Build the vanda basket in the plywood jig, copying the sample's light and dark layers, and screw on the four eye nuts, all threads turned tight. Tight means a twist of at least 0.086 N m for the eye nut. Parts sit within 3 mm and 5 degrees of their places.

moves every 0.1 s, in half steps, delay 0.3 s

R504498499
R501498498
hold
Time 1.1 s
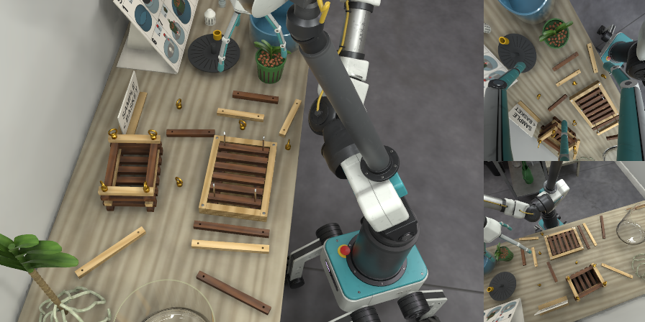C556 R503760511500600500528500404175t500404700i583548700m417548700e578723545

R501498498e495498506
Re496494509
hold
Re498488513
R501500498e498484513
Re498478515
Re499478517
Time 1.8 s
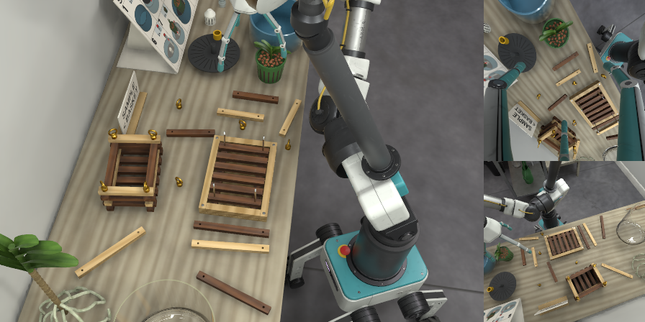C556 R503760511500600500528500404175t500404700i583548700m417548700e578721545

Re499476517
Re497474520
Re499470519
Re498468521
R502500499e498466521
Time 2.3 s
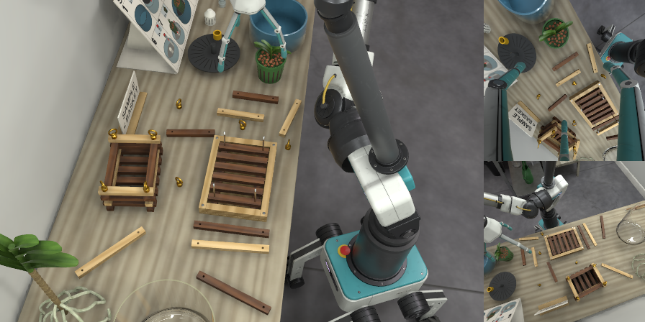C556 R502760511501600500528500404175t500404700i583548700m417548700e579716548

Re496464524
Re496462524
Re496460522
Re496460522
Re494460523
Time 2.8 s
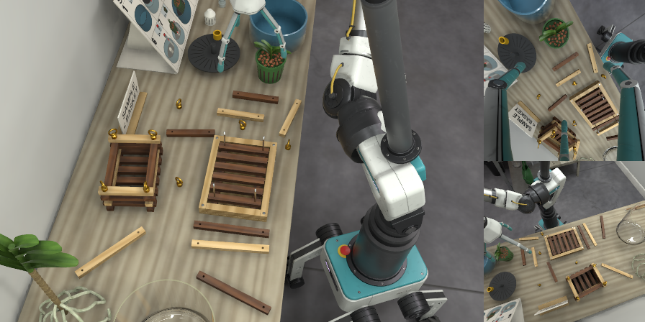C556 R502760511501600500528500404175t500404700i583548700m417548700e579708552

Re494460523
Re494460523
Re493460521
Re492460521
Re492460521
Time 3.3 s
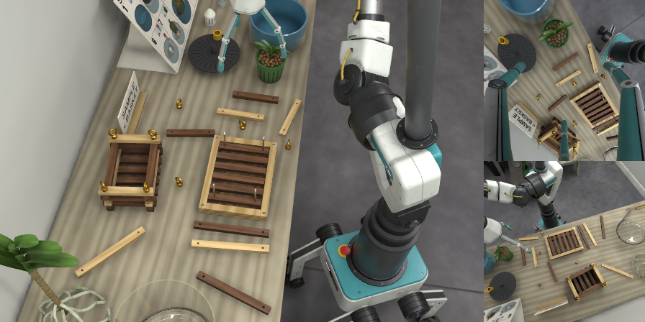C556 R502760511501600500528500404175t500404700i583548700m417548700e579699556

Re492460521
Re491462519
Re491464519
Re490464517
Re490464517
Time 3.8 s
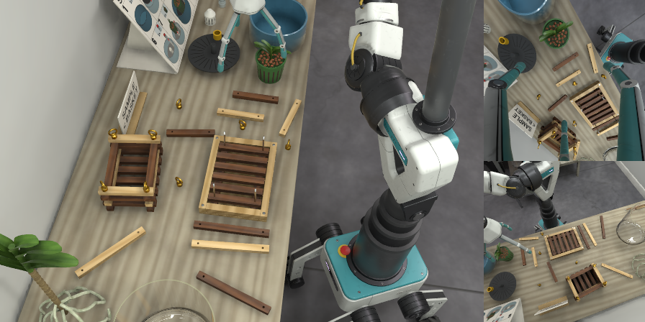C556 R502760511501600500529500404175t500404700i583548700m417548700e577690559

Re490464517
Re488466518
Re488466516
Re488466516
R503496497e488466516
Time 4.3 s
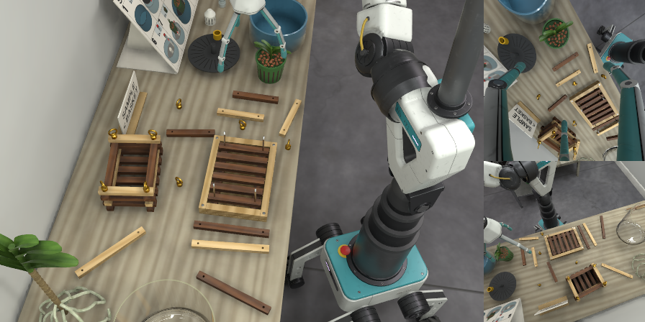C556 R502760511501600500529500404175t500404700i583548700m417548700e575681562

Re487466514
Re487468514
Re487470514
Re487470512
Re487472512
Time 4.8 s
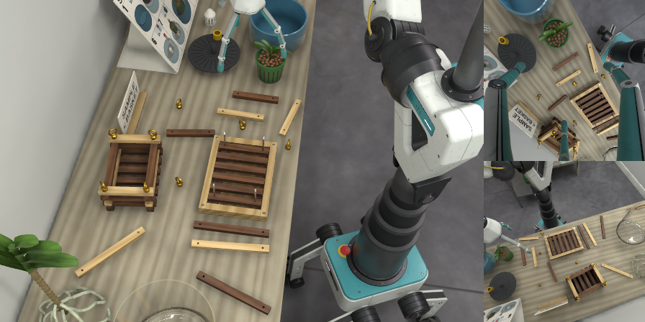C556 R503760511501600500529500404175t500404700i583548700m417548700e572673564

Re488474510
Re490478509
Re492482509
Re494484508
Re495486506
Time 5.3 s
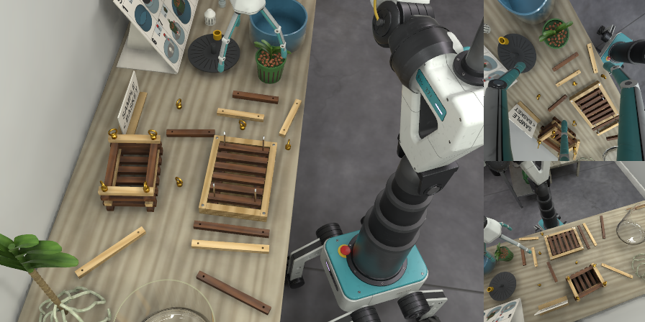C556 R503760511501600500529500404175t500404700i583548700m417548700e569667566

Re497488505
R504496499e497490505
R504494499e497492503
Re499494504
hold
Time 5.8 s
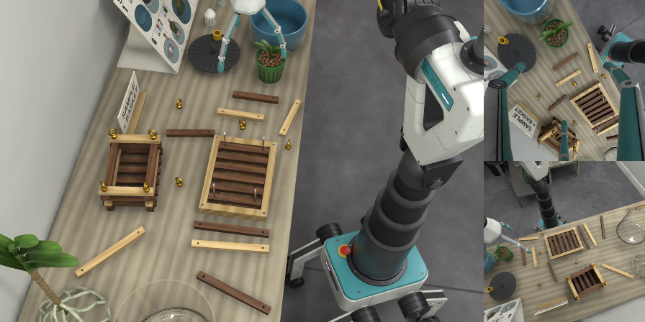C556 R502760511500600500529500404175t500404700i583548700m417548700e567664567

R501496498
hold
hold
B501503498
B505511492
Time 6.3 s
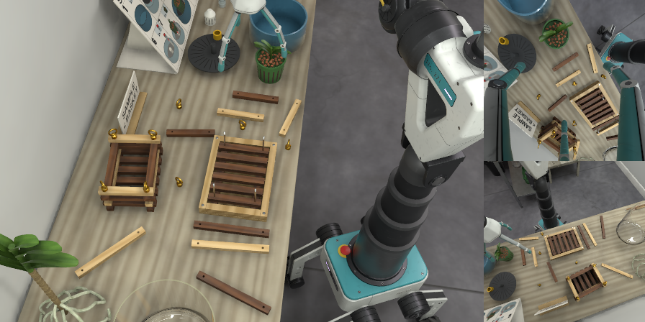C556 R503760511500600500529500404175t500404700i583548700m417548700e567663567

B510524485
B516536477
B520546470
B523553466
B525556463
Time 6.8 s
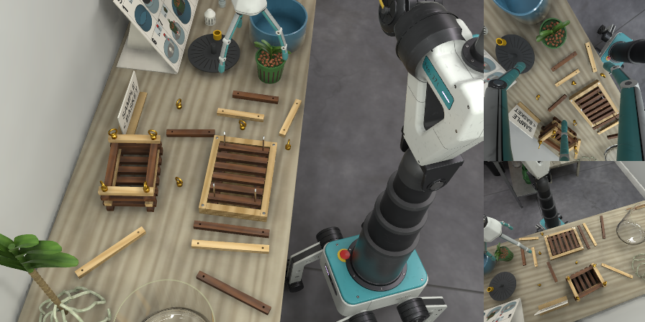C556 R504761508500600499525499403175t500404700i583548700m417548700e571662559

B526556462
B525553464
B522548467
B519540472
B514531479
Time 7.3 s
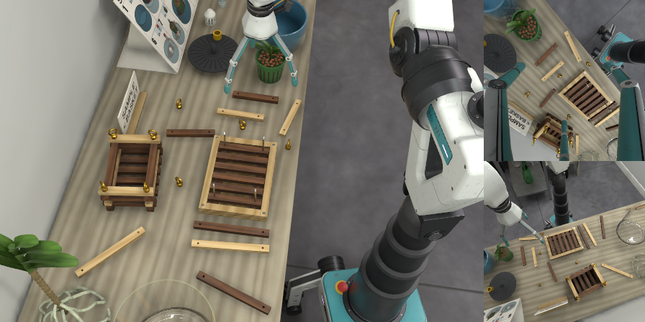C556 R510760486500600500511500401175t500404700i583548700m417548700e582662531

B509520487
hold
hold
hold
hold
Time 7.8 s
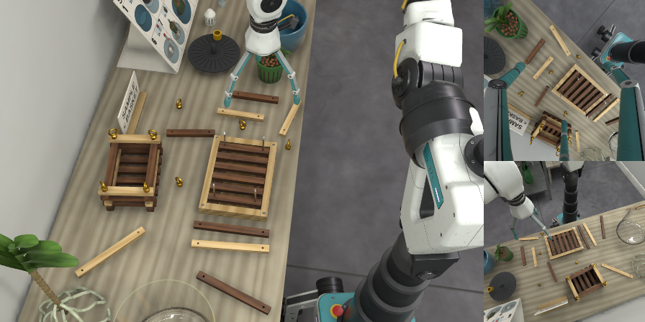C556 R511760478500600500504500400175t500404700i583548700m417548700e587663517

hold
hold
R499508519500478500500t500503500i497499500m503499500 B500500500
R494522552500454500500t500509500i492496500m508496500
R487546593500424500500t500512500i490494500m510494500
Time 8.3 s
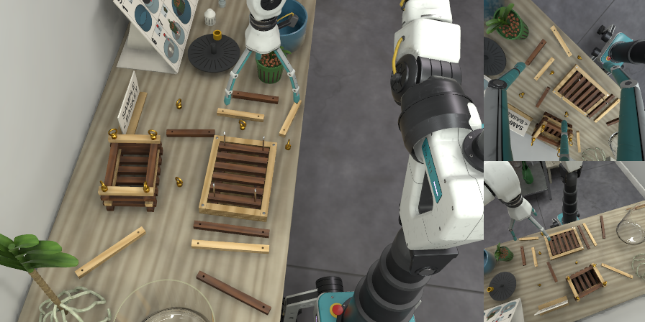C556 R511760479500600500505500400175t500404700i583548700m417548700e587663518

R481562607500404500500t500511500i491494500m509494500
R472572562501390502500t500511500i491494500m509494500
R465574495501384502500t500511500i491495500m509495500
R467558428502386501500t500511500i490495500m510495500
R471536385502392501500t500511500i490495500m510495500
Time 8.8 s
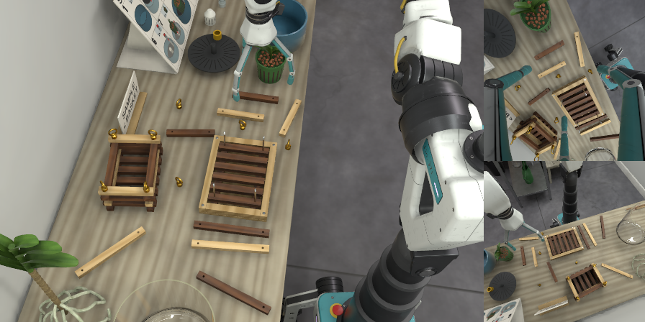C556 R508769494501600499552499415146t500421700i569540700m431540700e588671521

R479516369502398501500t500511500i490494500m509494500
R484506365501402502500t500511500i490494500m509494500e419722494
R484502363501404502500t500511500i490494500m510494500e404712469
R480500352501398502500t500511500i490494500m510495500e381668447
R479500340500390500500t500511500i490494500m510494500e365614437
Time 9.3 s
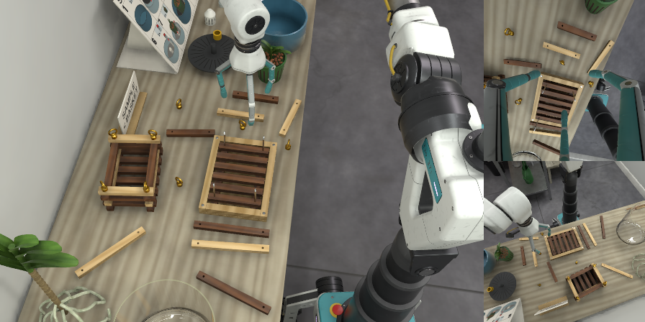C556 R502778475501600500597499475108t500440700i553530700m447530700e575706525

R479500333500384500500t500512500i490494500m510494500e360562434
R480500331500380500500t500512500i490494500m510494500e358518433
R482502330501380502500t500512500i489494500m511494500e361490430
R483508332501380502500t500512500i489494500m511494500e364472425
R484518336500382500500t500511500i489494500m511494500e374480416
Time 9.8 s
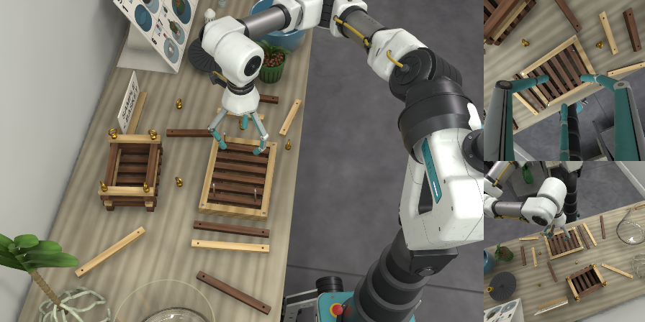C556 R498779444500600500587500549070t500460700i536521700m463521700e547730513

R486534342500386500500t500506500i495497500m505497500e387502405
R487558352498404501500t500501500
R487580368498428501500t500506498i494496498m506496498
R492594400498458501500t500501500i498499500m502499500
R495598431
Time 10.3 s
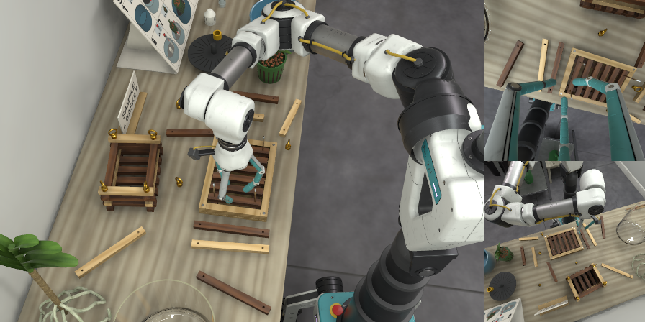C556 R494784411500600501524499597041t500474700i524514700m476514700e520729493

R500586463
R501566481t500499500
R502540491
hold
hold
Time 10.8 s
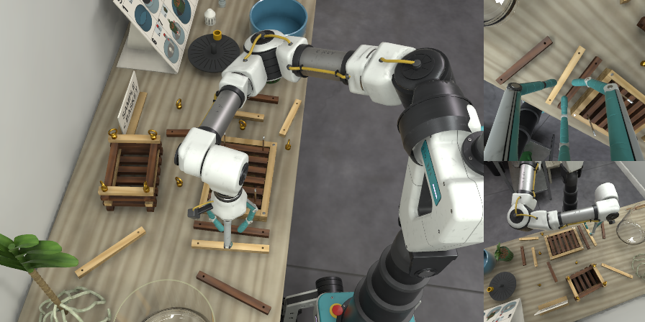C556 R492802397501600500506499600037t500475700i521512700m478513700e515738482

hold
hold
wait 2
R503496497
hold
hold
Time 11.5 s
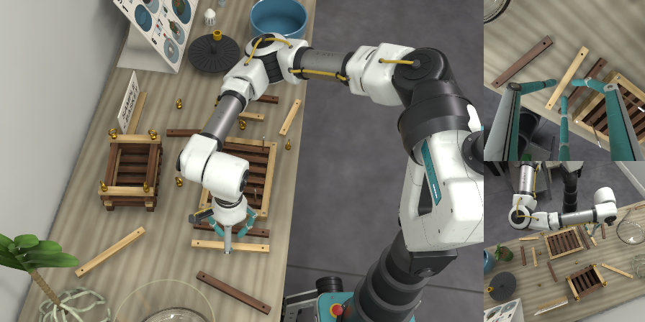C556 R492805397500600500506500600038t500475700i521512700m478513700e516740482

R503496497
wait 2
R502502499
R501522504
R501542510500502500500
R503554510
R502550506
R502534501
R501516498
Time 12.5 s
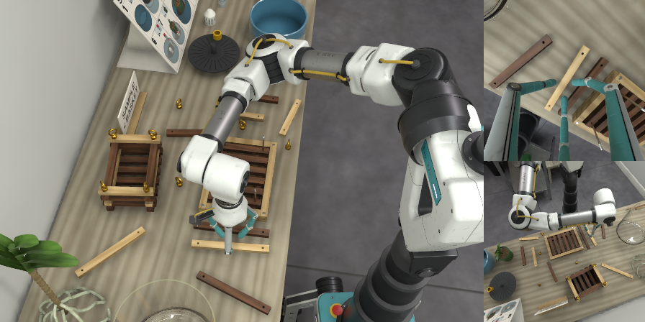C556 R492808398500600500506500600038t500475700i521512700m478513700e517741483

hold
hold
hold
hold
R502500499
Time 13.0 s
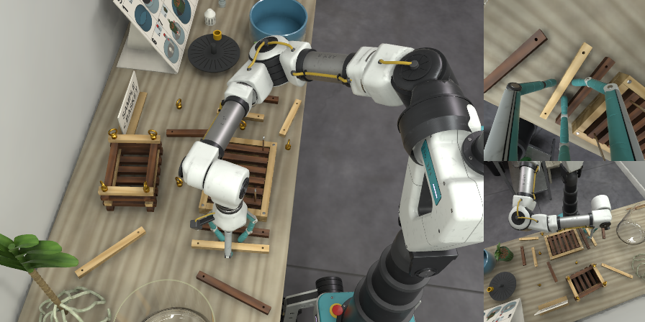C556 R492814398500600500507500600038t500475700i521512700m478513700e519743483

R502504499
R502504499500502500500
R502504499
R501504498
R501506498i501500500
R501498498
hold
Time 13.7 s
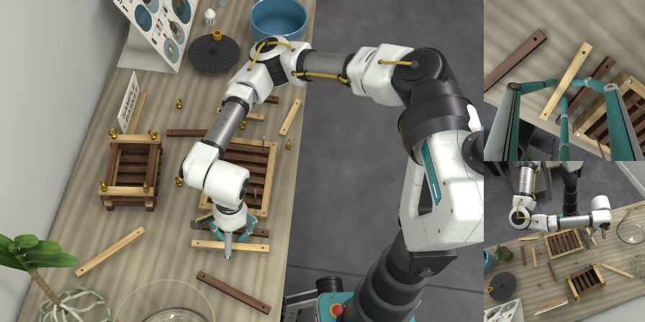C556 R492815398500600500507500600038t500475700i521512700m478513700e519743483

Ri501501500
hold
hold
hold
R502496499i500499500m500499500
Rt500503500i498498500m503498500
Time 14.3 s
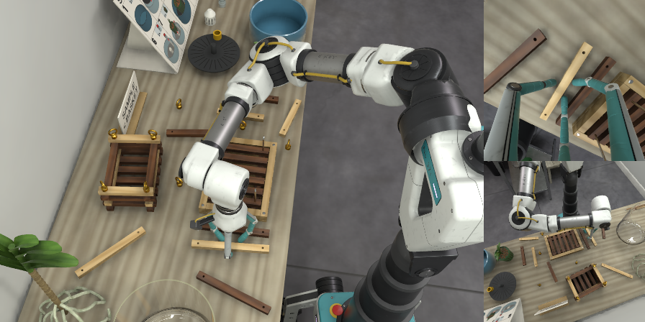C556 R492815398500600500508500600038t500475700i522513699m478513700e519743483

R502496499500498500500t500509500i493496500m508496500
Rt500512500i490494500m511494500
Rt500503499i497498499m504498499
Rt500511495i487491494m513491494
Rt500523490i475484487m525483487
Rt500530487i469480484m530479483
Rt500531487i481481489m519479488
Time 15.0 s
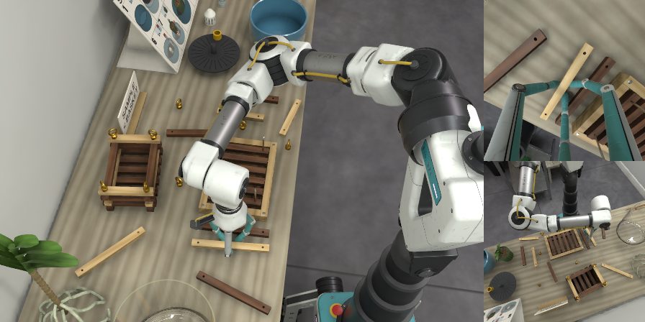C556 R492815398500600500507500600020t500482699i513509698m488509698e519743483

Ri484479490m517478489
Rt500528489i484478490m516477489
Ri485477490m516476489
hold
Ri486477490m514476489
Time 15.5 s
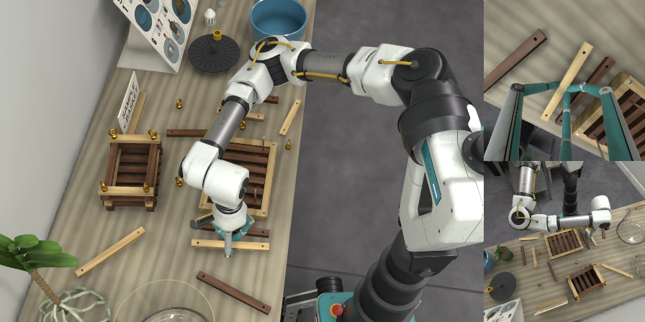C556 R492815398500600500507500600010t500483698i505508695m496508696e519743483

R501490498
R501478498t500530488i487477491m512476490
R502458499501494502500
R502440499501480502500i489477491m511475490
R504416507500460500500
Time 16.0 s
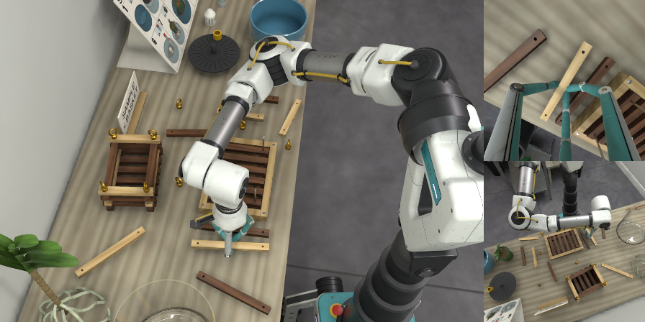C556 R492814398500600500507500600010t500482698i505507695m496507696e519743483

R507392517500436500500i491477492m510475491
R513378538500418500500
R522380562500408500500i492477492m508475491
R530404589502404499500
R537438614502402499500t500532487i493477492m507475491
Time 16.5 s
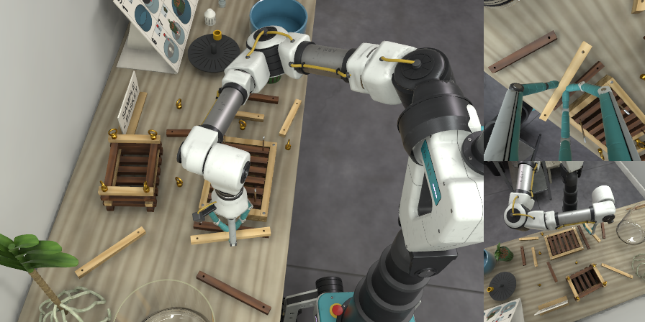C556 R493797401499600499476500597009t500481698i505505696m496506696e516734486

R541470630502402499500
R544492637499402498500i494476493m506475492
R544504631499408498500
R538508618500416500500
R531508595502430499500
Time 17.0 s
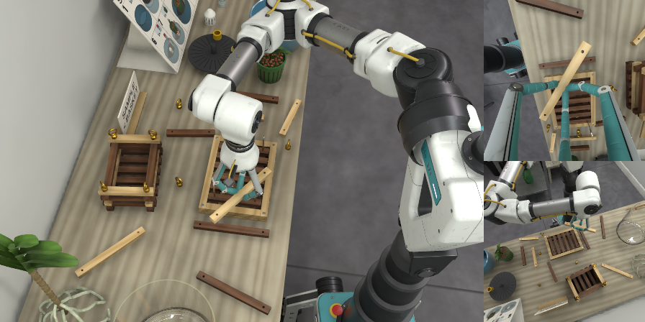C556 R500785424499600500420500561009t500480698i505505695m496505696e532721506

R525506572502446499500
R516502549502462499500
R510500526
hold
hold
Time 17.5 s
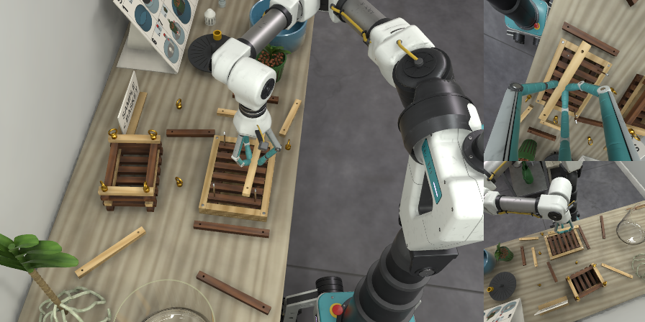C556 R505786443500600500402500518009t500480698i505504696m496504696e552715518

hold
hold
R505498496
R510500497
R514502498500502500500
R514504498t500534486i495477493m506477492
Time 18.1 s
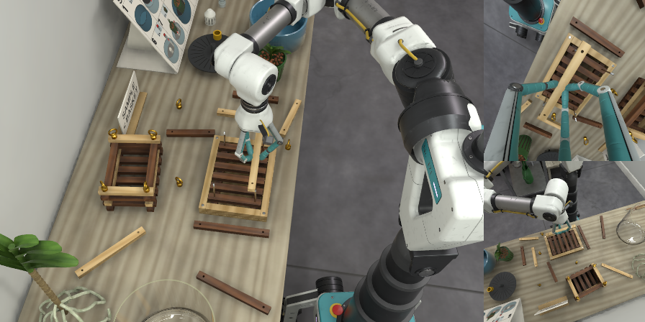C556 R506787445500600500401500514009t500480698i505504696m496504696e554714519

R512506499
R510510497500502500500t500522492i473493487m528491487
R508512498t500522493m528492487
R506510498t500492505i505510505m494508505
Rt500491504i504506504m495504504
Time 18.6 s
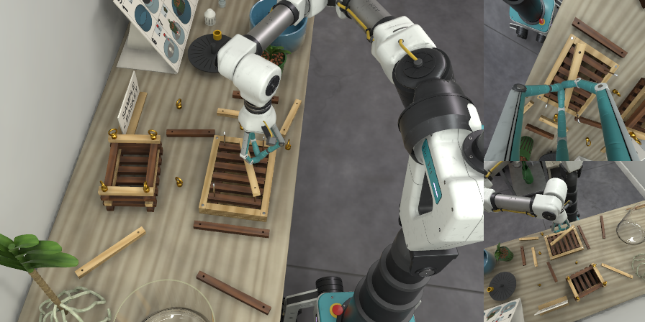C556 R508788445500600500401500515000t500492694i506496695m496498695e555714520

R503502497t500503499i490497497m508496497
Rt500500501i503502501m496502501
R501498498500498500500t500495502i509505502m491505502
R498496499496492501500t500487502i514509502m486509502
R492496500492484502500t500487501i512508501m487508501
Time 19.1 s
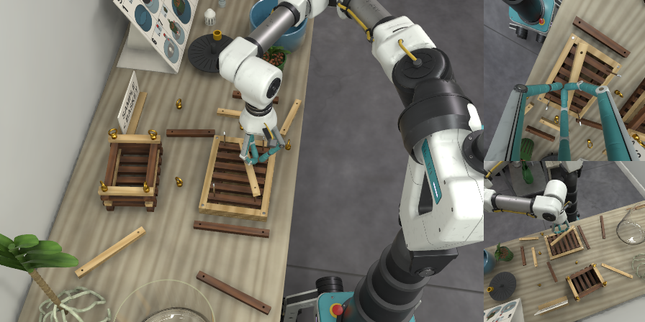C556 R508790445500600500401500515001t500491697i505502697m495502697e555714520

R484498503486474502500t500492500
R478500504480466502500
R474502505477460500500
R472504504477460500500
R478510502482468501500
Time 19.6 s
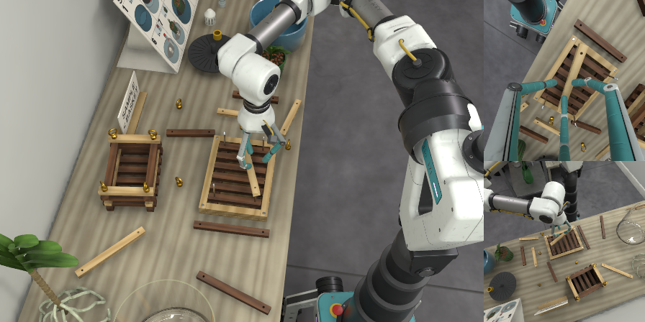C556 R506790445500600493400500503037t500475700i521513700m478513700e558713521

R485516498487476499500
R494522495
R498524494
R502522493498498501500
R502518493
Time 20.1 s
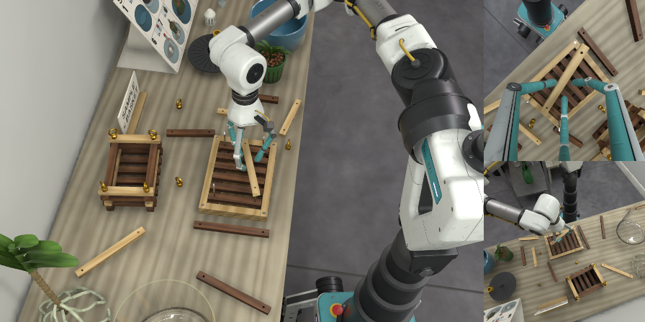C556 R502792445503598482402500481038t500475700i522513700m478513700e561713522

R503512495
R503508495t500503500i498498500m503499500
Rt500509500i493495500m507496500
Rt500512500i490494500m510494500
Rt500504499i494497499m505497499
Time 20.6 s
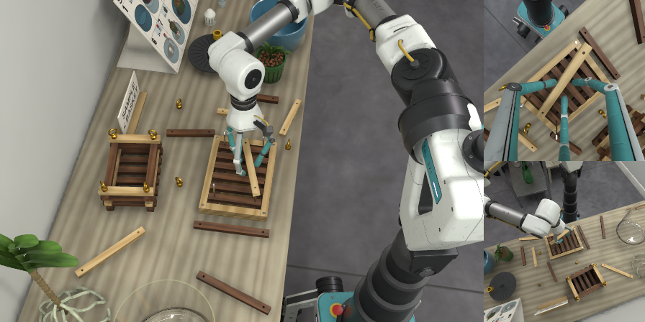C556 R502796444504598481402500480036t500476700i521512700m478513700e560714521

Rt500513495i483490493m517489493
Rt500525489i473482485m528482485
Rt500530487i472479484m528480484
Rt500534486i480478488m520479489
Rt500532487i481477488m518478489
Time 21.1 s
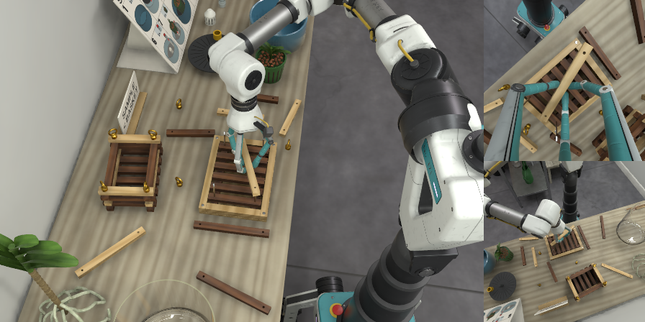C556 R502796444503598481402500480011t500483699i504508696m496508696e560714521

Rt500530488i481476488m518477489
Ri482475488m517476489
hold
Rt500532487i484475488m516476489
R501494498504500499500
R501490496510498497500i485475489m515476489
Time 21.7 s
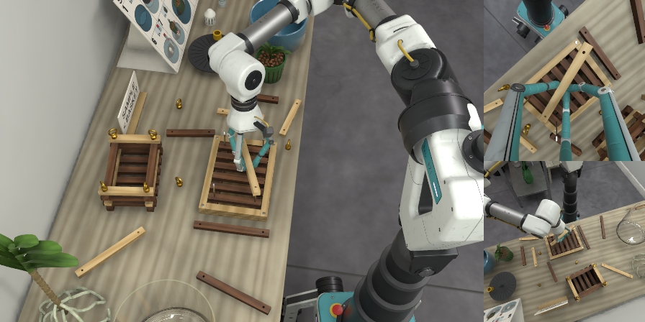C556 R502796444503598481402500480009t500482699i504507696m496507696e560714521

R500482494518498497500m514476490
R500476494522498498500i486474489m513476490
R500470492525500499500
R502468491526500497500i488474489m512476490
R502466493522504498500
R505470496514512498500t500534486i489473490m510476491
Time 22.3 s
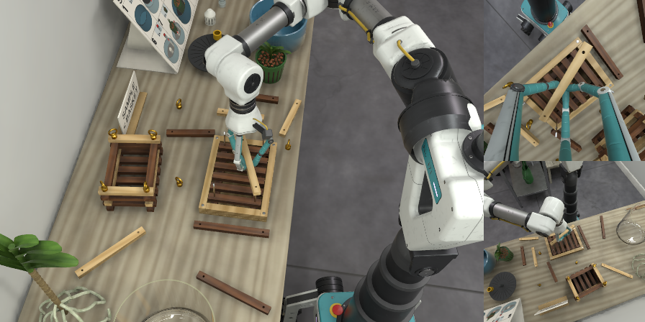C556 R502794444505599490402503480009t500482699i504506696m496506696e554716519

R510476499508524498500i490473490
R516482504502538499500i491473491m509475492
R518488505502546499500
R518492505500548500500i491474491m508475492
R515496502500538500500
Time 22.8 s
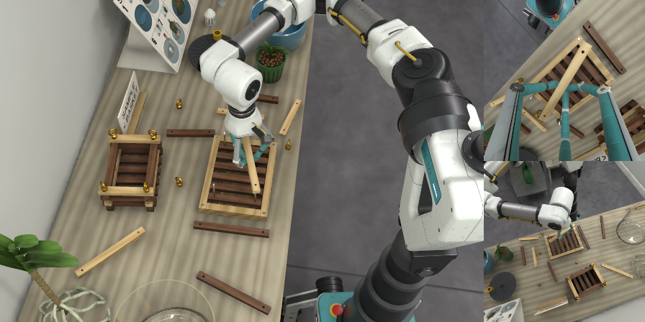C556 R503789444506600501401506488009t500481699i505505696m496505696e549717517

R510498499500524500500
R506498498
hold
hold
hold
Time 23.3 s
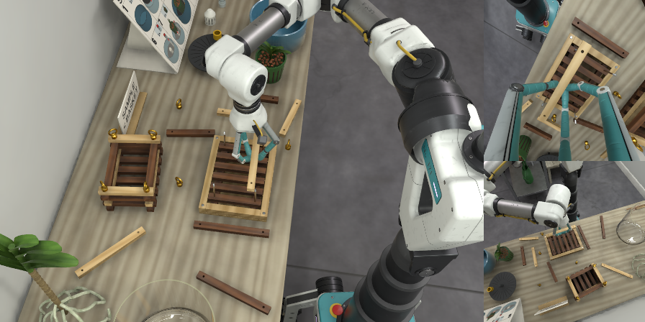C556 R505788445506600499401506515009t500481699i505505696m496505696e552716518

R506498498
R510500497
R513500496
R515500496
R513502496
R512506497
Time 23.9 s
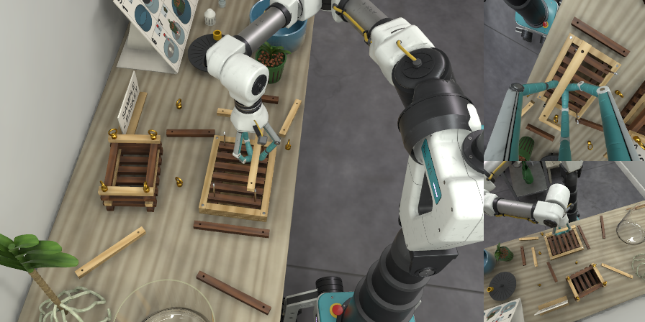C556 R506788445506600499401506516009t500481699i505505696m496505696e552716518

R510510497500502500500
R509510495t500536485i491475491m507475492
R505510496
R503508497
R503508497
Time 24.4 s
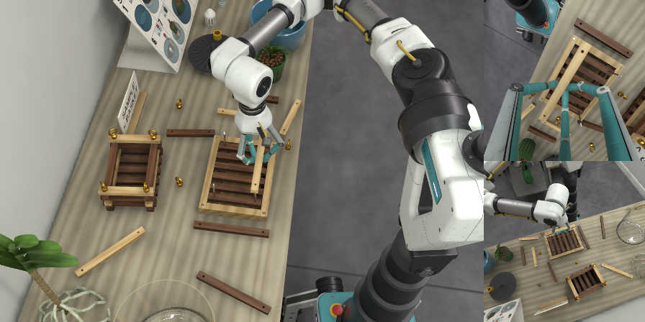C556 R508790445506600499402507516009t500481699i505505696m495505697e553716519

R503506497
R503508497
hold
R501504498
hold
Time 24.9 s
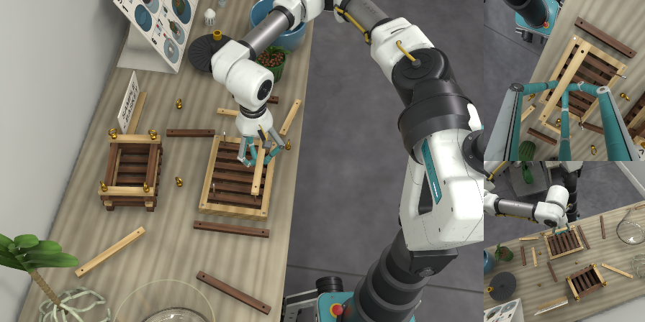C556 R509792445506600499402507516009t500481699i505505697m495505697e553716519

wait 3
R502500499
R502502499
R502508499
R501510498
R501512498t500537484m507476492
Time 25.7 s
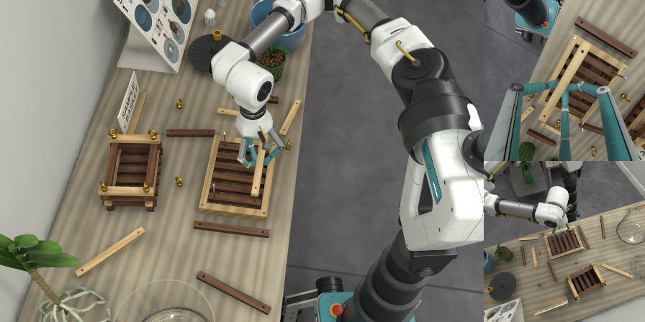C556 R509793445506600499402507516009t500481699i505505697m495505697e553717519

R501498498
hold
hold
hold
hold
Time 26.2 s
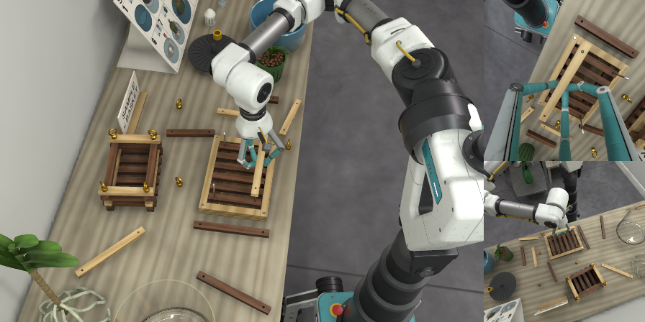C556 R509794445506600499402507516009t500481699i505505696m495505697e553717519

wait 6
R503498497
hold
R506498498
hold
R504498501
R502498501
R500498500
R498498499
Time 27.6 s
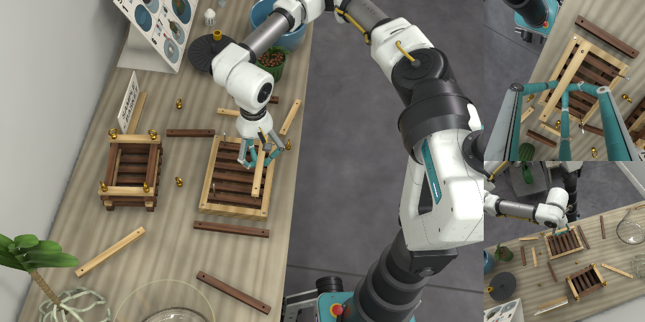C556 R509794445506600499402506516009t500481699i505505697m495505697e554717519

hold
R499498496
hold
R502498493
R503500495
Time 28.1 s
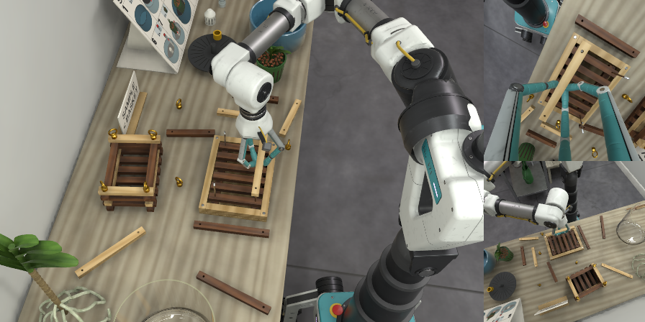C556 R509794445507600499402507516009t500480699i505505697m495505697e554717519

R503504495
R503510497
R503512497
R501514498
R502514499
R502514499
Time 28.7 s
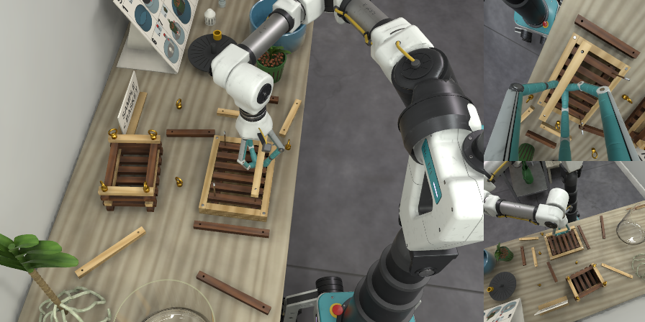C556 R509795445506600499402506516009t500481699i505505696m495505697e553717519

R504512499
R502512499
R502512499
R501512498
R503512497
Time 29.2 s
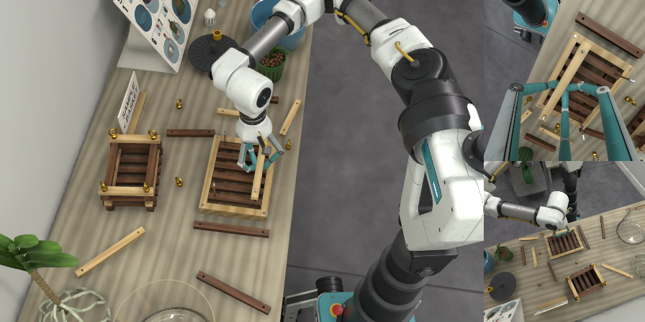C556 R509798445507600499402507516009t500481699i505505697m495505697e554718518

R503514497
R503514497
R501514498
R501512498
R502512499
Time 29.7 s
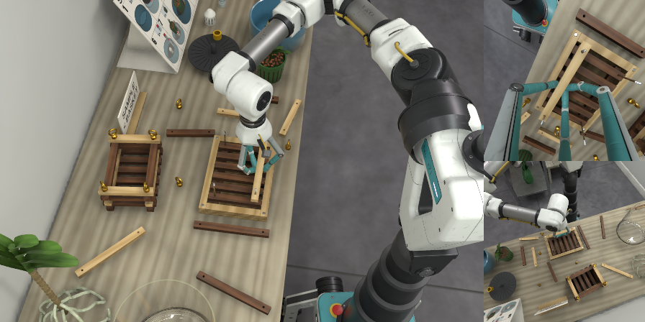C556 R509801445507600499402507516009t500481699i505505697m495505697e554719518

R502512499
R502514499
R501514498
R501514498
R503510497
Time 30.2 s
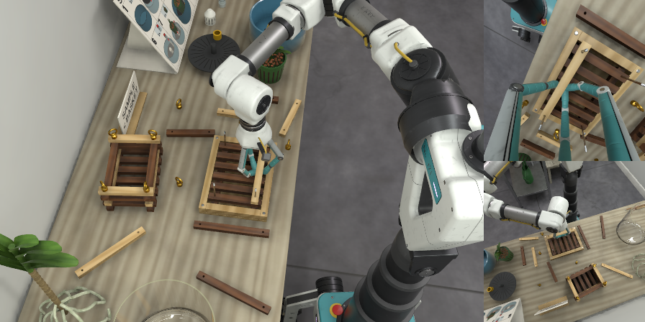C556 R509804445506600499402507516009t500481699i505505697m495505697e554720518

R503506497
hold
hold
hold
R501498498
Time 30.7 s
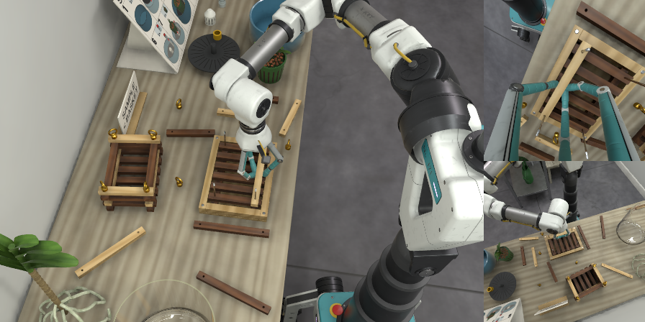C556 R509807445506600499402507516009t500481699i505505697m495505696e553721518

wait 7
Rt500530488i490484494m508484495
Rt500512496i497493498m502493498
Rt500499500i501500500m499500500
Rt500499500i502500500m498500500
Rt500499500i503501500m498501500
Rt500499499m497501500
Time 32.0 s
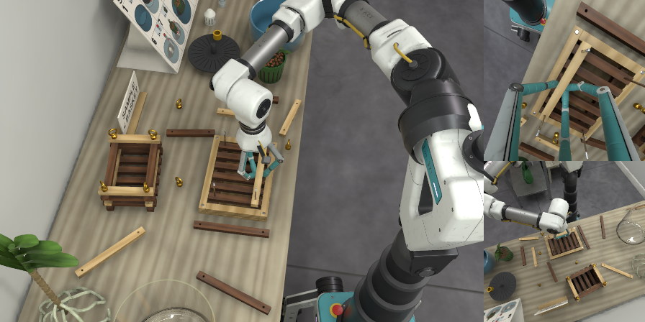C556 R509807445506600499402507516012t500478699i505505697m495506697e553721518

Rt500496500i507503501m493503501
Rt500493500i516507502m484507502
Rt500495501i520508504m481508504
Rt500499501i518508504m481508504
R502500499t500503500i515507503m485506503
R502486499502500506500t500504500i512506503m488505503
R504466501503500510500m490504503
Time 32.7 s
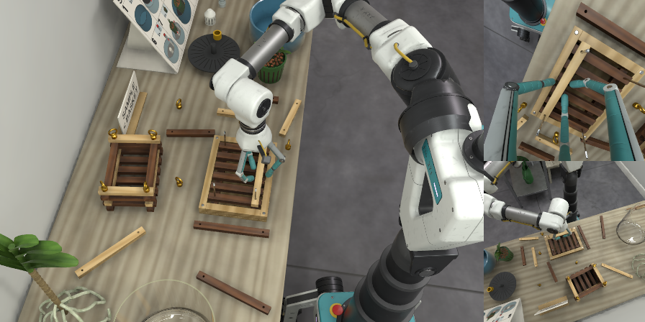C556 R509806445506600499402506516037t500471700i520511698m480512698e553721518

R502442499503502510500t500501500i503502502m497502502
R498424494502506508500i494497499m507498499
R474406481501514504500i491496499m509496499
R449398467500520500500m507497499
R414412448500524500500
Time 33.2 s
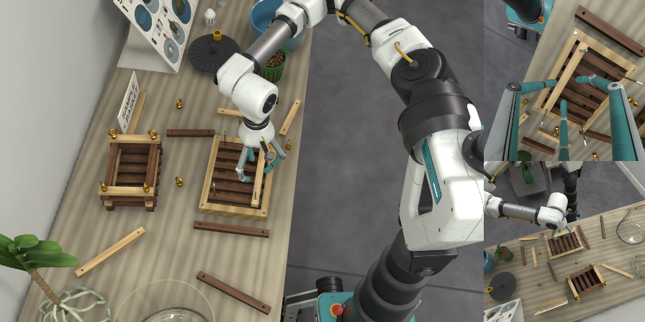C556 R508799445501600500402501517048t500475699i529516701m471516701e555718519

R391440433500526500500
R374470424500526500500
R367492422500526500500
R365506420500526500500
R365512420501528502500
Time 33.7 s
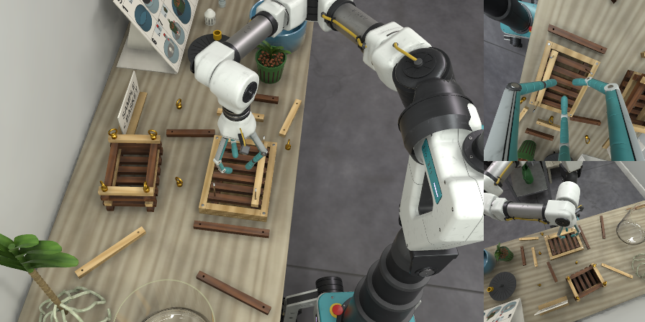C556 R491784435501600500406501533039t500475699i523513700m477513700e537721510

R366514418501528502500
R364514418501528502500
R364514418501526502500
R365514420501526504500
R365514420501526504500
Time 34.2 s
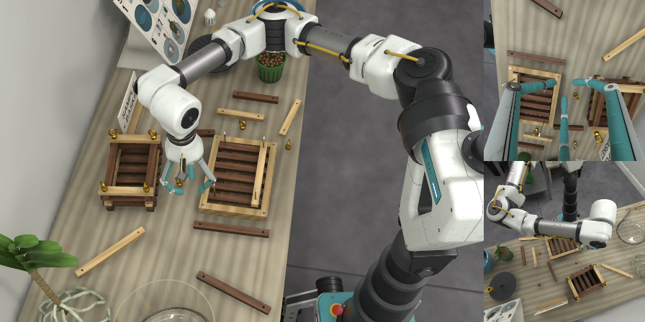C556 R463786419502600499414502550039t500475699i522513700m477513700e516726489

R365516422501528504500
R368526424501528504500
R373538426501526504500
R395556439501524504500
R420566452501520504500
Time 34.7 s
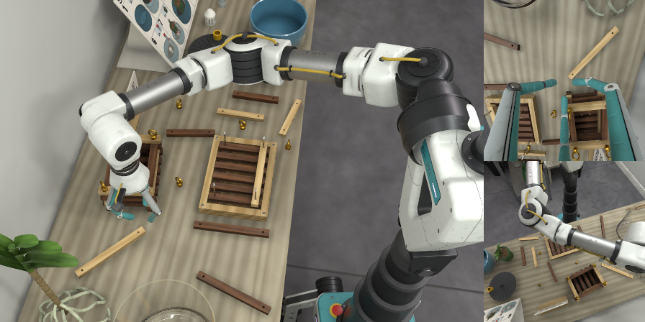C556 R435790403503600499425502566039t500475699i522513700m477513700e500725462

R451568473502516506500
R473560485502512506500
R490542495
R498522499
R500506500499502502500
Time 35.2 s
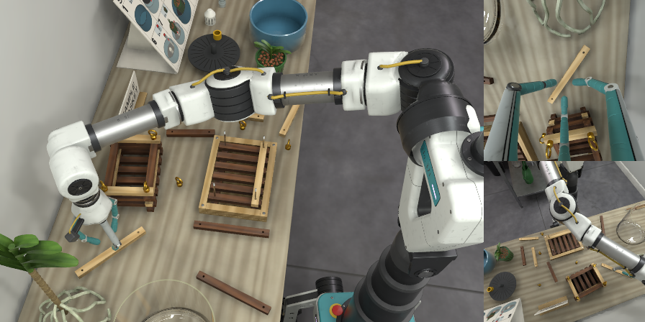C556 R419802393502600500435502576039t500475699i522513700m477513700e495725440

hold
hold
hold
R502520499
R502542501
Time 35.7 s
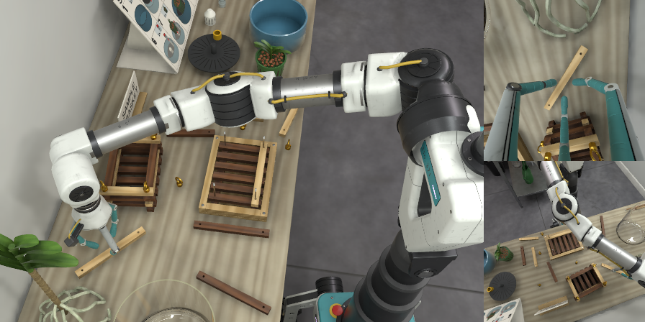C556 R418805394501600499436501577039t500475699i522513700m477513700e495726440

R502554501
R502548499t500502500i497498499m503498499
R504532499t500508500i492495499m508495499
Rt500512500i489494500m511494500
Rt500503499i496498499m504498499
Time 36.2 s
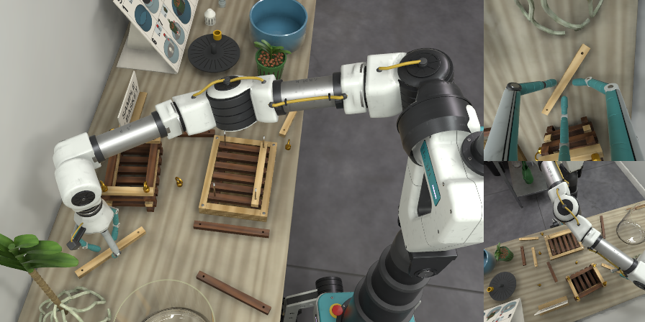C556 R418813394501600499436501577037t500475699i522513700m478513700e496729438

Rt500511495i486491494m514491494
Rt500522491i475483487m525483487
Rt500529488i471480484m529480484
Rt500528489i477482486m524482486
Rt500530488i476481486m524481486
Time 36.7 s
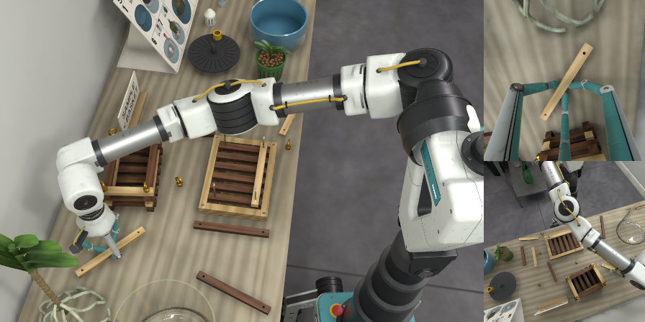C556 R418815394501600499436501577011t500482698i505508696m495508696e496730438

Rt500529489
hold
hold
R502482499
R502466499
R504442499
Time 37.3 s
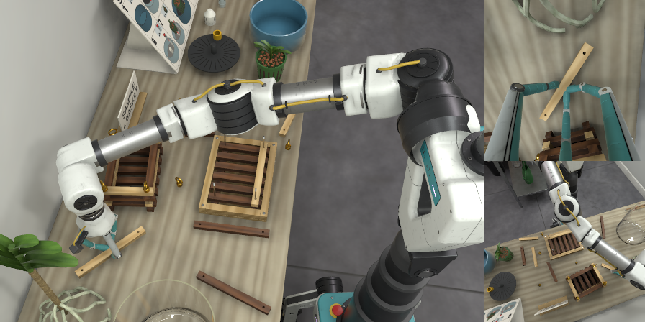C556 R418815394501600499436501577010t500483698i504508695m496508695e496730438

R507420502
R515390510
R529368523
R554366543
R579380565
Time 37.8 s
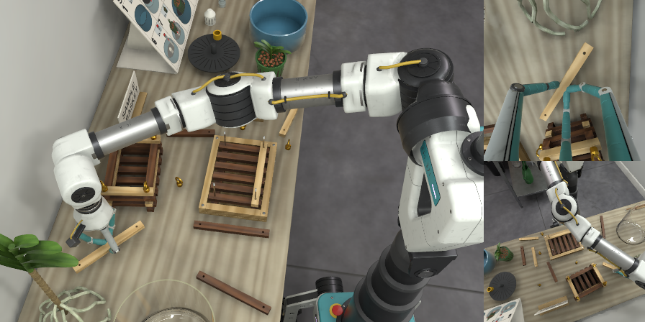C556 R419803395500600499436501577010t500483698i504508695m496508695e495725442

R602416585501494498500
R617448602501484498500
R627476609501470496500e573516645
R630490610499456496500
R632494612499446496500
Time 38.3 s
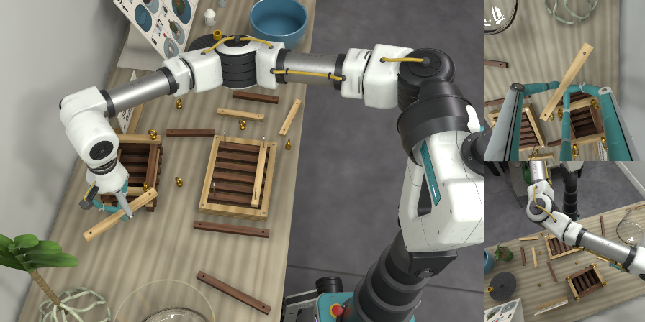C556 R434782408499600500434500575010t500483698i504508695m496508695e501720467

R632498610501442498500
R632498610501440498500
R628502607501440498500
R617510597501446498500
R602518585499452498500
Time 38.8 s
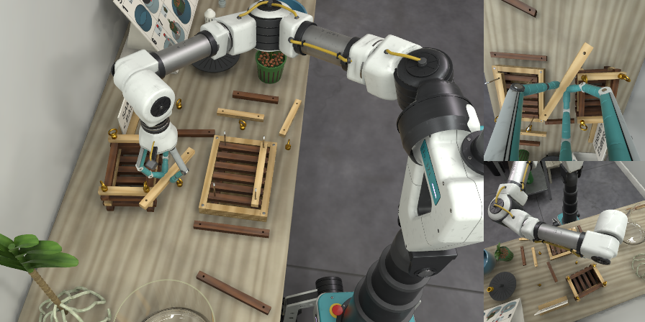C556 R459781431499600500412500548010t500483698i504508695m496508695e520721495

R576528561499462496500
R549532540499472498500
R526524518501482498500
R512512507501492498500
hold
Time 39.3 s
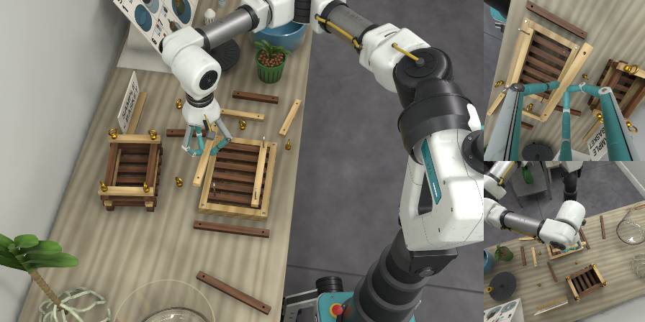C556 R478785448500600499402500518010t500483698i504508695m496508695e539719511

hold
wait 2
R505498496
R510500497
R513500496
R516500497
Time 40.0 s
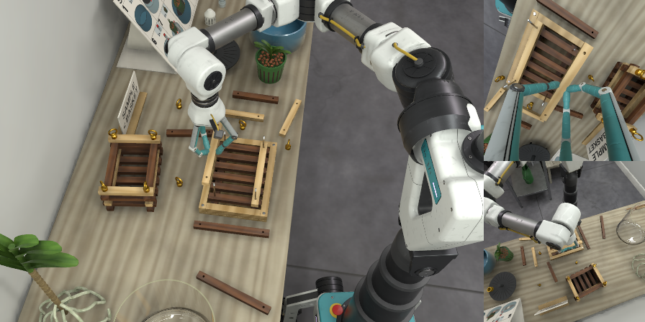C556 R480787449501600500401501514010t500483698i504508695m496508695e541719512

R516500497
R516502497
R513506496
R512508497
R510510497
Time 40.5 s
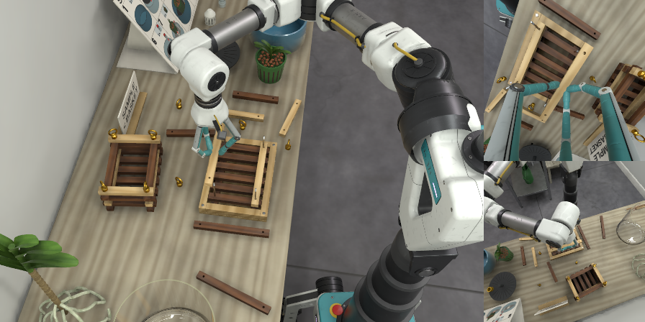C556 R482787449501600500401501514010t500483698i504508695m496508695e542719513

R508508498
R506508498
R503506497
R501506498
R501506498
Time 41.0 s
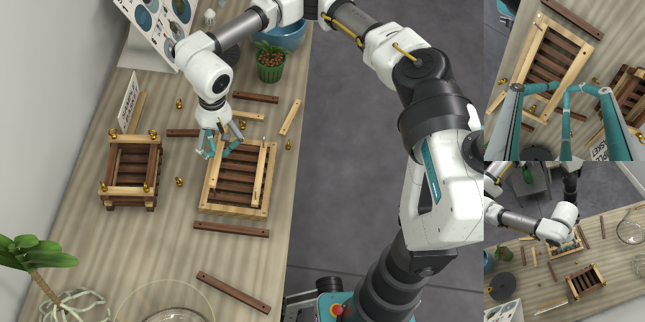C556 R484789449501600500401501514010t500483698i504508695m496508695e543719513

R501508498
hold
hold
hold
hold
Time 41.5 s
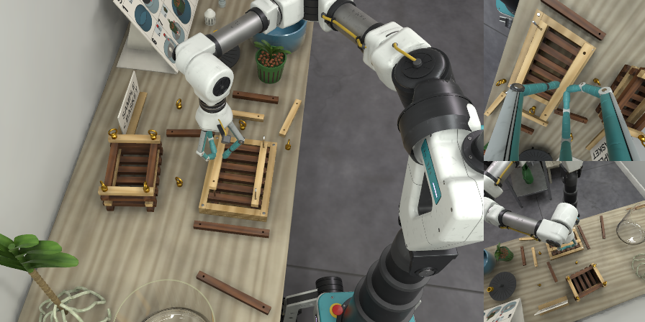C556 R484791449501600500401501514010t500483698i504508695m496508695e543720513

hold
R504500499
R504502499
R504506499
R503510497
R501512498
R501514498
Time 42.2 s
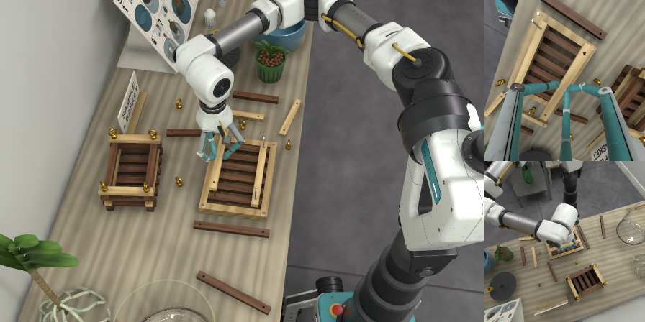C556 R484792449501600500401501514010t500483698i504508695m496508695e543720513

R501512498
R503512497
R503512497
R503514497
R502514499
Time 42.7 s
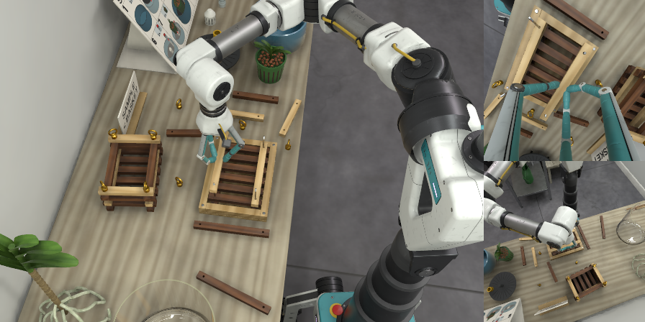C556 R484795449501600500401501514010t500483698i504508695m496508695e543721513

R502514499m524480486
R502512499
R503512497
R503512497
R503512497
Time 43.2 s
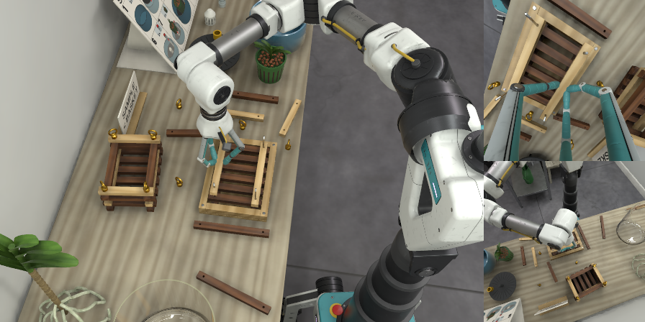C556 R484799449501600500401501514010t500483698i504508695m496508695e544722513

R501512498
R501512498
R501512498
R502514499
R502514499
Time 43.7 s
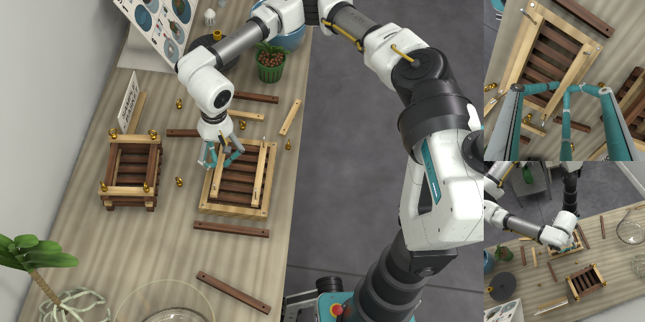C556 R484802449501600500401501514010t500483698i504508695m496508695e544723513

R502514499
R501512498
R503512497
hold
hold
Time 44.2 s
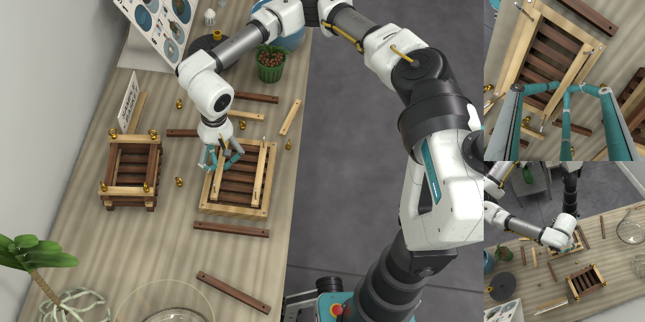C556 R484805449501600500401501514010t500483698i504508695m496508695e544724513

hold
Rt500526490i478482488m522482488
Rt500514496i492490496m508490496
Rt500498500i510500502m490500502
Rt500492502i518504504m482504504
Rt500491502i520505504m480505504
Ri515504503m485504503
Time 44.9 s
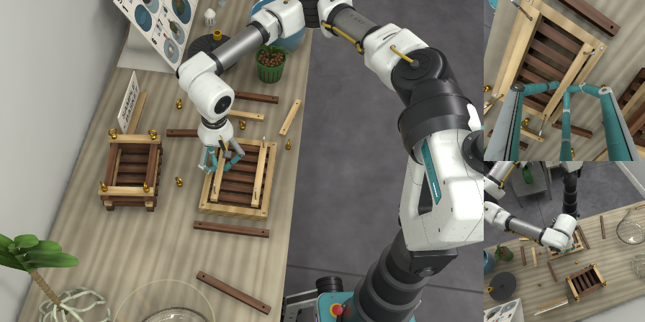C556 R484806449501600500401501514011t500483698i504508696m496508696e544724513

R502500499t500498500i510503502m489503502
Rt500501500i507502502m493503502
R500492500501500502500i505502501
R502472499m501501500
R497460505501506502500i503503501m505498499
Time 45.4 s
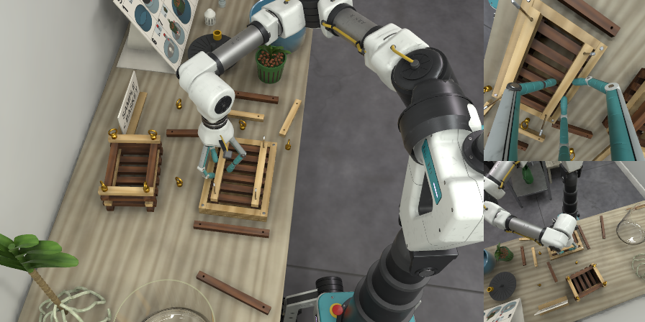C556 R484806448501600500401501514041t500474700i524512699m475512699e544724513

R489462520501520502500i496500500m506498499
R477476542501542502500i494499499
R463492567500570500500i495498499
R453504584500594500500
R448510594500610500500
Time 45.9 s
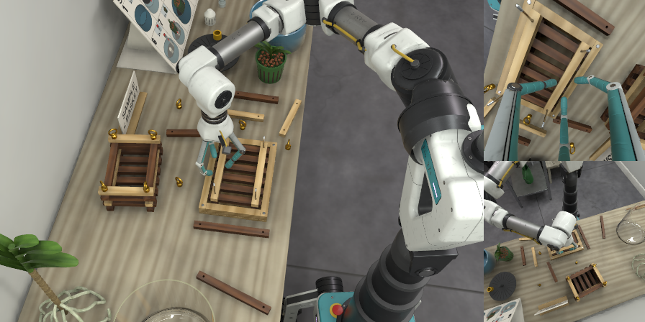C556 R483801450500600500402500520041t500475700i526514700m477513700e545722514

R447512597500616500500
R445512597501616502500
R447512592502608501500
R455512582502596501500
R465510566502580499500
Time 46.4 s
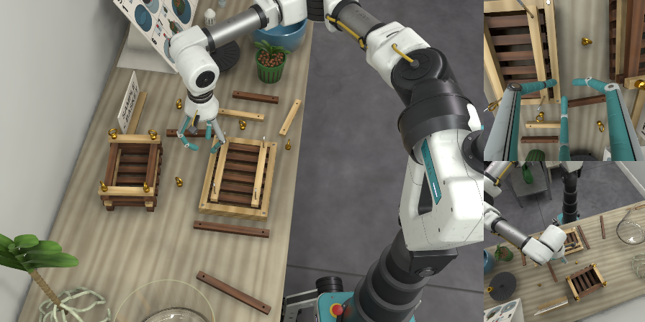C556 R473802468501600499437501578038t500475700i522513699m478513700e548722515

R473506549502562501500
R481502535501544502500
hold
hold
hold
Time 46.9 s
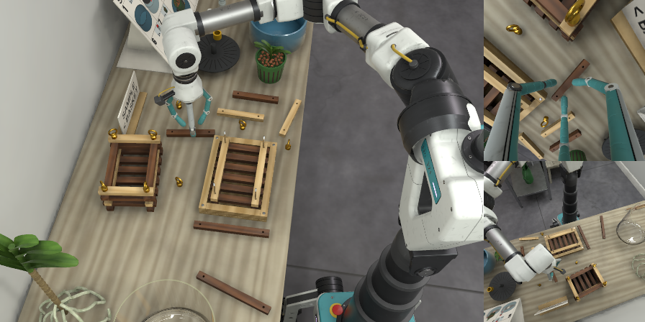C556 R464805483501600500492500600038t500475700i522513699m478513700e547723515

hold
hold
R504520499
R504542499502502499500
R504554499e496512495
R502548499t500504500i498499500m503498500
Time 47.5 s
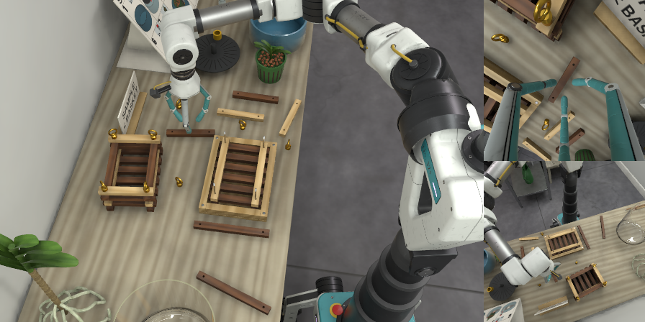C556 R463805485500600500500500600038t500475700i522513699m478513700e547723515

R502530499t500509500i493496500m508495500
Rt500511500i490494500m511494500
R503504497t500506500i491495500m505497500
Rt500501499i495497500m499500499
Rt500509497i494495497m508494497
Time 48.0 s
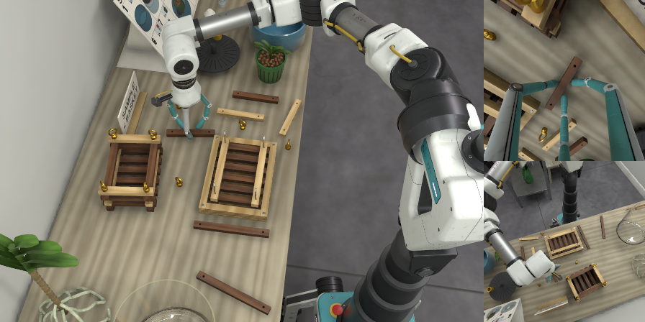C556 R463814485500600500500500600026t500481700i518510700m483510700e546725514

Rt500519493i484488492m521486491
Rt500528490i474482487m530480486
Rt500530488i478480487m523480487
Rt500527490i484481491m514480492
Rt500525491i482484491m510481493
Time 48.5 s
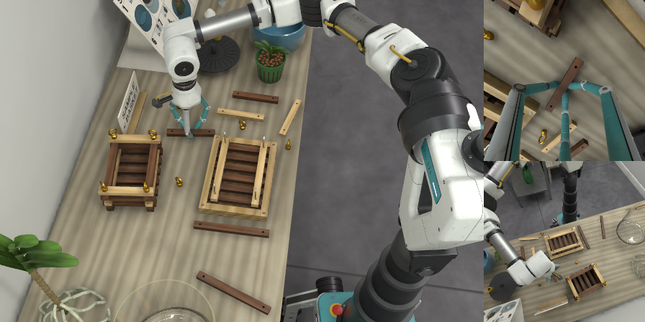C556 R463815485500600500500500600012t500483700i506509697m496509697e546725514

Rt500524491i483485491m508481494
Rt500523492i485485492m507481494
Rt500522492i488485492m506481494
Ri489485493m505481495
R501490498t500521493i490486494m504481496
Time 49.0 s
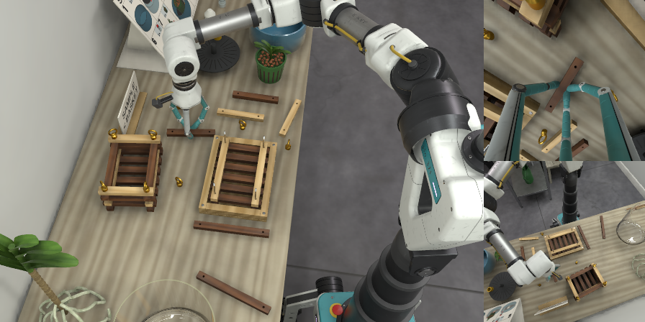C556 R463815485500600500500500600011t500483700i505508697m496508697e546725514

R501476498i490485493m504481495
R501458498t500522492
R503438497i492486494
R506414492500502500500i494486495m504482495
R512388482500506500500t500524492i493485495m505481495
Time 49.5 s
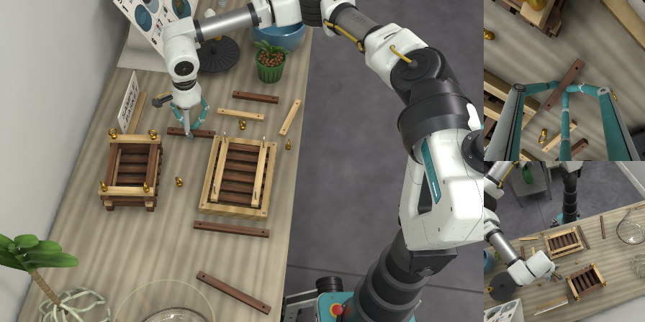C556 R463813485500600500500500600010t500482700i503507696m494506698e546724514

R524376462500506500500
R538376437500508500500i493484494
R554400412500508500500
R566434389499508498500i495484494m505483495
R576468374499508498500
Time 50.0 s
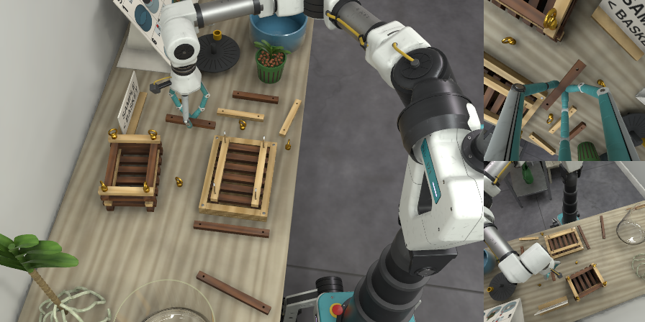C556 R465794481500600500503500600010t500481700i503507696m493505698e548718516

R580492367499508498500t500523492i496484495m504484496
R582504366499508498500
R583510368499508498500i497483495
R577510376
R568508389499506498500t500524492i496482494
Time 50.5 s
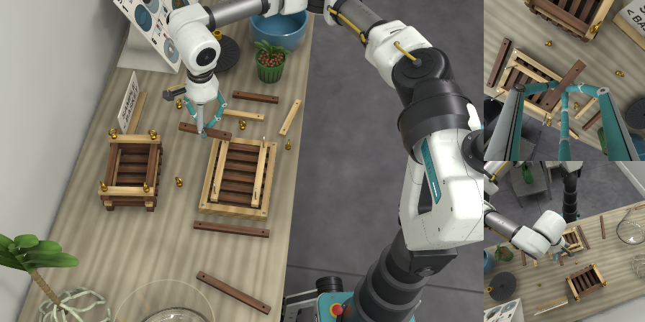C556 R479784459499600501509499600010t500481700i503507696m493505698e546718515

R556506407
R544504429500504500500e477514484
R532502451498504501500e487504489
R519500472
R509498487
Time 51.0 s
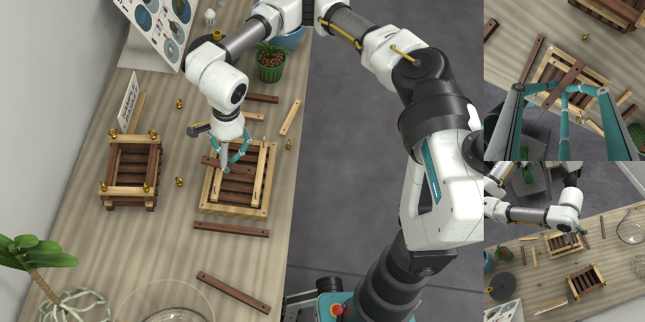C556 R493786436500600501513499599010t500481700i503507696m493505698e538724510

hold
hold
hold
R501498496500498500500
R500498492500494500500
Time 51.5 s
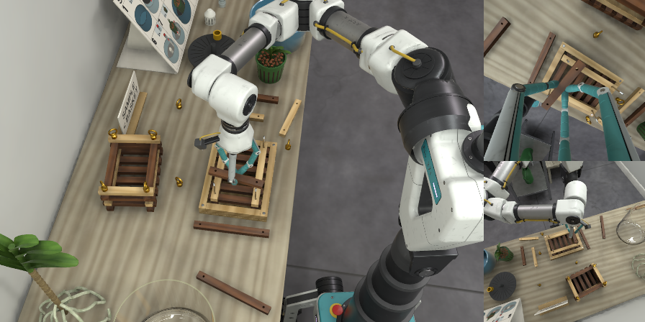C556 R495787431500600500514500599010t500481700i503507696m493505698e537724509

R498500486500490500500
R497500484500488500500
R497502484500486500500
R498504486500482500500
R499506488500484500500
R500506492500488500500
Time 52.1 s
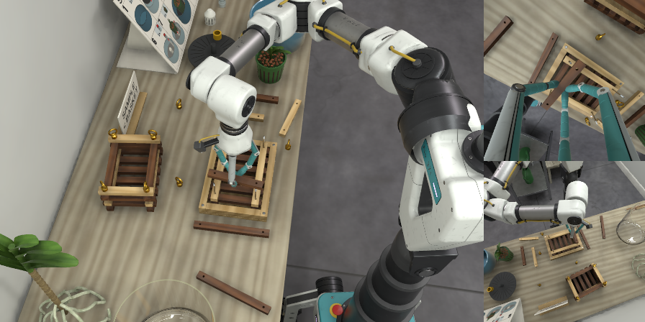C556 R495787430500600500509500600010t500481700i503507696m493505698e535724507

R502506493
R503506497
R503506497
R501508498
R501506498
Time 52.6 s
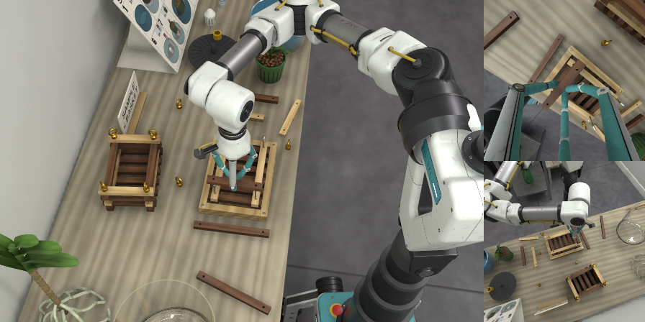C556 R494789428500600500501500600010t500481700i503507696m493505698e534725506

R501504498
hold
hold
hold
hold
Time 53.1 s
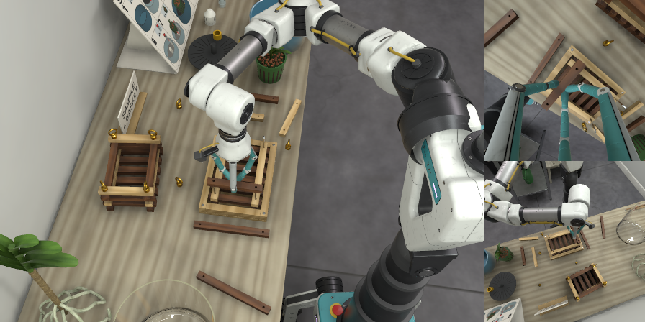C556 R494790428500600500500500600010t500481700i503507696m493505698e534726506

R504502499
R504506499
R504510499
R503510497t500525491i497482495
R501512498
R501512498
R501514498
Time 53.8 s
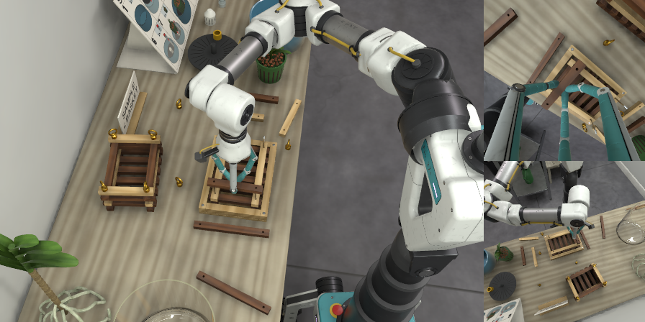C556 R495792428500600500501500600010t500481700i503507696m493505698e535726507

R501514498
R501514498
R503512497
R503512497
R503512497
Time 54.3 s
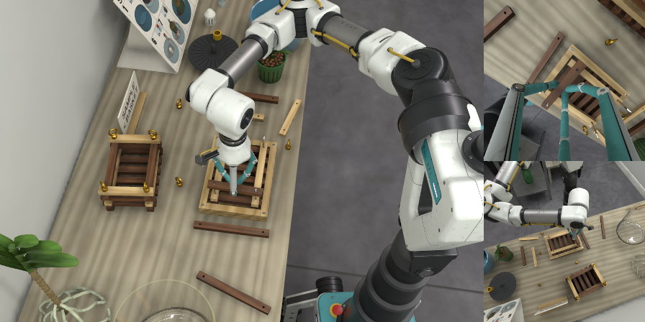C556 R494795428500600500501500600010t500481700i503507696m493505698e535728506

R501514498
R501514498
R501514498
R501512498
R501512498
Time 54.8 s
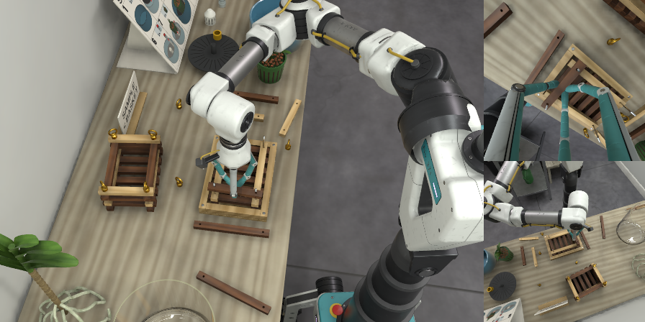C556 R495798428500600500501500600010t500481700i503507696m493505698e536729506

R501514498
hold
hold
hold
hold
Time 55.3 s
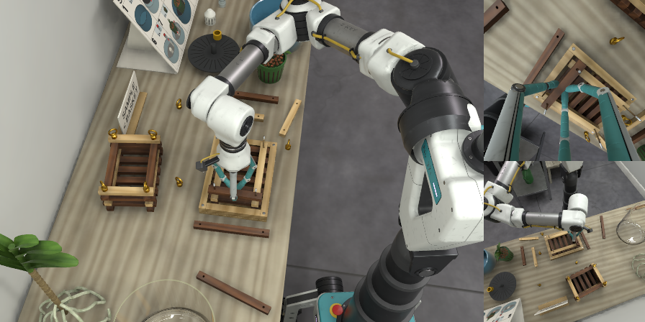C556 R494801428500600500501500600010t500481700i503507696m493505698e536730506

Rt500516495i496492497m503492498
Rt500503500i500498500m500498500
Rt500499500i501500500m499500500
Rt500498500i502500500m499500500
R503498497i502500500m498500500
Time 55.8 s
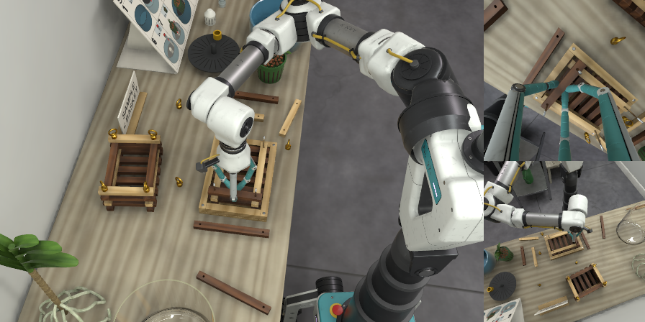C556 R494801428500600500501500600012t500481700i503508697m493506698e536730506

Rt500498500i503501500m498501500
Rt500493499i512504501m489505500
Ri517505502m488505500
Rt500498500i513503502m490504501
Rt500502500
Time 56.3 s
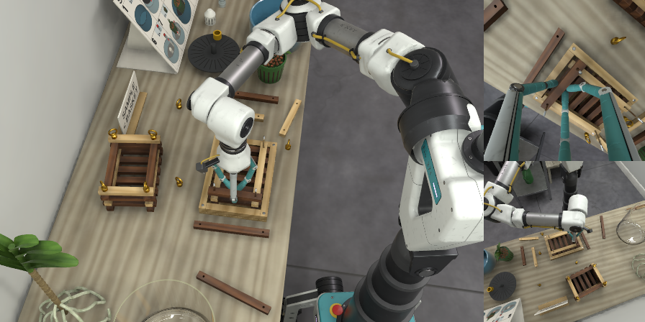C556 R495801428500600500501500600022t500475700i509510697m488509698e536730506

R502490499
R502470499
R504452505
R506442519
R511448547502504499500
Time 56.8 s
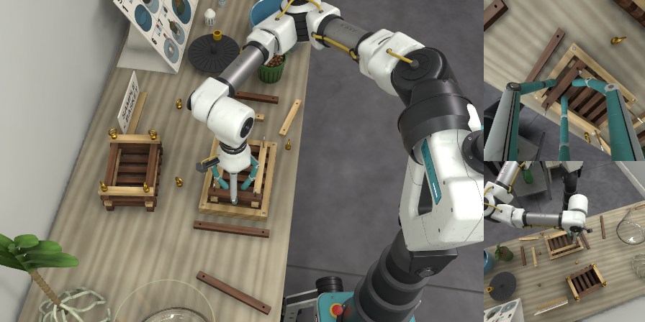C556 R495800428500600500500500600038t500474700i521513699m478513699e536729506

R519462586502506499500
R526480619500508500500
R530494641500508500500
R531504651500508500500
R532510653500508500500
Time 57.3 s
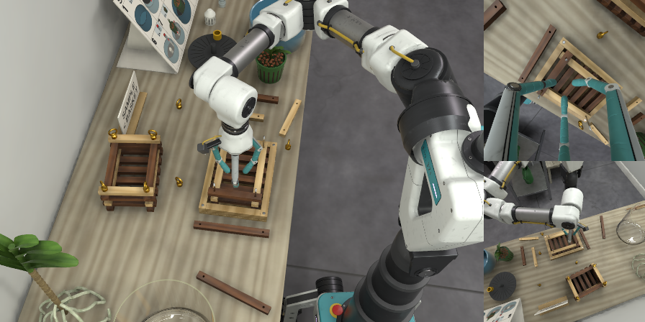C556 R497792440500600500503500600038t500474700i521513699m478513699e545722514

R530512654500508500500
R532512653501508502500
R532512653502508501500
R532512653502508501500
R532514653502508499500
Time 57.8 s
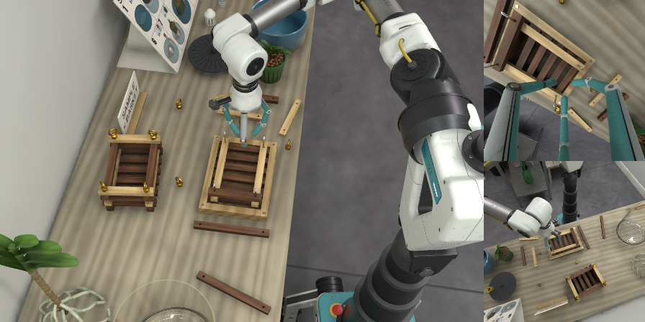C556 R502794471500600499509501600038t500474700i521513699m478513699e572707525

R531516651500508500500e573448500
R529520644
R526526628501506502500
R523532602502506501500
R516536570
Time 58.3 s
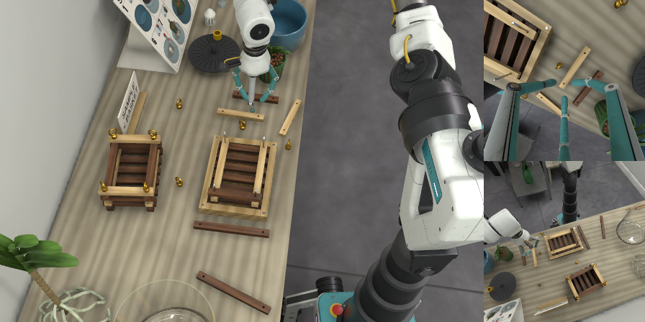C556 R508798502501600500514500599038t500474700i521513699m478513699e588694526

R510532541
R506520519
hold
hold
hold
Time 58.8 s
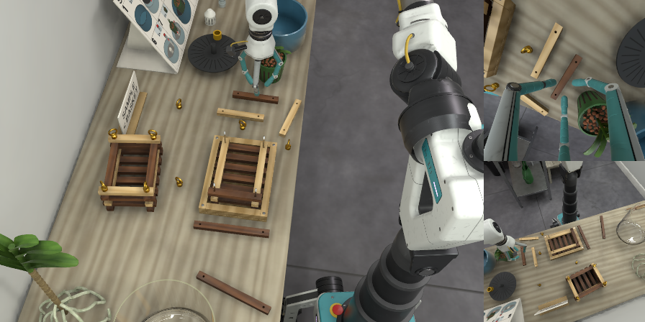C556 R511804517500600500517500599038t500474700i522513699m478513699e591692526

R503522497500502500500
R503544497
R503556497
R503550497t500503500i499499500m502499500
R503532497t500508500i494496500m507496500
Rt500512500i491494500m510494500
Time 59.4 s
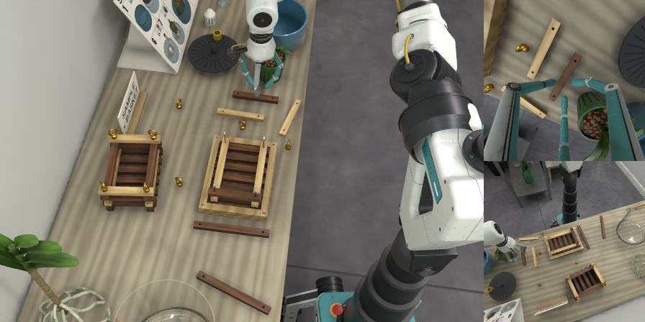C556 R511809517500600500517500598038t500474700i522513699m478513699e589694526

Rt500501500i495497500m504497500
Rt500508497i492495497m509494496
Rt500519492i480487491m521486490
Rt500530487i470481484m531480483
Rt500530487i477481487m523480487
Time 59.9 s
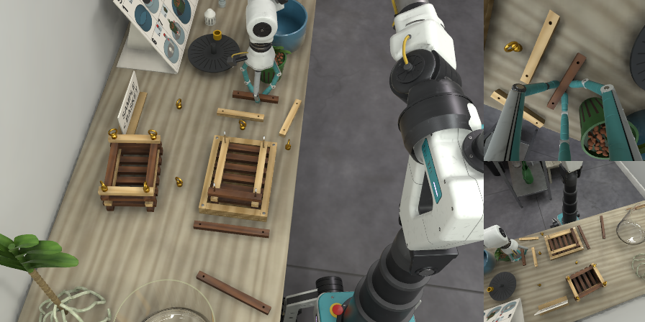C556 R511815517500600500517500598023t500480700i515509699m486509700e588696526

Rt500532487i481479488m519478488
Rt500529489i477481487m523480487
Ri477480487
Rm523479486
hold
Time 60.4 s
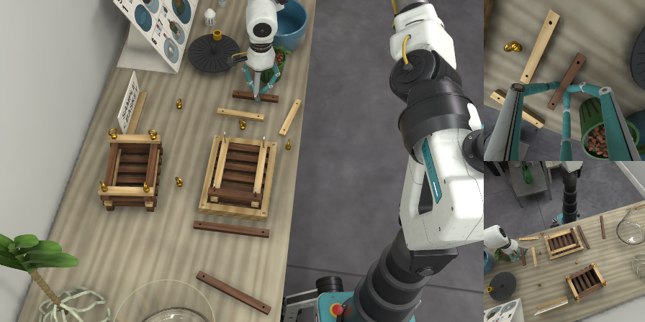C556 R511815517500600500517500598011t500484698i505508696m497509695e588696526

hold
R501484498
R500470494i477479486m522478486
R498458480
R495452460
R490444428
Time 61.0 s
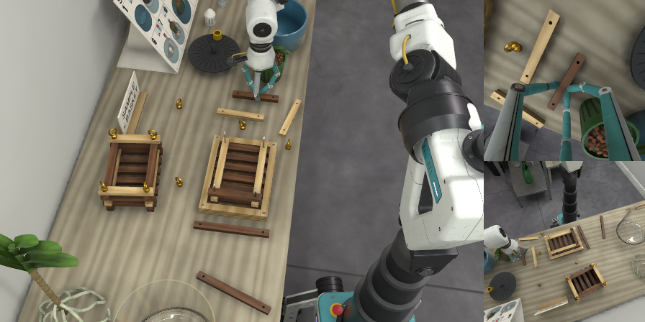C556 R511814517500600500517500598011t500484698i505509696m497509696e588695526

R484438401500498500500t500528490i478478486m522477486
R480434379
R479434369
R478434367500498500500t500529489i475481486m524480486
R479436369
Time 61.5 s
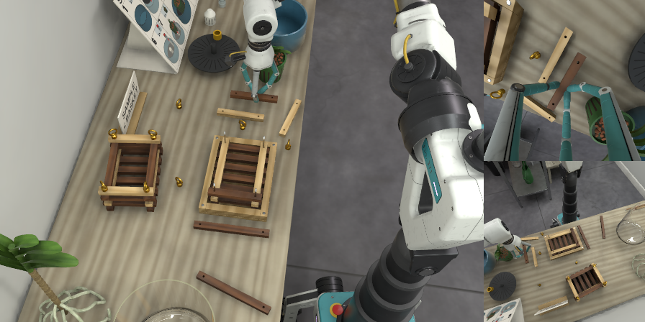C556 R509804506500600500517500599010t500483698i505508696m497508696e588695526

R483442382499496498500
R485450396
R489460418
R491470438
R495480462
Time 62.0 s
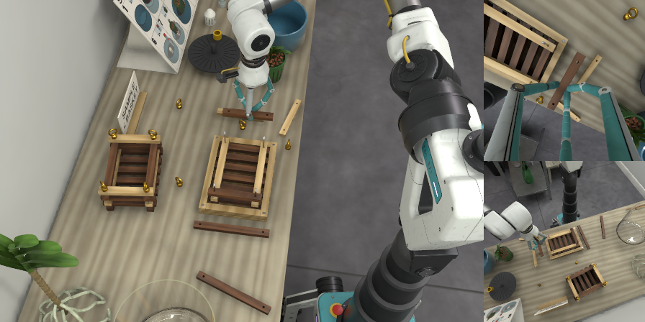C556 R505791480500600500515500599010t500483698i505508696m497508696e578702526

hold
hold
hold
hold
R503498495
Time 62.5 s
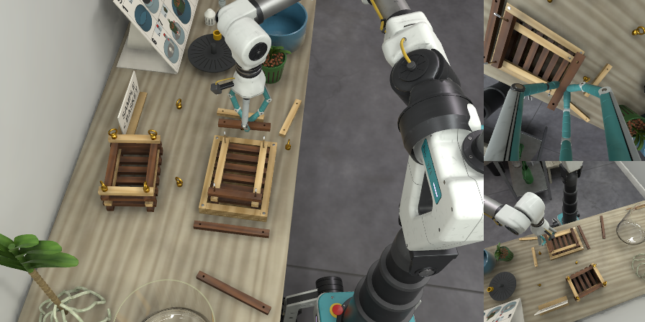C556 R503787470501600500515500599010t500483698i505508696m497508696e572706525

R502498491
R502500487501502502500
R501500483
R503502482500504500500
R504504484500504500500
R502508487500504500500
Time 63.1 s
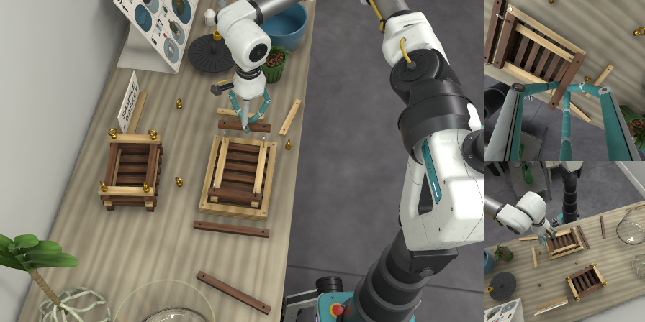C556 R503787469500600500515500599010t500483698i505508696m497508696e571707525

R501508489
R502508493500502500500
R501508496
R501508498
R501506498
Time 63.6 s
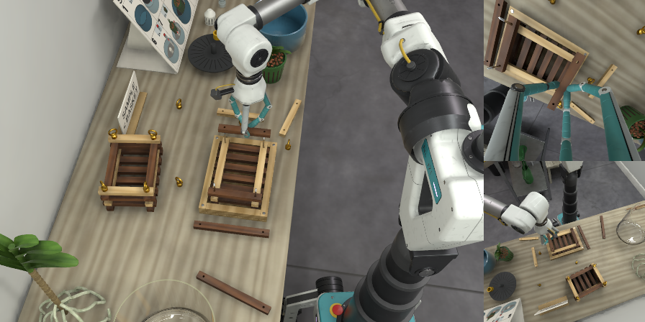C556 R503789467500600500518500598010t500483698i505508696m497508696e570708524

R501506498
R501506498
hold
hold
hold
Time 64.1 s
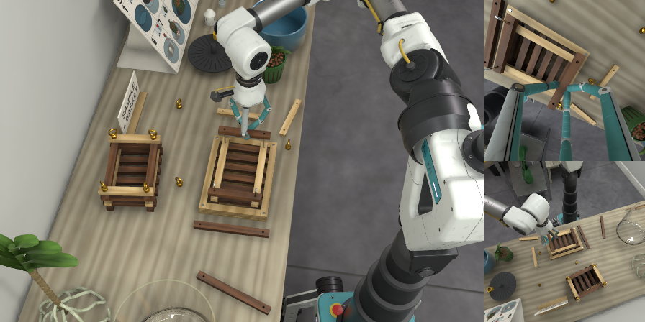C556 R503791467500600500518500598010t500483698i505508696m497508696e570709524

hold
R503498497
R503500497
R503504497
R501508498
R501512498
R501512498
R503514497
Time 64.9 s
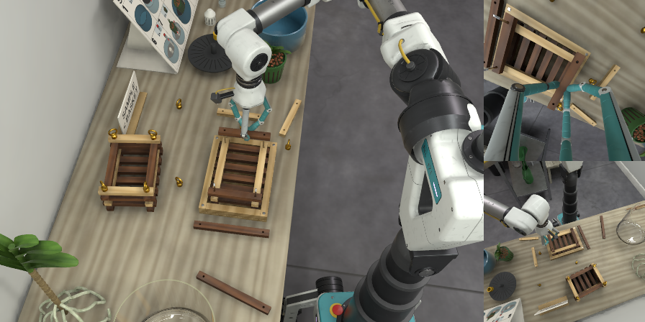C556 R503792467500600500518500598010t500483698i505508696m497508696e570709524

R503514497
R503514497
R501512498
R501512498
R501512498
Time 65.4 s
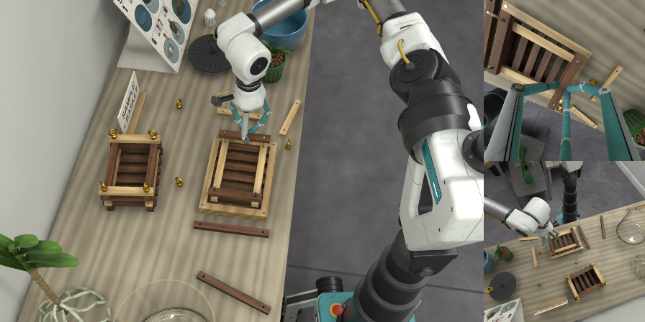C556 R503795467500600500518500598010t500483698i505508696m497508696e569710524

R501512498
R503512497
R503514497
R501514498
R501514498
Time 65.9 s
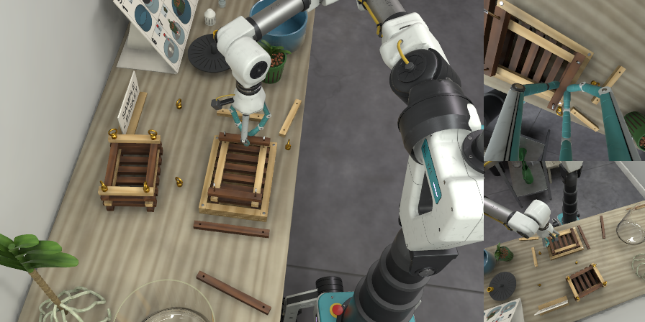C556 R503798467500600500518500598010t500483698i505508696m497508696e569711524

R501512498e500496500
R501512498e501490502
Re502492501
hold
hold
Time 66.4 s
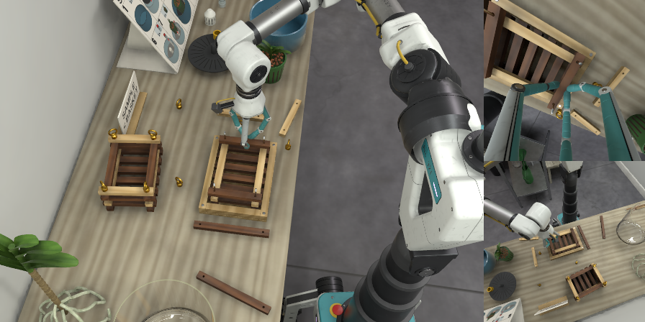C556 R503801467500600500518500598010t500483698i505508696m497508696e568711524

hold
Rt500523492i480484489m519483489
Rt500509498i492494497m508493497
Rt500499500i501500500m499500500
Rt500499500i501501500m499501500
Rt500499500i501500500m499500500
Rt500498500i501500500m498500500
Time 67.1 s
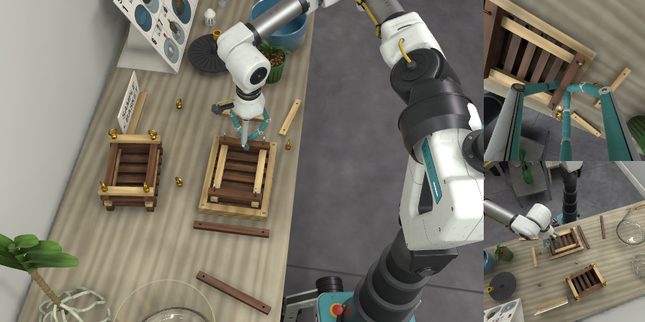C556 R503802467500600500518500598012t500483699i506509696m497509696e568710524

Rt500495500i506502500m494502500
Rt500493500i512503502m485504502
Rt500495500i512503502m486503502
Rt500499500i508501502m491501502
hold
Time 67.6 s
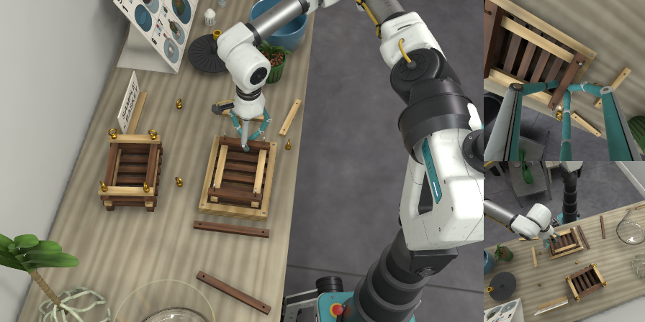C556 R503802467500600500518500598022t500477699i511511697m491511696e568711524

R501478498t500501501m498499501
R501458498
R502436491500502500500
R500426479500504500500
R497426440500506500500
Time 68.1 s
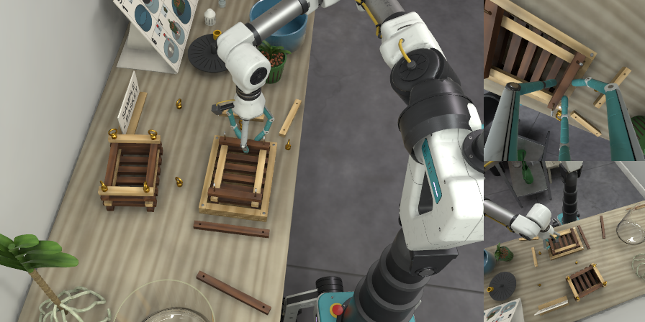C556 R503801467500600500518500598037t500475699i521512699m478513699e568710524

R494432400500508500500i501500501
R490454365500510500500
R489476347502512499500
R490494341502512499500
R490502336500512500500e363568415
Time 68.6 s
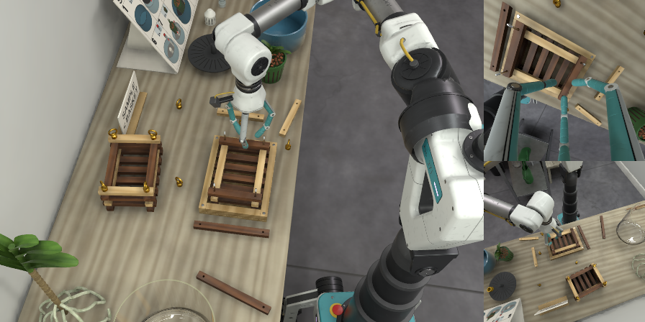C556 R502788457500600500521500598038t500475700i522513700m478512699e559713521

R490506336500512500500e365558401
R490508334500512500500
R490510334500512500500
R492510334500512500500e387534374
R492510336500512500500e396516370
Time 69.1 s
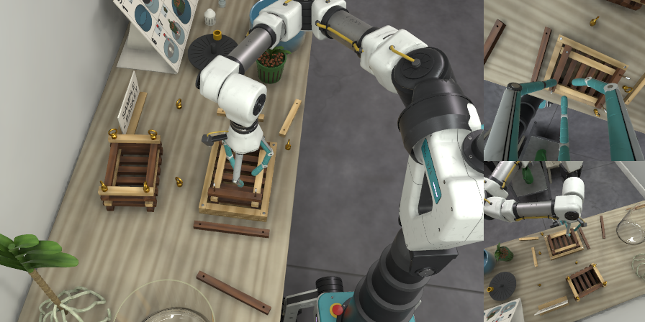C556 R500787425500600500530500595038t500475700i522513700m478512699e530728503

R490510336501512502500e406506367
R491520340499512502500e416492368
R491532346499512502500e432500372
R494550371499512502500e454512392
R496564399498510501500
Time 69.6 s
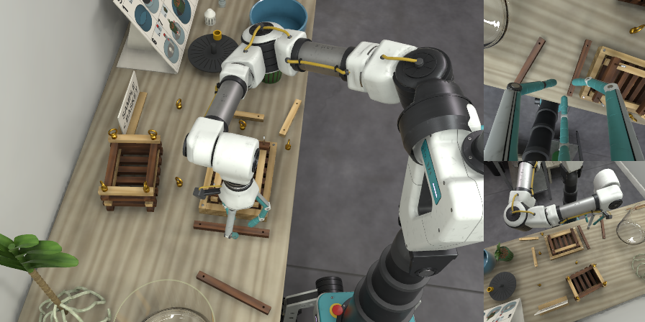C556 R497790391501600501538499593038t500475700i522513700m478512699e508732474

R498568434498508501500
R500560465
R499540484499504502500
hold
hold
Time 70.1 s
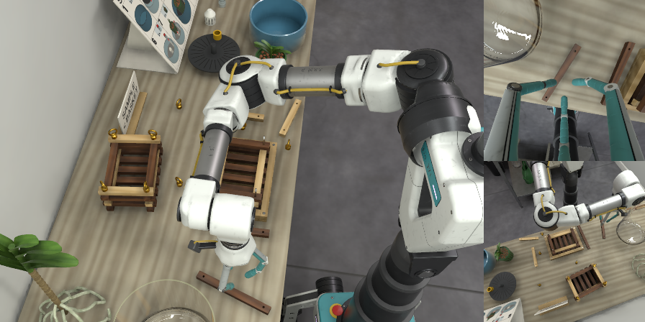C556 R496801369501600501544499590038t500475700i522513700m478512699e502736457

R501500498500500500500
hold
hold
R499522502
R497544503500502500500
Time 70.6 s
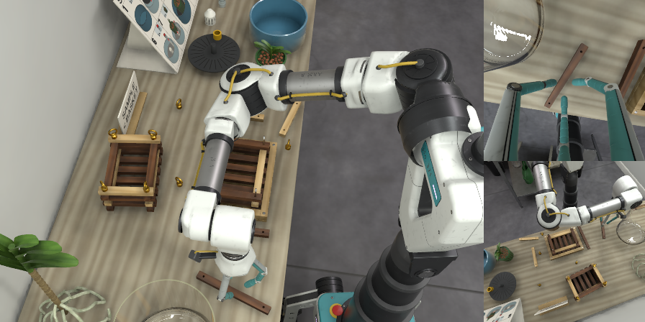C556 R496805368500600500545500589038t500475700i522513700m478512699e502737456

R497556505
R498550501t500504500i497498500m502499500
R500534500t500509500i492496500m507496500
Rt500512500i489494500m510494500
Rt500506500i495497500m504498500
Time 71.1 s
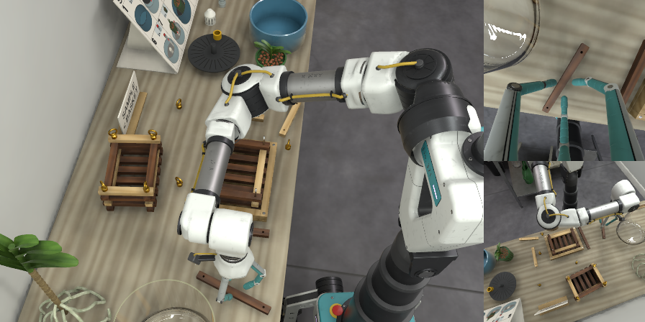C556 R495811369501600500546500589037t500475700i522512700m478512699e504741457

Rt500503499i498498499
Rt500513495i487490494m512491495
Rt500523491i475484488m524484489
Rt500529488i471479485m529480485
Rt500528489i479481488m521482488
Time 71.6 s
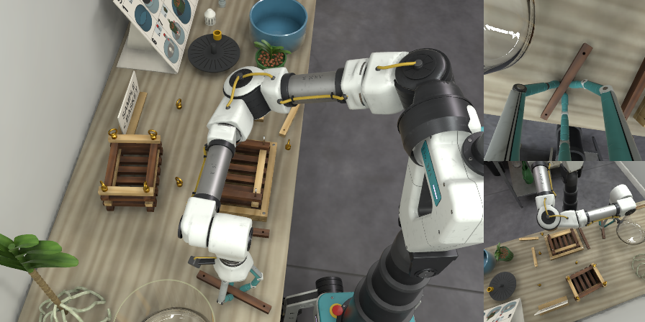C556 R495815369500600500546500589020t500483700i512509699m487509699e504742457

Rt500525490i483482490m518483490
Ri484482490m517483490
Rt500524491i485482491m516483491
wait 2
R501484498i486481491m515482491
R502468499500502500500
R503446503500510500500i486480491
R507428517500520500500i487480491
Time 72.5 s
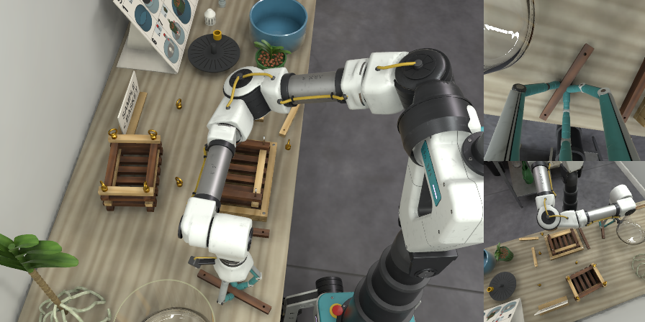C556 R495815369500600500546500589011t500484699i503509697m495509697e504741457

R516414547500536500500m514481491
R526406582500552500500
R536416619502562499500
R540430640502566499500
R544446652502566499500t500525490i487479491m514481491
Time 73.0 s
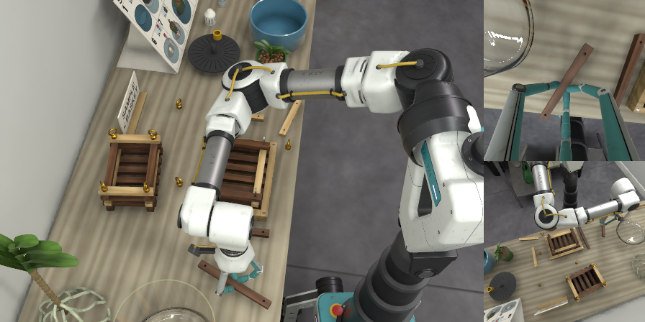C556 R496802373500600500557500582011t500483699i503508696m495508696e504736463

R545454656502566499500
R547458655502568499500
R547460655501568498500t500527489i486479490m515480490
R547462655501568498500t500528489i486478490
R546466653501566498500t500529489m516480490
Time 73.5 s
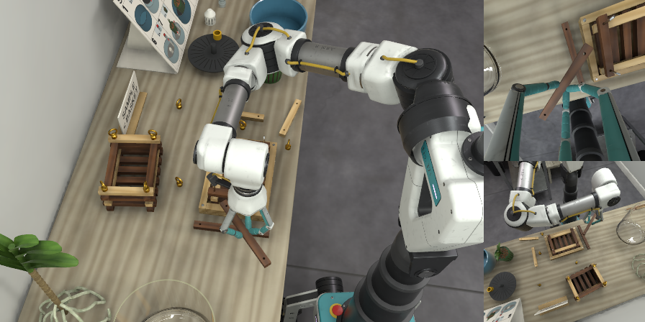C556 R504790402500600499588501548010t500482699i503507696m495507696e520730492

R543474642502560499500t500530489i484477489m517479489
R537486622502552499500t500530488
R528504590502540499500
R519518559502530499500i485477489m516479489
R511518530502518499500
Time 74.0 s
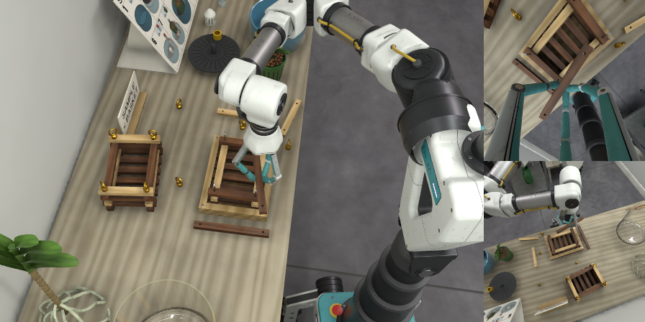C556 R512783434500600499600500503010t500482699i503507696m495507696e549718517

hold
R503502503502504499500
hold
Ri486476489
hold
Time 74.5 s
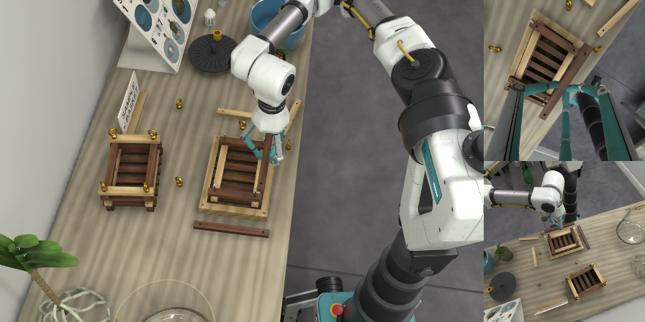C556 R515786444500600500599500486010t500482699i503507696m495507696e558714521

R499498498
R495500497m515478490
R491500498500498500500
R489502497t500531488i487476490
R489502499
R491506498
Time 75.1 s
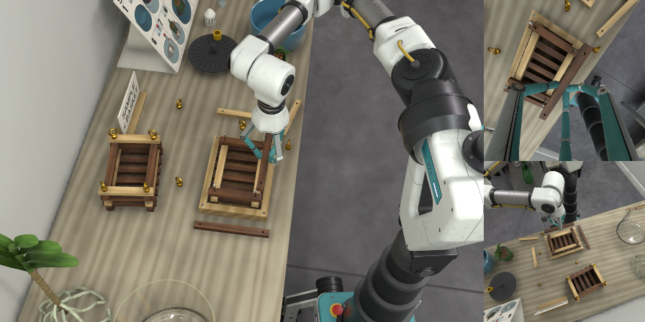C556 R515786444500600500599500486010t500482699i503507696m495507696e558714521

R492508500500498500500
R494510500i488476490m513478490
R498508499
R501508498
R503508497
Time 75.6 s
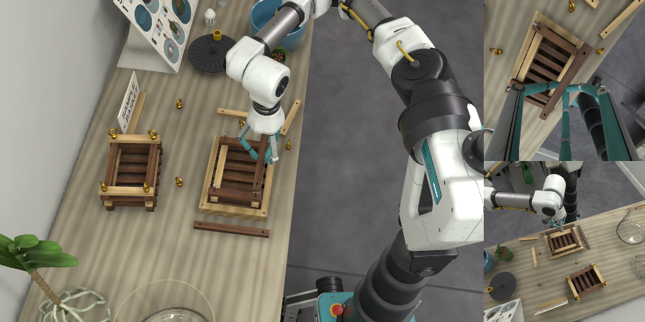C556 R512788444501600500599499487010t500482699i504507696m495507696e557715520

R503508497
R501508498i489475490
R501506498
hold
Ri490475491m512478491
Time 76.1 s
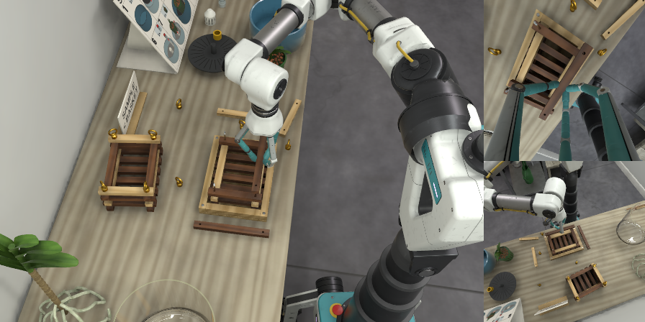C556 R512790444501600500599499488010t500482699i504507696m495507696e557716520

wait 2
R501500498
R501502496i491475491m511478491
R501506496
R501508498
R501510498
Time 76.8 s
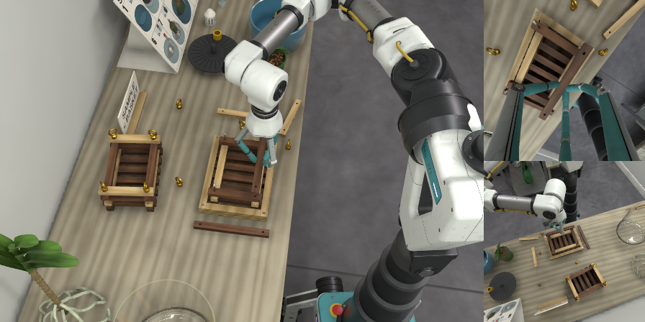C556 R512791444501600500599499488010t500482699i504507697m495506696e557716520

R501512498
R501512498t500531487m510477491
R501514498
R501514498
R501514498t500533486i490475490m512476490
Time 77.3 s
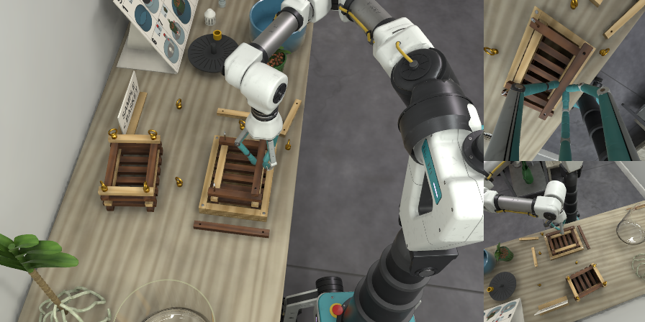C556 R512793444501600500599499488010t500482699i504507697m495507696e557717520

R501514498t500534486i488474490m513475490
R501512498t500535486i488474489m513475489
R501512498
R502510499
R502508499i489473489
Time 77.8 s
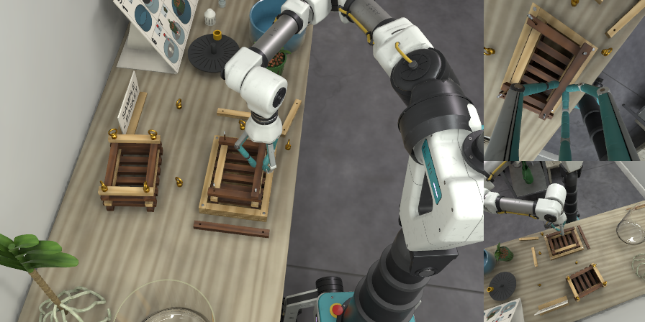C556 R512797444501600500599499488010t500482699i504506697m495506697e557718520

hold
R501500498
hold
hold
Rt500521492i493484494m508485494
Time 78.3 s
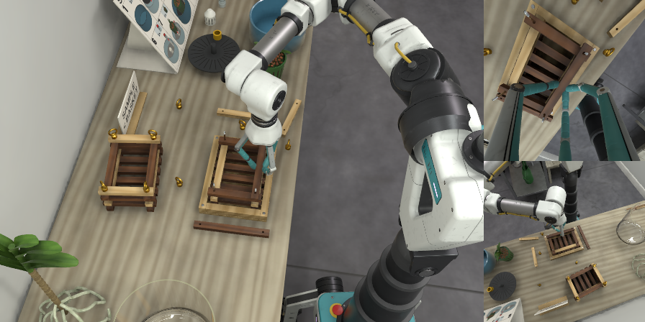C556 R512799444501600500599499488010t500482699i504506697m495506696e557718520

Rt500504499i499497499m501497499
Rt500499500i501500500m499500500
Rt500499500i501500500m499500500
Rt500499500i502500500m498500500
Rt500498500i502500500m498500500
Rt500493500i512504501m489504501
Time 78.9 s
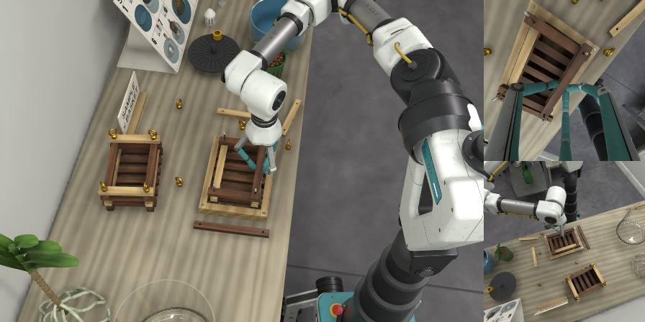C556 R512799444501600500599499488014t500479699i505508697m493508697e557718520

Rt500493500i517506502m485505502
Rt500497500i514504502
Rt500501500i506501501m495502501
R503490497t500503500
R503470497
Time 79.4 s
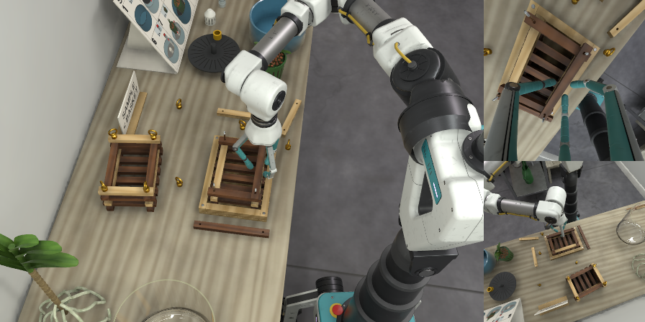C556 R512799444501600500599499488039t500472699i521513699m479513699e557718520

R501448496501494502500
R497434490500478500500
R488430472500454500500e473488493
R470440438500424500500
R450460406500400500500
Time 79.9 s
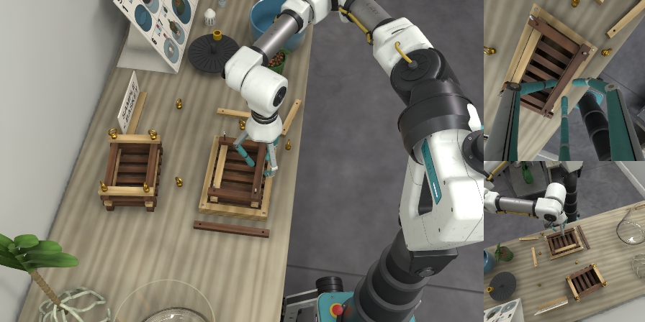C556 R512792444500600500600500491038t500475699i522513699m478513699e557717520

R439490380500384500500
R434518373500376500500
R437544375500376500500
R443562389501380502500
R458576412501392502500
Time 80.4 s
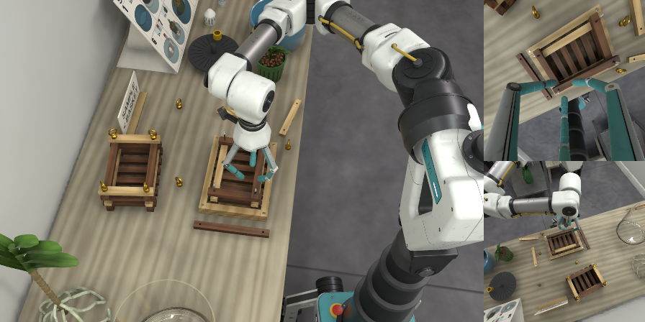C556 R502786427501600500584499555038t500475699i522513699m478513699e535724508

R472576439499410502500e467526457
R486568465499430502500
R493552483499450502500
hold
R501514498498486501500
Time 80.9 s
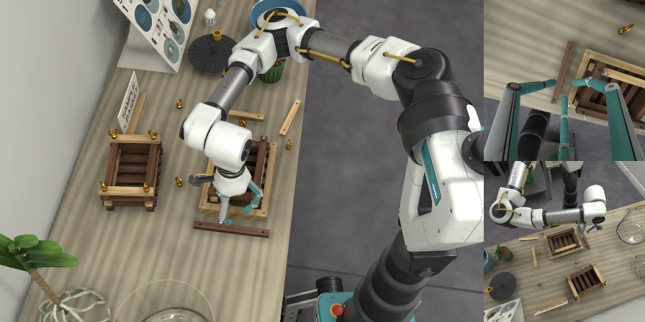C556 R493800410501600501527499596038t500475699i522513699m478513699e521731493

R501502498
hold
hold
R502520499
R502544499
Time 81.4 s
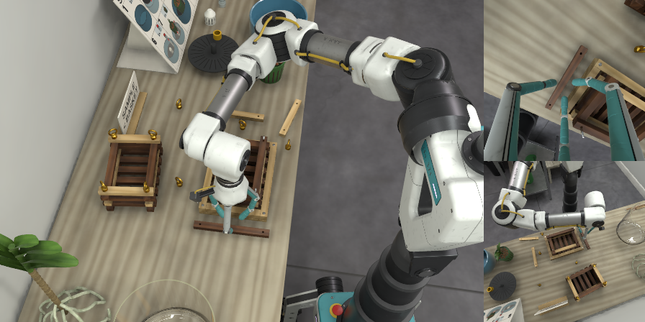C556 R493805409500600500514500599038t500475699i522513699m478513699e521732493

R502556499
R502552499t500502500i498499500m501499500
R501534498t500508500i493496500m506496500
Rt500511500i490495500m509494500
Rt500505500i491495500m509494500
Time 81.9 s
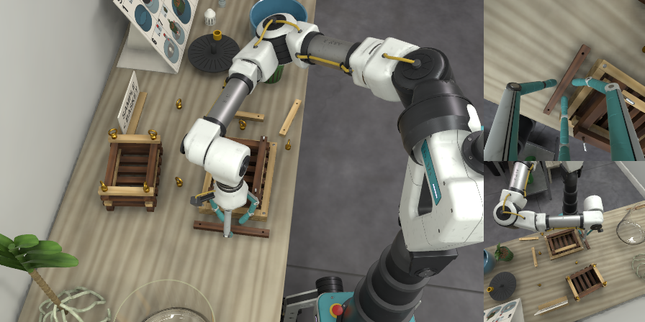C556 R493812409500600500514500599037t500476699i522513699m478513699e523735492

Rt500499500i502500500m504498500
Rm504496500
Rt500513496i487491495m511492495
Rt500524492i471483488m525484488
Rt500533487i464478482m533479481
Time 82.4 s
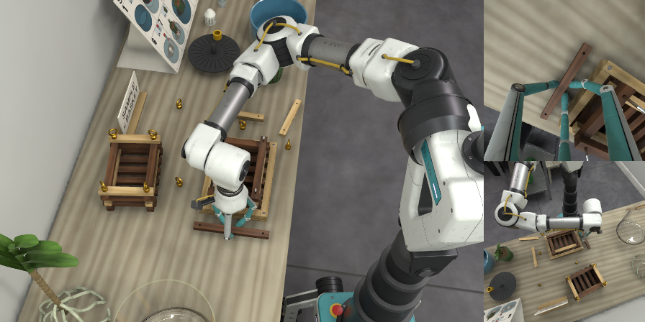C556 R493815409500600500514500599024t500480700i517510699m487509700e523736492

Rt500534486i478479487m524479486
Rt500531488i474480485m525480485
Ri475480486m524481486
Rt500529489i476480486
hold
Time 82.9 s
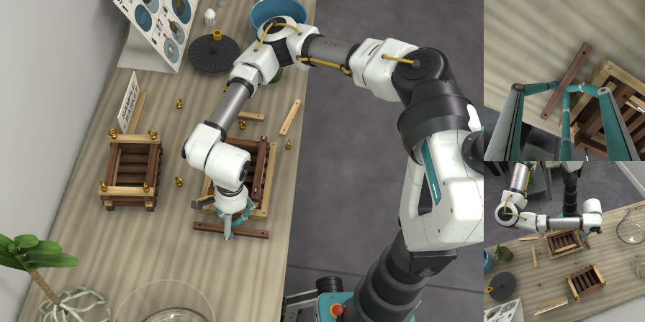C556 R493815409500600500514500599010t500483699i504508696m496508696e523736492

Ri477481487m523481487
R502490499t500528489
R502478499m522482487
R502458499500492500500
R502438499500478500500
R501412502500456500500m523481487
R500386506502434499500
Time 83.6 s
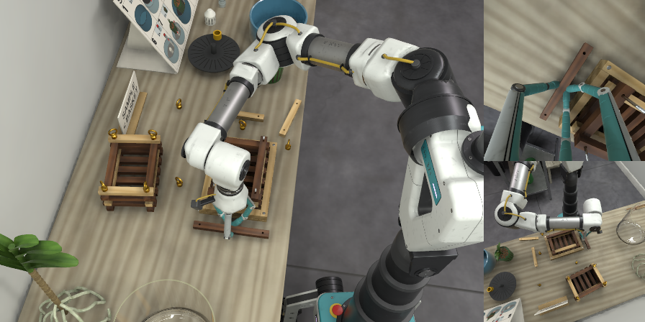C556 R493813409500600500514500599010t500483699i503508696m496508696e523735493

R497366518502416499500
R492358531500404500500
R483374557500400500500
R475404588500398500500
R468448613500398500500
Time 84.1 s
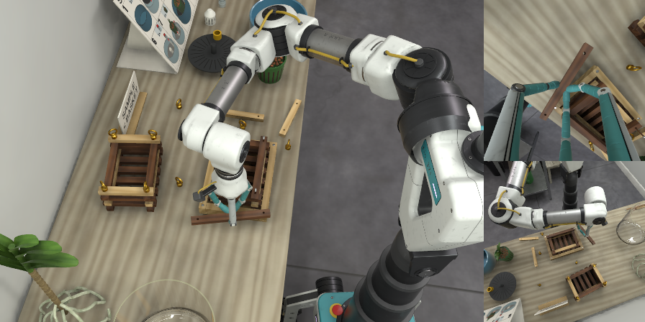C556 R492793411500600500475500597010t500483699i504508696m496508696e521724495

R464492627500400500500
R463522625500404500500
R467536616502414499500
R471534596502428499500
R479526573502444501500
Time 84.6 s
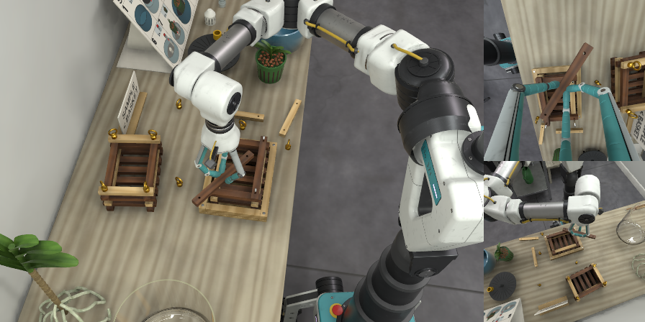C556 R486779431500600499418500557010t500483699i504508696m496508696e533716508

R487518548501460502500
hold
R498502509
hold
hold
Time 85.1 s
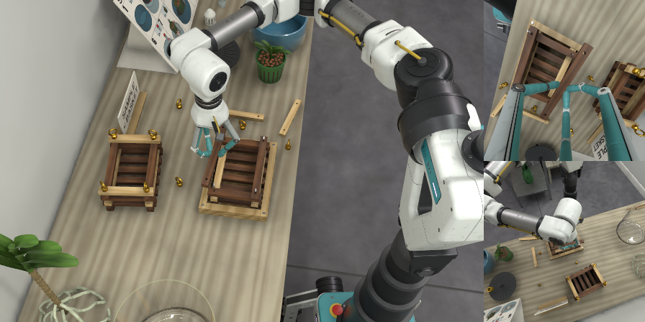C556 R481786448500600500401500517010t500483699i504508696m496508696e541715513

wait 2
R506498498
R512500497
R516500497500498500500
R516502497
R514506498
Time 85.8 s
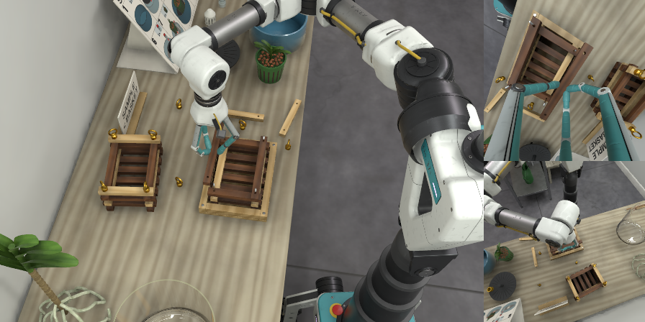C556 R481786449500600500401500515010t500483699i504508696m496508696e542715513

R512508499
R510510497
R508510498
R505508496500498500500
R503508497
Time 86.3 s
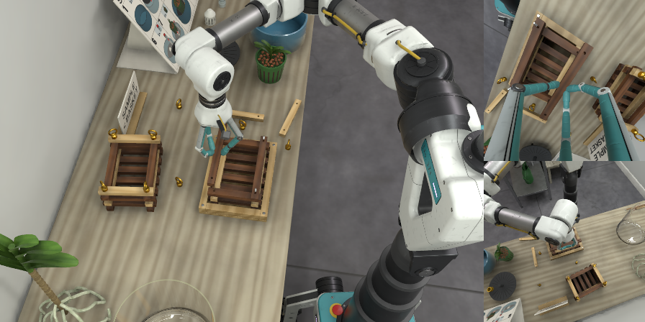C556 R483788449500600500401500514010t500483699i504508696m496508696e543715514

R501506498
R501508498
R501506498
R503504497
hold
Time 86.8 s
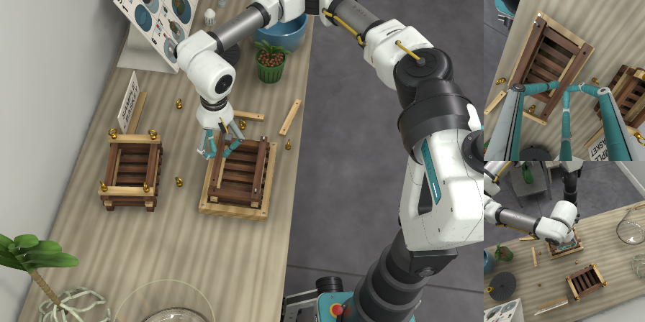C556 R484790449500600500401500513010t500483699i504508696m496508696e543716514

hold
hold
R502500499
R502502499
R502506499
R501510498
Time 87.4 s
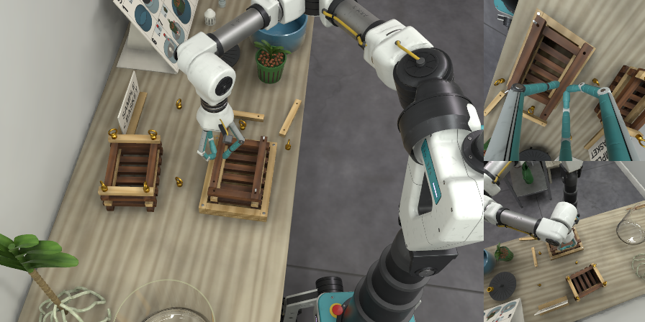C556 R484791449500600500401500513010t500483699i503508696m496508696e543716514

R503512497
R503512497
R501512498
R501512498
R501512498
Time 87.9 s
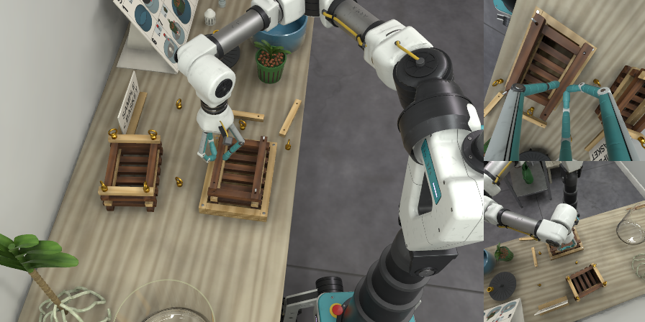C556 R484793449500600500401500513010t500483699i503508696m496508696e544717514

R502512499
R502512499
R502512499
R501514498
R501512498
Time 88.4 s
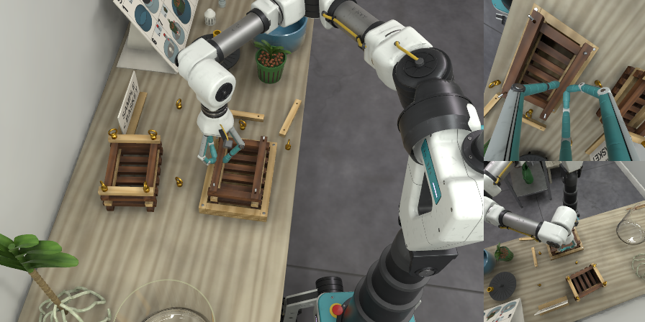C556 R484796449500600500401500513010t500483699i503508696m496508696e544718514

hold
hold
hold
Rt500516495i487489494m513489494
Rt500501500i499499500m501499500
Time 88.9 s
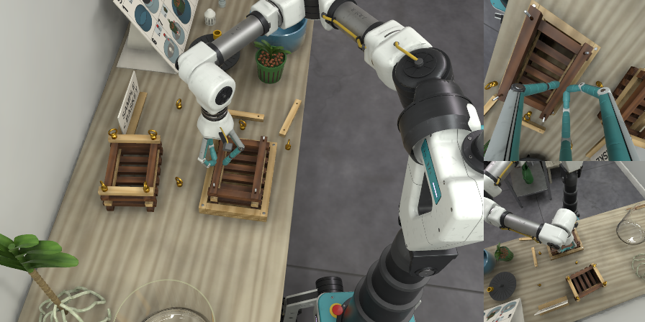C556 R484799449500600500401500513010t500483699i503508696m496508696e544719514

Rt500499500i501500500m499500500
Rt500499500i501500500m499500500
Rt500499499i501500499m499500499
Rt500498500i502501500m498501500
Rt500492500i512504501m488504501
Ri515504502m486504502
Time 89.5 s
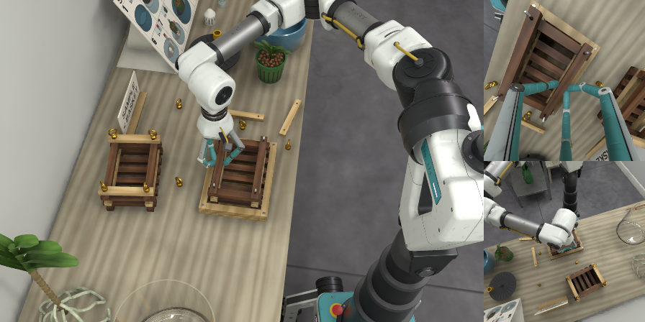C556 R483799449500600500401500513015t500480699i505509697m494509697e544719514

Rt500496501i511502502m489502502
Rt500501500i505500501
R503488497t500502500i502500501
R503468497m499500500e501484502
R507446502i501500500
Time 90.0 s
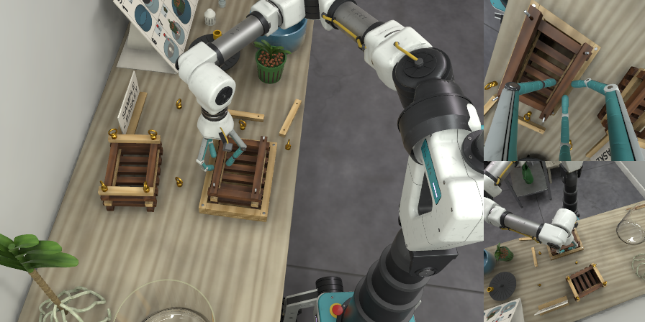C556 R484799449500600500401500513037t500473700i520513699m480513699e544719514

R513428509
R534432530
R565450560
R592480590
R610512606
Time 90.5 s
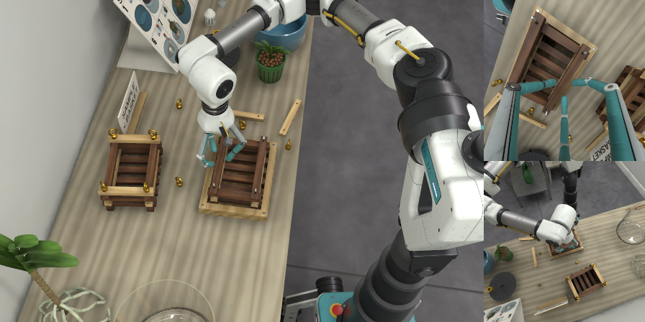C556 R485791450500600500401500513038t500474699i522513699m478513699e546714516

R615534611500506500500
R616548612501514498500
R616552612502522499500
R617552610500528500500
R611550605500528500500e636430494
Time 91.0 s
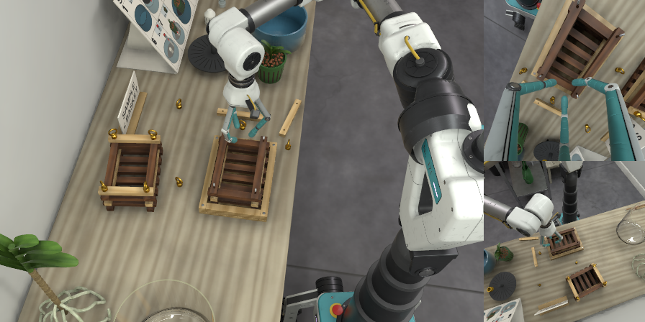C556 R503790469499600500401499515038t500474699i522513699m478513699e575704525

R603546597500528500500e617442487
R586538583500524500500
R568528564500518500500
R548520542502512499500
R528510523
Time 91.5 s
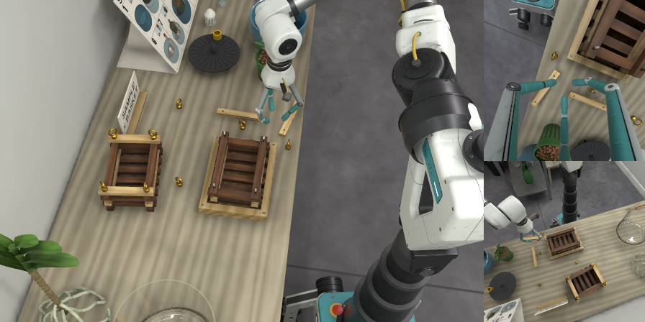C556 R525801491500600500405500532038t500474699i522513699m478513699e601691525

hold
hold
hold
hold
R501522496500502500500
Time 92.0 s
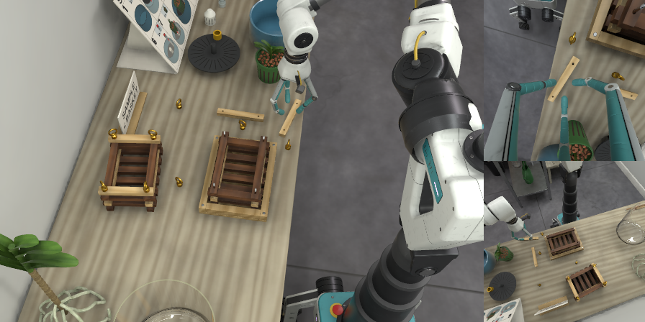C556 R533805498500600500408500539038t500474699i522513699m478513699e606688523

R500544494
R501556496
R499550496t500502500i498499500m502499500
R501534498t500508500i493496500m507496500
Rt500511500i490494500m510494500
Rt500502499i497498499m503498499
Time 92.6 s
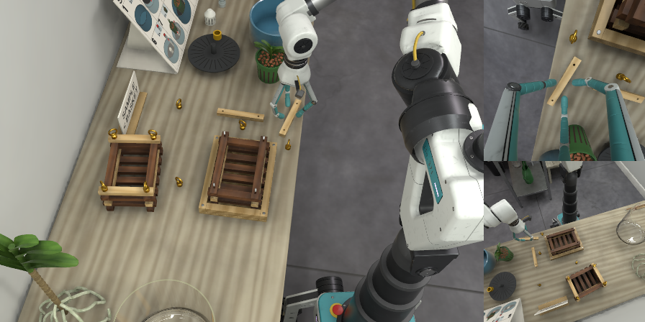C556 R533811498500600500408500539038t500475699i522513699m478513699e602690524

Rt500511496i487492495m513492495
Rt500522491i475484488m525484488
Rt500530488i469480484m530480484
Rt500528489m524481486
Rt500530489i475480486m525480486
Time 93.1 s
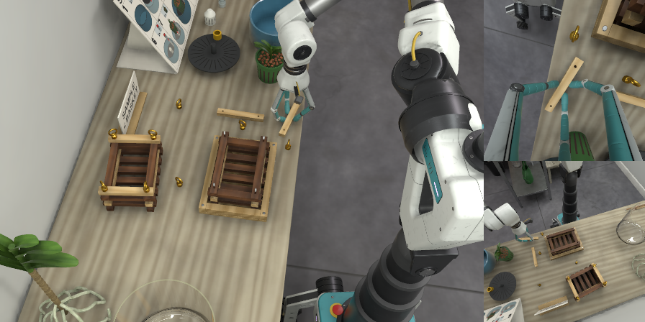C556 R533815498500600500408500539015t500482698i509508697m491508697e601691525

hold
hold
R501484498
R501468498500502500500
R501448496500508500500
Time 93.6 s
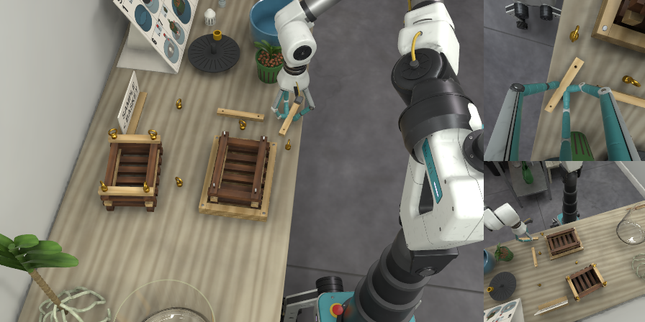C556 R533815498500600500408500539010t500483698i504508696m496508696e601691525

R497430490500518500500e531488493
R488408474500534500500e529492494
R477392457500548500500
R463394428500556500500
R449410402499560498500
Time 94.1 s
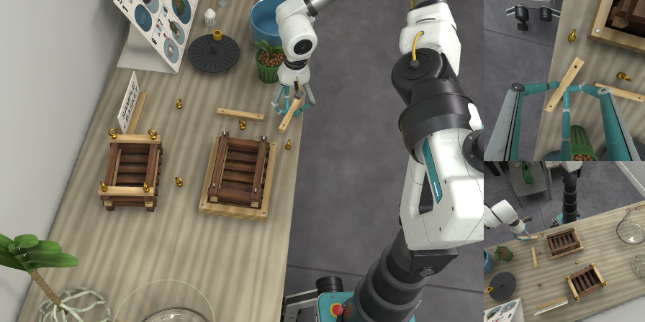C556 R532806497500600500411500545010t500483698i504508696m496508696e605689524

R437434383499562498500
R430454372500564500500
R426468367500564500500
R426476365500564500500
R425478363500564500500
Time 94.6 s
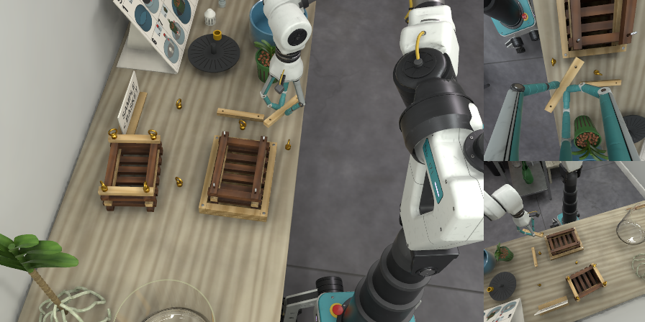C556 R523788481500600500435500576010t500483698i504508696m496508696e593695526

R428478365500564500500
R428480365500564500500e339558455
R433486369500562500500e349550444
R439494382501556502500
R448504398501548502500
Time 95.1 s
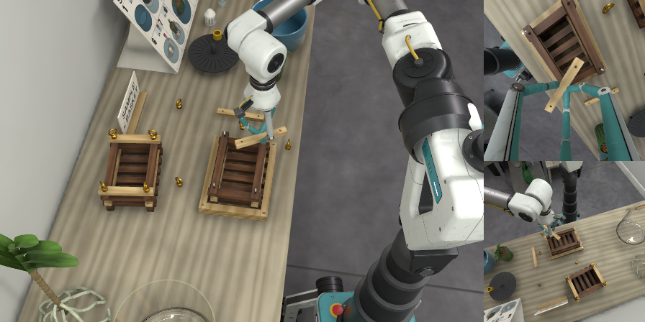C556 R508784454500600500474500597010t500483698i504508696m496508696e559710521

R463516428501536502500
R478524452501528502500
R491520476
hold
R500502494
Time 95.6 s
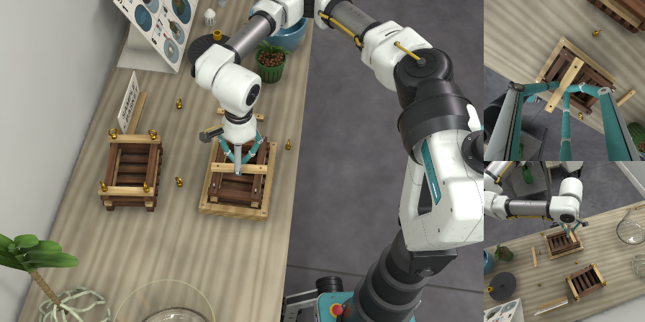C556 R496785433500600500509500600010t500483698i504508696m496508696e537718510

hold
hold
hold
R501498496
R502498491
R501500487
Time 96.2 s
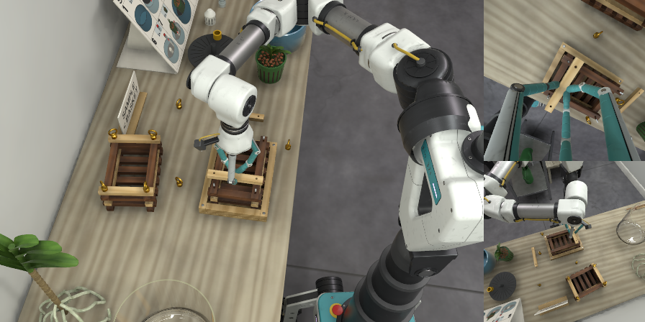C556 R495787431500600500514500599010t500483698i504508696m496508696e536719509

R500500485
R499500484
R500504485
R500506485
R501508489
R502508493
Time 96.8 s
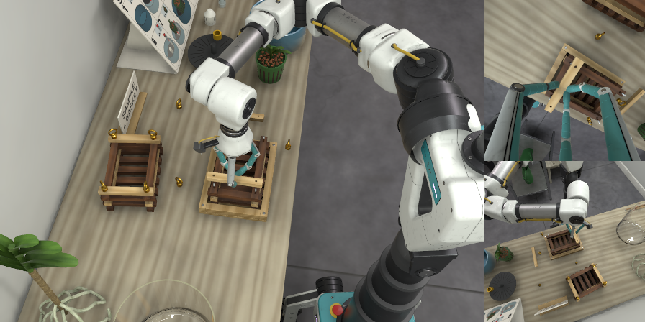C556 R495787429500600500514500599010t500483698i504508696m496508696e534720508

R503508495
R503508497
R503508497
R503508497
R504506499
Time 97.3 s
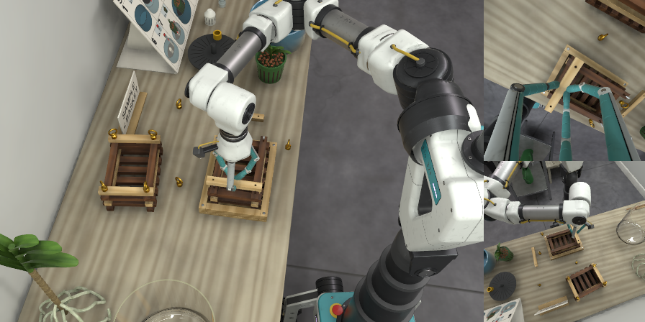C556 R495789428500600500514500599010t500483698i504508696m496508696e533721507

hold
R502500499
hold
R501498498
hold
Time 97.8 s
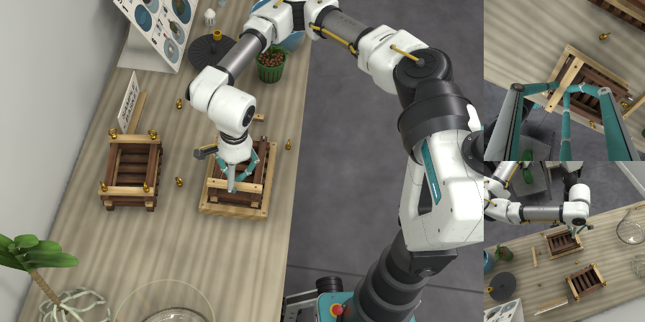C556 R495791428500600500514500599010t500483698i504508696m496508696e533721507

hold
R501500498
R501504498
R501508498
R501510498
R501512498
R501512498
R501514498
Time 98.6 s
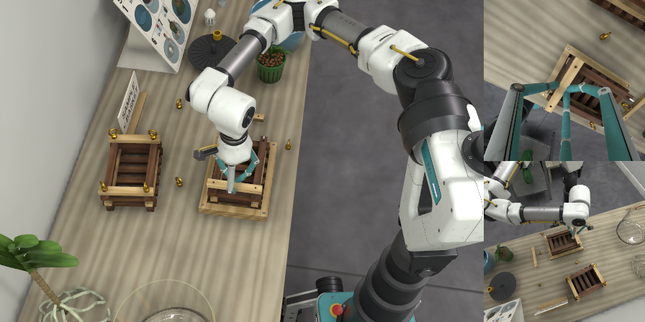C556 R495792428500600500514500599010t500483698i504508696m496508696e533722507

R503510497
hold
hold
Rt500529489
R501498498
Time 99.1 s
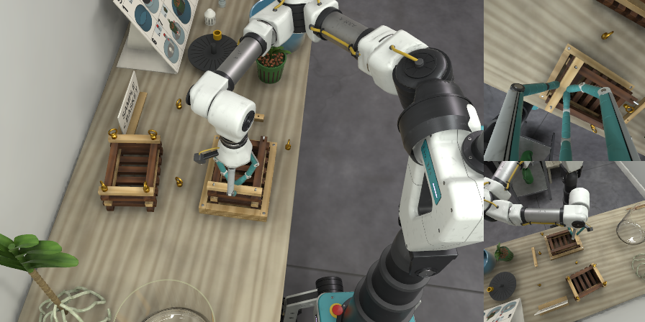C556 R495795428500600500514500599010t500483698i504508696m496508696e533723507

hold
Rt500521493i482485491m518486491
Rt500506498i495496498m505496498
Rt500499500i501500500m499500500
Rt500499500i501500500m499500500
Rt500498500i501500500m499500500
Rt500498500i502500500m498500500
Rt500494500i509503500m491503500
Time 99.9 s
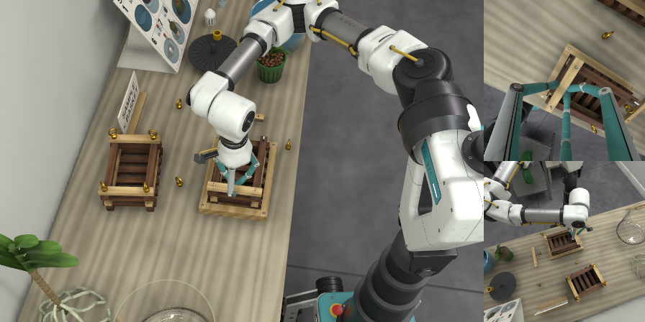C556 R495795428500600500514500599015t500481698i506510697m494510697e533723507

Rt500494501i515504502m485504502
Ri513503502m487503502
Rt500500501i507501502m493501502
R502494499i502499501m498499501
R502474499
R502456501500504500500
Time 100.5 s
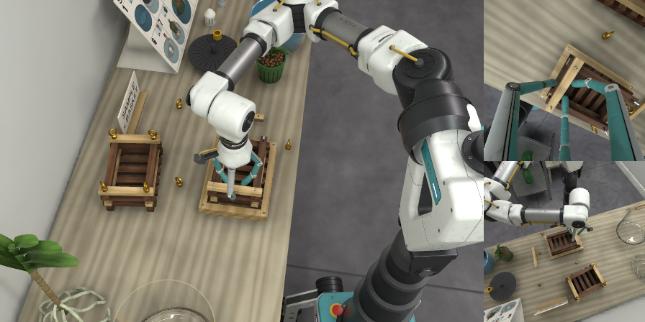C556 R495795428500600500514500599038t500474699i521514699m479514699e533723507

R503446512500518500500t500499500
R506448527500542500500
R506460559500574500500
R510474585500602500500
R511488603499622498500
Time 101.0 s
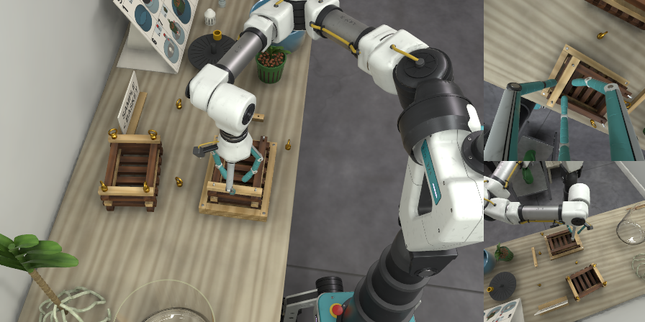C556 R495788429500600500523500597037t500474699i522513699m478513699e535720508

R511498611500630500500
R510504614500632500500
R512508613502634499500
R512508613502634499500
R512510613502634499500
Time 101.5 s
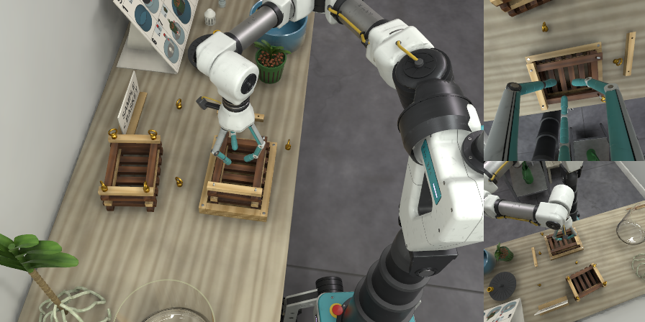C556 R496786449500600500586500551038t500474699i522513699m478513699e552714518

R510510614500634500500
R510512614500634500500
R512516613500634500500
R511522611502634499500
R511534605502632499500
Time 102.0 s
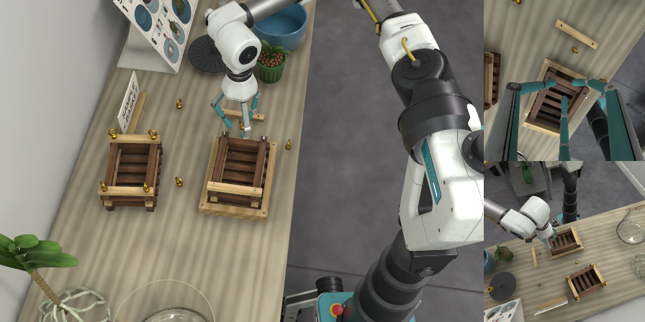C556 R498788473500600499592499460038t500474699i522513699m478513699e570707524

R511546595502628499500
R507556575502618499500
R507560554502602499500
R505554532502582501500
R504544515502560501500
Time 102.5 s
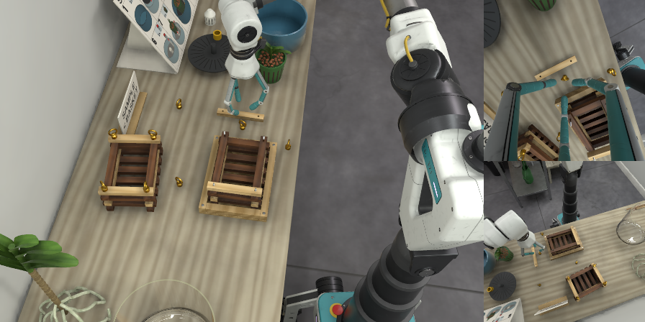C556 R500796494501600499524499403038t500474699i521513699m478512699e580702526

R504526505501536502500
R502512499
hold
hold
hold
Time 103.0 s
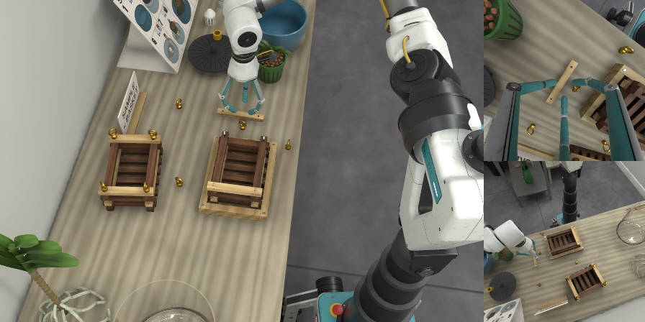C556 R500805498500600500483500401038t500474699i521513699m478513699e580702526

R501520498
R499542498
R501554498
R501550496t500503500i498499500m502499500
R501532498t500508500i493496500m507496500
Rt500512500i490494500m510494500
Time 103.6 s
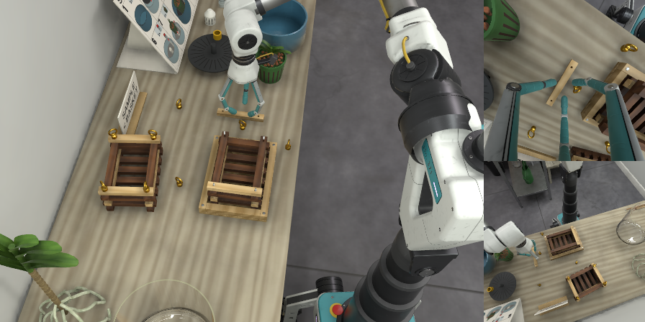C556 R500809498500600500483500402038t500474699i521513699m478513699e578704526

R501504498t500503499i496497499m504498499
Rt500512495i486491494m514491494
Rt500523490i474483487m526483487
Rt500530488i470480484m530480484
Rt500530488i481480489m519480489
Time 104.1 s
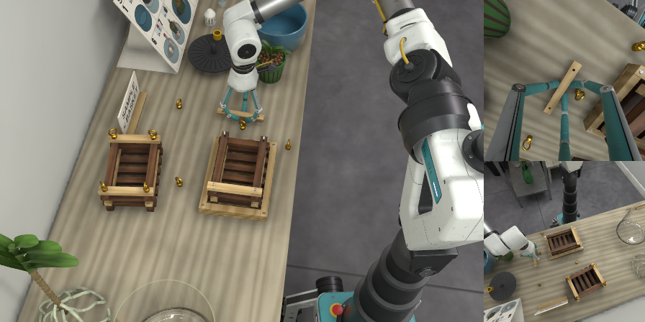C556 R500814498500600500483500402022t500481699i514509699m486509699e577705526

Rt500531488i475480486m524480486
Rt500529489
hold
hold
R501484498
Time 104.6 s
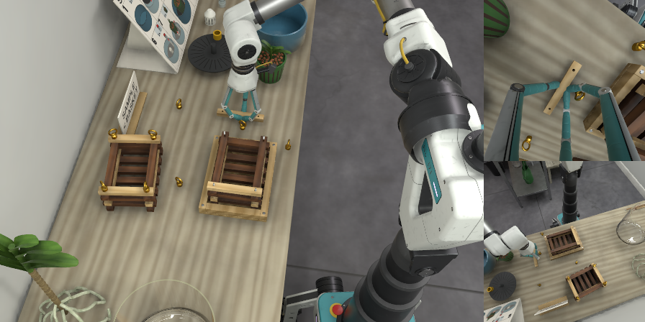C556 R500815498500600500483500402010t500483698i504508696m496508696e577705526

R501468498
R503450495
R503436489
R505418467
R504402443500498500500
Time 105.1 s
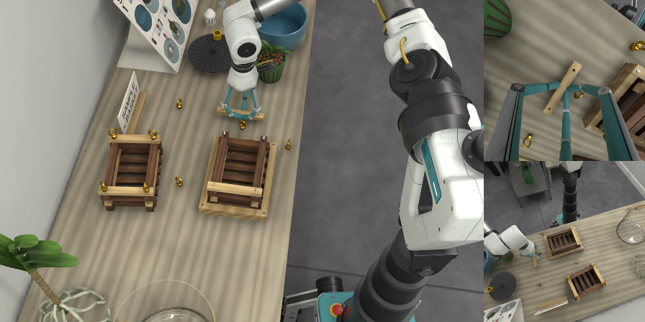C556 R500811498500600499483499402010t500483698i504508696m496508696e578704526

R506400413
R507408394499496498500
R507422381
R506436377
R507452386500498500500e446524493
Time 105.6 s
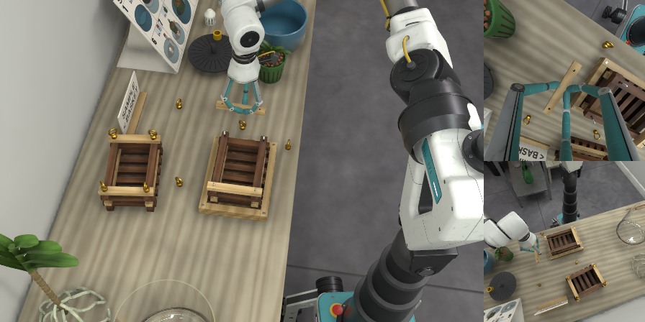C556 R500793486499600500484500401010t500483698i504508696m496508696e578702526

R508470398500498500500e445520489
R507492423
R506510448
R504512472
hold
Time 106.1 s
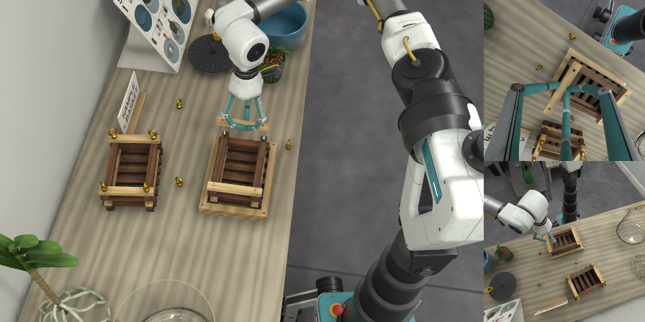C556 R501785464500600500485500401010t500483698i504508696m496508696e567707524

R502502493
R501500496500498500500
R501498498
hold
hold
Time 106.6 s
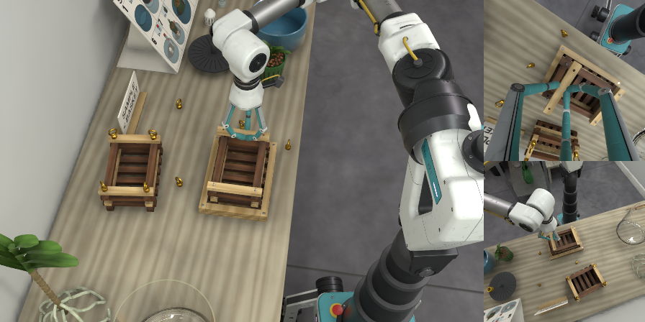C556 R502787461500600500485500401010t500483698i503508696m496508696e565709523

R502498501
R504498505
R505500509
R505500511
R503502512
R503504510
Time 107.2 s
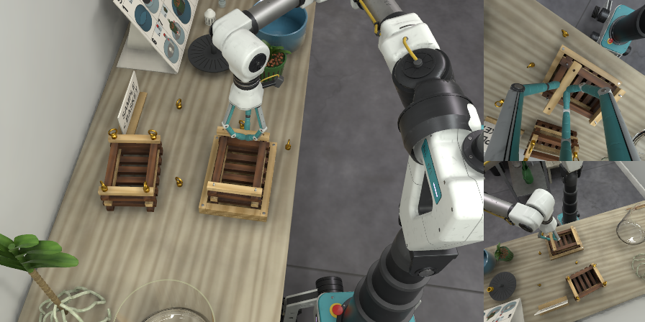C556 R502787462500600500486500401010t500483698i503508696m496508696e566708523

R505506509500498500500
R504508507
R504508505
R502508501
R501508498
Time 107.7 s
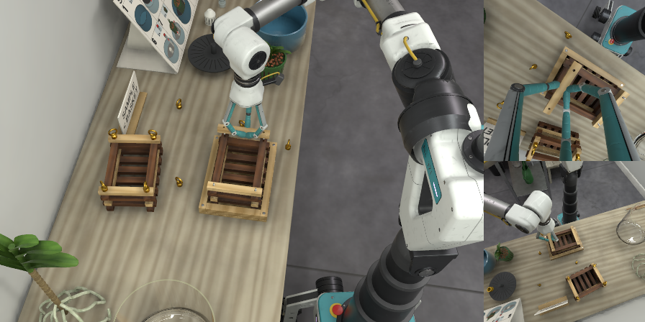C556 R502788464500600500487500401010t500483698i503508696m496508696e568708524

R501506498
R501506498
R501506498
hold
R503502497
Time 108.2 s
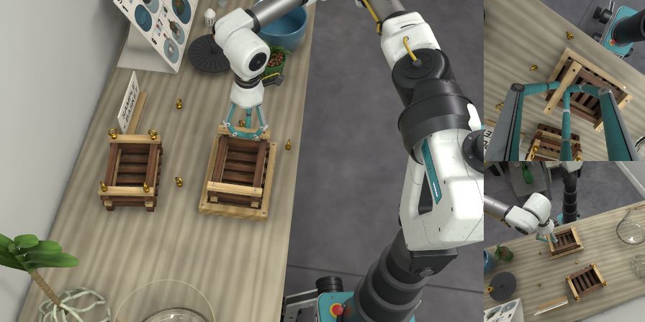C556 R502790465500600499487499401010t500483698i503508696m496508696e568708524

hold
hold
hold
hold
R501500498
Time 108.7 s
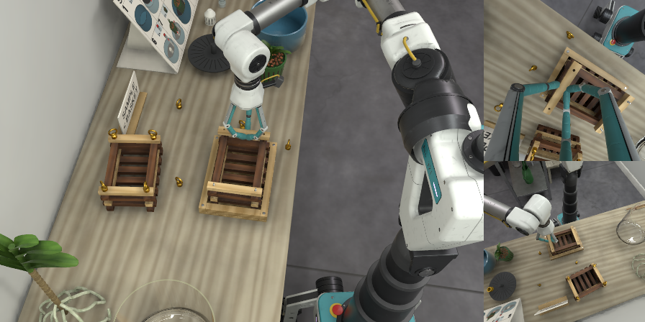C556 R502791465500600499487500401010t500483698i503508696m496508696e568708524

R501504498
R501508498
R501510498
R501512498
R501512498
R501512498
R501510498
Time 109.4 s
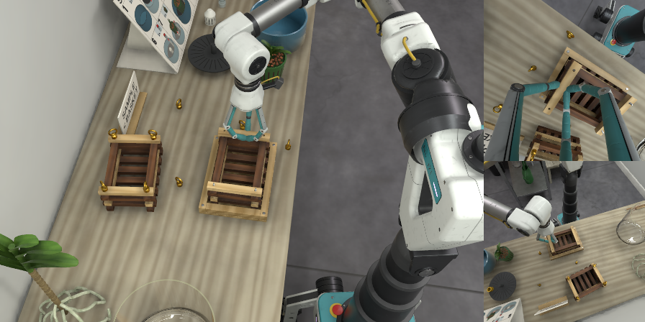C556 R502793465500600500487500401010t500483698i503508696m496508696e567709524

hold
hold
hold
Rt500519493i484486491m516487491
Rt500505499i496497499m504497499
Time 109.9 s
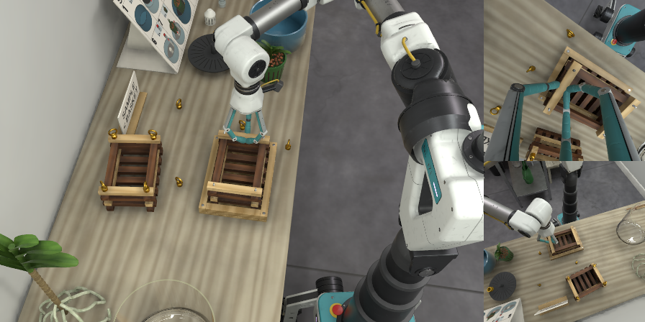C556 R502795465500600500487500401010t500483698i504508696m496508696e567709524

Rt500499500i501500500m499500500
Rt500499500i501500500m499500500
Rt500498500i501500500m499500500
Rt500498500i502500500m498500500
Rt500494500i510504501m491503501
Rt500493501i515504502m487503502
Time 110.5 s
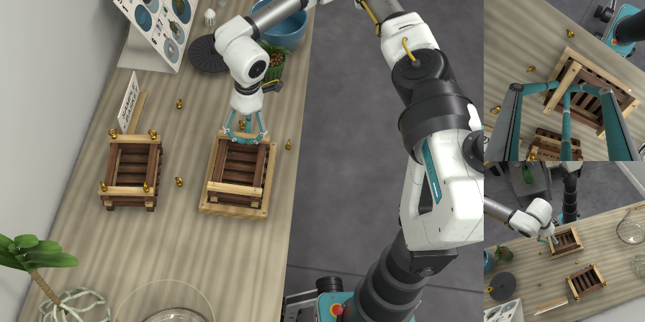C556 R502795465500600500487500401015t500480698i505510697m494510696e567709524

Rt500496501i512502502m489502502
Rt500500501m493501502
R503490497i502500501
R503472497
R502458501500494500500t500503500i499498501m501499501
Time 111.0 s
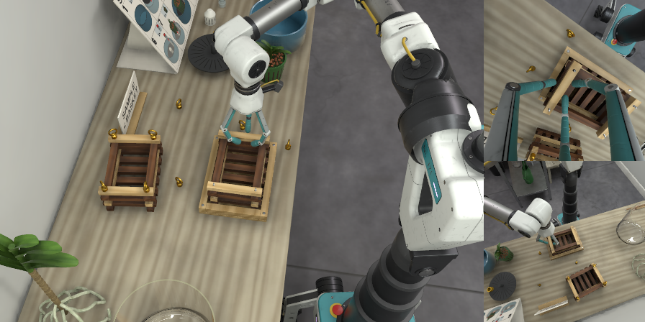C556 R502795465500600499487499401036t500474700i520513699m480512699e567709524

R501462516500478500500t500505499i495496499m505496499
R497480532500456500500t500501500i500499500m500499500
R496500551500424500500t500500501i500501500m499500500
R495514564500398500500t500499500i501501500m499501500
R494520573500380500500
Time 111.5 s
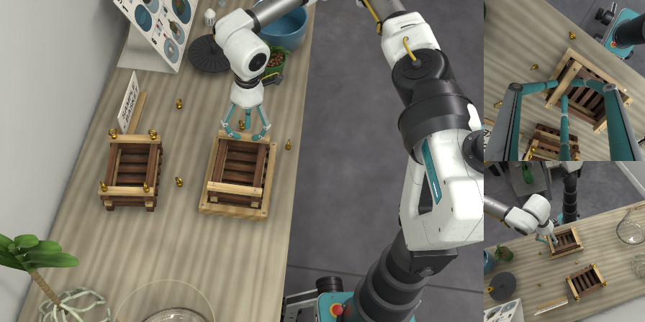C556 R502790467500600499497499400030t500478699i518510699m482510699e569707524

R494526573501372502500
R493532571501370502500
R496536566501374502500
R497538555501386502500
R497538540501402502500
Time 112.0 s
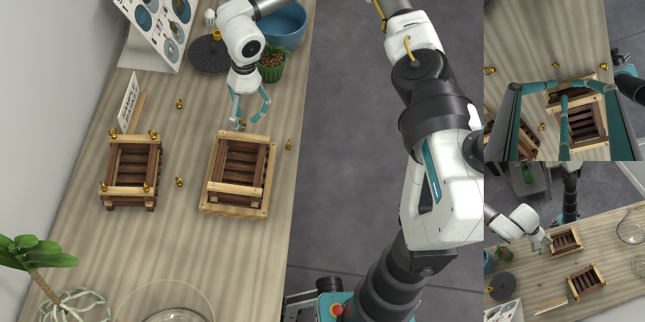C556 R500795481501600499569499428032t500477699i519511699m481511699e575704525

R499534525501422502500
R499528513502442501500
R501516504502466501500
hold
R501500498500494500500
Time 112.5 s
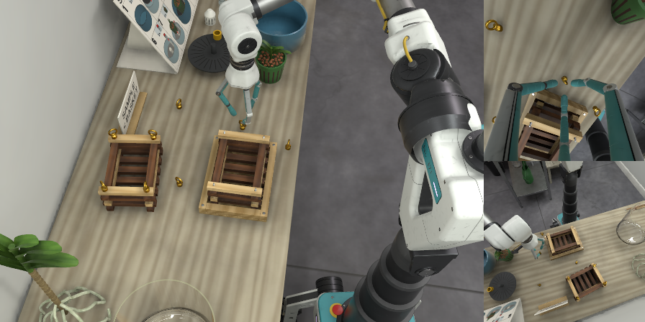C556 R499802490500600500599499486032t500477699i519511699m481511699e577704526

hold
hold
hold
R505512494500468500500
R505528494500438500500
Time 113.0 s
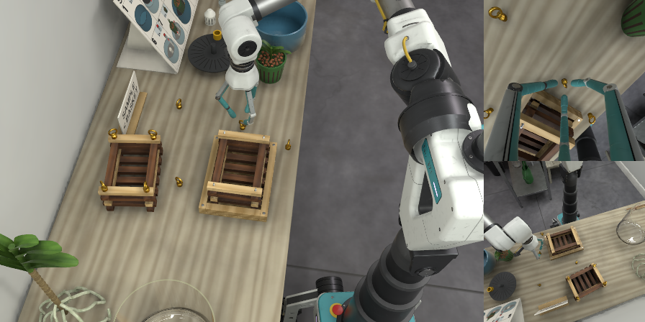C556 R499804490500600500600500493032t500477699i519511699m481511699e576705526

R505544494500418500500
R503550497500420500500
R503548497501442502500
R504540499t500502500i499499500m502499500
R501526498t500508500i494496500m506496500
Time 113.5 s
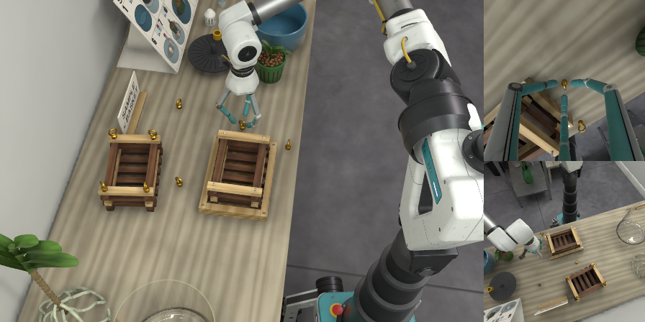C556 R500810489501600500595499530032t500477699i519511699m481511699e575706525

R501512498500496500500t500503500i499499500m501499500
Rt500504499i494497499m506497499
Rt500506498i491495497m509495497
hold
Rt500504499
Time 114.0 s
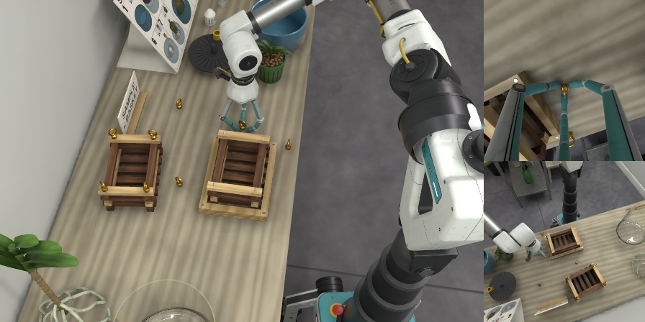C556 R500815489500600500590500543022t500483699i516509699m485509699e574708525

Rt500504499
hold
Rm505497499
Ri495497499
hold
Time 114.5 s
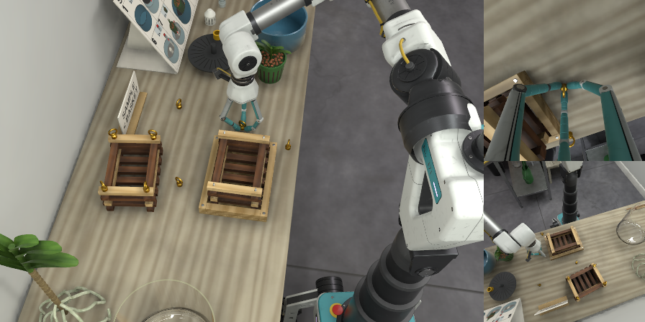C556 R500815489500600500590500543012t500487698i511506697m490506697e573708525

hold
R501484498
R501470498500496500500
R501456498500478500500
R501450498500452500500
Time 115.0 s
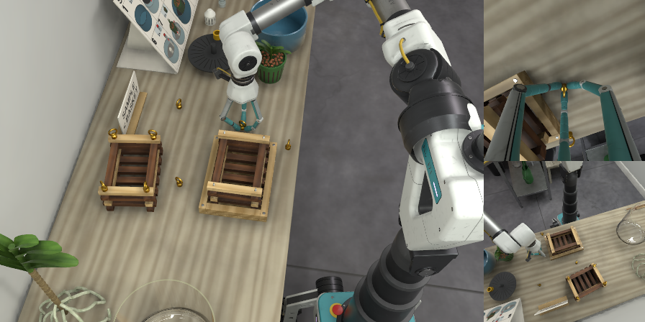C556 R500815489500600500590500543012t500487698i510506698m490506698e574708525

R501446496500420500500
R500442494500394500500
R497438490500376500500
R494436487500368500500
R490438480500366500500
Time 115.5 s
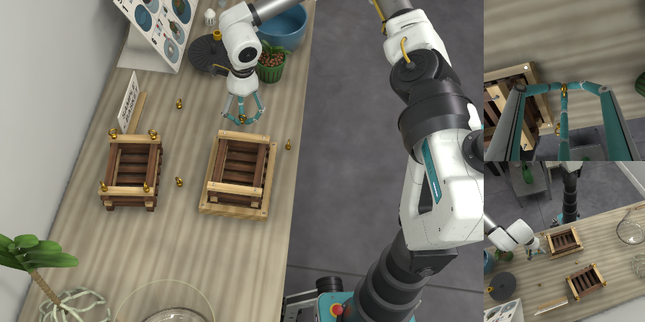C556 R499806489500600500568500573012t500487698i510506698m490506698e576705525

R487442477500364500500
R482446468500364500500
R477452463500364500500
R473462458500364500500e463514496
R470472453500364500500e456514492
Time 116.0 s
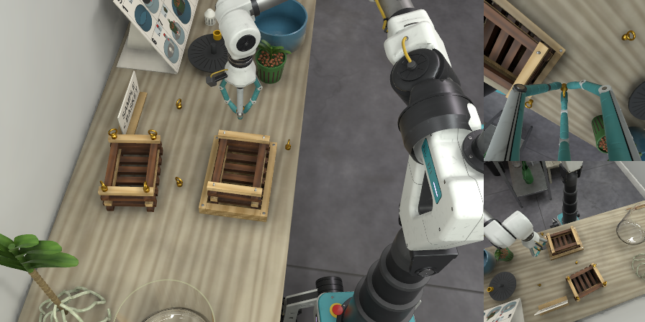C556 R497794486500600500481500598012t500487698i510506698m490506698e575705525

R467480451500364500500
R467486449500366500500
R470490453500376500500
R475490455500390500500t500503500m506498498
R481490464500412500500
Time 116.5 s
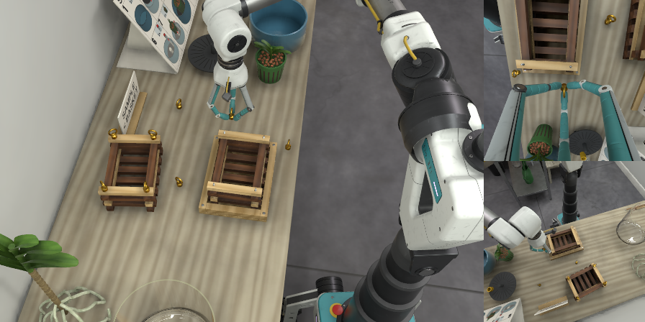C556 R491789477500600500409500541012t500487698i510506698m490506698e566708524

R485492471500432500500
R491494482500458500500
R495496489500478500500m505497498
R499496496
hold
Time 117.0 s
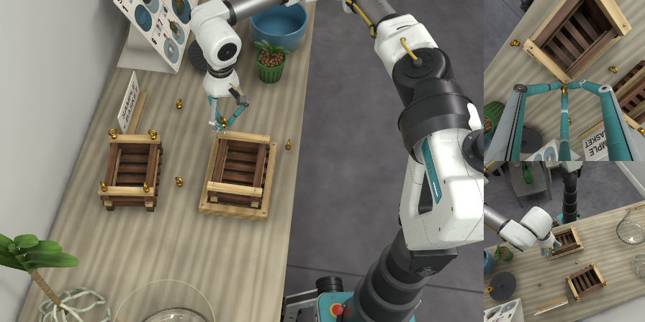C556 R486787470500600500402500482012t500487699i510506698m490506698e559711521

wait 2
R505498496501496502500
R508500491500492500500
R509502489500486500500
R509504489500482500500
R508508491500480500500
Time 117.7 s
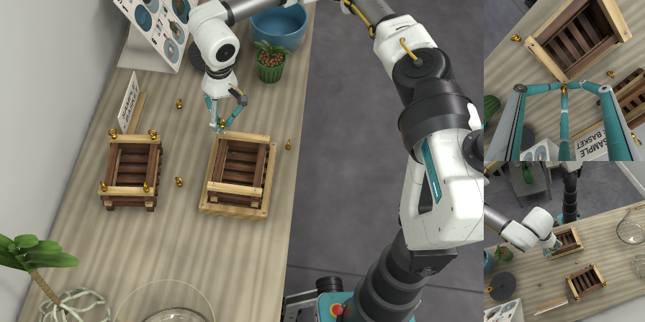C556 R486787470500600500403500477012t500487699i510506698m490506698e559711521

R507508494500484500500
R505508496
R503508497
R503508497
R503508497
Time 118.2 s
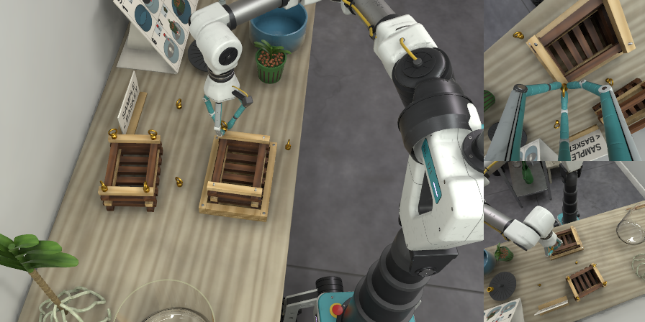C556 R487789468500600500406500467012t500487699i510506698m490506698e559712521

R503508497
hold
hold
Ri495496498
Rm504498498
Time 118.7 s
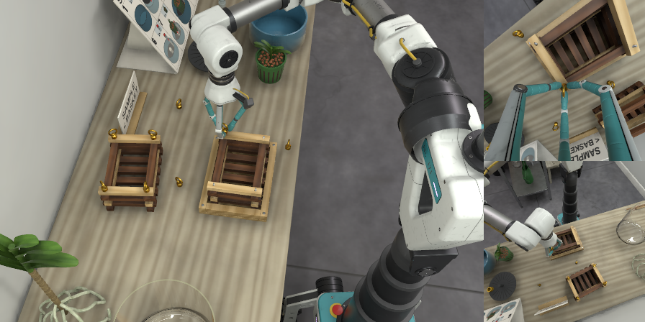C556 R488791468500600500406500466012t500487699i510506698m490506698e559712521

hold
Ri495497498
R501498498500516500500t500504498i494496497m506497498
R501498498500560500500
R502496499500606500500m506496498
R504496499502640499500t500505499
R503496497502654499500i493497498e502496501
R503496497502658499500
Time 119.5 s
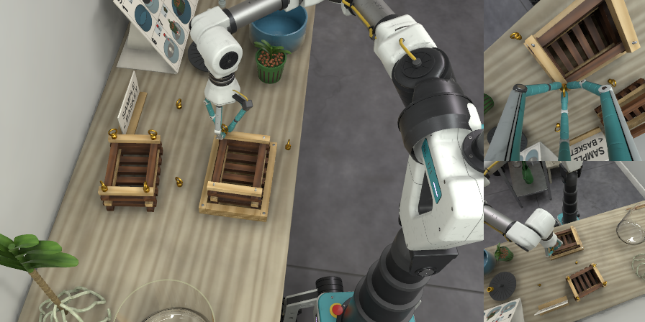C556 R487792468500600500402500482012t500487698i511505698m490506697e559712521

R503496497501658502500
R503496497501660502500
R503496497500660500500
R501496498500660500500
R501498498500660500500
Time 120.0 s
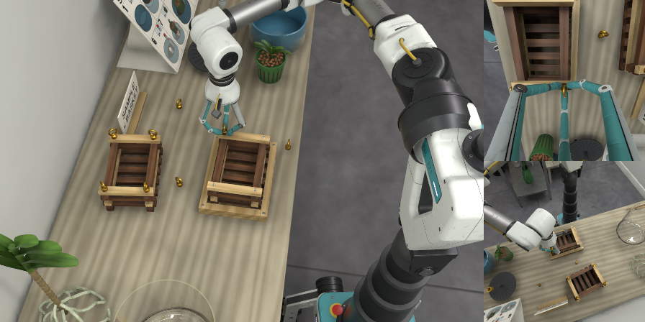C556 R488792468500600500437500578011t500487698i511506698m490506698e559712521

R501496498500660500500
R501496498500660500500e502496501
R501496498502660499500
R501496498502662499500i492498497m505496498
R501496498502662499500
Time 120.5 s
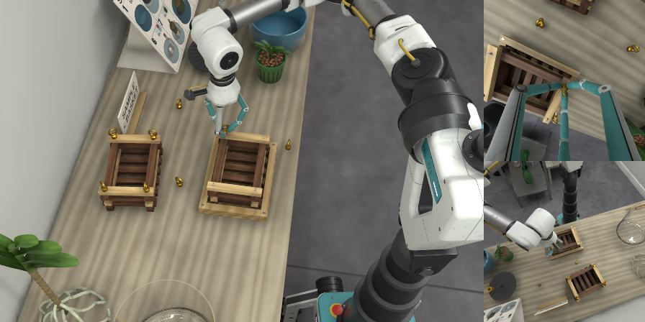C556 R488792468500600500543500590011t500487698i511506698m490506698e559713521

R503496497500660500500
R501496498500660500500
R501496498500660500500
R501496498502660499500
R501496498502660499500e502496501
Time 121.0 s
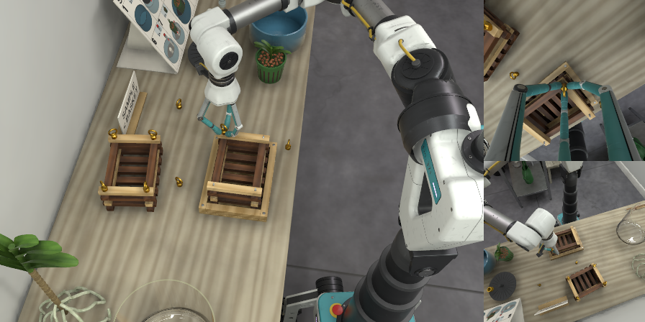C556 R488792468500600500600500500011t500487698i510507698m490506698e559713521

R501496498500660500500
R501496498500660500500i493496497
R501496498500660500500
R501496498500660500500
R501496498500660500500
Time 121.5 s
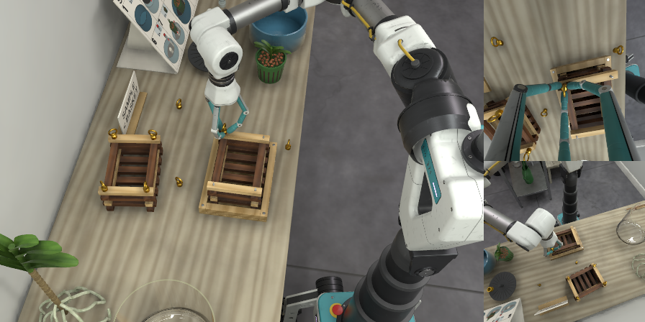C556 R487792468500600500544500410012t500487698i510507698m490506698e559713521

R501496498500646500500t500503499i495498498m504498499
R501496498500602500500t500501500i499499500m501500500
R501496498500540500500t500499500i501500500m499500500
R503496497500462500500t500499500i501501500m499500500
R503496497500400500500
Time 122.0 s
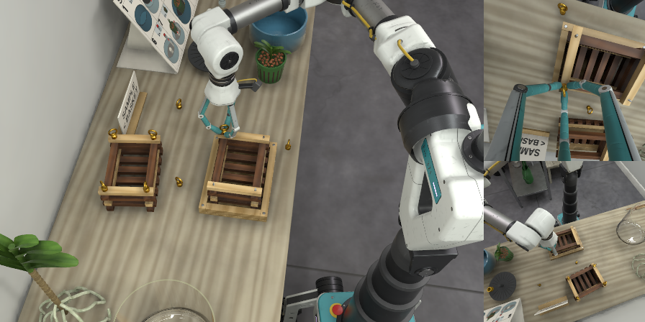C556 R487792468500600500441500419012t500487699i510506698m490506698e559714521

R504496499500362500500e502492501
R502498499500346500500
R501496498500342500500
R503498497500340500500
R503496497500340500500
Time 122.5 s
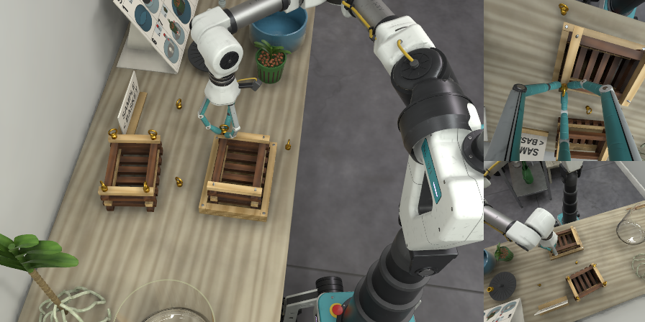C556 R487791468500600500479499402015t500485699i512507698m488506698e559713521

R503496497501340502500
R501496498501340502500
R501496498501340502500
R501498498500340500500e503490503
R501498498500340500500
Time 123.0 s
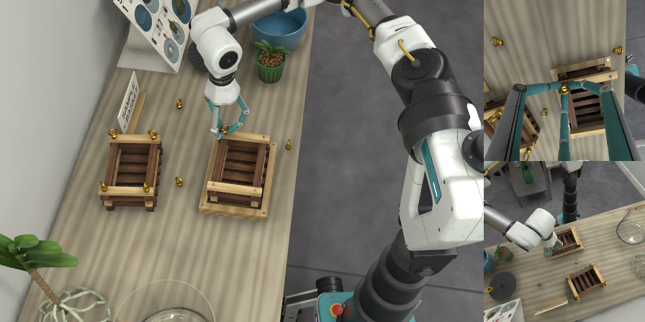C556 R488791468500600500579500438015t500485699i512508698m488506698e559713521

R502498499500340500500
R504498499500340500500
R504496499500340500500
R501496498500340500500
R501496498500340500500
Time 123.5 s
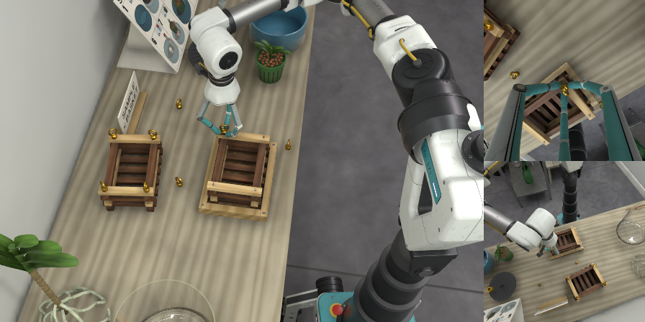C556 R488791468500600500590500544016t500485699i512508698m488506698e558712521

R501498498498340501500
R501498498498340501500
R501498498498340501500
R501498498500340500500m501501499
R501498498501340502500
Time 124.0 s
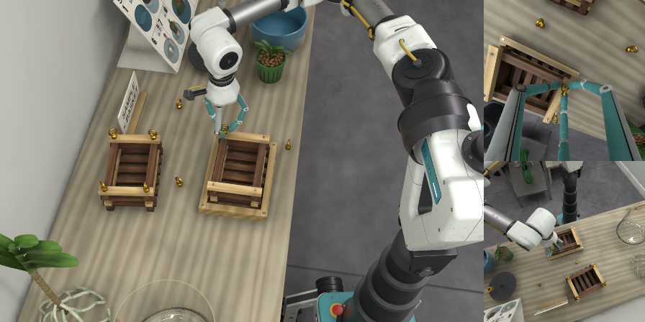C556 R488791468500600500499500600016t500485699i512508698m488506698e558713521

R503498497500338500500
R503496497500338500500t500502500i499499501m497502501e505490503
R501496498500340500500t500503501i498498501m497502502
R501496498500356500500t500499501i502500501
R502498499500400500500t500503499i497498499m505497499
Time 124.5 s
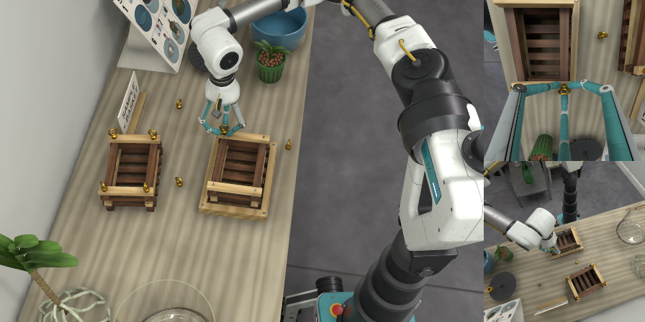C556 R488791468500600500409500542016t500485699i512508698m488508698e558713521

R502498499500446500500t500507497i491495496m511493496
Rt500509497i489494496m511493496
Ri491494497m508495498
hold
R501496498500502500500
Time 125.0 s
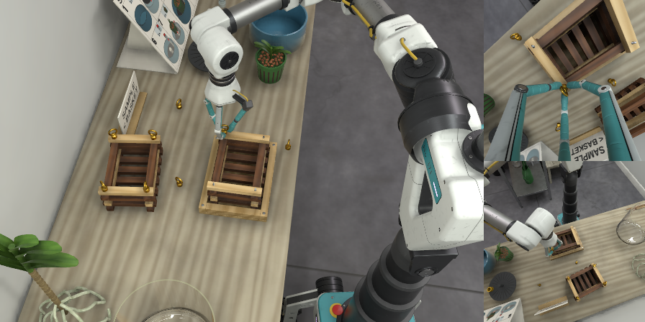C556 R488791468500600500406500467012t500488699i510506699m489507698e558712521

R501496498500536500500
R501496498500584500500
R501496498500626500500
R501496498500648500500
R501496498500656500500
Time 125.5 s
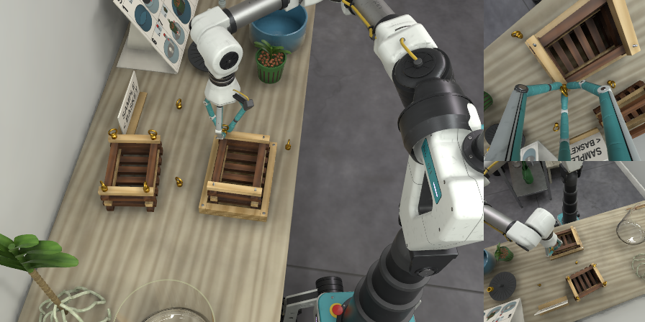C556 R488791468500600500403500475011t500488699i510505699m490507699e558712521

R501496498502660499500
R503496497502660499500t500507498m506494497
R503496497500660500500
R503496497500660500500e505494503
R503496497500660500500
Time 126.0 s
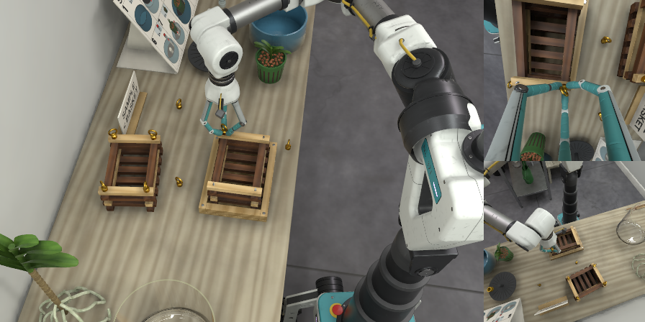C556 R487791468500600500429500570011t500488699i510505699m490507699e558713521

R501496498502660499500
R501496498502660499500
R501496498500660500500m506493497
R503496497500662500500
R503496497500662500500
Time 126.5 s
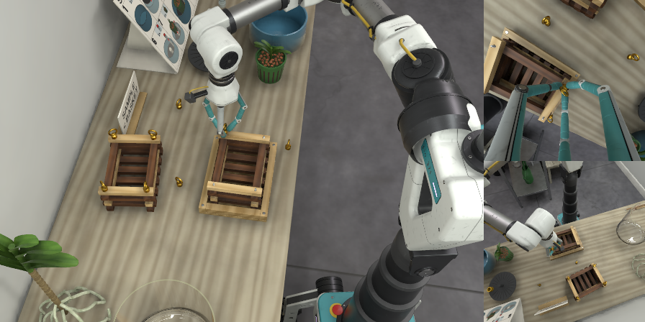C556 R487791468500600500533500595011t500488699i510505699m490507699e558713521

R503496497502660499500
R503496497502660499500
R503496497502660499500
R503496497500660500500e504496501
R501496498500660500500
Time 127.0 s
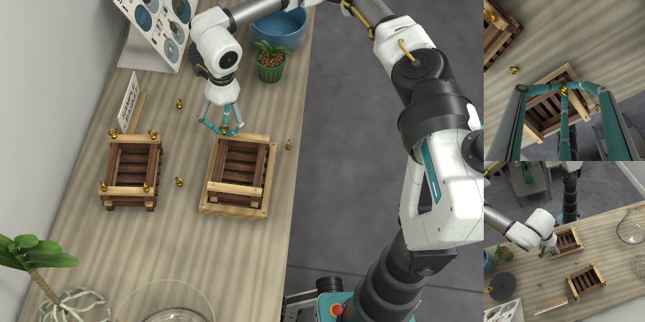C556 R488791468500600500599500511011t500488699i510505699m489507699e558713521

R501496498500660500500
R501496498502660499500
R501496498502660499500
R501496498502660499500
R502496499500660500500e505492503
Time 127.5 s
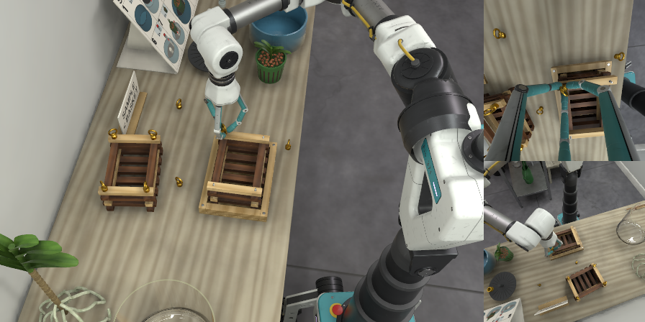C556 R488791468500600499553499415011t500488699i510505699m489507699e559713521

R502496499500660500500t500506498i492495497m506493497
R502496499500626500500t500503499i497498499m502497499
R503496497500576500500t500499500i500501500m500501500
R503496497500534500500i501501500m499501500
Rt500498500i501501500m498501500
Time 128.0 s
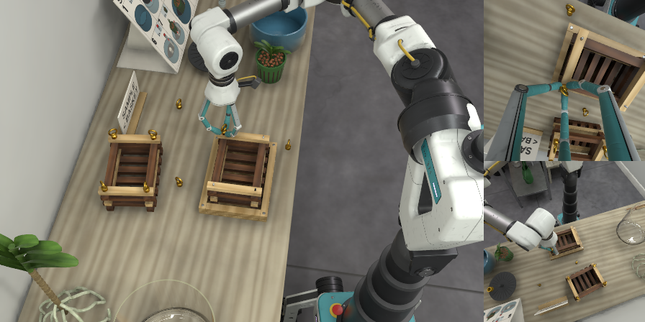C556 R488791468500600500448500415011t500488699i510505699m489507699e559713521

Rt500498500i502501500m498500500
hold
Rt500499500i502502500
R502496499500498500500t500499500i502501500m499500500
R502496499500464500500t500499500i502501500
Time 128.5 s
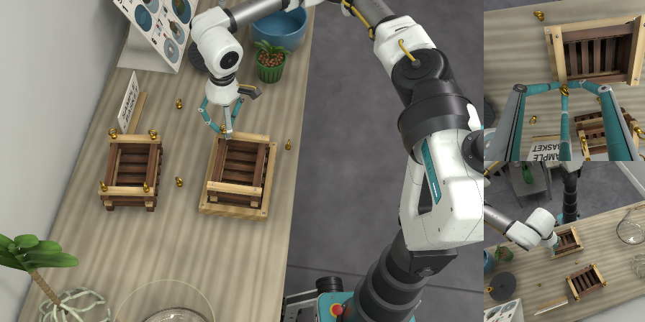C556 R488791468500600500429500429018t500484699i513507699m487508699e559713521

R501496498500416500500t500499500
R501498498500374500500m499500500
R501498498500352500500
R503498497501344502500
R503498497501340502500
R503498497501340502500
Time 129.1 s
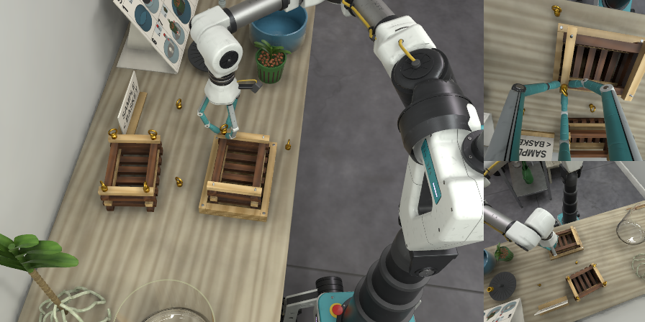C556 R488791468500600500468500405021t500483699i515508699m485508699e559713521

R501496498500340500500
R501496498500340500500
R501496498500340500500e502492501
R501498498500340500500
R501498498500340500500
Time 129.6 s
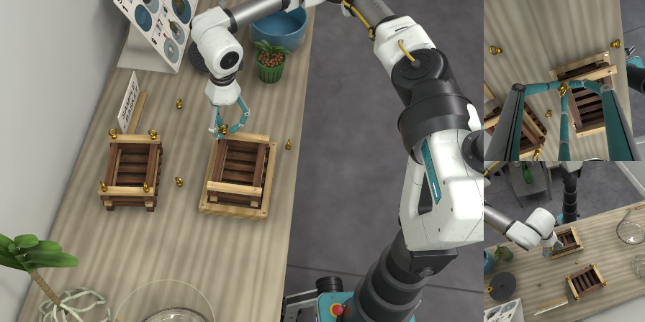C556 R488791468500600500571500430021t500483699i515508699m485508699e559714521

R501498498500340500500
R501498498500340500500
R503496497498340501500
R503498497498338501500
R504498499498338501500
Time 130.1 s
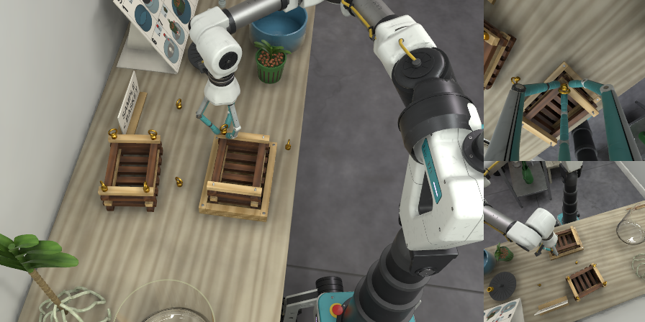C556 R488791468501600500594499534021t500483699i515508699m485508699e558713521

R502498499501340502500
R502496499501340502500
R501496498501340502500
R501496498500340500500e502494501
R501498498500340500500
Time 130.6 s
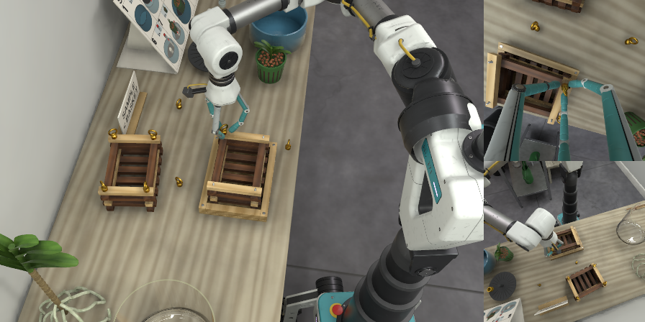C556 R488791468500600500510500600021t500483699i515508699m485508699e559713521

R501498498500340500500
R501498498500340500500i499500500
R503496497500340500500t500504500i496498500m504498500
R501496498500342500500
R502498499500376500500t500504500i496498500
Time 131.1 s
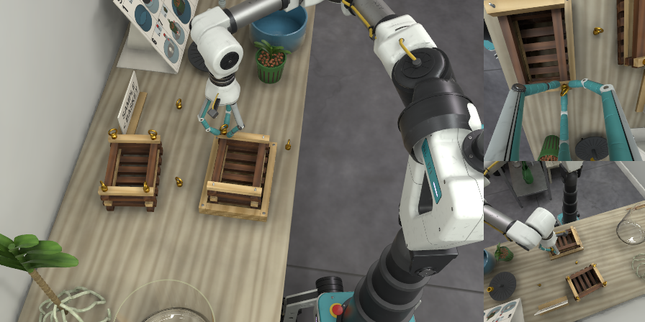C556 R488791468500600500415500552021t500483699i515508699m485508699e559712521

R502498499500424500500t500501499i497499499m503499499
Rt500505498i493496497m508496497
Rt500506497i491494496m509495496
Rt500506498
hold
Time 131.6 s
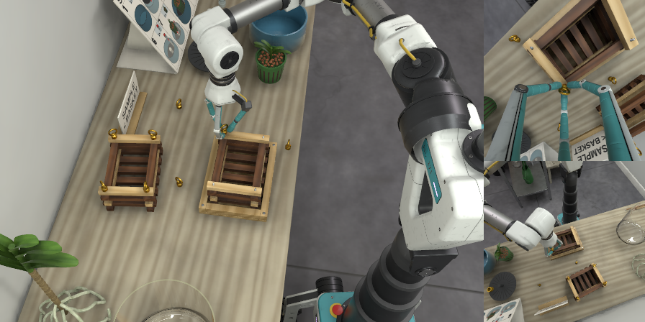C556 R488791468500600500405500469014t500487699i511507699m488507699e559712521

R503496497500514500500
R503496497500560500500t500504499i493495497m507497498
R503496497500606500500t500502499i495496498m505499498e502494501
R503496497500640500500m505498498
R501496498500654500500t500503499m505496498
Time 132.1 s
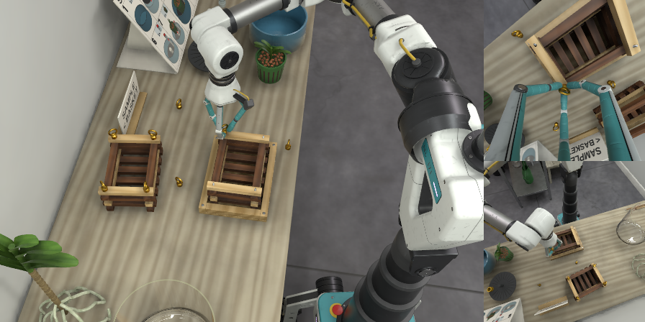C556 R488791468500600500405500470012t500488698i510506699m489506699e559712521

R501496498500658500500t500504499i493498498m505494498
R503496497500660500500t500505499i491498497m506493497
R503496497500660500500i490498497m507492497
R503498497500660500500
R503498497500660500500
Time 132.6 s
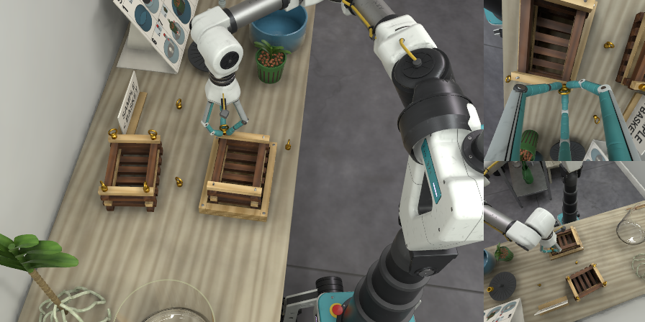C556 R488791468500600500422500562012t500488698i511505699m489508699e559712521

R501496498500660500500i492496497e500494500
R501496498500660500500
R501496498500660500500
R501496498500660500500
R501496498500660500500
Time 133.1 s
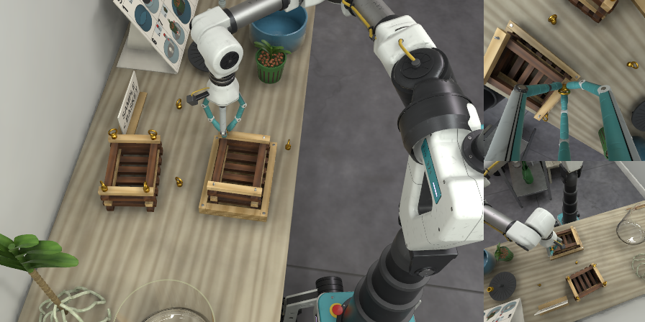C556 R488791468500600500522500598012t500488698i510506699m489507699e559712521

R501496496502660499500
R501498496502660499500
R501498498500660500500
R503498497500660500500
R503496497500660500500
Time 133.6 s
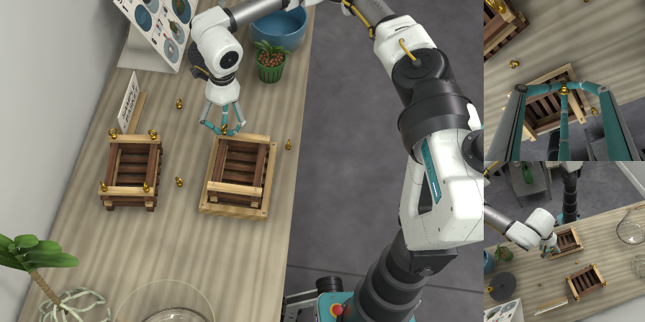C556 R488791468500600500597500523012t500488698i510505699m489506699e558713521

R503496497500662500500
R501496498500662500500e502492501
R502496499500660500500
R502496499500660500500t500506498i491498497m506493497
R502498499500660500500
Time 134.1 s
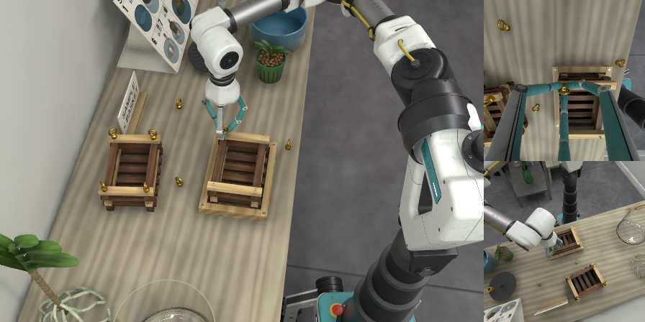C556 R488791468500600500562500422012t500487699i510505699m489506699e559713521

R502498499500660500500
R502498499500646500500t500503499i495497498m505496498
R501498498500602500500t500501500i499499500m502499500
Rt500499500i501500500m500501500
R501496498t500498500i501501500m499500500
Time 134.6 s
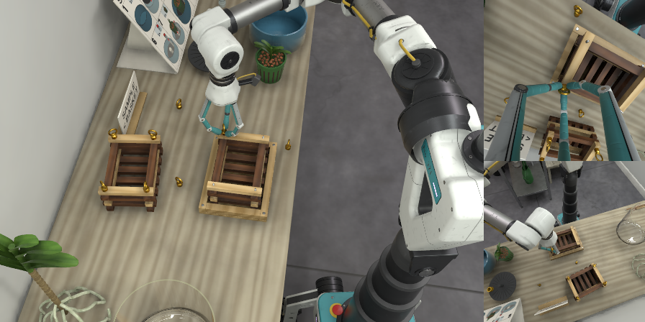C556 R488791468500600500457500410012t500488698i510507699m488506699e559713521

Rt500498500i501501500m498500500
hold
R501496498500486500500
R502498499500440500500t500499500i502501500m500501500
R502498499500394500500t500498501i503501500m499501500
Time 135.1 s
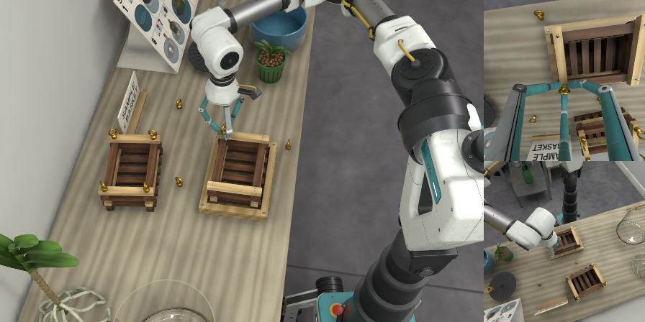C556 R488791468500600500429500429016t500486699i512507699m486507699e559713521

R503498497500360500500
R503496497500346500500
R503498497500342500500t500499500m500501500
R503498497500340500500
R501498498500340500500
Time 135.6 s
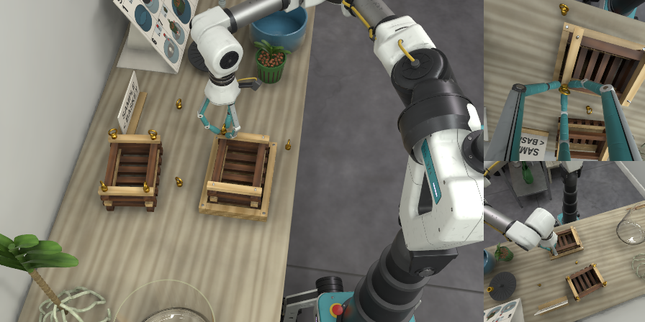C556 R487791468500600500479500402021t500483699i515508699m485508699e559713521

R501498498500340500500e502494501
R501498498500340500500
R503498497501340502500
R503496497501340502500
R503496497500340500500
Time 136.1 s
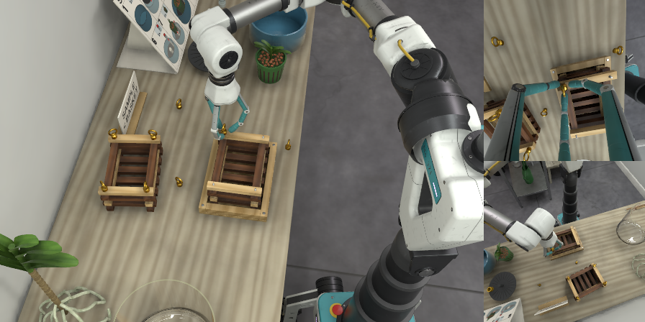C556 R488791468501600500579499438022t500482699i515508699m485509699e558713521

R501496498500340500500
R501498498500340500500
R501498498500340500500
R501498498500340500500
R501498498500340500500e503488503
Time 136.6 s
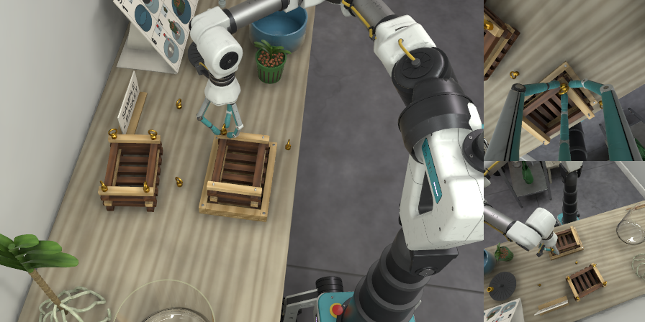C556 R488791468501600500590499544022t500482699i515508699m485509699e558713521

R502498499498340501500
R502496499498340501500
R504496499498340501500
R503496497500340500500
R501498498500340500500
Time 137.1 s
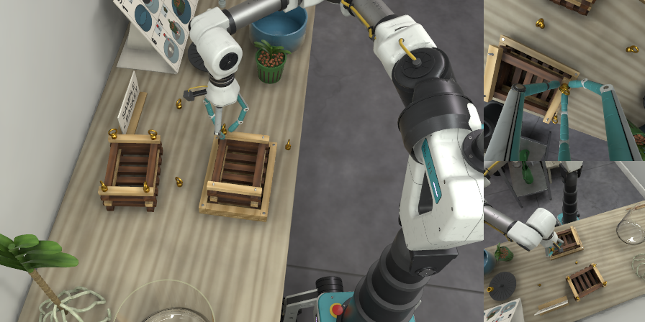C556 R487791468500600500499500600022t500482699i515508699m485509699e558712521

R501498498500338500500
R501498498500338500500t500504500i497499500m503498500
R501498498500340500500t500505500i496498500m504498500
R501496498500356500500t500505500m504498500
R501496498500400500500t500502499i498498499m502498499
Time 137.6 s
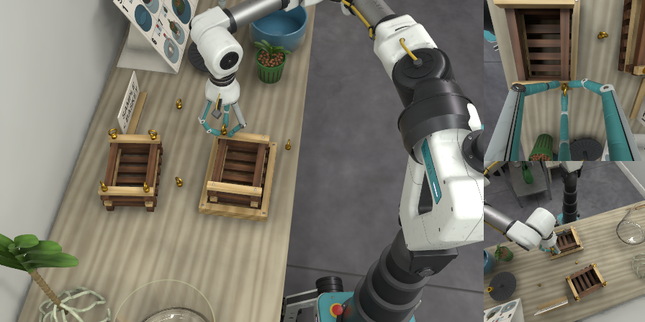C556 R488791468500600500409500542021t500483699i515508699m485509699e558712521

R503496497500446500500t500505498i493496497m507495497
Rt500507497i490494496m510495496
Ri491494497
hold
R502498499500502500500
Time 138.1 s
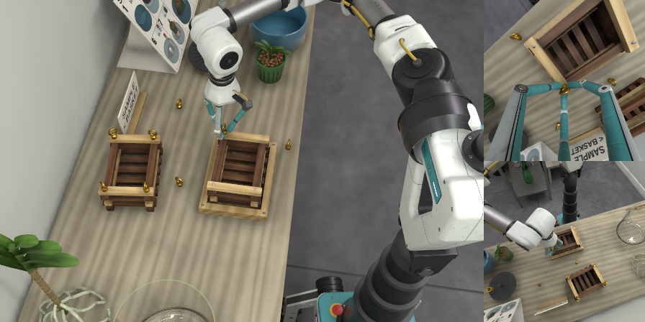C556 R488791468500600500406500467012t500488699i511507699m488506699e558712521

R501498498500536500500t500505499m511496497
R501498498500584500500
R501496498500626500500t500503499i495496497m507497497
R501496498500648500500t500503499i494498498m506497498
R501496498500656500500i492498497m506496497e502494501
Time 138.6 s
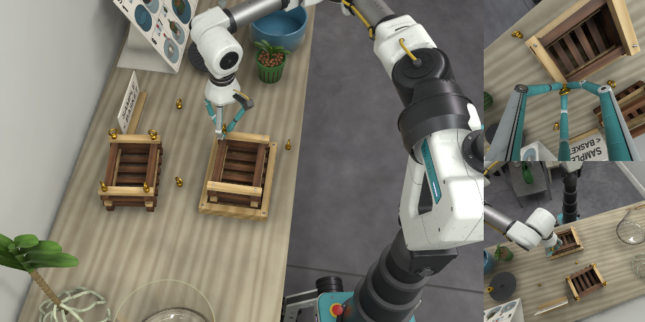C556 R488791468500600500403500475012t500489699i511506699m489507699e558712521

R501496498500660500500t500505498i490498497m507495497
R501496498500660500500i489497496m508494496
R501498498500660500500m508494497
R501498498502660499500
R501496498502660499500
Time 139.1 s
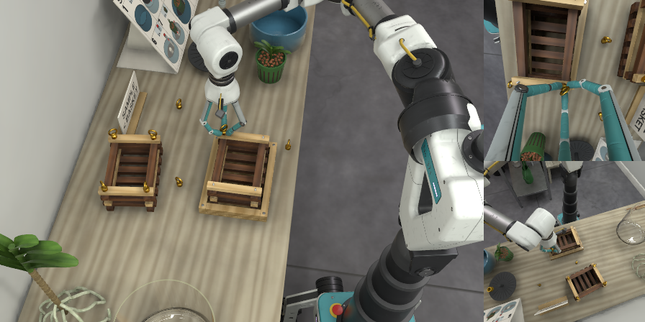C556 R487791468500600500429500570012t500488698i512506699m490507699e558712521

R501496498502660499500i490497497m508495497
R502496499502660499500
R504496499501660502500
R504496499501660502500
R504498499500662500500e507496502
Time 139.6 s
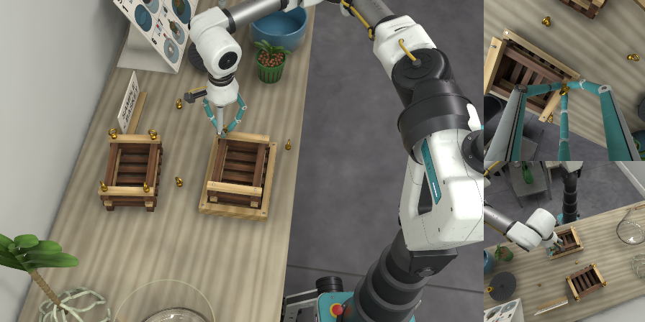C556 R487791468501600500533500595012t500488698i511506699m489506699e558713521

R502498499500662500500
R501496498502660499500
R501496498502660499500
R503496497500660500500
R503498497500660500500
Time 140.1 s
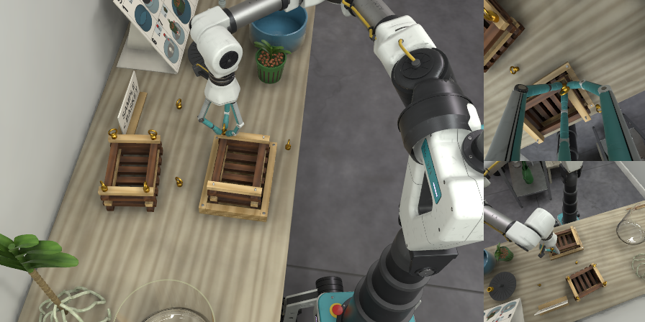C556 R487791468500600500599500511012t500488698i511506699m489506699e559713521

R503496497500660500500
R503498497499660498500e502494501
R503496497499660498500
R501496498500660500500
R503496497500660500500
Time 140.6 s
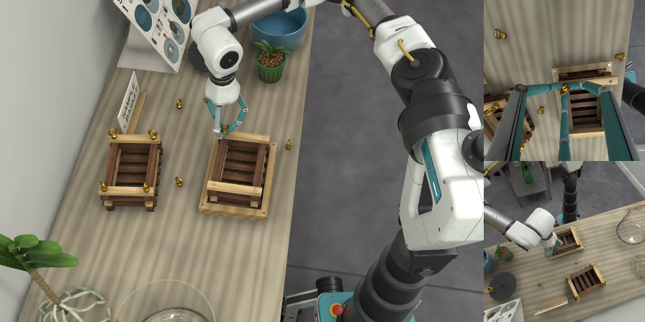C556 R487791468500600500553500415012t500488698i511506699m489506699e559713521

R503496497500660500500t500505499i491496497m507496498
R501496498500626500500t500502500i496498499m503498499
R501496498500576500500t500499500i501500500m500501500
Ri501501500m499500500
Rt500499500i501502500m498501500
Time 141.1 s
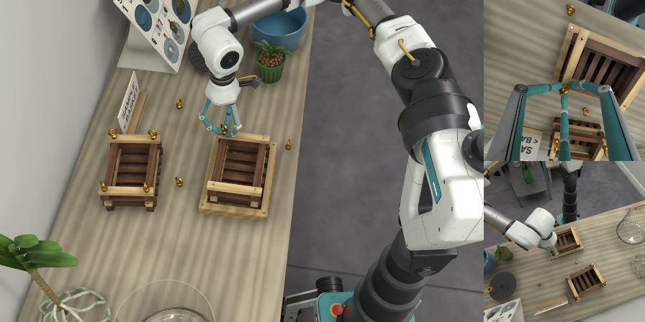C556 R488791468500600500447499415012t500488699i511506699m489506699e559713521

Rt500499500
hold
R501498498500468500500
R501498498500424500500t500499500i501500500m499501500
R501498498500386500500t500498500i502501500
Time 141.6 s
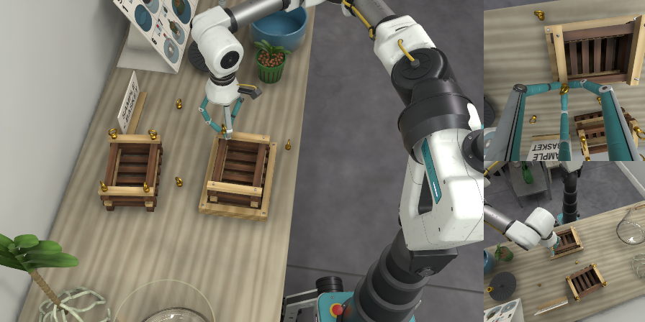C556 R488791468499600500430499429017t500486699i513508699m487507699e559713521

R503498497500366500500m498501500
R503498497500360500500t500498501
R503498497500358500500
R501498498500356500500e501490502
R501498498501356502500
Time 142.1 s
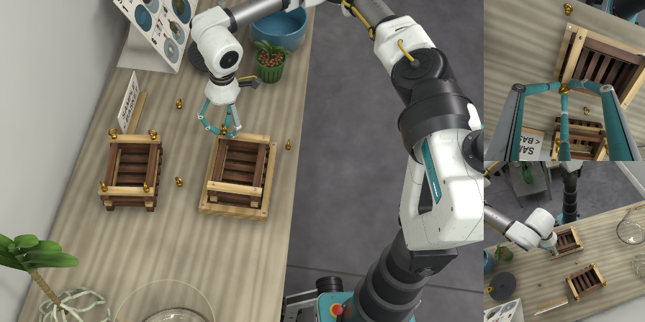C556 R488791468500600499483499401021t500484699i515509699m486509699e559714521

R501496498501356502500
R501496498501356502500
R501498498500356500500
R501498498500356500500t500502500i499499500
R501498498500356500500t500506500i496497500m503498501
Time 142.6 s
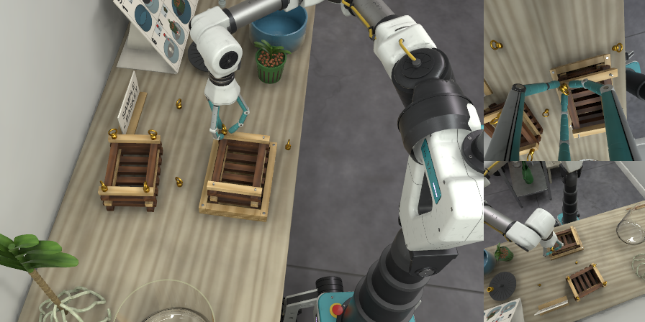C556 R488791468500600500574500433022t500482700i515509699m485509699e559712521

R503496497500358500500
R503496497501388502500i496498500m504498500
R503498497500432500500t500503499i497498499m503498499
Rt500507497i492495496m508496496
R501498498500490500500t500505498i494496497m505497498
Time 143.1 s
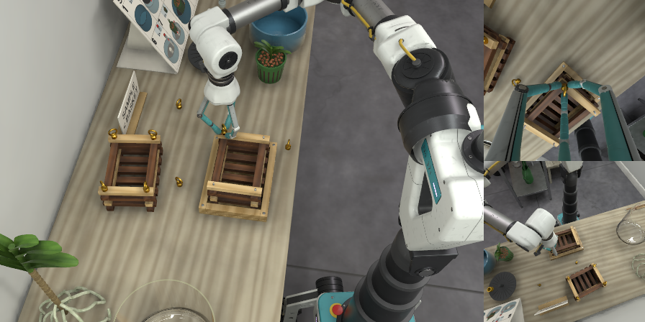C556 R488791468501600500596499527015t500487700i512507700m488507700e558713521

Rt500505498
Ri495495498
Rm505498498
R504496499500514500500
R504496499500554500500
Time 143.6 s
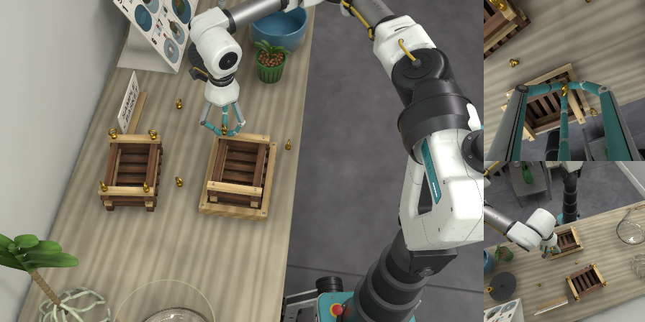C556 R487791468500600500589500546012t500488699i511507699m489506699e558713521

R502496499500598500500
R501496498500628500500
R501496498500640500500t500506498i493497497m505496498
R501498498502644499500i491496497m505495498
R502498499502644499500t500507498i490496497m506494498
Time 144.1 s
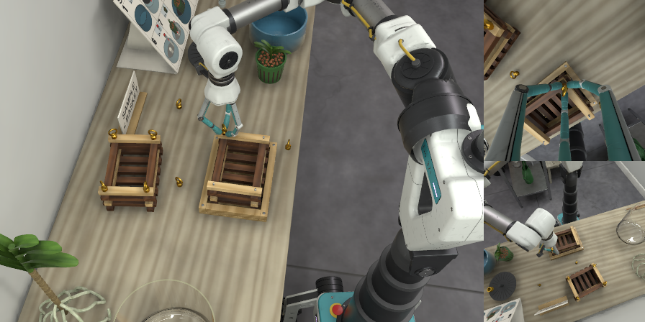C556 R488791468500600500600500505012t500488699i512505699m490507699e558713521

R503496497502646499500m507494497e505496503
R503496497500646500500
R503496497500646500500
R501498498500646500500t500508497
R501498498500646500500
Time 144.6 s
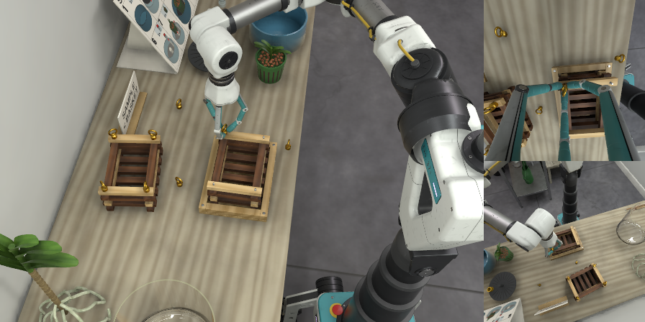C556 R488791468500600500557500418012t500488699i511506699m489506699e559713521

R501498498500646500500
R503496497500646500500
R503496497500632500500t500505499i493497498m505496498
R503496497500590500500t500501500i499499500m501499500
R501496498500548500500t500499500i501500500m499500500
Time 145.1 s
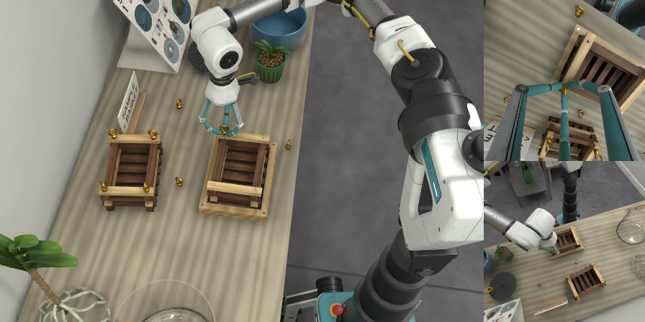C556 R488791468500600500460500409011t500489699i511506699m489506699e559714521

Rt500499500i501501500m499501500
Rt500498500i502502500m498501500
Rt500498500i502502500
Rt500494500i505503500m495503500
Rt500494500
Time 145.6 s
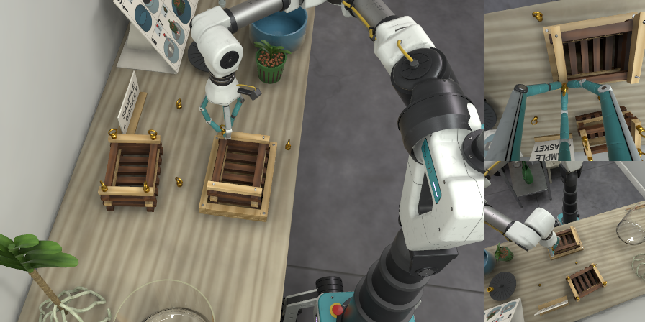C556 R488791468500600500427500431016t500486699i513507700m487508699e559714521

Ri503502500m496502500
Rt500498500
R503494497500486500500
R503484497500444500500e502490501
R501472498500398500500e503486503
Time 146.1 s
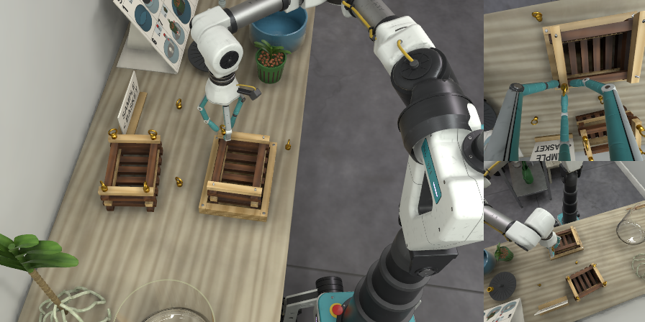C556 R488791468500600500427500431029t500479699i518510700m482511699e559714521

R501464498500366500500e503484503
R503460497500352500500
R507460494501348502500
R510462491501348502500t500503500i496498500m503498500
R511474488500348500500t500505500i495498500m504497500
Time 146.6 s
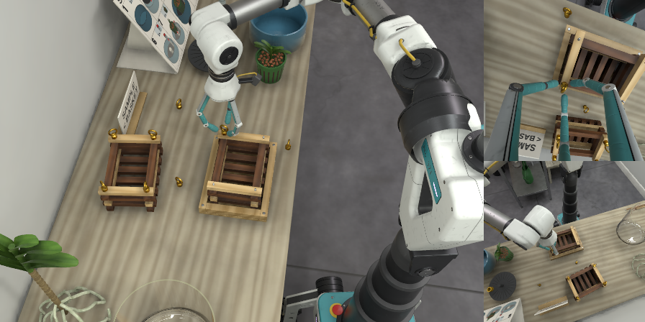C556 R488787468500600499484499401029t500479699i518510700m482511699e559712521

R511486487500346500500i495498500m504497500
R507494490500346500500t500505500i495497500m504498500
R507496494500346500500t500505500m504498500
R503496497500348500500t500503499i496498499m504498499
R503496497500348500500t500500501i499500500m501500500
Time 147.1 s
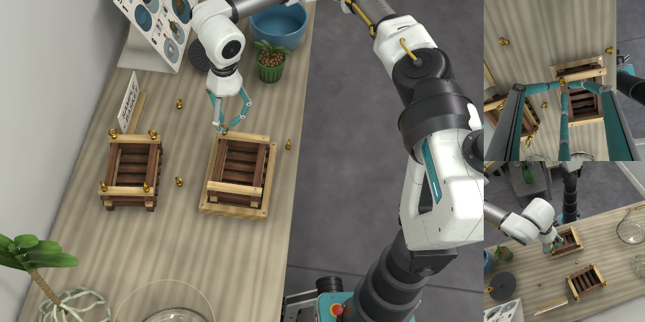C556 R489782466500600500579500439017t500485699i512507700m486508699e559711521

R501498498500346500500t500502500i497498499m502499499
R501498498501346502500t500506498i493495497m507496497
R501498498501346502500t500501500i501500501m500500501e507488504
R501498498498346501500t500498501
R501496498500348500500i505503502
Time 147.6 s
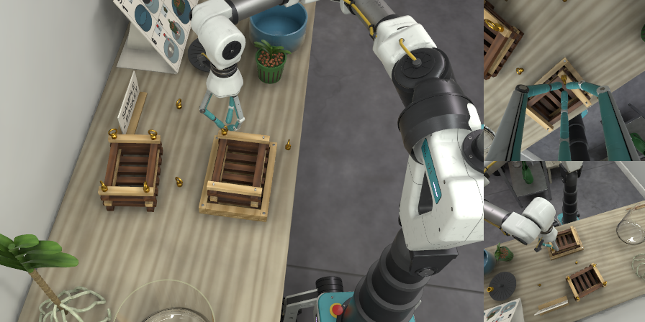C556 R489782466501600500591499541005t500490699i506504698m492505698e558712521

R503496497500348500500i502501500
R504498499500348500500
R504498499500346500500
R502498499500346500500
R501500498500360500500
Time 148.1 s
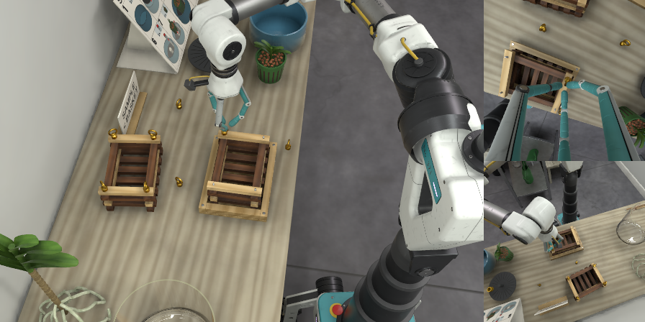C556 R489782466500600500508500600011t500489700i510506700m490506700e559711521

R501506498500404500500
R501514498500448500500
R501526498
R503532497
R503524497
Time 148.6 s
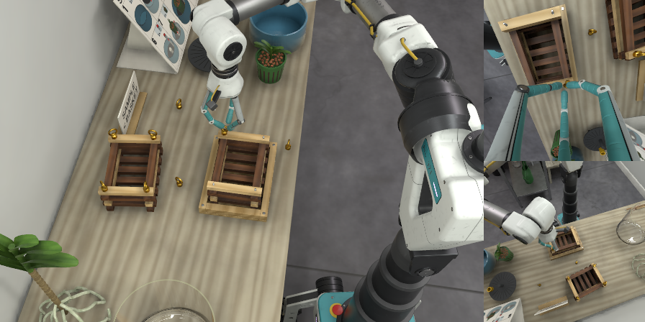C556 R489783466500600500432500573011t500489700i510506700m490506700e559711521

hold
hold
hold
R501498498
R501498498500502500500
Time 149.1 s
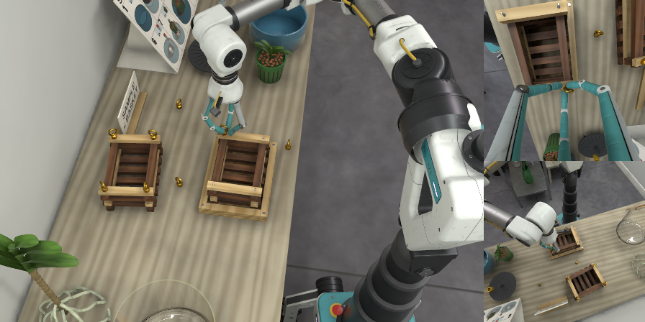C556 R489788466500600500430500571011t500489700i510506700m490506700e559712521

R498498499500530500500
R494500500500568500500
R492500500500608500500
R492498500500636500500
R491498498500650500500
R493496498500656500500e498494501
R494498500500660500500i499502500m501498499
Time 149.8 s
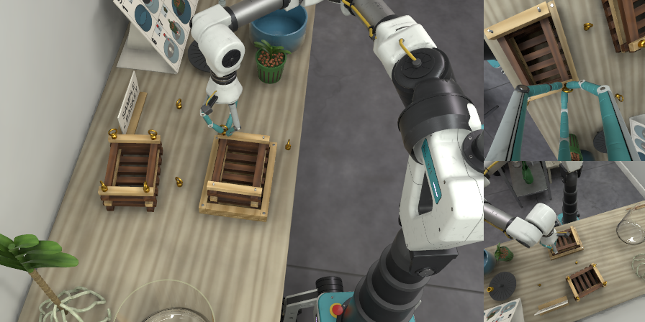C556 R488788467500600500462500593011t500489700i510506700m490506700e558713521

R494496502502660499500i499503500m502497499
R497498503502636499500
R499498502502604499500m503496498
R501498502501576502500i498504500
R502496499501562502500
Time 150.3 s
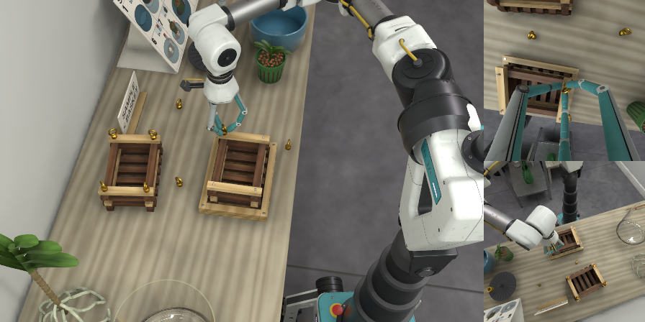C556 R487788467501600500565500576012t500489700i511504699m488508700e557713521

R502496499500556500500i498505500m504495498
R502496499500554500500i498506500
R500498500500552500500m504494498
R502498499500552500500m505493498
R502496501500552500500i497506500
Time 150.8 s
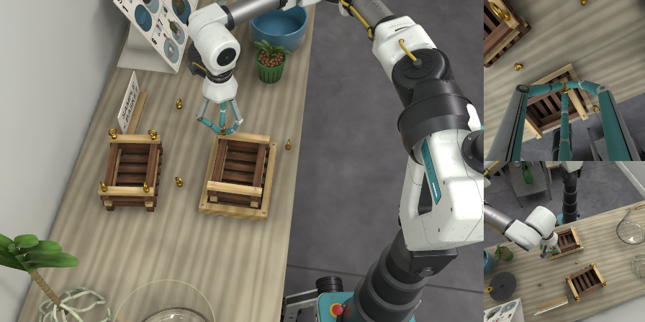C556 R486788468500600500595500533012t500489700i511504699m488508700e557713521

R502496501500554500500i497507500
R502496501502554499500m505492498
R502498499502554499500i496507500m506492498
R502498499500552500500i496508500m506491497
R502496499500552500500
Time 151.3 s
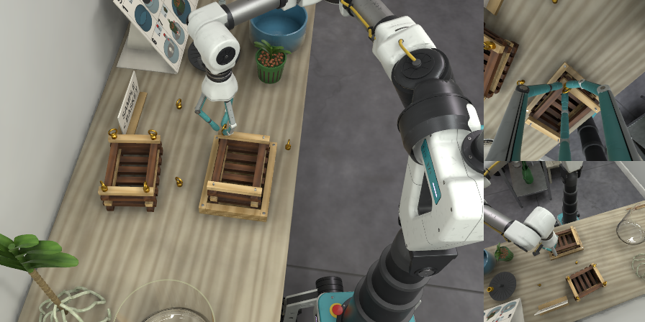C556 R486788468500600499600500496012t500489700i511504699m488508700e558713521

R502496499500546500500m507490497
R502496499500534500500i495509500
R502498499500526500500m507489497
R504498499500520500500m507489496
R504498499500518500500i494509500
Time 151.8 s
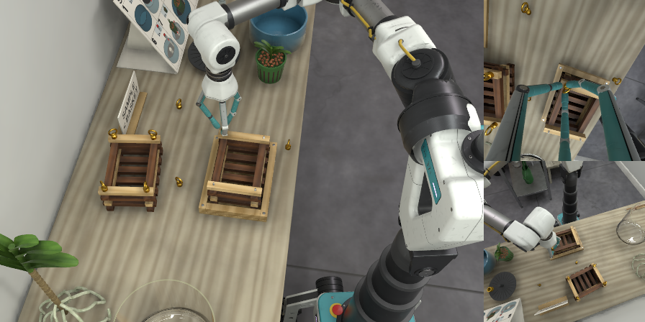C556 R486788469500600500592500462013t500489700i512504699m488508700e558713521

R503498497500518500500i494510500m508488496
R501496498502518499500
R501498498500496500500m508487495
Ri494511499m509487495
Ri493511499
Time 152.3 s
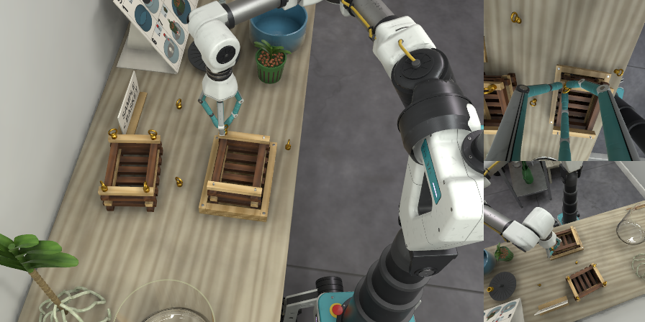C556 R486788469500600499586499449012t500489700i511504700m488508700e558713521

Ri493511499m509487495
Ri493511500
R501496498500482500500t500494500i498515499m504489495
R501496498500450500500t500489500i504518499m499493495
R503496497500422500500i505519499m498493496
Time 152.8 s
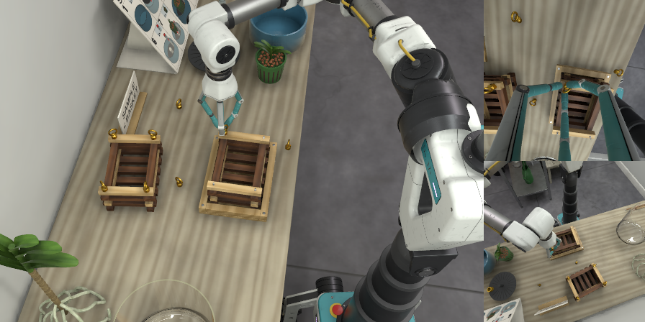C556 R486788469500600499588499452012t500489700i511505699m488507700e558713521

R505494496500404500500i506514500m497501499
R505480496501414502500i505498501m494504502
R504456499501444502500i503489501m496509502
R515450500500464500500i501489501m498509502
R537460500500466500500m499508502
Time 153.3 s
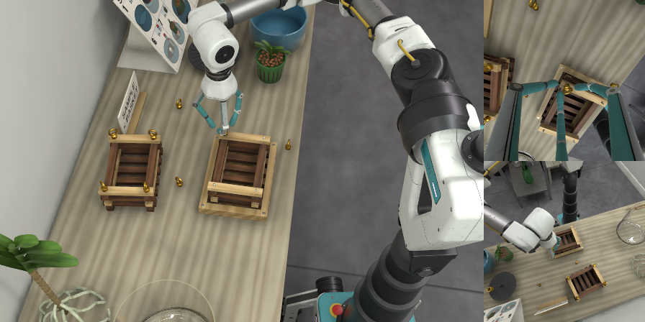C556 R486788469501600499600499492033t500478700i517524699m484499696e558713521

R571484502500448500500
R604504508500420500500i500499500
R629520509500398500500
R644528509500384500500
R645538506500378500500
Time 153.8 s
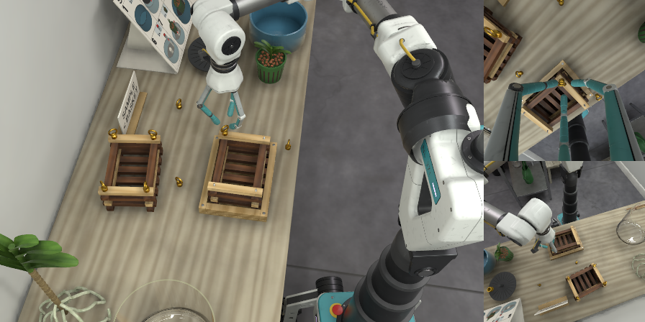C556 R493782469500600500596500527032t500478700i519512700m481511699e566709523

R640550508499378498500e620430505
R620562505499384498500
R593572505499396498500
R565572502499414498500
R537564500499434498500
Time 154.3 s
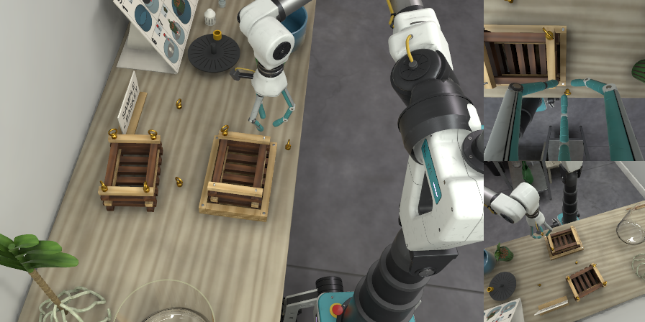C556 R521789472500600501547499588032t500478700i520511700m481511699e589696526

R520546498500456500500
R508526498500476500500
hold
hold
hold
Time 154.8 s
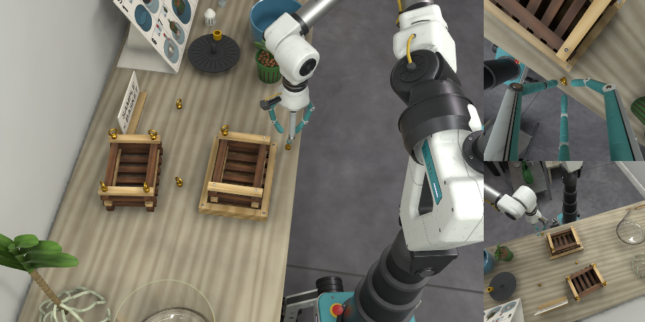C556 R531802472500600501497499600032t500478700i520511700m481511699e591694526

hold
hold
R501516498
R501534498500498500500
R503550497
R503554497
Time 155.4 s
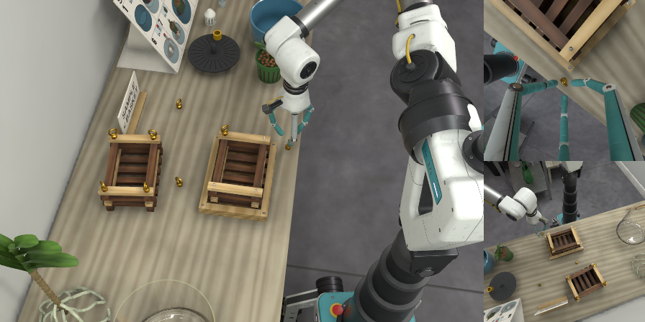C556 R531804473500600501494499600032t500478700i520511700m481511699e591694526

R501548498
R501536498t500503500i497498500m502499501
R501522498t500509500i492496500m507497501
Rt500501500i498499500m501499500
Rt500506498i492495497m508496497
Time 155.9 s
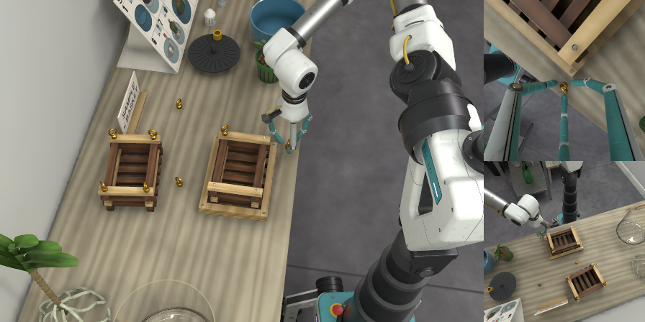C556 R531814472501600500493500600030t500478700i519511700m481511699e586698526

Rt500508498i490494497m510494497
Rt500508498
hold
hold
hold
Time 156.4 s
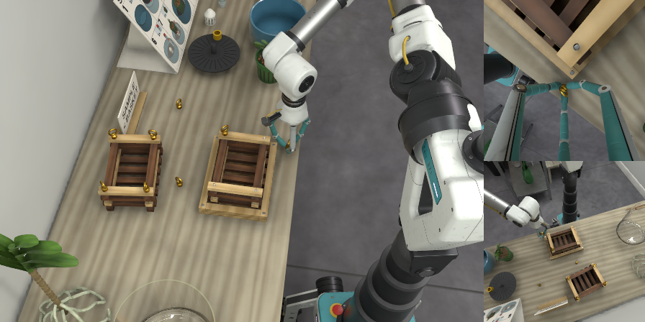C556 R531815472500600500493500600012t500487698i510506698m489506698e586699526

hold
R501484498
R501470498500498500500
R501454498500482500500
R501444496500462500500
R496432495500434500500
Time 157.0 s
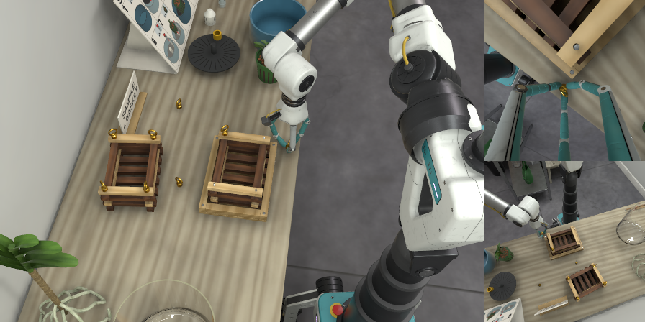C556 R531814472501600500493500600012t500487698i510506698m489506699e586698526

R492422494500408500500
R485414492500390500500e527480499
R478410490500382500500e520492498
R466414485500378500500e500500500
R453422482500378500500e482512501
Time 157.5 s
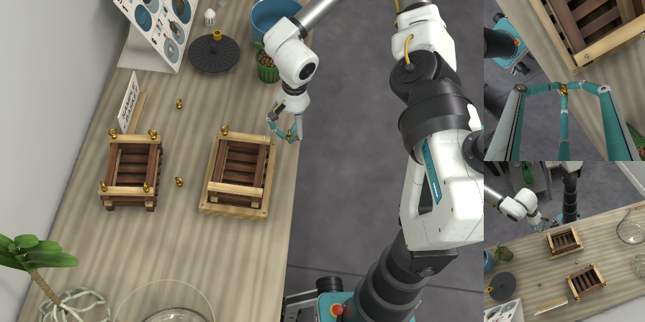C556 R530800472500600501449499586012t500487698i510506698m489506699e591693526

R441436477499378498500
R433452476499382498500
R433472476500392500500
R441490477500408500500
R460508482500426500500
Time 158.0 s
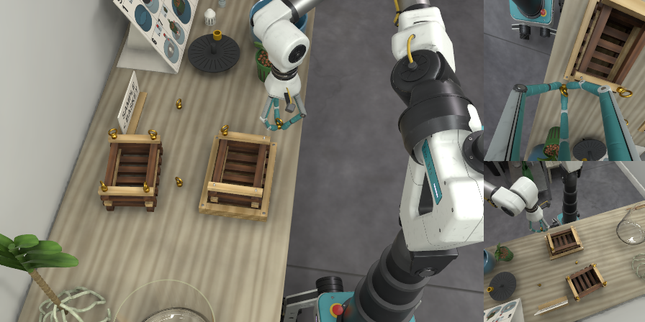C556 R520786469500600500402500518012t500487698i510506698m489506699e585697526

R476516488500446500500
R492514494501466502500
R499508496
hold
hold
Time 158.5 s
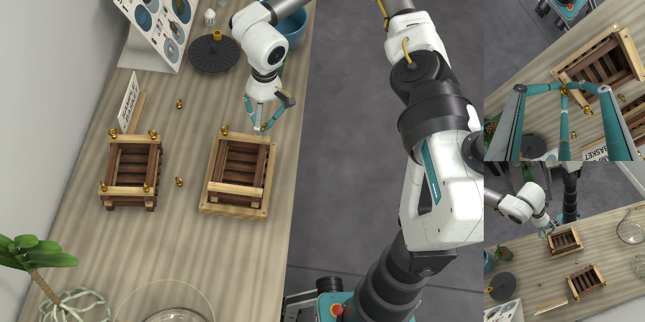C556 R512787466500600500405500469012t500487698i510506698m489506699e576704526

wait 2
R505498494500496500500
R508500491500492500500
R511500488500488500500t500504499i495496498m506497497
R513502486500486500500
R511504488500486500500
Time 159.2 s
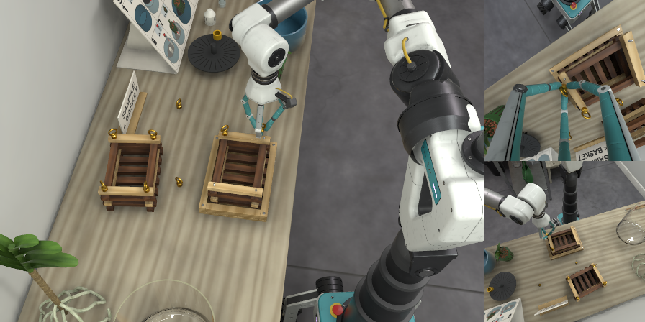C556 R512787466499600500406499465012t500487698i510506698m489506699e576704526

R509506489500484500500
R506508492500486500500
R505508494
R503508497
R501508498
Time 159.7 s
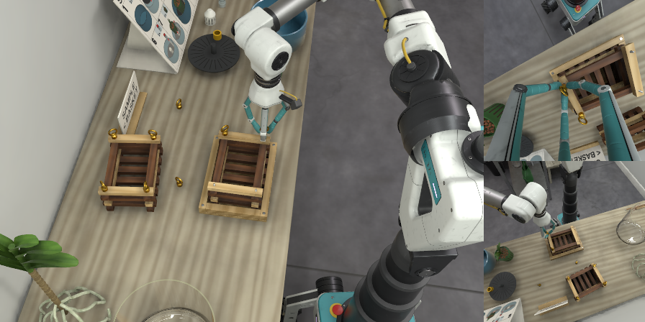C556 R513788464499600500410499456011t500487698i510505698m490506698e576704526

R501508498m504496499
R501508498
hold
R503502497
hold
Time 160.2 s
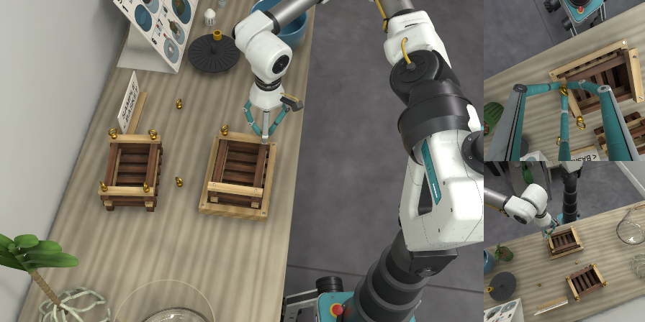C556 R514791464499600500412499453012t500487698i510505698m489506698e576704525

hold
hold
hold
R501498498500550500500i494496497m507496497
R501498498500600500500t500505499
R499498498500640500500m507495497
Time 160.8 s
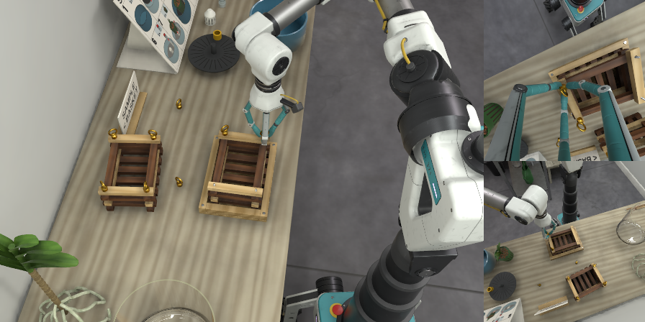C556 R514791464499600500412499453012t500487698i510505698m489506699e576705525

R499496498500654500500i493496497
R499496498500658500500
R501498498500660500500
R501498498500660500500
R501498498500660500500
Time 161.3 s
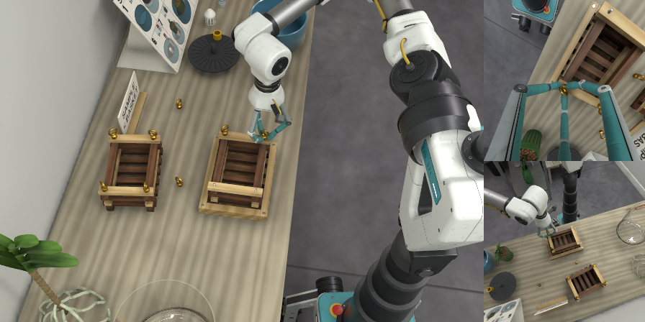C556 R513791464500600500407500537011t500487699i509505698m490506698e575705525

R501496498500660500500
R502496499500660500500
R502496499500660500500
R502498499502660499500
R504498499502660499500
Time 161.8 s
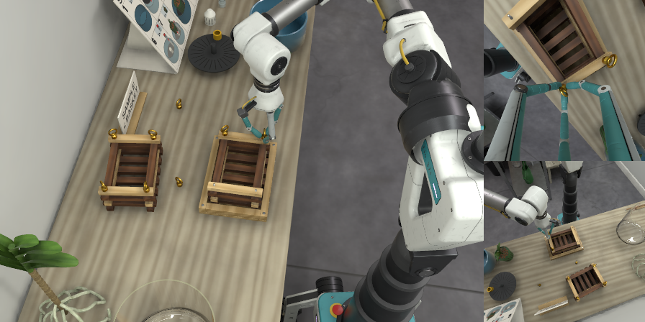C556 R513792464500600500493500600011t500487699i509505698m489506698e575705525

R503496497502660499500
R504496499500660500500
R503496497500660500500
R503498497500660500500t500506498i494496498m506494497
R503498497502660499500
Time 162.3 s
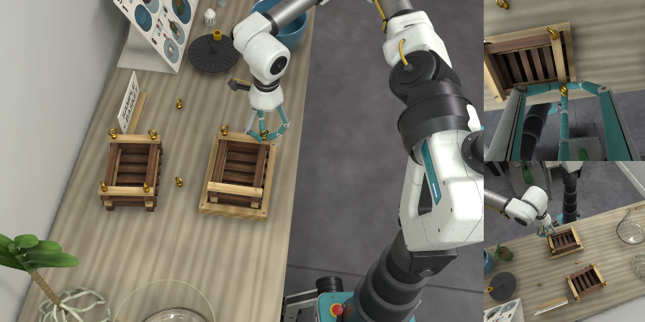C556 R514792464501600500587499550011t500487699i509505698m490506698e575705525

R503496497502660499500
R503496497502660499500
R503496497500660500500
R503496497500660500500
R503496495500660500500
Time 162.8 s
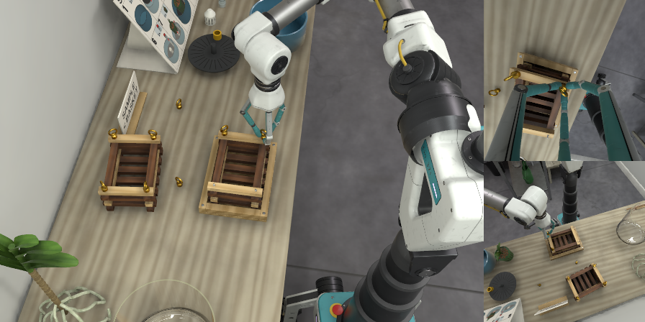C556 R514792464500600500583500444011t500487699i509505698m489506698e576704525

R501498496500662500500
R501498496500662500500
R501496496500652500500t500504498i495498498m505496498
R501496498500610500500t500501499i498499499m502499499
R501496498500562500500t500499500i501500500m499500500
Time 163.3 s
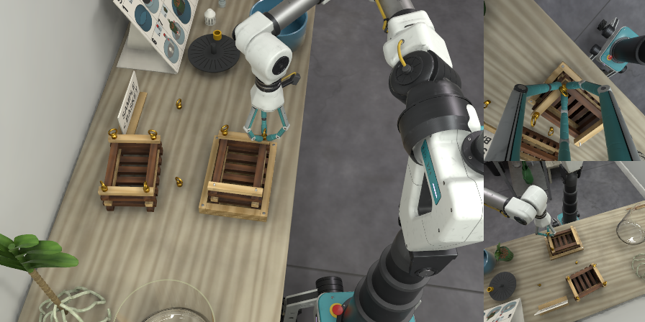C556 R514792464500600500485499401011t500487699i510505698m489506698e576704526

Rt500499500i501500500m499500500
R503496497500500500500t500498500i501501500m498500500
R503498497500452500500t500499500
R501498498500402500500
R501498498500364500500i501501500
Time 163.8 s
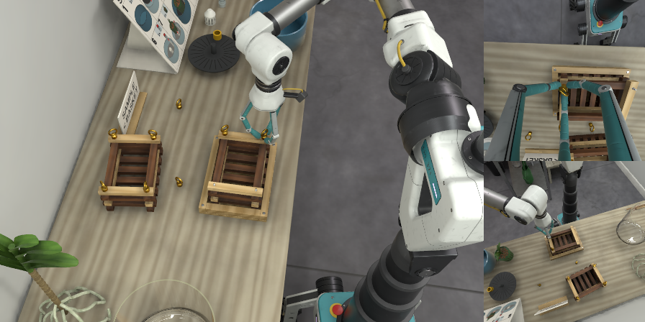C556 R514791464499600500441499419015t500485699i511506698m488507698e576704526

R501498498500348500500t500499501i502502501m499501501
R501498498500344500500i503502501
R499496498500342500500m499501501
R499496498501340502500m499501500
R500496500501340502500
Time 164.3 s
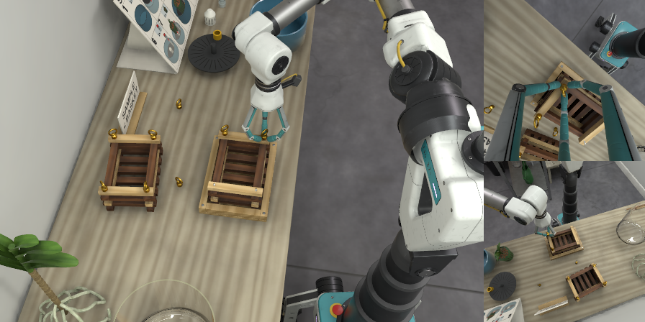C556 R514791464500600499521499402019t500483699i513508699m486508699e576704525

R502498499501340502500t500499500
R503498497500340500500
R503498497500340500500
R501498498500340500500
R501498498500340500500
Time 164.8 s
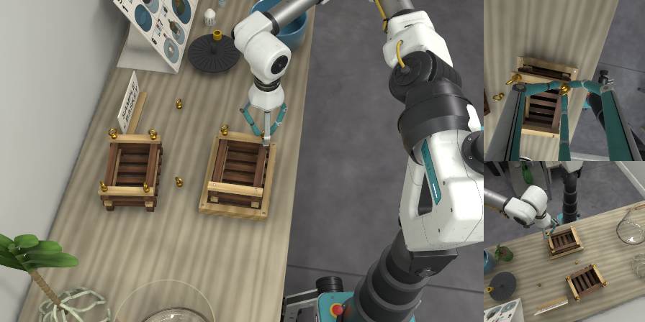C556 R514791464500600500597500477021t500482700i514508699m485509699e576705525

R501498498500340500500
R501498498500338500500
R501498498500338500500
R503496497500340500500
R503496497498340501500
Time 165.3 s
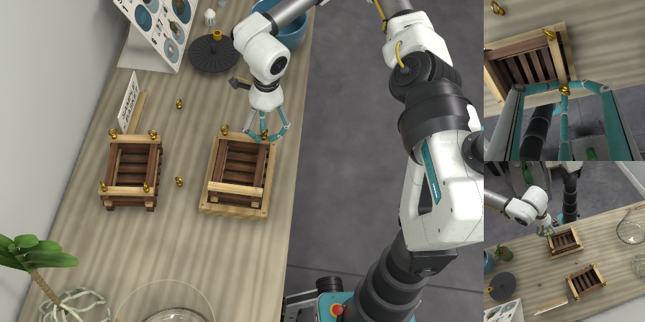C556 R514791464501600500563499578022t500482700i514508699m485509699e575705525

R501496498498340501500
R501498498498340501500
R501498498500340500500
R501498498500340500500
R501498498500340500500
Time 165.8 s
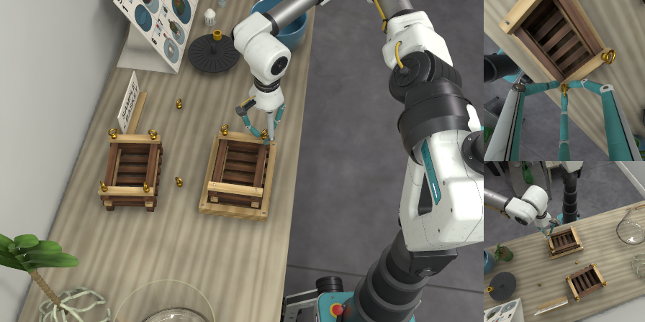C556 R514791464500600500457500590022t500482700i514508699m485509699e575705525

R503498497500340500500t500503500i498499500m502499500
R503498497500340500500t500505500i496498500m504498500
R503498497500348500500t500505500i496498500
R501498498500390500500t500501500i499500500m500499500
R501496498500438500500t500505498i495497498m506497498
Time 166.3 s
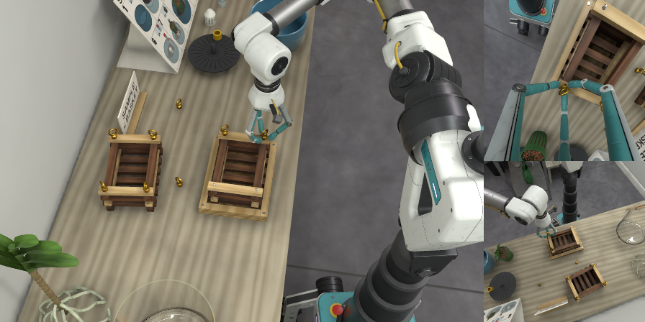C556 R514791464500600500400500500017t500485700i513507699m487508699e575705525

Rt500508497i490494496m510494496
Rt500507498i492495497m508496497
Rt500506498
R501496498m508496497
R501496498500526500500i493494497
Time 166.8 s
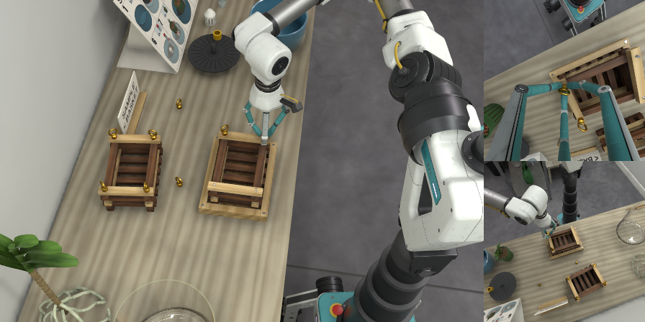C556 R514791464500600500411500454011t500488699i510507699m489506699e576705525

R501496498500574500500
R501496498500618500500t500506498i492494497m508495497
R501496498501646502500
R501496496500656500500t500507498i490496497m507493497
R501496496500658500500
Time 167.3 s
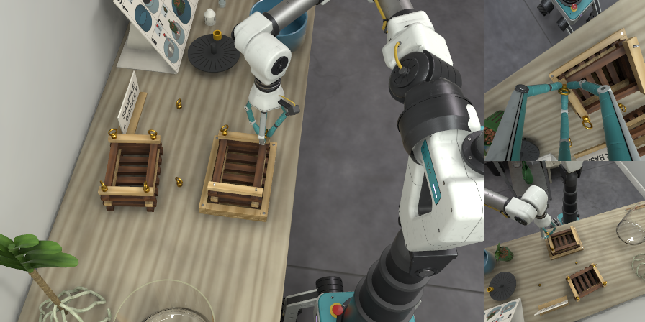C556 R514791464500600500401500483011t500488699i510505699m490507699e576705525

R501496498500660500500
R501498498502660499500
R501496498502660499500
R501496498500660500500
R501496498500660500500
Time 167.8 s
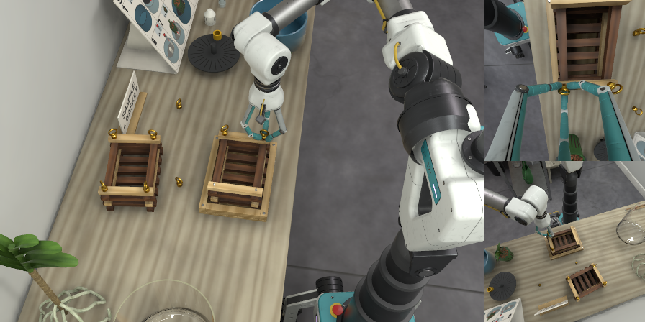C556 R513791464500600500441500580011t500488699i510506699m489506699e575705525

R501496498500660500500
R501496498502660499500
R501496498502660499500
R503496497502660499500
R503496497500660500500
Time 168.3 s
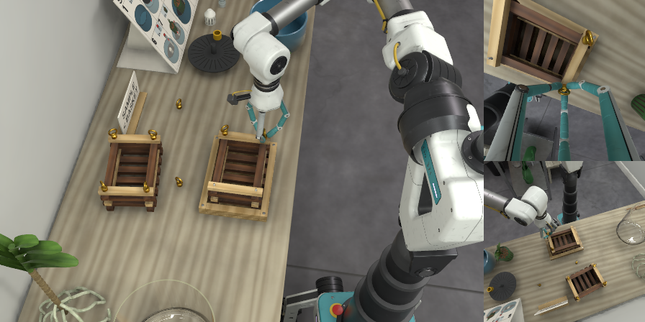C556 R513791464501600500547500588011t500488699i509506699m489506699e575705525

R503496497500662500500
R501496498500662500500
R501496498502660499500
R501496498502660499500
R501496496502660499500
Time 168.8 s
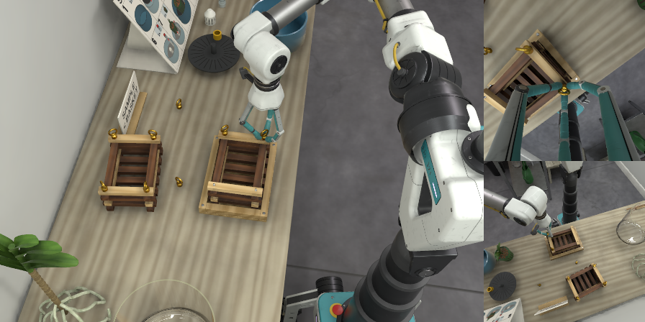C556 R514791464501600499600499496011t500488699i509506699m489506699e576705525

R501496496500660500500i492495496m507493496
R503496495500660500500
R503496497500660500500
R503498497500660500500
R501498498500660500500
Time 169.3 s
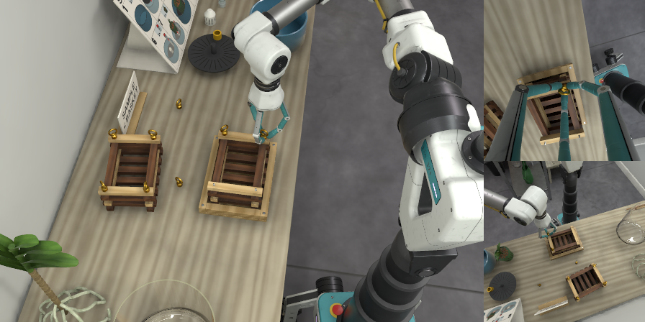C556 R514791464500600499540499408011t500488699i510506699m489506698e576704526

R501496498500634500500t500503499i496497499m503496499
R501496498500586500500t500499500i500499500m500500501
Ri501500500m499500500
Rt500499500i501501500m499501500
Rt500498499i501502499m498501499
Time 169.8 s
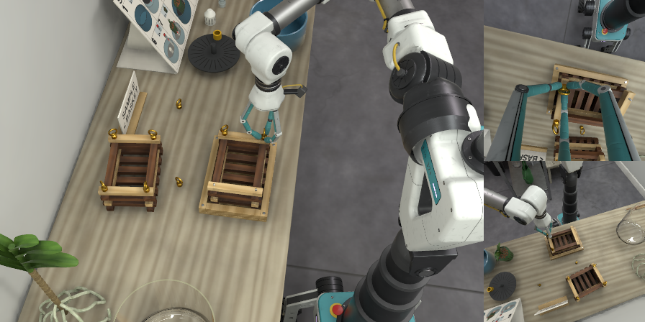C556 R514791464499600500445499416013t500487699i511506699m489507699e576704526

Rt500498500i501502500
Rt500498500i502501500
hold
R501496498500474500500t500499500i502501500m499500501
R501496498500426500500m499501501
R501498498500382500500
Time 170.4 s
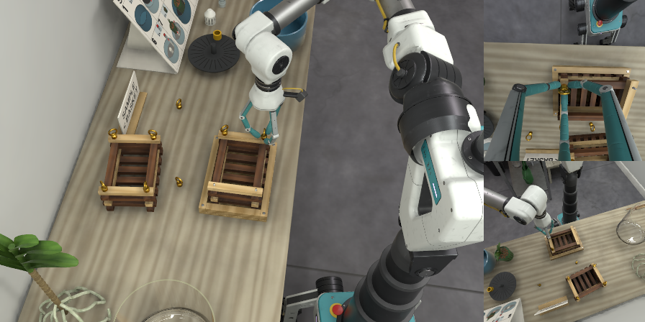C556 R514791464499600500440499420019t500484699i513508699m487508698e576704526

R501498498500354500500
R501498498500344500500
R501498498501342502500m499500500
R501498496501340502500
R501498496501340502500
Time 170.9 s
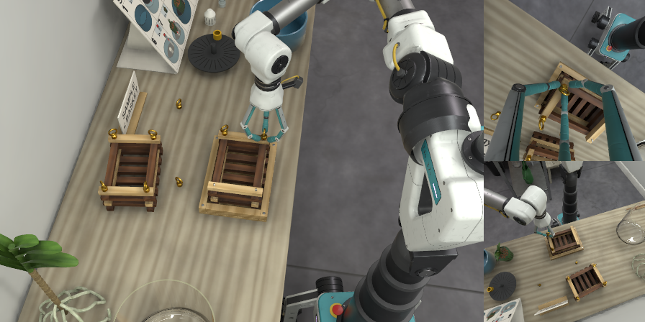C556 R514791464500600499511499401021t500483699i514509699m486509699e576704526

R501498496500340500500
R501498498500340500500
R501498498500340500500
R503496497500340500500
R503496497501340502500
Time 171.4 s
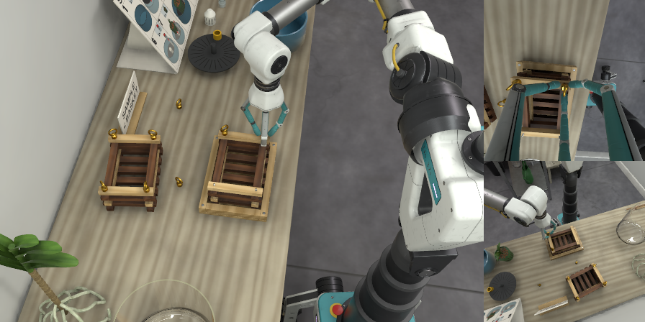C556 R513791464500600499594499466021t500483699i514509699m485509699e576705525

R501496498501340502500
R501498498501340502500
R501498498500340500500
R501498498500340500500
R501498498500340500500
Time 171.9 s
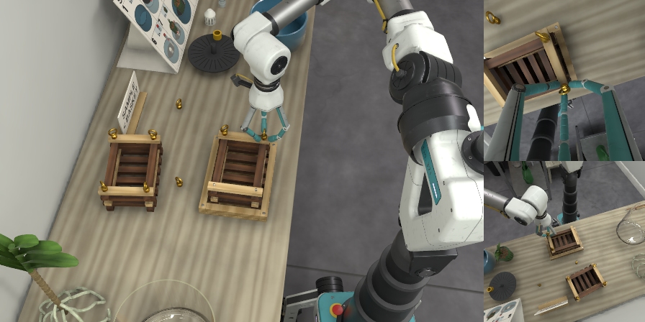C556 R514791464500600500571500570021t500483699i515509699m485509699e575705525

R501498498500340500500
R503498497500340500500
R503498497500340500500
R503498497500340500500
R501496498500340500500
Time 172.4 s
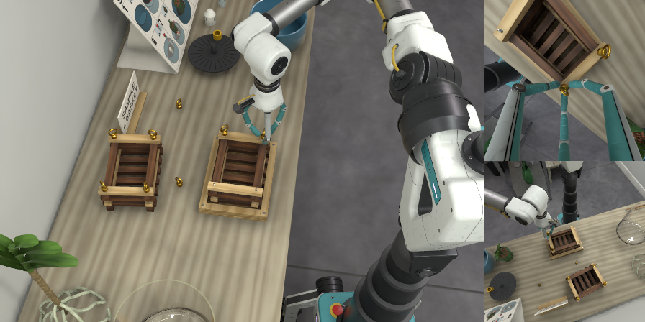C556 R513791464500600501468499595021t500483699i514509699m485509699e575706525

R501496498500340500500
R501498498500340500500t500504500i497498500m504498500
R501498498500340500500
R501498498500366500500t500504500i497498500m504498500
R501498496500414500500t500501500
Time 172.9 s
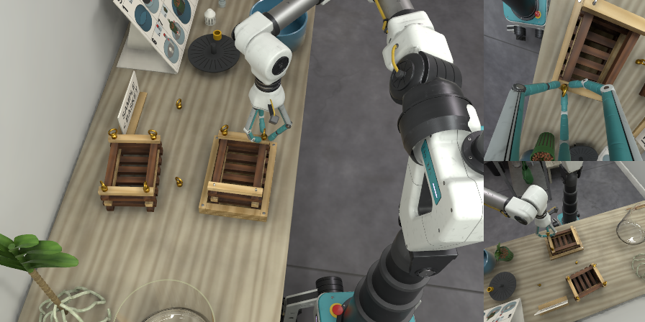C556 R514791464500600500401499512019t500484699i514508699m486508699e576705525

R501498496500458500500t500505498i494496498m507496497
Rt500508497i491494496m510494496
Ri492495497
R501496498i492495497m510495496
Rt500505499i495498499m507497498
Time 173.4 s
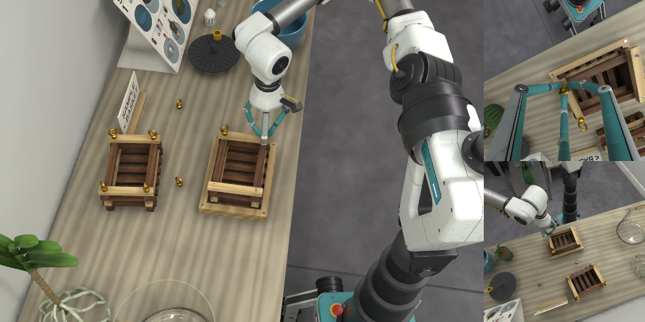C556 R514792464500600500411500454011t500488699i510506699m489506699e576705525

R501496498500508500500
R501496498500550500500
R501496498500598500500i495497498
R501496496500636500500
R501496496502652499500
R501496496502658499500i493497497m507494497
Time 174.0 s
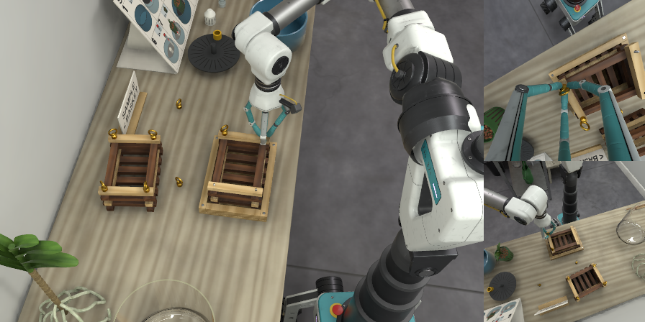C556 R514791464500600500403500474012t500488699i511506699m489507699e576705525

R501496498500660500500t500506498i492497497m508493497
R501496498500660500500t500507497i491496497m509493496
R501496498500660500500
R501498498500660500500m509493496
R501498498502660499500
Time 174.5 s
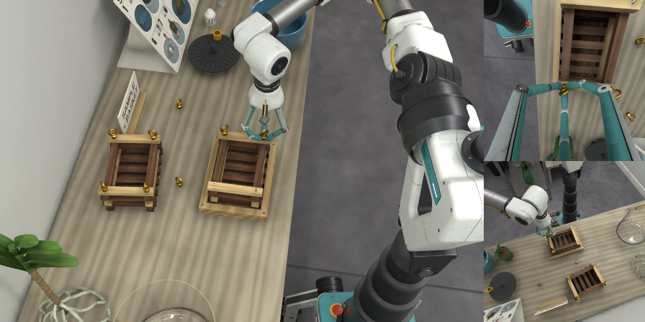C556 R513791464500600500432500573011t500488699i511506699m489507699e575705525

R501496498502660499500
R501496498502660499500
R501496498500660500500
R503496497500660500500
R503496497500660500500
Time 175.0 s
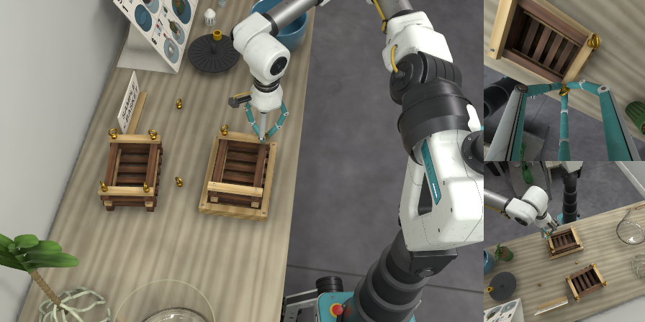C556 R513791464501600500537499593011t500488699i510506699m489506699e575706525

R503496497500660500500
R501496498502660499500
R501496498502660499500t500507498i490497497m509492496
R501496498502660499500
R501496498500660500500
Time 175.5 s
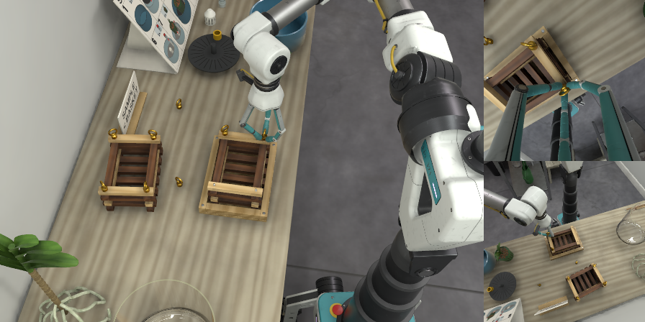C556 R514792464501600499600499507011t500488699i510506699m489506699e576705525

R501496498500660500500
R503496495500662500500
R503496495500662500500
R501496496502660499500
R501496498502660499500
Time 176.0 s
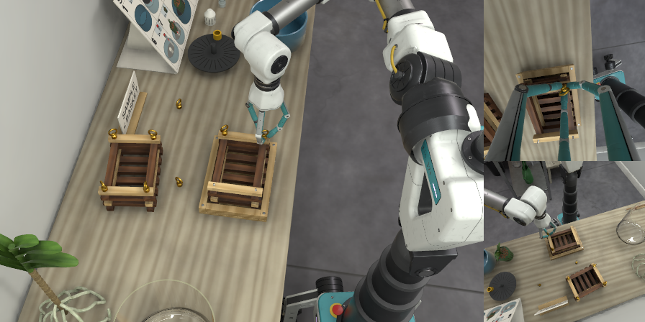C556 R514791464500600499550499413011t500488699i510506699m489506699e576704526

R501496498500652500500t500505498i494497497m507495497
R501496498500610500500t500502499i498499499m502498499
R503496497500562500500t500499500i501500500m499500500
Rt500499500i501501500m499500500
R501496496t500498500i501501500m499500500
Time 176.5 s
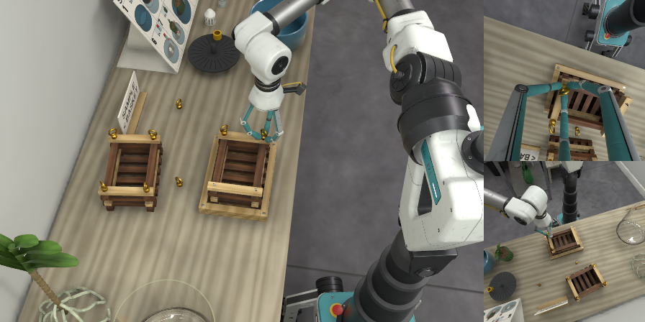C556 R514791464500600500449500414012t500488699i511506699m489506699e576704526

Rt500498500i502502500m498501500
Rt500498500
R501498498
R501498498500492500500t500499500i501500500m499501500
R501498498500450500500
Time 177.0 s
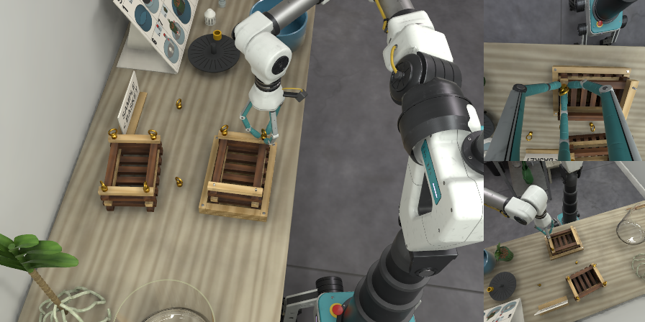C556 R514791464500600500440500420018t500485699i513508699m486508700e576705525

R501498498500402500500t500499501i501500501
R501498498500366500500
R501498498500348500500i501500500
R501498498500342500500
R501496498500340500500
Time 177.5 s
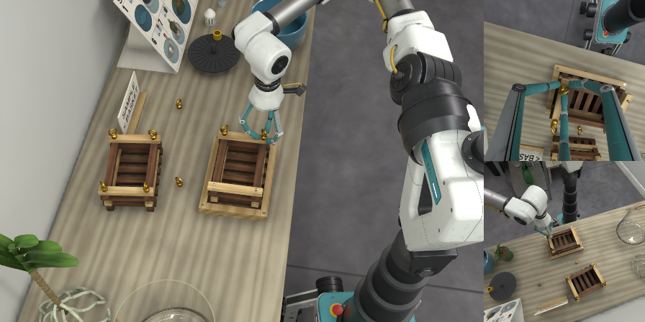C556 R514791464500600500478500402021t500483700i515509700m485508700e576705525

R501496498501340502500
R501496498501340502500
R501498498500340500500
R501498498500340500500
R501498498500340500500
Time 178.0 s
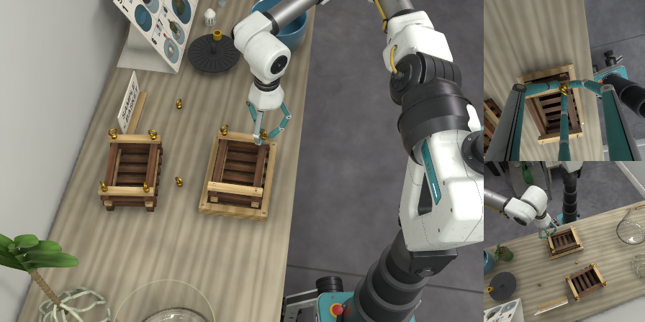C556 R514791464500600500578500437022t500483700i515509699m485508700e576705525

R501498498500340500500
R503498497500340500500
R503498495500340500500
R501498498500340500500
R501498496498340501500
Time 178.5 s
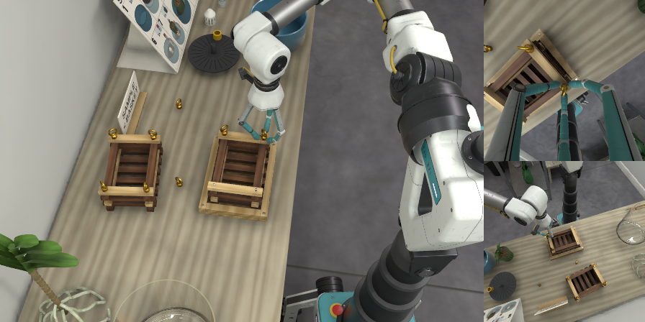C556 R514791464501600500590499543022t500483700i515509699m485508700e575706525

R501498498500340500500
R501498498500340500500
R503496497500340500500
R503496497500340500500
R501496498500340500500
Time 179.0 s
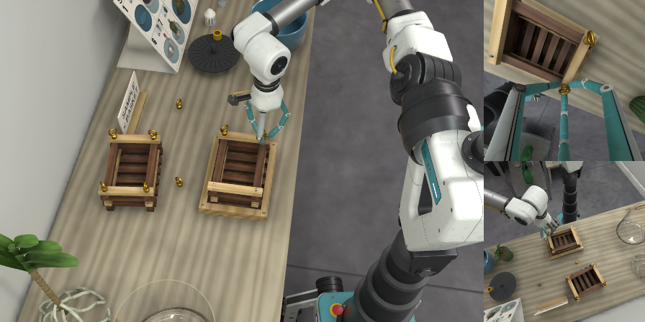C556 R513791464500600501501499600022t500483700i515509699m485508700e575706525

R501498498500340500500
R501498498500340500500
R501498498500340500500t500504500i498499500m503499500
R501498496500340500500t500506500i496498500m505498500
R501498496500348500500m505497500
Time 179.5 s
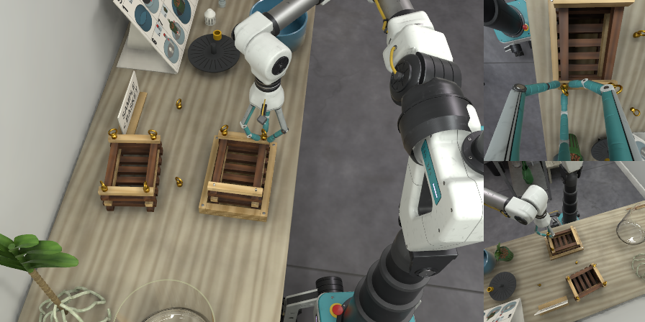C556 R514791464500600501410499544022t500483700i515509699m485508700e576705525

R501498496500388500500t500502499i499499500m502499499
Rt500506498i495497498m507496497
Rt500508497i492495497m510496496
Rt500507498m509496497
R501496498500498500500t500505498i495497498m508497497
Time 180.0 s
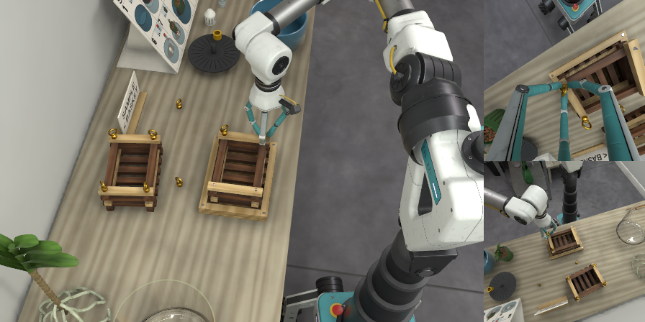C556 R514791464499600500410500456013t500488700i511507699m488506699e576704526

hold
hold
hold
hold
R501496496
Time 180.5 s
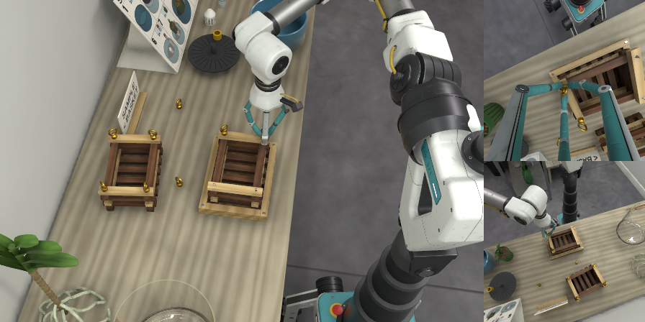C556 R514791464500600500412500453012t500489699i511506699m488507699e576704525

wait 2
R500496494500550500500
R500496494500600500500
R500496494500638500500
R501496496500652500500i493499498
R501496496500658500500t500506498i492498497m508495497
R501496496502660499500t500507498i490498497m509494497
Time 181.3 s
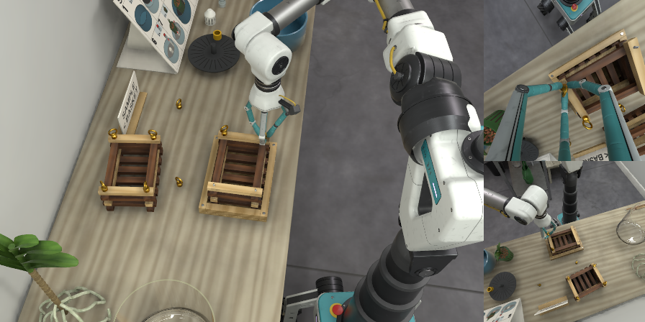C556 R514791464500600500401500483012t500489699i512505699m489507699e576705525

R499496498502660499500i490497497m510494496
R499496498500660500500
R499496498500660500500m509493496
R501496498500660500500i489497496
R501496498500660500500
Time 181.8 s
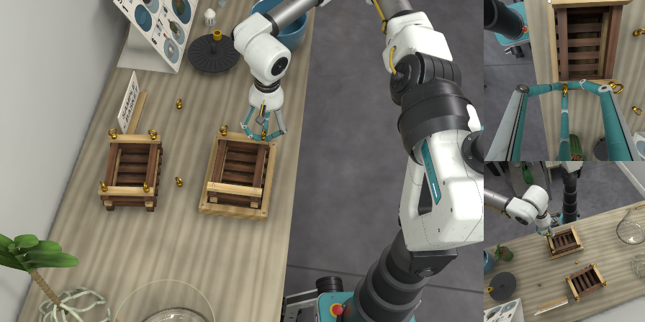C556 R513791464500600501440500580011t500490699i512506699m490507699e575707525

R501496498500660500500
R501496498502660499500
R502496499502662499500
R502496499502662499500
R502496499500660500500
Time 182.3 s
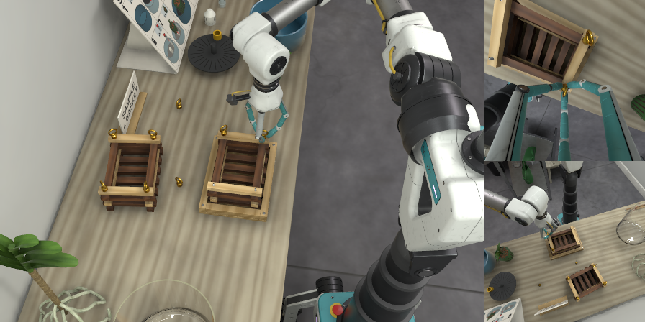C556 R513791464500600500547500588011t500489699i511507699m489506699e575706525

R503496497500660500500m510495497
R503496497500660500500
R503496497500660500500
R503496497502660499500
R503496497500660500500
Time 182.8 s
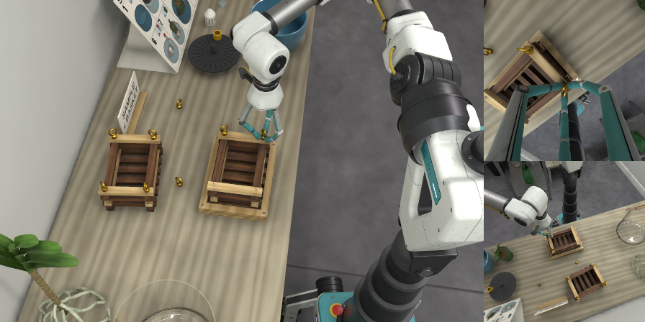C556 R513791464500600499600500496011t500489699i511507699m489507699e576705525

R503496497500660500500
R501496498500660500500
R503496495500660500500
R501496496500660500500
R501496496500652500500t500505499i492497498m508496497
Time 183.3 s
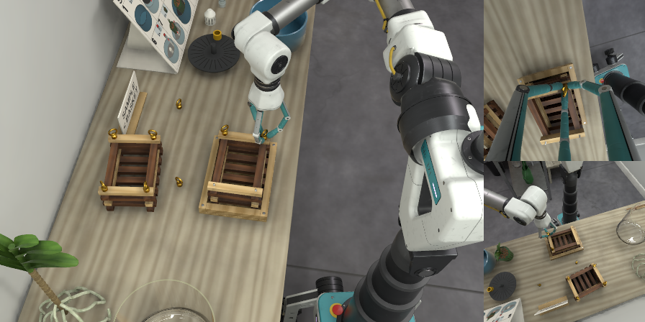C556 R513791464500600499540500408011t500489699i511507699m489507700e576704526

R501496496500612500500t500502499i497499499m503499499
Rt500499500i500501500m499500500
Rt500499500i501501500m498500500
R501496496500508500500t500499500i501501500m498501500
Rt500498500i502501500m498501500
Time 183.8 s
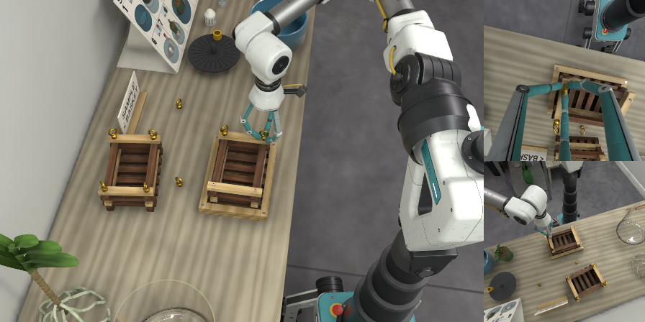C556 R514791464499600500445500416013t500489699i512507699m489507700e576704526

Rt500497500m498502500
Ri500500499m498501500
Rt500498500i499500500
Ri500500501
R501498498500492500500t500499500i501500501
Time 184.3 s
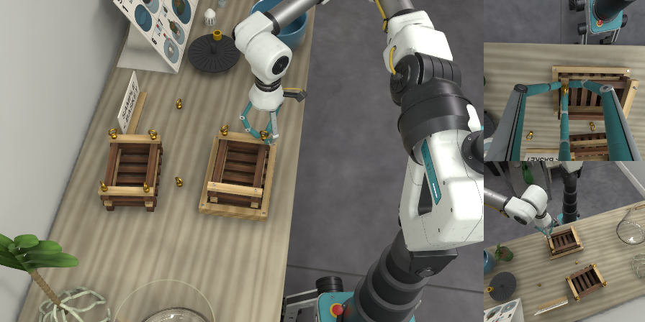C556 R513791464499600500440499420020t500484700i514508699m486509700e576705525

R501496498500456500500i501500500
R501496498500414500500
R501498498500382500500
R501498498500368500500
R501498498500364500500
R501498496500362500500
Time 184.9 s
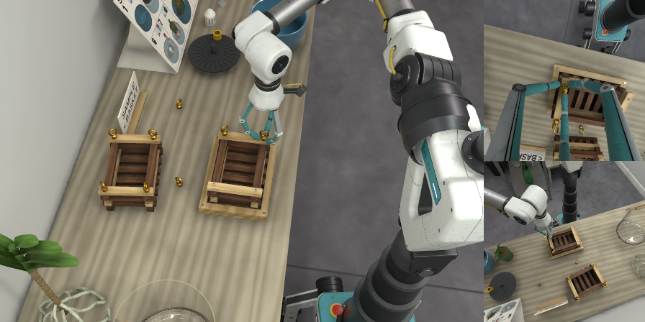C556 R513791464500600500473499404021t500483700i515508699m485509700e576704526

R501498496500360500500
R501498496500360500500
R501498498501360502500
R501498498501360502500
R501498498501360502500
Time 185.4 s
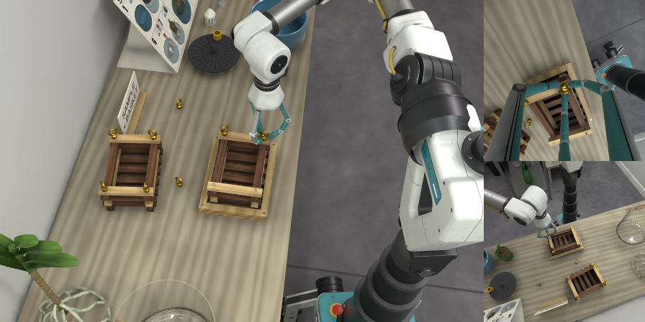C556 R513791464500600499564499423021t500483700i515508699m485509700e576705525

R501498498500360500500t500503500i498499500m503498500
R501498498500360500500t500505500i496498500m505497500
R501498498500368500500t500505500i496498500m504497500
R501498498500404500500t500503499i497498499m504497498
R501498498500446500500t500506497i493496497m509495496
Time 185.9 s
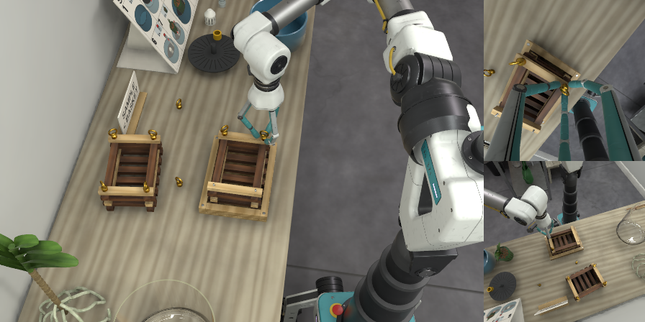C556 R513791464500600500599500510016t500486700i513507699m488508700e575706525

Rm509497496
Rm509497497
Rt500503499i496497498m508498497
hold
R501498498500524500500
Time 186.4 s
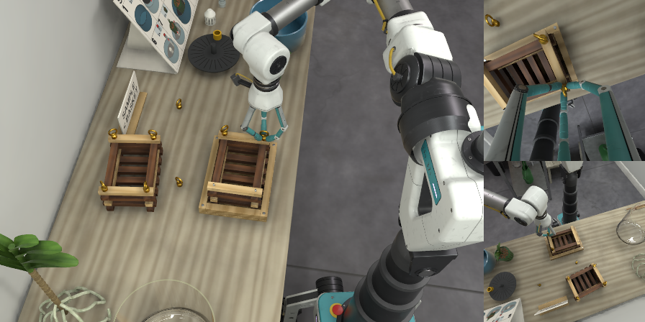C556 R513791464501600500586500550012t500488698i510506699m488506699e575706525

R501498498500566500500m508498498
R501498498500606500500
R501498498502628499500
R501498498502636499500i494499499m506495498
R501498498502640499500t500504499i493499498m506494497
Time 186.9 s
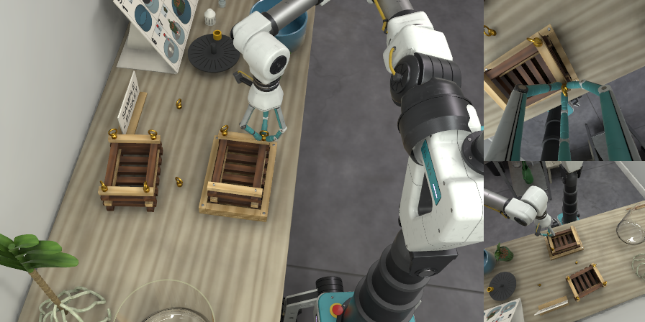C556 R513791464501600499597500524012t500488698i511505698m489508699e576705525

R503498497500642500500t500505499i492498498m507493497
R503498497500642500500t500506498i490497497m509493496
R503498497500642500500
R501498498500642500500i491498497
R501498498500642500500
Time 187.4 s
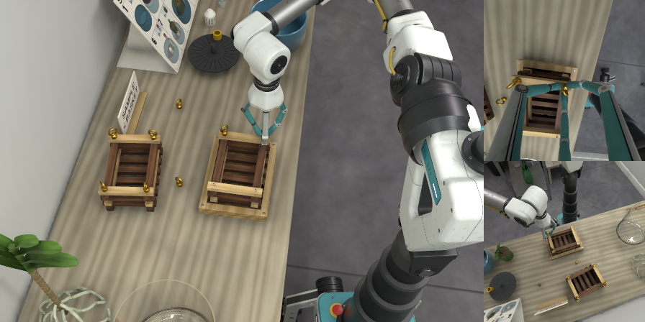C556 R513791464500600499575500433011t500489699i511505699m489507699e576705525

R501498496500642500500
R501498496500640500500
R501498496500640500500
R501498496500618500500t500503499i495499498m504497498
R501498496500576500500t500501500i499500500m500500501
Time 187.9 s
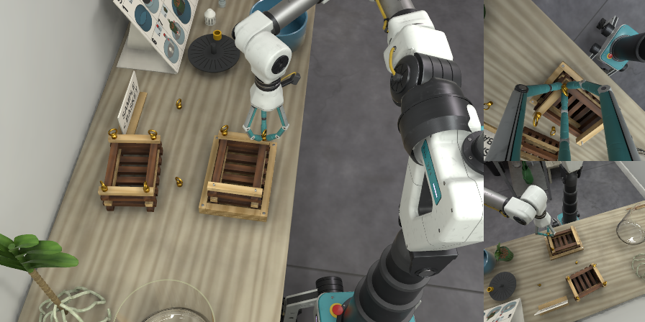C556 R514791464500600500485499401011t500489698i511506699m489506699e576704526

Rt500499500i501501500m499501500
Rt500499500i501501500m499501500
Rt500498500i501502500m498501500
Rt500498500i502502500m497501500
Rt500493500i505503500m495503500
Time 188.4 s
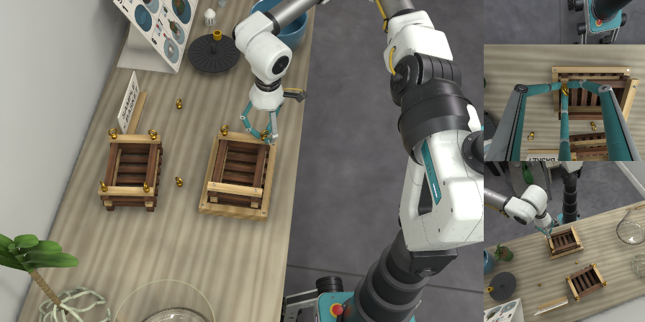C556 R514791464499600500437499422015t500487699i512506699m488508699e576704526

Rm495502500
Ri504502500
hold
R501492498500476500500t500499501i501501501
R501480498500430500500
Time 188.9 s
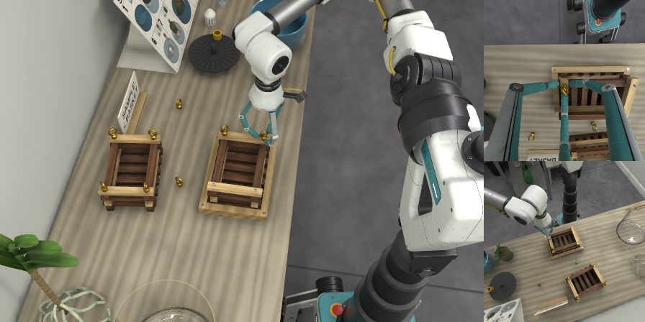C556 R513791464499600500437499422028t500479699i517510699m482510699e576704525

R501468498500388500500
R501462498500362500500
R505460496500352500500
R508460498500350500500
R512468499500348500500t500506500i495497500m504498500
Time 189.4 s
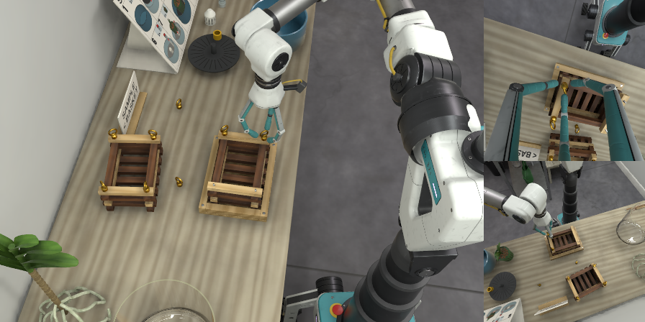C556 R514787464500600499482499402030t500478700i519511700m482510699e576703526

R514478498501348502500
R514488498501348502500t500506500i495497500m504498500
R510494497500348500500t500505500i496497500m504498500
R505498496500348500500i497498500m504498500
R501498498500348500500t500505498i494497498m505497498
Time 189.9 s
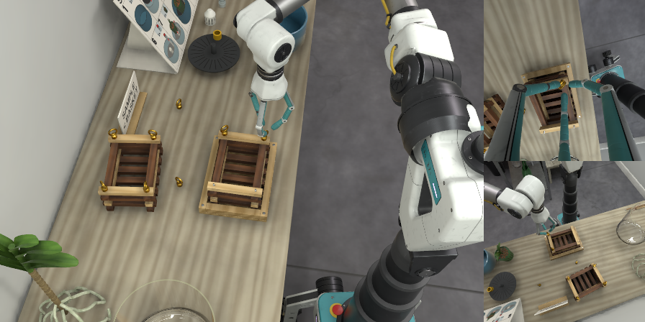C556 R515782464500600499577500436019t500485700i514508700m486508699e578697526

R499498498500350500500t500500499i499500500m501499500
R501498498500350500500t500499500
R501498496500348500500t500498501
R501498496500348500500
R501498496500348500500
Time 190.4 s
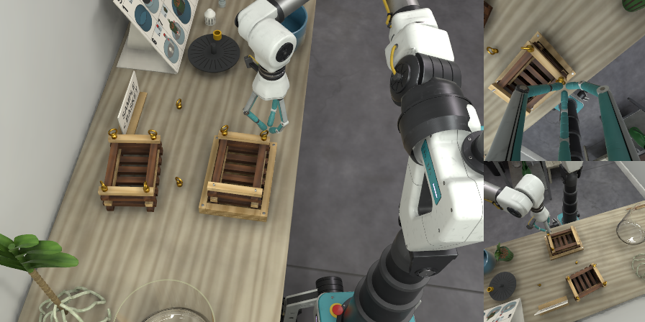C556 R516782464501600500593499536010t500489699i510506699m490506699e578698526

R501498496500348500500
R501498496498348501500
R501498496498348501500
R501498498500348500500
R501498498500348500500
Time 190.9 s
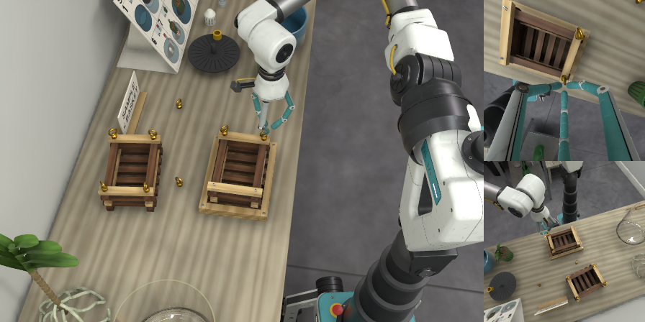C556 R516782464501600501513499599011t500488699i510506700m489506699e578698526

R501498498500348500500
R501498496500348500500
R503496495500348500500
R501496496500348500500
R501500498500374500500
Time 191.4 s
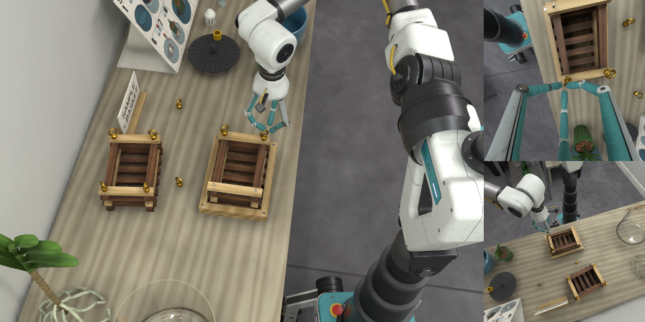C556 R516782464500600501420500560011t500488699i510506700m489506699e578697526

R501508498500420500500
R501520498500462500500
R501532496
R501532496
hold
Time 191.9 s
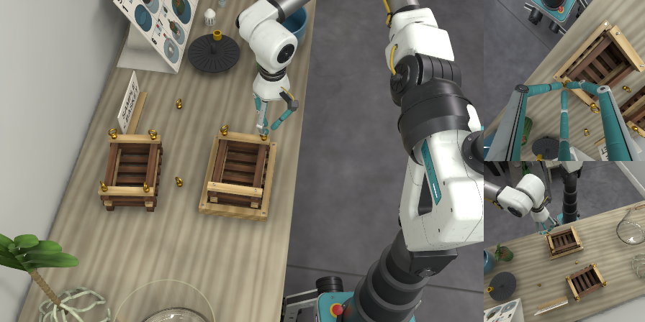C556 R516783464500600500401500488011t500488699i510506700m489506699e578697526

hold
hold
hold
hold
hold
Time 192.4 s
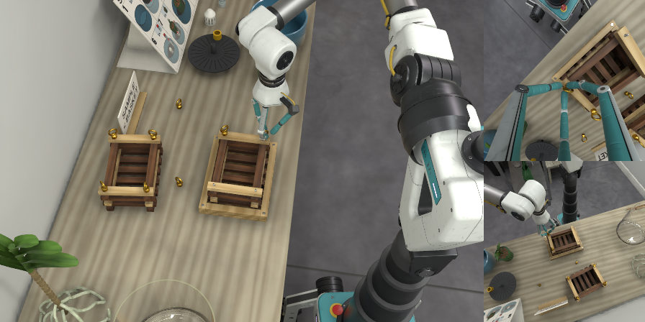C556 R516788464500600500401500486011t500488699i510506700m489506699e578699526

R501500498
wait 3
R498498492500540500500
R495498489500582500500
R492498488500622500500
R493498490500642500500
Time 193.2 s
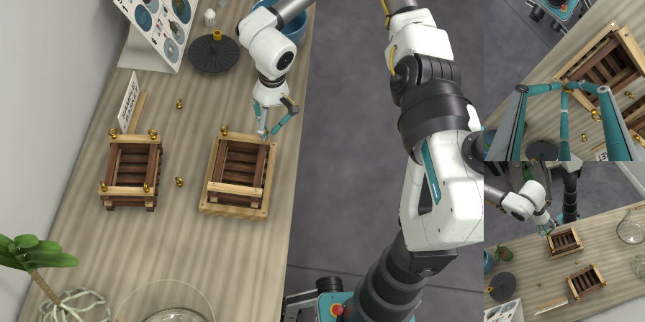C556 R516788464500600500400500490011t500488699i510506700m489506699e578699526

R495498489500652500500
R495498491502658499500
R493498491502660499500m501499500
R494498493500656500500m502498500
R494498495500628500500i499503500
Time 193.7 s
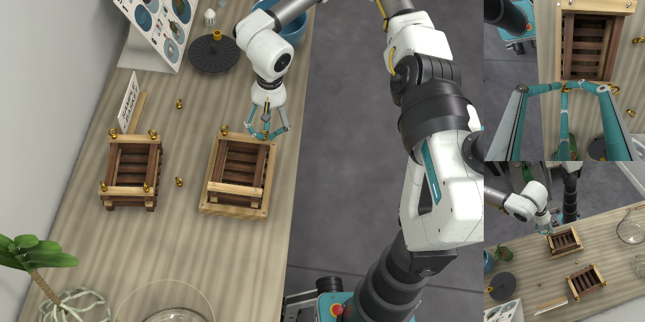C556 R514788463500600500434500575012t500488699i511504700m488507700e576705525

R497498497500598500500m503497499
R497498497500572500500
R498498499502560499500i499504500m504496499
R499498498502556499500m504495498
R499498498500554500500i498505500
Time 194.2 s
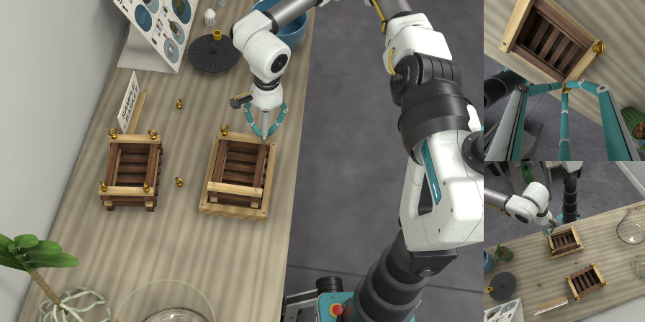C556 R513788462501600500514500599013t500488699i511504700m488508700e574708525

R499498498501554502500m504494498
R499498498501552502500
R499498498500552500500i498506500
R499498498500552500500i497506500m505494498
R499498498500554500500m505493498
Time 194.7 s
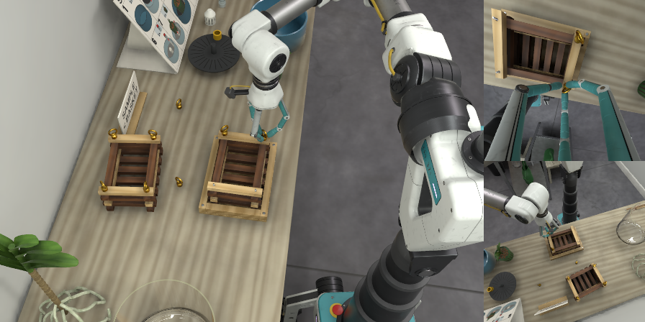C556 R513788462500600500550500586012t500488699i511504699m489508700e574708525

R499498498502554499500i497507500
R500498500502554499500m505492497
R499498498500550500500
R499498498500542500500i496508500m506492497
R501498498500532500500m506491497
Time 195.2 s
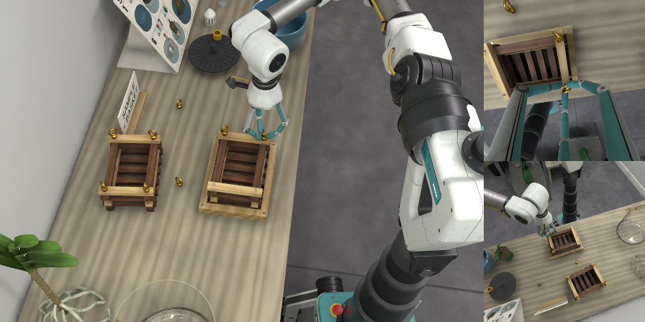C556 R512788463501600500578499562013t500488699i511504699m489508700e574709525

R501498498500524500500i496509500
R501498498500520500500m507490497
R501498498500518500500i495509500
R501498498500518500500i495510500m507489496
R501498498500498500500
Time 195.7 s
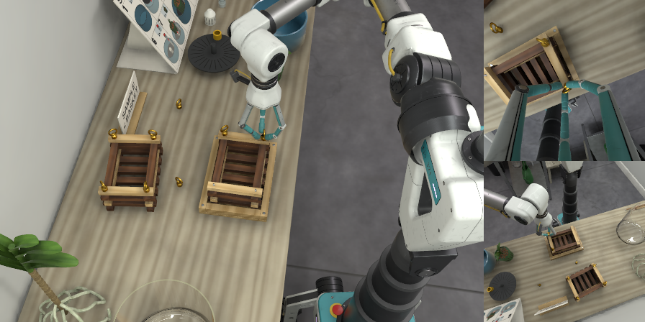C556 R512788463501600500591500542013t500488699i511504699m488508700e574708525

hold
Ri494511500m508489496
Rm508489496
Rm508488496
R501498496500492500500t500496500i498513500m505490496
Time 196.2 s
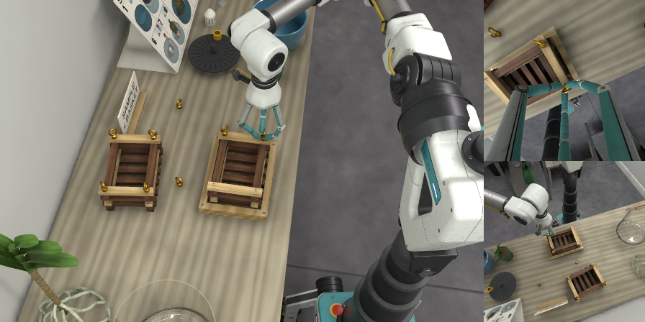C556 R512788463501600499591500541012t500488699i511504699m489507700e574708525

R501498496500464500500t500491500i504517500m499493497
R501496496500432500500t500491500i506519500m497495497
R501494498501408502500i506517500m497496497
R501488498501406502500i505499500m497501499
R501466498500432500500i503490500m497504500
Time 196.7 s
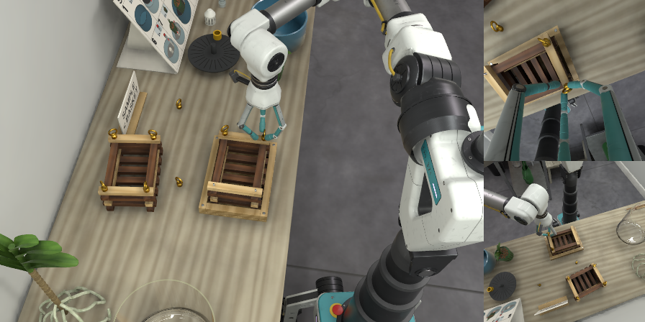C556 R512788463501600500583499555027t500480699i515519700m485503698e574709525

R499444498i501490500m497507502
R492428502500488500500i499494500m498506502
R479428512500502500500m499504502
R448450538500508500500i500499500
R416480562500514500500
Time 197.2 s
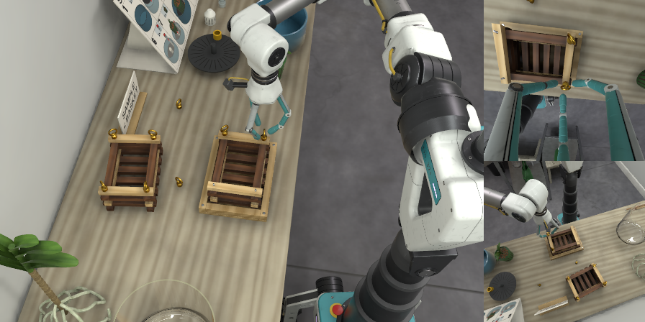C556 R512781463501600500553500585031t500478699i520513699m481509698e574707525

R394516578500516500500
R385540585500518500500
R386558587502518499500
R388564586502518501500
R388568586502516501500
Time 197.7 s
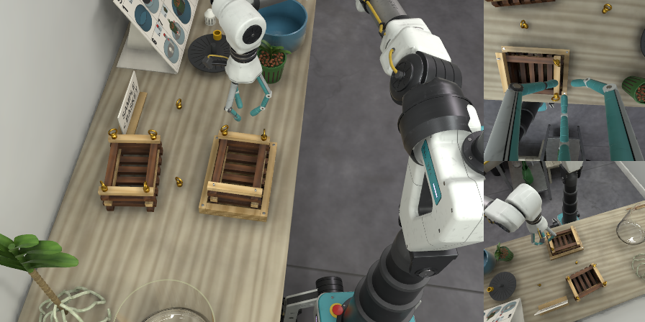C556 R495778475501600499560500580032t500478699i519512699m481511699e569717523

R388568586502516501500
R389568586502518501500
R391566583502518501500
R401560576505516503500
R415552566505512503500
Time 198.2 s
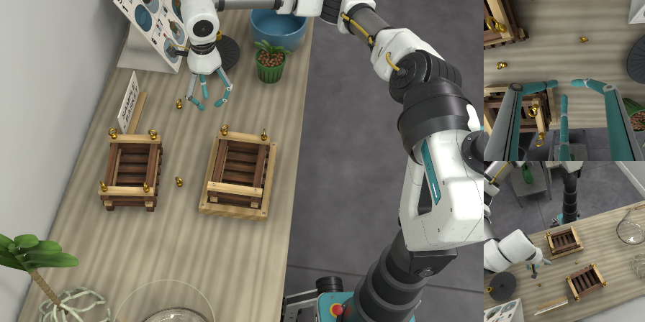C556 R472792493502600498569500572032t500478699i520512699m481511699e556731517

R433540550505510503500
R452528537503508503500
R473516520
hold
hold
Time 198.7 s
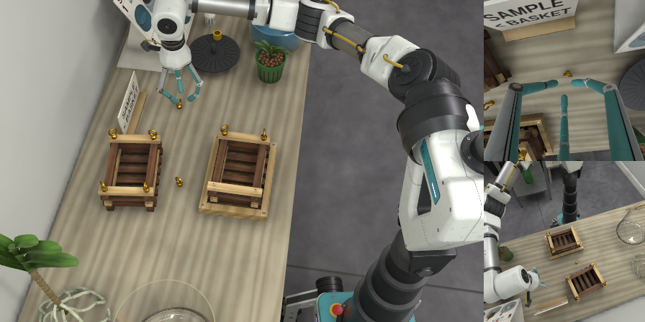C556 R455802506502600499575499566032t500478699i520512699m481511699e543736509

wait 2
R502496499
hold
R502508501
R505524503500502500500
R505542503
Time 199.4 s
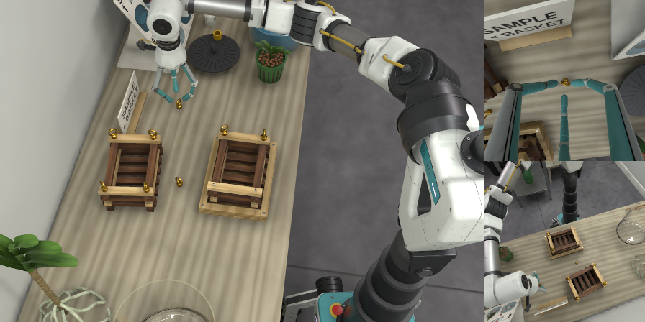C556 R453803508501600500576500565032t500478699i520512699m481511699e542736508

R504552501
R504550499500502500500
R504542499
R504528499t500506500i495497500m505497500
Rt500511500i490494500m509495500
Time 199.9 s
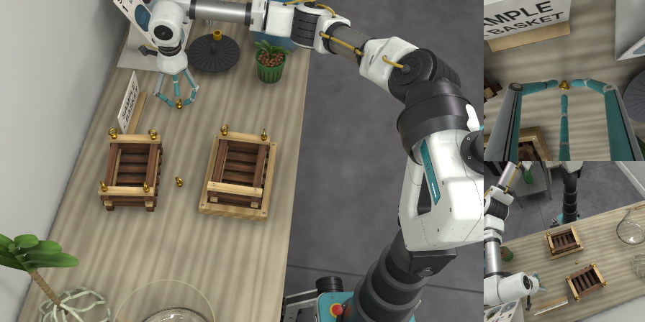C556 R453811508501600499576500564032t500478699i520512699m481511699e543739507

Rt500504499i495497499m505497499
Rt500507498i490494497m509495497
Rt500507498i491495497m509495497
hold
Ri494496498
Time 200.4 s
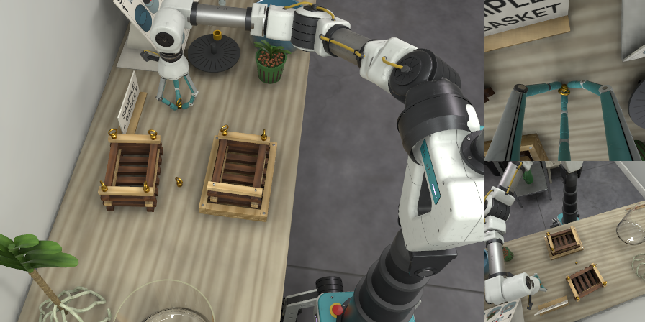C556 R453815509501600500577500564014t500486698i511507698m489506698e543740507

hold
hold
R503486497
R503472495502496499500
R508460479500480500500
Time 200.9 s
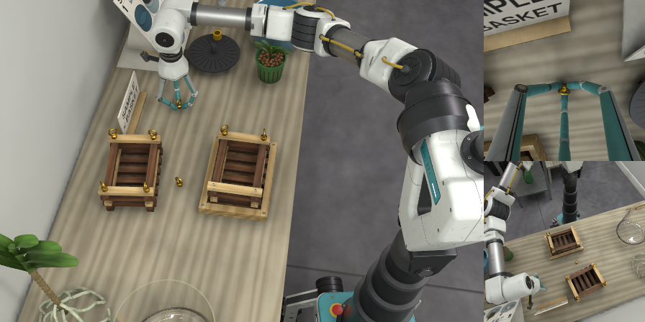C556 R453815509501600499577500564011t500488699i510506698m490506699e543740507

R514456456500458500500
R526456424500424500500
R535454398500394500500e518496512
R540454380500374500500
R545456373500364500500
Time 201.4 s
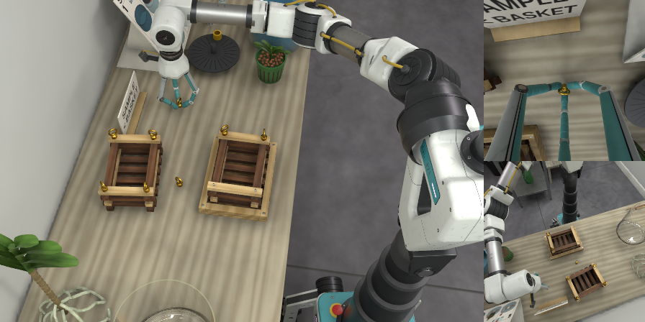C556 R455809503501600500563499578011t500488699i510506698m490506699e544738508

R546460370498360499500
R545460368498360499500m506495498
R547460368498360499500
R545460368499360498500
R547462368499358498500
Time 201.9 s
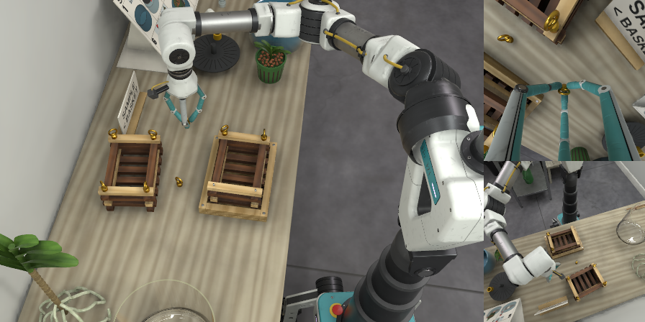C556 R463801478500600501474499597011t500488699i510506698m490506699e546736510

R545460368499358498500
R546460370499360498500e464508475
R545460373498362499500e457496475
R541464382498372499500e453472480
R536468394499386498500e453464482
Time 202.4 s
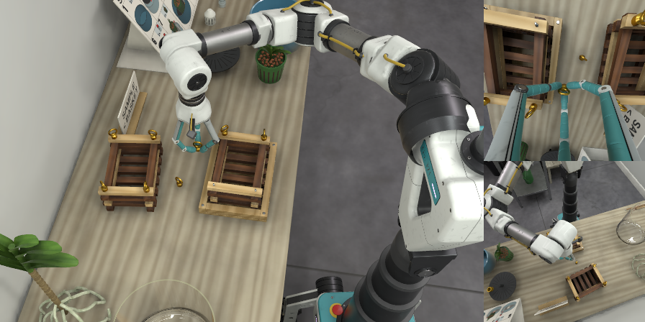C556 R472793452499600501405499531011t500488699i510506698m490506699e540736507

R530474416500410500500e461464486
R524480437500432500500e470468490
R516488462499458498500e484478496
R509492481
hold
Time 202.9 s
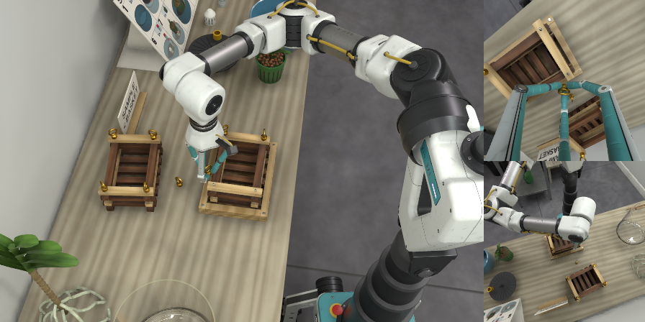C556 R479788432499600501410499457011t500488699i510506698m490506699e530731502

hold
R501498498498500501500
hold
hold
hold
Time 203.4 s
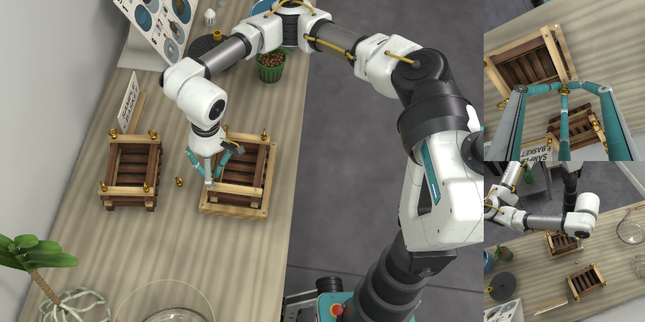C556 R480787430500600500414500449011t500488699i510506698m490506699e529729502

R505498496500496500500
R509498493500490500500
R512500490500486500500
R512504490500482500500
R510506491500480500500
R509508493502480499500
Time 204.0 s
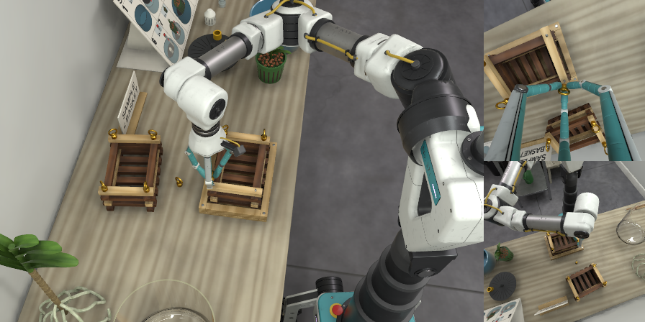C556 R480787429500600500416500446011t500488699i510506698m490506699e529729502

R507508496
R505508496500492500500
R503508497
R502508499
R501508498
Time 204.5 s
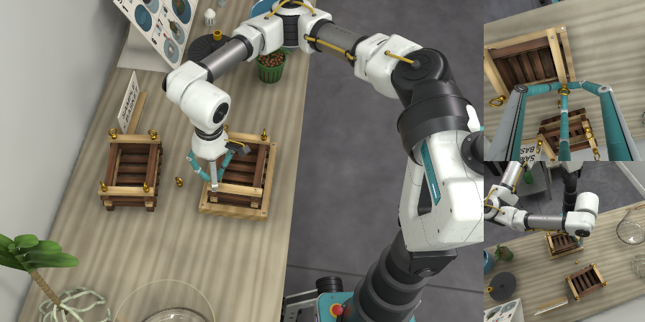C556 R482789428500600500423500437011t500488699i510506698m490506699e529730502

R501506498
R501504498i494497498m506494497
hold
hold
hold
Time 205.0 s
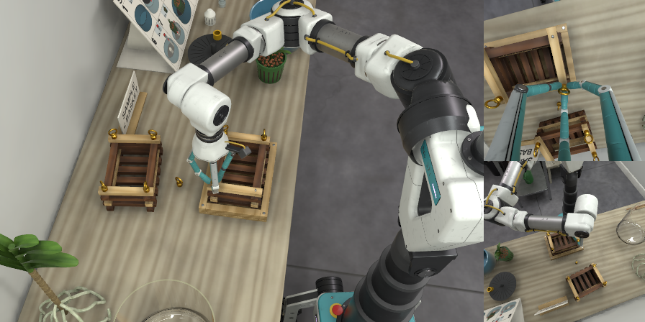C556 R482791428500600500423500436011t500488699i510506698m490506699e530730502

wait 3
R502496499
Ri495496498m507496497
hold
hold
R504496499502550501500t500506498i494495498m508495497
R504496499502600501500t500507498i493494498
R503496497502638499500m508494497
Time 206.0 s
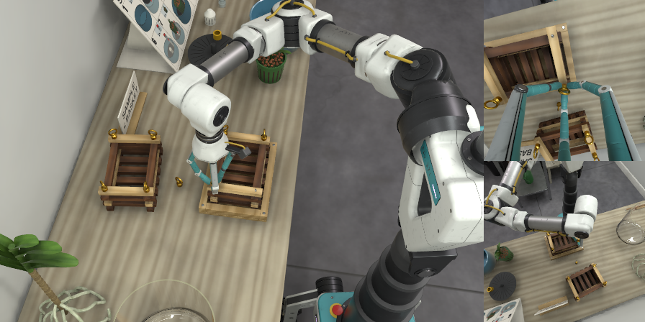C556 R482791428500600500423500436011t500488699i510507698m490506698e530731502

R501496498500652500500i491495497m507493497
R501496498500658500500
R501496498500660500500
R501496498500660500500
R502496499500660500500
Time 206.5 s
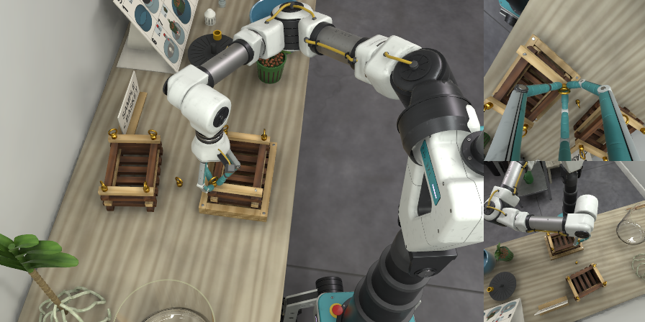C556 R482791428500600501401500516011t500488699i511505699m491507698e530733501

R502496499502660499500i492497497m507493497e503502503
R502496499502660499500
R501496498502660499500
R502496499500660500500
R502496499501660502500e506494507
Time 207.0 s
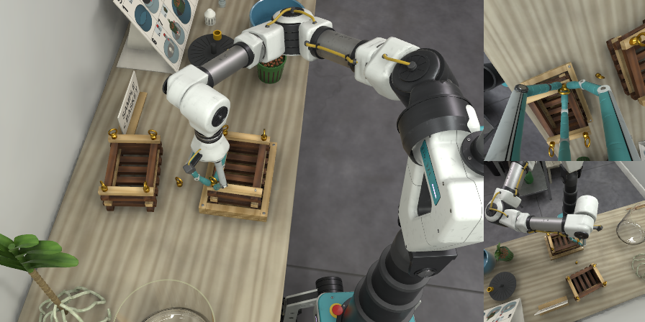C556 R482791429501600500472500596011t500488699i510506699m490506699e530735500

R504496499502660499500
R504496499502660499500
R503496497500662500500
R504496499500662500500e506494507
R504496499502660499500
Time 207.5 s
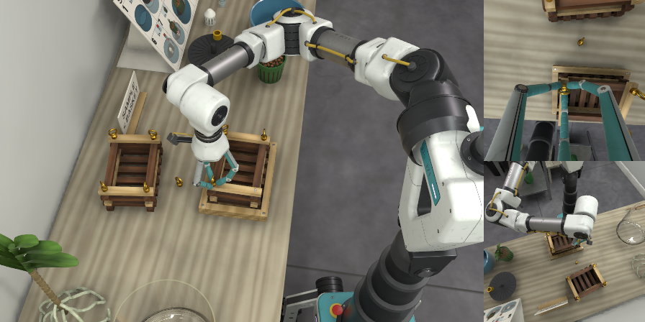C556 R482791429501600500574500567011t500488699i510506699m490506699e531736500

R504496499502660499500i492496497m507492497
R503496497502660499500
R503496497500660500500e506496505
R503496497500660500500e504490507
R503496497500660500500
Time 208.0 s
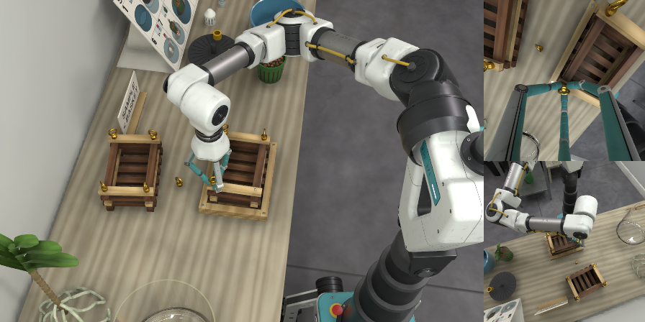C556 R482791429500600499592500462011t500487699i510506699m489505699e531737500

R503496497500660500500
R503496497500660500500
R501496498502652499500t500506498i495496498m506495497
R501496498502612499500t500502499i498499499m502498499
Rt500499500i501500500m499500500
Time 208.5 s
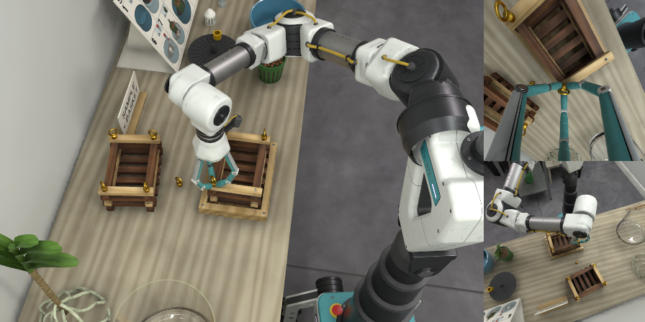C556 R482791428499600499506499400011t500488699i509506699m489505699e532738500

R501496498500526500500t500499500i501501500m499500500
R504496499t500498500i501501500m498500500
Rt500498500i502501500m498501500
Rt500498500
Rt500499500i502501500m499501500
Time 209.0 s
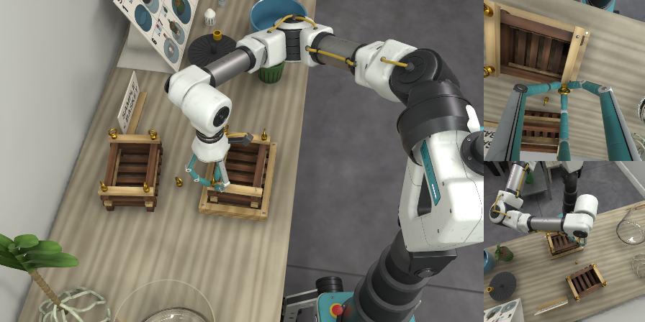C556 R482791428499600500458500409015t500485699i511507699m487507699e532740499

R501498498500490500500m499501500
R501498498500450500500t500499500i502501500
R501498498500402500500
R502496499500366500500
R502498499500348500500
R501498498500342500500m500501500
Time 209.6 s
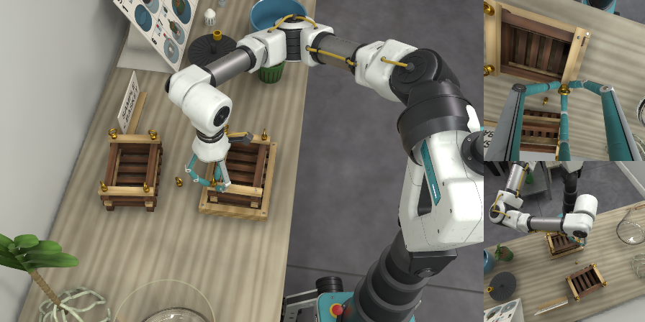C556 R482791428500600500471500404021t500483699i514509699m485508699e532739499

R501498498500340500500
R501498498498340501500
R500496500498340501500
R502498499498340501500
R501496498500340500500
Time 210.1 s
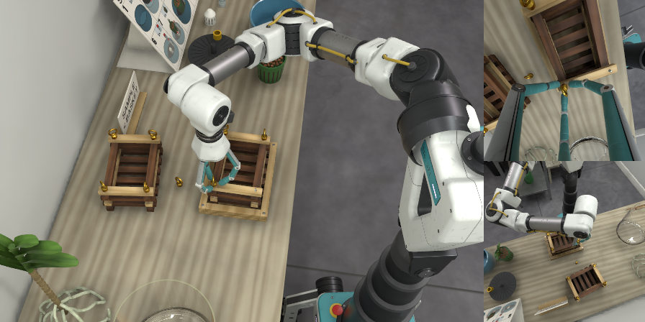C556 R482791428500600500569500428022t500483699i515509699m485509699e531735501

R501498498501340502500
R501498498501340502500
R501498498498340501500
R503496497500340500500
R501498498500340500500
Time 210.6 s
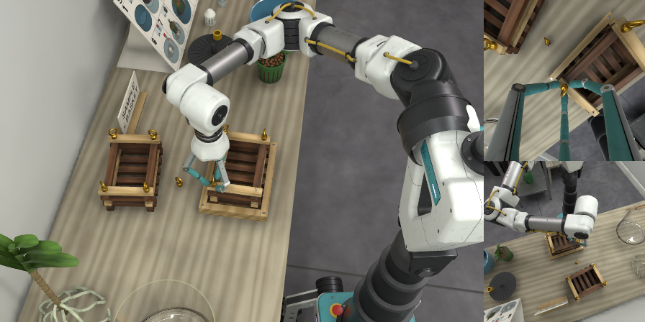C556 R482791429501600500595499531022t500483699i515509699m485509699e530731501

R501496498500340500500
R504498499500340500500
R502496499498340501500
R504498499500340500500
R501498498500340500500
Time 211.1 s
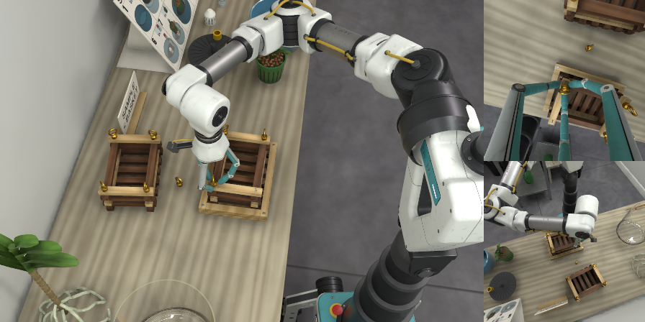C556 R482791428501600501513499599022t500483699i515509699m485509699e529728502

R501498498500340500500
R501498498500340500500
R504498499500340500500
R503498497500340500500t500502500i498499500m502498500
R501496498500340500500t500504500i496498500m504497500
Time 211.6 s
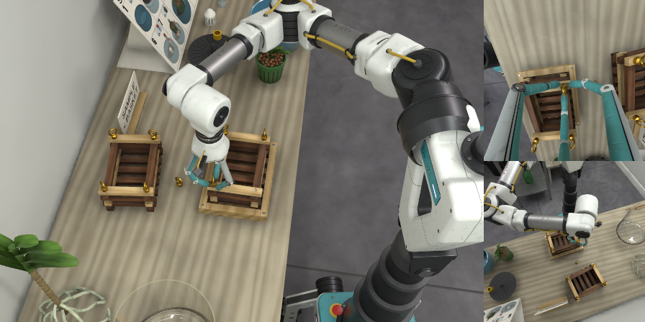C556 R482791429500600501416499555022t500483699i515509699m485509699e529726503

R501496498500348500500t500504500
R502498499500388500500t500501500i500499500m501500500
Rt500504499i495497498m506497498
Rt500507497i490494496m510494496
hold
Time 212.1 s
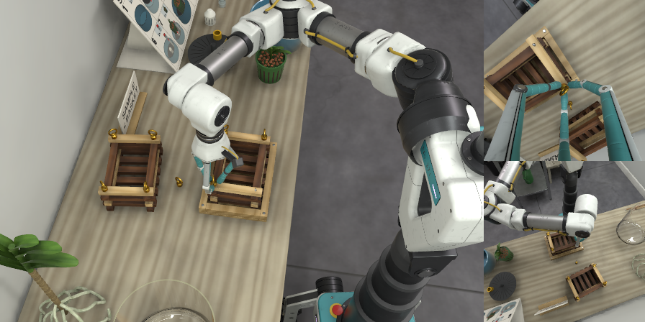C556 R482791429499600500413499451014t500486699i512507699m488506699e529724503

R503496497500498500500t500507498i490494497m510495497
Ri491494497
Rm510495496
R501496498500526500500e501492502
R501496498500574500500
R501496498500620500500
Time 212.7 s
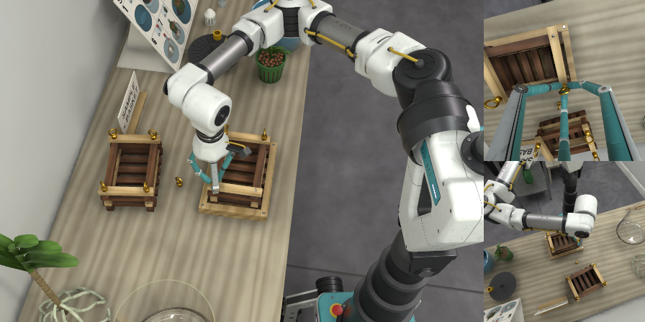C556 R482791429499600500423499436011t500488699i511507699m490506699e529724503

R503496497500646500500
R503496497500656500500
R503496497502658499500m507494497
R501496498502660499500
R501496498500660500500i490496497m507493497
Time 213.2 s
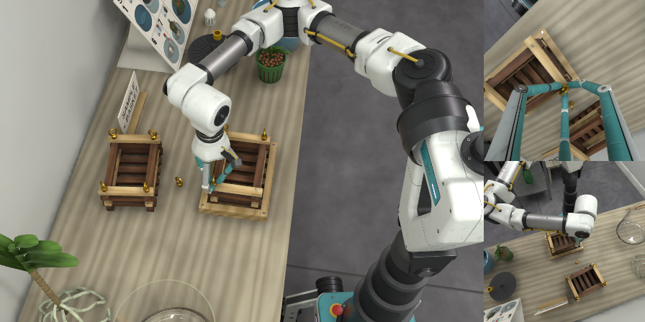C556 R482791429500600500400500494011t500487699i511506699m491506699e529724503

R501496498500660500500
R504496499500660500500
R503496497502660499500
R503496497502660499500
R501496498502660499500
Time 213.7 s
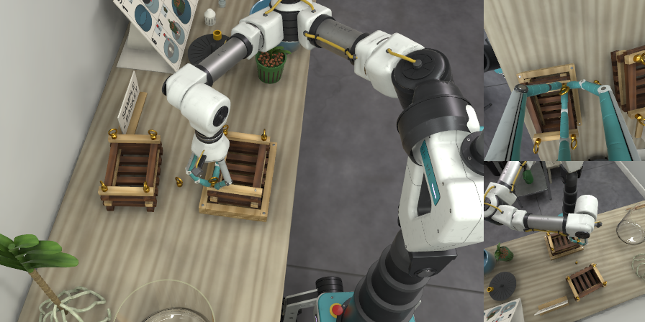C556 R482791429500600500451500587011t500487699i511506699m490506699e529727502

R502496499500662500500
R502496499501662502500
R503496497500660500500
R503496497502660499500
R503496497502660499500
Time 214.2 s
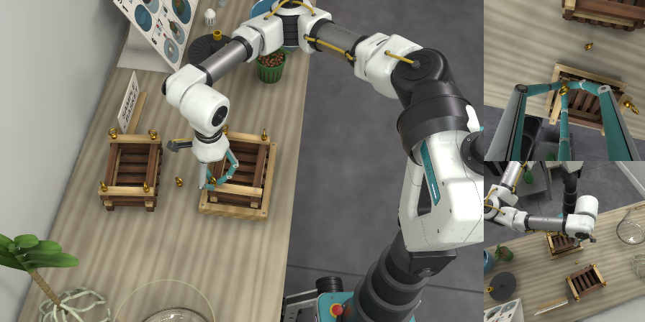C556 R482791428501600500558500582011t500487699i511506699m490506699e530730502

R501498498502660499500
R501496498502660499500e507510502
R503496497500660500500
R504496499500660500500
R504496499500660500500
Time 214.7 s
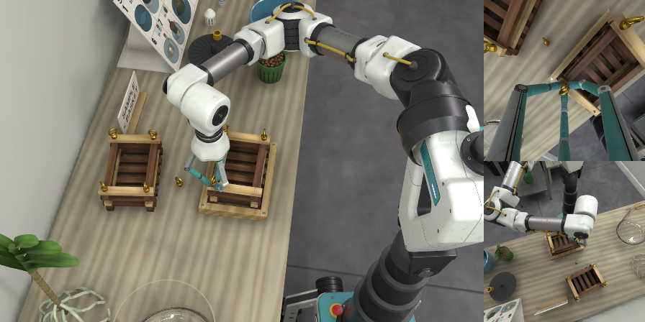C556 R482791428500600499599500483011t500487699i510506699m490505699e531734501

R502496499502660499500
R501498498502660499500
R501498498502660499500
R503496497500634500500t500504499i496497498m504496498
R504496499500586500500t500499500i500499500m500499500
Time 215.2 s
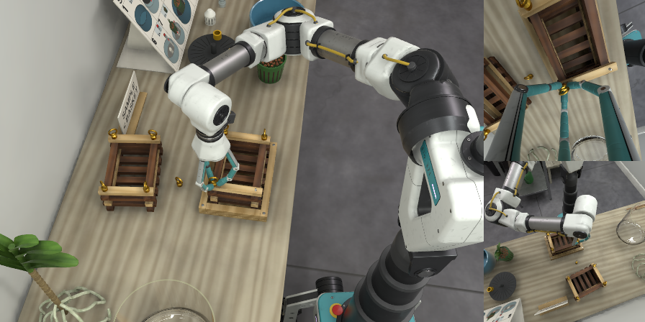C556 R482791428500600499528499404011t500487699i510506699m490506699e531737500

Ri501500500m499500500
R502496499t500498500i501501500m499501500
Rt500498500i501502500m499501500
Rt500498500i502502500m498501500
hold
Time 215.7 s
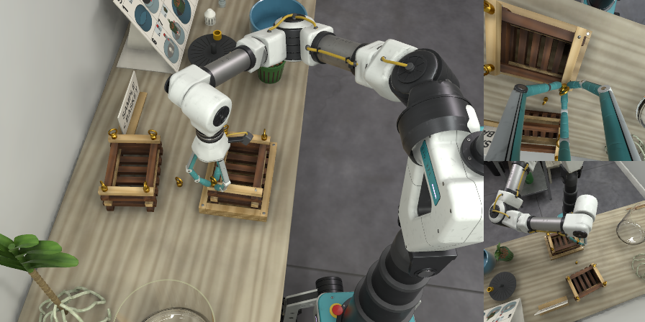C556 R482791428500600500459499409014t500486699i512507700m488507700e532740499

Rm498501500
R503498497500474500500t500499500i501500500
R501498498500426500500
R501498498500382500500
R501498498501354502500m499500500
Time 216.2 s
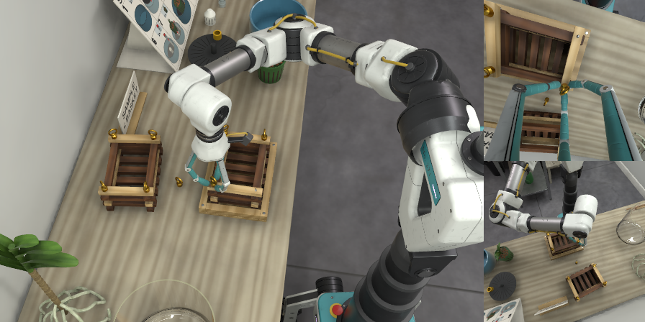C556 R482791428500600500461499408020t500484699i514509700m486508700e532740499

R501498498501344502500
R504498499500342500500
R504498499500340500500
R502498499500340500500
R501498498498340501500
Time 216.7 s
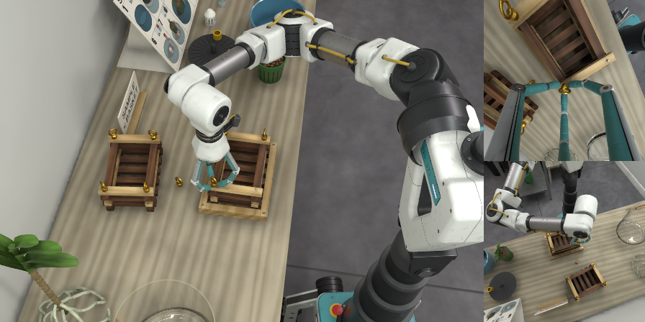C556 R482791428500600500551500414021t500483699i515509700m485508700e531736500

R501498498500340500500
R501496498500340500500
R501498498500340500500
R501496498498340501500
R503498497498340501500
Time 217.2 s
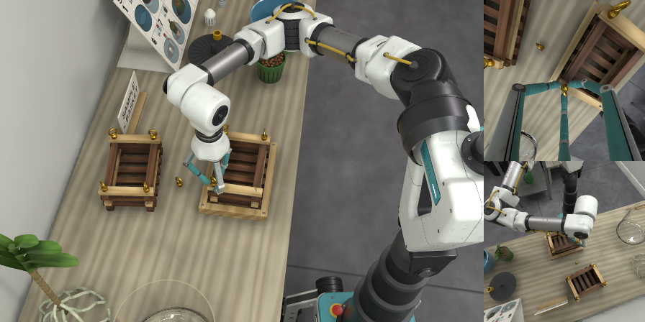C556 R482791428501600500600499509021t500483699i515509700m485508700e530732501

R504498499500340500500
R503498497500340500500
R501498498500340500500
R501496498498340501500
R502496499498340501500
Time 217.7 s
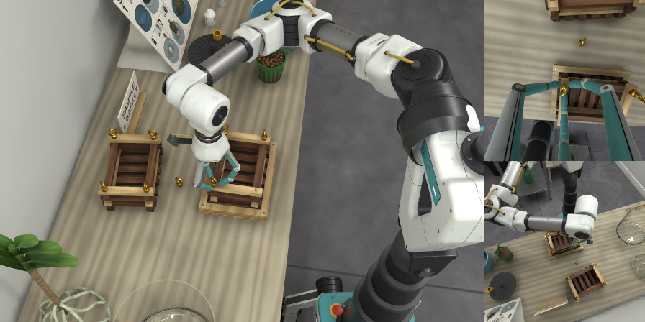C556 R482791428501600500535499594021t500483699i515509700m485508700e529729502

R504498499500340500500
R501498498500340500500
R501498498500340500500
R501498498500340500500
R504498499500340500500
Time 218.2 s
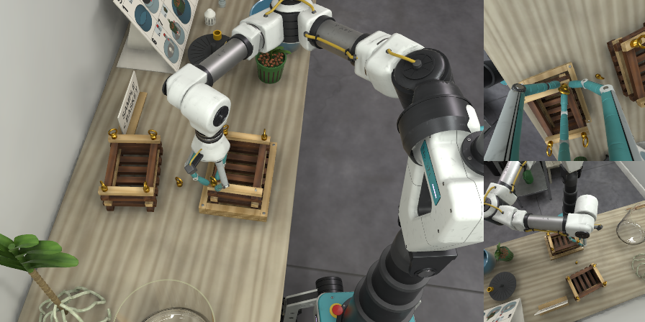C556 R482791429500600501431500572021t500483699i515509700m485508700e529727502

R503496497500340500500t500504500i496497500m505497500
R501496498498340501500
R501498498500366500500t500504500i496498500e505484509
R502498499500414500500t500502499i496498498m504498498
Rt500506498i491494496m510495496
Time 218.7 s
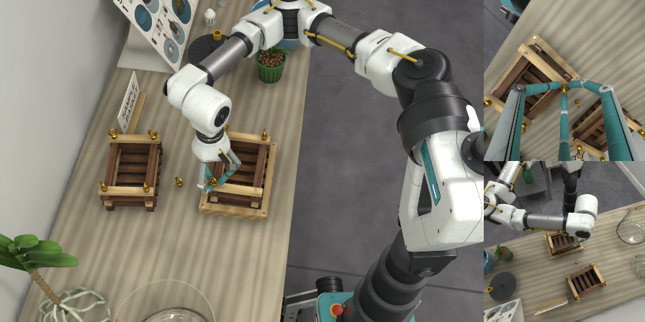C556 R482791428499600500405500469015t500486699i512507700m488506700e529724503

Rt500507497i490492495m511495495
Rt500505498i492494497m508497497
Rt500504499i494495498m506498498
R503496497500508500500i494494498
R503496497500550500500
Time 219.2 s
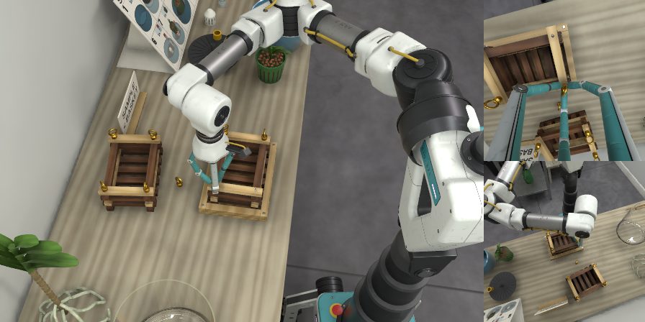C556 R482791428500600500423500436011t500488698i510507699m490505699e529723503

R503496497500598500500i494494497
R502496499500634500500
R502498499500652500500
R502496499502658499500t500505498i491497497m506494497
R503496497502660499500t500506498i489497496m506493497
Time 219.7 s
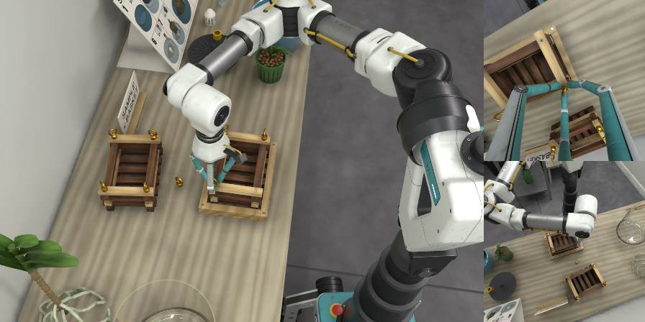C556 R482791428500600500404500473012t500487699i512505699m491507699e529724503

R503496497502660499500t500507498i488497496m506492497
R503496497500660500500
R503496497501660502500
R501496498501660502500
R501496498502660499500
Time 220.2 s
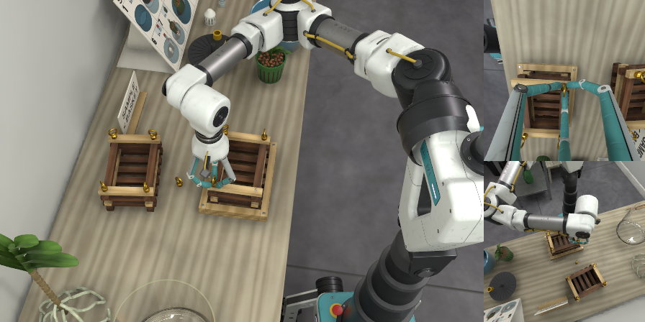C556 R482791429501600501433500574011t500487699i511506699m490506699e529726502

R501496498500660500500e504506501
R503496497500660500500i491495496m508493496
R503496497500660500500
R503496497502660499500
R501496498502660499500
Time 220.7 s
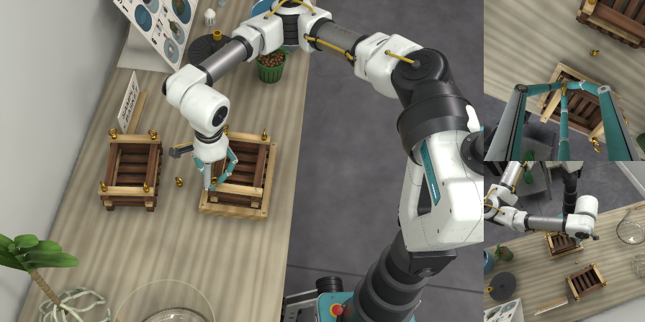C556 R482791428501600500538500593011t500487699i510506699m489506699e530729502

R501496498502660499500
R501496498500660500500
R501496498500660500500
R501496498502660499500
R501496498502660499500
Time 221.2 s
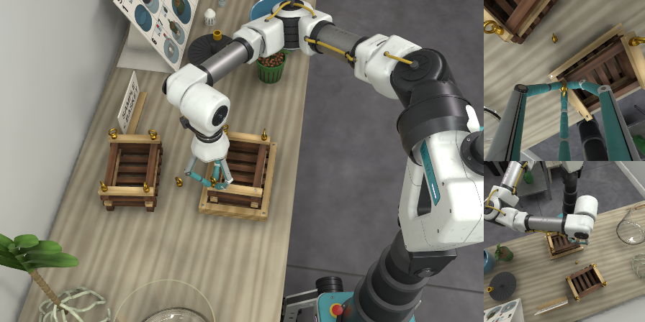C556 R482791428501600499600499506011t500487699i510506699m490506699e530732502

R503496497502660499500
R503496497500660500500
R504496499500662500500
R502496499502662499500
R504496499502652499500t500505498i493497498m506495498
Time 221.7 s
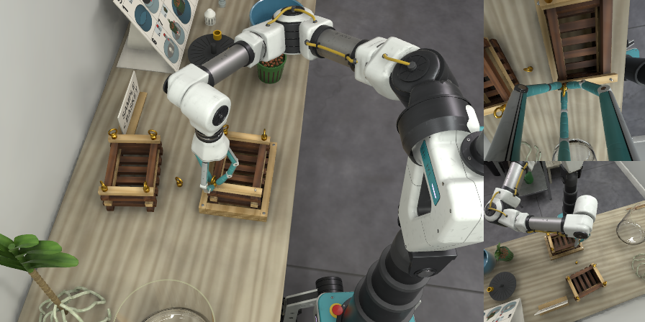C556 R482791428500600499549499413011t500487699i510506699m490505699e531736500

R504498499502610499500t500502499i498499499m502498499
R501496498500562500500t500499500i501500500m500500499
Rt500498501i501500500m499500500
Rt500498500i502501500m499500500
Rt500498500m498501500
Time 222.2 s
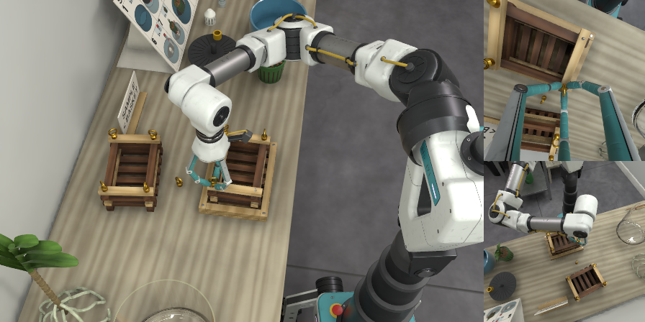C556 R482791428500600500461500408014t500487699i511506699m488506699e532740499

hold
Ri501501500
R504498499500492500500t500499500i501501500m499501500
R504498499500450500500i502501500
R504498499501402502500
R501498498501366502500
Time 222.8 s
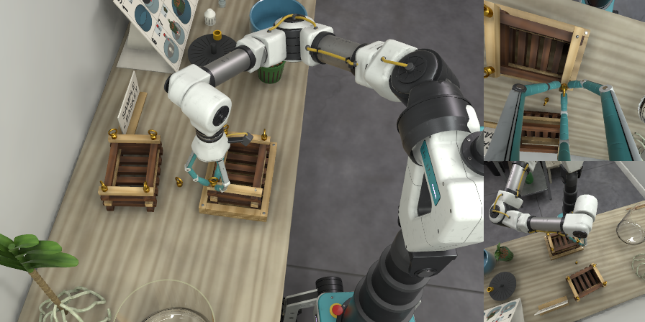C556 R482791428500600499459499409019t500484699i514508699m486508699e532740499

R501498498500348500500
R501498498500342500500
R501498498500340500500
R501498498500340500500
R502498499500340500500m500501500
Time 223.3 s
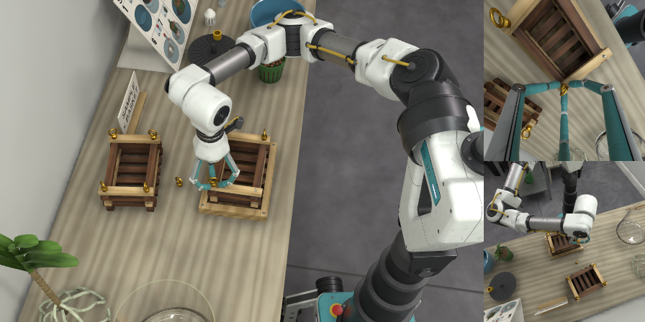C556 R482791428500600500541500409021t500483699i515508699m485508699e531736500

R504498499500340500500
R501498498498340501500
R503498497498340501500
R501498498498340501500
R501498498500340500500
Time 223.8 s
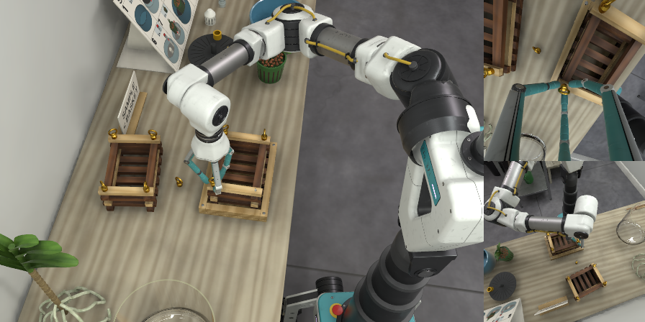C556 R482791429501600500600499498021t500483699i515508699m485509699e530733501

R501498498500340500500
R501498498500340500500
R501496498498340501500
R504498499498340501500
R502496499498340501500
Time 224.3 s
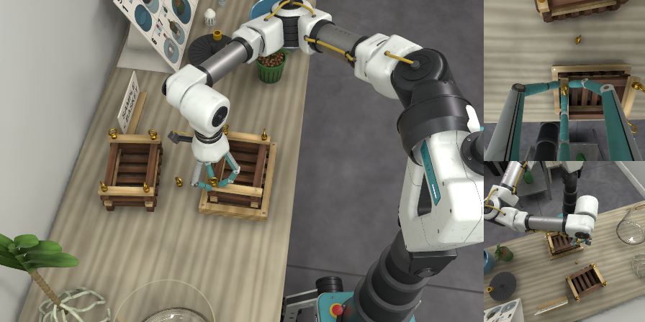C556 R482791428501600500545499589021t500483699i515508699m485509699e529730502

R504498499500340500500e503478510
R501498498500340500500
R501496498500340500500
R503498497500340500500
R501496498498340501500
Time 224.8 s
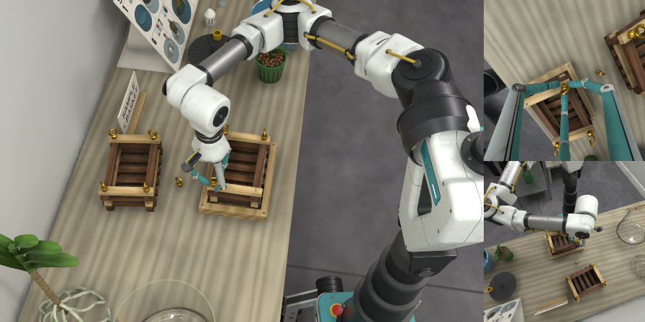C556 R482791429500600501439500579021t500483699i515508699m485509699e529726502

R503498497498340501500t500502500i498499500m502499500
R504498499500340500500t500504500i496498500m504497500
R502498499500348500500t500504500
R501496498500390500500t500500501i499500500m500499500
R501498498500438500500t500503499i495497498m505497498
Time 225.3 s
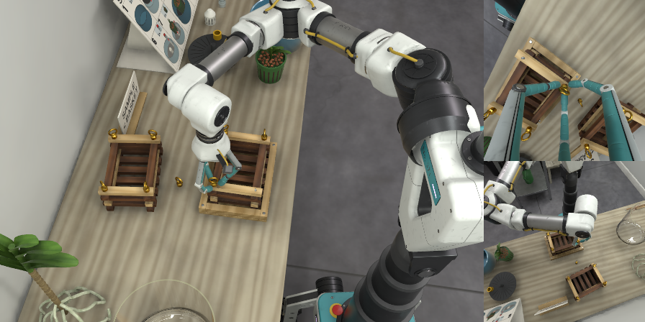C556 R482791428500600500402500480017t500485699i513507699m487508699e529724503

Rt500507497i491494496m510495496
Rt500504498i495497498m507497498
hold
Ri495497498m506497498
R501496498500526500500
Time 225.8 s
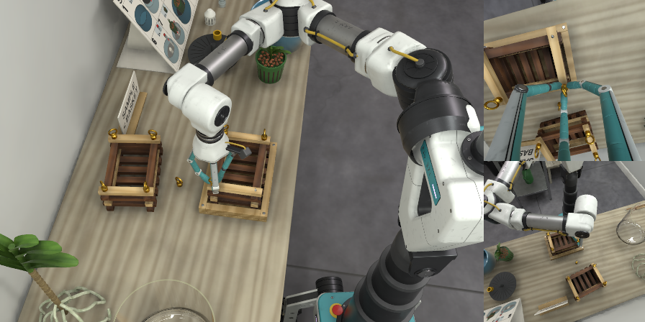C556 R482791428500600500423500436012t500488699i511506698m489506699e529723503

R501496498500574500500t500504499m507497497
R501496498500618500500i494497498
R503498497500646500500
R503498497502656499500i492498498m506495498
R503496497502658499500t500505498i491497497m507494497
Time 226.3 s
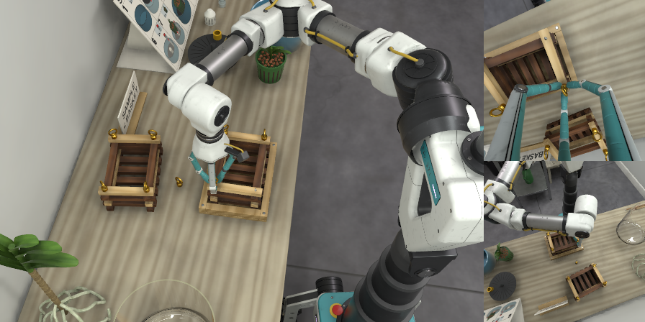C556 R482791428500600500407500463012t500487699i511505698m489507699e529724503

R501496498502660499500m508494497
R501496498500660500500
R501498498501660502500i491497497e505506503
R501498498500660500500
R501498498500660500500
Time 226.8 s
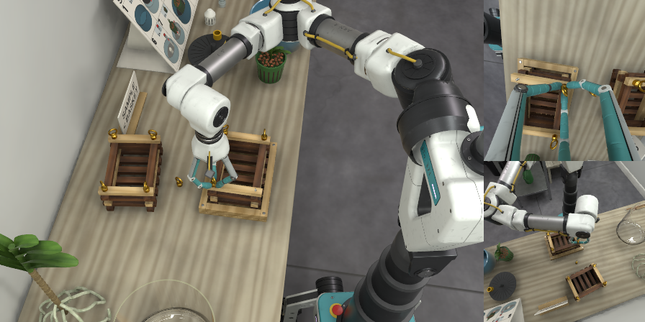C556 R482791428500600501425500566012t500488698i511506698m489506699e529726502

R502496499500660500500
R502496499502660499500
R501496498502660499500
R501498498502660499500
R502498499502660499500
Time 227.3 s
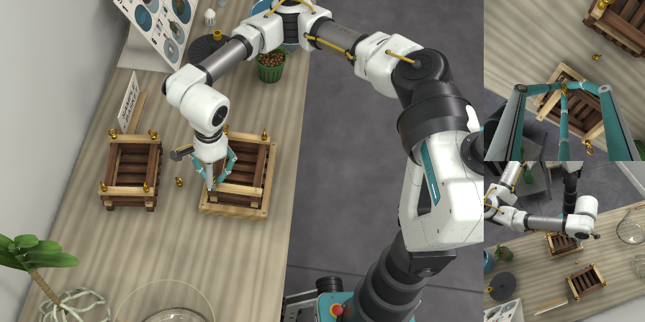C556 R482791428501600500527500596012t500488698i511506698m489506699e529728502

R504498499500660500500
R504496499500662500500
R504496499502662499500
R503496497502660499500
R503498497502660499500
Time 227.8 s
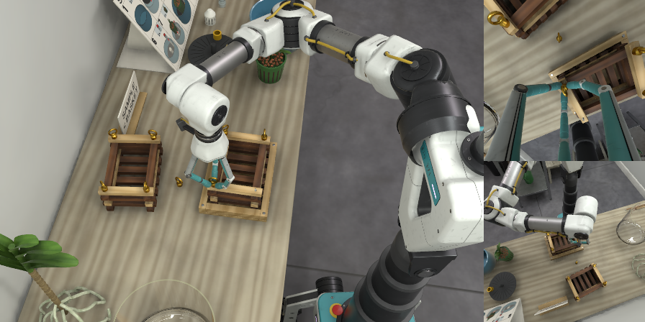C556 R482791429501600499599500517012t500488698i511506698m489506699e530732502

R503498497502660499500
R503498497500660500500
R503498497500660500500t500505499i491498497m508493496
R501496498502660499500
R503496497502660499500
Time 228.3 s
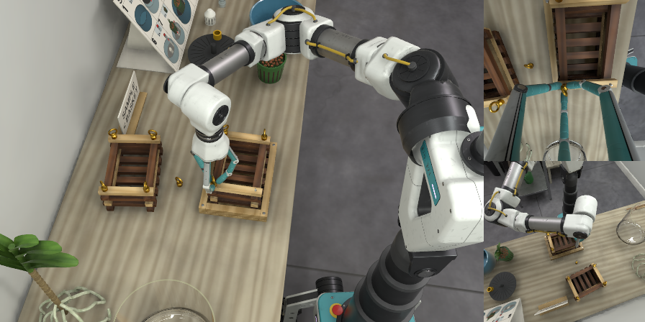C556 R482791429500600499558499418012t500488698i510506698m489506699e531736501

R501496498502634499500t500502499i496498498m505497498
R501498498500586500500t500500499i500499500m500501500
Rt500499500i501500500m499501500
Rt500499500i502501500m499501500
R504496499500480500500t500499500m499500500
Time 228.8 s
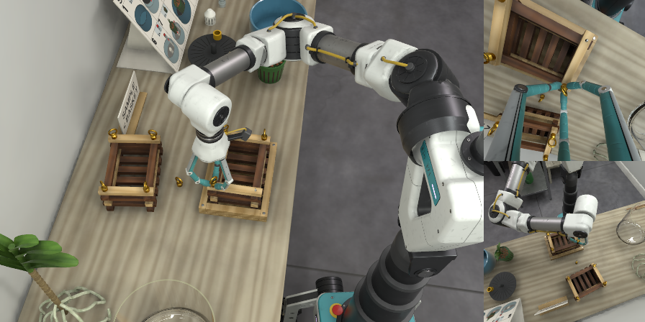C556 R482791428500600500464500407013t500487698i510506698m488506699e532740499

R504496499500432500500t500499500
R502496499501390502500
R501498498501364502500
R501500498500356500500
R501498498500354500500
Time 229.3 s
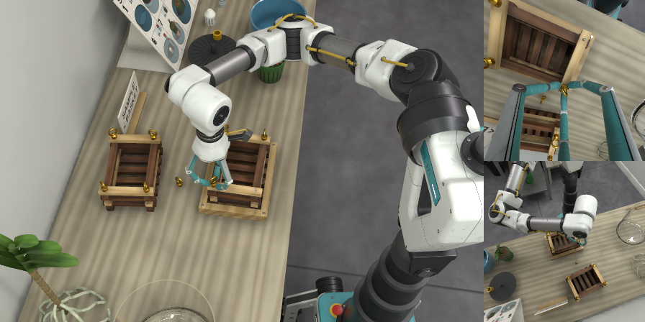C556 R482791429500600499486499401017t500485698i512507698m487507699e532739500

R501498498500352500500
R501498498500352500500t500499500i501501500m499501500
R501498498500352500500t500498501i502501501
R501498498500352500500i502501501m499502501e501476512
R501498498498352501500
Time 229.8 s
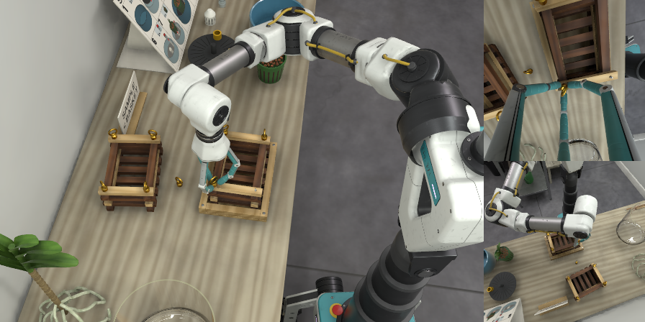C556 R482791428500600499577500436017t500485699i513507698m486507699e531735501

R501498498498352501500
R502498499500352500500t500505500i496498500m505497500
R502498499500352500500
R501498498500376500500t500501500i500499500m501499499
R501496498498420501500t500504498i496497498m506497497
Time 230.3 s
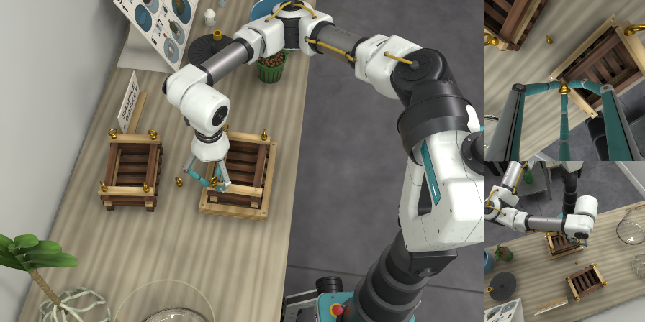C556 R482791428501600500594499534018t500485699i513508699m486508700e530731502

Rt500509497i490494496m511494496
Rt500506498i492495497m509495497
Rt500504499i494496498m507497498
hold
R504496499500508500500
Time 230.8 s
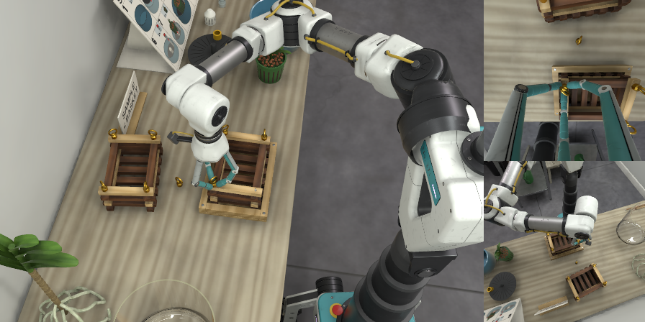C556 R482792428501600500562500579012t500488699i511506699m489505699e530730502

R504496499500546500500
R502496499502592499500
R502498499502626499500
R501498498502642499500
R501496498501648502500t500506498i492497497m507496497
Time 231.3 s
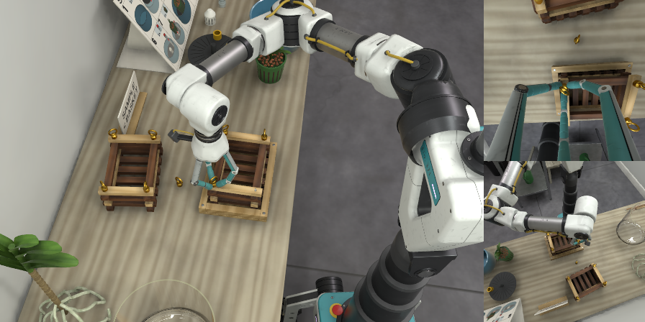C556 R482791429501600499576500565012t500487699i512506699m490506699e530730502

R504496499501650502500t500507498i491497497m508495497
R504496499500652500500i490496497m509495497
R504496499502650499500
R504498499502650499500m509495496
R502496499502650499500
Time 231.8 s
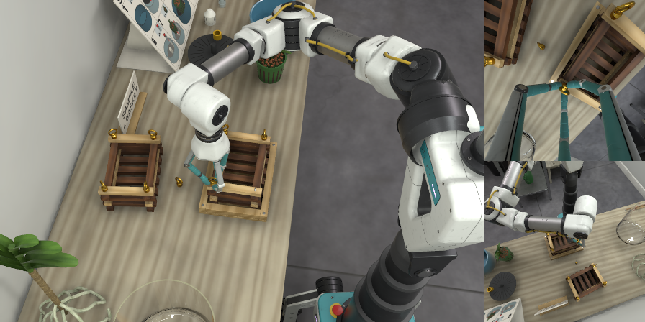C556 R482791429500600499595500469012t500487699i511506699m490506699e531733501

R504498499500650500500
R504496499500652500500e506512500
R503496497500650500500
R503496497500644500500t500505498i493496497m508495497
R503496497500604500500t500501499i498499499m502498499
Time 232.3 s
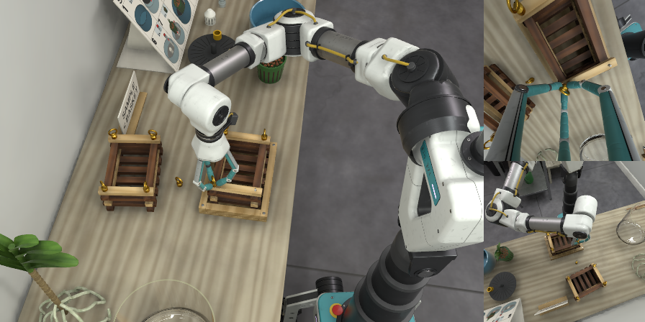C556 R482792429500600499520499402012t500488699i511506699m489506699e532737500

Rt500499500i500501500m499500500
Rt500499500i500501500m498500500
Rt500498500i501501500m498501500
R501498498500502500500t500498500i502501500m498501500
Rt500494500i505503500m496503500
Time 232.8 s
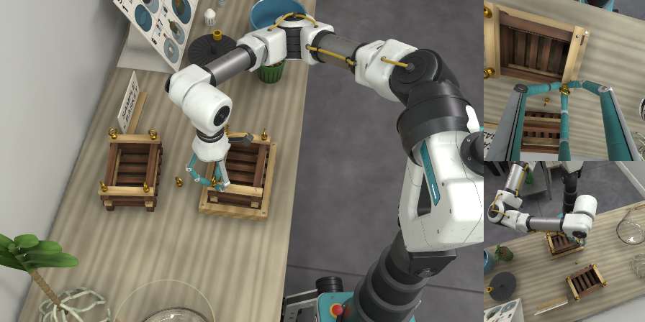C556 R482791429499600500455499411015t500487699i512507699m488507699e532739500

Rt500494500i505503500m495503500
hold
hold
R502496499500492500500
R502486499500454500500
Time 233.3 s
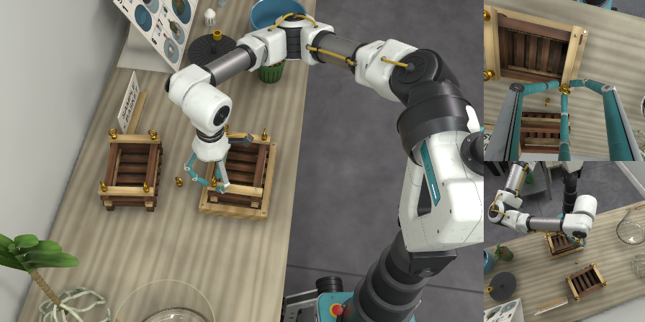C556 R482791429499600499454499411028t500479699i518510699m482510699e532739500

R502474499500410500500
R501464498501376502500e492452515
R501460496501360502500e490446515
R500458494500356500500e489452512
R501462489500354500500t500502500i498499500m502499500e486464502
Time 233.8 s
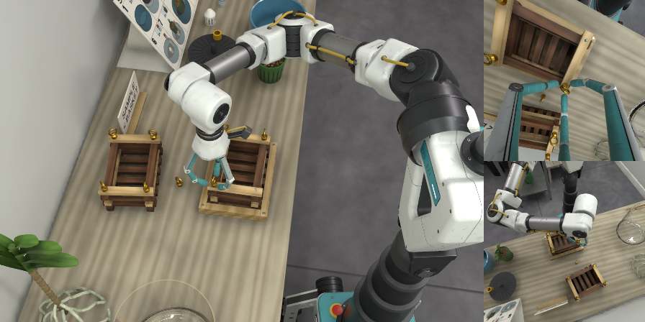C556 R482789429500600499492499400029t500479699i518510699m482510699e531736500

R497472484500354500500t500507500i496498500m504498500
R497484482500352500500t500504500i496498500
R498492486500352500500t500504500i496498500m504498500
R500496492500352500500t500504500i496498500m504498500
R501496498500354500500i496498500m504498500
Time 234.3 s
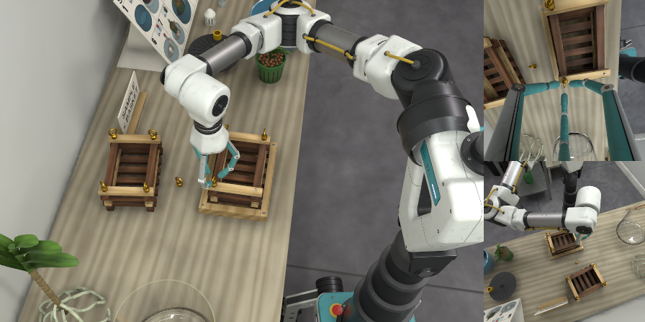C556 R481782427500600499581500441020t500485699i515508699m485509699e527729500

R502496499498354501500t500503499i495497498m505497498
R502498499498354501500t500500501i499499500m501499500
R501498498498352501500t500502499i497498499m503498499
R503498497501352502500t500506498i492496498m507496498
R503498497501360502500t500499501i501501501m499501501
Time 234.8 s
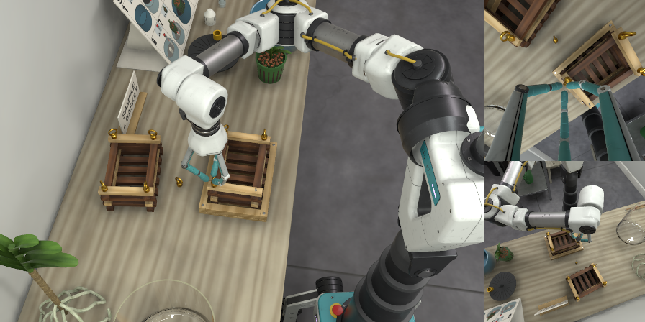C556 R481782426501600500592499539008t500489699i509505698m491505698e526727500

R503504497500398500500m496502502
R501512498
R501526498500478500500t500499500
R501534498
R504528499
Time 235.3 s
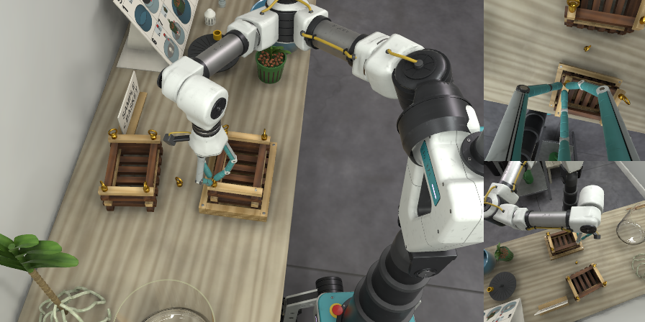C556 R481783426501600500533499594010t500488700i510506699m490506699e526725500

hold
hold
hold
hold
hold
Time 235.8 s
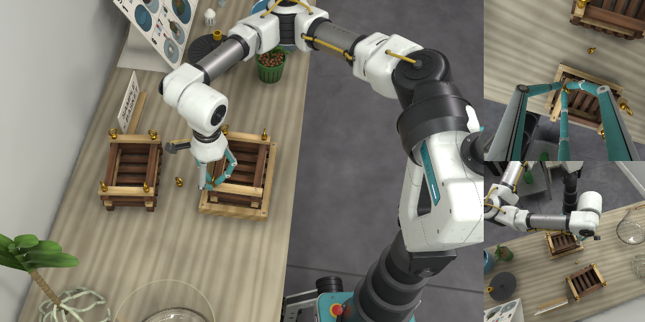C556 R481788426501600500531499595010t500488700i510506700m490506700e527727501

R498498501500540500500
R496500501500582500500
R497500505500622500500
R500500508500642500500
R501498510500652500500
R502496508502658499500e513504509
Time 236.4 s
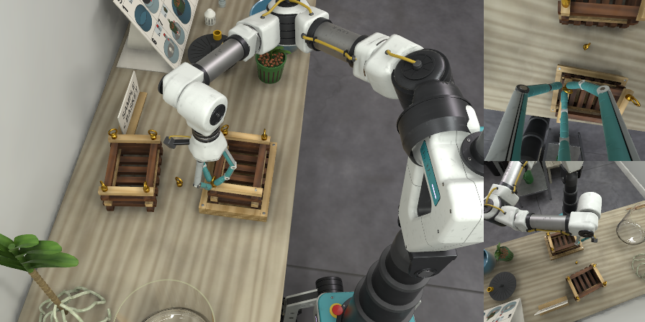C556 R481788427501600500562500579010t500488700i510506700m490506700e527728501

R502498508502660499500
R502498506502660499500
R504498505502658499500
R506498505500650500500i499503500m502498499
R507498502500622500500m503497499
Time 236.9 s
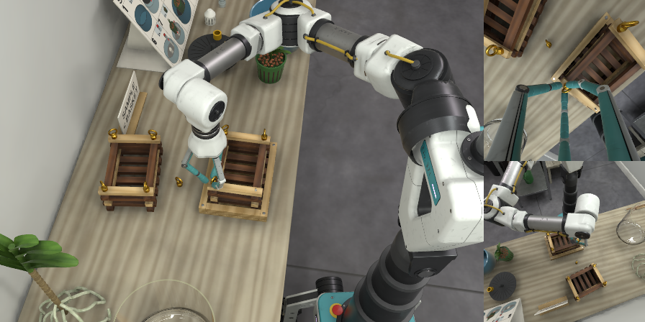C556 R480788429500600499598499482012t500488700i511504700m488508700e529730502

R506498500500592500500i499504500
R506498500502568499500m503496499
R504498499502558499500i499505500m503495498
R504496499500554500500m504495498
R504496499500554500500i498506500m504494498
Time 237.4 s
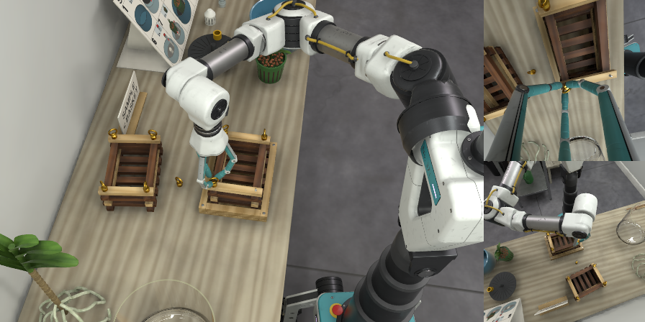C556 R481788430500600499554499416013t500488700i511504699m488508700e531732502

R506496498500554500500m504494498
R506498498500554500500i497506500
R506498498500552500500i497507500m505493498
R506498498500552500500
R505496496500552500500m505492498
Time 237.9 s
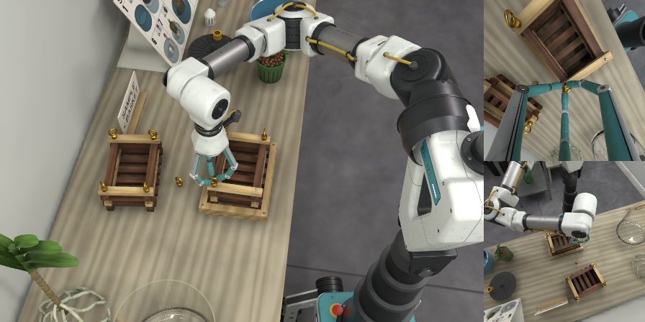C556 R481788430500600499518499402013t500488700i512504699m488508700e531733502

R505498496502554499500i497508500m506492497
R505498496502554499500i496509501m506491497
R505498496500552500500
R503496497500540500500m507490497
R503498497500528500500i496510500m507490496
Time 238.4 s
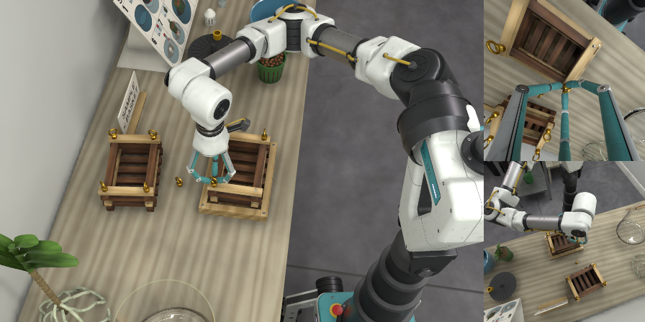C556 R482788430500600500481500402013t500488700i511504699m488508700e531734501

R501498498500518500500i496511500m508489496
R501498498500512500500
R501498498500496500500i495512500m508489496
Rm508488496
Ri495512500m509488496
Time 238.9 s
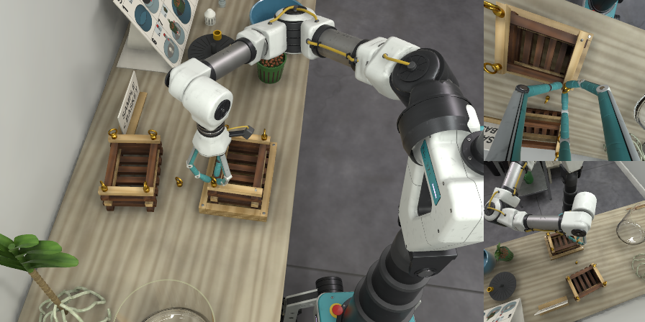C556 R482788430500600500462499408013t500488700i511504700m488508700e532735501

Ri495513500
Rm509488495
R503496497502482499500t500495500i500517500m504491496
R503496497506450498500t500490500i506520499m499494496
R503496495508420498500t500491500i507520499m498494496
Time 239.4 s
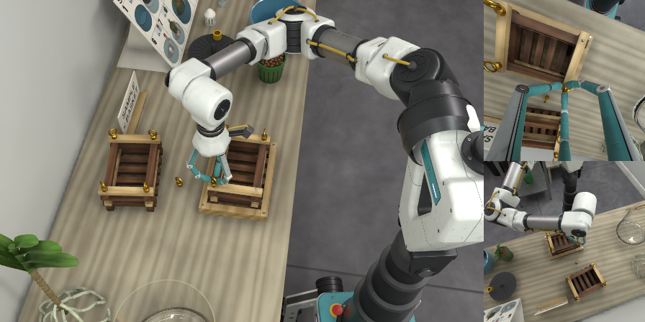C556 R482788430500600500465499406012t500488700i511504700m488507700e532735501

R500494494506404498500i506516500m499498497
R501482496502414499500i503495501m498502500e496472509
R502456499500444500500i501488501m497503501e494450514
R497452503500464500500t500502500i501489501m498507503e494448514
R487468506501464498500t500501500i502495500m499507503e492460509
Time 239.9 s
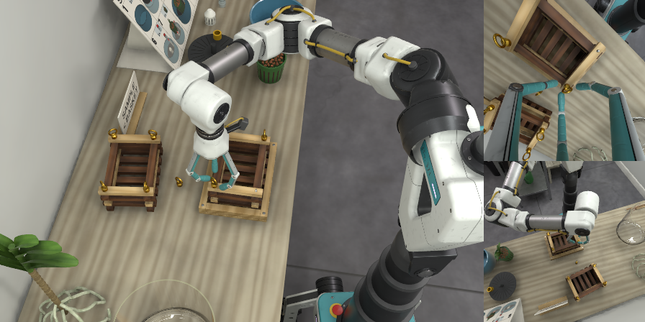C556 R482787430500600503512503401033t500478700i519523699m484502696e529733500

R476496511501444496500t500506498i495495498m505502500
R465518516503414495500t500501500i497498500m500501501
R460530520503392495500i498499500
R457536518503378495500
R457538518501372496500t500499500
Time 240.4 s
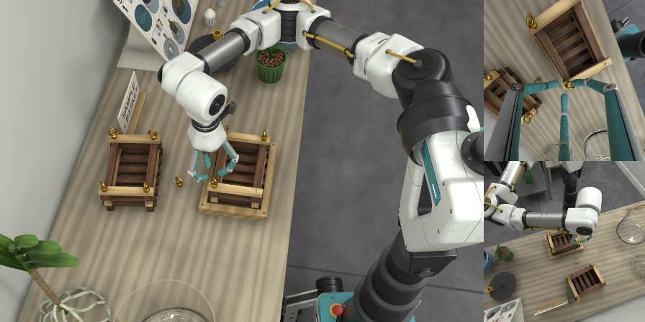C556 R479783432501600503547503412024t500482699i517510699m484509699e527726501

R458540520500370494500
R458540520500368494500
R458540520502368493500
R458540520502370493500
R458540520502370493500
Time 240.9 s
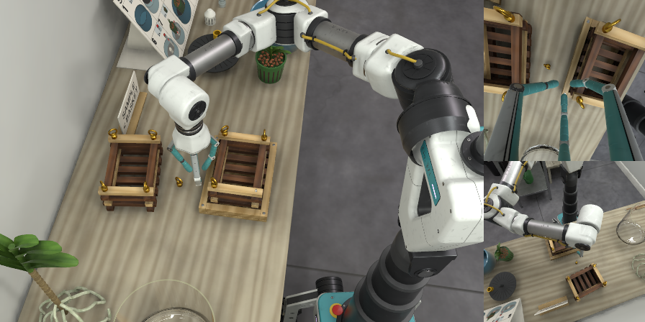C556 R470791436502600505598499481028t500479699i517510699m482510700e526726500

R460538520500378492500
R463534517498388492500
R471528515498406494500
R478522510499424496500
R485514506499448498500
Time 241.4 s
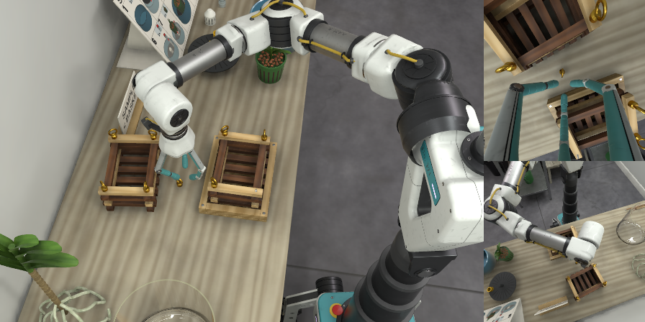C556 R461800441502600507577494563028t500479699i517510699m482510700e523726497

R492506502500470500500
hold
hold
hold
hold
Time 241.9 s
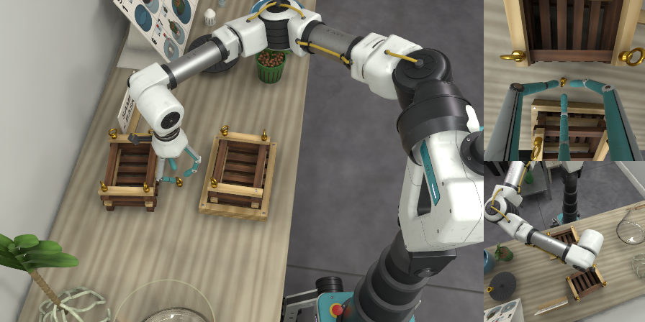C556 R458803442502600508549493587028t500479699i517510699m482510700e522727497

R502516499
R504534499500498500500
R504550499
R503552497
R503546497
R501536498t500503500i498499500m504498499
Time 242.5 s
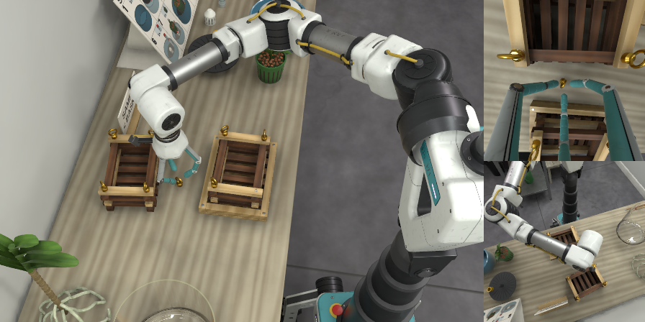C556 R458807442501600508549493587028t500479699i517510699m482510700e523728496

R501522498t500505500i496498500m506497499
Rt500505500i496498500
Rt500505500i496498500m504498500
Rt500504500i496498500
Rt500502499i497498499m502499499
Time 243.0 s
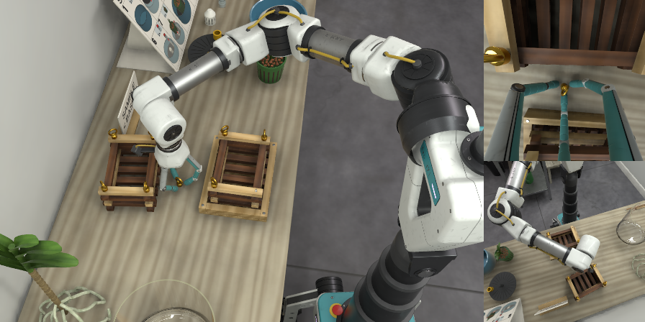C556 R458815442501600507548493587020t500484699i515509699m487507699e523731495

Rt500504498i493496497m507496497
Rt500505498i492495497m508496497
hold
hold
R502486501m506497498
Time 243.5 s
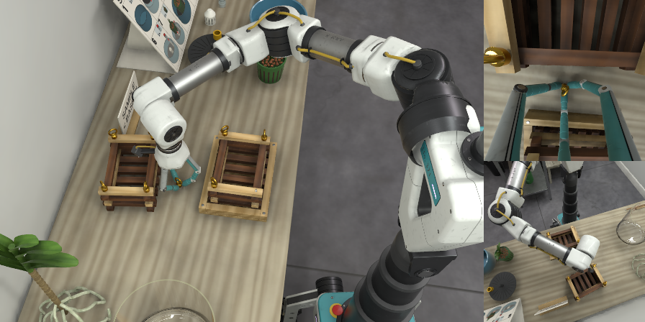C556 R458815442501600507548493587012t500487698i511507699m490505698e523731495

R502470501502496499500
R502450499499480498500
R505432496499458496500
R511410495500424494500
R518392491500396492500
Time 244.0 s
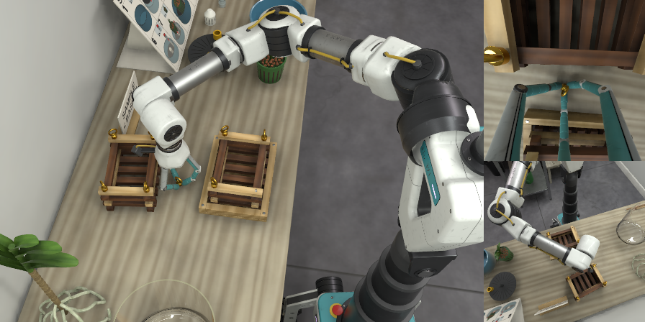C556 R458813442501600508547493588011t500488698i511506699m490505698e523730496

R532384487500376492500e504442520
R546384480499368490500
R566396475497364490500
R582410468495362489500
R598430465495362491500
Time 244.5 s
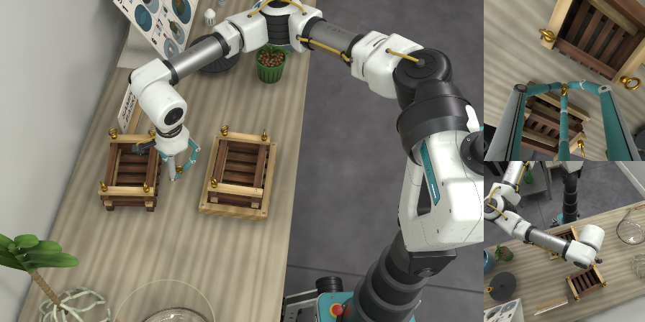C556 R461794441501600508488492599011t500488698i511506699m490505698e523720499

R607448461493362491500
R615464459494362493500
R619476457492362494500
R620490455493362496500
R617506458493366496500
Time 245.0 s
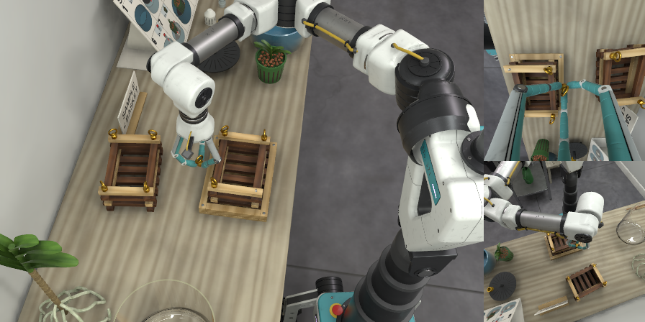C556 R478779435499600505411497546011t500488698i511506699m490505698e528714505

R598528464495376497500e525506516
R575546472497392497500e520510513
R546550480499414498500
R526546488499436498500
R513530494500460500500
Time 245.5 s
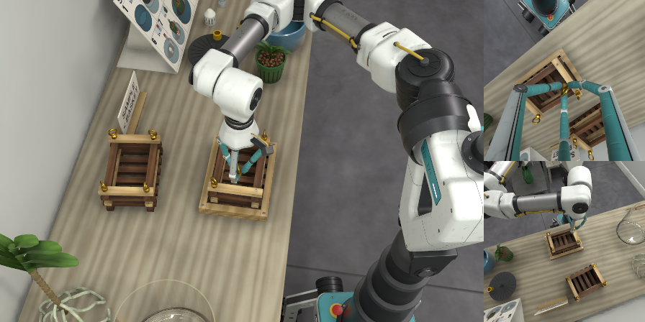C556 R500779427499600500410499456011t500488698i511506699m490505698e533715508

hold
R504504499500492500500
hold
R501498498
hold
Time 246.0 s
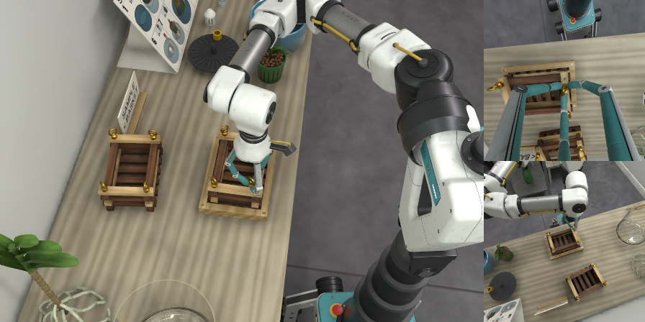C556 R505787425499600500432499426011t500488698i511506699m490505698e534717509

hold
R503498497
R507498496500496500500
R511500495500492500500
R515500494500488500500
R515504494500486500500
R513506494500484500500
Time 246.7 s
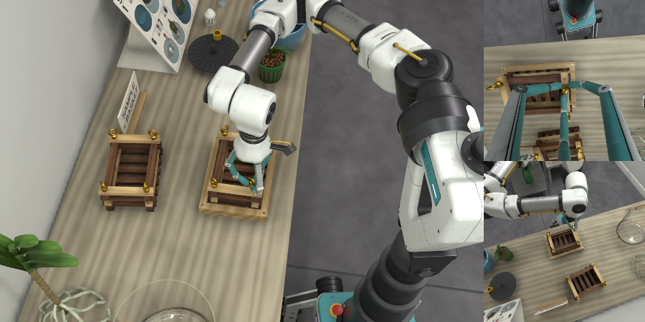C556 R505787425500600500433499425011t500488698i511506699m490505698e534717509

R511510495500484500500
R507510496500488500500
R505508496
R503508497
R501508498
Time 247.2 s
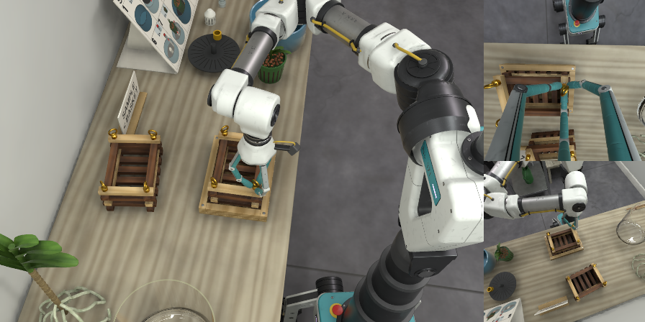C556 R508789424500600500441499419011t500488698i511506699m490505698e534718509

R501508498
R501506498
R503504497
hold
R503500497
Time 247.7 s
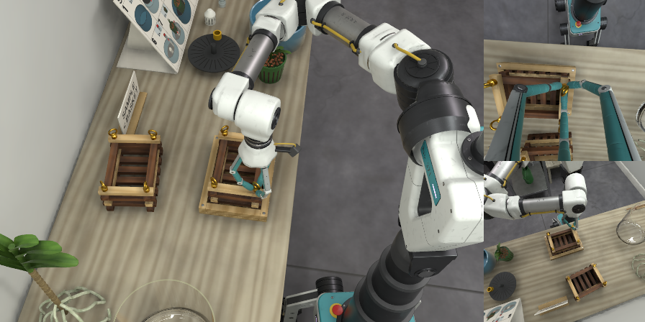C556 R508791424500600500443499418011t500488698i511506699m490505698e534718508

hold
Rt500503499i497497498m504500499
hold
R501498498500518500500i496496498m505499499
R501498498500564500500
R503498497502610499500
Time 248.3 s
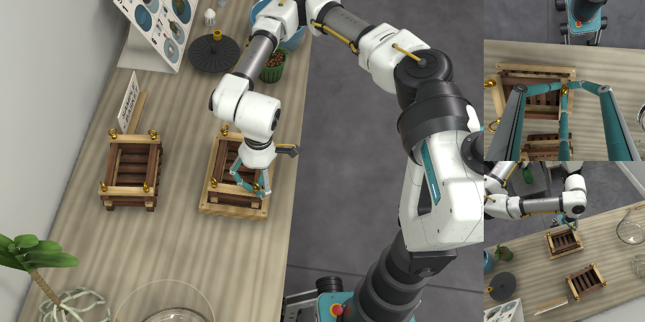C556 R508791424500600500443499418012t500487698i511506698m489505699e534719508

R503498497502640499500t500504499i495497498
R501498496502654499500i494499498m505496498
R501498496501658502500t500505499i492499498m506494497e507506504
R501498498501660502500t500506499i491499498m507493497
R501496498501660502500m508493497
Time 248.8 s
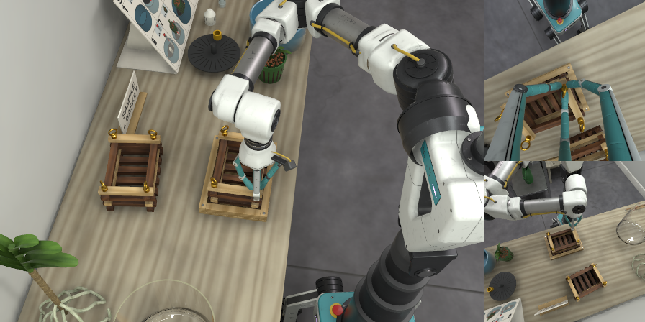C556 R508791424500600500404500474012t500487698i511504698m490507699e534721508

R501496498500660500500t500506498
R501498498500660500500m508493496
R501498498500660500500e510506505
R501498498500660500500
R501496498500660500500
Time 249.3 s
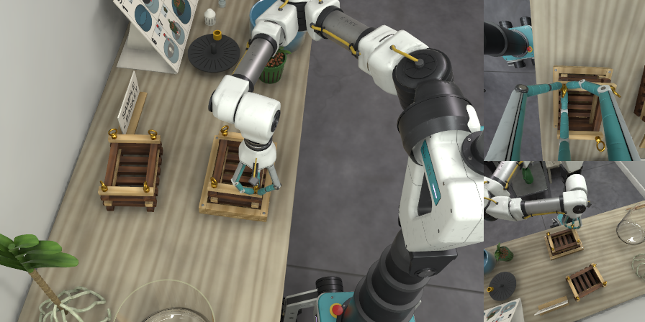C556 R508791424500600500434500575011t500488699i510505699m489506699e534723507

R501496498500660500500m509491496
R501496498502660499500
R501498498502660499500i492498497m508492496
R501496498502660499500e510506507
R503498497500662500500
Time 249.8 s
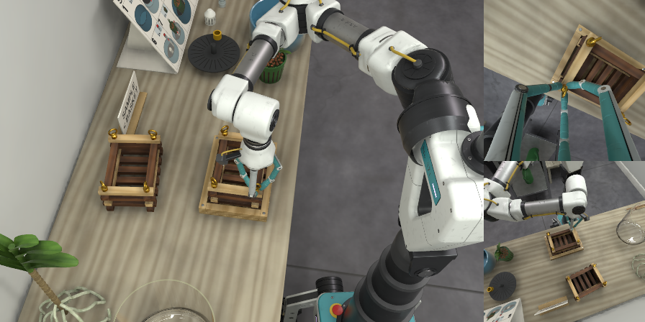C556 R508791424501600500539500592011t500489698i510506699m489506699e535725507

R503496497500662500500
R503496497500660500500
R503496497500660500500
R503496497502660499500e510508505
R503496497502660499500
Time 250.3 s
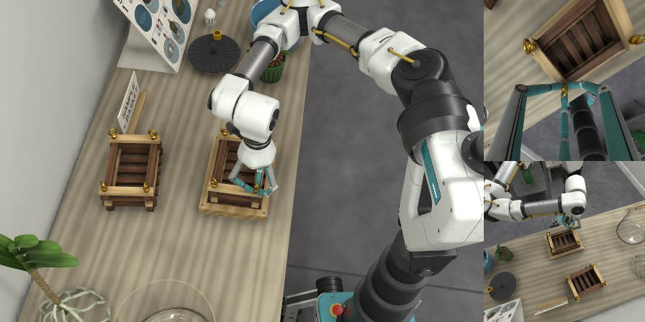C556 R508792424500600499600500504011t500489698i510506699m489506699e536727507

R501496496502660499500
R501496496500660500500
R501496496500660500500e509508504
R501496498500642500500t500503499i494499498m505495498
R501496498500596500500t500501500i499500500m501499500
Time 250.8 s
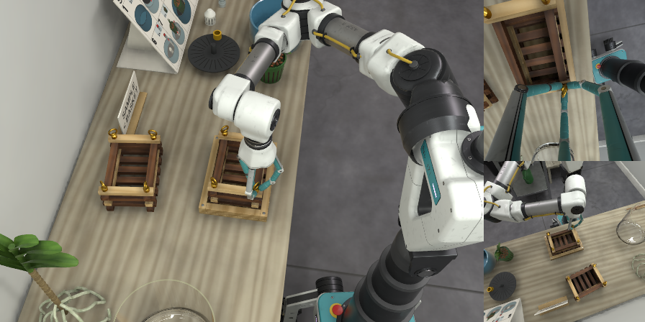C556 R508791424500600499547500412011t500488698i510506699m489506699e537730507

R501496498500550500500t500499500i501501500m499501500
Rt500499500i501501500m499501500
Rt500498500i501501500m498501500
hold
R503498497500482500500
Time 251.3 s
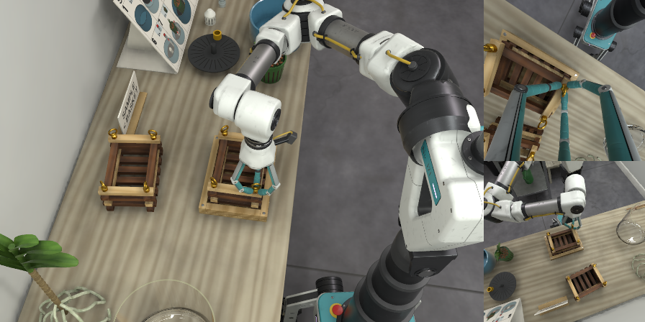C556 R508791424499600499484499401015t500486699i512506699m488507699e537731507

R503498497500436500500i501501500m499500500
R501498498500388500500t500499500m499501500
R501498498500358500500t500498500i502501500m499501500
R501498498501346502500i501501500m499501500
R501498498501342502500e503480510
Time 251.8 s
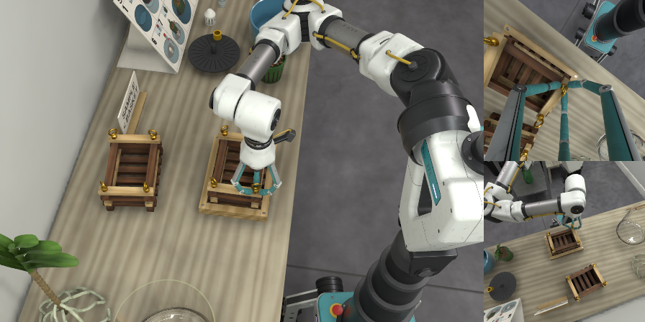C556 R508791424500600499512499401018t500485699i513507699m486508699e537731507

R502498499500340500500
R501498498500340500500
R501498498500340500500
R501498498500340500500
R501498498500340500500
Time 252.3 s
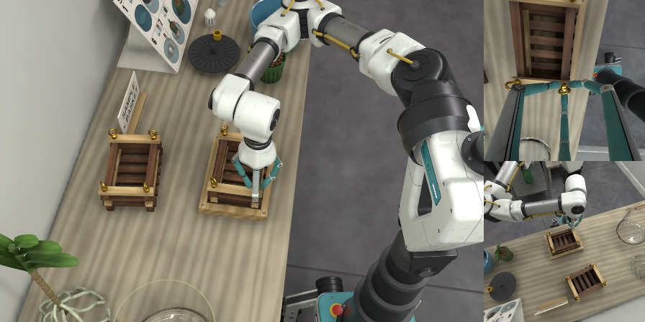C556 R508791424501600499594499465021t500483699i514508699m485509699e536728507

R501498498498340501500e504482507
R503498497498340501500
R502498499498340501500
R504498499500340500500
R501498498500340500500
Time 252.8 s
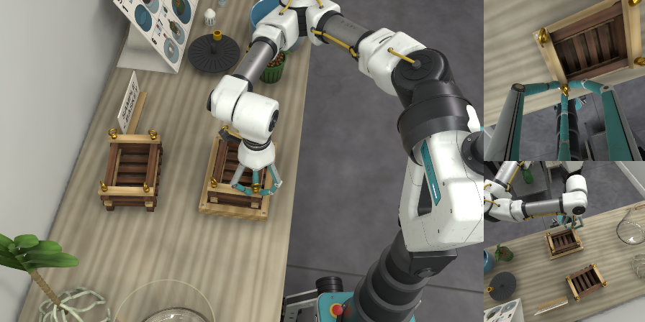C556 R508791424501600500572499569021t500483699i514508699m485509699e535725507

R501498498500340500500
R501498498500340500500e505484509
R502498499498340501500
R502496499498340501500
R503498497500340500500
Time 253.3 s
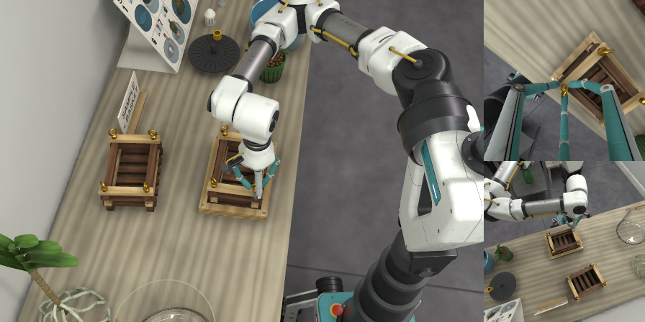C556 R508792424501600501469499595021t500483699i514508699m485509699e534724507

R503498497500340500500
R503498497500340500500
R501498498500340500500e507484510
R501498498500340500500t500503500i497498500m503498500
R501498498500340500500m504498500
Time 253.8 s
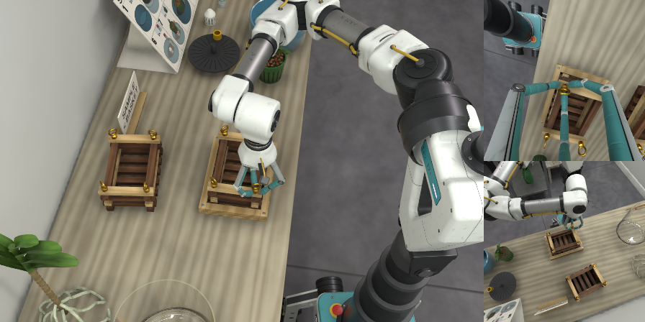C556 R508791424500600501401500513021t500483699i514508699m485509699e534721508

R501498498500358500500t500504500i497498500m504498500
R503498497500404500500t500500501i499500500m501499500
R504498499500450500500t500504499i494497498m505497498
Rt500508497i490494496m510494496
Rt500504498i494496498m506497498
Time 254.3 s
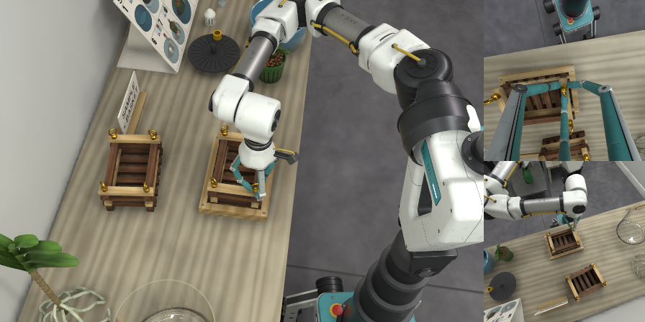C556 R508791424499600500437500423014t500486699i512507699m489507699e534719508

R501496498m506497498
hold
R501496498500502500500
R501496498500536500500m506498498
R503496497500584500500
R503498497500626500500e507504504
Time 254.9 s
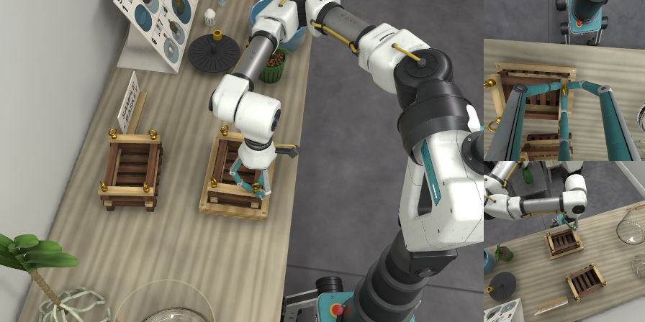C556 R508792424500600500443500418012t500487699i510506699m489505699e534719508

R501498498500648500500
R501498498500656500500t500504499i492499497m505494497
R501496498500660500500t500505499i491499497m506493497
R501496498502660499500i490498497m507492497
R501496498502660499500m508493496e505504503
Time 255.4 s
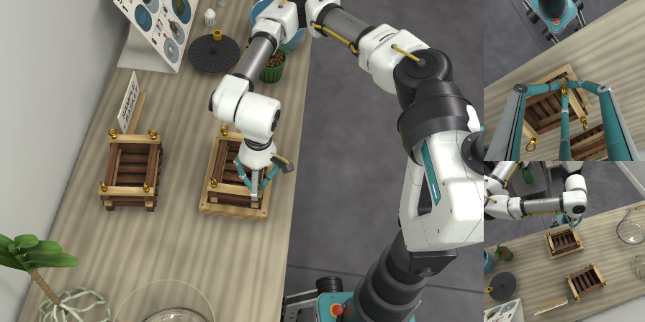C556 R508792424500600500402500482012t500487698i511504699m490507699e534720508

R501496498502660499500m509493496
R501496498501660502500t500505498i492498497
R503496497501660502500
R503496497501660502500
R501496498500660500500
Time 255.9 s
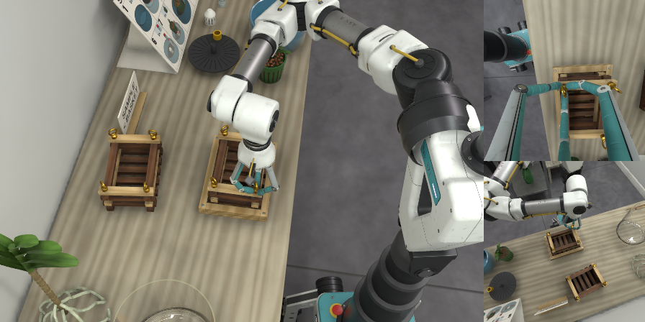C556 R507792424501600501441500581011t500487699i509505698m489506699e534722507

R501496498500660500500e510506505
R501496498500662500500
R501496498502662499500
R501496498502660499500t500504499i490498497m509492496
R501496498500660500500
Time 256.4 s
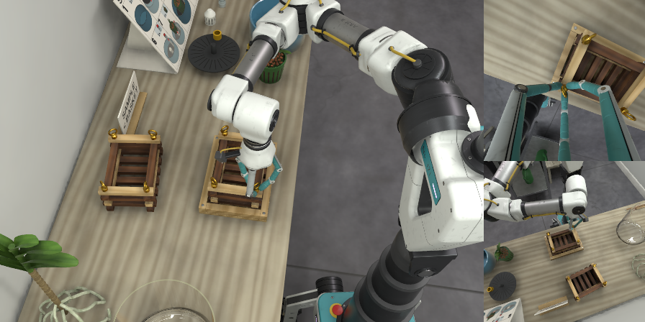C556 R508792424500600500548500588011t500488698i510506699m489507699e535725508

R503496497500660500500
R503496497500660500500e512504505
R503496495500660500500
R501496496502660499500
R501496496502660499500
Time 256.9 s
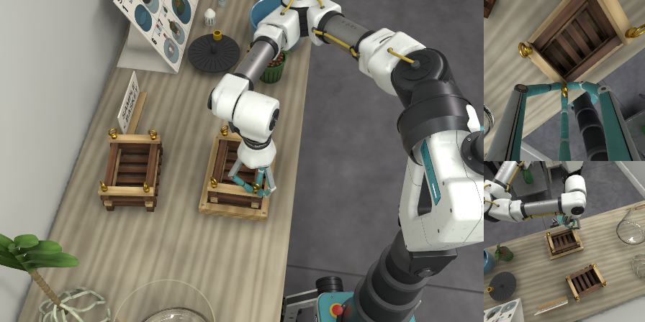C556 R508792424500600499600499495011t500488698i510506699m489506699e536727507

R501498496500660500500
R501498496500660500500
R501496498500660500500t500503499i491498497m508493496e512506505
R501496498500626500500t500502500i496499499m504497499
R501496498500576500500t500501500i501500500m500501500
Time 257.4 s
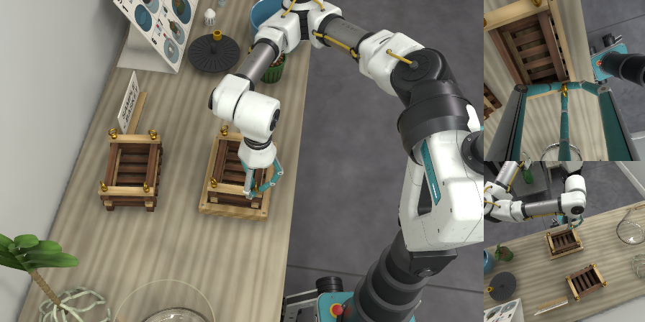C556 R508792424500600499539499408011t500488699i510506699m490506699e537730507

Rt500499500i501501500m499501500
Rt500498500i501502500m498500500
Ri501501500m498500500
Ri501501500
Ri502501500m499501500
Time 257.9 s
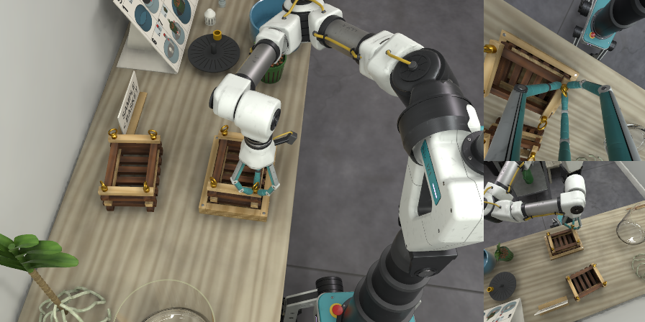C556 R508791424500600499484499401015t500486699i511507699m488508699e537731507

Rt500499500i502501500m499501500
R501498498502464499500t500498500i502501500m499501500
R501498498500416500500
R501498498500374500500i501500500m499500500
R501498498501352502500
R501498498501344502500
R501498498501340502500
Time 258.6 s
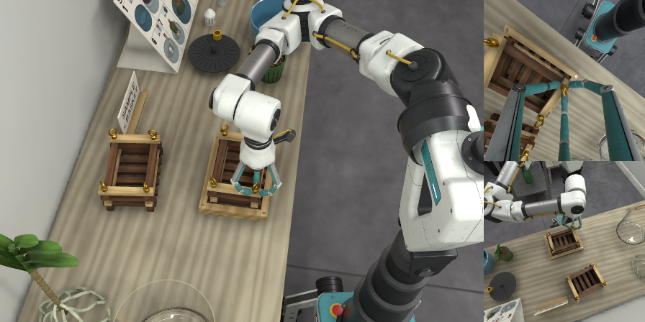C556 R508791424500600499510499400021t500483699i514509699m486509700e537730507

R501498498500340500500e502480508
R501498498500340500500
R501498498500340500500
R501498498500340500500
R501496498500340500500
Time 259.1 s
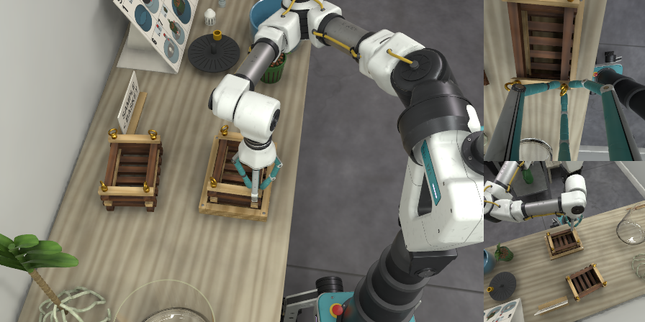C556 R508791424500600500593500463021t500483699i515509699m485508700e536728507

R502498499500340500500
R501498498498340501500
R501498498498340501500e505482509
R503498497500340500500
R503498497500340500500
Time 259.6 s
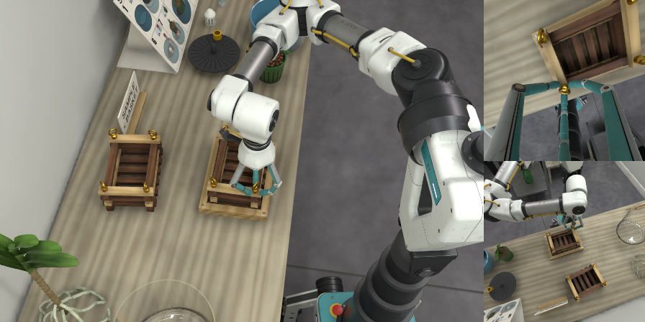C556 R508791424501600500573499568021t500483699i515509699m485508700e535726507

R503496497500340500500
R502496499500340500500
R502498499500340500500
R502498499500340500500e507482509
R501498498500340500500
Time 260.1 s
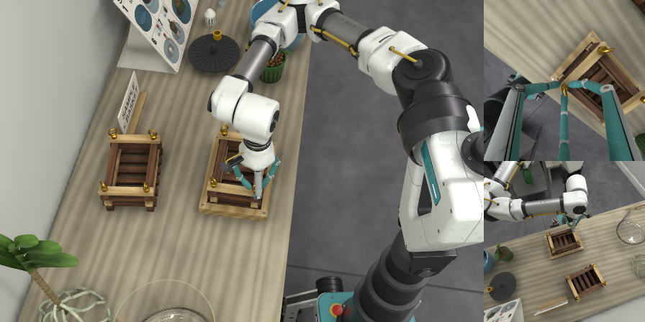C556 R508791424500600501471500596021t500483699i515509699m485508700e534723507

R501498498500340500500
R503498497500340500500
R503498497500340500500m501500500
R501498498500340500500t500504500i496498500m505498500
R501498498500340500500
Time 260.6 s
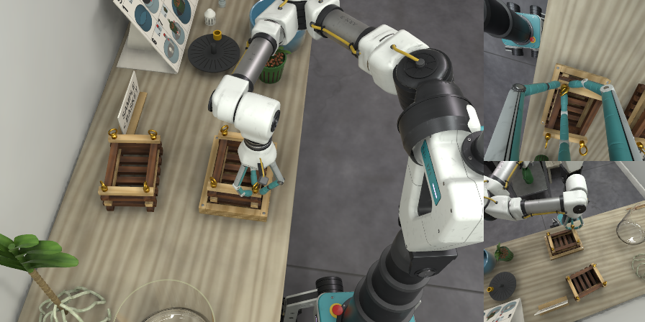C556 R508791424500600501401499515021t500483699i515509699m485508700e534721508

R501498498500376500500t500504500i496498500m503498500
R503498497500424500500t500502499i497498499m504497498
Rt500506498i493495497m509495496
Rt500507497i492495496m511495496
Rt500505498i496497498m508498497
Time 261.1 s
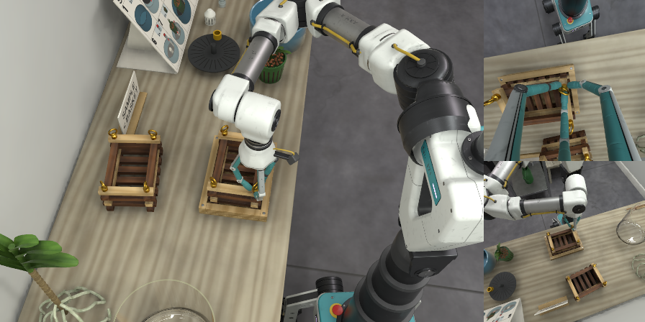C556 R507791424499600500436499423014t500486699i511507699m488506700e534719508

Rt500504499m507498498
R501496498500514500500
R501496498500560500500m508497497e506494505
R501496498500606500500
R501496498500640500500i495497498
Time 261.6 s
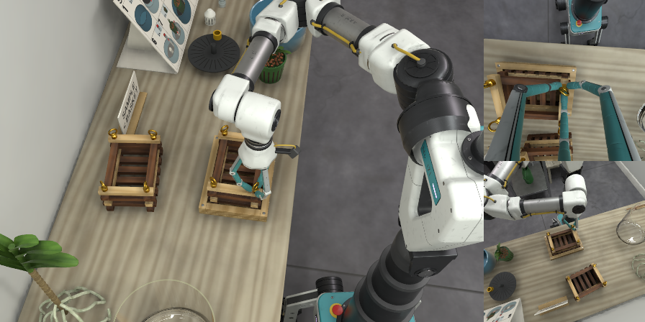C556 R508792424499600500443499418012t500487699i510506698m489506699e534719508

R501496498500654500500t500505498i493497498m507494497
R501496498500658500500t500506498i491498497m508493497
R501496498500660500500
R501496498500660500500
R501496498500660500500m508493496e507504502
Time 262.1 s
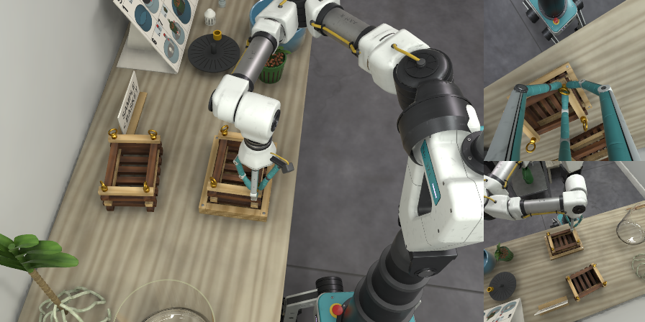C556 R507792424500600500402500483011t500488699i511505699m490507699e534721508

R501496498502660499500
R501496498502660499500
R501496498500660500500
R501496498500660500500
R504496499500660500500
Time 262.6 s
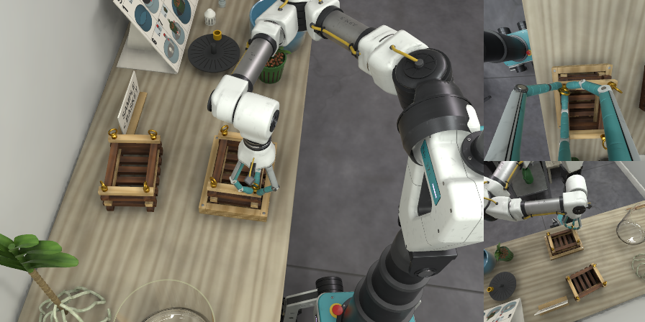C556 R507792424500600501442500581011t500488698i510505698m490507699e534723507

R503496497502660499500
R503496497502660499500i491498497m508492496e510504505
R503496497502660499500
R503496497502660499500
R503496497502660499500
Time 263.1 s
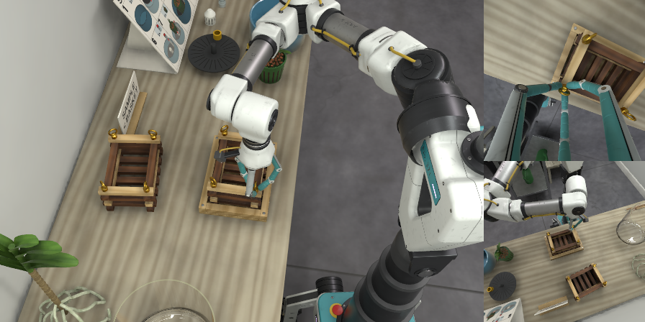C556 R507792424501600500548500588011t500488698i510506698m490507699e535725507

R503496497501660502500
R503496497501662502500
R503496497500662500500e512504507
R501496498502660499500
R501496498502660499500
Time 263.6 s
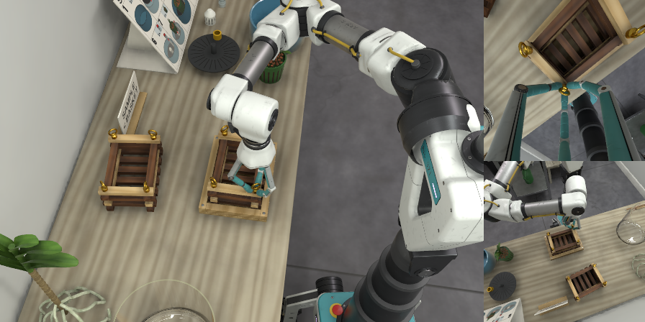C556 R508792424500600499600499495011t500488698i510506698m490506699e536728507

R501496498502660499500
R503496497500660500500
R503496497500646500500t500504499i494499498m505495498
R503496497500600500500t500501500i499500500m501499500
R501496498500554500500t500499500i501500500m499500500
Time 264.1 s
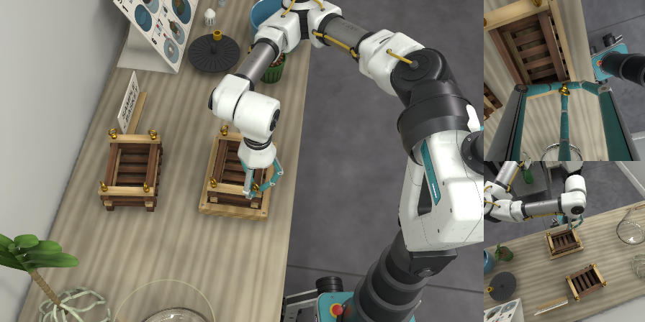C556 R508792424500600500539500408011t500488698i510506698m490506699e537730507

R501496498t500499500i501501500m499501500
Rt500498500i501501500m498501500
Ri501501500
hold
Ri501501500m499500500
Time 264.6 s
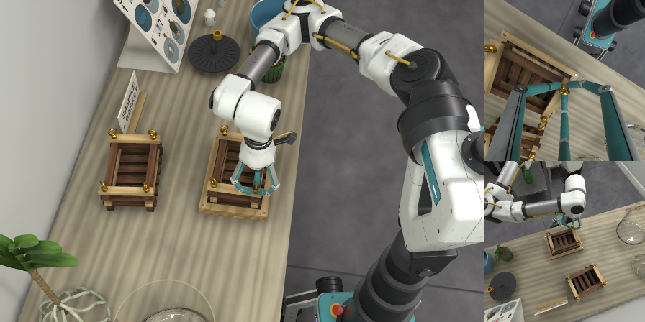C556 R508791424500600499484499401015t500486699i512507699m488508699e537732507

R503498497500484500500t500499500i502501500m499500500
R503498497500440500500m498500500
R501498498500394500500t500498501e502480508
R501498498500360500500
R501498498501346502500t500499500
R501498498500342500500
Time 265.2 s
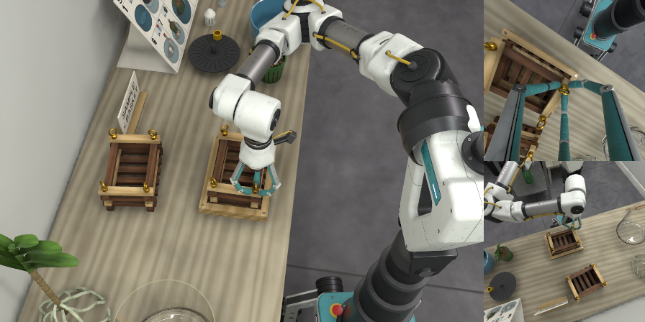C556 R508791424500600499501499400020t500484699i514508699m485508700e537731507

R501498498500340500500
R501498498500340500500
R501498498498340501500
R501498498498340501500i501500501
R502498499498340501500e504480507
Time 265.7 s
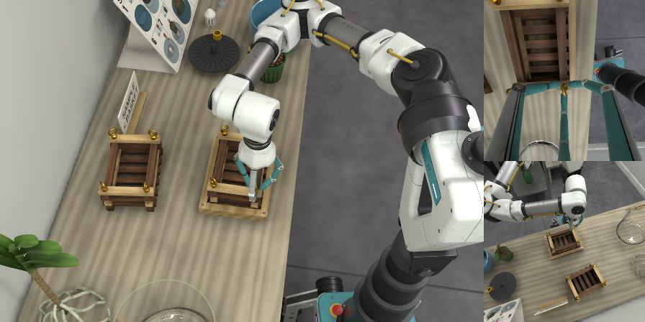C556 R508791424501600500588499453021t500482699i514508699m485508700e536728507

R501498498500340500500
R501498498501340502500
R501496498499340502500
R504498499498340501500
R504496499500340500500
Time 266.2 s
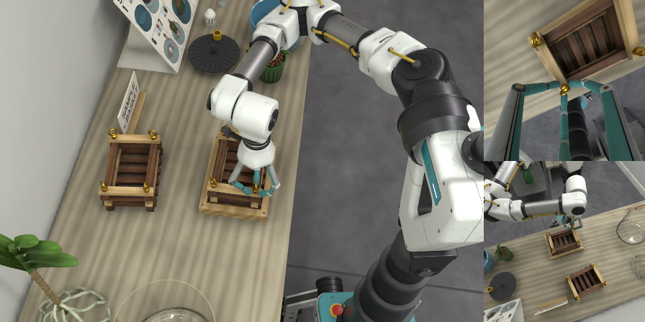C556 R507791424501600500581499559022t500482699i516509700m485508700e535725507

R503498497500340500500
R501498498500340500500e502482506
R501498498500340500500
R502496499500340500500
R503498497500340500500
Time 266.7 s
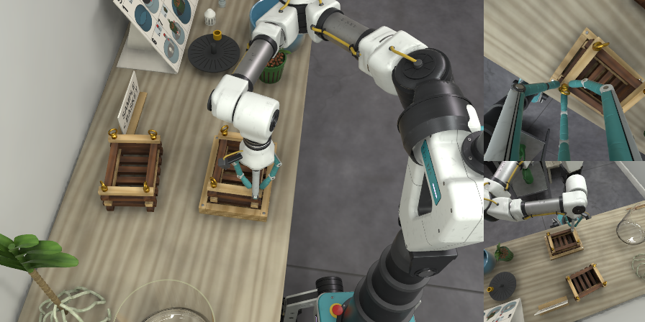C556 R508791424500600500481500598022t500482699i516509700m485508700e534723507

R501498498500340500500
R501498498500340500500
R501498498500340500500
R501498498500340500500t500504500i496498500m504498500e507482510
R503498497500340500500t500505500i495497500m505498500
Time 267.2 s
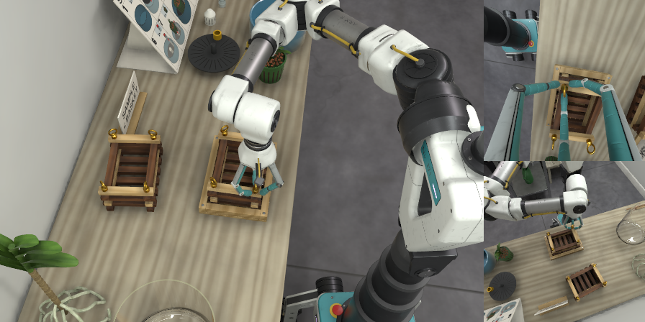C556 R507791424500600501403500526022t500482699i516509700m485508700e534721508

R501498498500354500500t500505500i495498500
R504498499500400500500t500503499i495498498m504498498
R502498499500446500500t500506497i491495496m509495496
Rt500507497i491494496m510494496
R501496498i492493496m510495496
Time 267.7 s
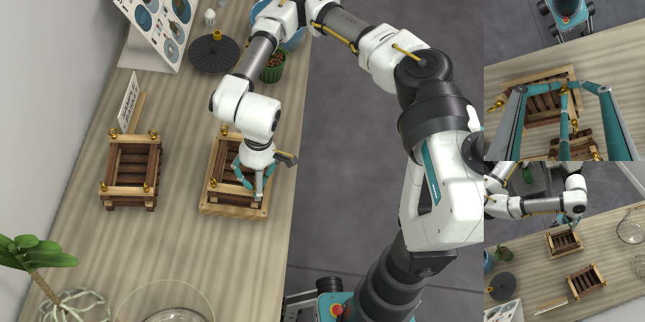C556 R508791424499600500432500427014t500486700i511507700m488507700e534719508

Rt500505499i493493497m508497497
R503496497500502500500t500504499i495495497m506498498
R503496497500536500500
R503496497500584500500
R501496498500626500500i495495498
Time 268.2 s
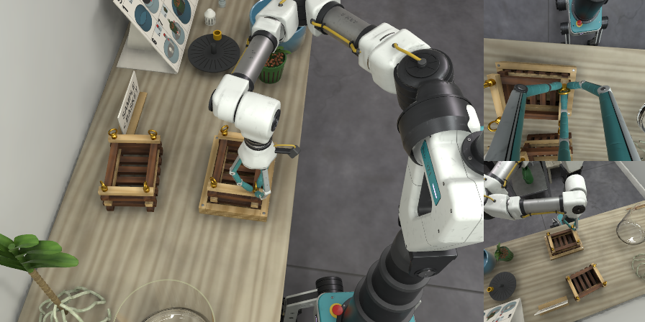C556 R507792424499600500443500418011t500487699i510506699m490505699e534718508

R501496498500648500500
R501496498500656500500t500506498i492497497m506494497
R501496498500660500500i490498497m507493497e507504502
R503496497500660500500t500507498i489497497
R503496497502660499500i490497497
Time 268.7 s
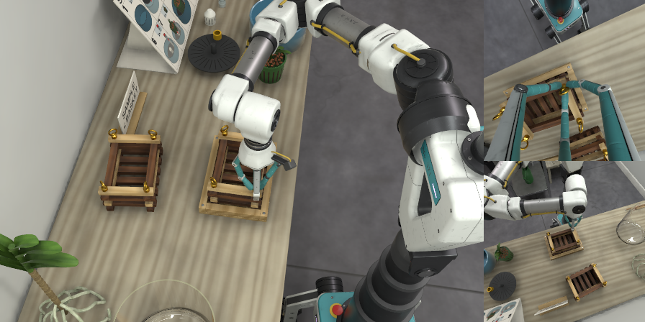C556 R507792424500600500404500471012t500487699i512504699m490507699e534721508

R503496497502660499500m509493496
R501496498502660499500t500506498
R501496498500662500500
R501496498501662502500
R504496499501660502500e513504509
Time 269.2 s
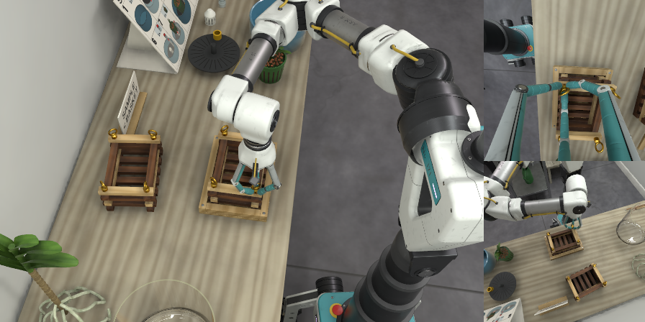C556 R508792424501600501433500574011t500488699i510505699m490507699e534723507

R503496497502660499500
R503496497502660499500
R503496497500660500500
R503496497500660500500
R503496497500660500500i490497497m509492496e512504507
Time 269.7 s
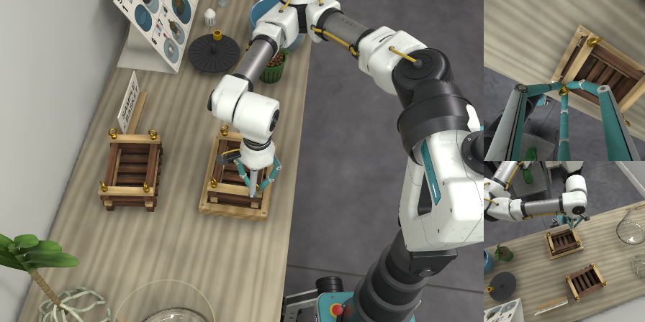C556 R508792424501600500538500593011t500488699i510505699m490507699e535725507

R501496498500660500500
R501496496502660499500
R501496498502660499500
R501496498502660499500
R501496498500660500500
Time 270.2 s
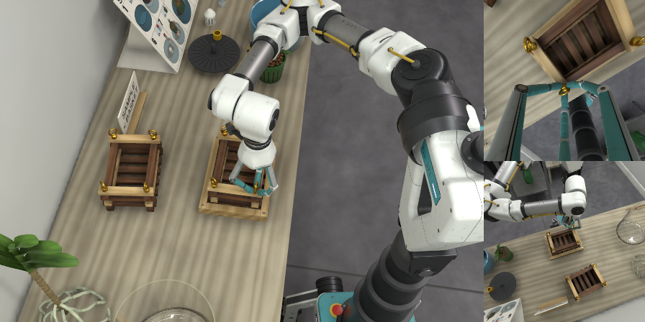C556 R508792424500600499600500506011t500488699i511506699m490506699e536727508

R501496496500660500500i489497496m508492496e509506504
R501496496500662500500
R501496496500660500500t500505498i490498496m507493496
R501496498500626500500t500502500i496499499m504497499
R501496498500576500500t500501500i501500500m500501500
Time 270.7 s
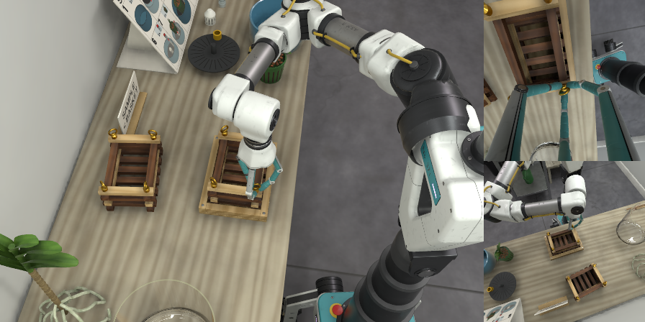C556 R508792424500600499549499413011t500488699i510506699m489506699e537729507

Rt500499500i502501501m499501500
Rm499501500
Rt500498500i501501500m498501500
Ri501501500
hold
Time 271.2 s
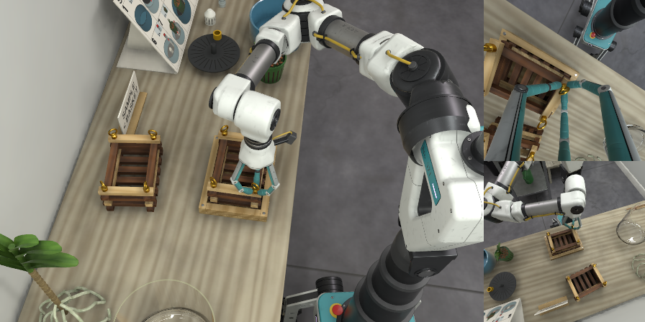C556 R507791424499600499484499401015t500486699i512506700m488507699e537731507

R503498497502498499500i502502500m498501500
R503498497502468499500t500499500
R503498497500426500500
R502498499500390500500t500499500
R502498499500370500500
R502498499500362500500
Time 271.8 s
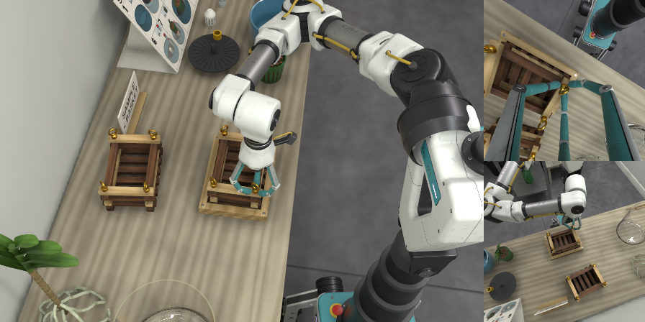C556 R508791424500600500492500400021t500484699i515508700m485508699e537731506

R501498498500360500500e503478510
R501498498498360501500
R501498498498360501500
R502498499498360501500
R502498499501360502500
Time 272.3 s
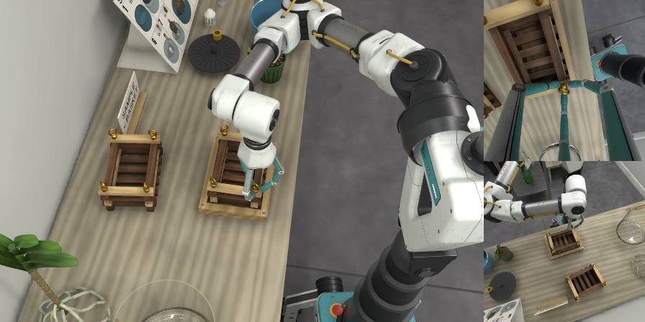C556 R508791424501600500574499433021t500483699i515509700m485508700e536728507

R502498499501360502500
R503498497500360500500
R503498497500358500500
R501498498500358500500t500501500i498499500m501500500
R501496498498360501500t500505500i495497500m504498500e504482507
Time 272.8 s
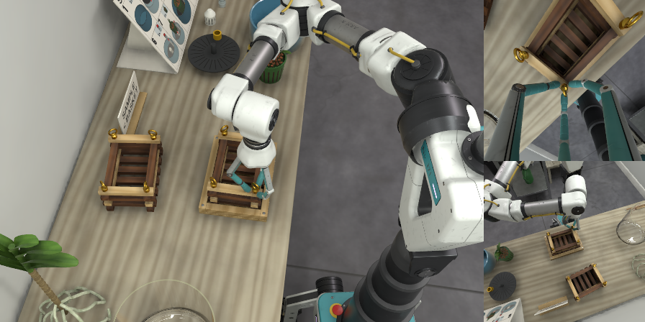C556 R508791424500600500597500524021t500483699i515509700m485508700e536726507

R503498497500362500500
R501498498500392500500t500501500i498499499m502499500
R503498497500432500500t500504499i493495497m506497498
Rt500506497i490494495m509495496
Rt500504498i493495497m506497497
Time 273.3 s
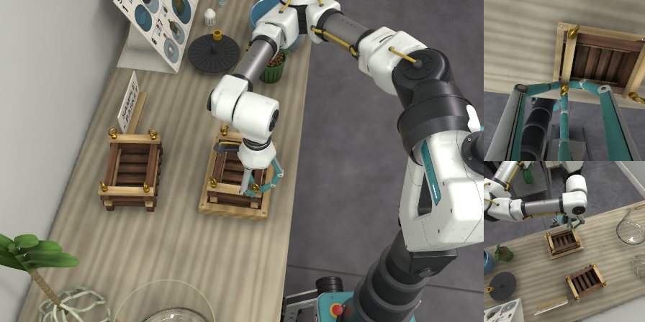C556 R508791424501600500534499594014t500487700i512507700m488507700e535724507

Rm505497498
R501496498
Ri494494497
R501496498500514500500
R501496498500554500500
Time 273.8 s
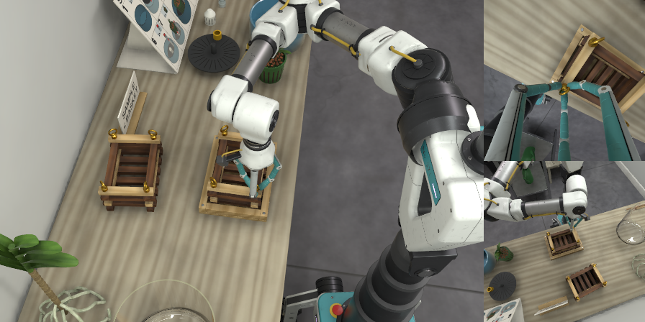C556 R508792424501600500514499599012t500487699i510507699m490506699e535724507

R503496497500596500500
R503496497500624500500
R501498498500636500500
R501496498502642499500t500505499i491496497m505496498
R501498498502644499500i490496497m506495498e507504504
R501496498502644499500t500507498i489495496m507495497
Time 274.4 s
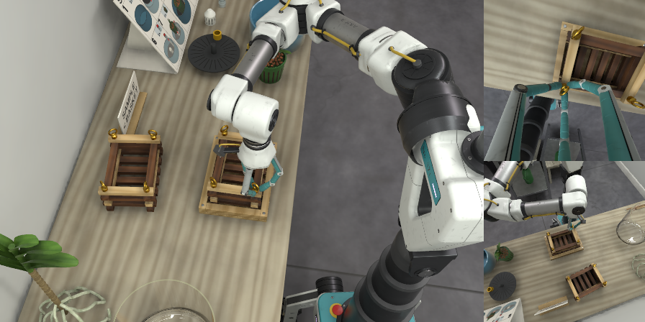C556 R508792424501600500561500579012t500487699i511506699m490506699e535725508

R501496498502642501500
R501496498501642502500m507495497
R501496498500642500500t500506498
R501496498500644500500
R501496498502644499500
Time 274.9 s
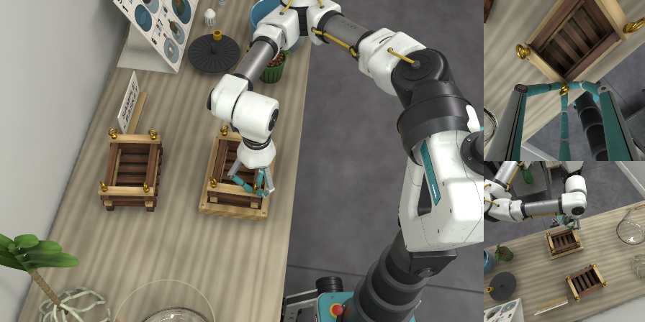C556 R507792424500600500600499492012t500488699i511506699m490506699e536727507

R501498498502644499500e507504504
R501498498500642500500
R501496498500642500500
R503496497500630500500t500504499i493497498m505496498
R503496497500590500500t500501500i498499500m501499500
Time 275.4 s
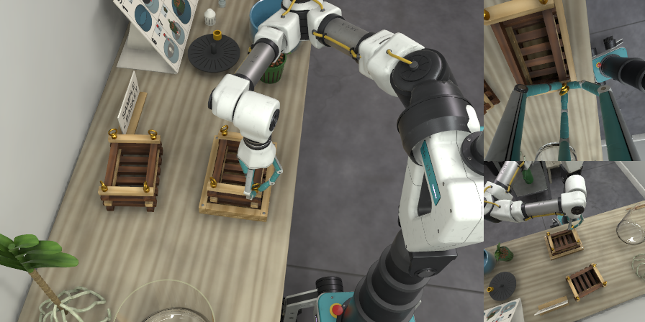C556 R507792424500600500546500411011t500488699i511506699m490506699e537729507

R503496497500548500500t500499500i501500500m499500500
Rt500499500i501501500m499501500
Rt500498499i501501499m498501499
Rt500498500i502502500m498501500
Rt500494500i506503500m495503500
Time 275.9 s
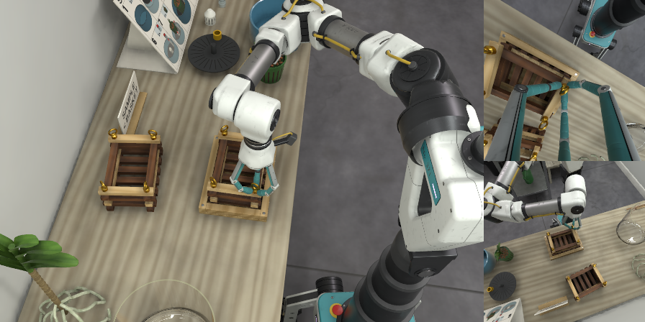C556 R507791424499600499480499402014t500486699i512507700m489507699e537731507

Rm495503500
R502498499i504502500m496502500
Rm498501501
R502494499500486500500t500499501
R501484498500444500500
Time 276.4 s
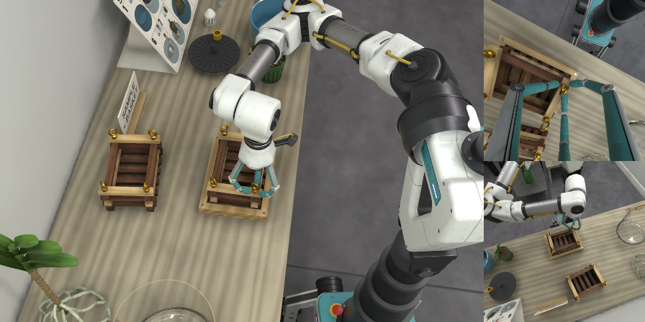C556 R507791424499600499479499402027t500480699i518510699m483510699e537731507

R501472498500402500500
R501464498500370500500
R503460497500358500500
R507460494500354500500
R510464491501352502500t500505500i497498500m504498500e492474502
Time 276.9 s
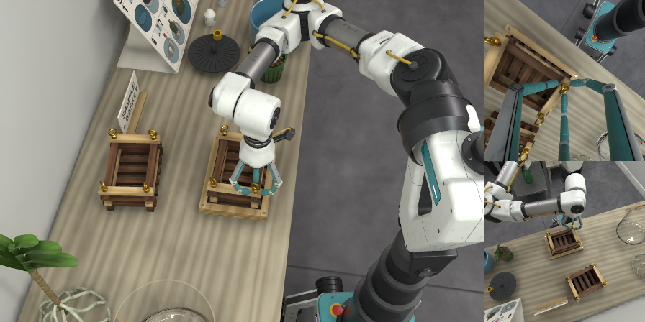C556 R507789424500600499512499401030t500478700i519511699m482511700e536729507

R513474488501352502500t500506500i496498500m505497500e494480502
R513486488500352500500t500506500i496498500m505497500e494482500
R510494491500352500500t500505500i496498500m505497500
R505498494500352500500i496498500
R503498497500350500500t500503499i498499499m503498499
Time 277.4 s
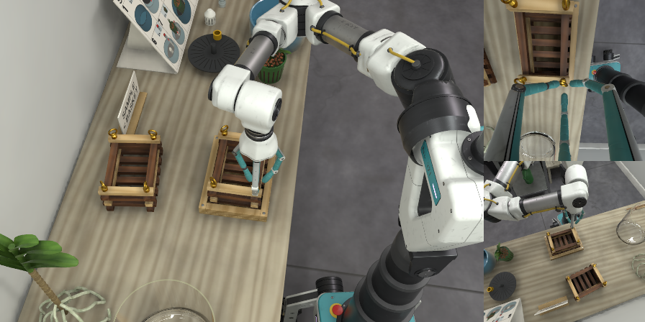C556 R509782423500600499591500459021t500484700i516509699m486508700e534725506

R501498498500350500500t500501500i498499500m501500500
R501498498500352500500
R501498498500352500500m499500500
R501498498500352500500
R503498497498352501500
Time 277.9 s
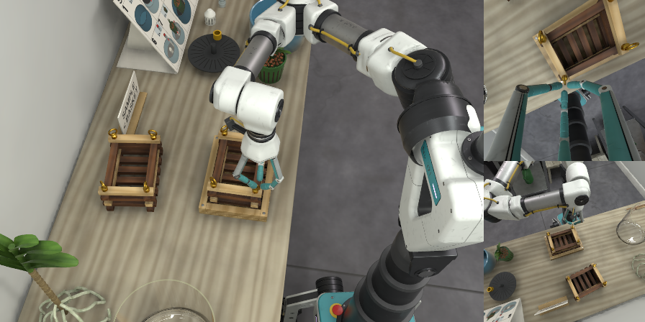C556 R509782423501600500581499558011t500488700i511507699m490506699e532724506

R501498498498352501500e509484510
R501498498500352500500
R501496498500350500500
R503500497500364500500
R503506497500406500500
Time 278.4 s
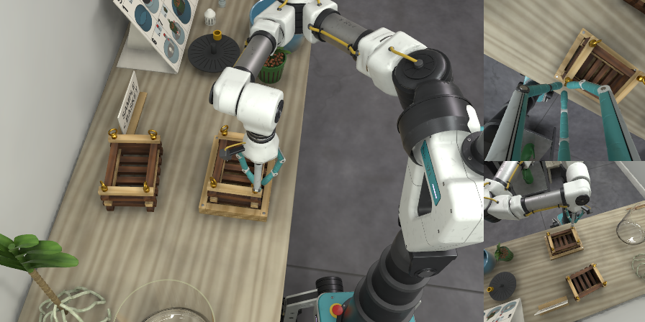C556 R509782423500600500491500600011t500488700i511506699m490506699e532722506

R504516499
R503528497500482500500
R501532498
R501524498
hold
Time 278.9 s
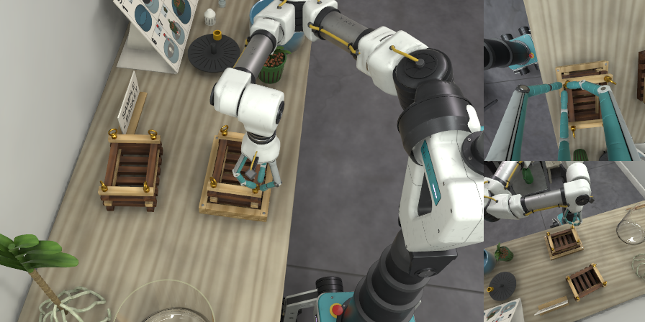C556 R509784422500600501428499569011t500488700i511506699m490506699e532722506

hold
hold
hold
hold
R499500498500540500500
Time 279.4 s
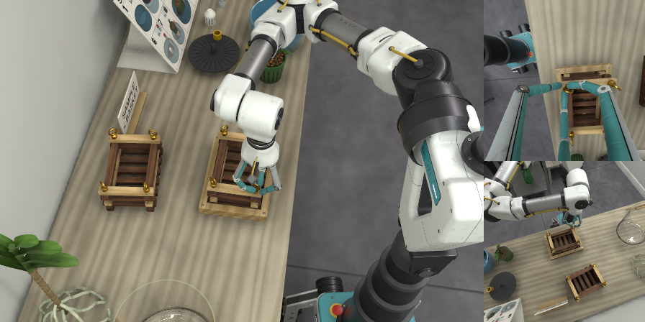C556 R509788422500600501427500568011t500488700i511506699m490506699e533723506

R496500499500582500500
R492500500500620500500
R492498500500642500500e509506504
R494498500500652500500e510504505
R494498500502658499500m501500500
R494498500502660499500
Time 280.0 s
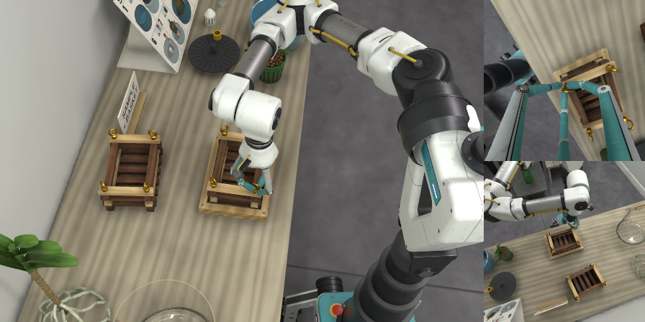C556 R508788423501600500474500597011t500488700i511506699m489506699e533725506

R494498502502656499500i498502500
R497498503501630502500
R499498502501602502500i498503500m502498499
R501498502500576500500m503497499
R500498500502562499500i498504500
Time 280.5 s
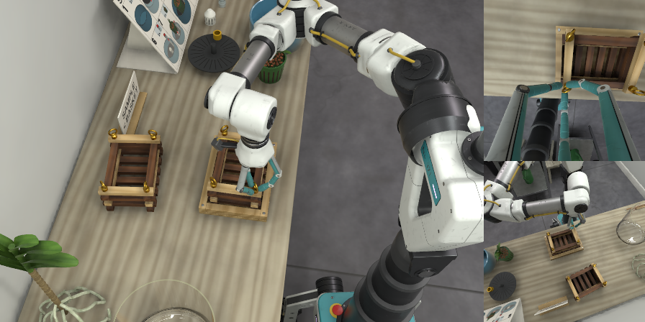C556 R506788423501600500572499569012t500488700i511504699m488508700e534727506

R502498501502556499500
R502498499500554500500i498505501m504496499
R502498501500554500500i497505501
R502498501500554500500i497506501m505495499e511494509
R502498501500552500500i497506500m505495498
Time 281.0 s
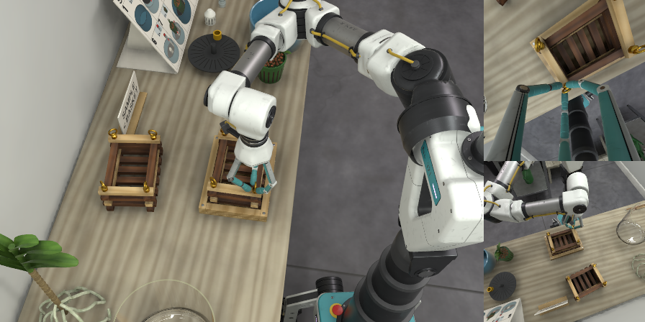C556 R506788424501600500596499528012t500488700i511504699m488508700e535728506

R502498499500552500500i497507500
R502498499500552500500m505494498
R502498501502554499500i497508500
R504498501502554499500i497508499m506493497
R504500499502554499500
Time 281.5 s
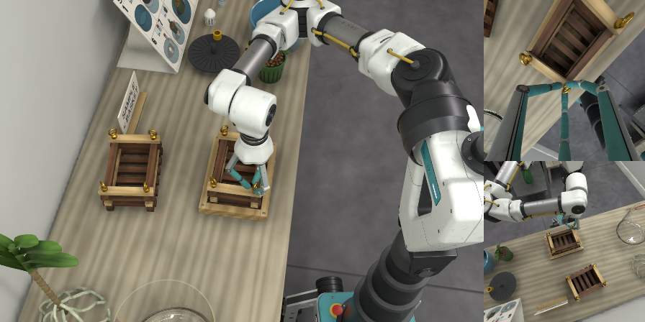C556 R506788424501600499600499491012t500488700i511504700m488508700e536728507

R504500499500552500500i496509500
R504498499500550500500m507492497
R504498499501542502500i496510500m507492497
R504498499501532502500
R504498499500524500500i496511500m508491496
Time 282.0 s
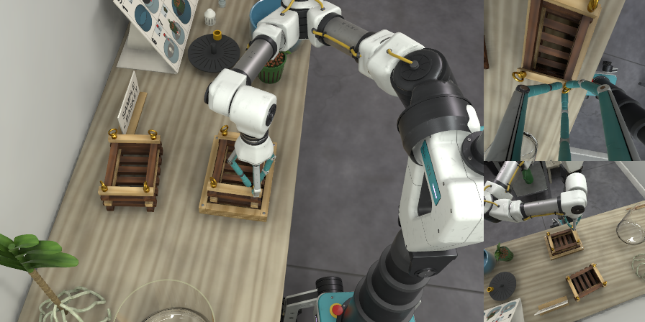C556 R506788425501600499590499456012t500488700i511504699m488508700e536729507

R504498499500520500500i495511500
R504498499500518500500i495512500m508490496
R501498498500498500500
Rm509489496
Ri495513501
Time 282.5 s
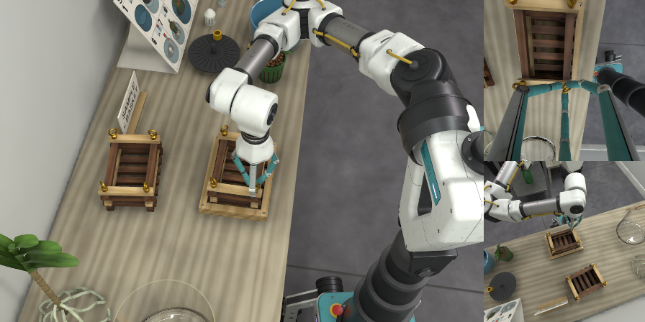C556 R506788425500600499580499440012t500488700i511504699m488508700e537729507

Rm509488495
Ri494513500
R503498497500494500500t500497500i496514500m507489495
R503498497500468500500t500492500i502518500m502492496
R503498497500436500500t500490500i506520500m498494496
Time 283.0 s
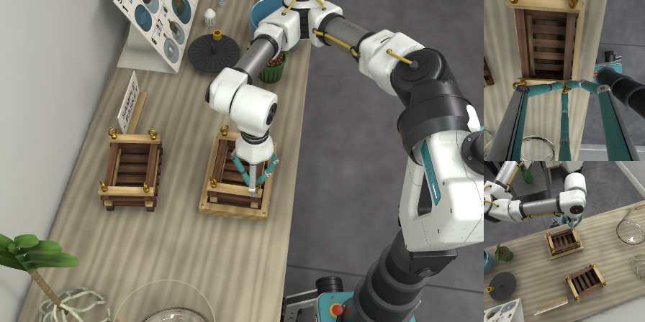C556 R506788425500600499582499443012t500488700i511505700m488508700e537729507

R503496497500410500500i506520500m498495497
R501488498501404502500i505499500m497500499
R499468498501428502500i503489500m496504501
R504446499i502488500m496507503
R510436499i500493500m497507503
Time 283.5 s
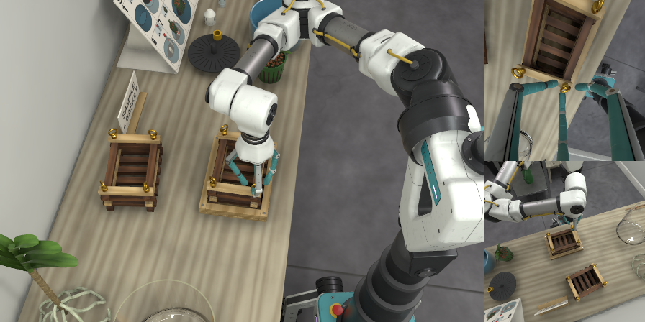C556 R506788425501600499598499482032t500478700i518523700m485503696e536728507

R520434498500492500500
R535428498500480500500
R548420499500464500500e503462512
R550420500500452500500e507446517
R548426501502448499500e505444517
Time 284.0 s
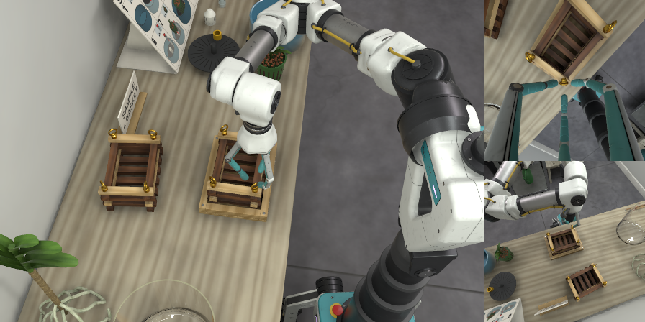C556 R509776425500600499600500502031t500478700i519511700m481511699e535724507

R541440499501454498500
R530454497499464498500
R520472498499476498500
R512484499
hold
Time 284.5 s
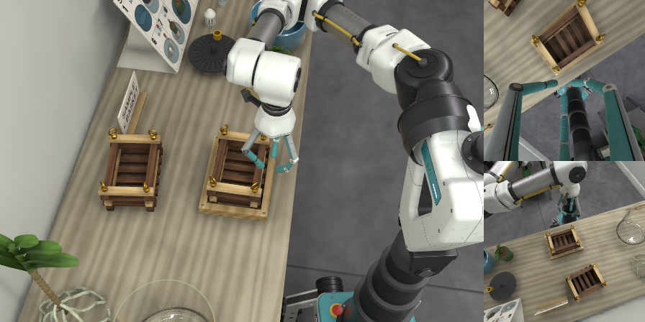C556 R517763426500600499594500533032t500478700i519511700m481511699e534715509

hold
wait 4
R503500495
hold
hold
hold
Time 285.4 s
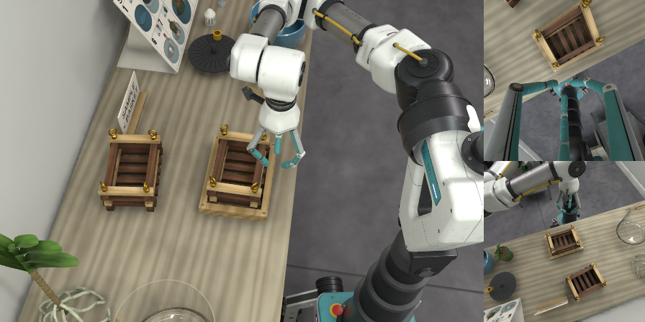C556 R518761426501600499592500538032t500478700i519511700m481511699e534714509

hold
hold
hold
hold
hold
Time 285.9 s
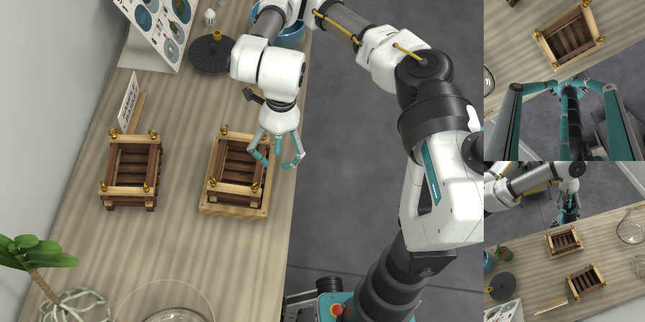C556 R519761425501600499592500538032t500478700i519511700m481511699e533715509

hold
hold
hold
hold
hold
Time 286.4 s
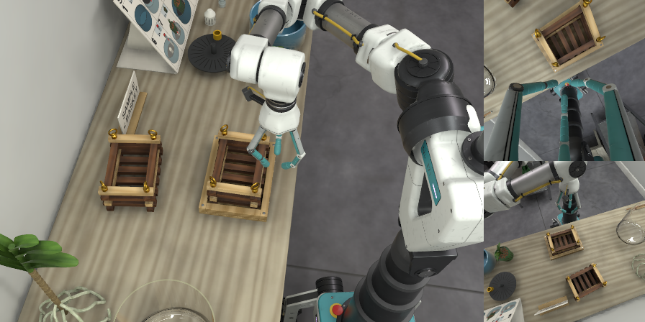C556 R519761425501600499592500538032t500478700i519511700m481511699e533715508

done
